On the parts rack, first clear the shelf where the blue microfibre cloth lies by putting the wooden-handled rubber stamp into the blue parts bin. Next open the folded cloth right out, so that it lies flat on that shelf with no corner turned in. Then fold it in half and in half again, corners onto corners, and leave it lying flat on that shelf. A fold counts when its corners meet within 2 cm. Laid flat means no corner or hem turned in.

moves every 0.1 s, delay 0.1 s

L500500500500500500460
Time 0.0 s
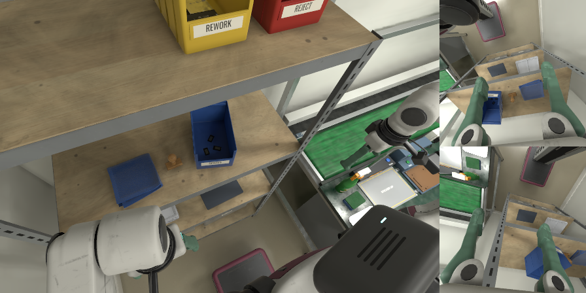C559 R607642327500600500409500458100e654593290 L478627261500600500409500458100e479591204

L498501501501498500460
L495503504503495499460
L490506507506490498500
L486510511509486497500
L483513516512482496460
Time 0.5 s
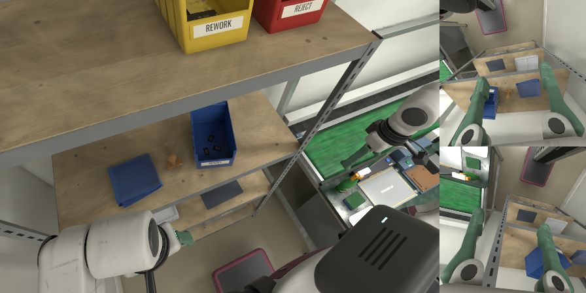C559 R607643327500600500409500458100e653593290 L475629263502600507414505449091e475594203

L482515522514478494500
L484515526515476491500
L487514529515476488500
L491513533515477486500
L494511536514478484500
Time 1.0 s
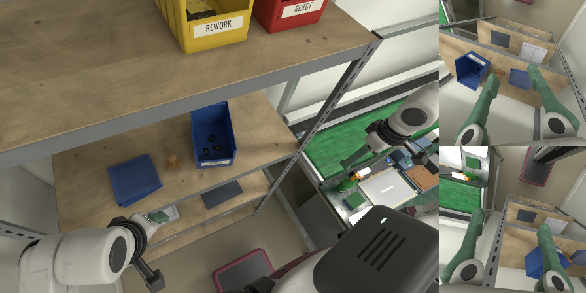C559 R607642327500600500409500458100e654593290 L467637277511593535447535423055e458611204

L494512532510477485500
L491516524505476487500e482531515
L490518520502476489500e477543527
L490518521501476489500
L491518524500476488500
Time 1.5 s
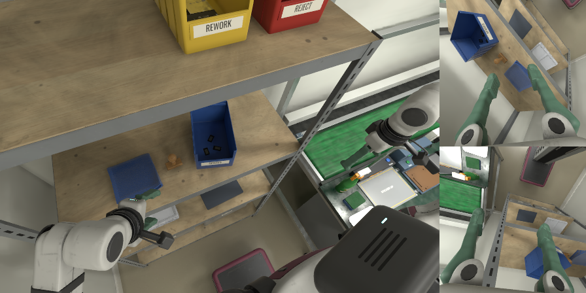C559 R607642327500600500409500458100e654593290 L463645292513584553495553416055e445631214

L494516526501475488500
L498514528502475487500
L501512530503476486500
L500512530502474486500
L496516530501471486500
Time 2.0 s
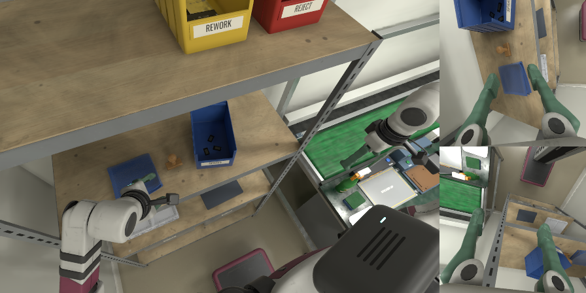C559 R607642327500600500409500458100e653593290 L461654308508580560547550427055e441648232

L495518531501470485500
L496517532501469484500
L498517531501469484500
L502516530502469484500
L505514529503468484500
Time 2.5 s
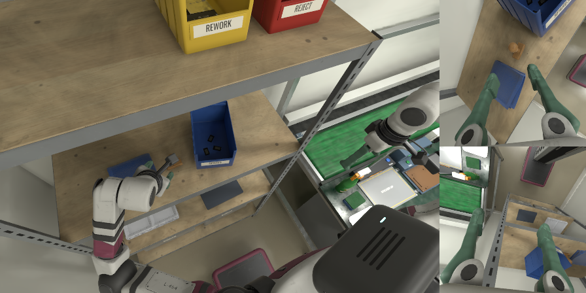C559 R607642327500600500409500458100e653593290 L460664325496579561591529469055e445662252

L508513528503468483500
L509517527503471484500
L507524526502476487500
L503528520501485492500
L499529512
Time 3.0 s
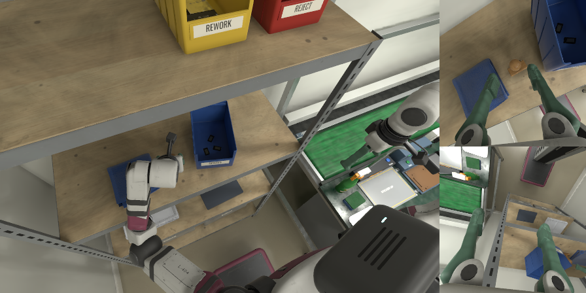C559 R607643327500600500409500458100e653593290 L464674341487579560598501520055e456673269

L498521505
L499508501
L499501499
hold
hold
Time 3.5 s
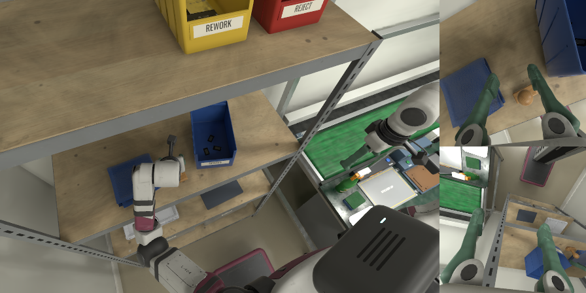C559 R607642327500600500409500458100e653593290 L464681343486579560597500522055e460680269

hold
L501499497499504500500
L503498494497508500500
L504496491496513499500
L505495488495516499500
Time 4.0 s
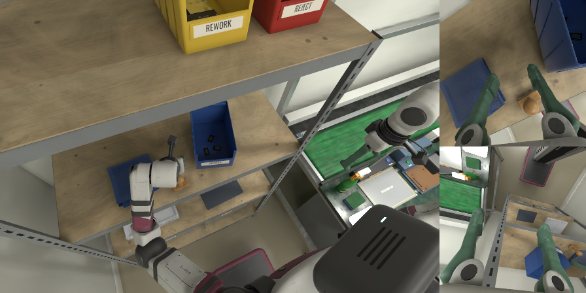C559 R607643327500600500409500458100e653593290 L465681341491581558599501514055e458679268

L506495488494517499500
L506495488493517499500
L506495488493517499500
L506496487494516499500
L508500480495512499500
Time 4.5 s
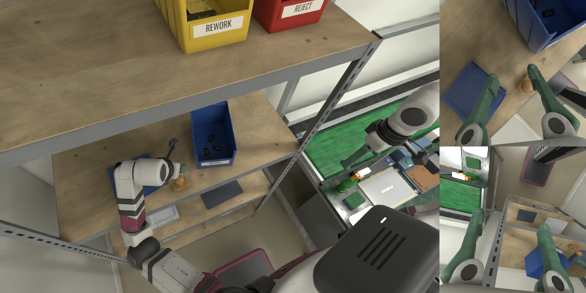C559 R607643327500600500409500458100e654593290 L468678334510587548598499481055e455673267

L511504473497508500500
L510505474498504500500
L507504480
L504503489
hold
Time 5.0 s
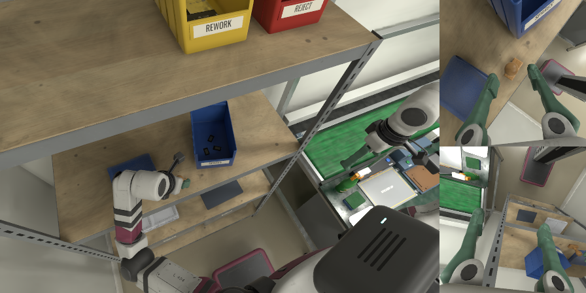C559 R607642327500600500409500458100e653593290 L472679322515589543596498471055e452674261

hold
hold
hold
hold
L500500500501496500500
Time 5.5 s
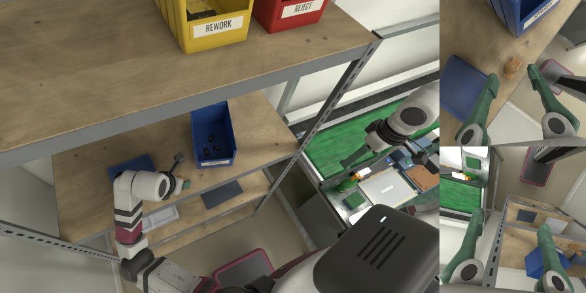C559 R607643327500600500409500458100e653593290 L472680322515589543596497471055e452674260

L500502502502492500500
L500504503503489500500
L500505504504486500500
L500506504504484500500
L500506504504484500500
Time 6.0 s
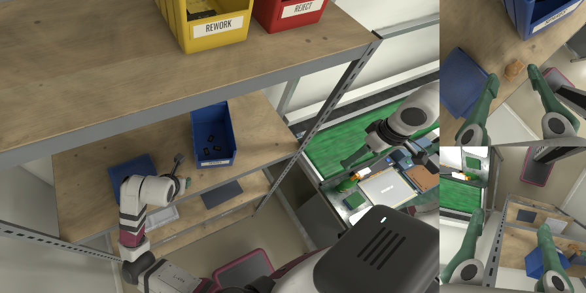C559 R607643327500600500409500458100e653593290 L472681324508587549599498488055e452676259

L500505503503485500500
L499505504503485501500
L499509506503486501500
L499512506503488501500
L499511506501493501500
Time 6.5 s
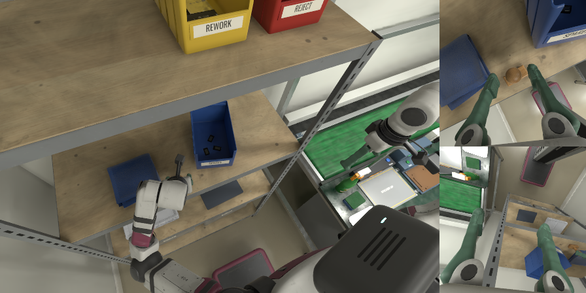C559 R607642327500600500409500458100e653593290 L472686327490583555598499519055e456682260

L499509505500498501500
L499506503
hold
hold
hold
L500500500500500500460
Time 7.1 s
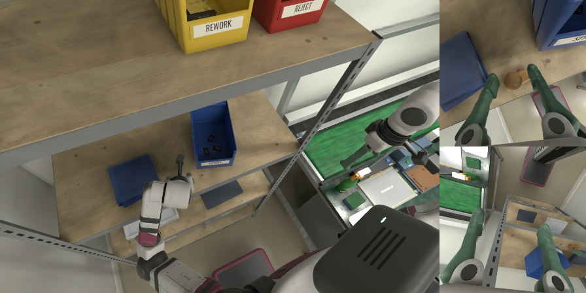C559 R607642327500600500409500458100e653593290 L471689328487583555597500523055e459686261

L500500500500500500460
L500500500500500500460
hold
hold
L500500500500500500463
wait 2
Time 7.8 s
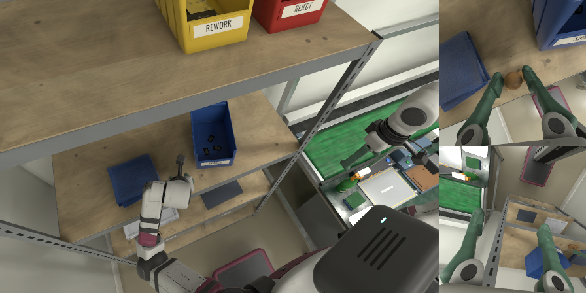C559 R607642327500600500409500458100e653593290 L471689328487583555597500523036e459686261

hold
hold
hold
hold
hold
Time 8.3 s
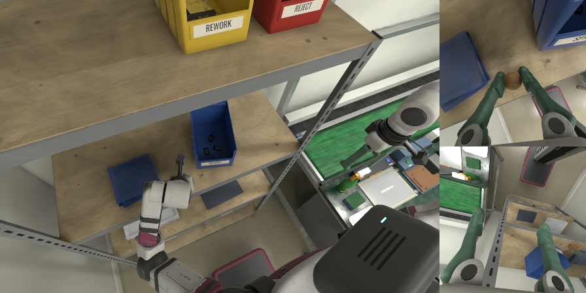C559 R607642327500600500409500458100e653593290 L471689328487583555597500523024e459686261

hold
L500487500501501499500
L500473500503501498500
L500461499504501497500
L500453499504501496500
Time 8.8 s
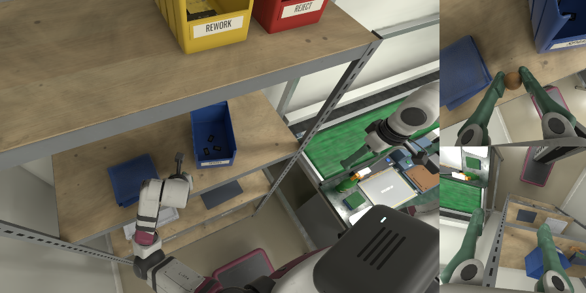C559 R607642327500600500409500458100e653593290 L471685329489582556597498522024e457682262

L500449500504501496500
L501448501504501496500
L501449502505501496500
L502453507505501496500
L508467523503502497500
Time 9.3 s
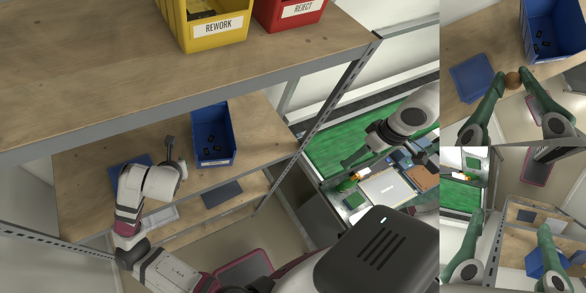C559 R607643327500600500409500458100e653593290 L471656329497578563597488520024e450661267

L515484539502503497500
L518495548501504499500
L518500550499504501500
L518501550498504504500
L518501548498504506500
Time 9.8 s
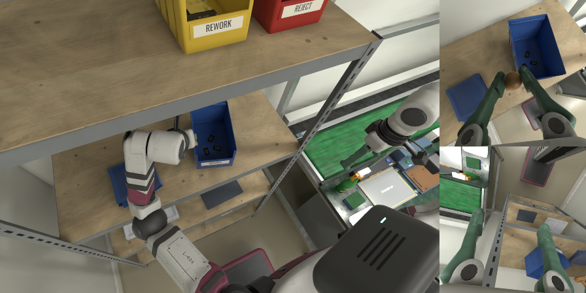C559 R607643327500600500409500459100e653593290 L479646348504577563598484513024e462654285

L519501547498503507500
L518500547499503508500
L518500549500504508500
L518501548501504507500
L514503538501503505500
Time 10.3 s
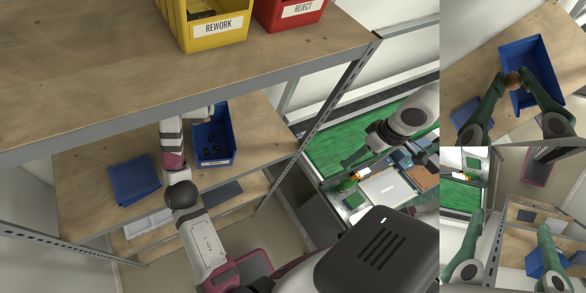C559 R607642327500600500409500458100e653593289 L490646375499580560600496506024e482644300

L510504528502502503500
L507503523502502502500
L506507521501502502500
L505524515500502502500
L504542510499501501500
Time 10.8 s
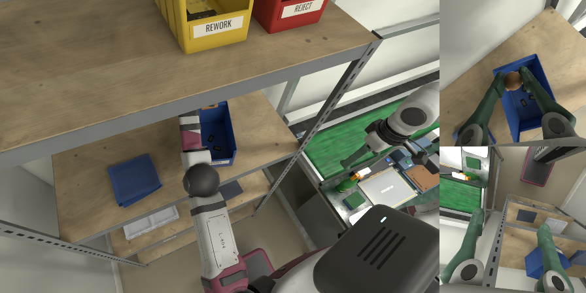C559 R607642327500600500409500458100e653593290 L496648391498580560600502502024e495629303

L501551506498500500500
L499552503497500499500
L498552500497501498500
L499550499497501498500
L500539499498500499500
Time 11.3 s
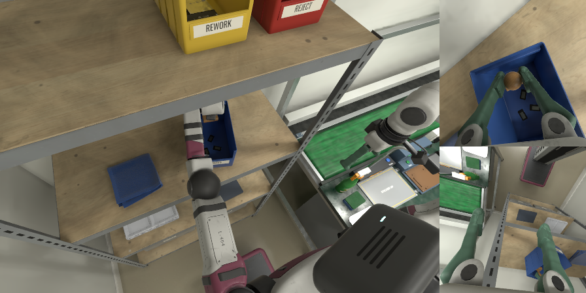C559 R607643327500600500409500458100e654593290 L497675394499582557600501500024e495645304

L501528499498500500500
L501514499
hold
hold
hold
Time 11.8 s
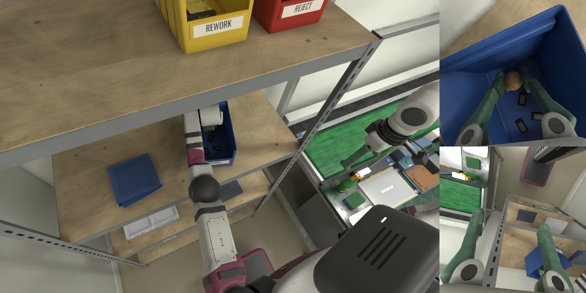C559 R607643327500600500409500458100e653593290 L497688394499584555600501500024e495651304

hold
hold
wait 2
R499504501500502503460 L500499500500500500516
R497508502499504507460 L499497499
R494512503498507511460 L500489495
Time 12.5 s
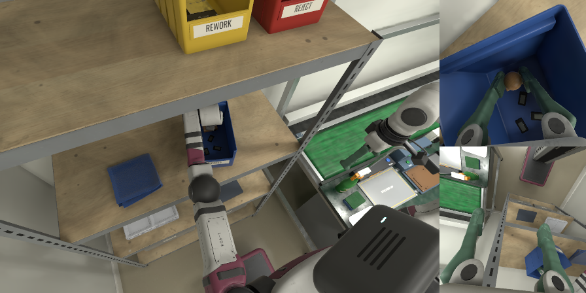C559 R607643327498600500408498460100e655594290 L497688394499584555600501500024e495651304

R490517504497509514460 L501478491
R482520503494511519460 L501464491
R474522501492513522460 L499454490
R466520498490513523460 L494453485500500499500
R462515496488511522460e506560532 L488460480500500498500
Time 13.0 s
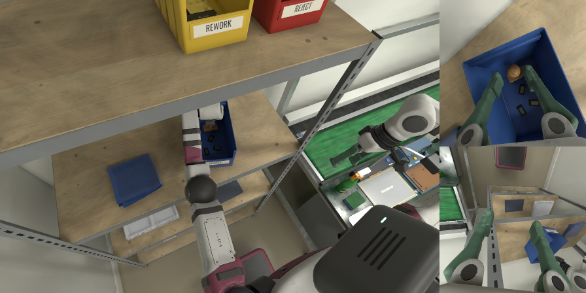C559 R598653329467594495408467479065e668616304 L497673390499584555600501500040e492649303

R466508493488508518460e494564537 L484476478500500497500
R470504492490505513461 L482490477500500497500
R473503492491504511500 L483497478500500498500
R475506494490506510500 L482497476500501498500
R474516496489509508500 L478496467501501497500
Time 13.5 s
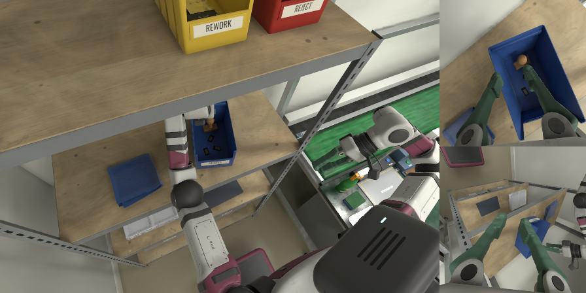C559 R581658326437577485422437501020e665647322 L489660378502583556600497500040e483651299

R470523498488512505500 L473495460501500496500
R463522497486514505500 L469498458500498497500
R456516495485515506500 L465502459498497498500
R453509491484515507500 L464506460497495499500
R453505491482516508500 L465508461496493500500
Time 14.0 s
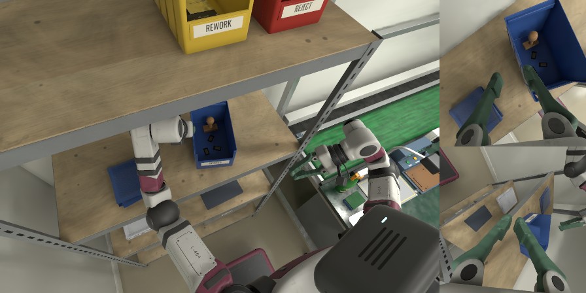C559 R562668325424563484436431534007e645676332 L473659358505582557600493502040e466658287

R456503495479519506500 L465508460496492500500
R459503502477521502500 L465508460496492501500
R463507510475523498500 L466508460496493501500
R467512515473525494500 L465508461496493501500
R469513513473525492500 L465509462496492501500
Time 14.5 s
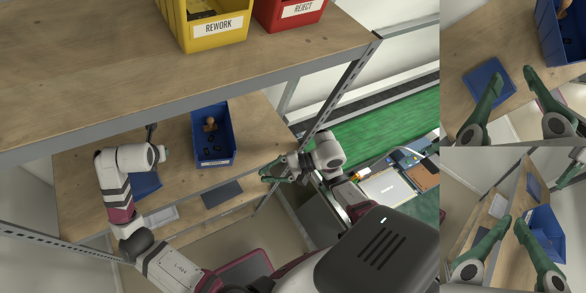C559 R538671325415551492463451578007e613695331 L453663337496586552598494516040e451660269

R469513508472524492500 L465510463496492501500
R470513503472524492500 L465513465498492502500
R471513499473523491500 L465519468502491504500
R473512495474522491500 L466527474506489507500
R474514496481519491500 L469530481507489508500
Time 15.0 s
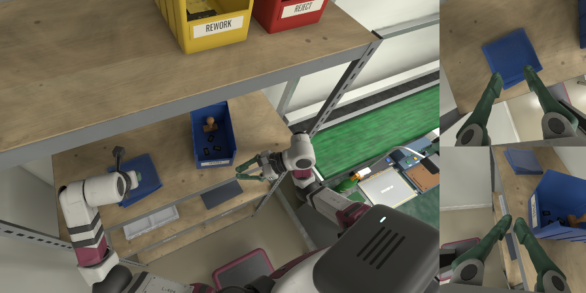C559 R520678329421561499502504600007e588699322 L433670318485587548595499532040e443660245

R475520508497512492500 L476525487506491507500
R478524518510505493500 L484517492505494505500
R485523518512501494500 L493508497
R492517512509500495500
R498508506505500497500 L501499501500500501500
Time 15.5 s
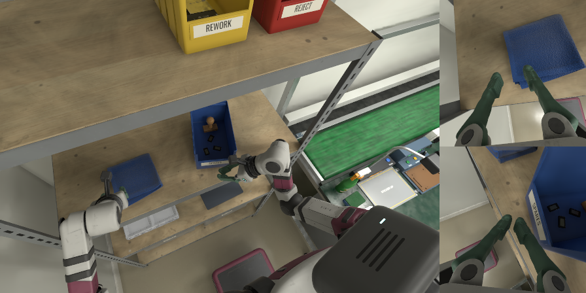C559 R507689333430571511522508597007e573701310 L421682311469579553589504545040e443662227

hold
R501500500
hold
R500500502
R499501505
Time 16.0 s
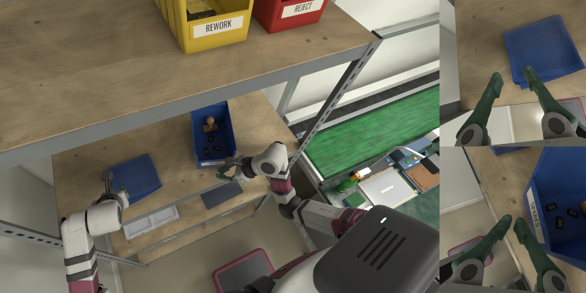C559 R507691335432572514523503597007e572701308 L421682311469579553589505545040e442662228

R499501509501501500500 L501500501
R499501513502501500500
R498502518502501500500
R497501523502500502500 L500500500
R495500526502500503500
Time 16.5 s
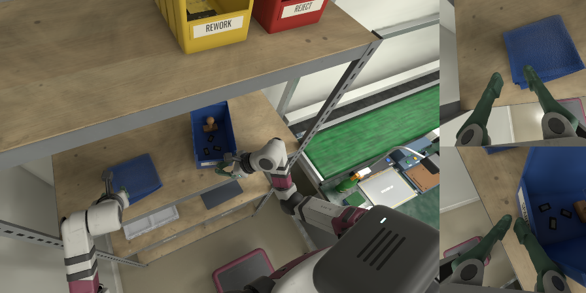C559 R506692341433572516524501597007e574700312 L421682311469579553589505545040e442662228

R495500528501501503500
R496500528501501503500
R496500528501500503500
R496499527
R496499527
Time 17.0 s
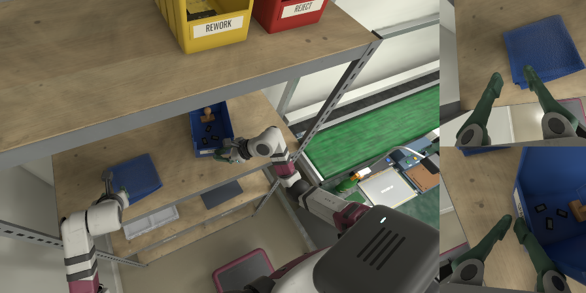C559 R504692354429569518524500597006e580695323 L421682311469579553589505545040e443662228

R496500526501501501500
R497500521
R497500516
R498500511500500501500
R499500507
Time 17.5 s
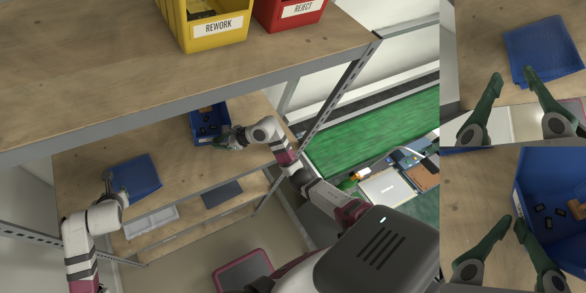C559 R502692369428567518524500597006e582688330 L421682311469579553589505545040e443662228

hold
hold
R502498494500500500534 L498505501499500499482
R503497488 L497511502499501498500
R504495483 L495517502499502497500
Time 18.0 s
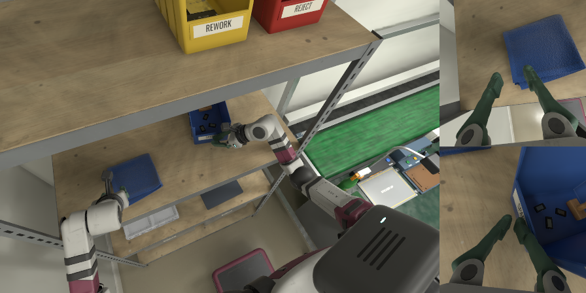C559 R502692370428567518524500597007e582688330 L421682311469579553589505545040e443663228

R506492479 L494521502499502497500
R510491479 L494522503499501497500
R513490480 L495521503499501497500
R515489482 L497517502
R514489484 L500512500
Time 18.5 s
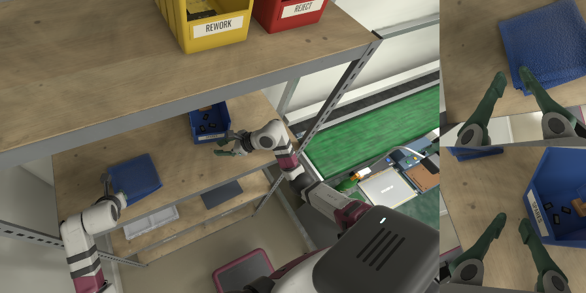C559 R506687359428567518524500597031e582693327 L418694313476582552591500542022e444669231

R512491487 L501506500500500500500
R509494490 L500502500
R504497495
hold
hold
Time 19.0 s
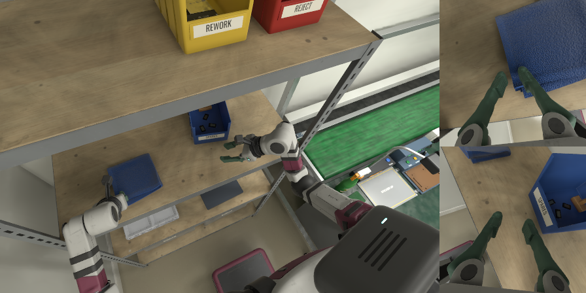C559 R511683352428567518524500597040e584694326 L418697313476582552591500542022e445671230

hold
L500502500500500500478
hold
hold
hold
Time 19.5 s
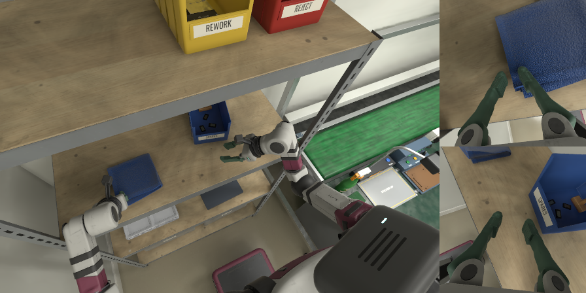C559 R511683352428567518524500597040e584693326 L418697313476582552591500542022e445671230

hold
hold
hold
hold
hold
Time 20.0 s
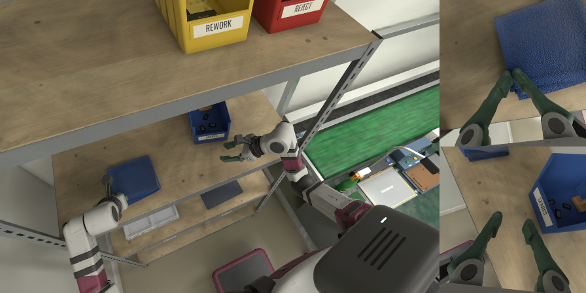C559 R511683352428567518524500597040e584693326 L418697314476582552591500542002e445671230

L500500500
L502494501
L505487502501501499500
L507480504
L509475504501500499500
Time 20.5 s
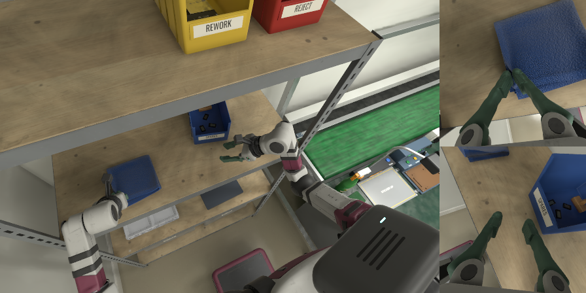C559 R511683352428567518524500597040e584693326 L419693314477582553591499541002e444670231

L511473505502501499500
L511475505502501498500
L506484502
hold
hold
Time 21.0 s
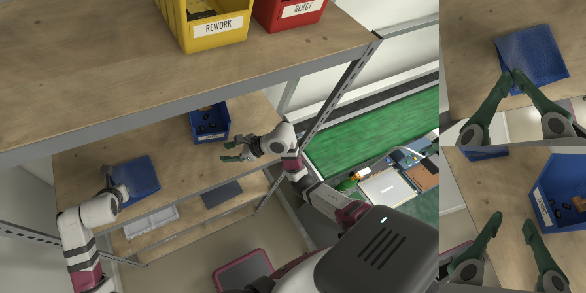C559 R511683352428567518524500597040e584693326 L424682316479581555591496540002e443665234

hold
hold
hold
L501501501
hold
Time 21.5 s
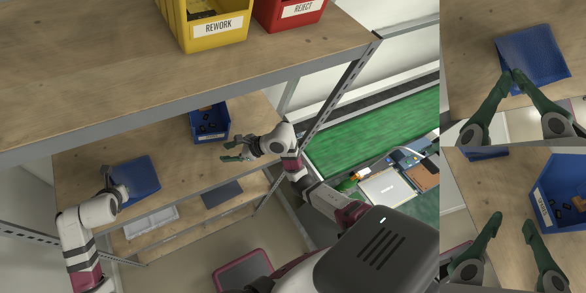C559 R511683352428567518524500597040e584693326 L423682316480581555591496540002e443665234

L501500500
hold
hold
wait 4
L508493503501501499500
L518486506502503497500
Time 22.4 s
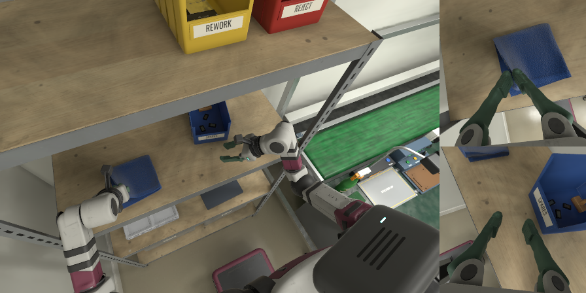C559 R511683352428567518524500597040e584693326 L424682316480581555591496540002e443665234

L527479510503504495500
L534475513503504493500
L539478515503504492500
L541485516503504492500
L542491516504504491500
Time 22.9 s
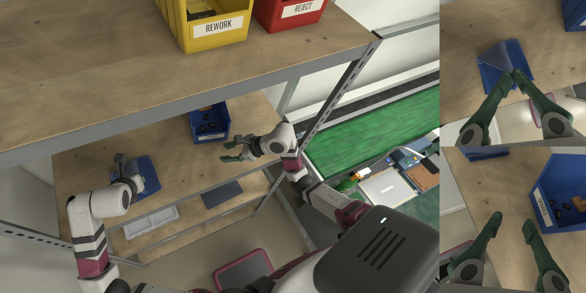C559 R511683352428567518524500597040e584693326 L439672321491580559593485534002e443663241

L543496516504503491500
L543502516503502491500
L542509515503501491500
L540516514503501491500
L538522514503501491500
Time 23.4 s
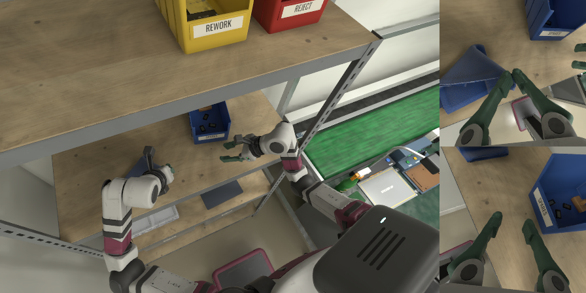C559 R511683352428567518524500597040e584693326 L465672330507576565590467529002e448671253

L535526513503500492500
L532529511503500493500
L527533509502500495500
L522535508502500497500
L515531505503500498500
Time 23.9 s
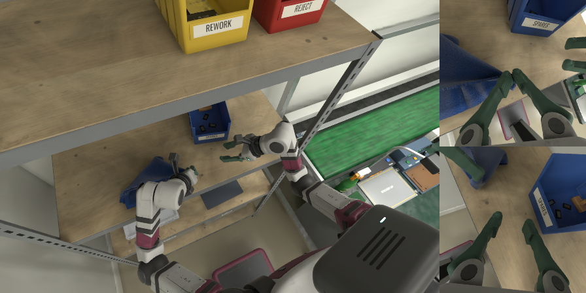C559 R511683353428567518524500597040e584693326 L482687336516572568585455527002e460689258

L509523502
L504512501501500500500
hold
hold
hold
R500500500500500500496 L500500500500500500534
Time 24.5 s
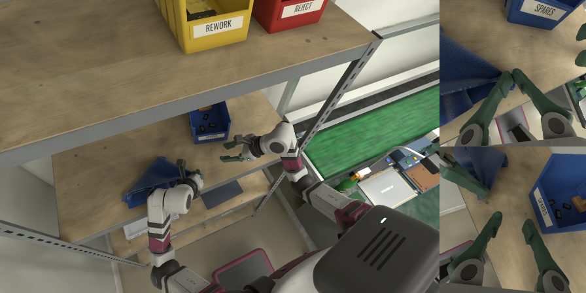C559 R511683352428567518524500597040e584693326 L487697338517569570584453526002e467699256

hold
hold
hold
hold
hold
hold
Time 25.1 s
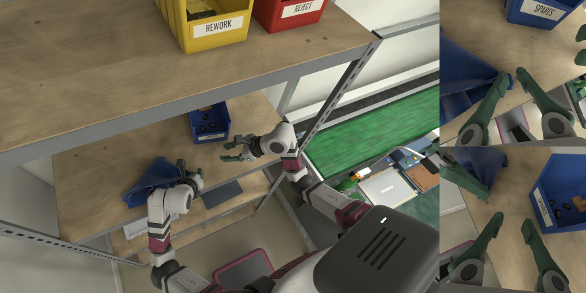C559 R511683352428567518524500597036e584693326 L487697338517569570584453526019e467699256

hold
L497504500499499500500
hold
R498501501
L497505500
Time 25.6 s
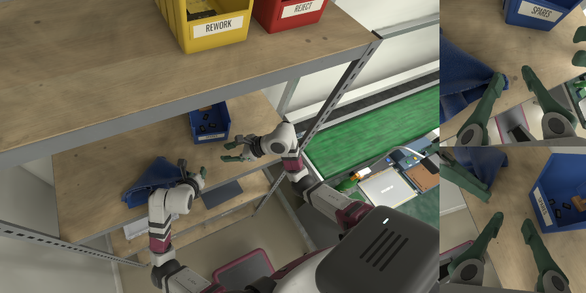C559 R512683352428567518524500597036e584693326 L487696338517569570585453526035e467698256

hold
L497498500
L497487500499500500500
L491476497500501504500
L481469490499502510500
L475472485498502514500
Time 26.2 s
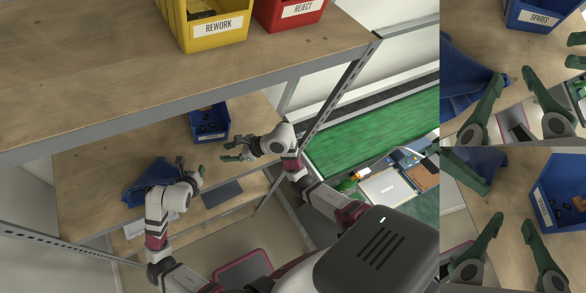C559 R511683353428567518524500597036e584694326 L485690337515570570586455526036e463693258

L473479483498501516500
R500500499 L471484482497501517500
L470486483496502517500
R494500497500499499500 L468488482497501516500
R485501493499496498500 L463492479497499514500
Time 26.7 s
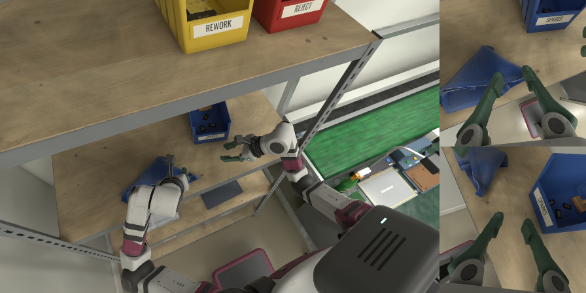C559 R511683352428567518524500597036e584694326 L469678328496574567596484524036e451678253

R476503486499493496500 L460501477496498510500
R469504479499490494500 L459511476496496504500
R466504476499489492500 L458517476497494500500
R466505474500489492500 L459518477497494499500
R473505477500490494500 L466516481498495499500
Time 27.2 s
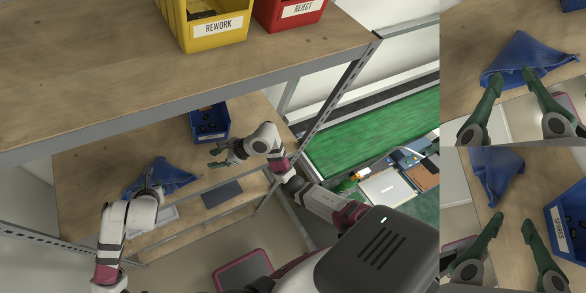C559 R497685344433574506510501600036e571688323 L447681317481577561596500530036e444668233

R481503483501492495500 L475512485498496500500
R490502490501495497500 L486507491
L495502497500499500500
R501500500 L500500501500499500500
hold
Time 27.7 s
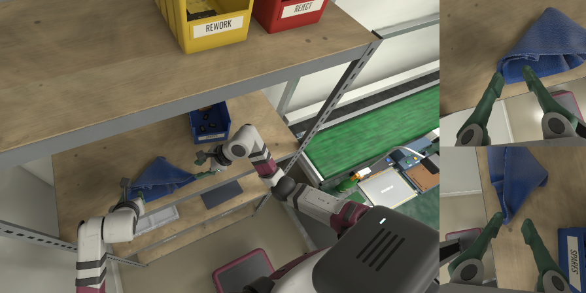C559 R487687336439579499497499600036e562683319 L435686310478579558594500535036e443663222

hold
R499501500500500500504 L500500500500500500496
R497506498500498500500 L498506500
R494512496500495500500 L497513500
R491519494499493500500 L496520500500499500500
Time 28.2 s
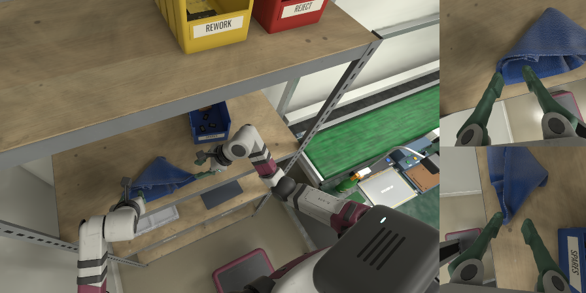C559 R487688336439579498496500600037e562684319 L435687310478579557594500535036e443664223

R489523494499493500500 L495524501
R492521496500495501500 L496522501
R496515498500497501500 L498516500
R500508499 L500508499
hold
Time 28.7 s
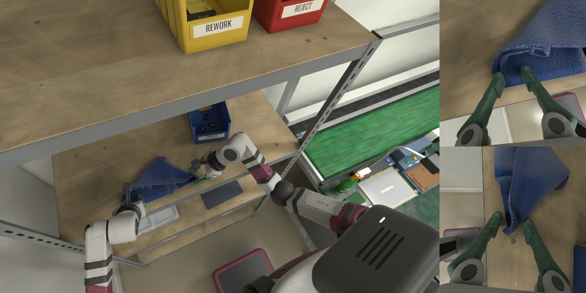C559 R482698334439579491486500599040e562687315 L433698311478579557593500536032e446671222

hold
hold
hold
hold
R500502500500500500460 L499502500500500500490
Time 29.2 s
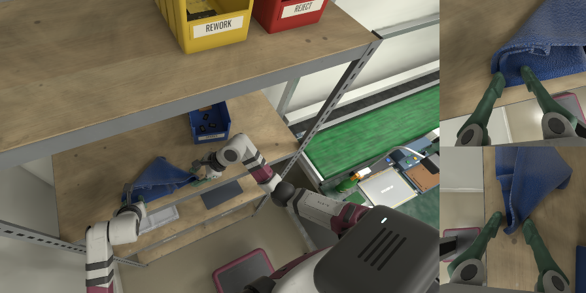C559 R483699334439579491485500599040e562687315 L433699310478579557593500536032e446672222

R499503500 L499503501500500500490
R499502500 L499503500500499500490
hold
L499503501499500500500
L499503500499500500490
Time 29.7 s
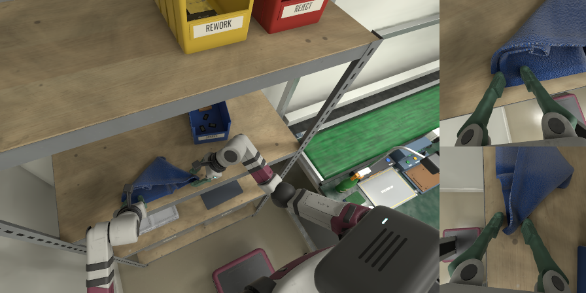C559 R483700334439578491485500599032e562687315 L433699310477578558593500537027e446672221

L499503500499500500490
L499502500500500500491
L499502500500500500494
L499501500499500500495
R499495501501500500500 L499496500
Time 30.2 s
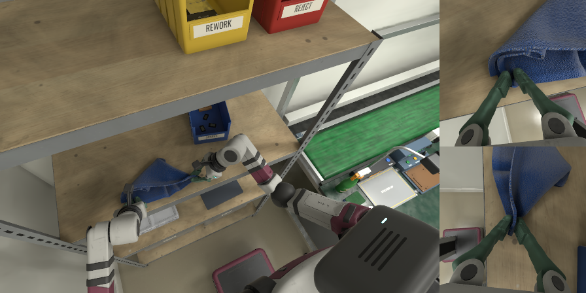C559 R483700334439578491485500599003e562687315 L433699311477578558593500537006e446672222

R500489501 L499491500500500500500
R500484500501500500500 L500484500
R500481499 L501481500500500501490
R501487499501500501500 L501487500
L500495500
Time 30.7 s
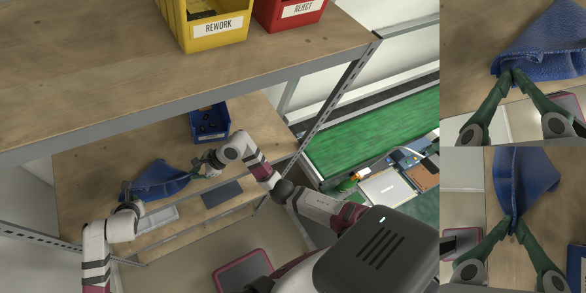C559 R483694334439579492485499599002e561684317 L433694311477579557593500536004e444668222

hold
hold
hold
hold
hold
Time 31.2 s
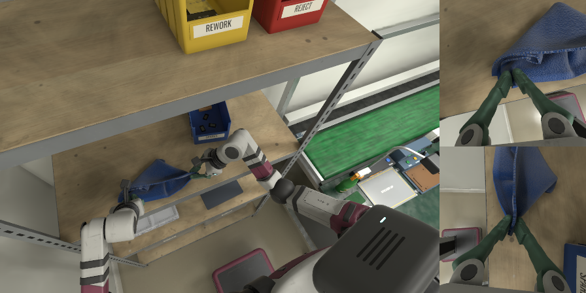C559 R483692334438578492485498599002e561684317 L432692311477579557593501536003e444667223

R501467500502501509500 L497467498502498507500
R502434499504503518500 L493435496504496513500
R504424499506504522500 L493425496504493515500
R503426502506506523500 L491427499506489515500
R498431511506509523500 L486432507512487514500
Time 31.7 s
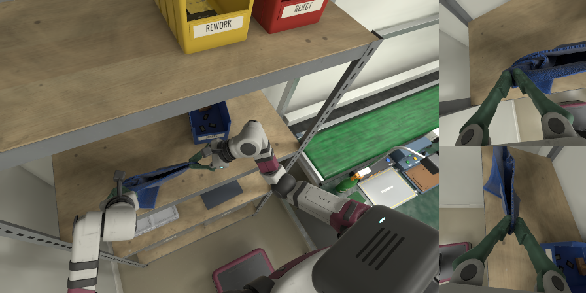C559 R483666334420560501492488599002e562681321 L429666309459569559588515544003e442653223

R492437520505511523500 L480438515518488514500
R488443527503512522500 L475443521522491512500
R487447530502512520500 L474447525524494511500
R488450531501511519500 L478450525525497510500
R490453532500511519500 L482453526524500510500
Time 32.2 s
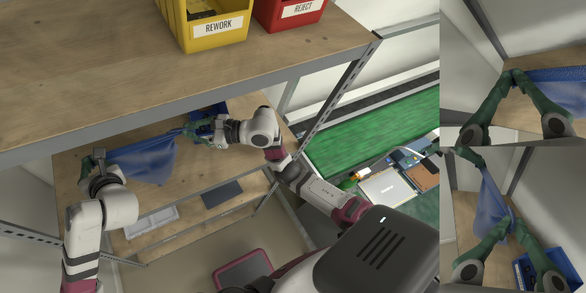C559 R479636344406528520515483597002e563671328 L420636318439539569578512562003e441647232

R488458538496512521500 L481458532525502512500
R484464546492513523500 L478464540525502514500
R480477554496514520500 L473477547520500511500
R478489557501516513500 L471489551514498507500
R481496548503516506500 L475498544508497504500
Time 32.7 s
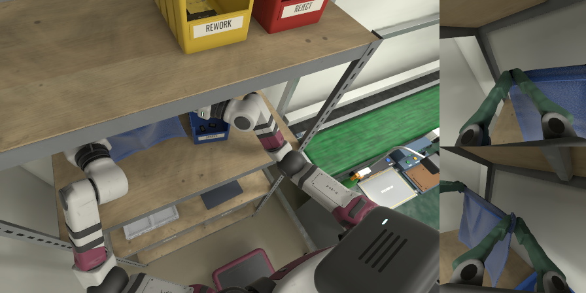C559 R469615368409492541541499591002e562660331 L409614341439492579579498561003e443655248

R488499535504514502500 L482502532
R492499528505513500500 L486501524502498500500
R492498526504512500500 L487500521502498499500
R495500521493508506500 L489501517501498499500
R500504515477502516500 L491504512500498499500
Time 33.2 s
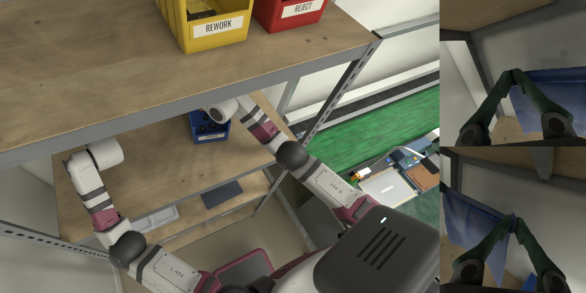C559 R461614385421486559560498580002e557643329 L402613358437486576578494563003e450655267

R503506512469499522500 L492505509499498498500
R504505512467498524500 L493505507
R504504510471499521500 L494503506500499499500
R504502507484500511500 L494503505500499498500
L495503503
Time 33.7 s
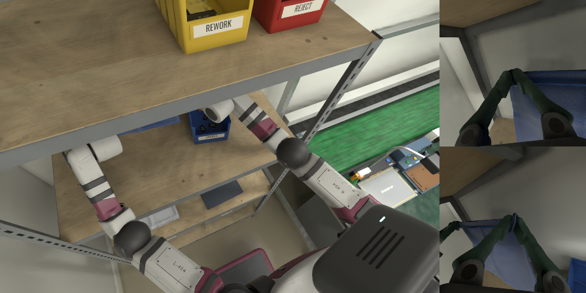C559 R461616389424487563546558567002e556636327 L399614364437487576577492563003e452652272

R504501504
hold
hold
hold
R501499499500500500500 L501499499500500500500
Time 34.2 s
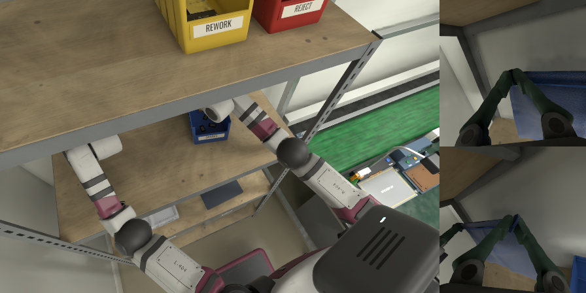C559 R461616389424487563546559567002e556636327 L399614364436488576577491563003e453651273

hold
hold
R502501503 L498503500
hold
hold
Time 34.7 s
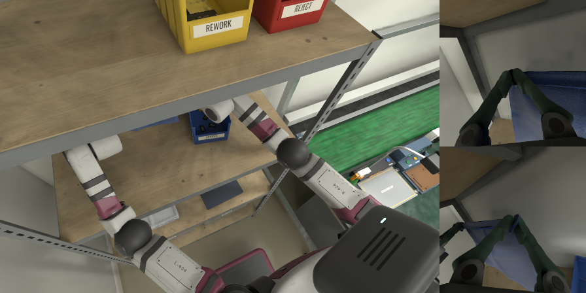C559 R461615389423487563545559567002e555636327 L400613364437487577578491562003e453651273

hold
R502501502
R501499499500500500500 L501499499500500500500
hold
R501501501 L499501500
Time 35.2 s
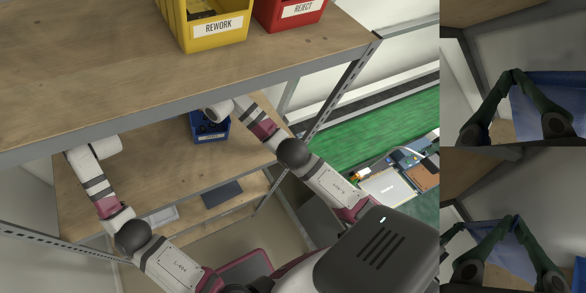C559 R461615389423487563545559567002e555636327 L400613364437487577578491562003e453651273

hold
hold
hold
R501500500500500500500 L501500500500500500500
hold
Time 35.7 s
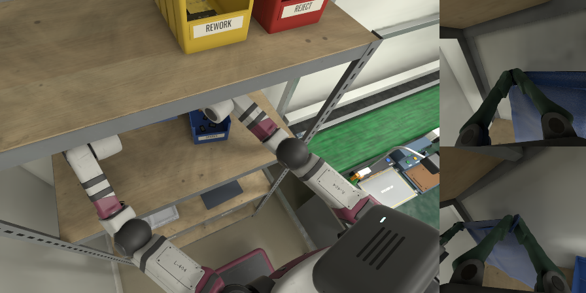C559 R460615388423487563545559567002e555636327 L400612364437487577578491562003e453651273

R501500500
L499501500
hold
hold
hold
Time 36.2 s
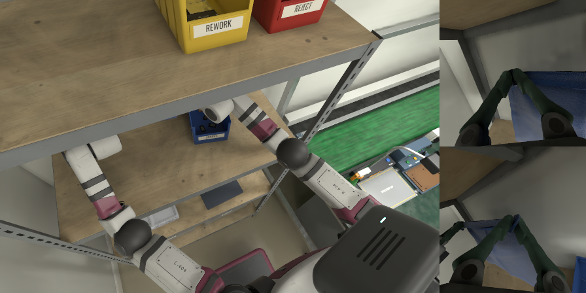C559 R460615388423487563545559567002e555636327 L400612364437487577578491562003e453651273

R501501501500500500534 L500502500500500500533
hold
R501501501
hold
hold
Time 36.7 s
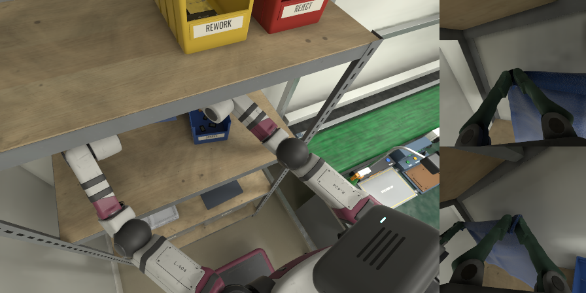C559 R460615388423487562544559567010e555636327 L400612364438487577578491562007e453651273

hold
hold
hold
hold
hold
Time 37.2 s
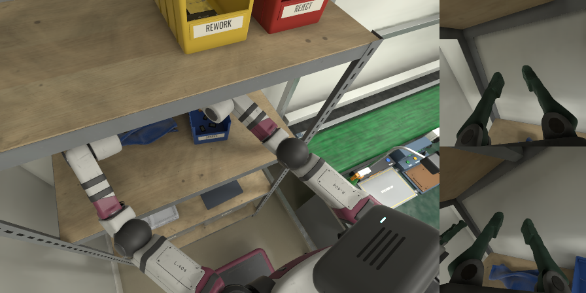C559 R461615388423487563545559567036e555636327 L400612364437487577578491562036e453651273

hold
R502500504497501502500 L497500499501499502500
R505499507494501504500 L494500498502498505500
R505495505491500507500 L496495498504498509500
R503493502488499510500 L500488498507500512500
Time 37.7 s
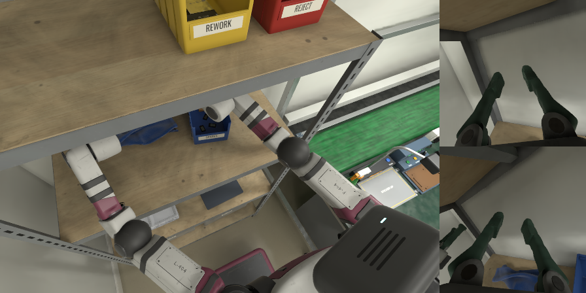C559 R462615390424487564542565563036e556635327 L398612364437482575577494563036e453652273

R502491500488499511500 L502483498508501512500
R501490499488499510500 L502483497507501511500
R501490499487498510500 L502486497506501508500
R501491499487498511500 L502489498505500505500
R502492500488498511500 L501493499
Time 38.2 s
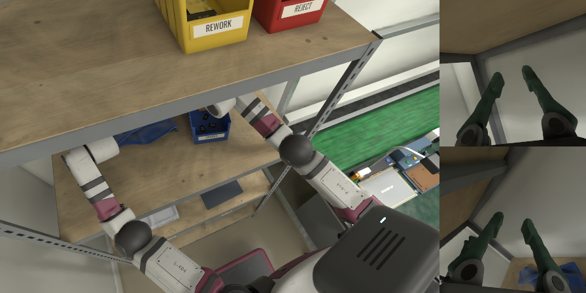C559 R462610390425487565525585546036e556630326 L399604362443461572579500562036e453653273

R502491500488498510500
R502492500489499509500e500493498
R502494500492500507500e501497500
R502497500496500504500
R501498500499500501500
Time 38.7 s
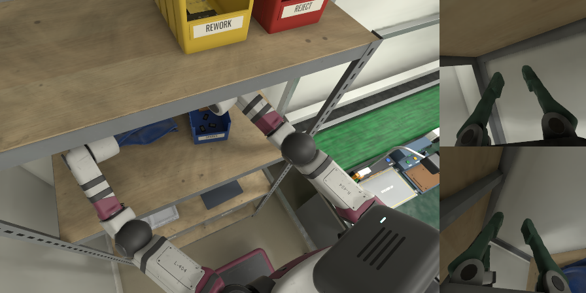C559 R463606390426486566508595529036e556626325 L399603362443459572578500562036e453652273

hold
L501500500500500501500
hold
L500500500
hold
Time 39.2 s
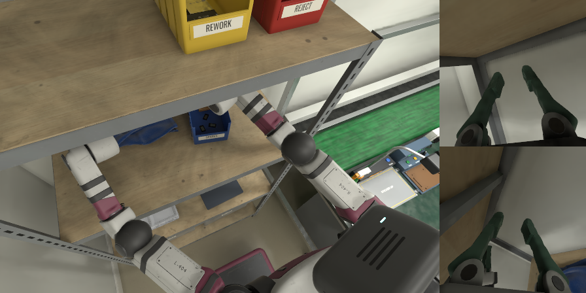C559 R463606390426486566508595529036e556626325 L399603362444459572578501562036e453653273

R500500500
hold
hold
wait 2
R499506497499498496500 L503510502497501497500
R499513494499496492500 L505522505493501494500
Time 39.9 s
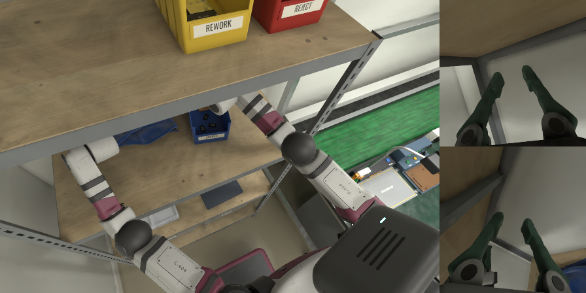C559 R463606390426486566508595529036e556626325 L399603362444459572578500562036e453652273

R502519492500495488500 L507532508490502492500
R506523490501494485500 L510539510488503490500
R509523487503492484500 L513542508487504489500
R511522485504492484500 L514542506486504490500
R513521483505492484500 L515541504486504490500
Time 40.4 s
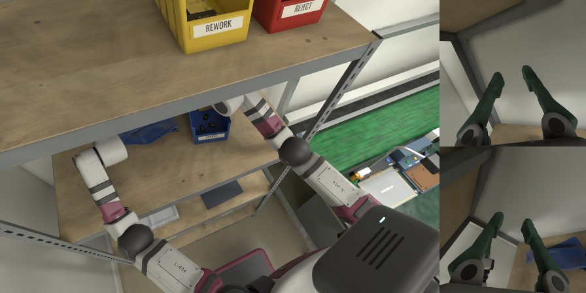C559 R465616385419504558527591531036e559641331 L404621366442483580581500558036e453659271

R514521483506492485500 L517541502486504490500
R515521483506491486500 L518540501486505491500
R516520483507491486500 L519539500486505491500
R518520482507491486500 L520539499486505491500
R519520482508491486500 L522538497486506491500
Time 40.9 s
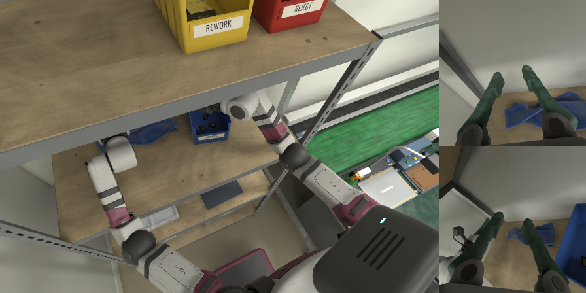C559 R473628376414523547545576547036e563654334 L413644367449515585586500552036e453666270

R520520482508491487500 L522539496485506491500
R521520481508491487500 L522537495486505492500
R522520481509490487500 L518530495489504494500
R522520481509490487500 L513521496492504495500
R522520481509490488500 L507511498495502497500
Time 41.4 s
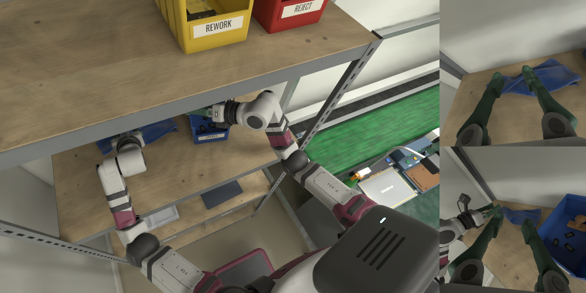C559 R484639365415538537552554565036e568665334 L424665365461543582590500543036e455671269

R523520481509490488500
R523520481510490488500
R524520480510490488500 L500499500
R524520480509490489500
R524520480509489489500
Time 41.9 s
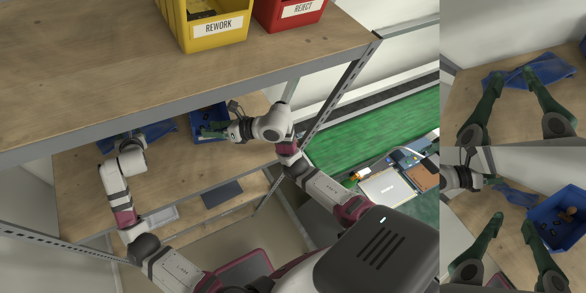C559 R497651354419551529548529583036e572674333 L426667364463547580591500542036e455672269

R524520480510489489500
R524519481509490489500
R519516484507492491500
R513511489505494494500
R507506494503496496500
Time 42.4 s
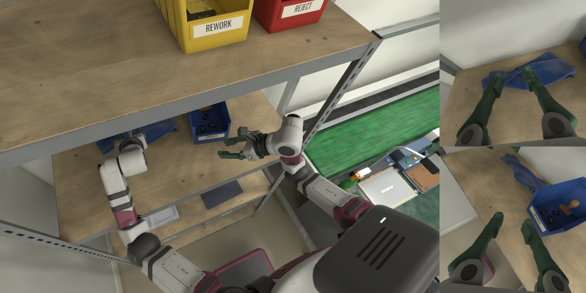C559 R510661343425561525535505593036e576682331 L426667364463547580591500542036e455672269

hold
hold
hold
L501507505498500499540
L503515510496499498540
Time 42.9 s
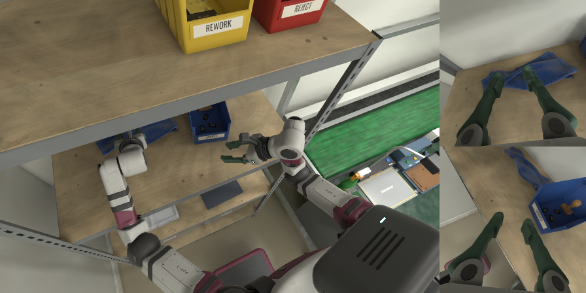C559 R511663342426563524532502595036e576683331 L426667364463547580591500542036e455672269

L504521516495499497540
L504526521493498497540
L504529522492498496540
L505529521493498496540
L504529517494498497540
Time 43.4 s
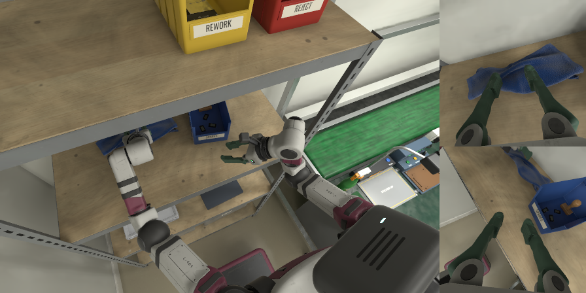C559 R511663342427564524532502595036e576683331 L428680373464558573590499544048e462670279

L503529514495499498538
L501527509
L500522503
L499516500
L499511499
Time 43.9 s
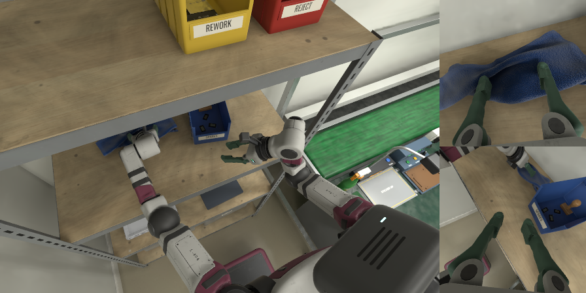C559 R511663342426563524532502595036e576683331 L429695380465564568589500546092e467667286

L499507499
hold
hold
hold
hold
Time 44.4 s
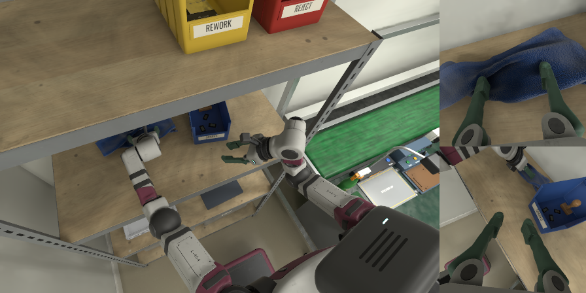C559 R512663341426563524532502595036e576683331 L429697380465563569589500545094e468668286

hold
hold
L500506497499499499500
L501507492
L503507486499500498500
L506506481499501498500
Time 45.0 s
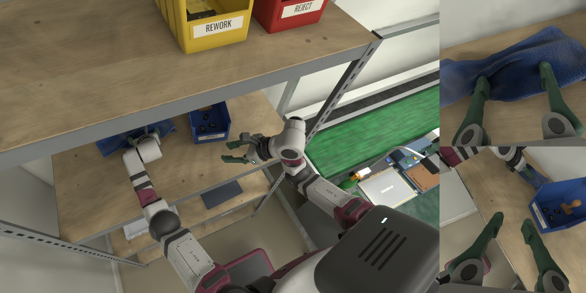C559 R512663342426563524532502595036e576683331 L430697378464564568589501546095e467670284

L509506475499502498500
L511505471499502498500
L512505470499502498500
L512505470499502498500
L513505470499503498500
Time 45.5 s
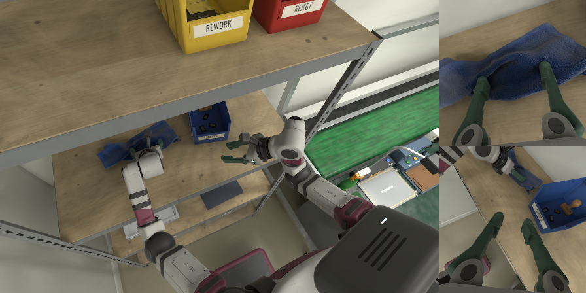C559 R511663341426563524532502595036e576683331 L436697364467564570591501542095e463683272

L513505470499503498500
L512504470499502498500
L512504470499502498500
L513504471499503498500
L513504471499503498500
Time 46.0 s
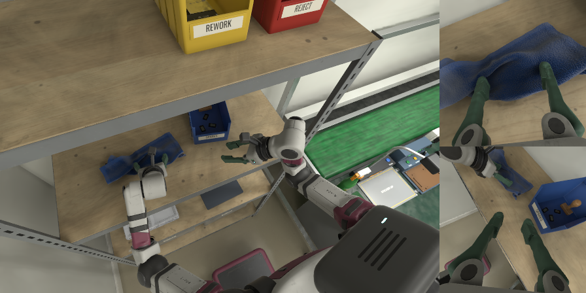C559 R511663341426563524532502595036e576683331 L442697348471564571593501537095e459689257

L513504470499502498500
L513503470500502498500
L513503470499502498500
L513503470499502498500
L514503470499502498500
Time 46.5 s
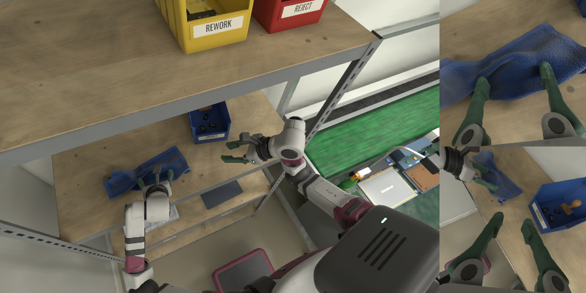C559 R511663341426563524532502595036e576683331 L449697332474564572594501533095e455690241

L513503471499502498500
L511503475499502498500
L509503481
L507503486500501498500
L504503491
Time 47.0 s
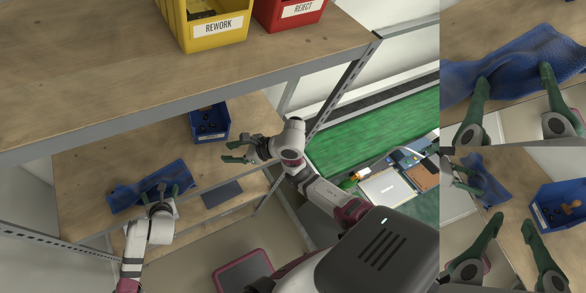C559 R511663341426563524532502595036e576683331 L455697319477564573596501529095e451685227

L502503495
hold
hold
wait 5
R499500500500500500497 L498491498499500499490
L495479497499500498490
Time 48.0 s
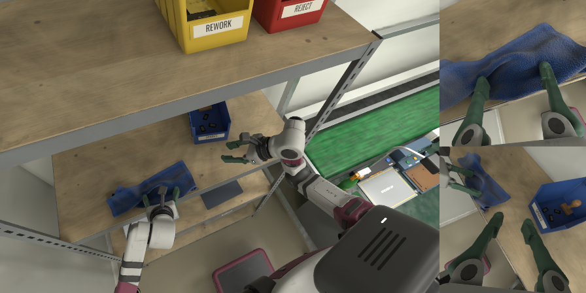C559 R511663341426563524532502595036e576683331 L456697317478564573596500529095e450683224

L490467497499498498490
R498500500 L484462496497495498500
R491501502498498499500 L476470495495491497469
R480504505497496498500 L469482495493488496500
R468507508497493498500 L466490495492487496500
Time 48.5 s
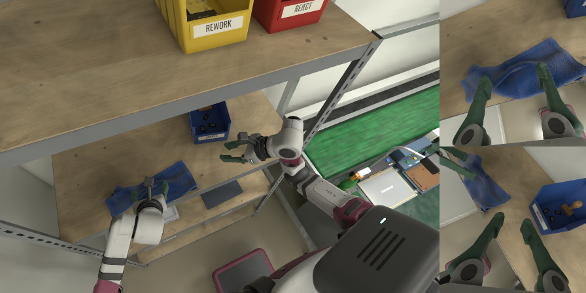C559 R509663342427564522531503595033e575682330 L448682315475569568593498536084e444667226

R459510509496492497500 L463495495491487497500
R457513508497492496500 L458499493493489497500
R458516505498491496500 L454501492495491498500
R460520503499492495500 L453503491
R463522501501493495500 L456506491
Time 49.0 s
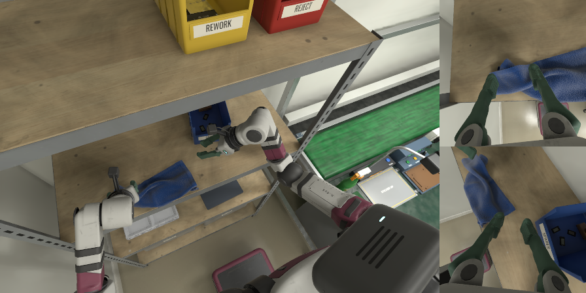C559 R491668346429570508519507598033e566675328 L429679313468579552584499554060e442662231

R464525500502493495500 L463506492500499501500
R466527499504493496500 L474505495
R473523500505495497500 L487503498
R482517500504497498500 L496501500
R492508500503498499500
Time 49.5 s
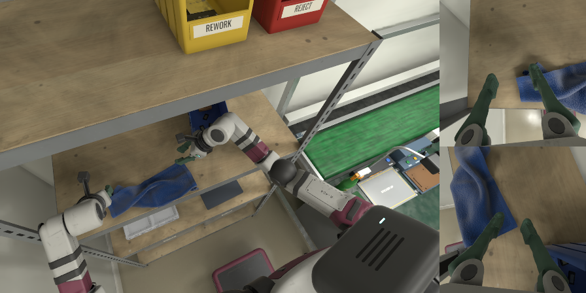C559 R471682347436577500505504600033e556663325 L409681310466580550582499557060e442661230

hold
L502499500
hold
R500501500500500500495 L500501500500500500462
R499503500 L502503499500501500500
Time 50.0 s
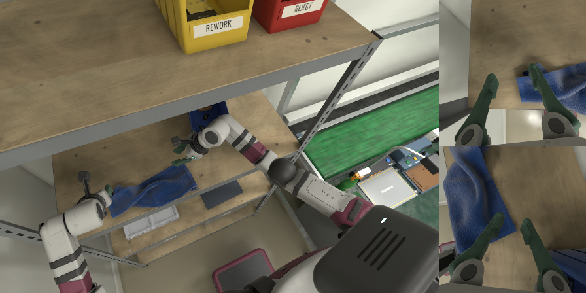C559 R467685347437578502503500600033e555661324 L409681310466580550582500557060e442661230

R499506499 L505506498499502499500
R500509498 L507508497498502499500
R501511498 L509511496498502499500
R501512499500499499500 L508513497498502499500
R500512499 L505514498
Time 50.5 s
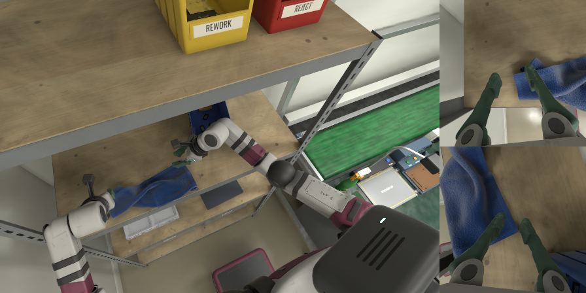C559 R467689347437578502502500600028e555663323 L411685309468581549584500554042e443663228

R499512498 L502515499
R500513498 L500516499
R500512498 L500516500
R500511499 L500515500
R501510500 L501511500
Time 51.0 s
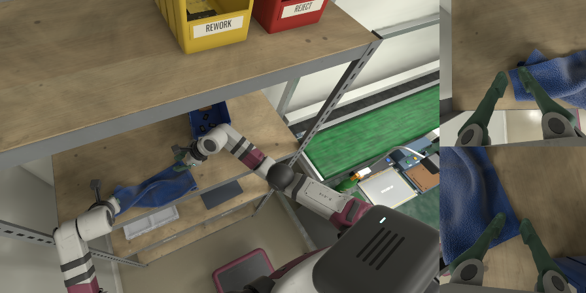C559 R467696346438578501501500600028e555666322 L412694308469582549584500554022e444667226

R501507500 L501508500
R500503500 L500505500
R500501500500499499500
hold
R500501501500500500500
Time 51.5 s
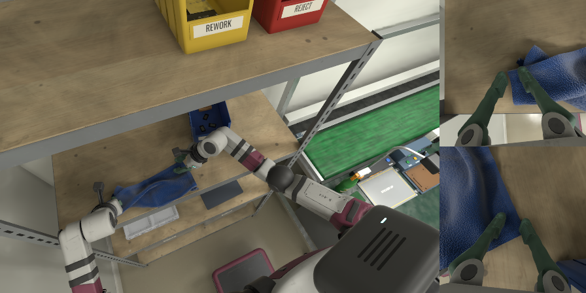C559 R467699346438579500501500600028e555667321 L413697308469582549584500554021e444669226

L500501500
hold
R500501500500500500490 L500501500499500500478
R500502500500500500490
R500503500500500500490
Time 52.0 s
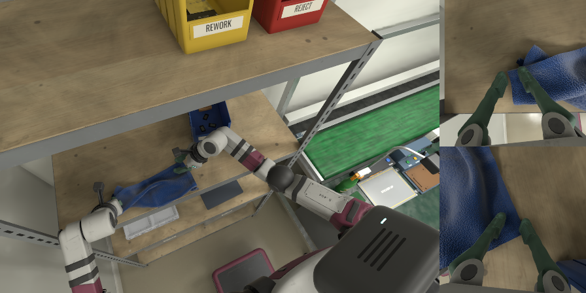C559 R467699346438578501501500600028e555668321 L413697308469582549584500554021e444669226

hold
R499503501500500499490
R499503501499500499491
R499502501499500500491
R499502501500500500491
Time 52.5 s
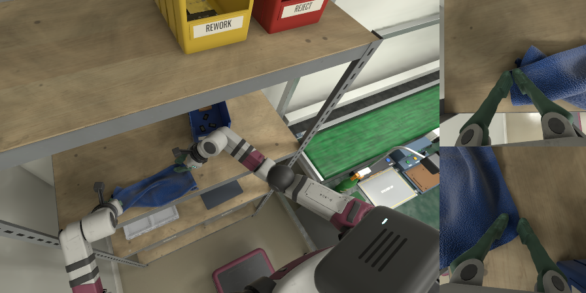C559 R467699346438579500501500600018e555667322 L413697308469582548584500554000e444669226

L499501501
R500502500500500500494
R501501499 L500499500
R502495498499500499500 L501495501
R503487497498500499500 L502490502501500499500
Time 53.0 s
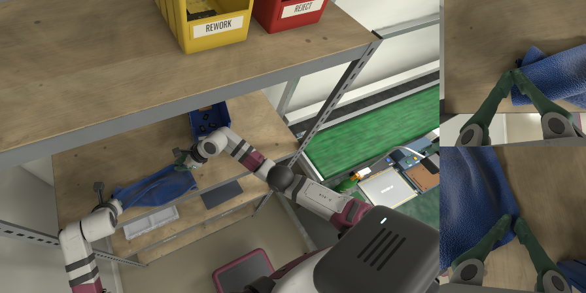C559 R467699345438579500501500600008e555668321 L413697308469582548584500554000e444669226

R504478496497499500500 L503483502
R505475495496499500500 L505479502501500500500
R504483496 L506477502501501500500
R502494498 L505479502
L502488501
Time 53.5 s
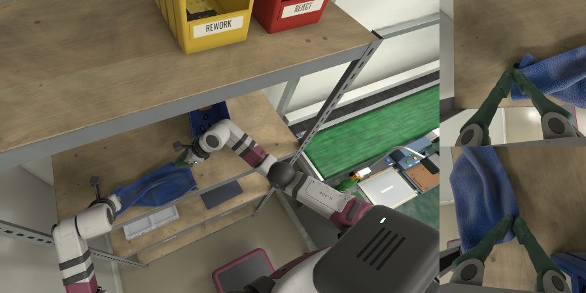C559 R469690343439579496500505600004e555665323 L415687309470581550585499553000e443664227

L500497501
hold
L500500500
hold
hold
L501500500501500500522
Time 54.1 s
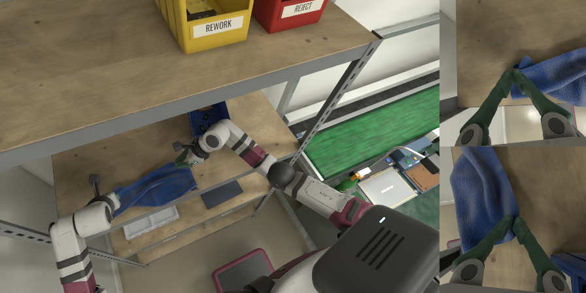C559 R469690343439579496500505600004e555665323 L415685309470581550585499553000e443663228

hold
L500500500
hold
hold
hold
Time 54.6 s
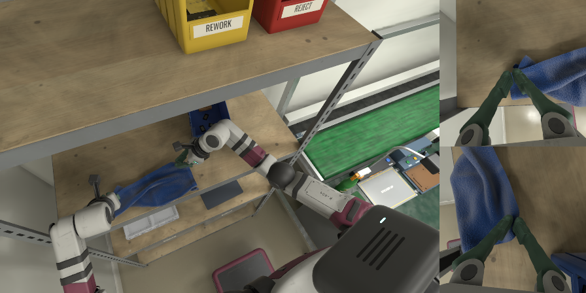C559 R469690343439579496500505600004e555665323 L415685309470581551585498553004e443663227

hold
hold
L501500501
L504503502500499499500
L507506504500499498500
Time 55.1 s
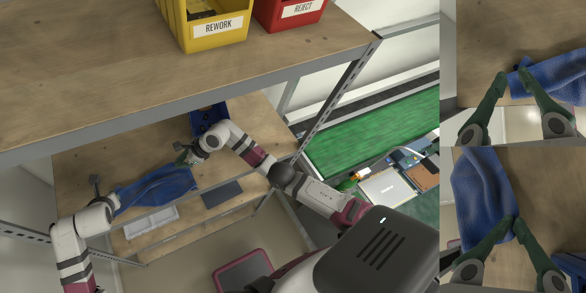C559 R469690343439579496500505600004e555665323 L415685309470581551585498553022e443663227

L507511504500499498500
L506514503
L503517502501500499500
L501517500
L500514500
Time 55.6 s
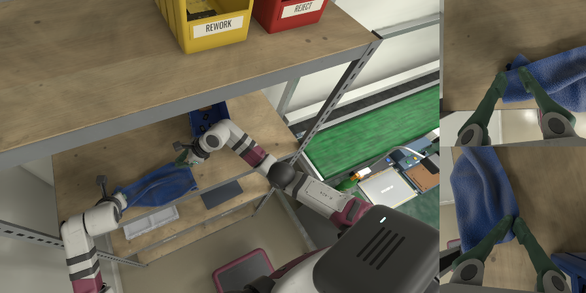C559 R469690344439579496500505600004e555665323 L418692311472582551584495554022e444668228

L500511500
L500507500
L500505499
L500504499499500500500
hold
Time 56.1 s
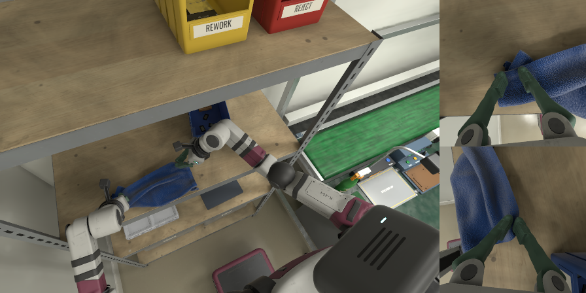C559 R469690343439579496500505600004e555665323 L418697311472581551584495554022e445670227

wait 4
R499500500
hold
hold
hold
L499502499502500496500
L499503499505500493500
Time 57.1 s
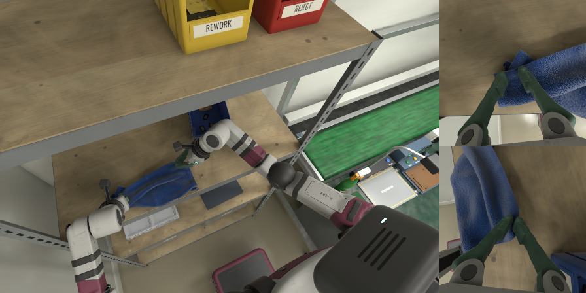C559 R469690343439579496500505600004e555665323 L418697311473581551584494554022e445670228

L499502499503500495500
L499502500501500498500
L499502500
hold
hold
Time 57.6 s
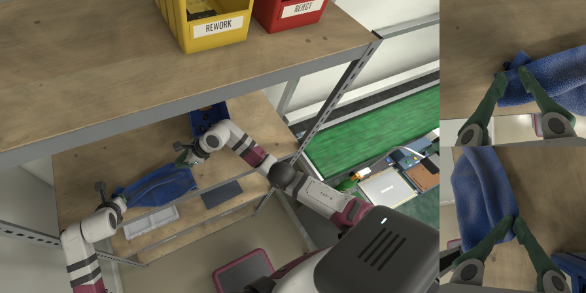C559 R469690343439579496500505600004e555665323 L418697311478581555584486553022e445670226

hold
L499502500499500500490
L500503500499500500490
L500503500500500500490
hold
L499502499499500500491
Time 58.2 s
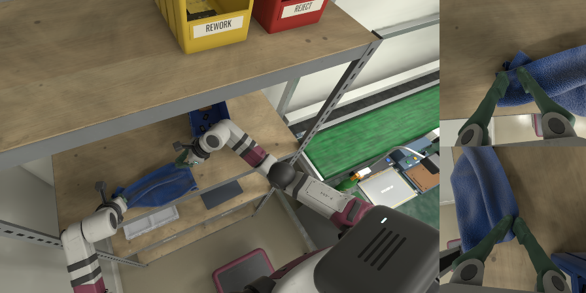C559 R469690343439579496500505600004e555665323 L419697311478581555584486553014e445670226

L498502499499500500494
L498502500499500500494
L499502500500500500494
L499502500500500500495
hold
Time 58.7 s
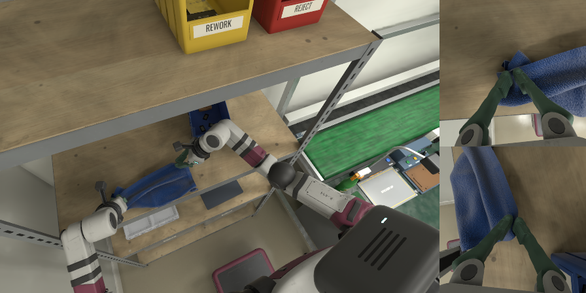C559 R469690343438579496500505600004e555665323 L419697311478581555584486553004e445670226

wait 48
L499498499
L499492499499500502500
L500485500499501503500
L501478501500502504500
L502474501500502505500
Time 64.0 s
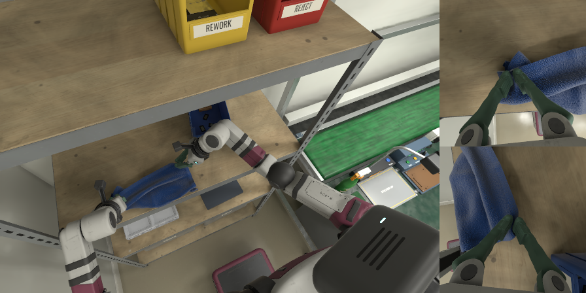C559 R469690343439579496500505600004e555665323 L418694311477581554584489553003e444668226

L503472501500502505500
L502478501500502504500
hold
hold
hold
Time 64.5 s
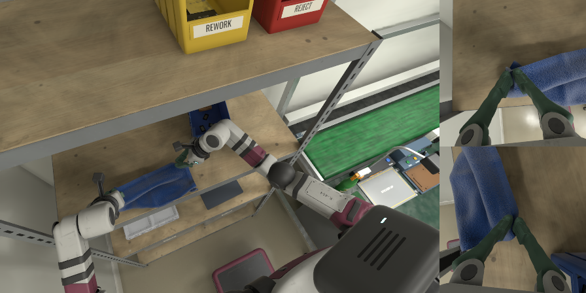C559 R469690343439579496500505600004e555665323 L419683311473579555587495550003e443662227

L500500500
hold
hold
R508471496497495505500 L505485500502502506500
R516443491495491511500 L510468499503503511500
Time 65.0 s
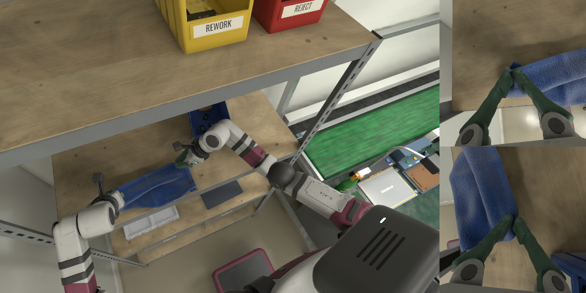C559 R469688343438578494499506600004e555665323 L419682312472578556587495549003e443662227

R522430488497490515500 L514449496502501514500
R524428487499490519500 L514435495501499515500
R520431494502495522500 L510433503505496515500
R514437505504501523495 L504438513512495515500
R509445513503505523500 L498445520517496514500
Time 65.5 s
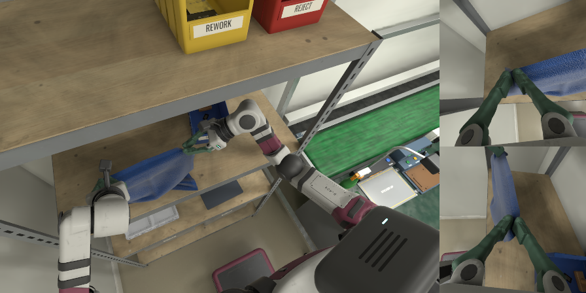C559 R479651338417553485484502599003e562664330 L425651311452563561584514552003e441648227

R505450515502507522500 L496450521520497513500
R501454513502508521500 L495455517521497512500
R498456513501509521500 L495458513521496512500
R492457522497512523500 L490458519527497512500
R486460534495515525500 L484461530533500511500
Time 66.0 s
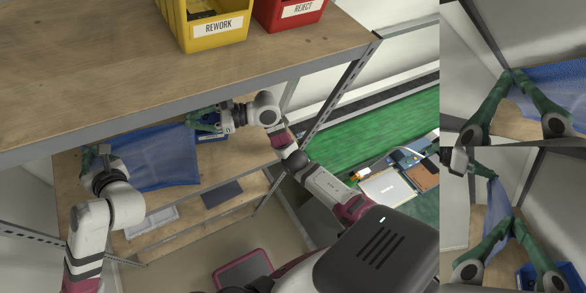C559 R480625347401517501500495600002e568664335 L423624321437522574577510562003e441645233

R479473547497519521500 L477474543528502508500
R474488557500522513500 L472488553518502505500
R473500557502521504500 L471501555510501498500
R475507553502520497500 L473509552505499491500
R479511547502519494500 L478514546502498489500
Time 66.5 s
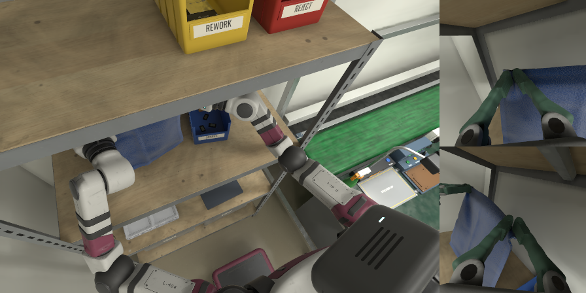C559 R470615370405493530530499595002e564657333 L412615344438490578578492561003e444657254

R484520536503518494500 L484523536497498492500
R488534526504515493500 L488536526491498494500
R491551518503510490500 L491553517486499493500
R495562509498504487500 L495564509483500492500
R502558495490495484500 L502560494482501492500
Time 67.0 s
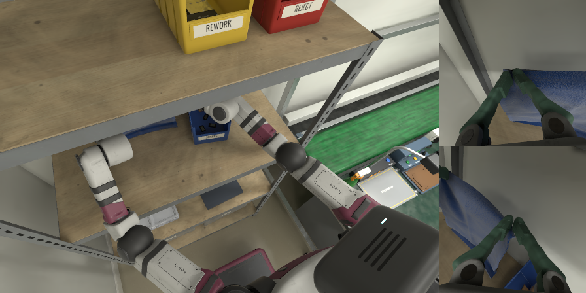C559 R461635389417506555555488583002e558646329 L404635363435512575574488566003e452658271

R510548480483487480500 L510548480481503491500
R518539465480482477500 L518538465480505490500
R523535454480479477500 L523535456480505490500
R524534450482478479500 L523535453480505490500
R522536452485479480500 L521537455481505489500
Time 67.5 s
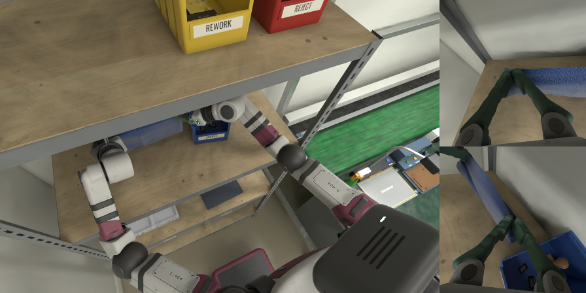C559 R467658376416547527530500595001e561653332 L410657350444545569577499564003e449665262

R520538455487480481500 L520540457481504489500
R520540456487482483500 L520541459481503490500
R521540456488483485500 L521540459483503491500
R521536459492484487500 L520537462486502492500
R516527469503484492500 L515528471491500492500
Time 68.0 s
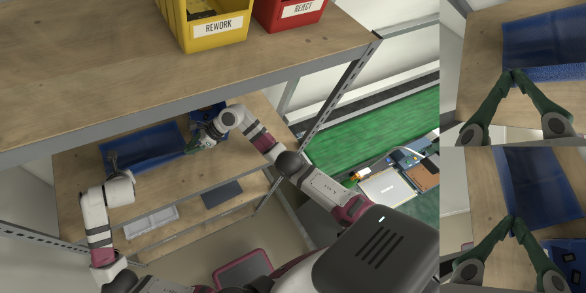C559 R478681349435574482497522598001e562661331 L421681324459576551582506557003e445669246

R511520478513482496500 L510521480495499491500
R508517481517482498500 L507518484497498491500
R508517483515485499500 L507518484497498493500
R509518482507491500500 L508519483497499496500
R509518483501498501500 L508518484
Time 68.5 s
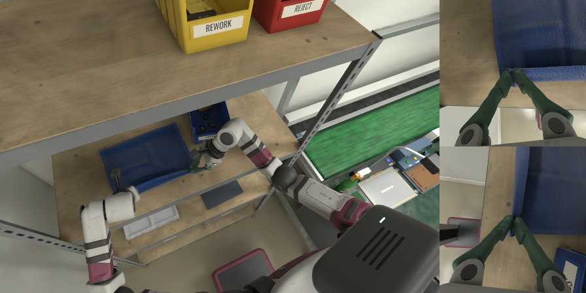C559 R483692337446582482470500595001e561674324 L426693313469585543581500558003e445671237

R507513489499503502500 L507513488501500500500
R504508494499505503500 L504507493502501501500
L501503498
R500501500499501500500 L500501500500500500500
hold
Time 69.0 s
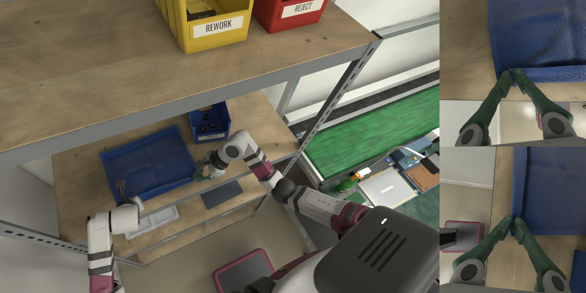C559 R486698332442580484474500597001e563685318 L428698309469584544581500558003e445672229

hold
hold
hold
R502499500
R502499500
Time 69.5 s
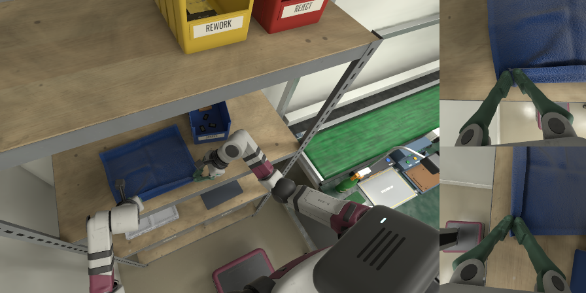C559 R486698333442580484474501597001e563685318 L428698309469584544581500558003e445672229

hold
hold
R502498496498503501500 L502498496500501503500
R504496492496506502500 L504495492500502505500
R507493488493508504500 L506493487501502507500
R509492485490508505500 L508492483501502509500
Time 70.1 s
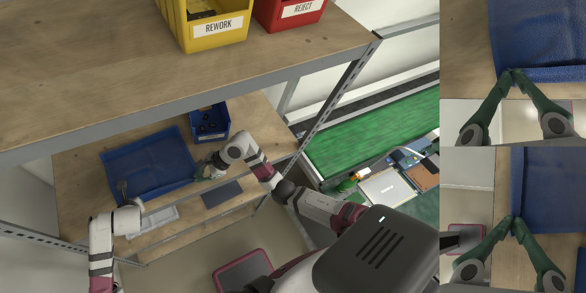C559 R487697331440579484479503598001e563688316 L429697308466583545582503557003e445671227

R510493483489504505500 L510493482500501510500
R509495483489500506500 L509494483500499510500
R507497487491498505500 L507496487500499508500
R505498491493498504500 L505498491500499505500
R503498496 L502499495
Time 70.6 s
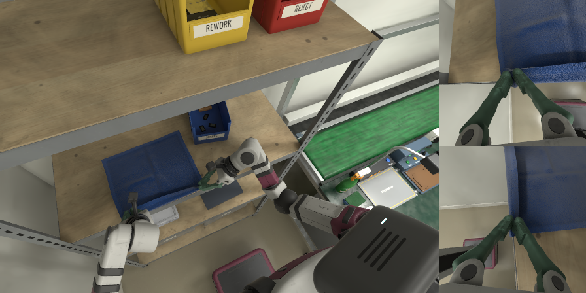C559 R491693322431568474483519597001e567695311 L434693299453575546581516556003e444663216

R501499499 L500500498
hold
hold
hold
hold
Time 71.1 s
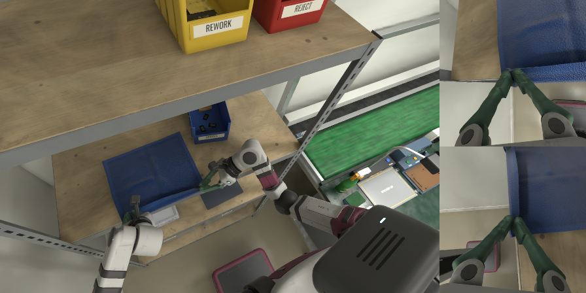C559 R491693321430566472482522596000e567696311 L434693297451574546580517557003e444662215

R501500500499500500533 L500499500500500501540
L500500500500500501540
R500500500500500500500 L500500500500500500540
R500500500 L500500500500500500540
L500500500500500500540
L500500500500500500540
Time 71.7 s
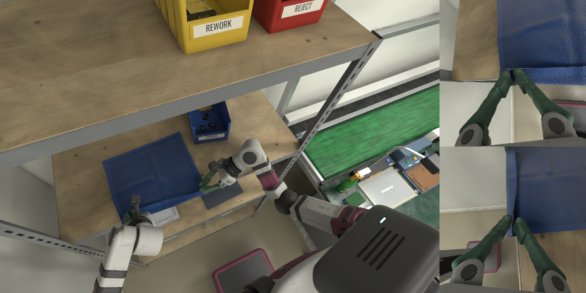C559 R491693321430565471482523596009e567696311 L434693297451574546580518557008e444662215

L500499500500500500540
L501499500500500500540
L501500500500500500540
L500500500500500500540
L500500500500500500540
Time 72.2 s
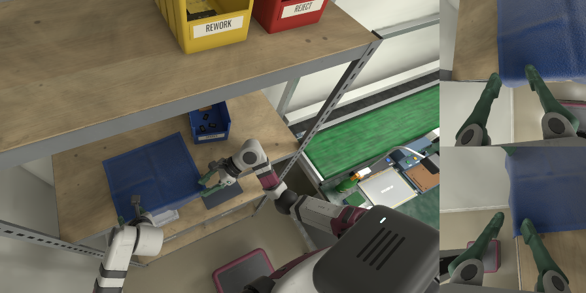C559 R491693321430565471482523596034e567696311 L434693297451574546580518557051e444662215

L500500500500500500535
hold
hold
hold
hold
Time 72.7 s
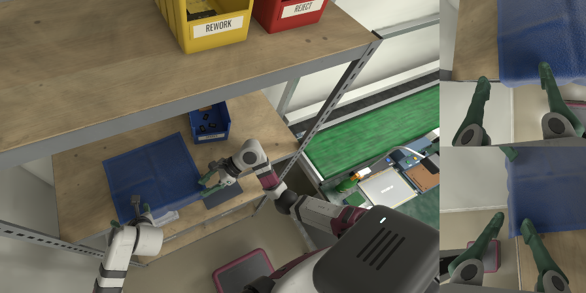C559 R491693321430565471482523596034e567696311 L434693297451574546580518557095e444662215

hold
hold
R500496500501500500500 L500494500499500501500
R500489501502500501500 L501482500498500503500
R498483505504500500500 L502475507499500503500
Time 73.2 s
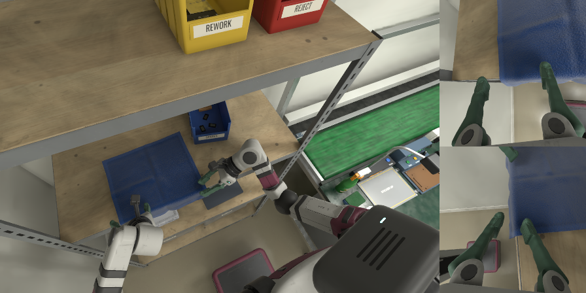C559 R491692321430566472482522596034e567695311 L434692297451574546580518557095e444661216

R495478512507501499500 L502474520501502501500
R492479518510502498500 L503480534504504498500
R490484522511502497500 L503490544507506496500
R490489521510502497500 L503496549508507494500
R493493516508502497500 L504497550509507493500
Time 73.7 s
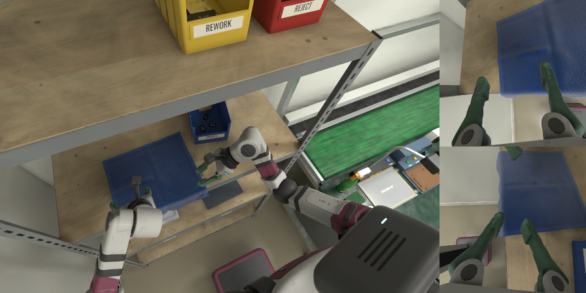C559 R488682328432571483484508598034e564685319 L436681311454572552583515553095e443667231

R497496510505502498500 L504500549509505494500
L502504548507504497500
L500509547505502499500
R500500500 L498513546
L496516545502499501500
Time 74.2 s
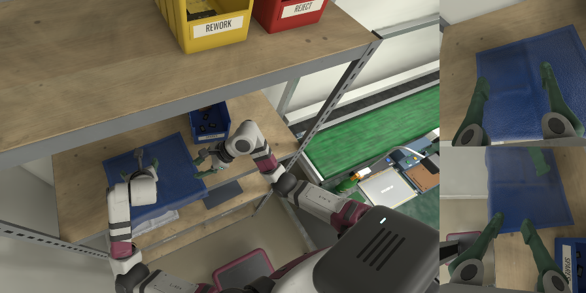C559 R486680333434574491487501599034e563681321 L437682335466569564589501546095e451678253

L495518544502499502500
L495521535502499502500
L496524520502499501500
L497523508
L497518501
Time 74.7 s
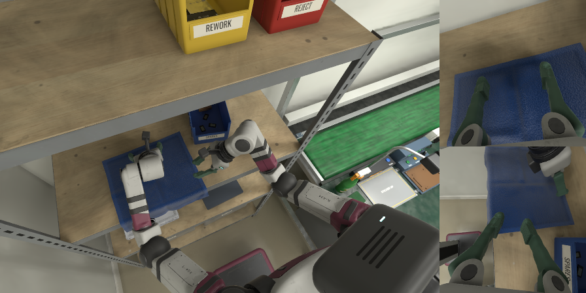C559 R486680334434574490487501599034e562681321 L436692358465567565588501547095e461683269

L498511499
hold
hold
hold
hold
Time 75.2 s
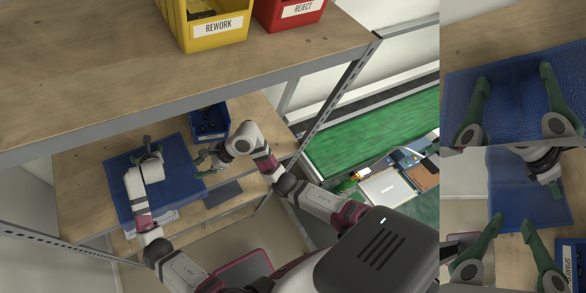C559 R486680333434574490487501599034e562681321 L435698359464566566588500547095e462685268

hold
hold
R499501501 L500501500
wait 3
L499502501
L498503503
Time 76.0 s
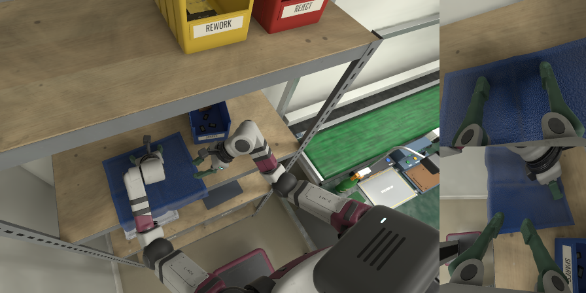C559 R486680333434574490487501599034e562681321 L435698359464566566588500547095e462685268

R500500500 L497503507499500499500
L495503511499501499500
R499501502500500500500 L494503514
L494503516500501500500
L494503517500502500500
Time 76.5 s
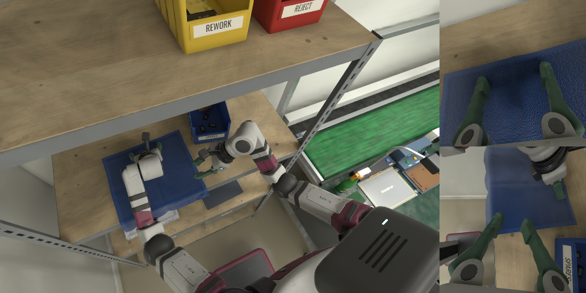C559 R486680333434574491487501599034e562681321 L434699362465567566588500547096e463683271

L494503517500502500500
L495503517500502500500
L495503517
L494503517500501500500
L494503516500501500500
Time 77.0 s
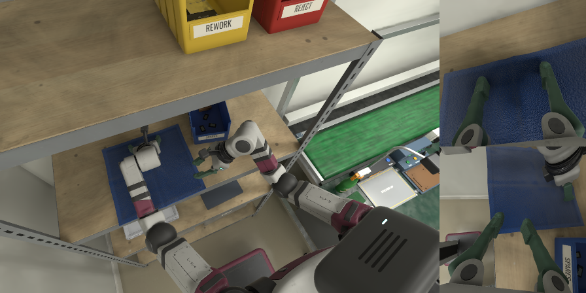C559 R486680333434574491487500599034e563681321 L432699371468567567590500544096e465676278

L495503514500501500500
L496503510
L498503506
hold
hold
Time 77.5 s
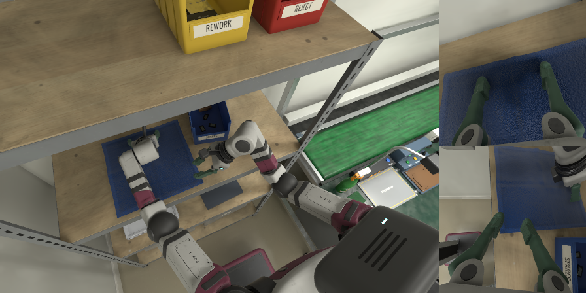C559 R486680333434574491487501599034e563681321 L430699377468567567590500543096e466670284

R499501501500500500496 L499491500500500500490
L499479498500500500490
L495469490501500499490
L489467478502499499500
L483475466502498499500
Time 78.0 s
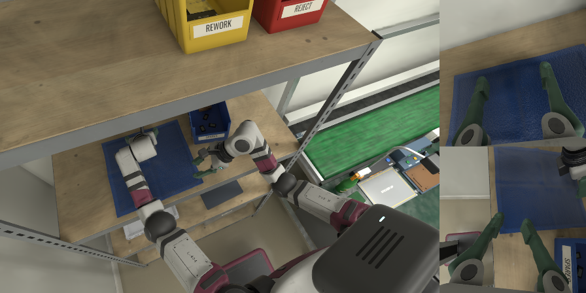C559 R486681334434574491487501599034e563681321 L429691375469567567590499543095e464669282

R500499498 L479485458502497498460
L479490455501497499460
L482493454500498500460
L487495452499499501460
L492496451498500502465
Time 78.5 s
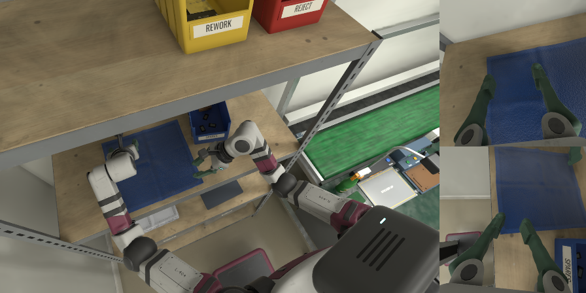C559 R486680333434574491487501599030e562681321 L418682353466566568588497547065e452671264

L498499450495501503500
L503502449493502503500
R500503499 L506505450491502503500
R499506499 L509508451489502503500
R498510500501499500500 L511510451488502502500
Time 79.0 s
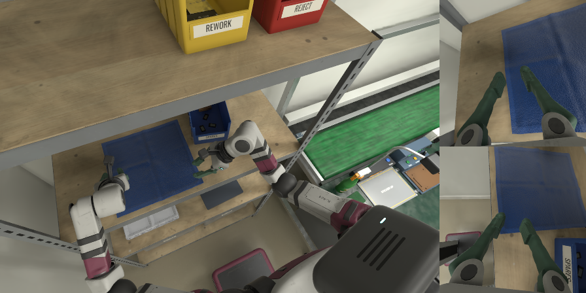C559 R486681333434574491487501599030e563681321 L417682326464570562589507545030e444670238

R498512500 L512510453488502500500
R499510499500499500500 L510508462490502499500
R499507499 L507506473493502498500
L504504486496501498500
L501502496498500499500
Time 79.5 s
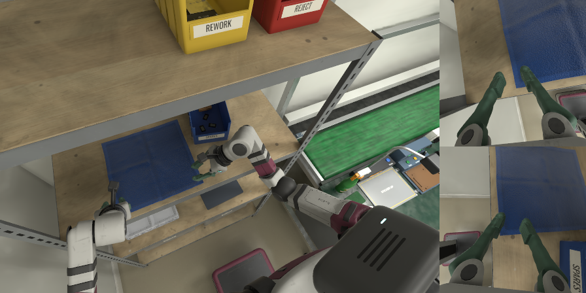C559 R485686333434574490485500599030e563684319 L422687303464579550591516539030e443659219

hold
hold
L501499500
hold
hold
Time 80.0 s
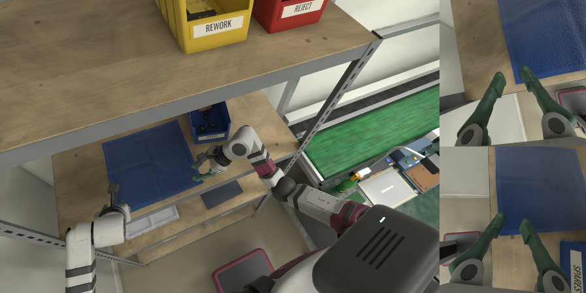C559 R485686333434574490485500599030e563684319 L422687302465580548591516539030e443658218

R501499499 L500500500
hold
hold
hold
R500507500 L501506500502500499500
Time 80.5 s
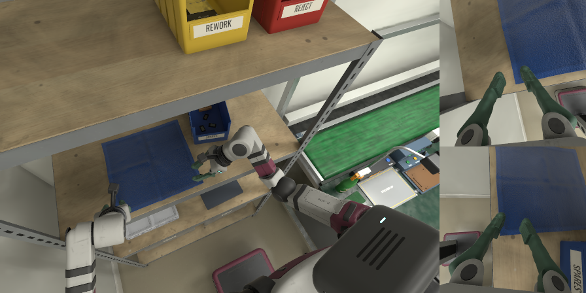C559 R485686333434574490485500599030e563684319 L422687302465580548591516539030e443658218

R500514500 L502513500504501497500
R500521500 L503520500507501496500
R500525501 L503523500508501495500
R500521500 L503519500508502494500
R500515500 L501513500507501495500
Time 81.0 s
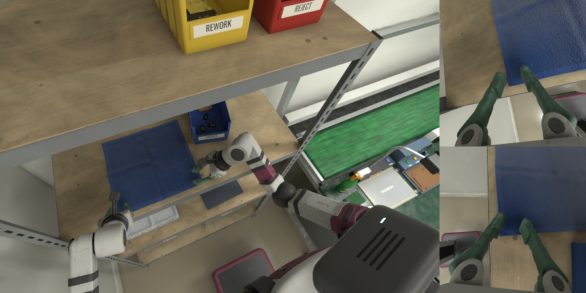C559 R485696333434574490485500599030e564689315 L423696303472577557592505539030e445661213

R500508500 L500507499
hold
hold
hold
R500502501500500499490 L500502501500500500490
R500503501500500499490 L500503501500500500490
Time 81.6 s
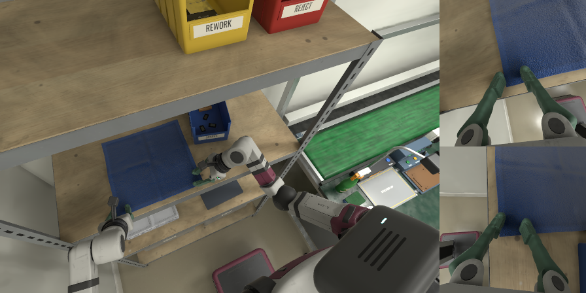C559 R485699333434574490485500599030e565691313 L423699302475575561592500538030e446662210

R500503501500500500490 L500503500500500500490
L499503500499500500490
R499503501500500499490 L498503500499500500490
R498502501500500499490 L498502500499500500490
R499502501500500500490 L498502500499500500493
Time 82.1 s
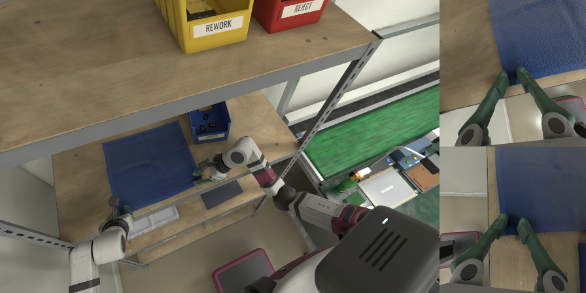C559 R485699333434574490485500599020e565691313 L424699302475575561592500538013e446662210

R499502501500500500490
R500502501500500499492
R500501501500500499495
R500497501 L498496500498500501500
R500491501501500500500 L498490499496500501500
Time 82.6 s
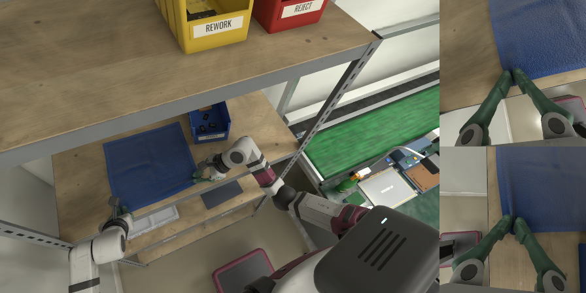C559 R485699333434574490485500599004e565691313 L424699303475575561593500538004e446663210

R499484500501500501500 L499484500495500501500
R500481500501500501500 L501482500494499501500
R501487500 L501488500
L501496500
R500499500
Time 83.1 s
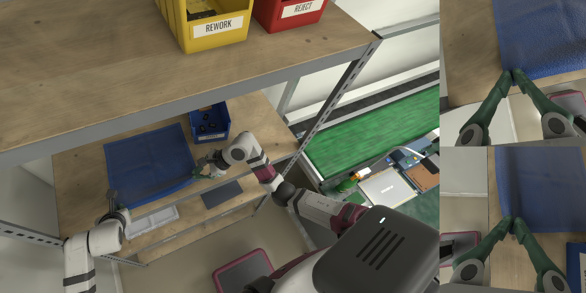C559 R485692333433574491485498599002e563688316 L423692302473579555592504539004e444659214

hold
hold
hold
R501500500
hold
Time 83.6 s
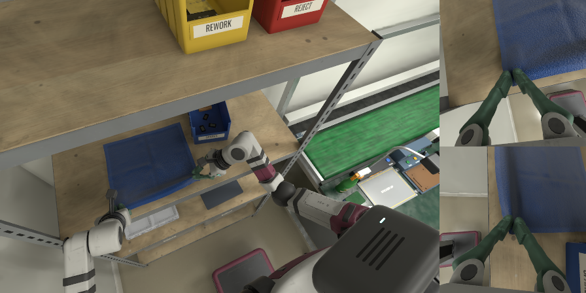C559 R485692333433574491485498599002e563688316 L423692302473579555592504539004e444659214

hold
R500500500
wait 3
R503495497500499501500 L502492497497498503500
R504489493500499503500 L503485493495496505500
R506483490499499505500 L505478490492494507500
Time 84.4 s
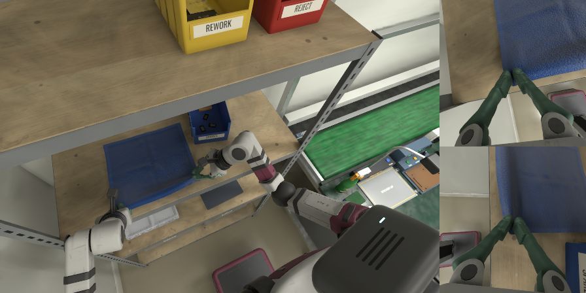C559 R485691332433573491484498599002e564688316 L424690302470580552591508540004e444658215

R508479487498498505500 L507473487491492509500
R508478486498497505500 L507472486492491511500
R508477486498497506500 L507475485494490512500
R508478485498498506500 L506479485496490513500
R508479484498498506500 L506483485498491513500
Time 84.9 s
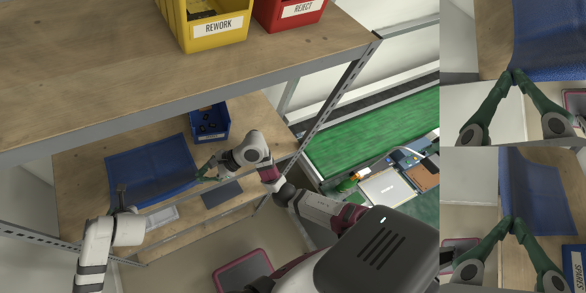C559 R489679325425565486481499598002e564689315 L427676294447577535580531552004e442651219

R508480483497498507500 L507485484501491513500
R508481484497498506500 L507487485502492513500
R508485487498498505500 L505490488501493511500
R506489490498498504500 L503493492501495508500
L501497496
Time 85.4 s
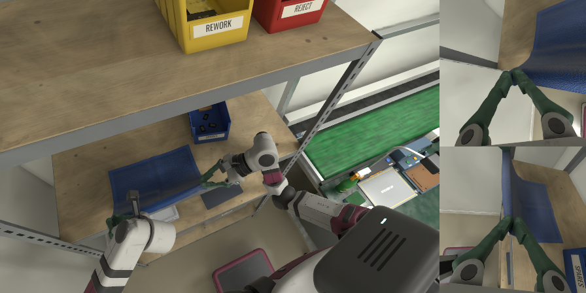C559 R493669317419556481477500597002e564690314 L430669287426562528562546564004e442650221

R500499499 L500499499500499501500
hold
hold
hold
hold
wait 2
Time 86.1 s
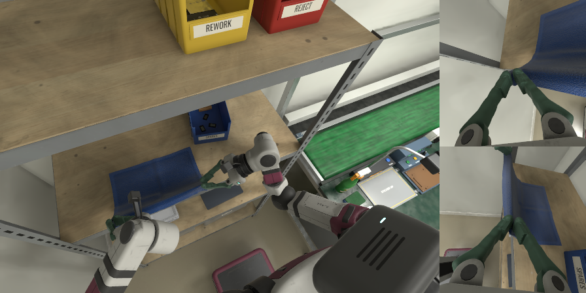C559 R493668316419555480477501597002e564690313 L431668286425560527560546565004e442650222

R499495507501504501500 L497498508504500500500
R497492515502508501500 L493495517508500500500
R494493525503510500500 L490493526513501499500
R490496532503512499500 L488493532515502498500
R487502535503512497500 L485498537514504495500
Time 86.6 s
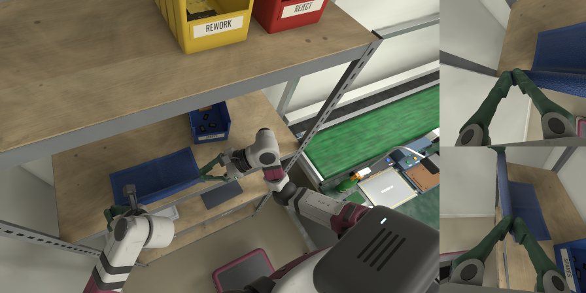C559 R491666324417555492489497599002e564688317 L428666295426557536562535570004e442653224

R485509534502510495500 L483505539511507492500
R485515533502508494500 L482512537508508491500
R486519531502507494500 L483517535506508491500
R487523528502506494500 L485522533505508491500
R489526526502505494500 L486526530503508491500
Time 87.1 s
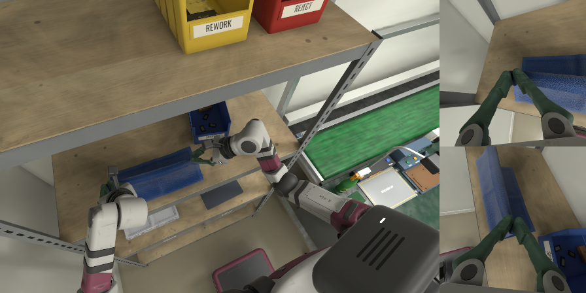C559 R483673342423563507504494600002e564682322 L419672315442561554574513566004e442662231

R490528524502503494500 L488530526500507492500
R491530521502502493500 L490533524497506493500
R492533519502502493500 L490536522496506494500
R493533517502501494500 L492536519495506495500
R495527511500499495500 L495528512495506497500
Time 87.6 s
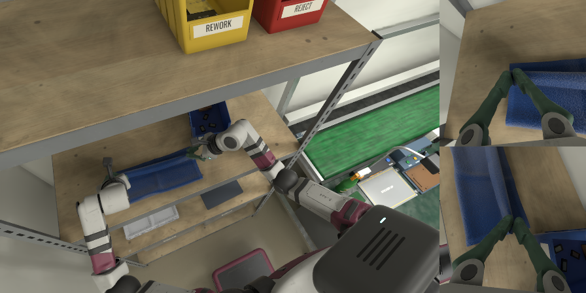C559 R478689354432572512508491599002e563679323 L413690329459571557583504556004e446673243

R498519506499497496500 L498519506495506498500
R500510502 L500509502
hold
L501500499
hold
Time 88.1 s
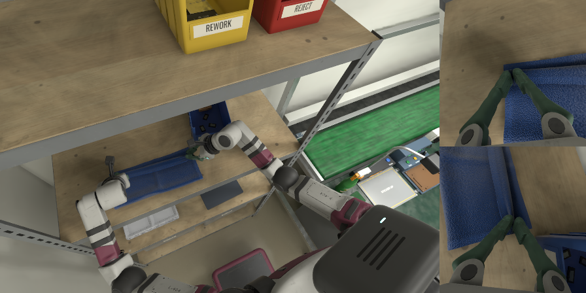C559 R477696356435575509505491600002e563676325 L412697332464575555586505550004e448676248

hold
hold
L499500500
hold
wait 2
R500497499 L500497499
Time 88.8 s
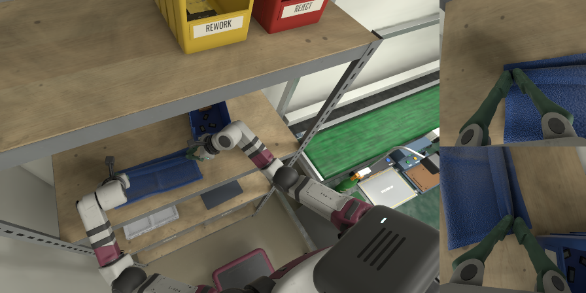C559 R477696356435575510505491600002e563676325 L412697332464575555586505550004e448676248

R501493498 L501493498500501500500
R501489498 L502489496
R502488497499500500500 L502488494
R503498496 L502498494
R502508497499500500500 L503509495499500499500
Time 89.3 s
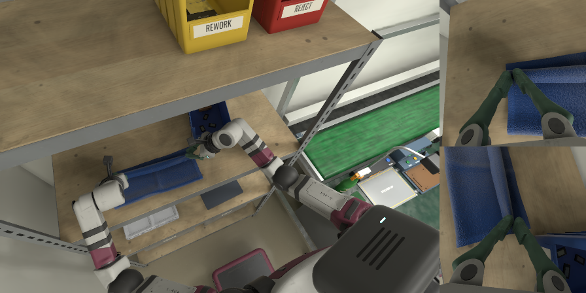C559 R477692355435575509505492600002e562675325 L413693330464575556587505549004e447674247

R501511499 L502511497
R500509500 L500509499500499500500
L500505500
hold
hold
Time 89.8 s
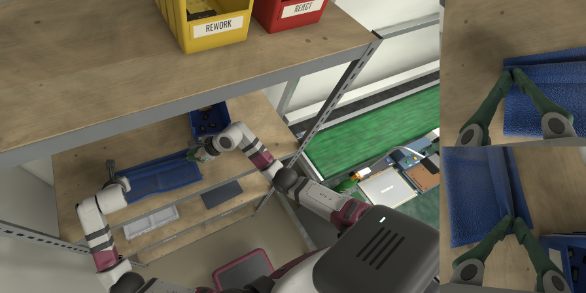C559 R478696355435575508505493600002e563678324 L413697329464576555586504550004e448676245

hold
R502491497499498500500 L501491498500502500500
R504481492498496501500 L503480495501503501500
R507472487496494502500 L506470490501504502500
R510465482496493503500 L509465485501505502500
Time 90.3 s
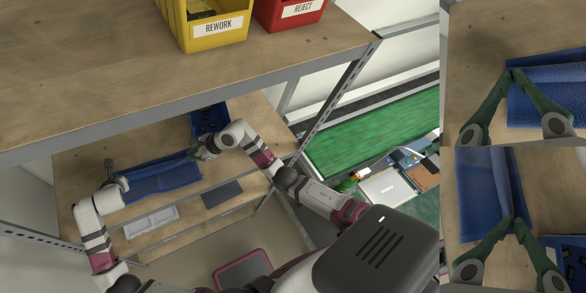C559 R479691352434575504500495600002e563677325 L414691327465575557588505547004e447674243

R512464478496493505500 L510463481501504502495
R512466476495492505500 L511466477500502502500
R513470473495492505500 L513471473498500503500
R514475472496493506500 L514475472496499504500
R512481476496495505500 L512480476496499503500
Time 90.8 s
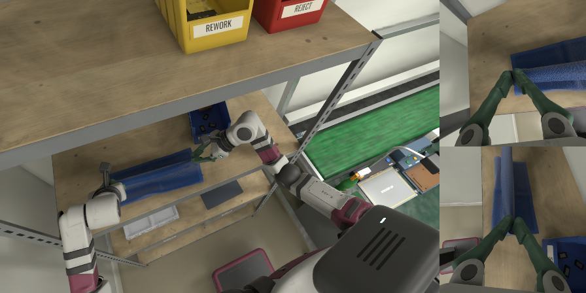C559 R484674341428569490488502599002e565675327 L419674316464573558590509544003e442661232

R509486482497496504500 L508487482496499502500
R505493491 L504494491
hold
hold
hold
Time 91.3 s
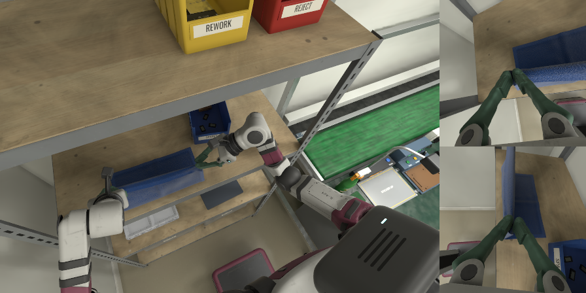C559 R488668332425564483482504598002e565678326 L423668308461575554589514544002e441653226

hold
L501498499
hold
hold
hold
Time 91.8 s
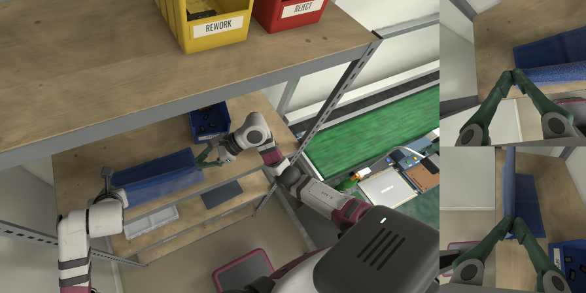C559 R488668333425564483482504598002e565678326 L423668308461575554589514544002e441653226

hold
hold
hold
hold
hold
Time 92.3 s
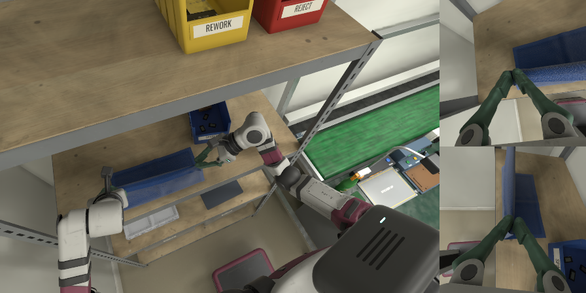C559 R488668333425564483482504598002e565678326 L423668309461575554589514544002e441653226

R497506507501502499500 L497506506502499499500
R493513515501506498500 L493513514505499497500
R489520523502509497500 L489521521507499496500
R487525528503510497500 L487526525508499496500
R488529527503509496500 L488530525506499496500
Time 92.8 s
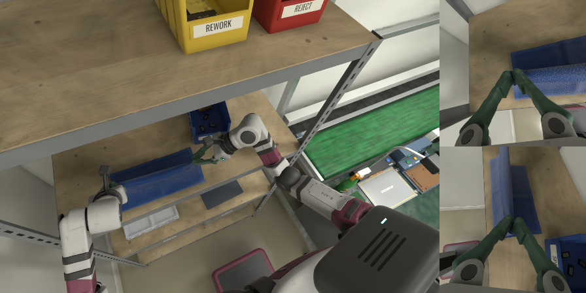C559 R484674340426567492492503600002e565678326 L420675315464572559588506546002e442659229

R489532524504507494500 L489532523503499496500
R490534522505505494500 L490532520500499497500
R492533519505504494500 L492532517498500498500
R495528513503502495500 L495527512497501498500
R497521507501500496500 L498520507496502499500
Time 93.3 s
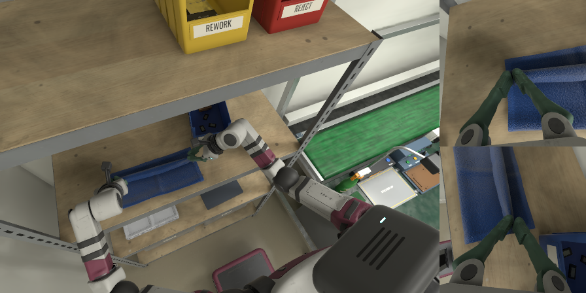C559 R479692352433575504502496600002e564678325 L414693327469574560588499547002e446673240

R499511503 L500510502
hold
R501500499501500500500 L501500499
L500500500
hold
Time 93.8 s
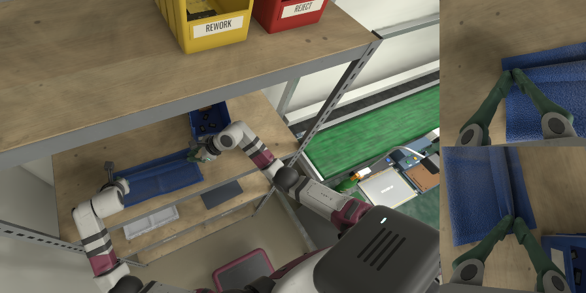C559 R479697353435576504501495600002e563677325 L414697328470576558589501546002e447676243

R500500501
L500500500
R500500500500500500528 L500500500500500500528
hold
L500500500
hold
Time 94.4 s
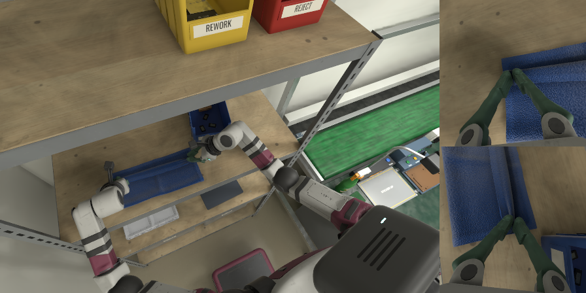C559 R478697354435576504501495600002e563677325 L414697328470576558589501546002e447676243

hold
hold
hold
hold
hold
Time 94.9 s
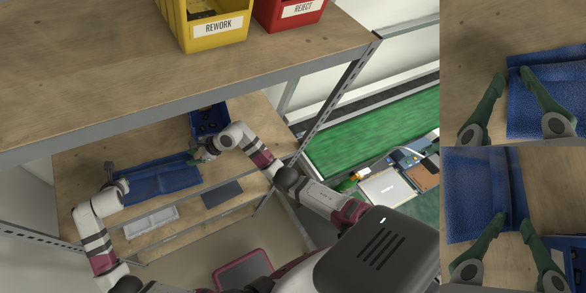C559 R478697354435576504501495600030e563677325 L414697328470576558589501546030e447676243

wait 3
R500493501 L500495500
R500481502501500501500 L500486501
R503469504502501502500 L500478499499500499500
R511459506501504504500 L500473494497500496500
R520455508499507506500 L501476488495500493500
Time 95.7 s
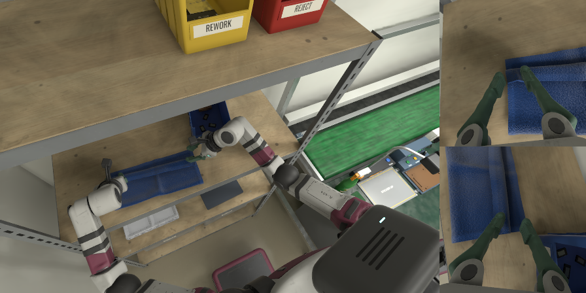C559 R479689355434575506502494600030e563674326 L414691328470576558589500545030e446673244

R530458509497510508500 L504485484493501491500
R536463508497512509500 L504493484493501492500
R539467506497512510500 L502497487494500494500
R542471503497512509500 L501500492496499496500
R544474499498512508500 L501500497498500498500
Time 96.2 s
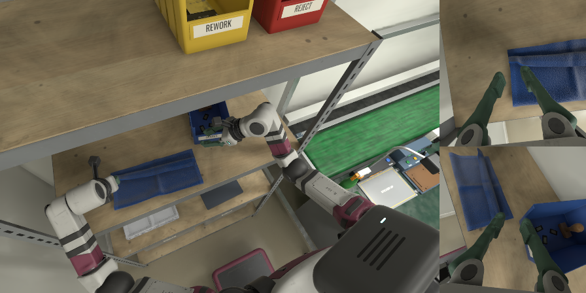C559 R493668358426566516519498598030e573676333 L415684321481585549589494545030e444665245

R547479496498512507500
R549486493498512506500
R550492490498512504500
R550497488497511501500
R551502487496510498500
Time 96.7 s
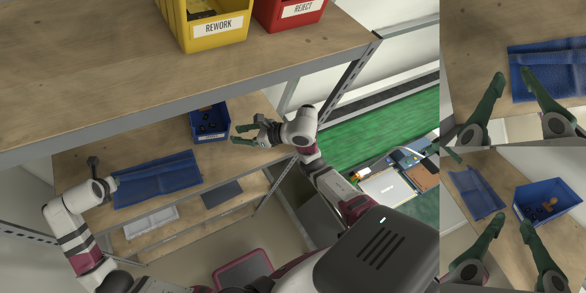C559 R521656355423555533543506590030e592679340 L415684320483587547589493545030e444664245

R551506487496510496500
R545507488497510495500
R535506491498508495500
R521504495499505496500
R508502498499502498500
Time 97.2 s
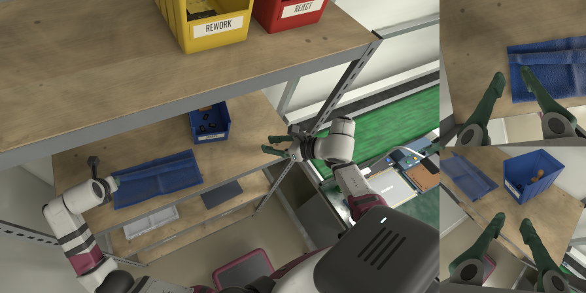C559 R546659347433561543559507580030e612672344 L415684320483587547589493545030e444664245

hold
hold
hold
R501500500 L509499503503500503540
L519498507506501505540
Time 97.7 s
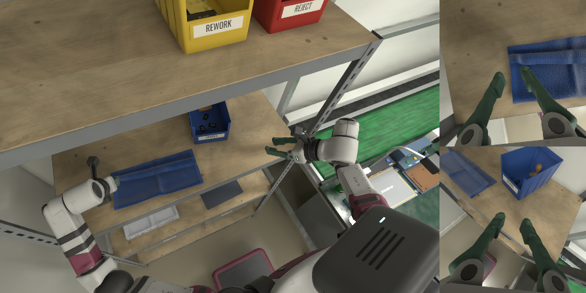C559 R548659347435562544560507579030e613671345 L415684320483587547589493546030e444664245

L529497510508503507540
L536496512510504509540
L539498513511504509540
L539501514510504507540
L538505514509503506540
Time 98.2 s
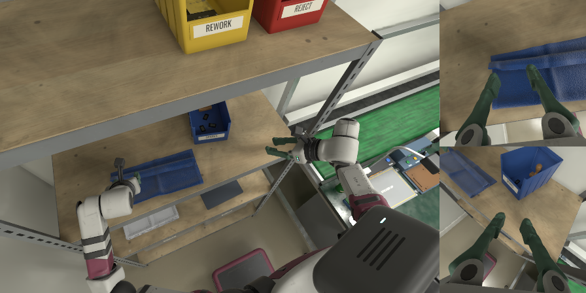C559 R548659347435562544560507579030e613671345 L431683325474575561591499541055e445671239

L537509513509502505500
L537513513508502503500
L535513512507502502500
L528510509506502502500
L520508507505502502500
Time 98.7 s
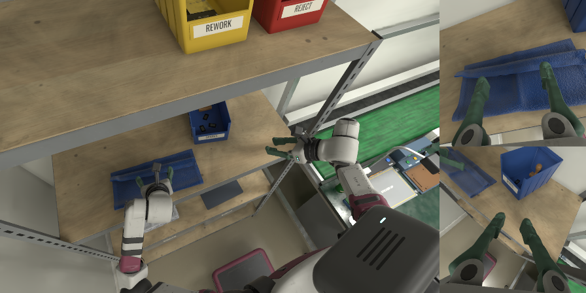C559 R548659347435562544561507579030e613671345 L452688332471561573593500537095e452686243

L509511508
L500514510
L495514512
L494512513
L494507515
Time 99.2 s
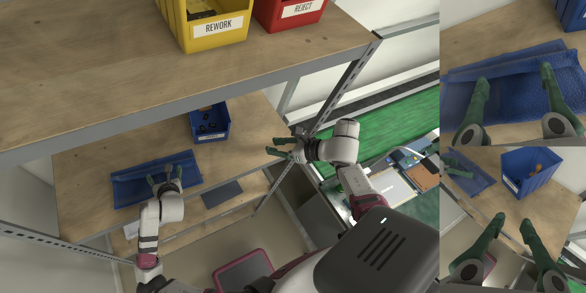C559 R548659347435562544560507579030e613671345 L456695337471557577594500535095e460695246

L493502517
L493500518
L493500518
L493499518
L493499518
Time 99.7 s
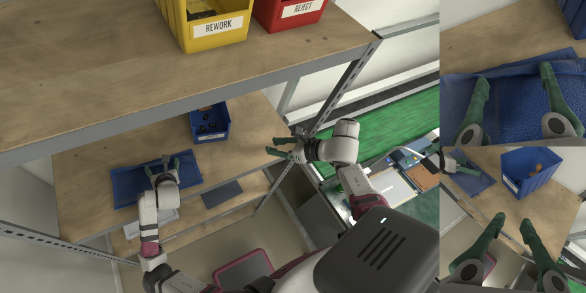C559 R548659347435562544560507579030e613671345 L452697347471558576594500535095e463696253

L493499517
L493496516
L495483512
L497470507
L498470504
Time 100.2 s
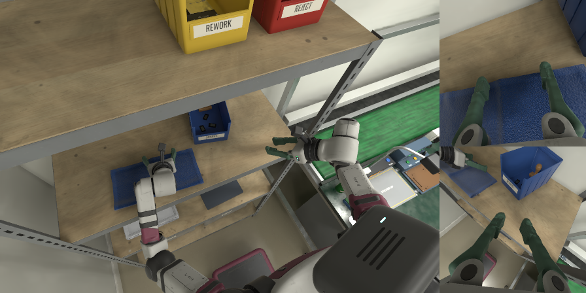C559 R548659347435562544561507579030e614671345 L449693356471558577594500535095e463692261

L499479502
L500489501
hold
L500500500
hold
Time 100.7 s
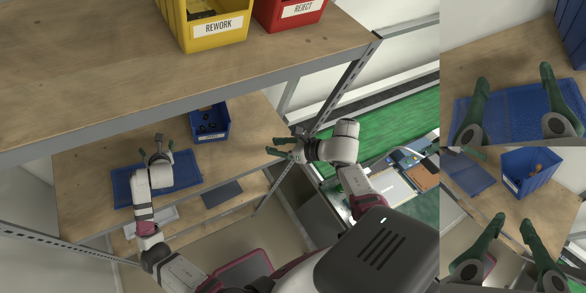C559 R548659347435562544560507579030e614671345 L449683357471558577594500535095e461686265

L499500498500500500460
L493500492498500499460
L485501484496499497460
L477503475493499495500
L471503469491499494500
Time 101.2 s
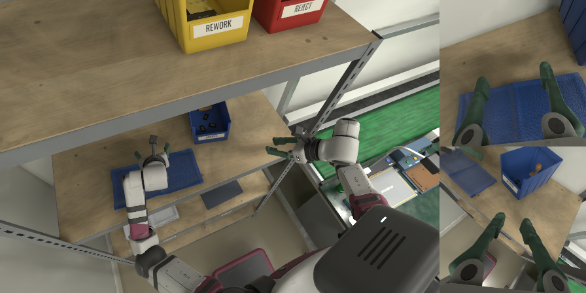C559 R549659347435562544560507579030e614671345 L444684352472562574593499536095e458684263

L469503467490499494500
L470503467490499494500
L470503468490499494500
L470503468490499494500
L470502468491499494460
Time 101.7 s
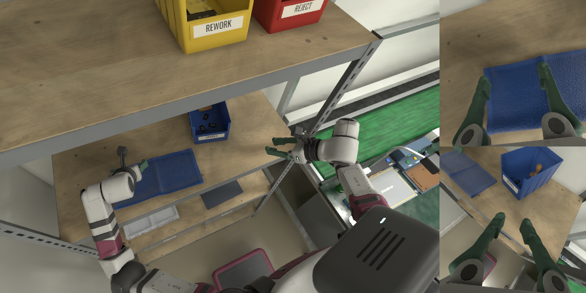C559 R548659347435562544560507579030e614671345 L426686335480577560592495538085e448673251

L472502468491499495460
L477502474492499496468
L484502482494500497500
L492501491497500498500
hold
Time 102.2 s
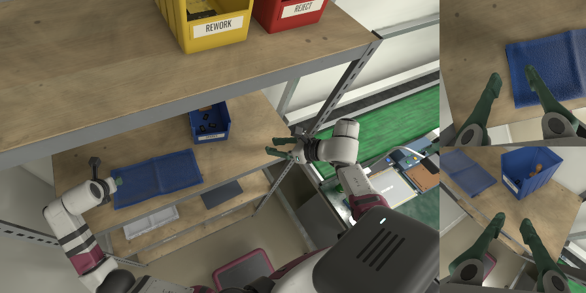C559 R548659347435562544560507579030e614671345 L414687321486586548592493539041e444665246

hold
hold
L500506501
L501514501
L501521501500499501500
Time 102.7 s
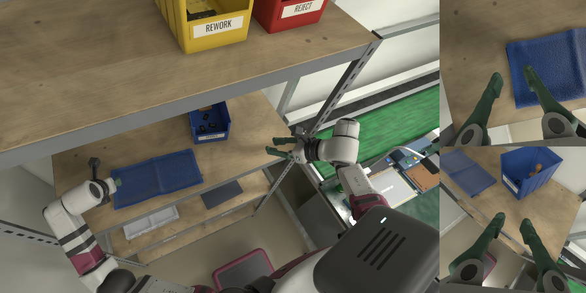C559 R548659347435562544560507579030e614671345 L414689321486587548592493540040e444666246

L502524502
L502520502
L501514501
L500508500
L500503499
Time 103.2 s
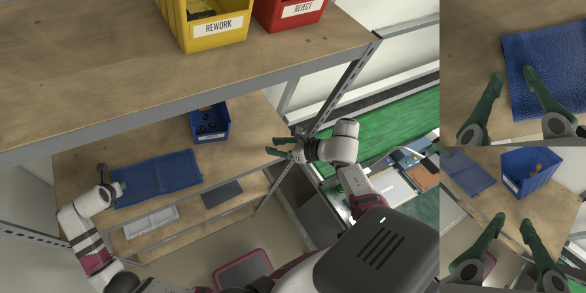C559 R548659347435562544560507579030e614671345 L414698322485586548591493540040e446672245

hold
hold
L499502500499500500460
hold
L500502500
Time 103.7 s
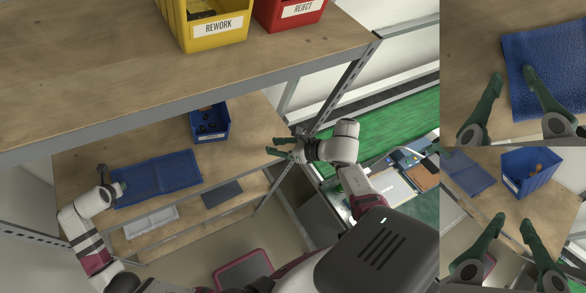C559 R548659347435562544560507579030e614671345 L414699322485586548591493540040e446672245

hold
hold
hold
hold
hold
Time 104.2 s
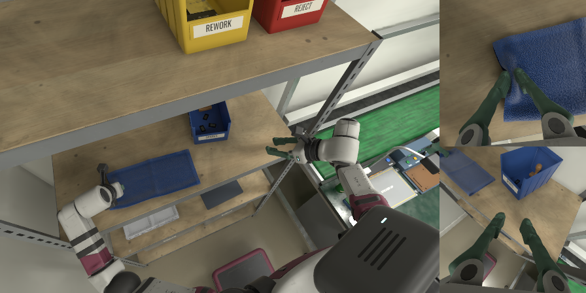C559 R548659347435562544560507579030e614671345 L415699322485587548591493540006e446672245

hold
L499501500500500500500
L500493501
L503483502500500499500
L509473504501501497500
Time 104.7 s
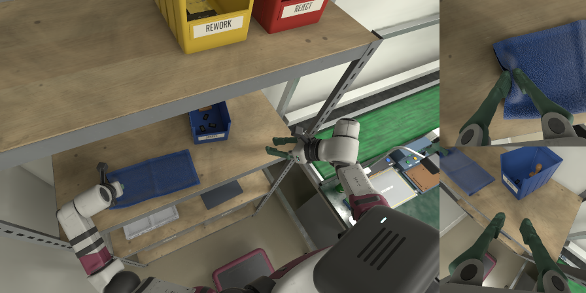C559 R548659347435562544560507579030e614671345 L415697322485586548591493540004e446671245

L515465507502501496500
L519463509502500494500
L522466509502500493500
L526471510503501492500
L529474512504501491500
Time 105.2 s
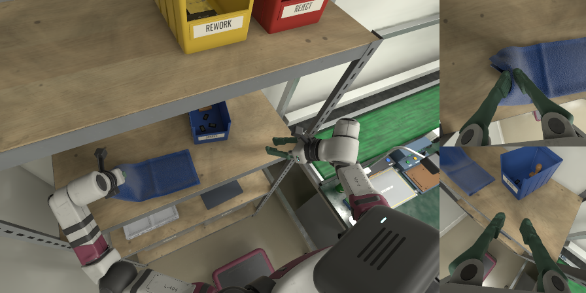C559 R548659347435562544560507579030e613671345 L424679326494586551590483539004e445664250

L531477513504500490500
L534482514503500490500
L537487515503500489500
L536491515504500489500
L530494512504501491500
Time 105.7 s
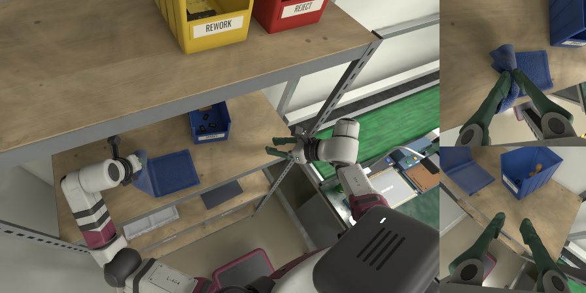C559 R548659347435562544561507579030e614671345 L441669333508583555586466538004e447662258

L521496508503501494500
L510498504
L503500501500500498500
hold
hold
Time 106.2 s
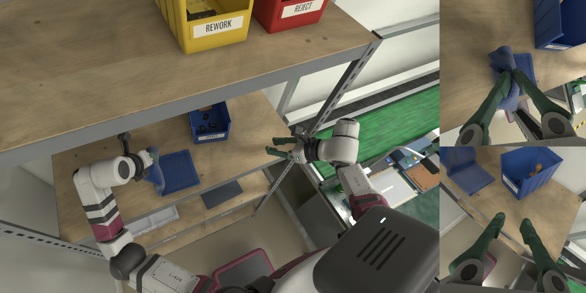C559 R548659347435562544560507579030e614671345 L451667336516580558582457537004e448664261

hold
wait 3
L507503502502500498500
L514508505503500495500
L520513508503500494500
L524518509503500493500
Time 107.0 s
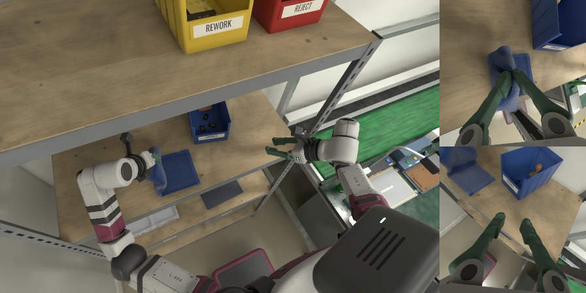C559 R548659347435562544560507579030e613671345 L454669337519578560581453536003e449666261

L523522509503500493500
L521524509502500494500
L519526507502500496500
L517527506502500497500
L515528506501500497500
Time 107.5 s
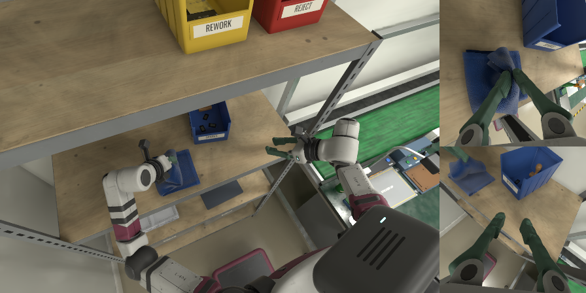C559 R548659347435562544560507579030e614671345 L466682342526573563576444534003e454679261

L513528505501500498500
L509524503
L505517502
L502509501
hold
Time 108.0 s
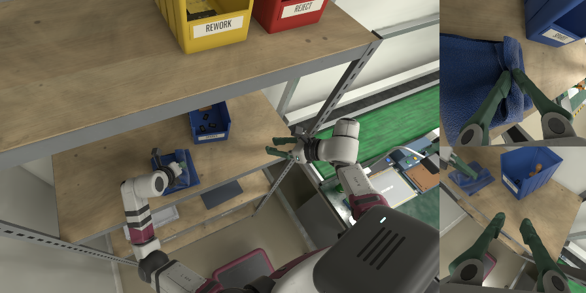C559 R548659347435562544560507579030e613671345 L472694344528572564574442533003e460689260

hold
hold
L501501500500500500526
hold
hold
hold
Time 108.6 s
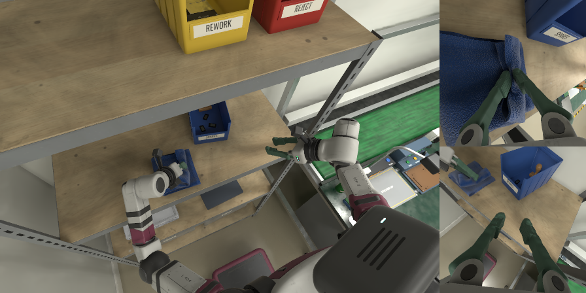C559 R548659347435562544560507579030e614671345 L472696344528571564574442533003e460689259

hold
L499501500
hold
hold
hold
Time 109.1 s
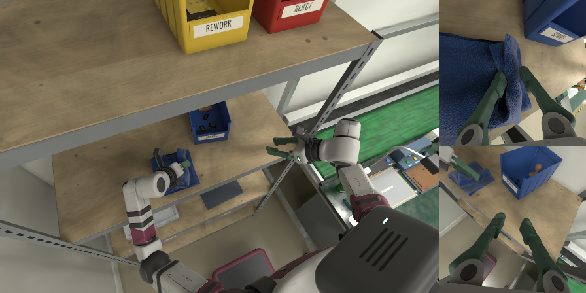C559 R549659347435562544561507579030e614671345 L473695344528571565574441532028e460689260

hold
L496499500
L496488500
L498477499500501503500
L501471496500503510500
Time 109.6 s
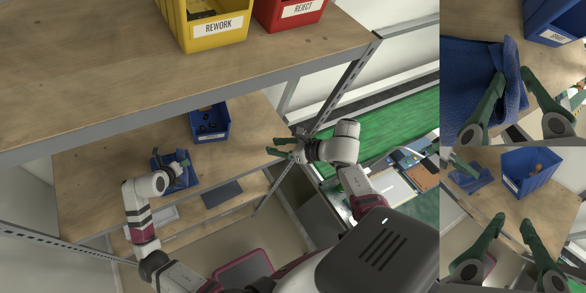C559 R548659347435562544560507579030e613672345 L473692344528571564574441533029e459687260

L503473494499503515500
L504479494499503517500
L504485494499504516500
L503488495498504516500
L502488495498504516500
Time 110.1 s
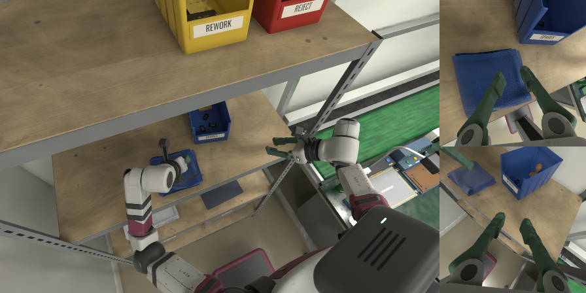C559 R549659347435562544560507579030e614671345 L474680341512577563588463528030e457680266

L502488495498504516500
L502489495499503514500
L503491496499502511500
L502494497499501507500
hold
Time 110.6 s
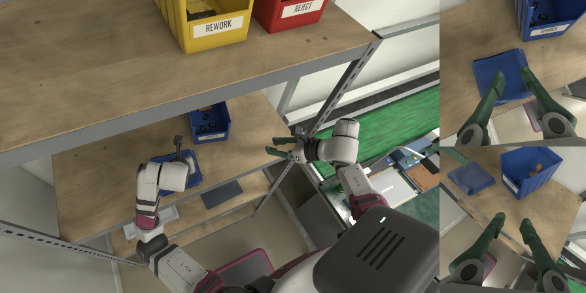C559 R548659347435562544561507579030e614671345 L475674339494579561597489523030e460677272

hold
hold
hold
L501501503499504501496
L501502506497509502500
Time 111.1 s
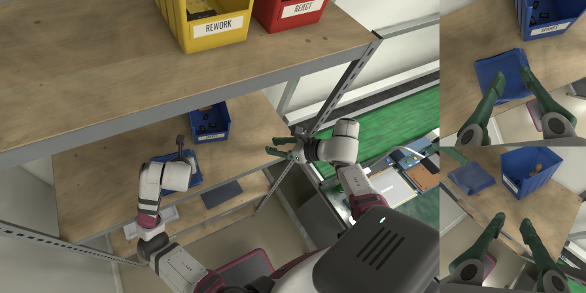C559 R548659347435562544560507579030e614671345 L475673338493579561597491523030e460676273

L501504509496512501500
L501505511495515501500
L501506511495516502500
L501506510496516502500
L502505510496517501500
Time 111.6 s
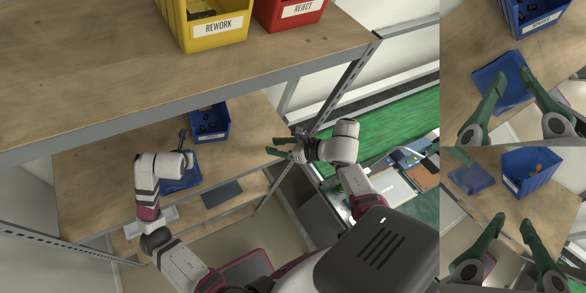C559 R548659347435562544560507579030e614671345 L475676343504584555600496499026e462675276

L502505510497517501500
L502506510498517501500
L503506510498517500500
L503506510499517500500
L503507509499517500500
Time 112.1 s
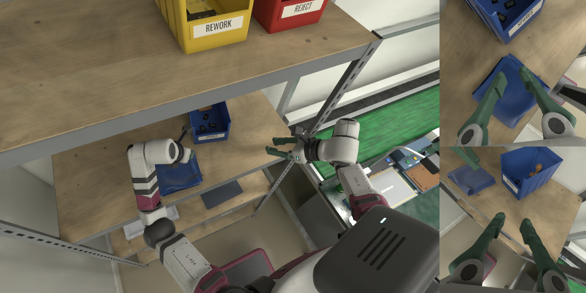C559 R548659347435562544560507579030e613671345 L477679349520587545594496467026e464672281

L504506508500517500500
L505506508501517499500
L505507508502517499500
L505507508502516499500
L505507508503516499500
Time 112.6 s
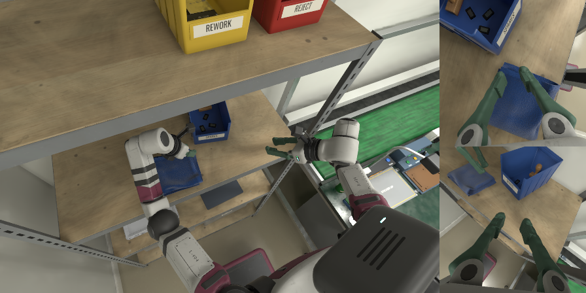C559 R548659347435562544560507579030e613671345 L479683354534587536578495438026e467668285

L506507508504517499500
L506507507504517499500
L505506507505515499500
L505505506504512499500
L504504504503509499500
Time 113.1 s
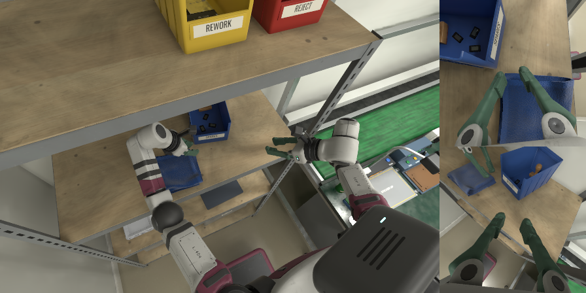C559 R548659347435562544561507579030e614671345 L482687358547583529555498416026e470664289

L502502502502505500500
L500500500
hold
hold
L499506500
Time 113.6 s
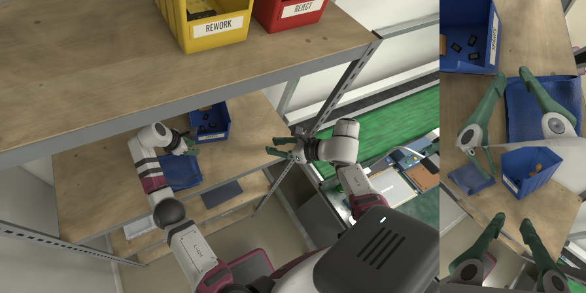C559 R548659347435562544560507579030e614671345 L483688359550582527547500412026e471663290

L499512500
L499518500500499499500
L499522500
L499519500
L499513500
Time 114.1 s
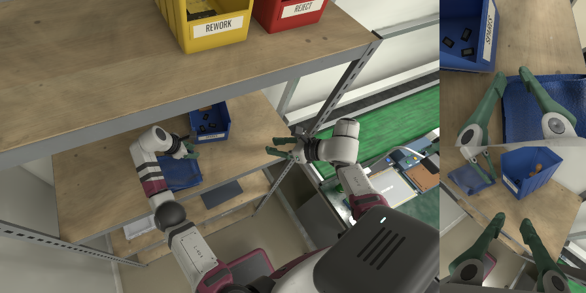C559 R548659347435562544560507579030e614671345 L483695359551582528548500412026e471667289

L500507499
hold
hold
hold
L500503500499500500490
L500504500499500500490
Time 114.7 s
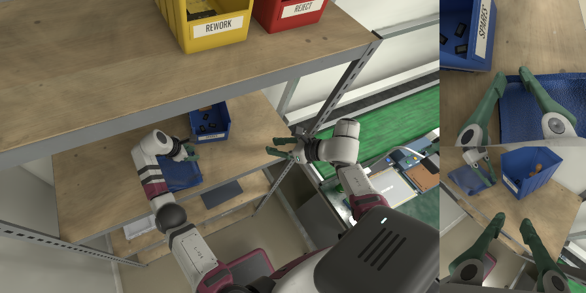C559 R548659347435562544560507579030e614671345 L483699359550582528548500412025e471668289

L500503500499500500490
hold
hold
L500503500500500499491
L500502500500500499492
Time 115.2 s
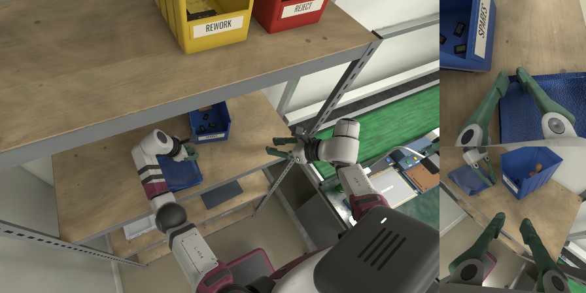C559 R548659347435562544560507579030e614671345 L483699359550582528548500412015e472668289

L499502500499500500492
L500502500499500500492
L500501500500500500495
L498493500
L496484499
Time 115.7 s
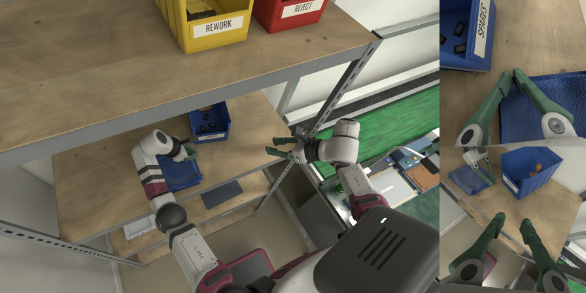C559 R548659347435562544560507579030e614671345 L482699359550582527548500412003e472668289

L493476498501500500500
L490472496502500501500
L487471495
L486473495502499501500
L488478496
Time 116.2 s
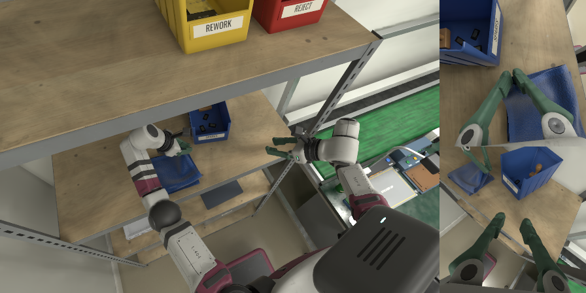C559 R548659347435562544560507579030e614671345 L478687358550582529548502412003e468661289

L491485497501500501500
L495492498
hold
hold
hold
hold
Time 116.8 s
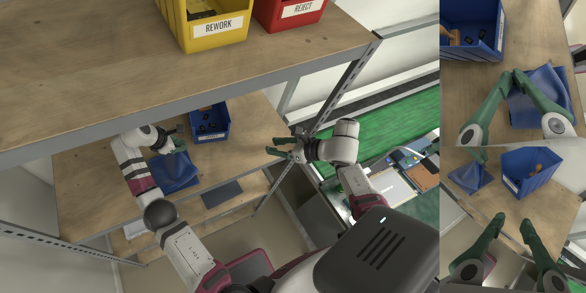C559 R548659347435562544560507579030e614671345 L474679357549582531548504413003e466657288

L499499497499500500500
L497497493498500500500
L495495490497500501500
L495494488496501501500
L493494488496501501500
L492496488497500501500
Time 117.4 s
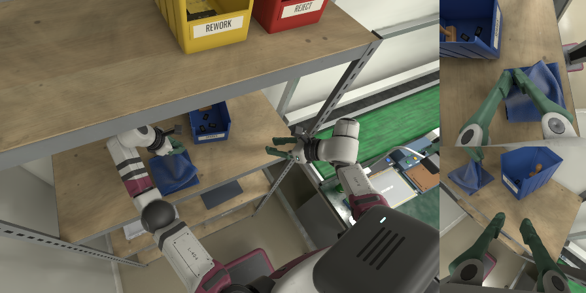C559 R548659347435562544560507579030e614671345 L472678353548583527548501412003e465656287

L493498490497500501500
L494499493498500502500
hold
hold
hold
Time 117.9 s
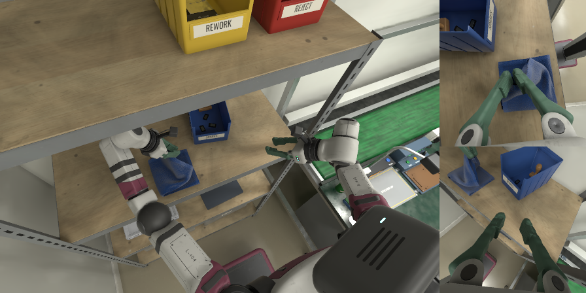C559 R548659347435562544560507579030e614671345 L468676348546586524548499412003e463655285

hold
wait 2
L497496498501500500500
L493492497502500501500
L489488496502500501500
L486486495503500502500
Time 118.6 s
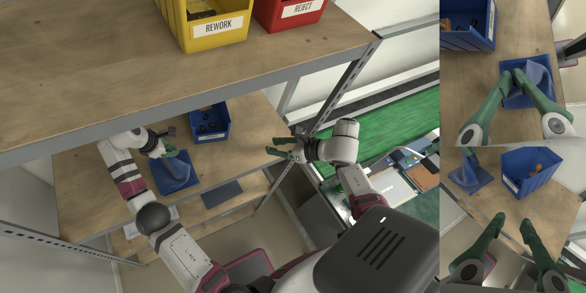C559 R548659347435562544560507579030e614671345 L467675348545586525548500412003e462654285

L483487495504500502500
L483489495503500502500
L486492495502499502500
L490495496502499501500
L495497498
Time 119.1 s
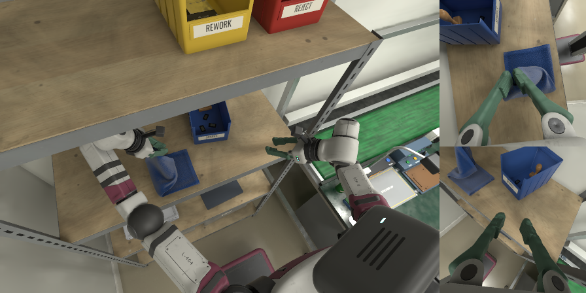C559 R548659347435562544560507579030e614671345 L458668346542586530548507413003e459648282

hold
hold
hold
hold
hold
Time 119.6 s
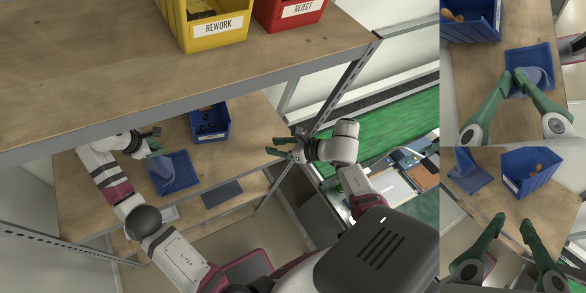C559 R548659347435562544560507579030e614671345 L457668345542585531548508413003e458648281

hold
hold
hold
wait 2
L503503498500500499500
L507508497500501498500
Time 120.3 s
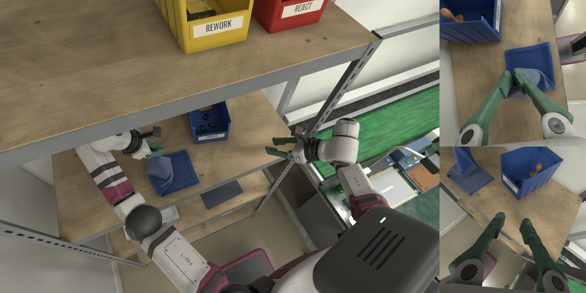C559 R548659347435562544560507579030e614671345 L457668345542585531548508413003e458648281

L512512496500501496500
L515514496499501495500
L516514498498501496500
L516513501497500497500
L514510502497500497500
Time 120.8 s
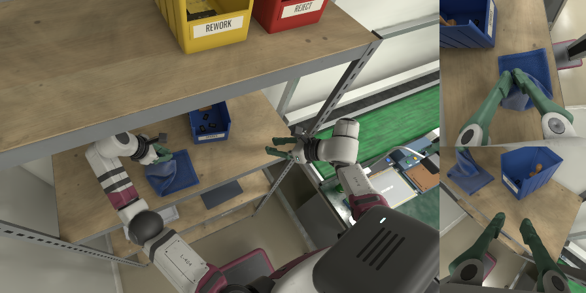C559 R548659347435562544560507579030e614671345 L463674343548583529547503412003e459657280

L511507501
L505504500
hold
L500500499500500499500
hold
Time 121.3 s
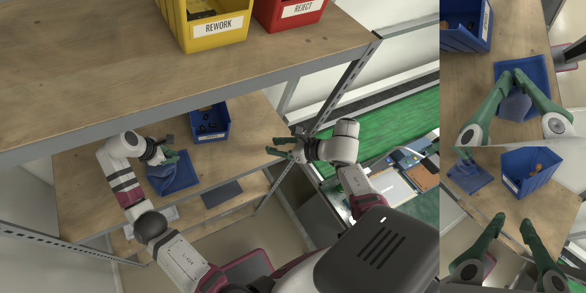C559 R548659347435562544560507579030e614671345 L468678344550582527547500412003e460661281

hold
R489499502500497502497 L497499504501499500500
R476498503500493503500 L493499509503498501500
R463499504500489504500 L489499513506496501500
R454499505501487505500 L486499516507494501500
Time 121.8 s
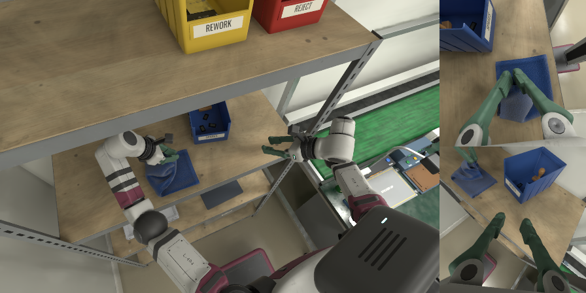C559 R543659348432561541556508582030e609674344 L467677346550582529549501413003e460659281

R450502505500486505500 L485498516508494501500
R451505504500485505500 L486498516508495501500
R453508503499485504500 L489498513506496501500
R454512502499485503500 L493498509504496501500
R455515499499486503500 L496499505503498501500
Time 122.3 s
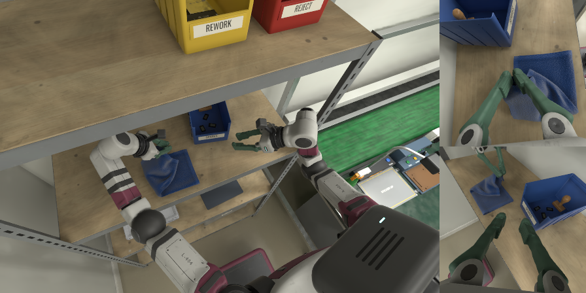C559 R517661351419555520531512594027e591683337 L460677354546577544557513419003e460657281

R456519496499487503500
R458521493500488502500
R459523491502488502500
R460525490503489502500
R462526489504490501500
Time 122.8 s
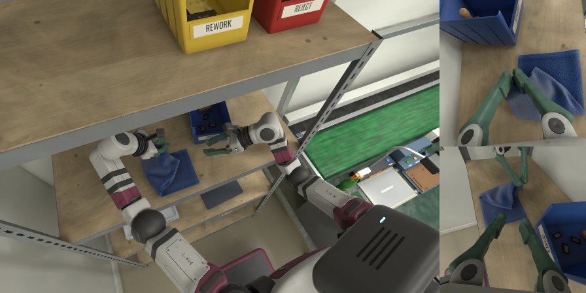C559 R493672349415553498506513599027e576685329 L459676356544577547558515420003e459657281

R463526489506491501500
R464526489508493501500
R471522490507495500500
R480516493505496500500
R490508497503498501500
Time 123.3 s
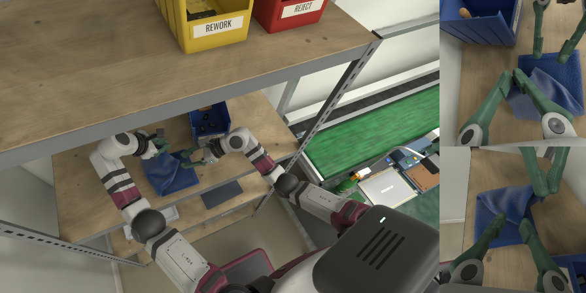C559 R473686344416553490490503599027e565684321 L459676356544577547558515420003e459657281

hold
hold
hold
hold
hold
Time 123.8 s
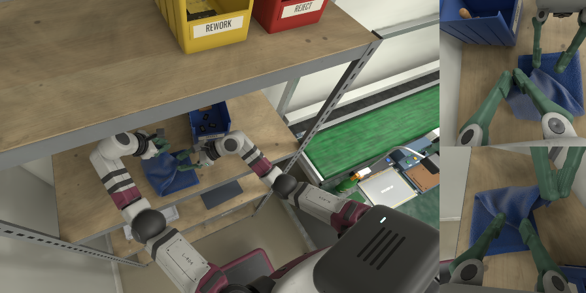C559 R470688343416553490488500599027e563683320 L459676356544577547558515420003e459657281

R495502499500501499500
R490506497500501498500
R487511496501501498500
R486515496
R490515497500501500500
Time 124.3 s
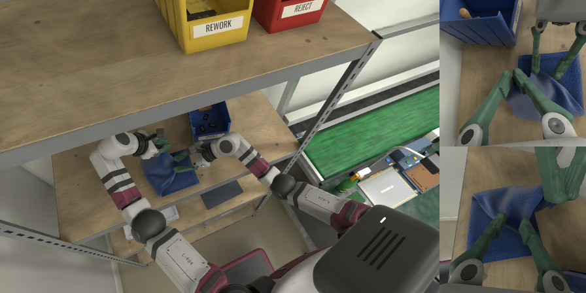C559 R466691342417555491489500599027e561681319 L459676356544577547558515420003e459657281

R495512499
R499507500
hold
hold
L500500500
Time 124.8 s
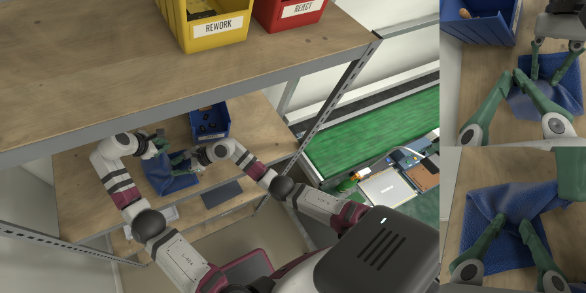C559 R463696342416554492490500600027e560681318 L459676355544577547558515420003e459657281

hold
R500501500500500499490
R500502500500500499490
R500502500500500500490
hold
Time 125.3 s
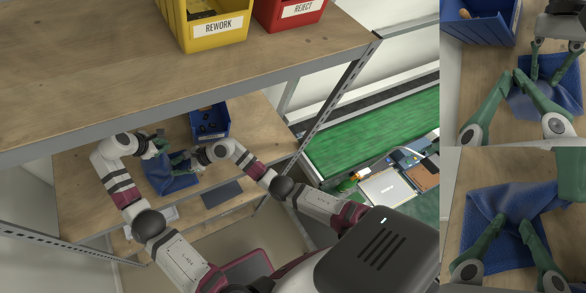C559 R463696342417555492490500600027e560681318 L459676355544577547558515420003e459657281

R500502500500500500490
R500501500499500499491
R500501500499500499491
R500501500500500500491
hold
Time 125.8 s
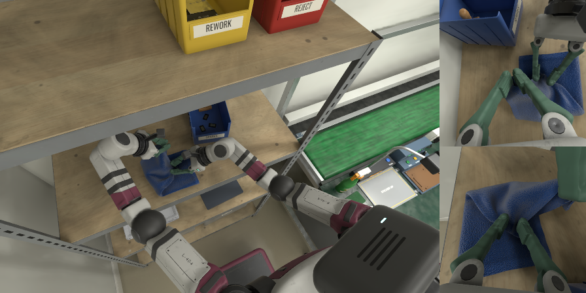C559 R463696342417555492490500600017e560681318 L459676355544577547558515420003e459657281

R500501500500500500494
hold
hold
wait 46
R501500499
R502495497499499499500
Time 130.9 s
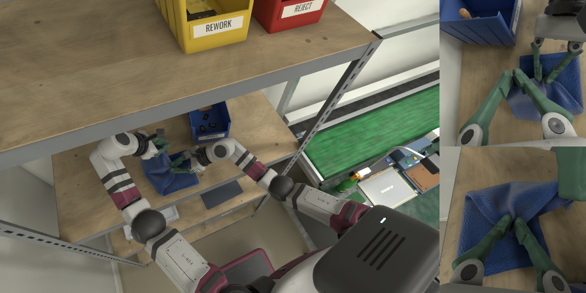C559 R463696342417555492490500600005e560681318 L459676355544577547558515420003e459657281

R504489494498498499500
R507484490497496500500
R510483486496495500500
R510485487497496500500
R507490491498497499500
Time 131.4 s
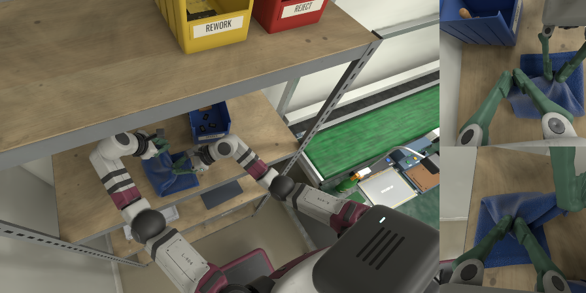C559 R466689337418555485485505599005e560681318 L459676355544577547558515420003e459657281

R504496495
hold
R500500500
hold
hold
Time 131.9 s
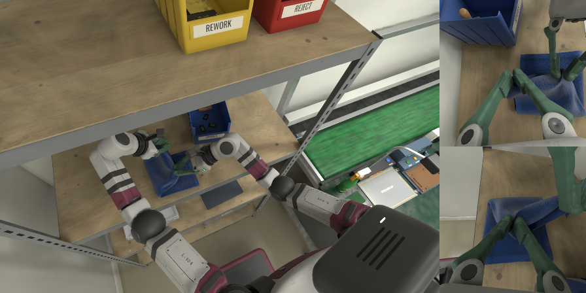C559 R468688335418555482483506598005e561682318 L459676355544577547558515420003e459657281

hold
R501499497498499502500 L504501498501501495500
R503499493496498504500 L508503497503503490500
R505499489495497506500 L513507496504504487500
R506499487494497507500 L517510496505506485500
R508501487493496506500 L520514498504506487500
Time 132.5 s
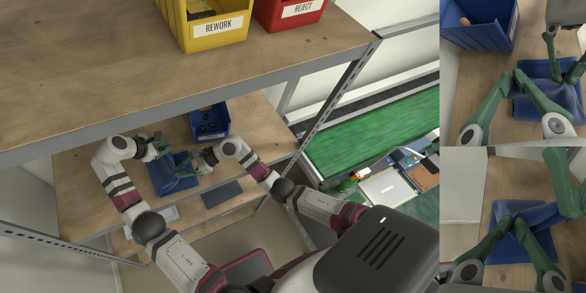C559 R469687332416549478480510597005e562685317 L462678354555569547556511418003e459661280

R509504489493496504500 L522517501503505490500
R510507491494497502500 L522519503502506494500
R511509493494497500500 L521520503502506496500
R510511495495497499500 L519521503502505497500
R508512496497498498500 L517522504501504499500
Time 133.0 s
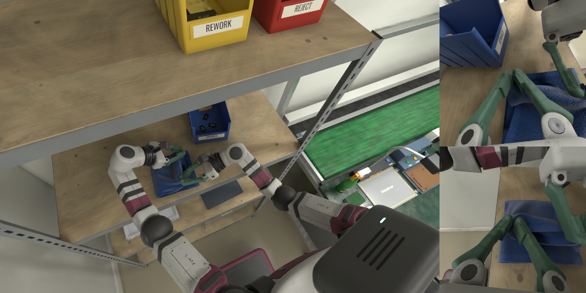C559 R474690327415540467473520594005e565692313 L474688354571555543548506413003e463670280

R506511498 L511517504497502499500
R504508499499499499500 L506511502494499498500
L503505501495498498500
hold
hold
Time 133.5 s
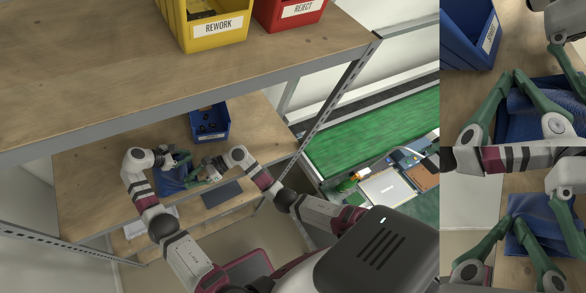C559 R476695325416541464472523593005e567695312 L479696356574555539546500411003e467672283

hold
R500499500500500500519
R500497500
R500496500
R501496500501500500500
R506497501504500501500
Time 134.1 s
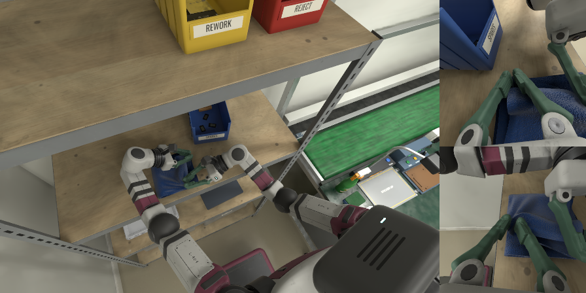C559 R476694325416541464472523593012e567694312 L479695356574555539547500412003e467672283

R512498503508501501500
R521497505510502500500
R528495506511503499500 L501500500
R529488507509504496500
R527481508507505494500
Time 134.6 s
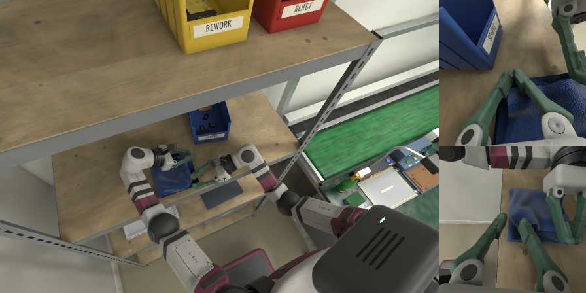C559 R485692327415546473475509596024e571699310 L479695356574555539547500411003e467672283

R524478509506504493500
R522478510506504492500
R517481508505503494500
R512487505503502496500
R507493502
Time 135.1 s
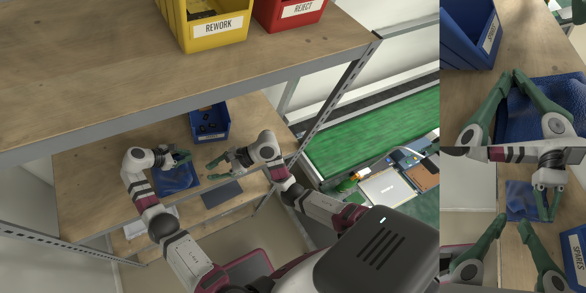C559 R498681332420558486483500599024e574695319 L479696356574555539547500411003e467672283

hold
hold
hold
hold
hold
L499500502500500500523
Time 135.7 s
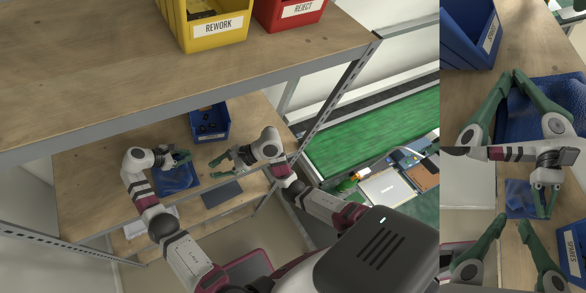C559 R500679332421560488484500599024e575694320 L479696356574555539547500412003e467672283

L499500503
hold
hold
L500500500
L500499500
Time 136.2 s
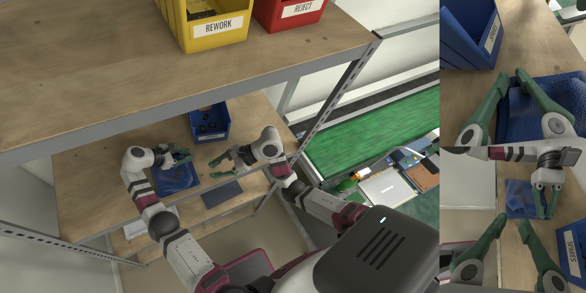C559 R500679332421560487484500599024e575694320 L479696357574555539547500412013e467671284

L503493502500500502500
L506486503500499503500
L505479501496497504500
L503475498491495505500
L499476495489493505500
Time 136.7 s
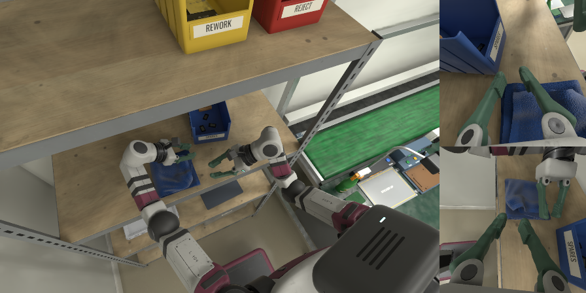C559 R500679332421560487484500599024e575694320 L480690357571559539549500413026e467670284

L496480493489492504500
L494484490489491502500
L493486489489490502500
L492488488489490502500
L493488489489491502500
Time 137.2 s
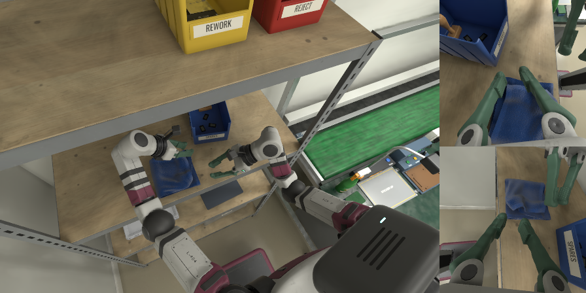C559 R500679332421560487484500599024e575694320 L477679353558573536564485425026e464666283

L494490491491492501500
L496493494494494501500
L498496497
L500499499
hold
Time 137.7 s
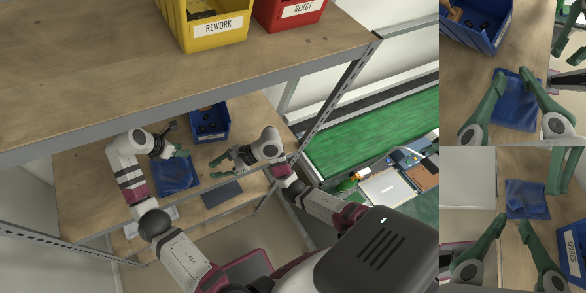C559 R500679332421560487484500599024e575694320 L475675349553578533573479435026e462662283

hold
L494504496502504501500
L488508493504507502500
L482512489506511502500
L478514486508514503500
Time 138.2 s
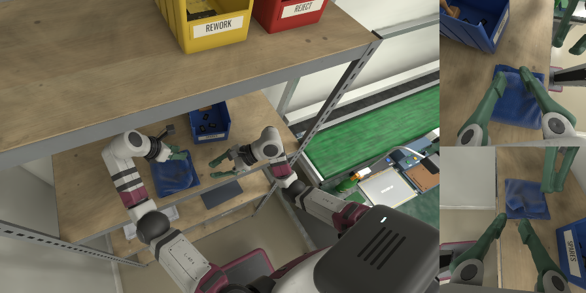C559 R500679332421560487484500599024e575694320 L471677347554578532568483428026e461663281

L476516485508514504500
R500500500 L477517486508514504500
L480522488507513503500
L484527490505510503500
L491526495503505502500
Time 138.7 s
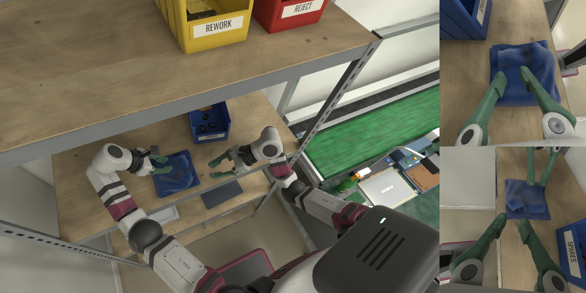C559 R500679332421560487484500599024e575694320 L460686340558576529549496413026e457663276

L497520499501502501500
L501511500
L501504500
hold
hold
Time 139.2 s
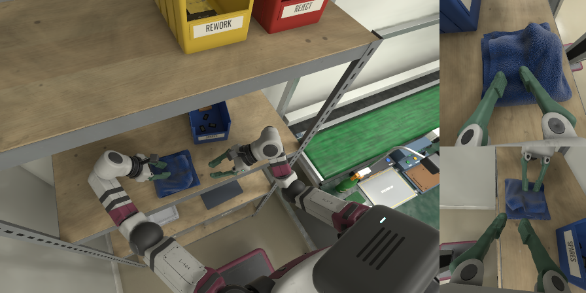C559 R500679332421560487484500599024e575694321 L457695339558576528544500410026e457666275

L507499503500499500540
L514499506501499501540
L516500507501500501540
L516501506500500500540
L516500506500500499540
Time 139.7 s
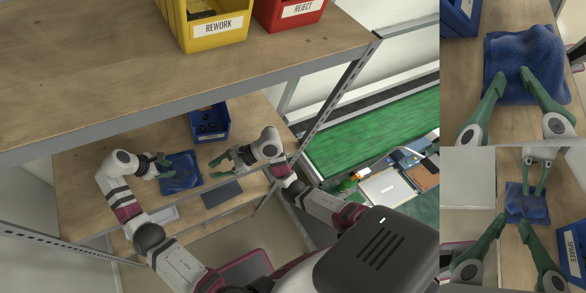C559 R500679332421560487484500599024e575694321 L463695341557577529545501411029e458669275

L516500506500500499540
L516501506500500500540
L515501506500500500540
L516501506500500500537
L516500506
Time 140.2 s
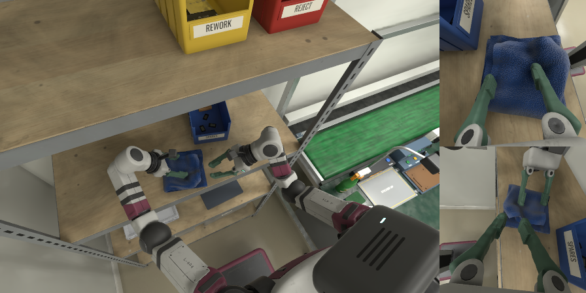C559 R500679332421560487484500599024e575694321 L472696344557577529545500411072e461673277

L516501506
L514498506499500499500
L511485505495501496500
L507470504491501495500
L499464502493498499500
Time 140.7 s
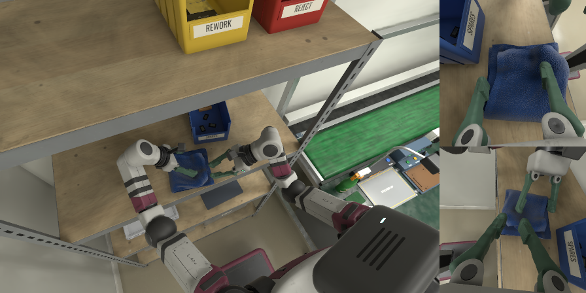C559 R500679332421560487484500599024e575694320 L479691347560576525544494411095e465673281

L493465501497495504500
L492472499500494505500
L494480498500496504500
L496489499500498502500
hold
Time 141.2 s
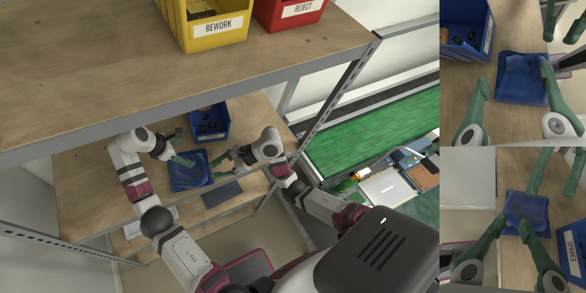C559 R500679332421560487484500599024e575694320 L476677348554580525551493414095e464661284

hold
hold
hold
hold
hold
hold
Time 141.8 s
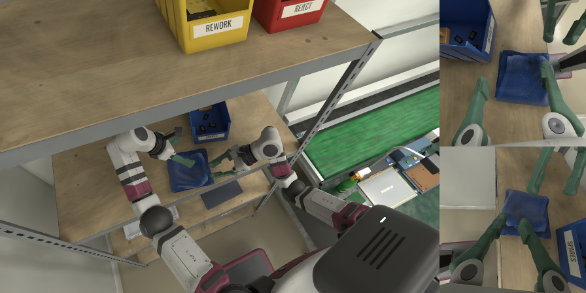C559 R500679332421560487484500599024e575694320 L476676348554580526552493415095e463660284

L501501500
hold
hold
hold
L498505496501498500485
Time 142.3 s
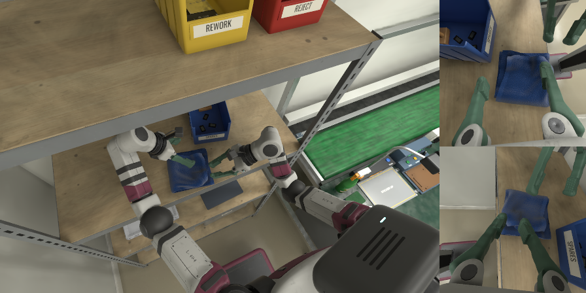C559 R500679332421560487484500599024e575694321 L476676348554580526552493415095e463661284

L496512493502496501500
L493519490503495501500
L492524488504494501500
L492527488504494500500
L494527490503495500500
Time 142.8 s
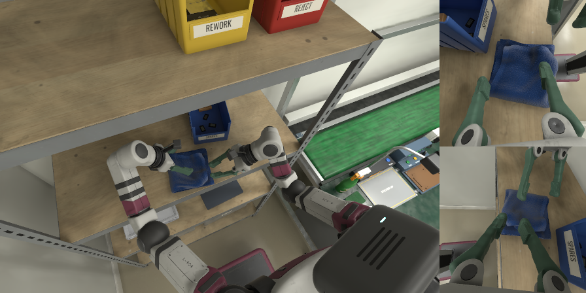C559 R500679332421560487484500599024e575694321 L473686343550580535559498419090e460671277

L497523494
L500519498500499500500
L501514501
L500509500
L500504500
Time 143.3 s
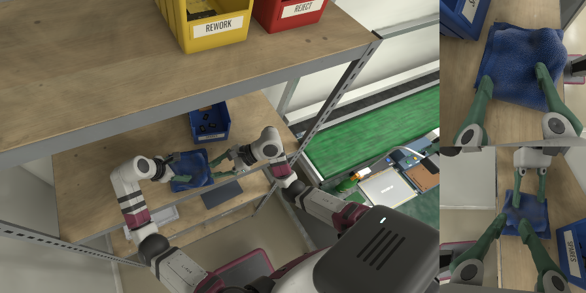C559 R500679332421560487484500599024e575694321 L472696341548579538562500422080e460680270

L499502500
L494502498500499500500
L487502497500497500500
L479502494500496500500
L473502492499495500500
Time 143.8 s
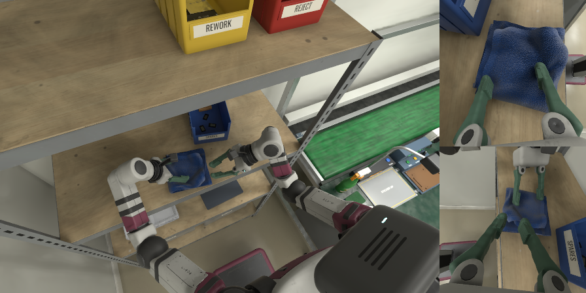C559 R500679332421560487484500599024e575694320 L468696340547579540564501423080e459680268

L471502492499495500500
L471501492500495500500
L471501492500494500500
L472502493499495500500
L478502494499496500500
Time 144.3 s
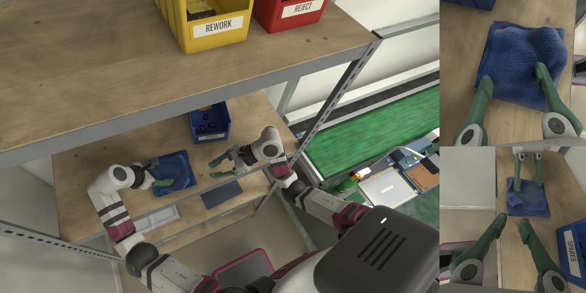C559 R500679332421560487484500599024e575694320 L453696336543579544571500430080e454676263

L484500496500497501500
L490493498500497501500
L497484500500497500500
L503475505499496499500
L509470510498494498500
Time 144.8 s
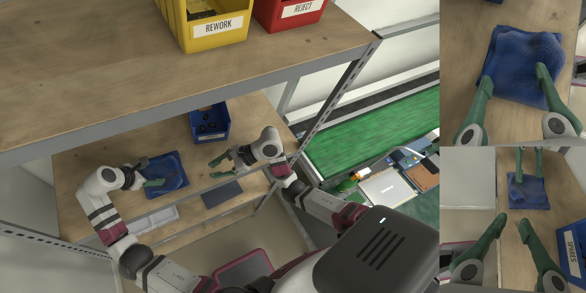C559 R500679332421560487484500599024e575694320 L447692335541579546575500434080e452672262

L516474516497491497500
L521480521496489497500
L518486519496491497500
L512491514497493498500
L506496507
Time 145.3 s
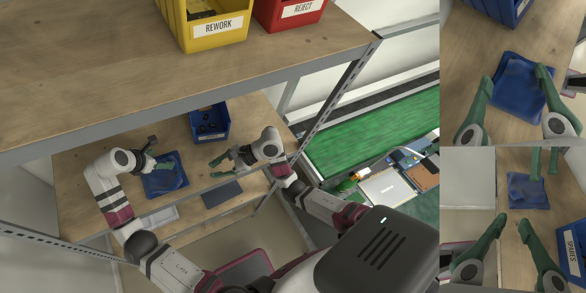C559 R500679332421560488484500599024e575694321 L456681343537580548584493447080e454667270

L502498501
L500499499
hold
L500500501500500500460
L502502502500499500460
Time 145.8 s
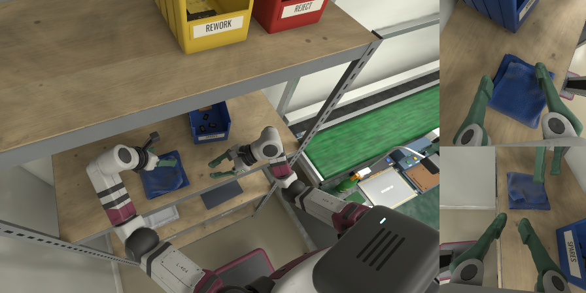C559 R500679332421560487484500599024e575694320 L457679345536580548586492449080e455667271

L503504503501497501460
L504507505501495503500
L505509506500494503500
L507511508500493503460
L508513510501492504460
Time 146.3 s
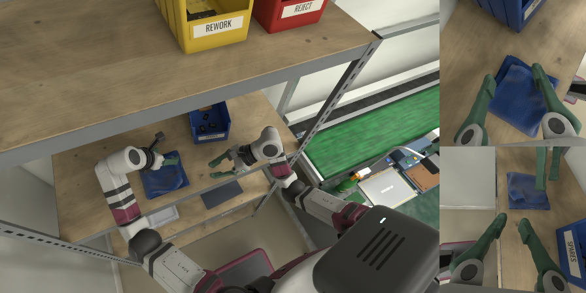C559 R500679332421560487484500599024e575694321 L459683348529581551590495457065e456670271

L506517508501493504461
L504518505500495502500
L502519502
L501519500
L500516499
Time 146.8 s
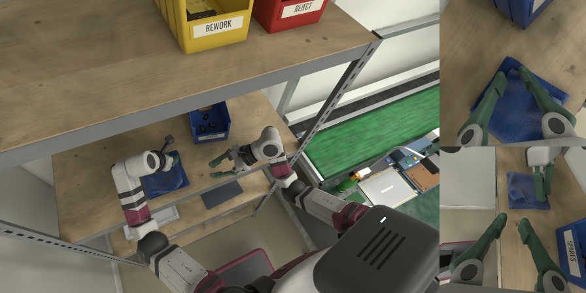C559 R500679332421560487484500599024e575694321 L462693351521582554594499465022e460678271

L500511500
L500506500500500501500
hold
L500501500500500500500
hold
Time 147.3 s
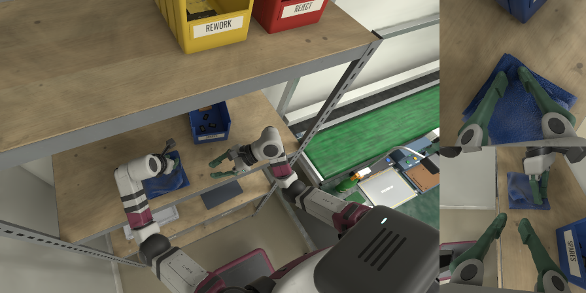C559 R500679332421560488484499599024e575694320 L462696351520582554594500465022e460681270

L499502500500500500490
L500502500500500500490
L500502500499500500490
L500502500499500500490
L500502500500500500493
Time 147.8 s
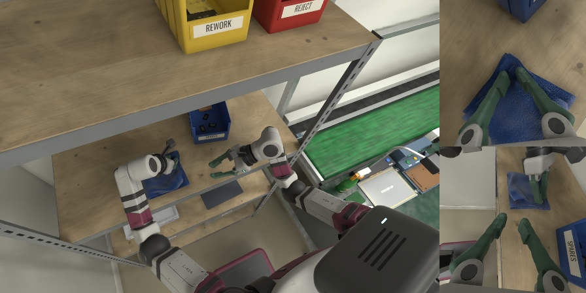C559 R500679332421560487484500599024e575694320 L462697351520582554594500465012e460681270

L499501500500500500494
L499501500500500500494
hold
hold
hold
L500501500
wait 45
L500500500
L500495501
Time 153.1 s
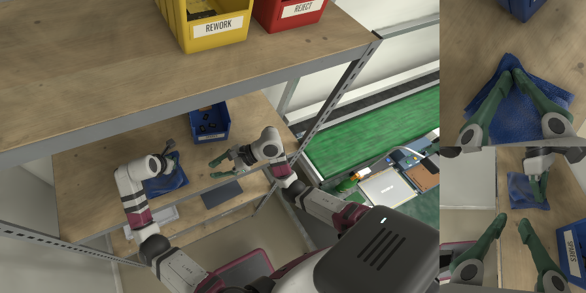C559 R500679332421560487484500599024e575694320 L462697351520581555594501465003e460681270

L499490502
L499484505501500501500
L499481508
L499484508501500502500
L499489506
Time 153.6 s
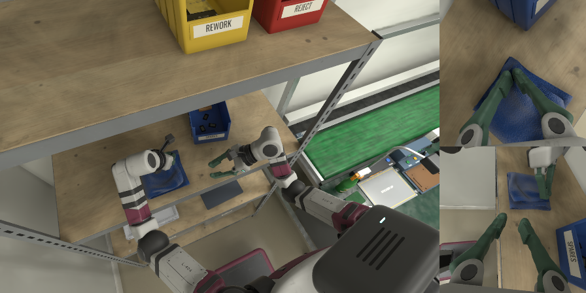C559 R500679332421560487484500599024e575694321 L461690353519581555594501465002e460677272

L500494503
hold
hold
L501503502
L501506504500500499500
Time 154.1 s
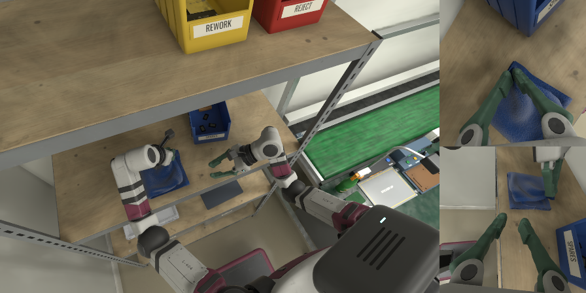C559 R500679332421560487484500599024e575694320 L461688355518581556594503465002e460674274

L502509506
L502511507499500499500
L501513507499499499500
L501512506
L501510503500500499500
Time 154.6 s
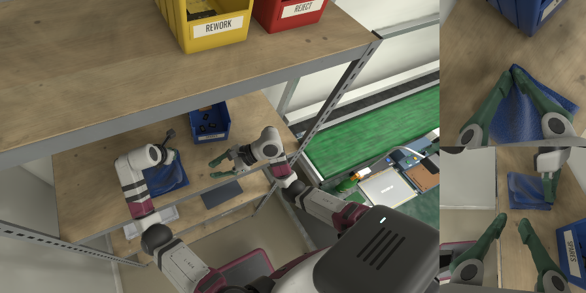C559 R500679332421560487484500599024e575694321 L462693358519581555594501466002e462676276

L501507501
L500504501
hold
hold
hold
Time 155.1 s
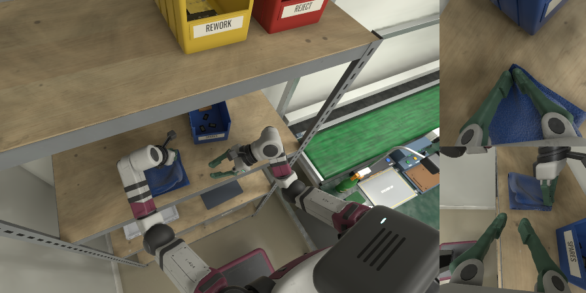C559 R500679332421560487484500599024e575694320 L462696359520581555594500466002e463677276

hold
hold
L500501501
hold
L500500501
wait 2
R494503500500500500516 L500501500
R487506499500499501500 L500502500
R481509498500497502500
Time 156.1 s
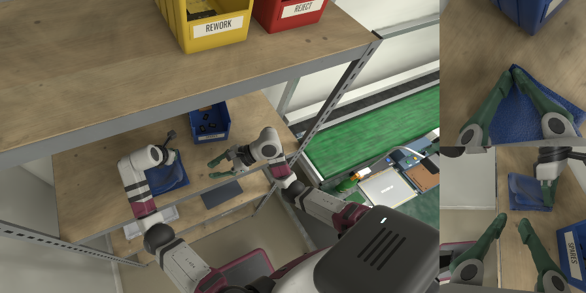C559 R498680332421560487484500599024e574694320 L462696359520581555594500466002e463677276

R477512497499497503500
R475513498499497503500
R476512498499497503500
R481509498499497502500
R487507499500498502500
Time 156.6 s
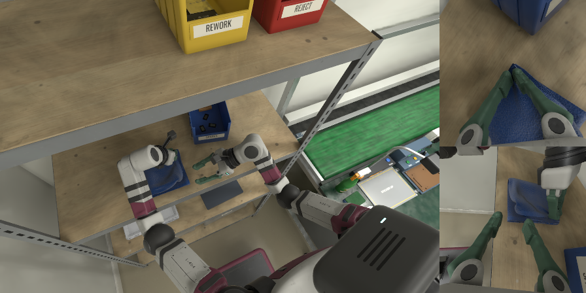C559 R486686331419556481477500597040e569694315 L462697359520581555594500466002e463677276

R493504499
hold
hold
hold
L500496499499501500500
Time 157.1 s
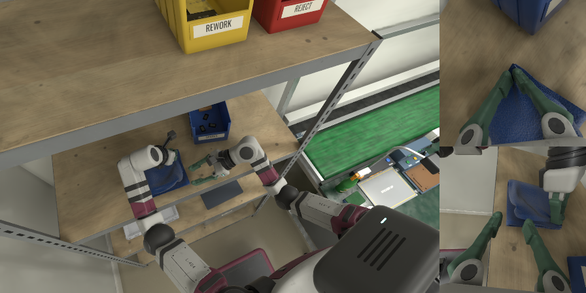C559 R483688331418554480476500597040e568693314 L462697359520581555594500466002e463677276

L501490497
L501485495
L502481492499500500500
L503481489499501499500
L503483488499501498500
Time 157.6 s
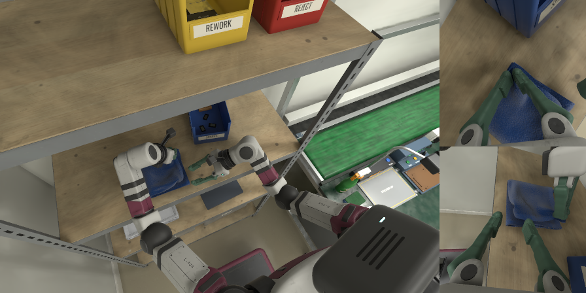C559 R483688331418554480476500597040e568693314 L462689356521582553594499465002e462674276

L502487489
L502491492499500499500
L501495496
hold
hold
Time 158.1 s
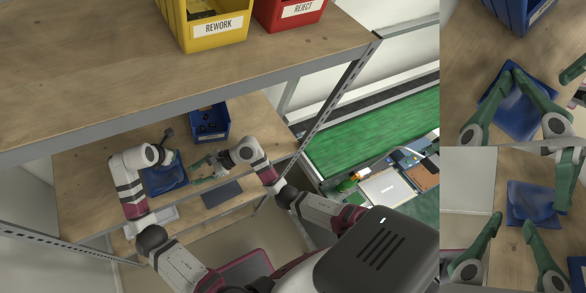C559 R483688331418554480476500597040e568693314 L463684352522582552593497464002e459672275

hold
L497497499
L494493497501500501500
L492489495501500502500
L490488494501500502500
L491489495501499502500
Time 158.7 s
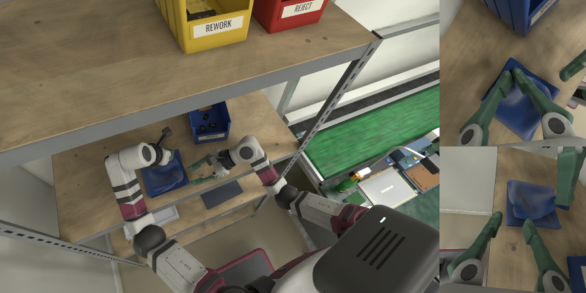C559 R483688331418554480476500597040e568693314 L461681351521582553593499464002e458670274

L494493497
L497496498
hold
L500500500
hold
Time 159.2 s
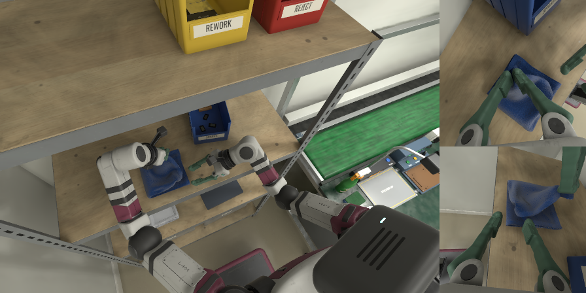C559 R483688331418554480476500597040e568693314 L458678349519582554594501465002e456668273

R500500500500500500540
R500501502
R499503504499500501500
R499505506499500502500
R499506508499500503500
R499507508499500503500
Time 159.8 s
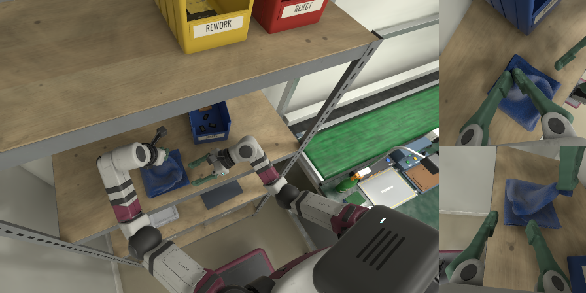C559 R483689332418553480476500597054e568693315 L458678349519582554594501465002e456668273

R499507508500501502500
R499505506500501502500
R498504504499500502500
R492503499
R485502495500499500500
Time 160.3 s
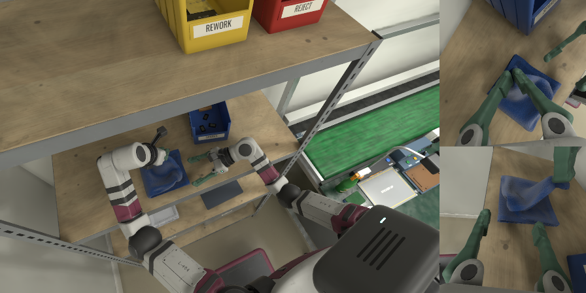C559 R481693336415549479476501597080e570694316 L458678349519582554594501465002e456668273

R482502494 L500500500
R482502494500499500500
R482503493500499501500
R483502494501499501500
R487501496
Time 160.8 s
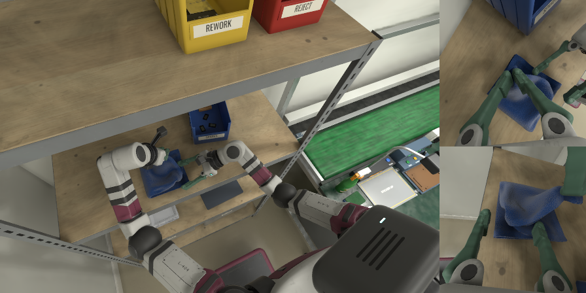C559 R471694333416549477474500597080e565690315 L458678349519582554594501465002e456668273

R491501497500499500500
R496501498
hold
hold
hold
R500500500500500500460
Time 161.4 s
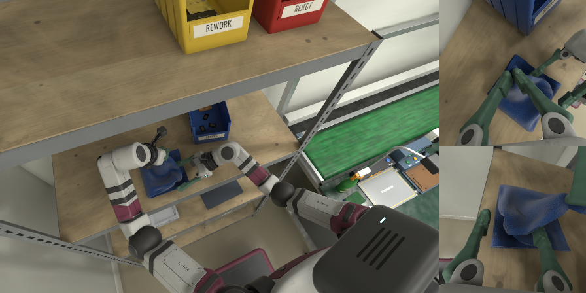C559 R468695332416549477473500596080e562687315 L458678349519582554594501465002e456668273

R500500499500500500460 L501502499
R501499496500498501460 L502503499
R502499493499496502500 L502503500500500499500
R503499492499495501460 L502503500
R503500491500494500460 L503504499
R502499491500493500460 L503503499500500499500
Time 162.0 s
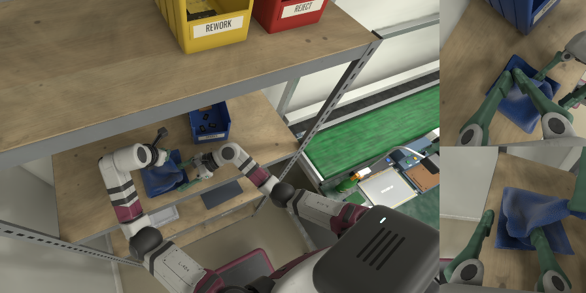C559 R468694330416547472469500595064e562688315 L458680349520582554594500465002e457669272

R502499491500493500461 L502503499
R502499491500494500500 L502503499499501499500
R502498491500494500500 L503503500
R503498491500493500500 L502502500
R503498492500494500500 L501502499
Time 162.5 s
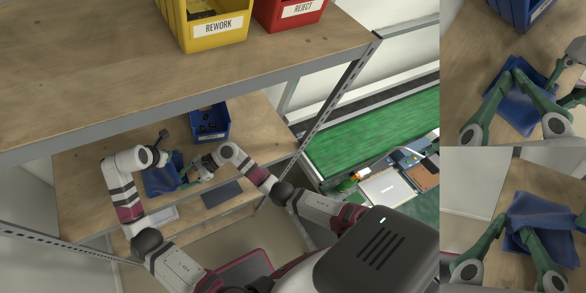C559 R469694325420547462457500590019e561686315 L460681349522582553593498464002e457671272

R502499495500497500500 L501501499
R500499498
hold
hold
R500500500500500500492
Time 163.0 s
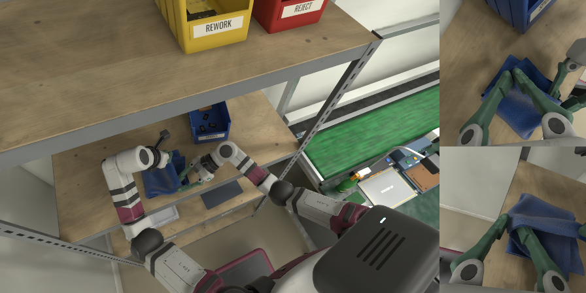C559 R470693322423547458452500588016e561685315 L460682349522582553593498464002e457671272

R500500500500500500492
R501500500500500500492
R501500500500500500493
hold
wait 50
R501500502 L500500502
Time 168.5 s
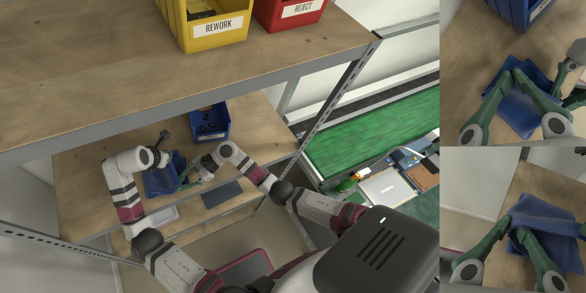C559 R470693322423547458452500588007e561685315 L460682349522582553593498464002e457671272

R502500504500501500500 L500501504501499500500
R504500507500502500500 L500501506501499501500
R505500509500503500500 L499502507
R505500509500503500500 L499502507501500501500
R504500509500503500500 L499502507502500501500
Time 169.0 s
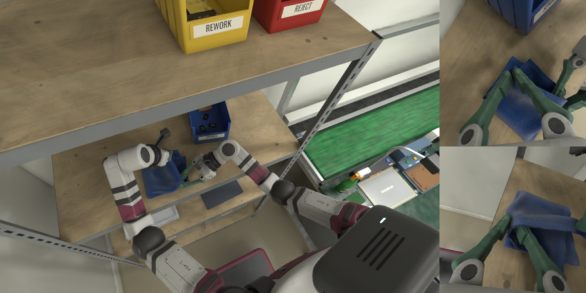C559 R472694326421547460455500589007e562686316 L460683351521582553594499465002e458671273

R502500507500503501500 L499501506501499501500
R501500505500503501500 L499500504501499501500
R501500503 L500500502
hold
hold
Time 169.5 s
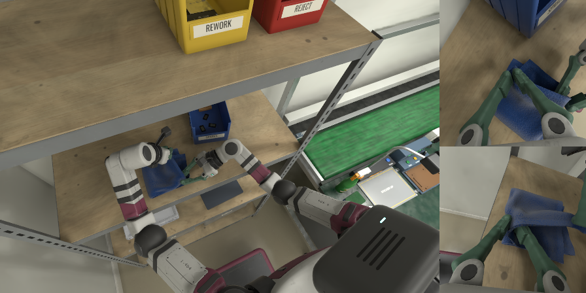C559 R473694329419547464459500591007e564687317 L460683354519581555594501466002e459671274

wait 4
L500499499
hold
hold
hold
R499499501 L499500501500501501500
R498499503 L498500503501501501500
R497498505500500499500 L497499504502502502500
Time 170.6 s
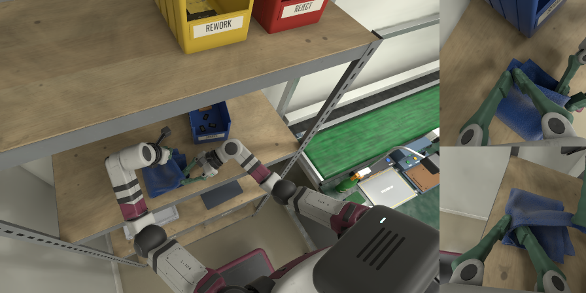C559 R472693329419547464459500591007e564687317 L459683353519581555594502465002e459671274

R495498506500501499500 L496499504502502502500
R494498507 L495499505502502502500
R495499506 L495500505502503503500
R495500506 L495500504503503503500
R495500506500501500500 L495499504503502502500
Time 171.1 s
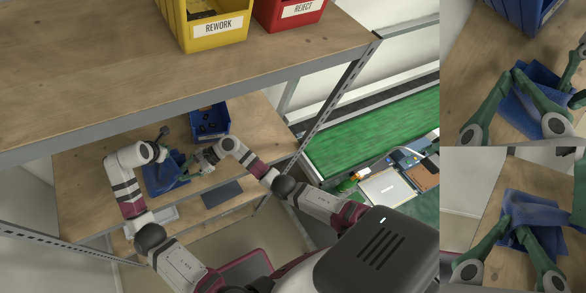C559 R470693332420547464460501591007e562682320 L457683356518580557592507461002e459670275

R496499505 L496500503502501501500
R496499504 L498499502501501501500
L499500501
hold
hold
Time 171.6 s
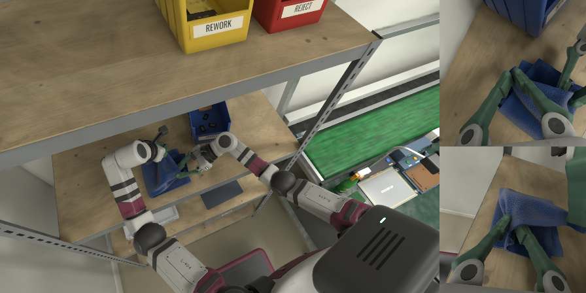C559 R468693334419547465460501592007e561678322 L455683358518579559591510459002e459670275

hold
R502500498 L503502499500501499500
R503501497 L507504498500503498500
R504501495500500501500 L511507498500504496500
R505501494 L513510497500505495500
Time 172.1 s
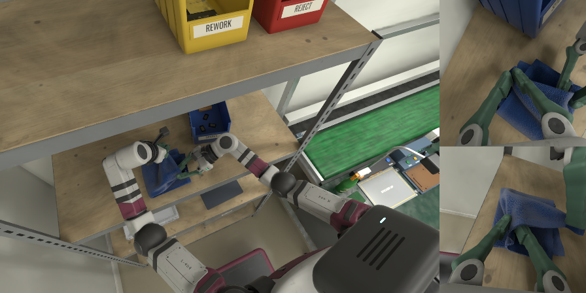C559 R469693334419547465460500592007e561680321 L457684357521578559590508457002e459671275

R505500493 L513511496500505496500
R505501493 L513510497500505496500
R505501493500500501500 L512512497500504497500
R505501493 L511513497501504498500
R505501493 L510513497501504498500
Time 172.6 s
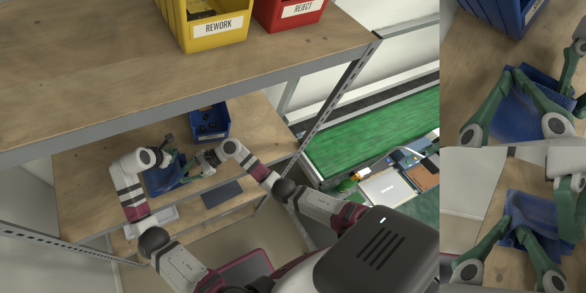C559 R471693330418546465461500592007e563686318 L463690355531576556586502450002e460676274

R505500494499500501500 L509512498501503498500
R504500495 L508510498501502499500
R503500496 L506507499501502499500
R502500497 L503504500
hold
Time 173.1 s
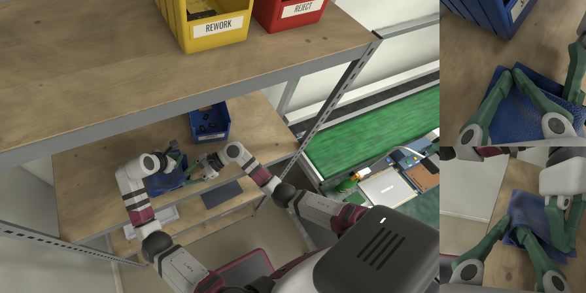C559 R473694327418545465461500592007e564690315 L468696354537574556583500445002e462681272

hold
hold
R500499499500500500508 L500502501
L500503501
hold
hold
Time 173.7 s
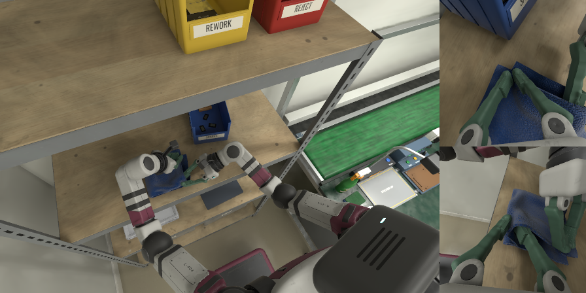C559 R473694327418545465461500592007e564690315 L468696354537574556583500445002e462681272

R500499498501499501500
R501500498501498500500
R503501497500498500500
R503500496500498500500
R503500494500497500500
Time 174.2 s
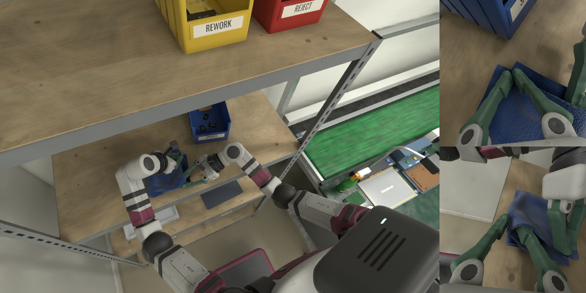C559 R474694326418545464459499591015e565691314 L468696354537574556583500445002e462681272

R503500494
R503500496500498500500
R502500497
R501500499500499499500
hold
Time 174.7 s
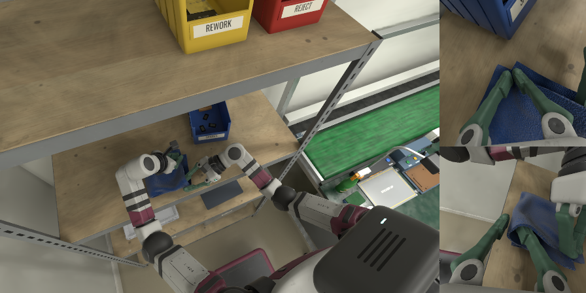C559 R475694323420545461456499590015e565692313 L468696354537574556583500445002e462681272

hold
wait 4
R499501501
hold
hold
hold
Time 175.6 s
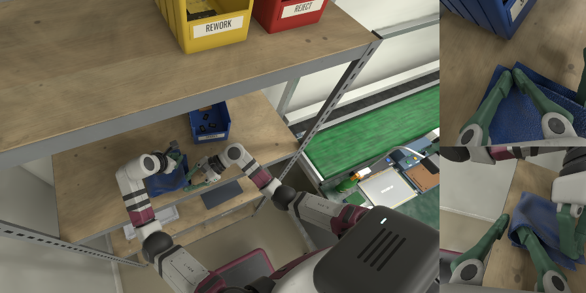C559 R475694323420546460455500589015e564691313 L468696354537574556583500445002e462681272

R501500498500498500485 L500500500499500500524
R502500497499497500500
R502500498 L500500501
L500499501500500501500
L501494501501502501500
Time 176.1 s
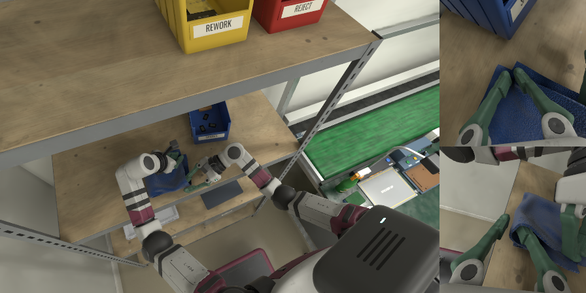C559 R476694322421545458453500588011e564691313 L468696354537575555583500445011e462681272

L502488501502505502500
L504487501501509503500
L506489500499513503500
L508494499498516502500
L510498499498516501500
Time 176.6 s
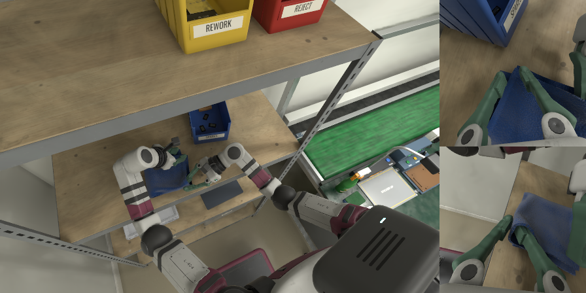C559 R476694322421545458453500588003e564691313 L470691354542576549573504432026e462676275

L509499499498516501500
L508499498498516502500
L508500498497516502500
L509500498497515502500
L507500499498512501500
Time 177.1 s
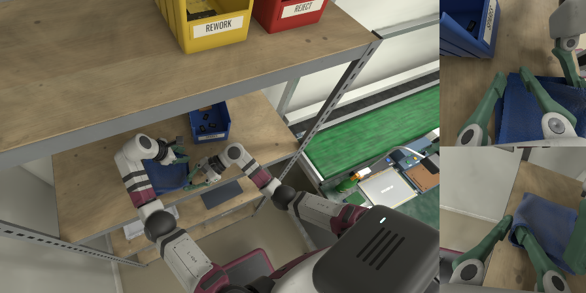C559 R476694322421545458453500588003e564691313 L475691353553579531548502412026e465668283

L505500499499509501500
hold
hold
L500500500500500500500
L500500500
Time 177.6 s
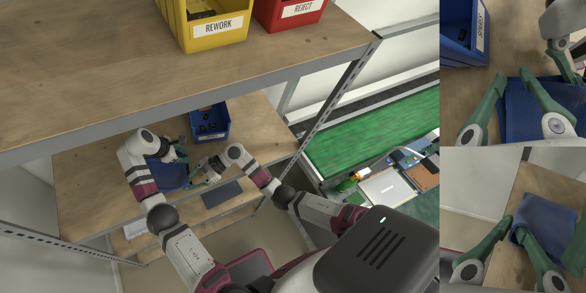C559 R476694322421545458453500588003e564691313 L476691353555580524538501408026e467664287

hold
L500499500
hold
hold
R500500499
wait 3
L500503499499502501500
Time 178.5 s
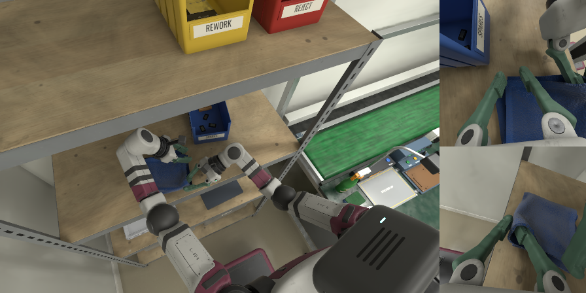C559 R476694322421545458453500588003e564691313 L476691353555580524538501408026e467663287

L500507498498504502500
L500511497498505502500
L499515497498505502500
L499513498499504502500
L500510499
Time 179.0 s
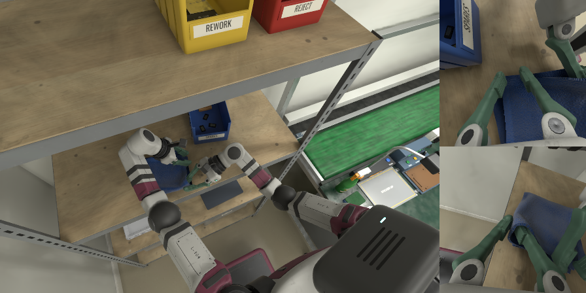C559 R476694322421545458453500588003e564691313 L476696352554582517531499405026e468662288

L500507499
L500505500
R500500500 L500505500
R500500500
hold
hold
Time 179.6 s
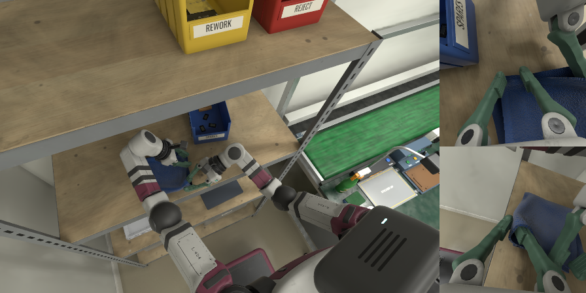C559 R476694322421545458453500588003e564691313 L476698352553583517530500405026e468663288

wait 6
L500504500499500500474
L500505500
hold
L500505500
hold
hold
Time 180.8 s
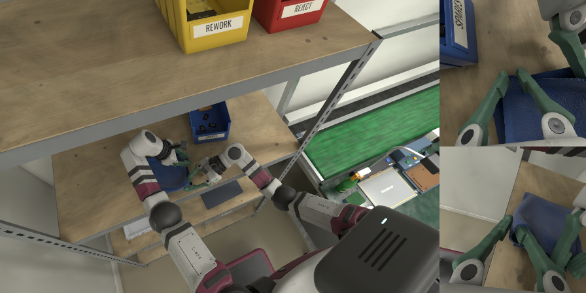C559 R476694322421545458453500588003e564691313 L476698352553583517530500405011e469663288

hold
hold
L499502500
R498499501 L498497500502499499500
R497497501 L497491501504498498500
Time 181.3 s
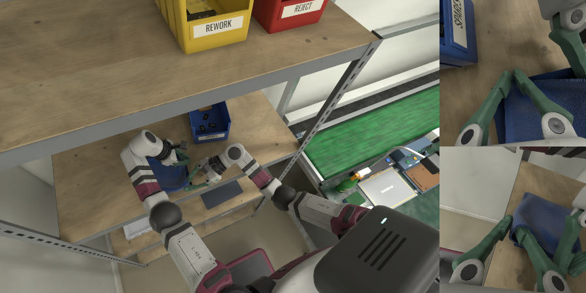C559 R476694322421545458453500588003e564691313 L476699352553583516530500405002e469663289

R495496501500501500500 L495485502505497496500
R494495501500502500500 L492481502507497495500
R494494501 L490481501508496496500
R495494501500502500500 L489484500508496496500
R496496502 L489487500506497496500
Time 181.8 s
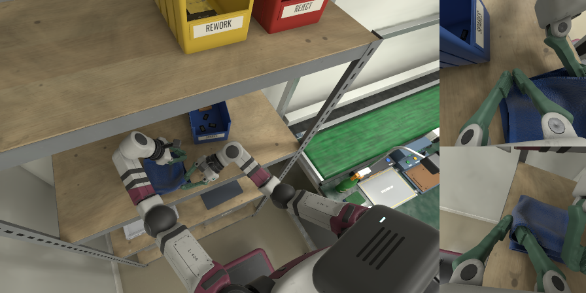C559 R474692322421545459454500589003e563689314 L473692353557578526534506406002e465663285

R497497501 L492491500504498497500
L496495501
hold
hold
hold
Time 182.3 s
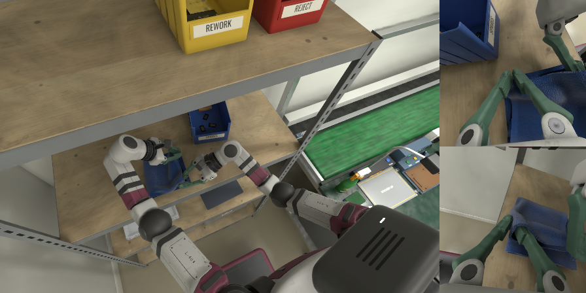C559 R472690323420545460456500590003e562688315 L469687353560572535539512409002e463663283

R497496500500501501500 L496495499502499500500
R493492500 L491490498503498499500
R490488499500501501500 L485485496504496499500
R488485499500502502500 L482482496505495498500
R486484499 L481481495505495498500
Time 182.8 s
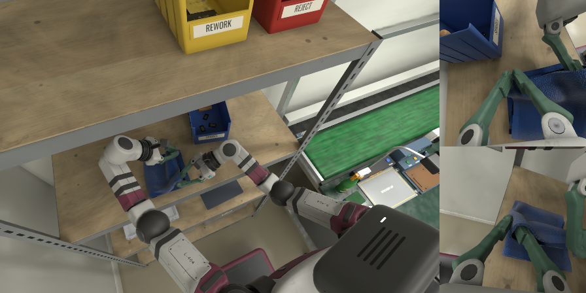C559 R470687323419544461457500590003e561685316 L466683352559570539542515410002e461662281

R486484499499501501500 L481481495505495499500
R486485498498501501500 L479483495505495500500
R485486497497501500500 L478485494505494500500
R485488496496500499500 L479489494504493499500
R486491496497500498500 L483496496503494499500
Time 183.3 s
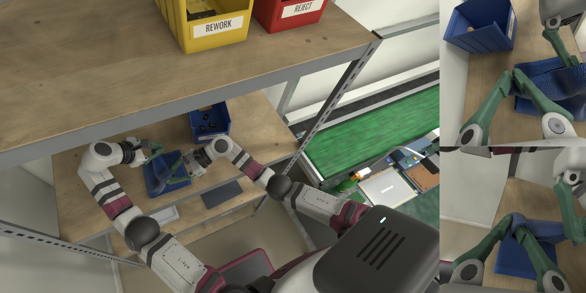C559 R462679323418542462458501591003e556676318 L455674350557565550550521416002e455658276

R494502499498501499500 L495507500501497499500
R504512503 L508517506498500498500
R511516507499500500500 L517521509497501498500
R515516508498499499500 L520520510497502500500
R515515507498500499500 L519519510497502500500
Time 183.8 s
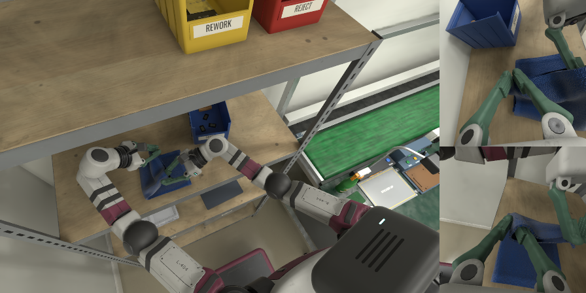C559 R460681323418542460458505591003e555674318 L453678350556563554555520419002e456661275

R514513506499501499500 L518518509497502500500
R514513506499501499500 L517519507498502500500
R514512507499501499500 L518519507497502499500
R515513507501502501500 L518519509494501498500
R514513507504502502500 L516519509491499497500
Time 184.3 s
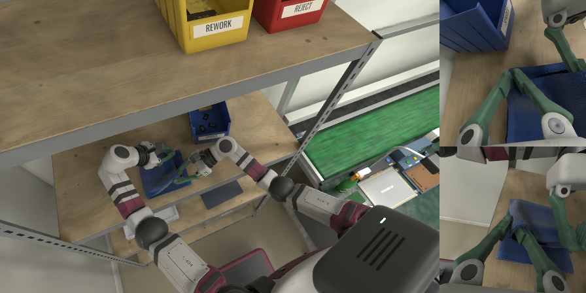C559 R467688326419542460459508591003e561682318 L462687354558566548552516416002e461667279

R512510505505502502500 L512516507491497497500
R508507503505501502500 L509511505492497497500
R504503501 L504505502
R501501500
hold
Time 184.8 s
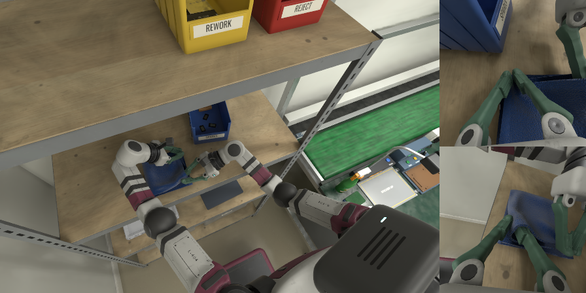C559 R473693329416542465462500592003e565690315 L470696358560569540555501416001e465664285

hold
hold
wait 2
L500501500
hold
hold
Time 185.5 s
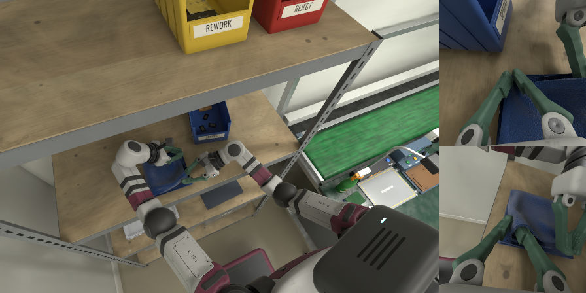C559 R473693329416542465462500592003e565690315 L469696358560569540555501416001e465664285

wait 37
R500499500 L501499500
L501498501499500500500
R501499500 L502497502
R503499501 L504497502
R503500501 L505500502
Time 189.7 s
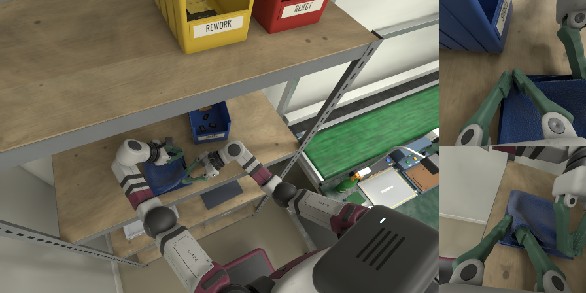C559 R473693329416542465462500592003e565690315 L470695359560569539555500416001e465663285

R503501501501501500500 L505502502
L503503502
R501501500500500500500 L502503501
hold
hold
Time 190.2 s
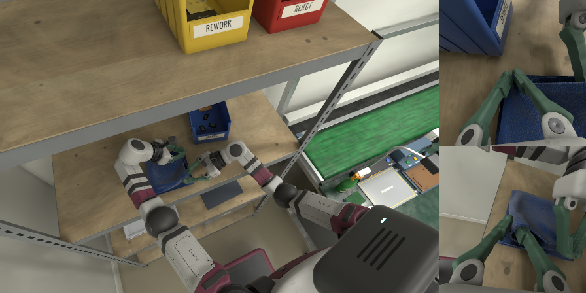C559 R475693329416542466462499593003e566691315 L472696359560569539555500416001e466665286

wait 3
R500503500
R500506500 L500499500
R500506500 L499491500502500501500
R500505500 L499483500504500503500
R500503500 L503486501503500502500
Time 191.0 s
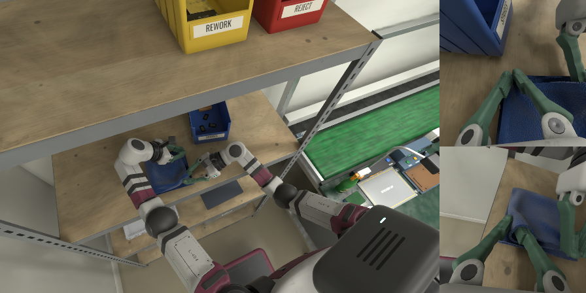C559 R475695329416542466462500592003e566692315 L472694359560569540555502416001e466665285

R501501500 L507494502
L507504503501500500500
L504511503
L502513501
L501511500
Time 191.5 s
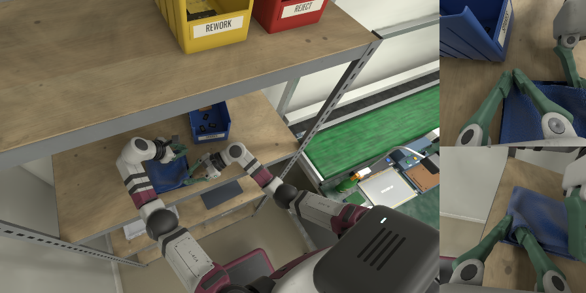C559 R475696330416542466462499593003e566692315 L474693360558569543555505416001e466668284

L500506500
L500502500
R500500500
hold
hold
hold
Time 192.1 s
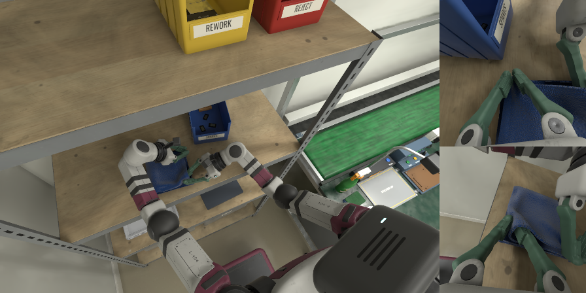C559 R475696330416542466462499593003e566692315 L474696360559569543555505416001e467669284

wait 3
R500500500500500500512 L500501500
L500502500
R501498499499500500500
R501496497
R502495495
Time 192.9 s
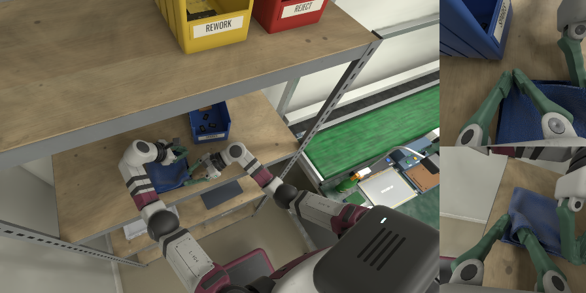C559 R475695329416542465462500592015e566692315 L474696360558569543555506416001e467670284

R503496494
R506498495
R508499498
R512499502501500499500
R515499505501499498500
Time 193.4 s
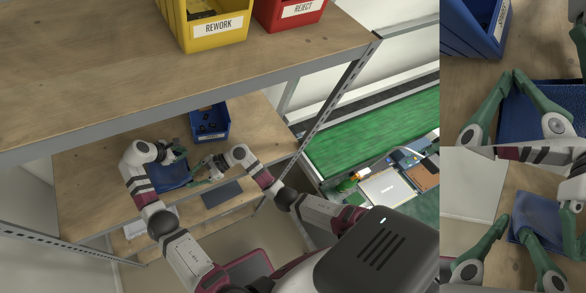C559 R478694327416542466462500593015e567694313 L474696360559569543554505416001e467670284

R517497507501499497500
R516495507501500496500
R512490506502501495500
R507484504503502494500 L499501501501499501500
R501482502503503493500
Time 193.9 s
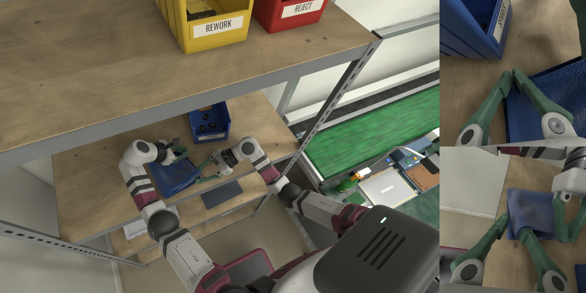C559 R486691331419550468463500593015e571695316 L474696360559569542555505416001e467670284

R497482500502503494500
R496483500502503495500
R497486499502503496500
hold
R500494497
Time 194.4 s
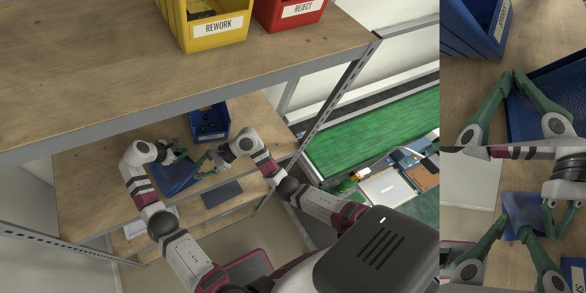C559 R484684332423559475469501595015e567688320 L474696360558569543555506417001e466670284

R501496498
hold
hold
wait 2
R499500499500498502500
R498503500500497503500
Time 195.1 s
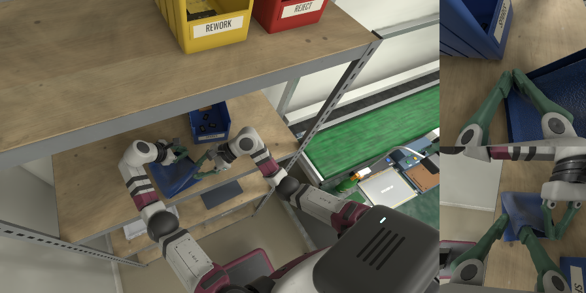C559 R485684332423559474469501595015e567687320 L474696360558569543555506417001e466670284

R498507501499496504500
R497510501499496505500 L500501501500500500500
R497512501499496505500
R497513501499496505500
R498513501499496504500 L500501500
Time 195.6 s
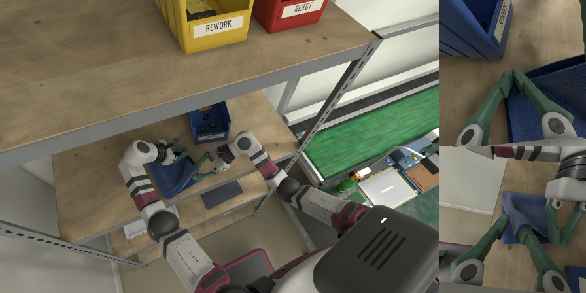C559 R483689332421552467462500592015e568689320 L474696360558569543555506417001e467670284

R499513501498497503500
R499511501498498503500
R499507500499498502500
R499504500
hold
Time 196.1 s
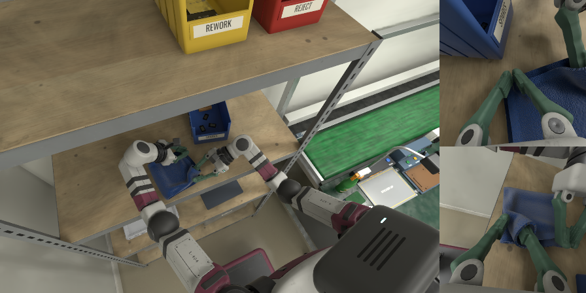C559 R483694332421547462457500590015e569691319 L474697360558569543555506417001e466670284

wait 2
R500501501 L500501500
R500502501 L500502500
R503502501
R506501502500500499500 L500502501
R509500504501500498500
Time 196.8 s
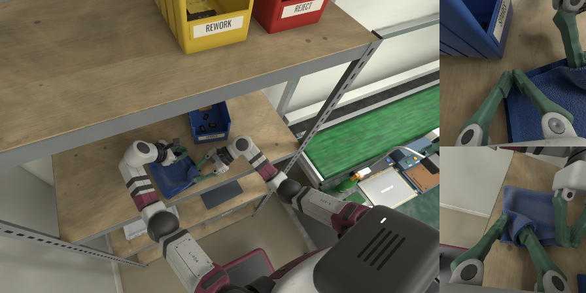C559 R483695332421547462457500590015e570691319 L474697360558569543555506417001e466670284

R511500505501500498500
R512500507501501498500
R511500507501502498500
R508500505501501498500
R506500504501500498500
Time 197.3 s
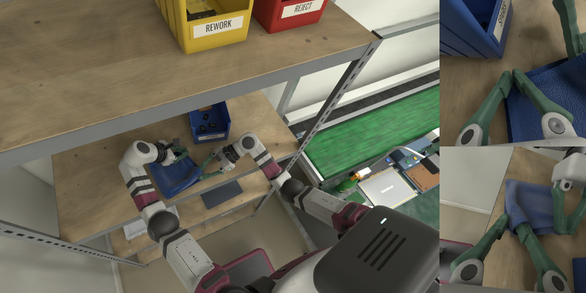C559 R489695335422551465458499591015e573693320 L474697360558569543555506417001e467670284

R503500503
hold
hold
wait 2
R499500501
hold
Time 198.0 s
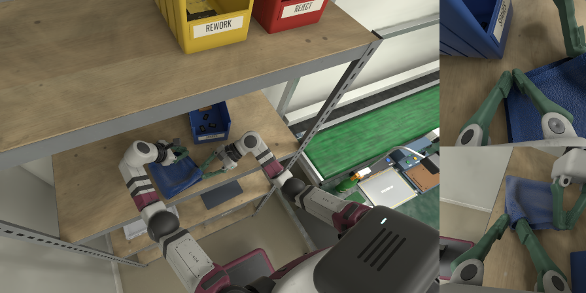C559 R491695336423553465458499591015e574692321 L474697360558569543555506417001e467670284

hold
hold
R504500502500500499500
R508498504500500498500
R509492505501501497500
R507486504501502496500
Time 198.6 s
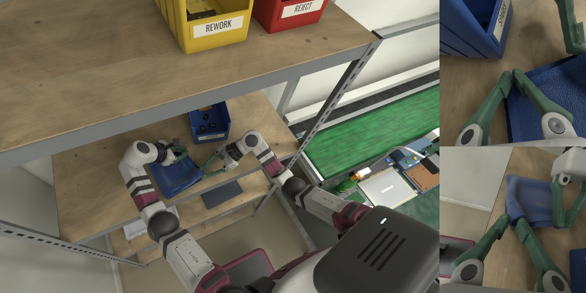C559 R492694337423554465458500591015e575692322 L474697360558569543555506417001e467670284

R501483501501502496500
R496483497502502496500
R490486494502502497500
R487489492501502498500
R488492493500502498500
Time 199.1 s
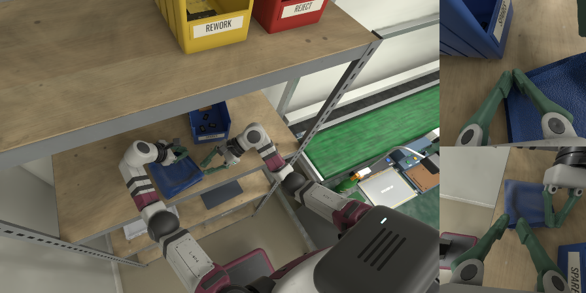C559 R492686336426560470462500593015e572687325 L474697360558569543555506417001e467670284

R491495495
R495497498500501500500
R499500500
R500501500500500500500
hold
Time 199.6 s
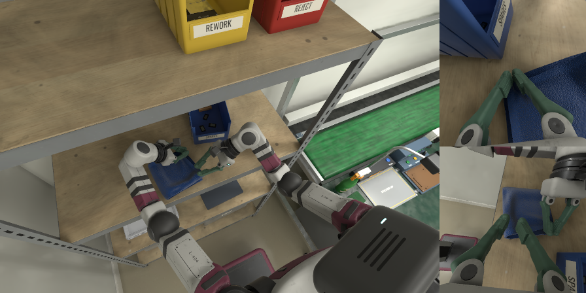C559 R488683334426561472464500593015e569685324 L474697360558569543555506417001e467670284

hold
R498503501
R496507500500499500500
R495511500500498500500
R494513500
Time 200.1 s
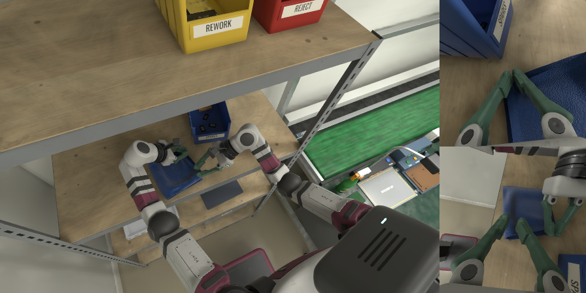C559 R487685334427561471463500593015e568685323 L474697360558569543555506417001e467670284

R494514500501499500500
R496514500501499500500
R498515500
R500515500
R500512499
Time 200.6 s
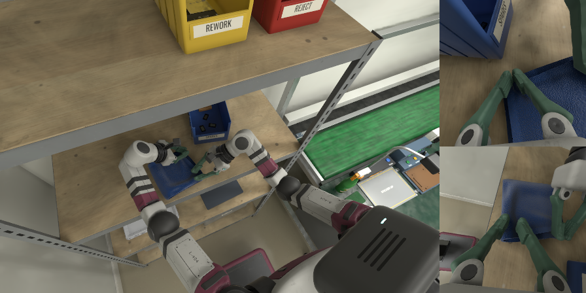C559 R485693333427562470461500592015e568688321 L474697360558569543555506417001e467670284

R500508499
R500505500
hold
hold
R500501501 L500502500500500500527
hold
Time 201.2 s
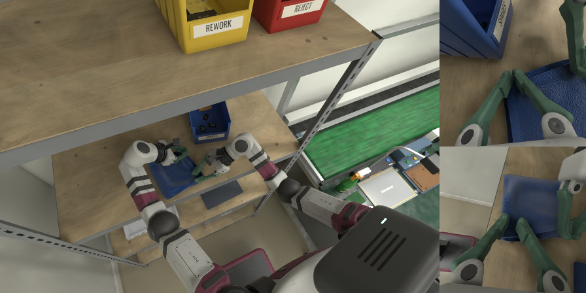C559 R485696333427562470461499592015e569690319 L474697360558569543555506417001e467670284

hold
hold
hold
hold
hold
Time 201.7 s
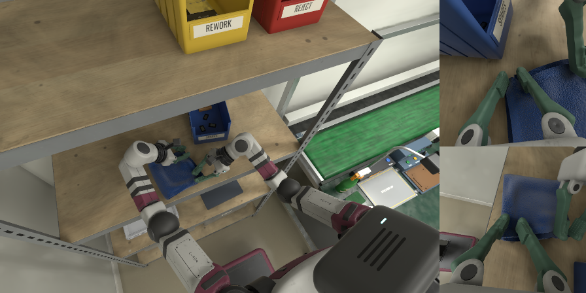C559 R485696333427562470461499592015e569690319 L474697360558569543555506417020e467670284

hold
hold
L500501501
L500500501
L500500500
L500497500499500500500
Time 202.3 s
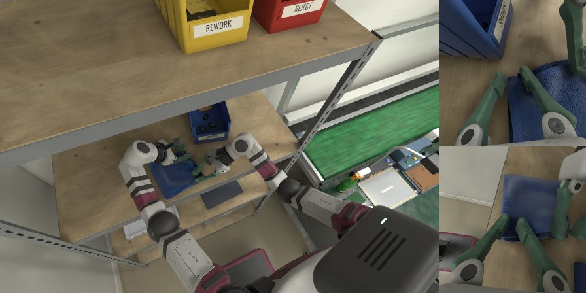C559 R485696333427562470462499592015e569690319 L474697360558569543555506417028e467670284

L500492501498500499500
L499486501497499499500
L499482500497498498500
L497479500497499499500
L495479499497499501500
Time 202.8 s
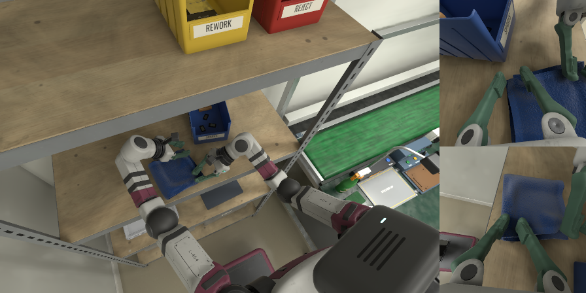C559 R485696333427562470462500592015e569690319 L474690360559570541557501418028e466666285

L494482499
L495487499499499501500
L497492499499500501500
hold
hold
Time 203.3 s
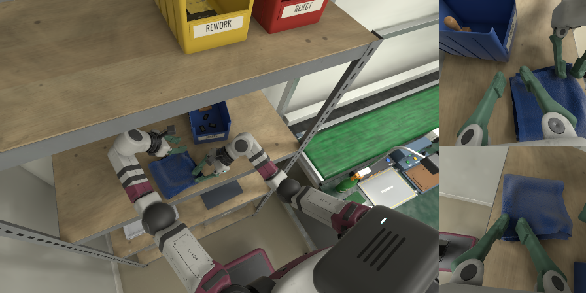C559 R485696333427562470462499592015e569690319 L471682360557572540557500418028e465659286

hold
R500495500 L502503500500500500494
R500489500 L505507499
R502483501499500500500 L508511498500500501500
R504479501 L509513497499500501500
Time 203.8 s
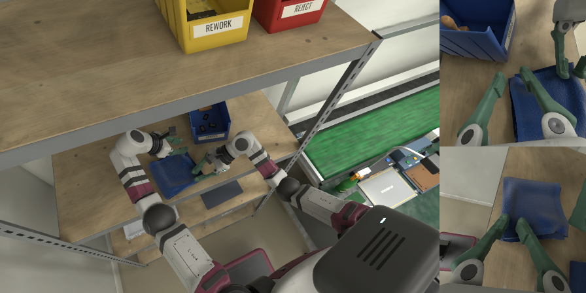C559 R485693333427562470462500592015e568689320 L472685359557572540557500418028e465661286

R510480503500501500500 L510513496499500501500
R516485505 L510513496499501501500
R515489505500501500500 L509511497
R511493504500501500500 L506508498500500501500
R505496501 L503504499
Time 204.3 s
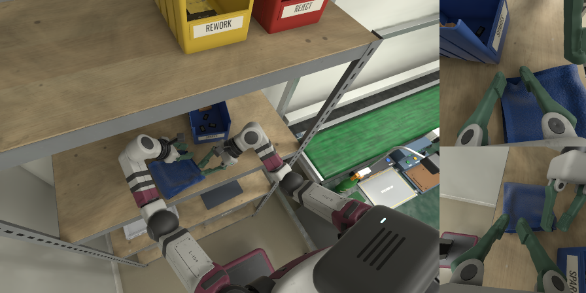C559 R492685335427562471463500593015e571686324 L477691358555574538557500418025e466669284

R501499500
hold
hold
L500500500
hold
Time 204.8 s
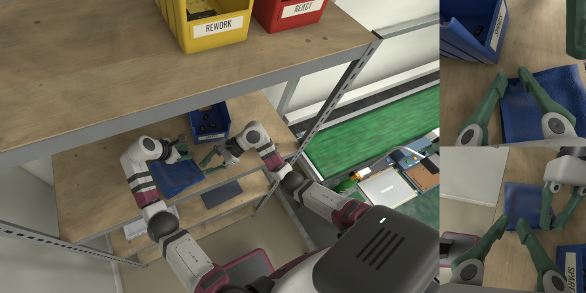C559 R492684336427562471463500593015e571686325 L478692357555574539557500418022e467671283

hold
hold
L500501500
L500504499
L500506499
L500507499
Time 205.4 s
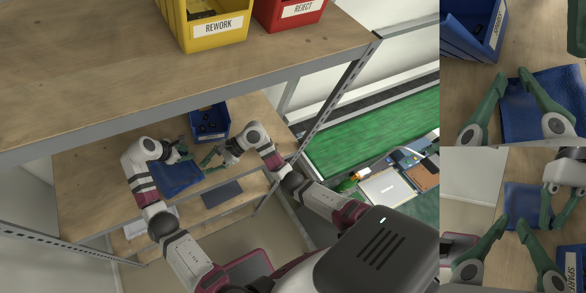C559 R492684336427562471463500593015e571686325 L478693357555574539557500418022e467671283

L500507499499501500500
L500507499
L500505500
L500505499
hold
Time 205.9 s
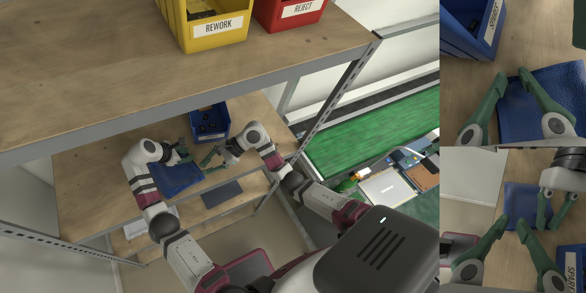C559 R492684336427562471463500593015e571686325 L478696357555574537556500417022e467672283

hold
hold
L500498501
L501495501500499500500
L502497501
L504500501
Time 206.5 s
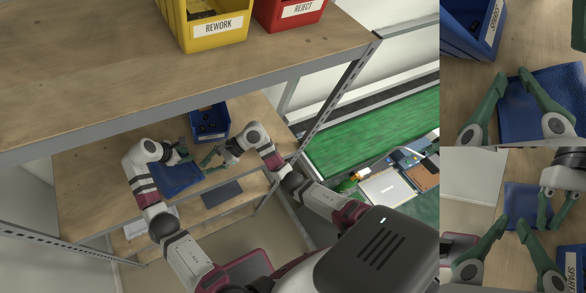C559 R492684336427562471463500593015e571686325 L478696357555574538557500418022e467672283

L503503501
L501506501
L501506500
L501505500
hold
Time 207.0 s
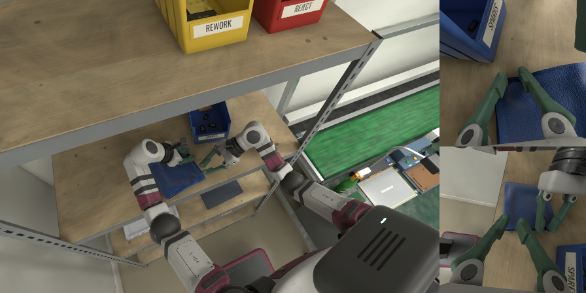C559 R492684335427562471463500593015e571686325 L479697357555574538557500418022e467673283

hold
L500503500499500499490
L500504500499500499490
L500504500499500500490
hold
L500503500499500500490
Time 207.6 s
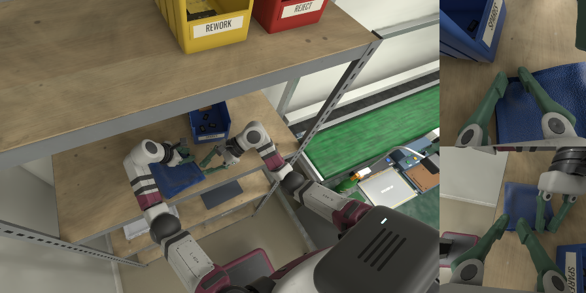C559 R492684335427562471463500593015e571686325 L479697357555574538557500418021e467673283

L500503501499500499494
L500503500499500499494
L500503500500500500494
hold
hold
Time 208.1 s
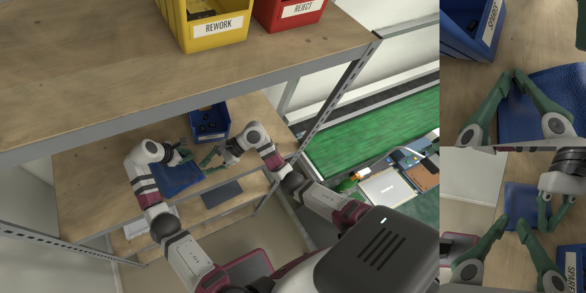C559 R492684336427562471463500593015e571686325 L479697357555574538557500418003e468673283

hold
hold
R505501502499503501500 L500501500
R513502504499505501500 L500499500499501500500
R520503506500507502500 L500497500
R524503507500509503500 L500495501
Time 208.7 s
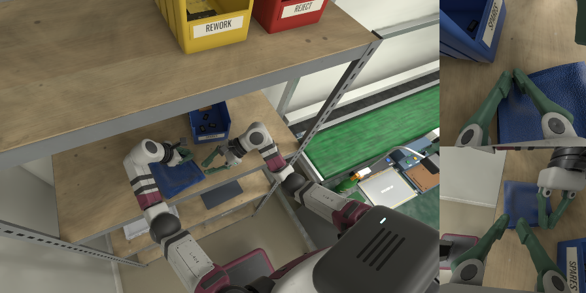C559 R494684336425561473466501594015e574689324 L479697357555574538557500418003e468673283

R526504507499510503500 L500494501
R525504506499509502500 L500494500
R520503505499507502500 L500495500
R514502503499505501500 L500496500
R507501501 L499498500
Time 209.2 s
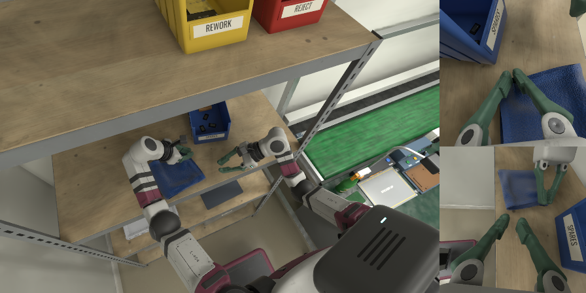C559 R508686339419557487484500599015e586698322 L479694358556574537556499417003e467671284

R502500500500500500500
hold
hold
R500500500
hold
hold
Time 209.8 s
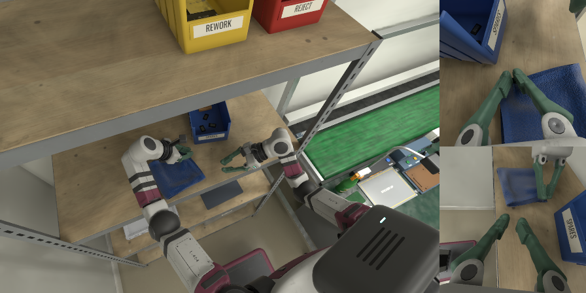C559 R510686340418556488486500599015e587699322 L478694358556574537556499417003e467671284

hold
R501500499
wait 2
R500500500
L500499501500499500500
L498497503
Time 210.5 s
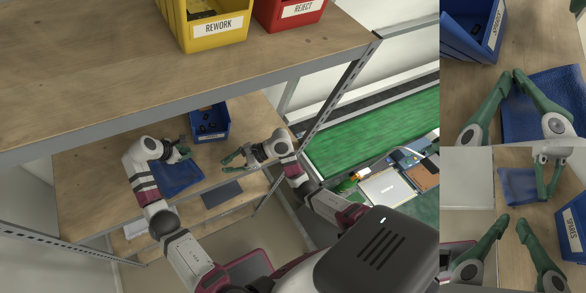C559 R510686340418556488486500599015e588699322 L478694358556574537556499417003e467671284

L497496503
L496498503501500501500
L496501504
L497502503
L498502502
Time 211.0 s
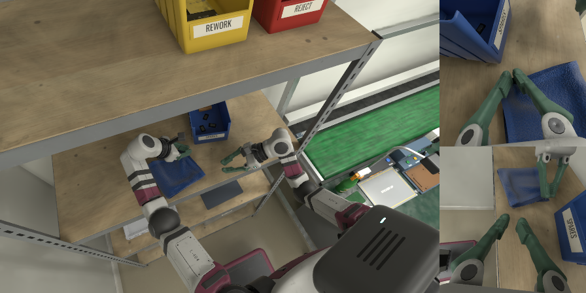C559 R510686340418556488486500599015e588699322 L477693360555574538557500418003e467668285

hold
hold
hold
R495501502500501500492 L500498498
R489503505500503500500 L499495495
R483504507500504501500 L497492493
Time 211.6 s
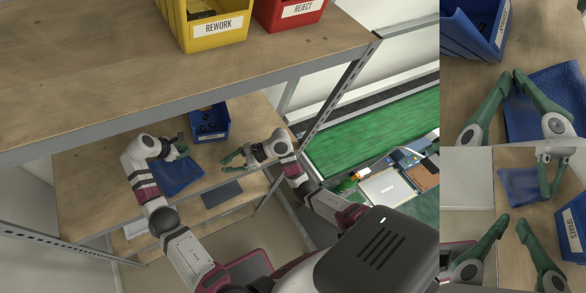C559 R510687340418556488486500599015e587699322 L476693360555574538557500418003e467668286

R479505508500504501500 L496490491500500499500
R478506509501505501500 L496490490
R478505509501506501500 L496492489
R479505509500505501500 L496492488
R479506508500504501500 L496492489
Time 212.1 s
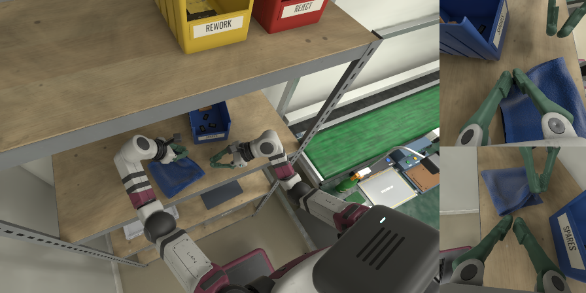C559 R498690345417555496495500600003e580698320 L474688355555574538557500418003e464669282

R479509505500503501500 L496495492
R480510502 L497497494
R484509500501501500500 L499498496
R489507500501501500500
hold
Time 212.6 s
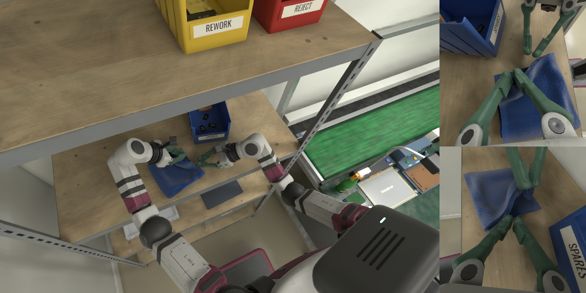C559 R487694348416555499499500600003e574696318 L472686351555574538557500418003e462669279

hold
R501500500
hold
hold
R504499500
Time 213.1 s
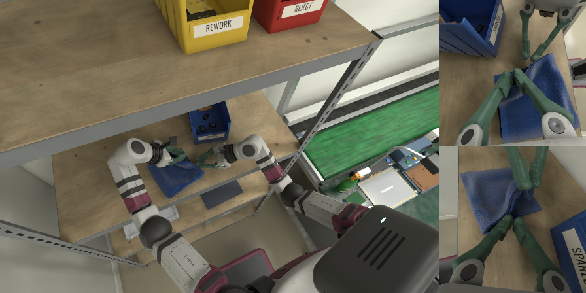C559 R486695348416554500499500600003e574696317 L472686351555574538557500418003e462669280

R510498500 L500500501
R516496500 L501501503
R519494499 L503503506
R518492499 L504505510
R515490499499499499500 L504506512
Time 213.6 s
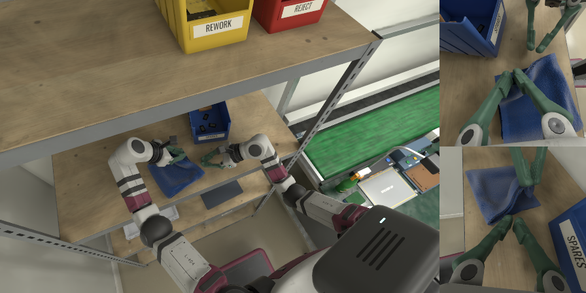C559 R492694347416554500499500600003e577698318 L473687352555574538557500418003e463669281

R511489498 L503507512
R507491499500500499500 L503509512500499501500
L503510511
R501499499 L502510509
L503511505500500500500
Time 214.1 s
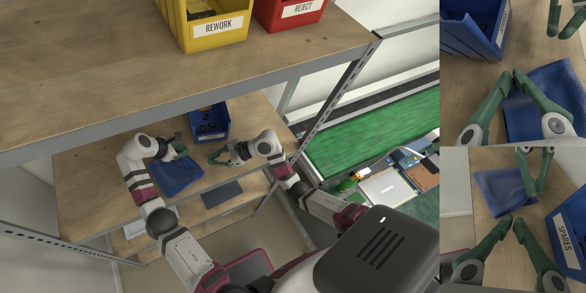C559 R498689347417555499499500600003e580697320 L475691359555575538557500418003e466667285

L503513501500501500500
L503512498
L503508498
hold
L501502499
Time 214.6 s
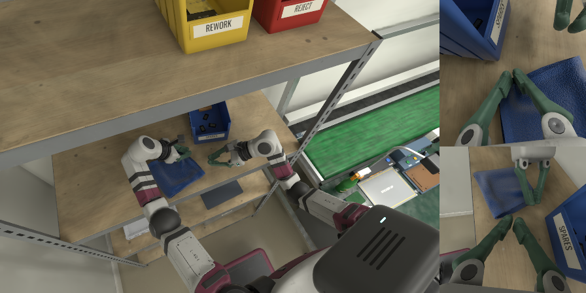C559 R498689347417555499499500600003e580698320 L476697360555574538556500417003e468669285

hold
hold
hold
L499502501499500500523
L499502502
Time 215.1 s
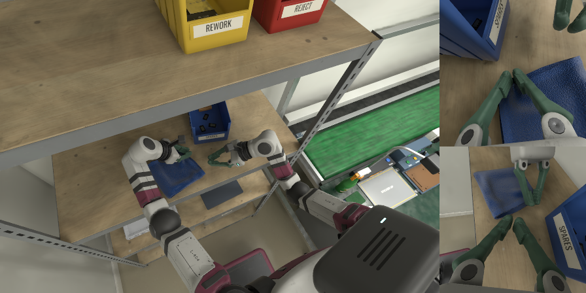C559 R498689347417555499499500600003e580698320 L477697360555574538556500417003e468670285

L499501502500500500500
L498500503
L498500503
L499498501
L500493500
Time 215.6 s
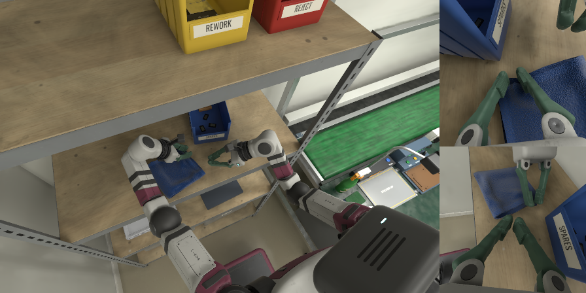C559 R498689347417555499499500600003e580698320 L476697361555575537556500417020e468667286

L499489500
L498484501500499500500
L496481500500498499500
L491481500500498500500
L486485500500497500500
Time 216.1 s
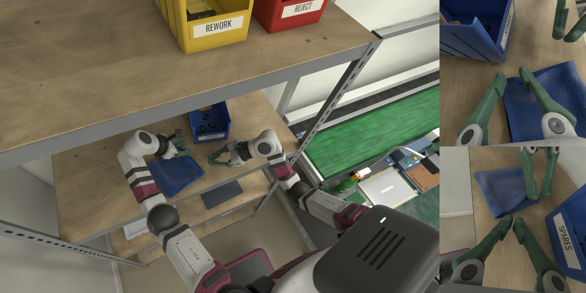C559 R498689347417555499499500600003e580698320 L474689361555574538558499418026e467664287

L487489500500497500500
L490493500500498500500
L495496500
hold
hold
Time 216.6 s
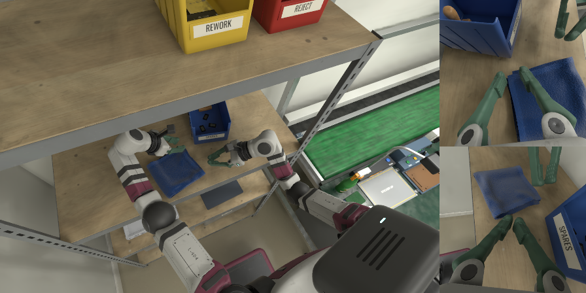C559 R498689347417555499499500600003e580698320 L469685361553574540561499420026e465658287

hold
L501504499500496500496
L501507498499491501500
L501511496499487501500
L502513495499485501500
L503516495499486501500
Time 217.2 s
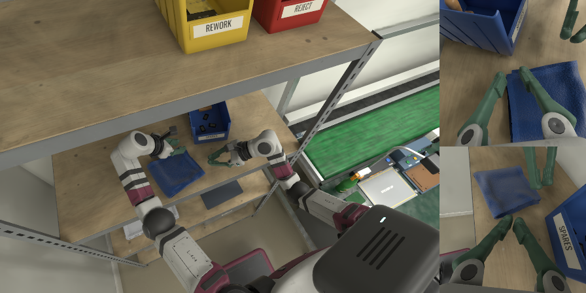C559 R498689347417555499499500600003e580698320 L470687360547576546570500429026e464666283

L503518496499488501500
L502516498500493501500
L501512499500498500500
L500507500
hold
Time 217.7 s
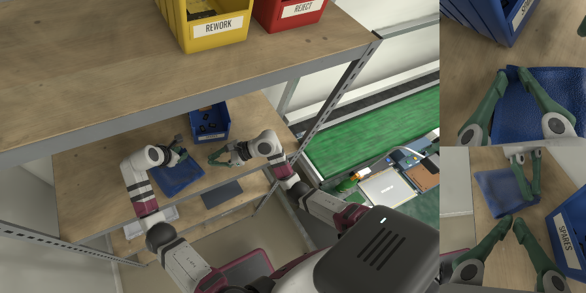C559 R498689347417555499499500600003e580698320 L471696359537577553582501442022e465678277

hold
L500502499500500500490
L500502500500500500490
L500502500500500500490
hold
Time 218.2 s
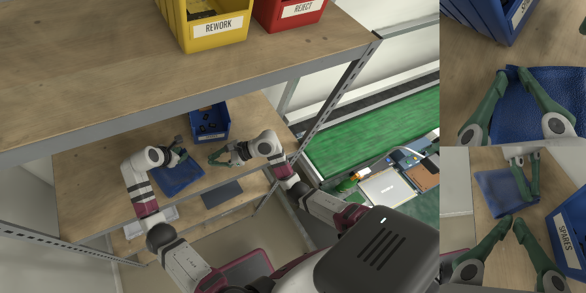C559 R498689347417555499499500600003e580698320 L471696359537576553582500442021e465678277

L500502500499500500490
L499501500499500500493
L499501500500500500494
hold
L499497499
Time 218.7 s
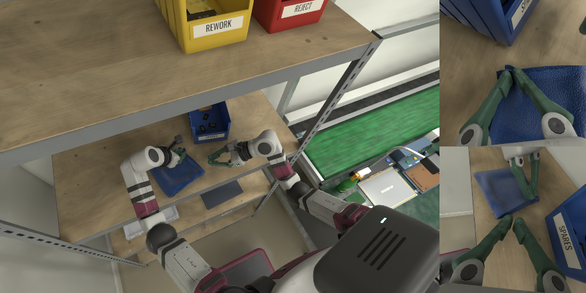C559 R498689347417555499499500600003e580698320 L471697358537577553582500442004e465678277

L498491497
L497486495
L496484493500501500500
L494484489
L493486487
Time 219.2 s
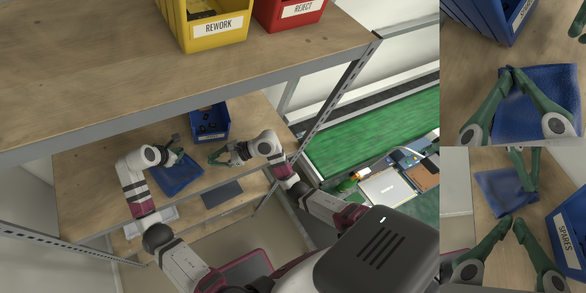C559 R498689347417555499499500600003e580698320 L469691356537577552581500442003e463676276

L494490489
L496494492
L498497496
hold
hold
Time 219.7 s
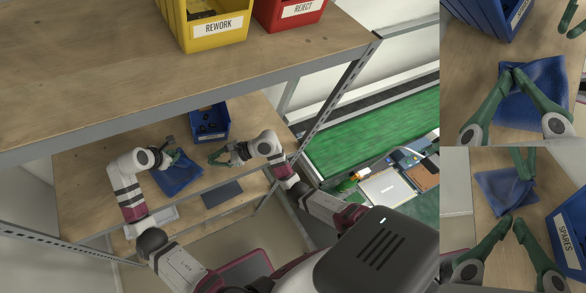C559 R498689347417555499499500600003e580698320 L466686351537577552581500442003e459675273

hold
L501502502
L501504505
L501506509
L502508511
L503509512500499500500
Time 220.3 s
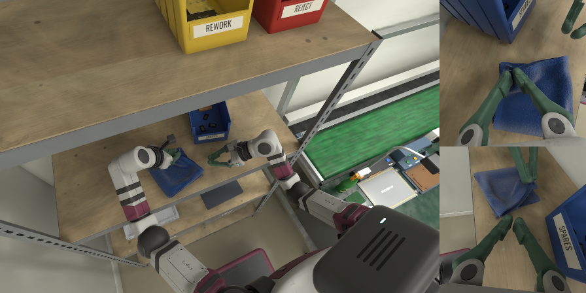C559 R498689347417555499499500600003e580698320 L467688354537577552581500442003e461674275

L502510511
L502511509500500500500
L502511507
L501509505
L501507502
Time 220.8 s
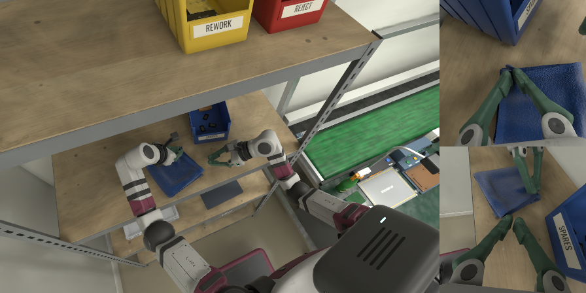C559 R498689347417555499499500600003e580698320 L468694359537577552581500442003e464675278

hold
L500501500
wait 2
L500501500500500500523
hold
L500500500
hold
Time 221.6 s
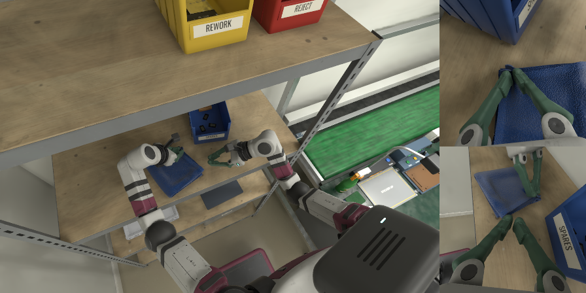C559 R498689347417555499499500600003e580698320 L468696360537577552581500442003e464676278

hold
hold
hold
hold
hold
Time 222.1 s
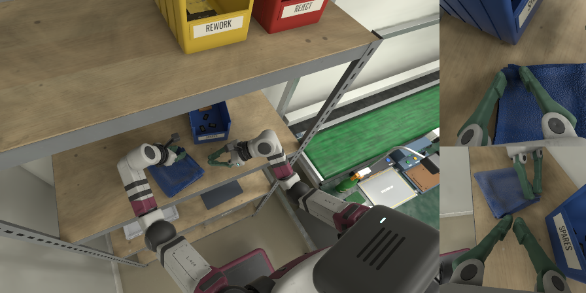C559 R498689347417555499499500600003e580698320 L468696360537577552581500442026e464676278

hold
L501499500
L501498500
L500496500
L500492500
L500486500
L498480499500499500500
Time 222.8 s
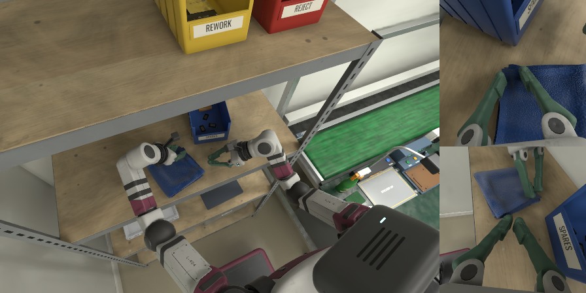C559 R498689347417555499499500600003e580698320 L468694360537577552582500442026e464675279

L496477497
L495481497500498500500
L495486498500498500500
L498493499500499500500
hold
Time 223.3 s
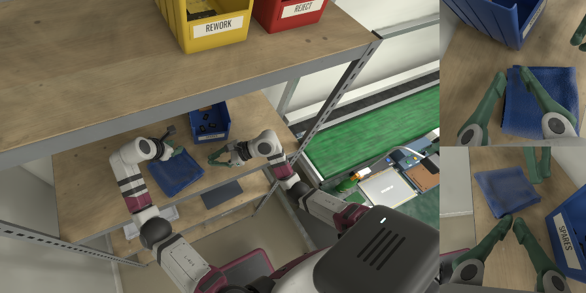C559 R498689347417555499499500600003e580698320 L466684359536577553583500444026e462669279

L500500500
hold
L500500500500500500481
L503502502502502499500
L506505505504505497500
L509509509506508495500
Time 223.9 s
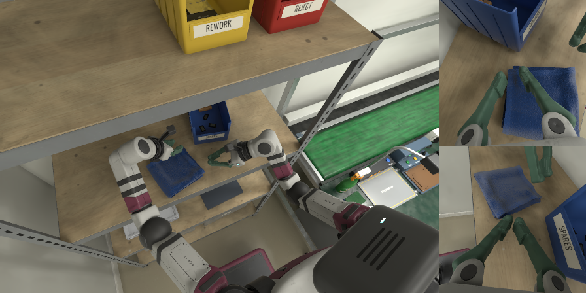C559 R498689347417555499499500600003e580698320 L467684359538575554582500443022e462670279

L511511511508510494500
L511512511509511494500
L510513510508510494500
L507515506505506496500
L504517503502503499500
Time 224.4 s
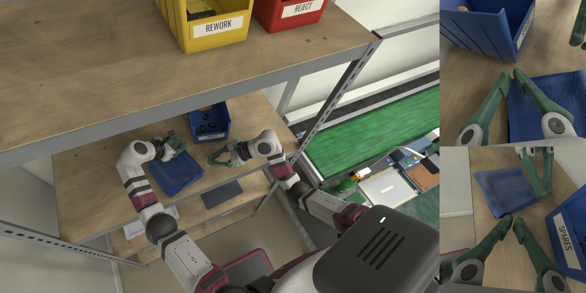C559 R498689347417555499499500600003e580698320 L472691365556562555570500429005e465671282

L502516500
L500511500
hold
L500502499
hold
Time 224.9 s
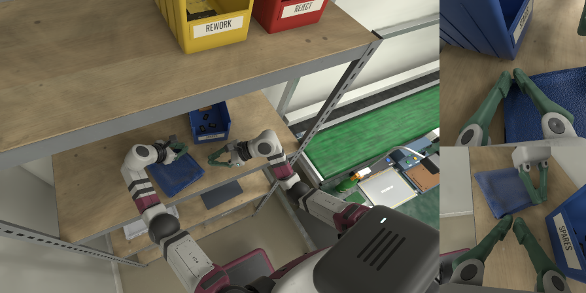C559 R498689347417555499499500600003e580698320 L473696365557562554569500427005e467673283

L500500500
L500495500
L499489500
L497483497499498501500
L494479493497496502500
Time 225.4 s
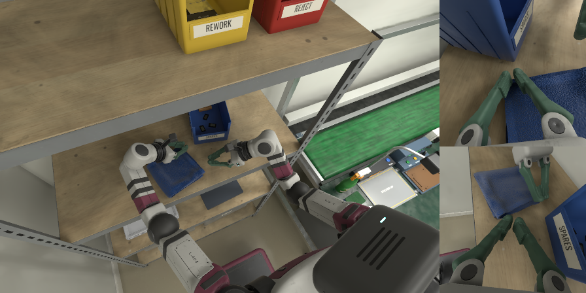C559 R498689347417555499499500600003e580698320 L473693365557562554569500428005e466672283

L489483488495495504500
L485487484494493505500
L483490483493492505500
L483490483493492505500
L487492486494493505500
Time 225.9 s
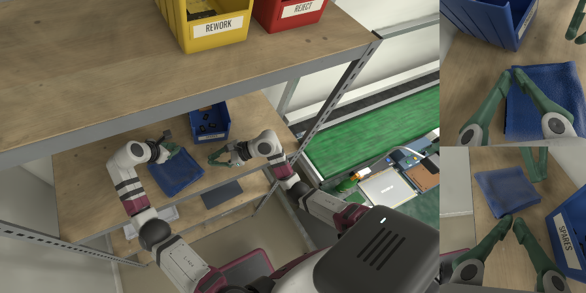C559 R498689347417555499499500600003e580698320 L466686358545571554577500436005e461670278

L491495490496495504500
L496497495
L499499499499500500500
hold
hold
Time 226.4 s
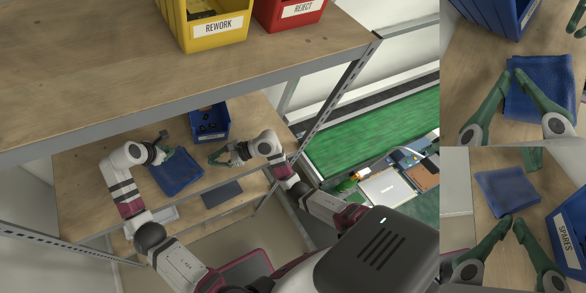C559 R498689347417555499499500600003e580698320 L461683354537577552582500442005e459669276

L503503503500500500517
L506506505
L509509507
L511511509
L512512510
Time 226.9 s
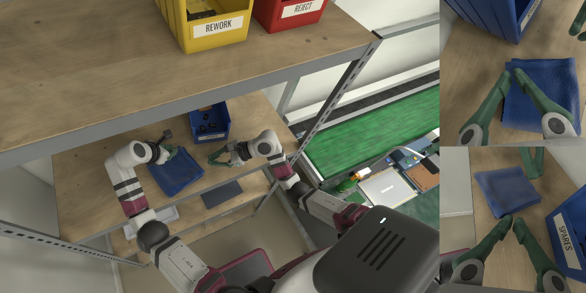C559 R498689347417555499499500600003e580698320 L464687356537577552582500442007e460670277

L511512510
L508514507
L505516504
L502515501
L500511500
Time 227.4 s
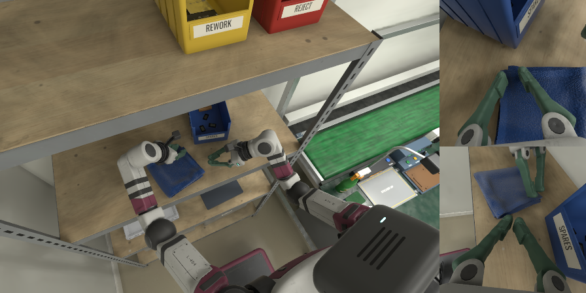C559 R498689347417555499499500600003e580698320 L469694360537577552582500442022e464675279

L500505500
hold
hold
hold
L500502500500500500490
L500502500500500500490
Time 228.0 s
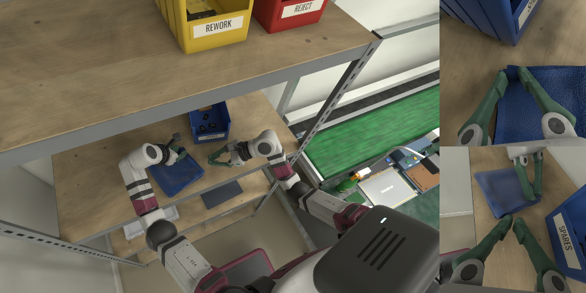C559 R498689347417555499499500600003e580698320 L469696360537577552582500442022e465676279

L500502500500500500490
L500501500500500500490
L500501500500500500493
L499501500500500500494
hold
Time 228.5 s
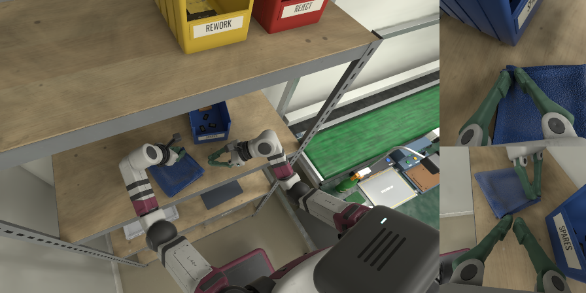C559 R498689347417555499499500600003e580698320 L469697360537577553582500442006e465676278

L500500500
L500496499
L499492497
L498488495
L497485492500501500500
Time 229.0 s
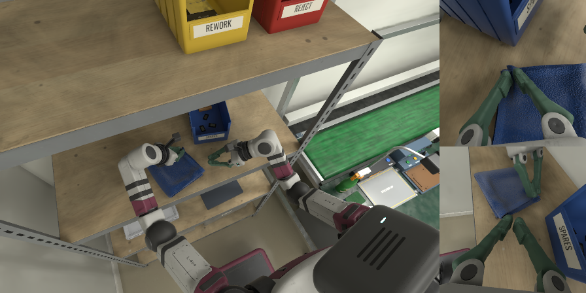C559 R498689347417555499499500600003e580698320 L469695360537577552582500442004e464676278

L498485488
L498486486
L498490488
L498494491
hold
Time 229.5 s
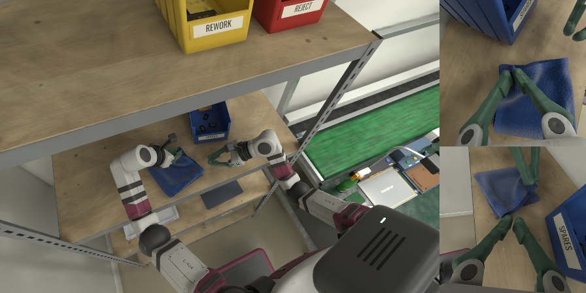C559 R498689347417555499499500600003e580698320 L467688354537577552581500442004e461674275

L500499500
hold
hold
L500501502
L500503505
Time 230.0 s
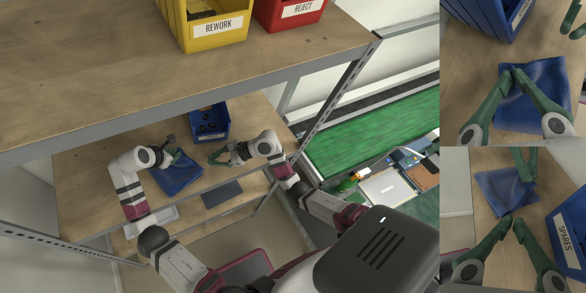C559 R498689347417555499499500600003e580698320 L467687353538577552581500441004e460674274

L499505509500499499500
L499507511
L500509511
L500509510
L501510509
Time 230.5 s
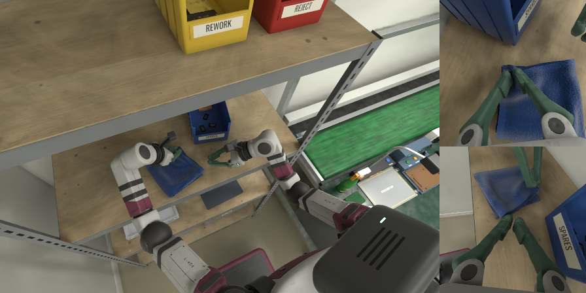C559 R498689347417555499499500600003e580698320 L467690358538576552581499442004e462673277

L501511507
L500509504
L500507502
L500504501
hold
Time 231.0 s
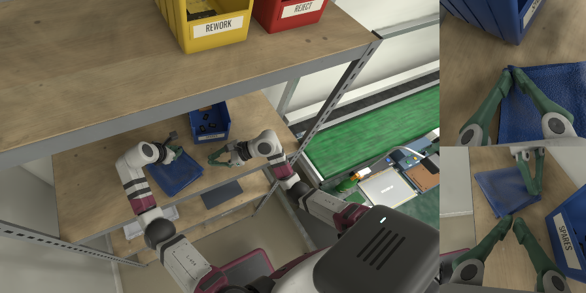C559 R498689347417555499499500600003e580698320 L467695361538576552581499442004e464674279

hold
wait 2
L502501499500500500518
L504502497
L505502497
L504501497
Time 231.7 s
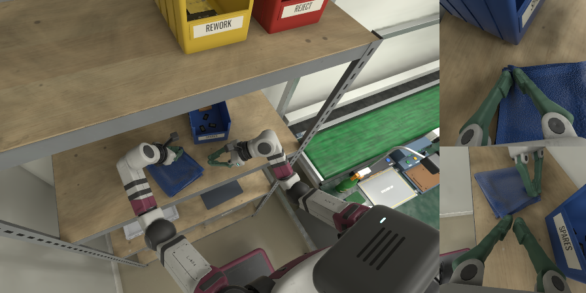C559 R498689347417555499499500600003e580698320 L468696360538576552582499442004e464675279

hold
L501500500
L500498500
L500494500
L500489500500500501500
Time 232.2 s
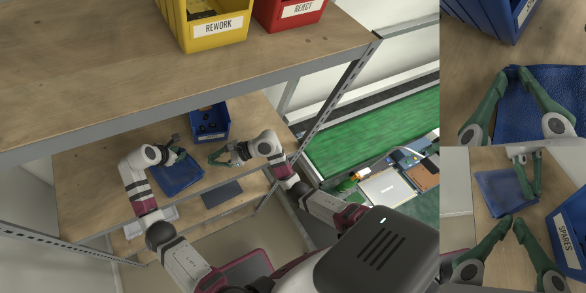C559 R498689347417555499499500600003e580698320 L469696360538576552582499442022e464676278

L500485500
L497480498
L494477495500499500500
L493481494500498500500
L493486496500498500500
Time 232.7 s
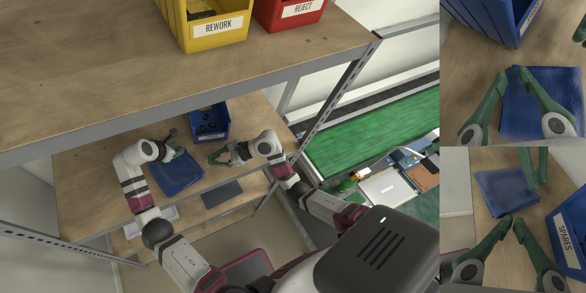C559 R498689347417555499499500600003e580698320 L467687359537577553582500443022e462671279

L496493498
L499498499500499500500
hold
hold
R495499498500499501500 L504503502500504500485
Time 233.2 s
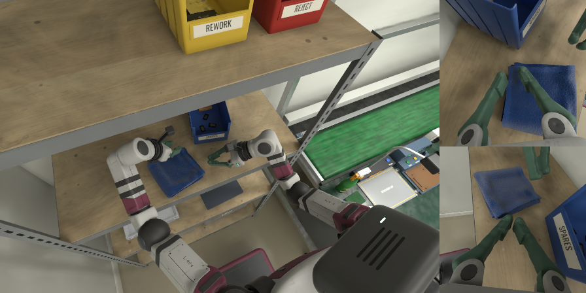C559 R498689347417555499499500600003e580698320 L465683358535577554583500445022e461670278

R490498496500497503500 L509506505501507500500
R485498494500496504500 L513509508501510499500
R482497493499495506500 L516511510501513499500
R480498493499495506500 L516512511502514499500
R480499493500496505500 L516513511502514499500
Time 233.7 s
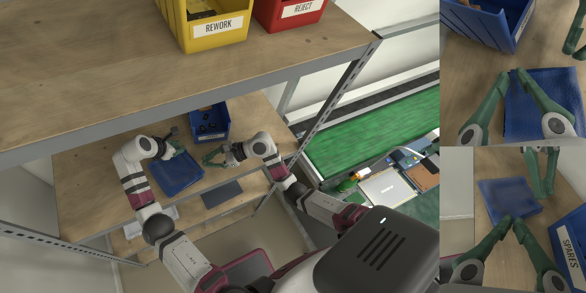C559 R492688345414551495494500600003e577697319 L470686360543576549576500435014e464669282

R481502494500497503500 L512516507501510500500
R483506495 L507518503500505500500
R488511497 L502517501500502500500
R493516498 L500512500500501500500
R498516500 L500506500
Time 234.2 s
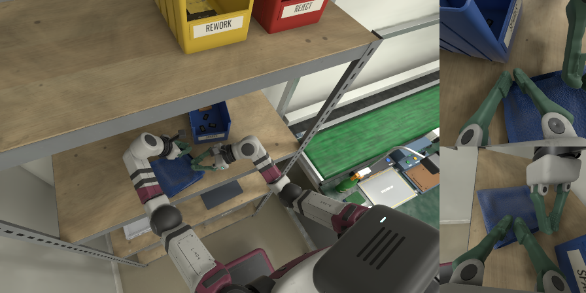C559 R482691342412546489488500599003e572695316 L476696364552574542562500422005e469667287

R500511500 L500502500
R501506500
hold
R500501500500500500500
hold
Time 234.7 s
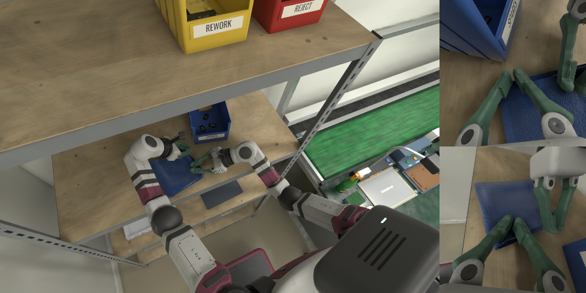C559 R481696342412546490488500599003e572697314 L476697364552574542562500421005e469668287

hold
L500501500
R500501501 L500502500
L500502500
R500501500
R501501499
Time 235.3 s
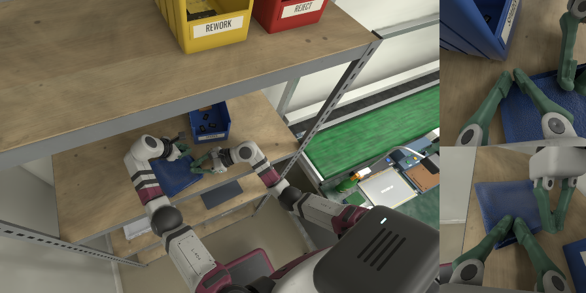C559 R481696342412546490488500599003e572697314 L476698364552574542562500422005e469668287

R503501498
R503501497
R503501496500500500500
R503501496
R502501497500500500500
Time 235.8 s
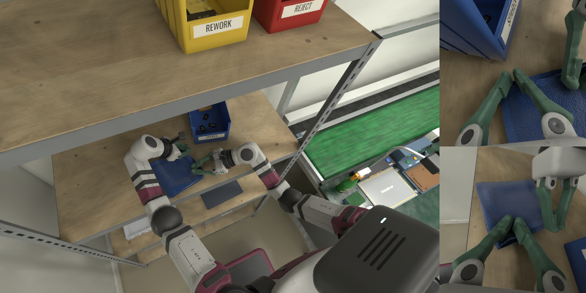C559 R482696341411545490489500599003e572698313 L476698364552575541562500421005e469668287

R501500498
hold
hold
hold
L501495501
L501489501
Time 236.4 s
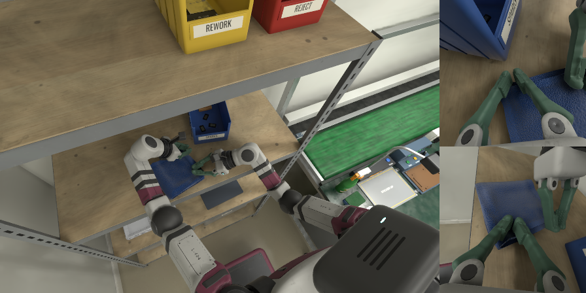C559 R483696340411545490489500599003e573699312 L476698364552575541562500422005e469668287

L500484500500499499500
L498481498
L493481495500499500500
L488484493500498500500
L486487491500497500500
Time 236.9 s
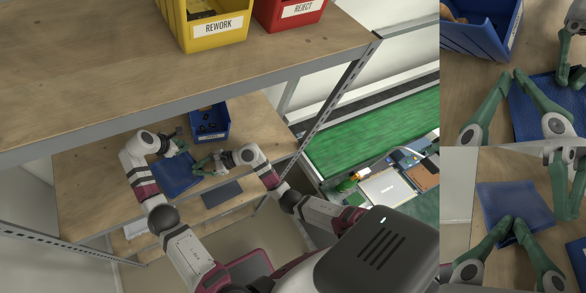C559 R483696340411545490489500599003e573699312 L475690363552574542563500423005e467665287

R500501500 L485489491500497500500
L488491493500497500500
L492493495
L496497497
hold
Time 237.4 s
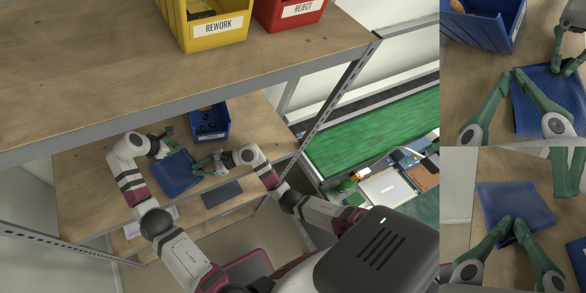C559 R483696340411545490489500599003e573699312 L467684359550574545567500426005e463663283

L500500501
hold
hold
R498501500 L497500500500499500525
R496501500 L493499499500498500500
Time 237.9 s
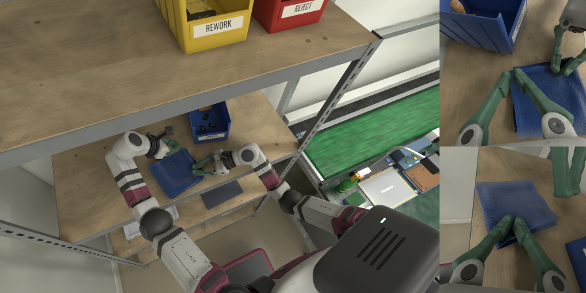C559 R483696340411545490489500599003e573699312 L467684359550574545567500426005e463663283

R492500500 L489499499500498500500
R489500500 L487499499500498500500
R487501501 L485498499500497500500
R487501501 L485498499500497500500
R489500500 L486499499500498500500
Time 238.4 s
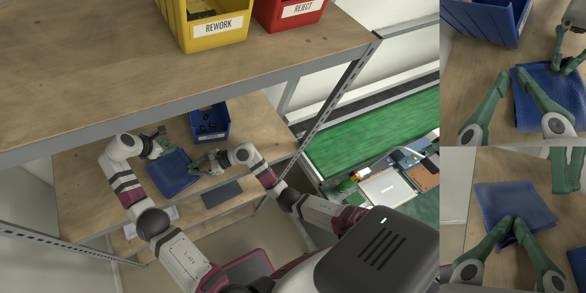C559 R478696340411545490489500599003e570697313 L461683359548574547570500429019e462660283

R490500500 L487499499500498500500
R492501501 L489498500500498500500
R494500501 L492499500500498500500
R497497500
R498493500
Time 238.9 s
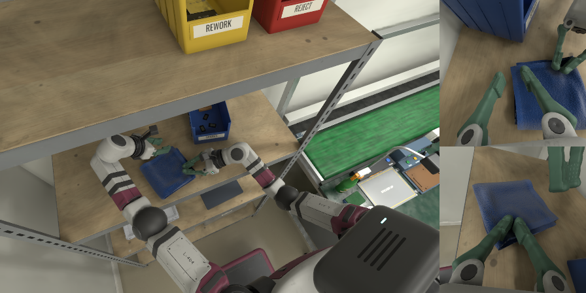C559 R474696341411545490489500599003e568694314 L455682358546574549573500432030e460655283

R498488501
R497486502 L500500500
R498491501
hold
R500499499
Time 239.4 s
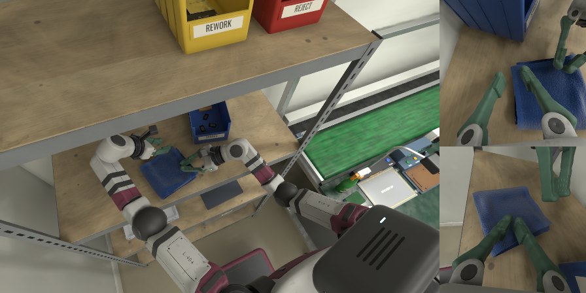C559 R473691341412546490489500599003e566691316 L455682358546574549573500432030e460655282

hold
R500500500500500499521
R498500501500502494500
R497500503501503489500
R496499504501502491500
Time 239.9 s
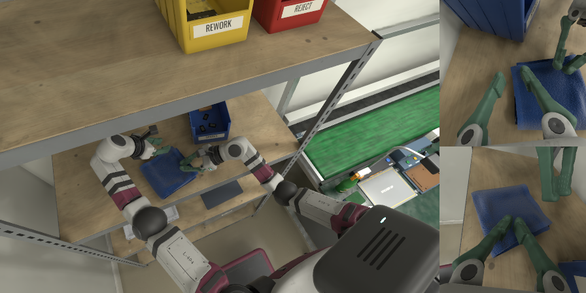C559 R472691341413549491490500599003e565689317 L455682358546574549573500432030e460655283

R496500505
R496503505
R496505506
R497508504
R498510501
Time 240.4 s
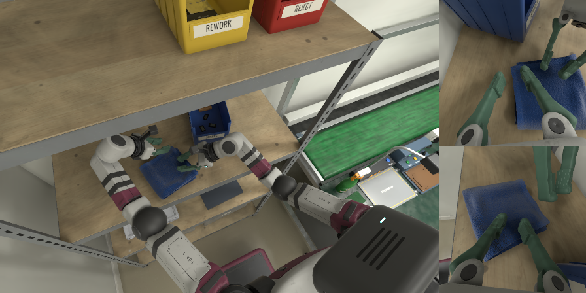C559 R470692344417556493492501600024e563684320 L455682358546574549573500432030e460655282

R500509499
R500506499
R500503500
hold
R500501500
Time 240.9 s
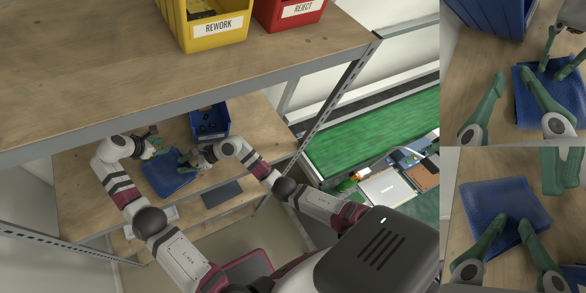C559 R469696344417556493492500600024e563685319 L455682358546574549573500432030e460655283

hold
R500501500500500500490
R500501500500500500490
R500501500501501499490
hold
R500501500500500500500
R500501500500500500491
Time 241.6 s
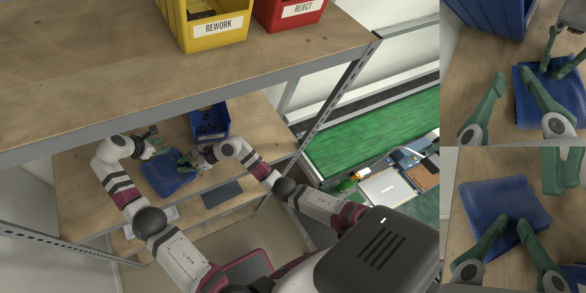C559 R469696344417556494493500600015e563685318 L455682358546574549573500432030e460655282

R500501500500500500493
R500500500500500500493
R500500500500500500493
R500498500
R500496500
R500495501500500500495
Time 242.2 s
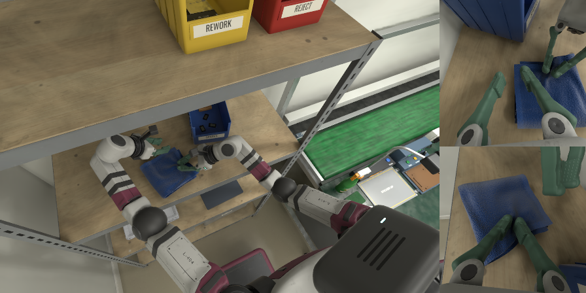C559 R469696344417556494493500600005e563685318 L455682358546574549573500432030e460655282

R500495501
R500497500
hold
hold
hold
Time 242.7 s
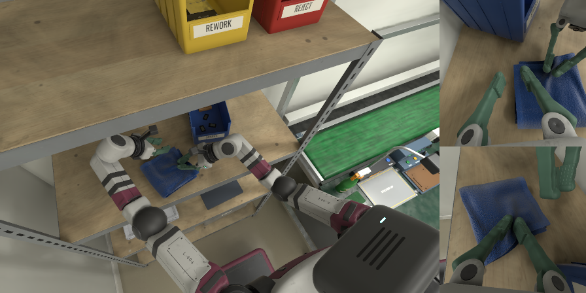C559 R469694344417556494493500600004e563684319 L455682358546574549573500432030e460655283

hold
R502499498
R503498497499500500500
R503498497
R503500497
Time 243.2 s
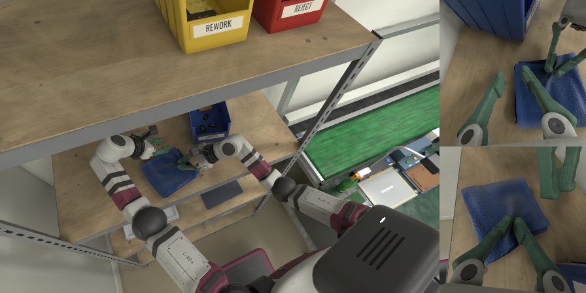C559 R470694344417556494493500600003e563685319 L455682358546574549573500432030e460655283

R502500498
hold
hold
R501503500501499500500
R501506500
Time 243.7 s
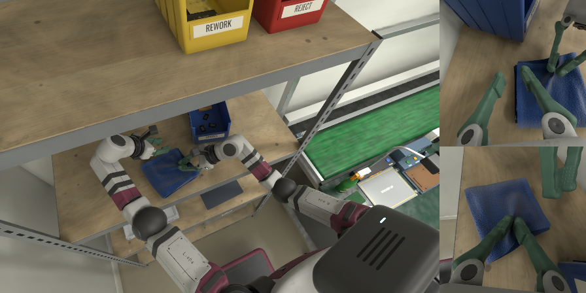C559 R471693343417556493492500600003e564686318 L455682358546574549573500432030e460655283

R500506500
R500504500
hold
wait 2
R500501501500501500524
hold
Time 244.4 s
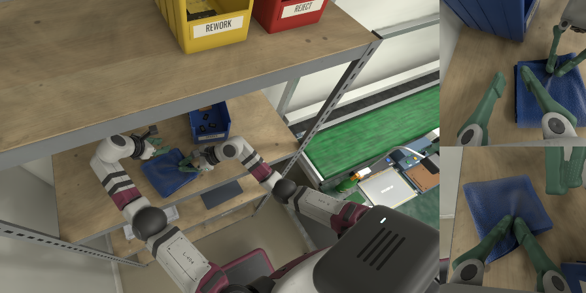C559 R471696343417556493492500600003e564687318 L455682358546574549573500432030e460655282

hold
hold
R500499500
R500496500
R500490500
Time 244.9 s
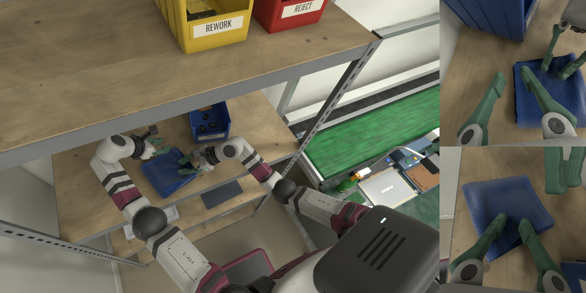C559 R471696343417556494492500600026e564687317 L455682358546574549573500432030e460655283

R501485500
R510483500500499500500
R520485500
R527489501500499499500
R529493502
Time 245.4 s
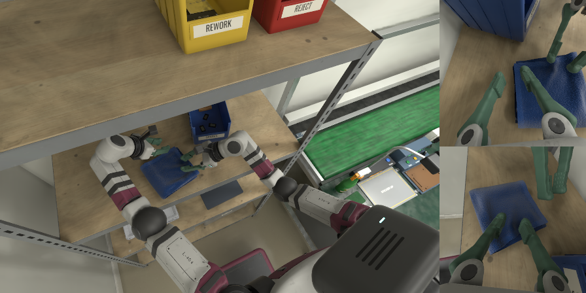C559 R475688343418556493492500600027e565687319 L455682358546574549573500432030e460655282

R524496502499499499500
R516497501
R508499500
hold
hold
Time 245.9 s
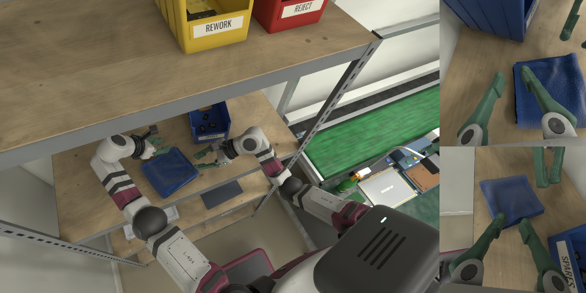C559 R486686344418557492491500600027e571690321 L455682359546574549573500432030e460655283

R500499500
R500499500500500500481
R497500499
R493501498
R489501496
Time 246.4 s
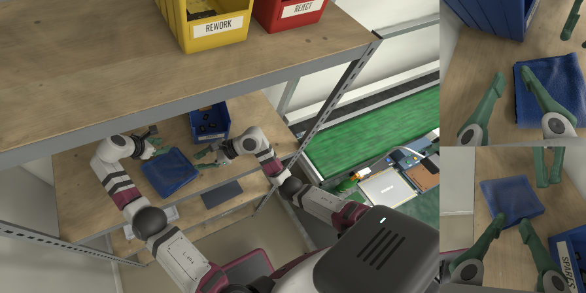C559 R486686343418557492491501600027e571690321 L455682358546574549573500432030e460655282

R487501495
R486502496
R486503496
R488506497
R491509497
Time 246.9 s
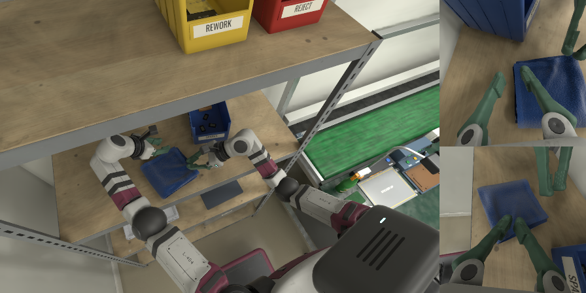C559 R479687341418557492490501600005e566688319 L455682358546574549573500432030e460655282

R493511498
R496513499
R498512499
R499509499
R500507500
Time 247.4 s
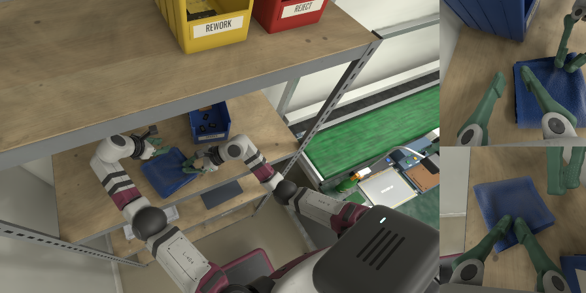C559 R475693340418557492490501600005e565689317 L455682358546574549573500432030e460655282

R500505500
hold
hold
hold
R501493500500500500525
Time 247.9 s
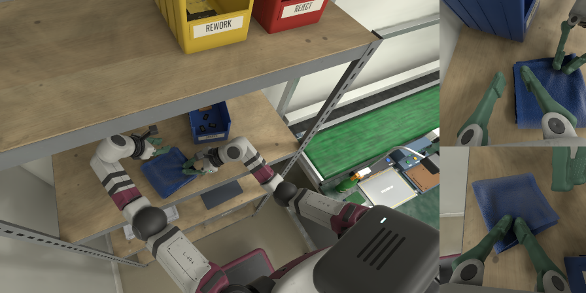C559 R474695340418557492491500600005e565690316 L455682358546574549573500432030e460655283

R502486501
R509483502
R517482503
R522483505
R523485505
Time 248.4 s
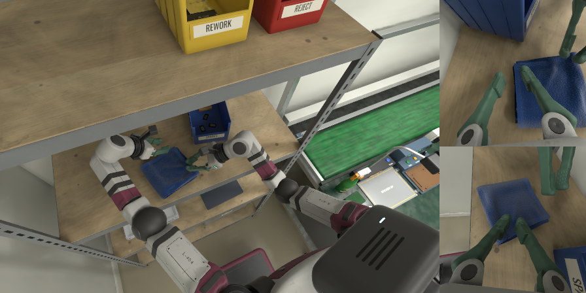C559 R478688341418557492491500600009e567689319 L455682358546574549573500432030e460655282

R519489504
R513493503
R506496501
hold
hold
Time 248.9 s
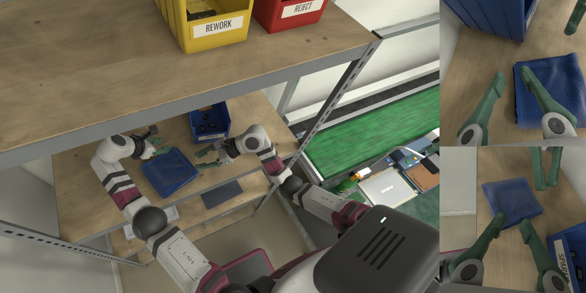C559 R487683343418557492491501600030e571689322 L455682359546574549573500432030e460655283

R500500500
R502499501 L502498501500500500478
R509494503500503500500 L507492505499499501500
R518488506499506500500 L515485510497498502500
R529482510497509500500 L524477515495496504500
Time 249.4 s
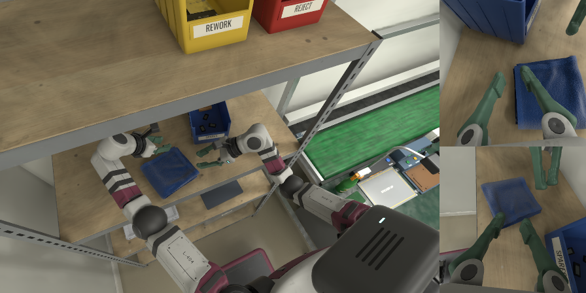C559 R488682343418557494492500600030e572689323 L456681359545575549573500432030e461655283

R538477512497511501500 L530471520494495505500
R542477511498513501500 L534470521494493506500
R542479509498514500500 L535472520495491507500
R542480506498514499500 L535477521496489508500
R543482504499514499500 L535482521496487508500
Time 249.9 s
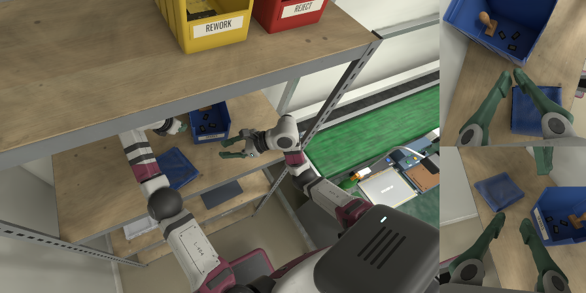C559 R511669349418556512517505598030e584689330 L474665370529584546582502443005e470646292

R544486503500515499500 L536491521496485507500
R546490502499516498500 L536502520496484506500
R547493501498516498500 L532515519495484502500
R547495500498516497500 L526526516495485498500
R547497499499517496500 L517537512496488495500
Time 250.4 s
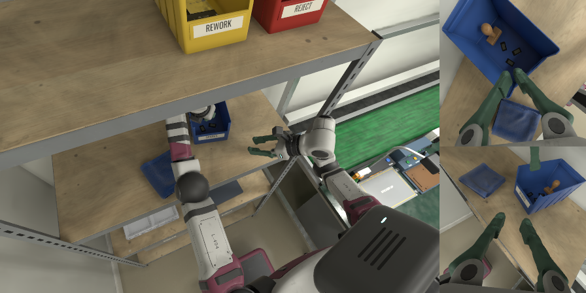C559 R534663349425558532543506590030e604683340 L492665380509590544594507466005e487641302

R544499498499517496500 L509544509497492495500
R536500498499514496500 L503540506498496497500
R528500499500511497500 L501531504
R520499499500508498500 L500521503
R513500499500505498500 L500515501
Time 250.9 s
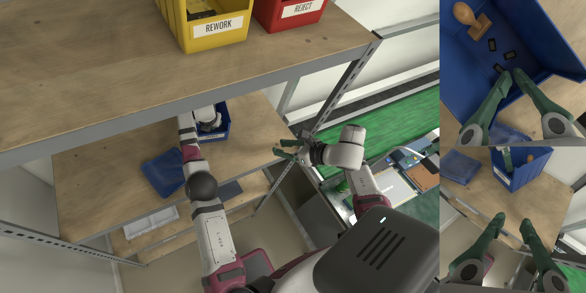C559 R555663348440563550566504575030e622671344 L498685385509591539598500479005e493645304

R506500500500503499500
L499502500
hold
hold
L501499497
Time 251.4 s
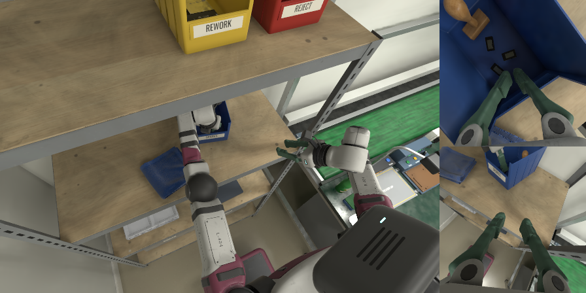C559 R559663348444563553570503571030e624669344 L498689385509591540598500478005e493648304

L502499493
L502500489499500500500
L503501485497500500500
L506500481494500501500
L508500477493500502500
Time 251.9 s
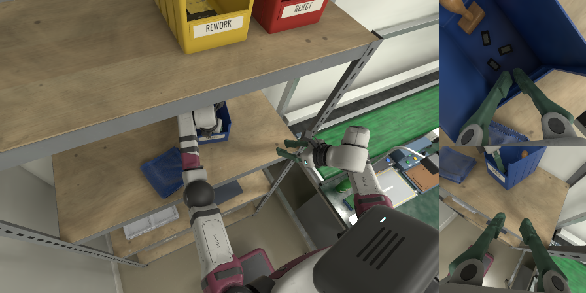C559 R559663348444563553570503571030e624669344 L499689380508593537598500478005e491656302

L508500476495500501500
L509500477497500500500
L508500477500500500500
L508500477503500499500
L508500478507500498500
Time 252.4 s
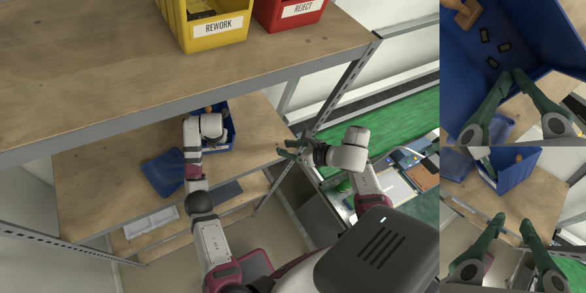C559 R559663348444563553570503571030e624669344 L503689368506594532598501479005e491668299

L508500479510500498500
L507500482510500498500
L506500486509500498500
L504500491507500498500
L502501494504500499500
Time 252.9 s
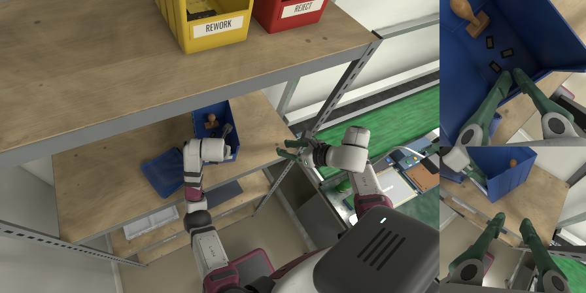C559 R559663347444563553570503571030e624669344 L506689357510586549598500479005e490684291

L501501497
hold
hold
L500489503501501496535
L500477504503501493500
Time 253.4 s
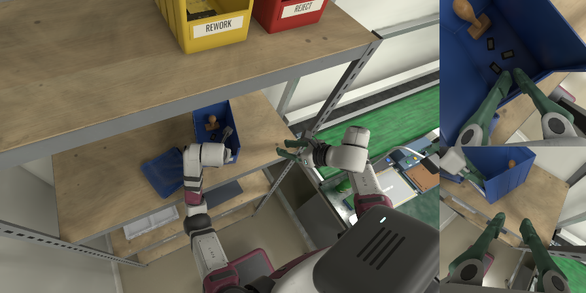C559 R559663348444563553570503571030e624669344 L507688356512585551598499479005e490687289

L500468495503502492500
L502465482503503492500
L506470469504504490500
L507477461505504489500
L499480461506499493500
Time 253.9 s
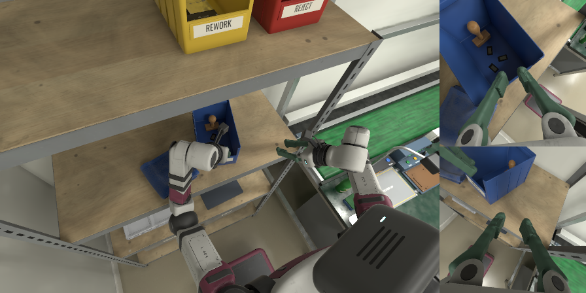C559 R559663348444563553570503571030e624669344 L508672347528578556595484474024e479679289

L490480463506494498500
L485479466506490501500
R501500500 L482478468507487503500
R501500500 L481478469508486504500
L481478469508487504500
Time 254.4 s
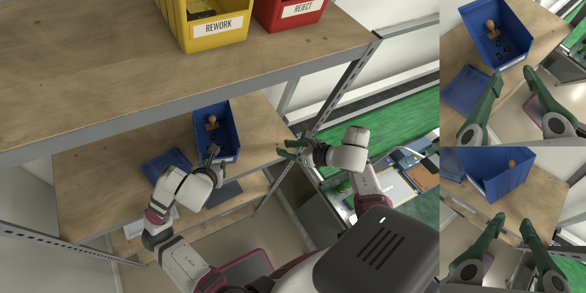C559 R559663348444563553570503571030e624669344 L501660328519569570598486487040e463673278

L484482474507489505500
L489487482505492505500
L494494492502496503500
hold
L500500501
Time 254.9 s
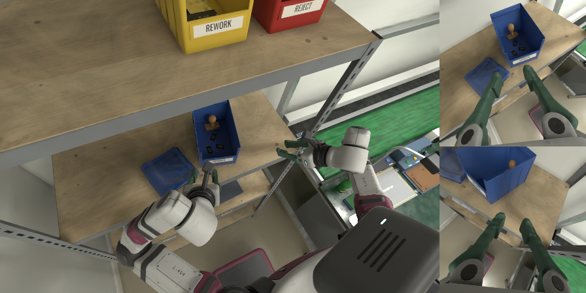C559 R559663347444563553570503571030e624669344 L494653318503562578600494501040e452661269

L500500501500500500500
hold
hold
hold
hold
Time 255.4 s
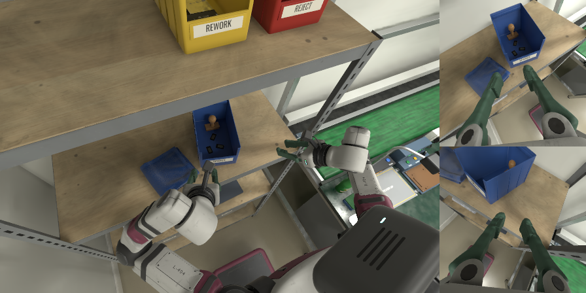C559 R559663347444563553570503571030e624669344 L494653318503563578600494501040e452661269

hold
hold
hold
hold
hold
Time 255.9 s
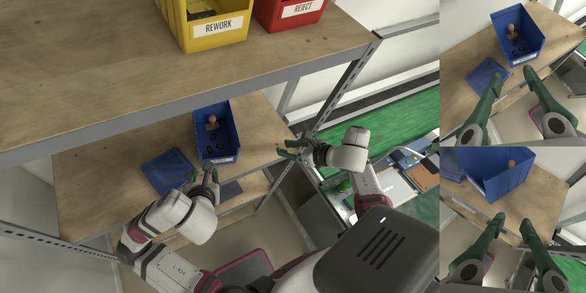C559 R559663348444563553570503571030e624669344 L494653318503563578600494501040e452661269

hold
hold
hold
hold
hold
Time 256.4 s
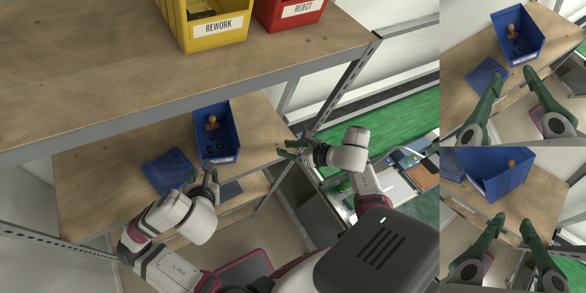C559 R559663348444563553570503571030e624669344 L494653318503563578600494501040e452661269

done
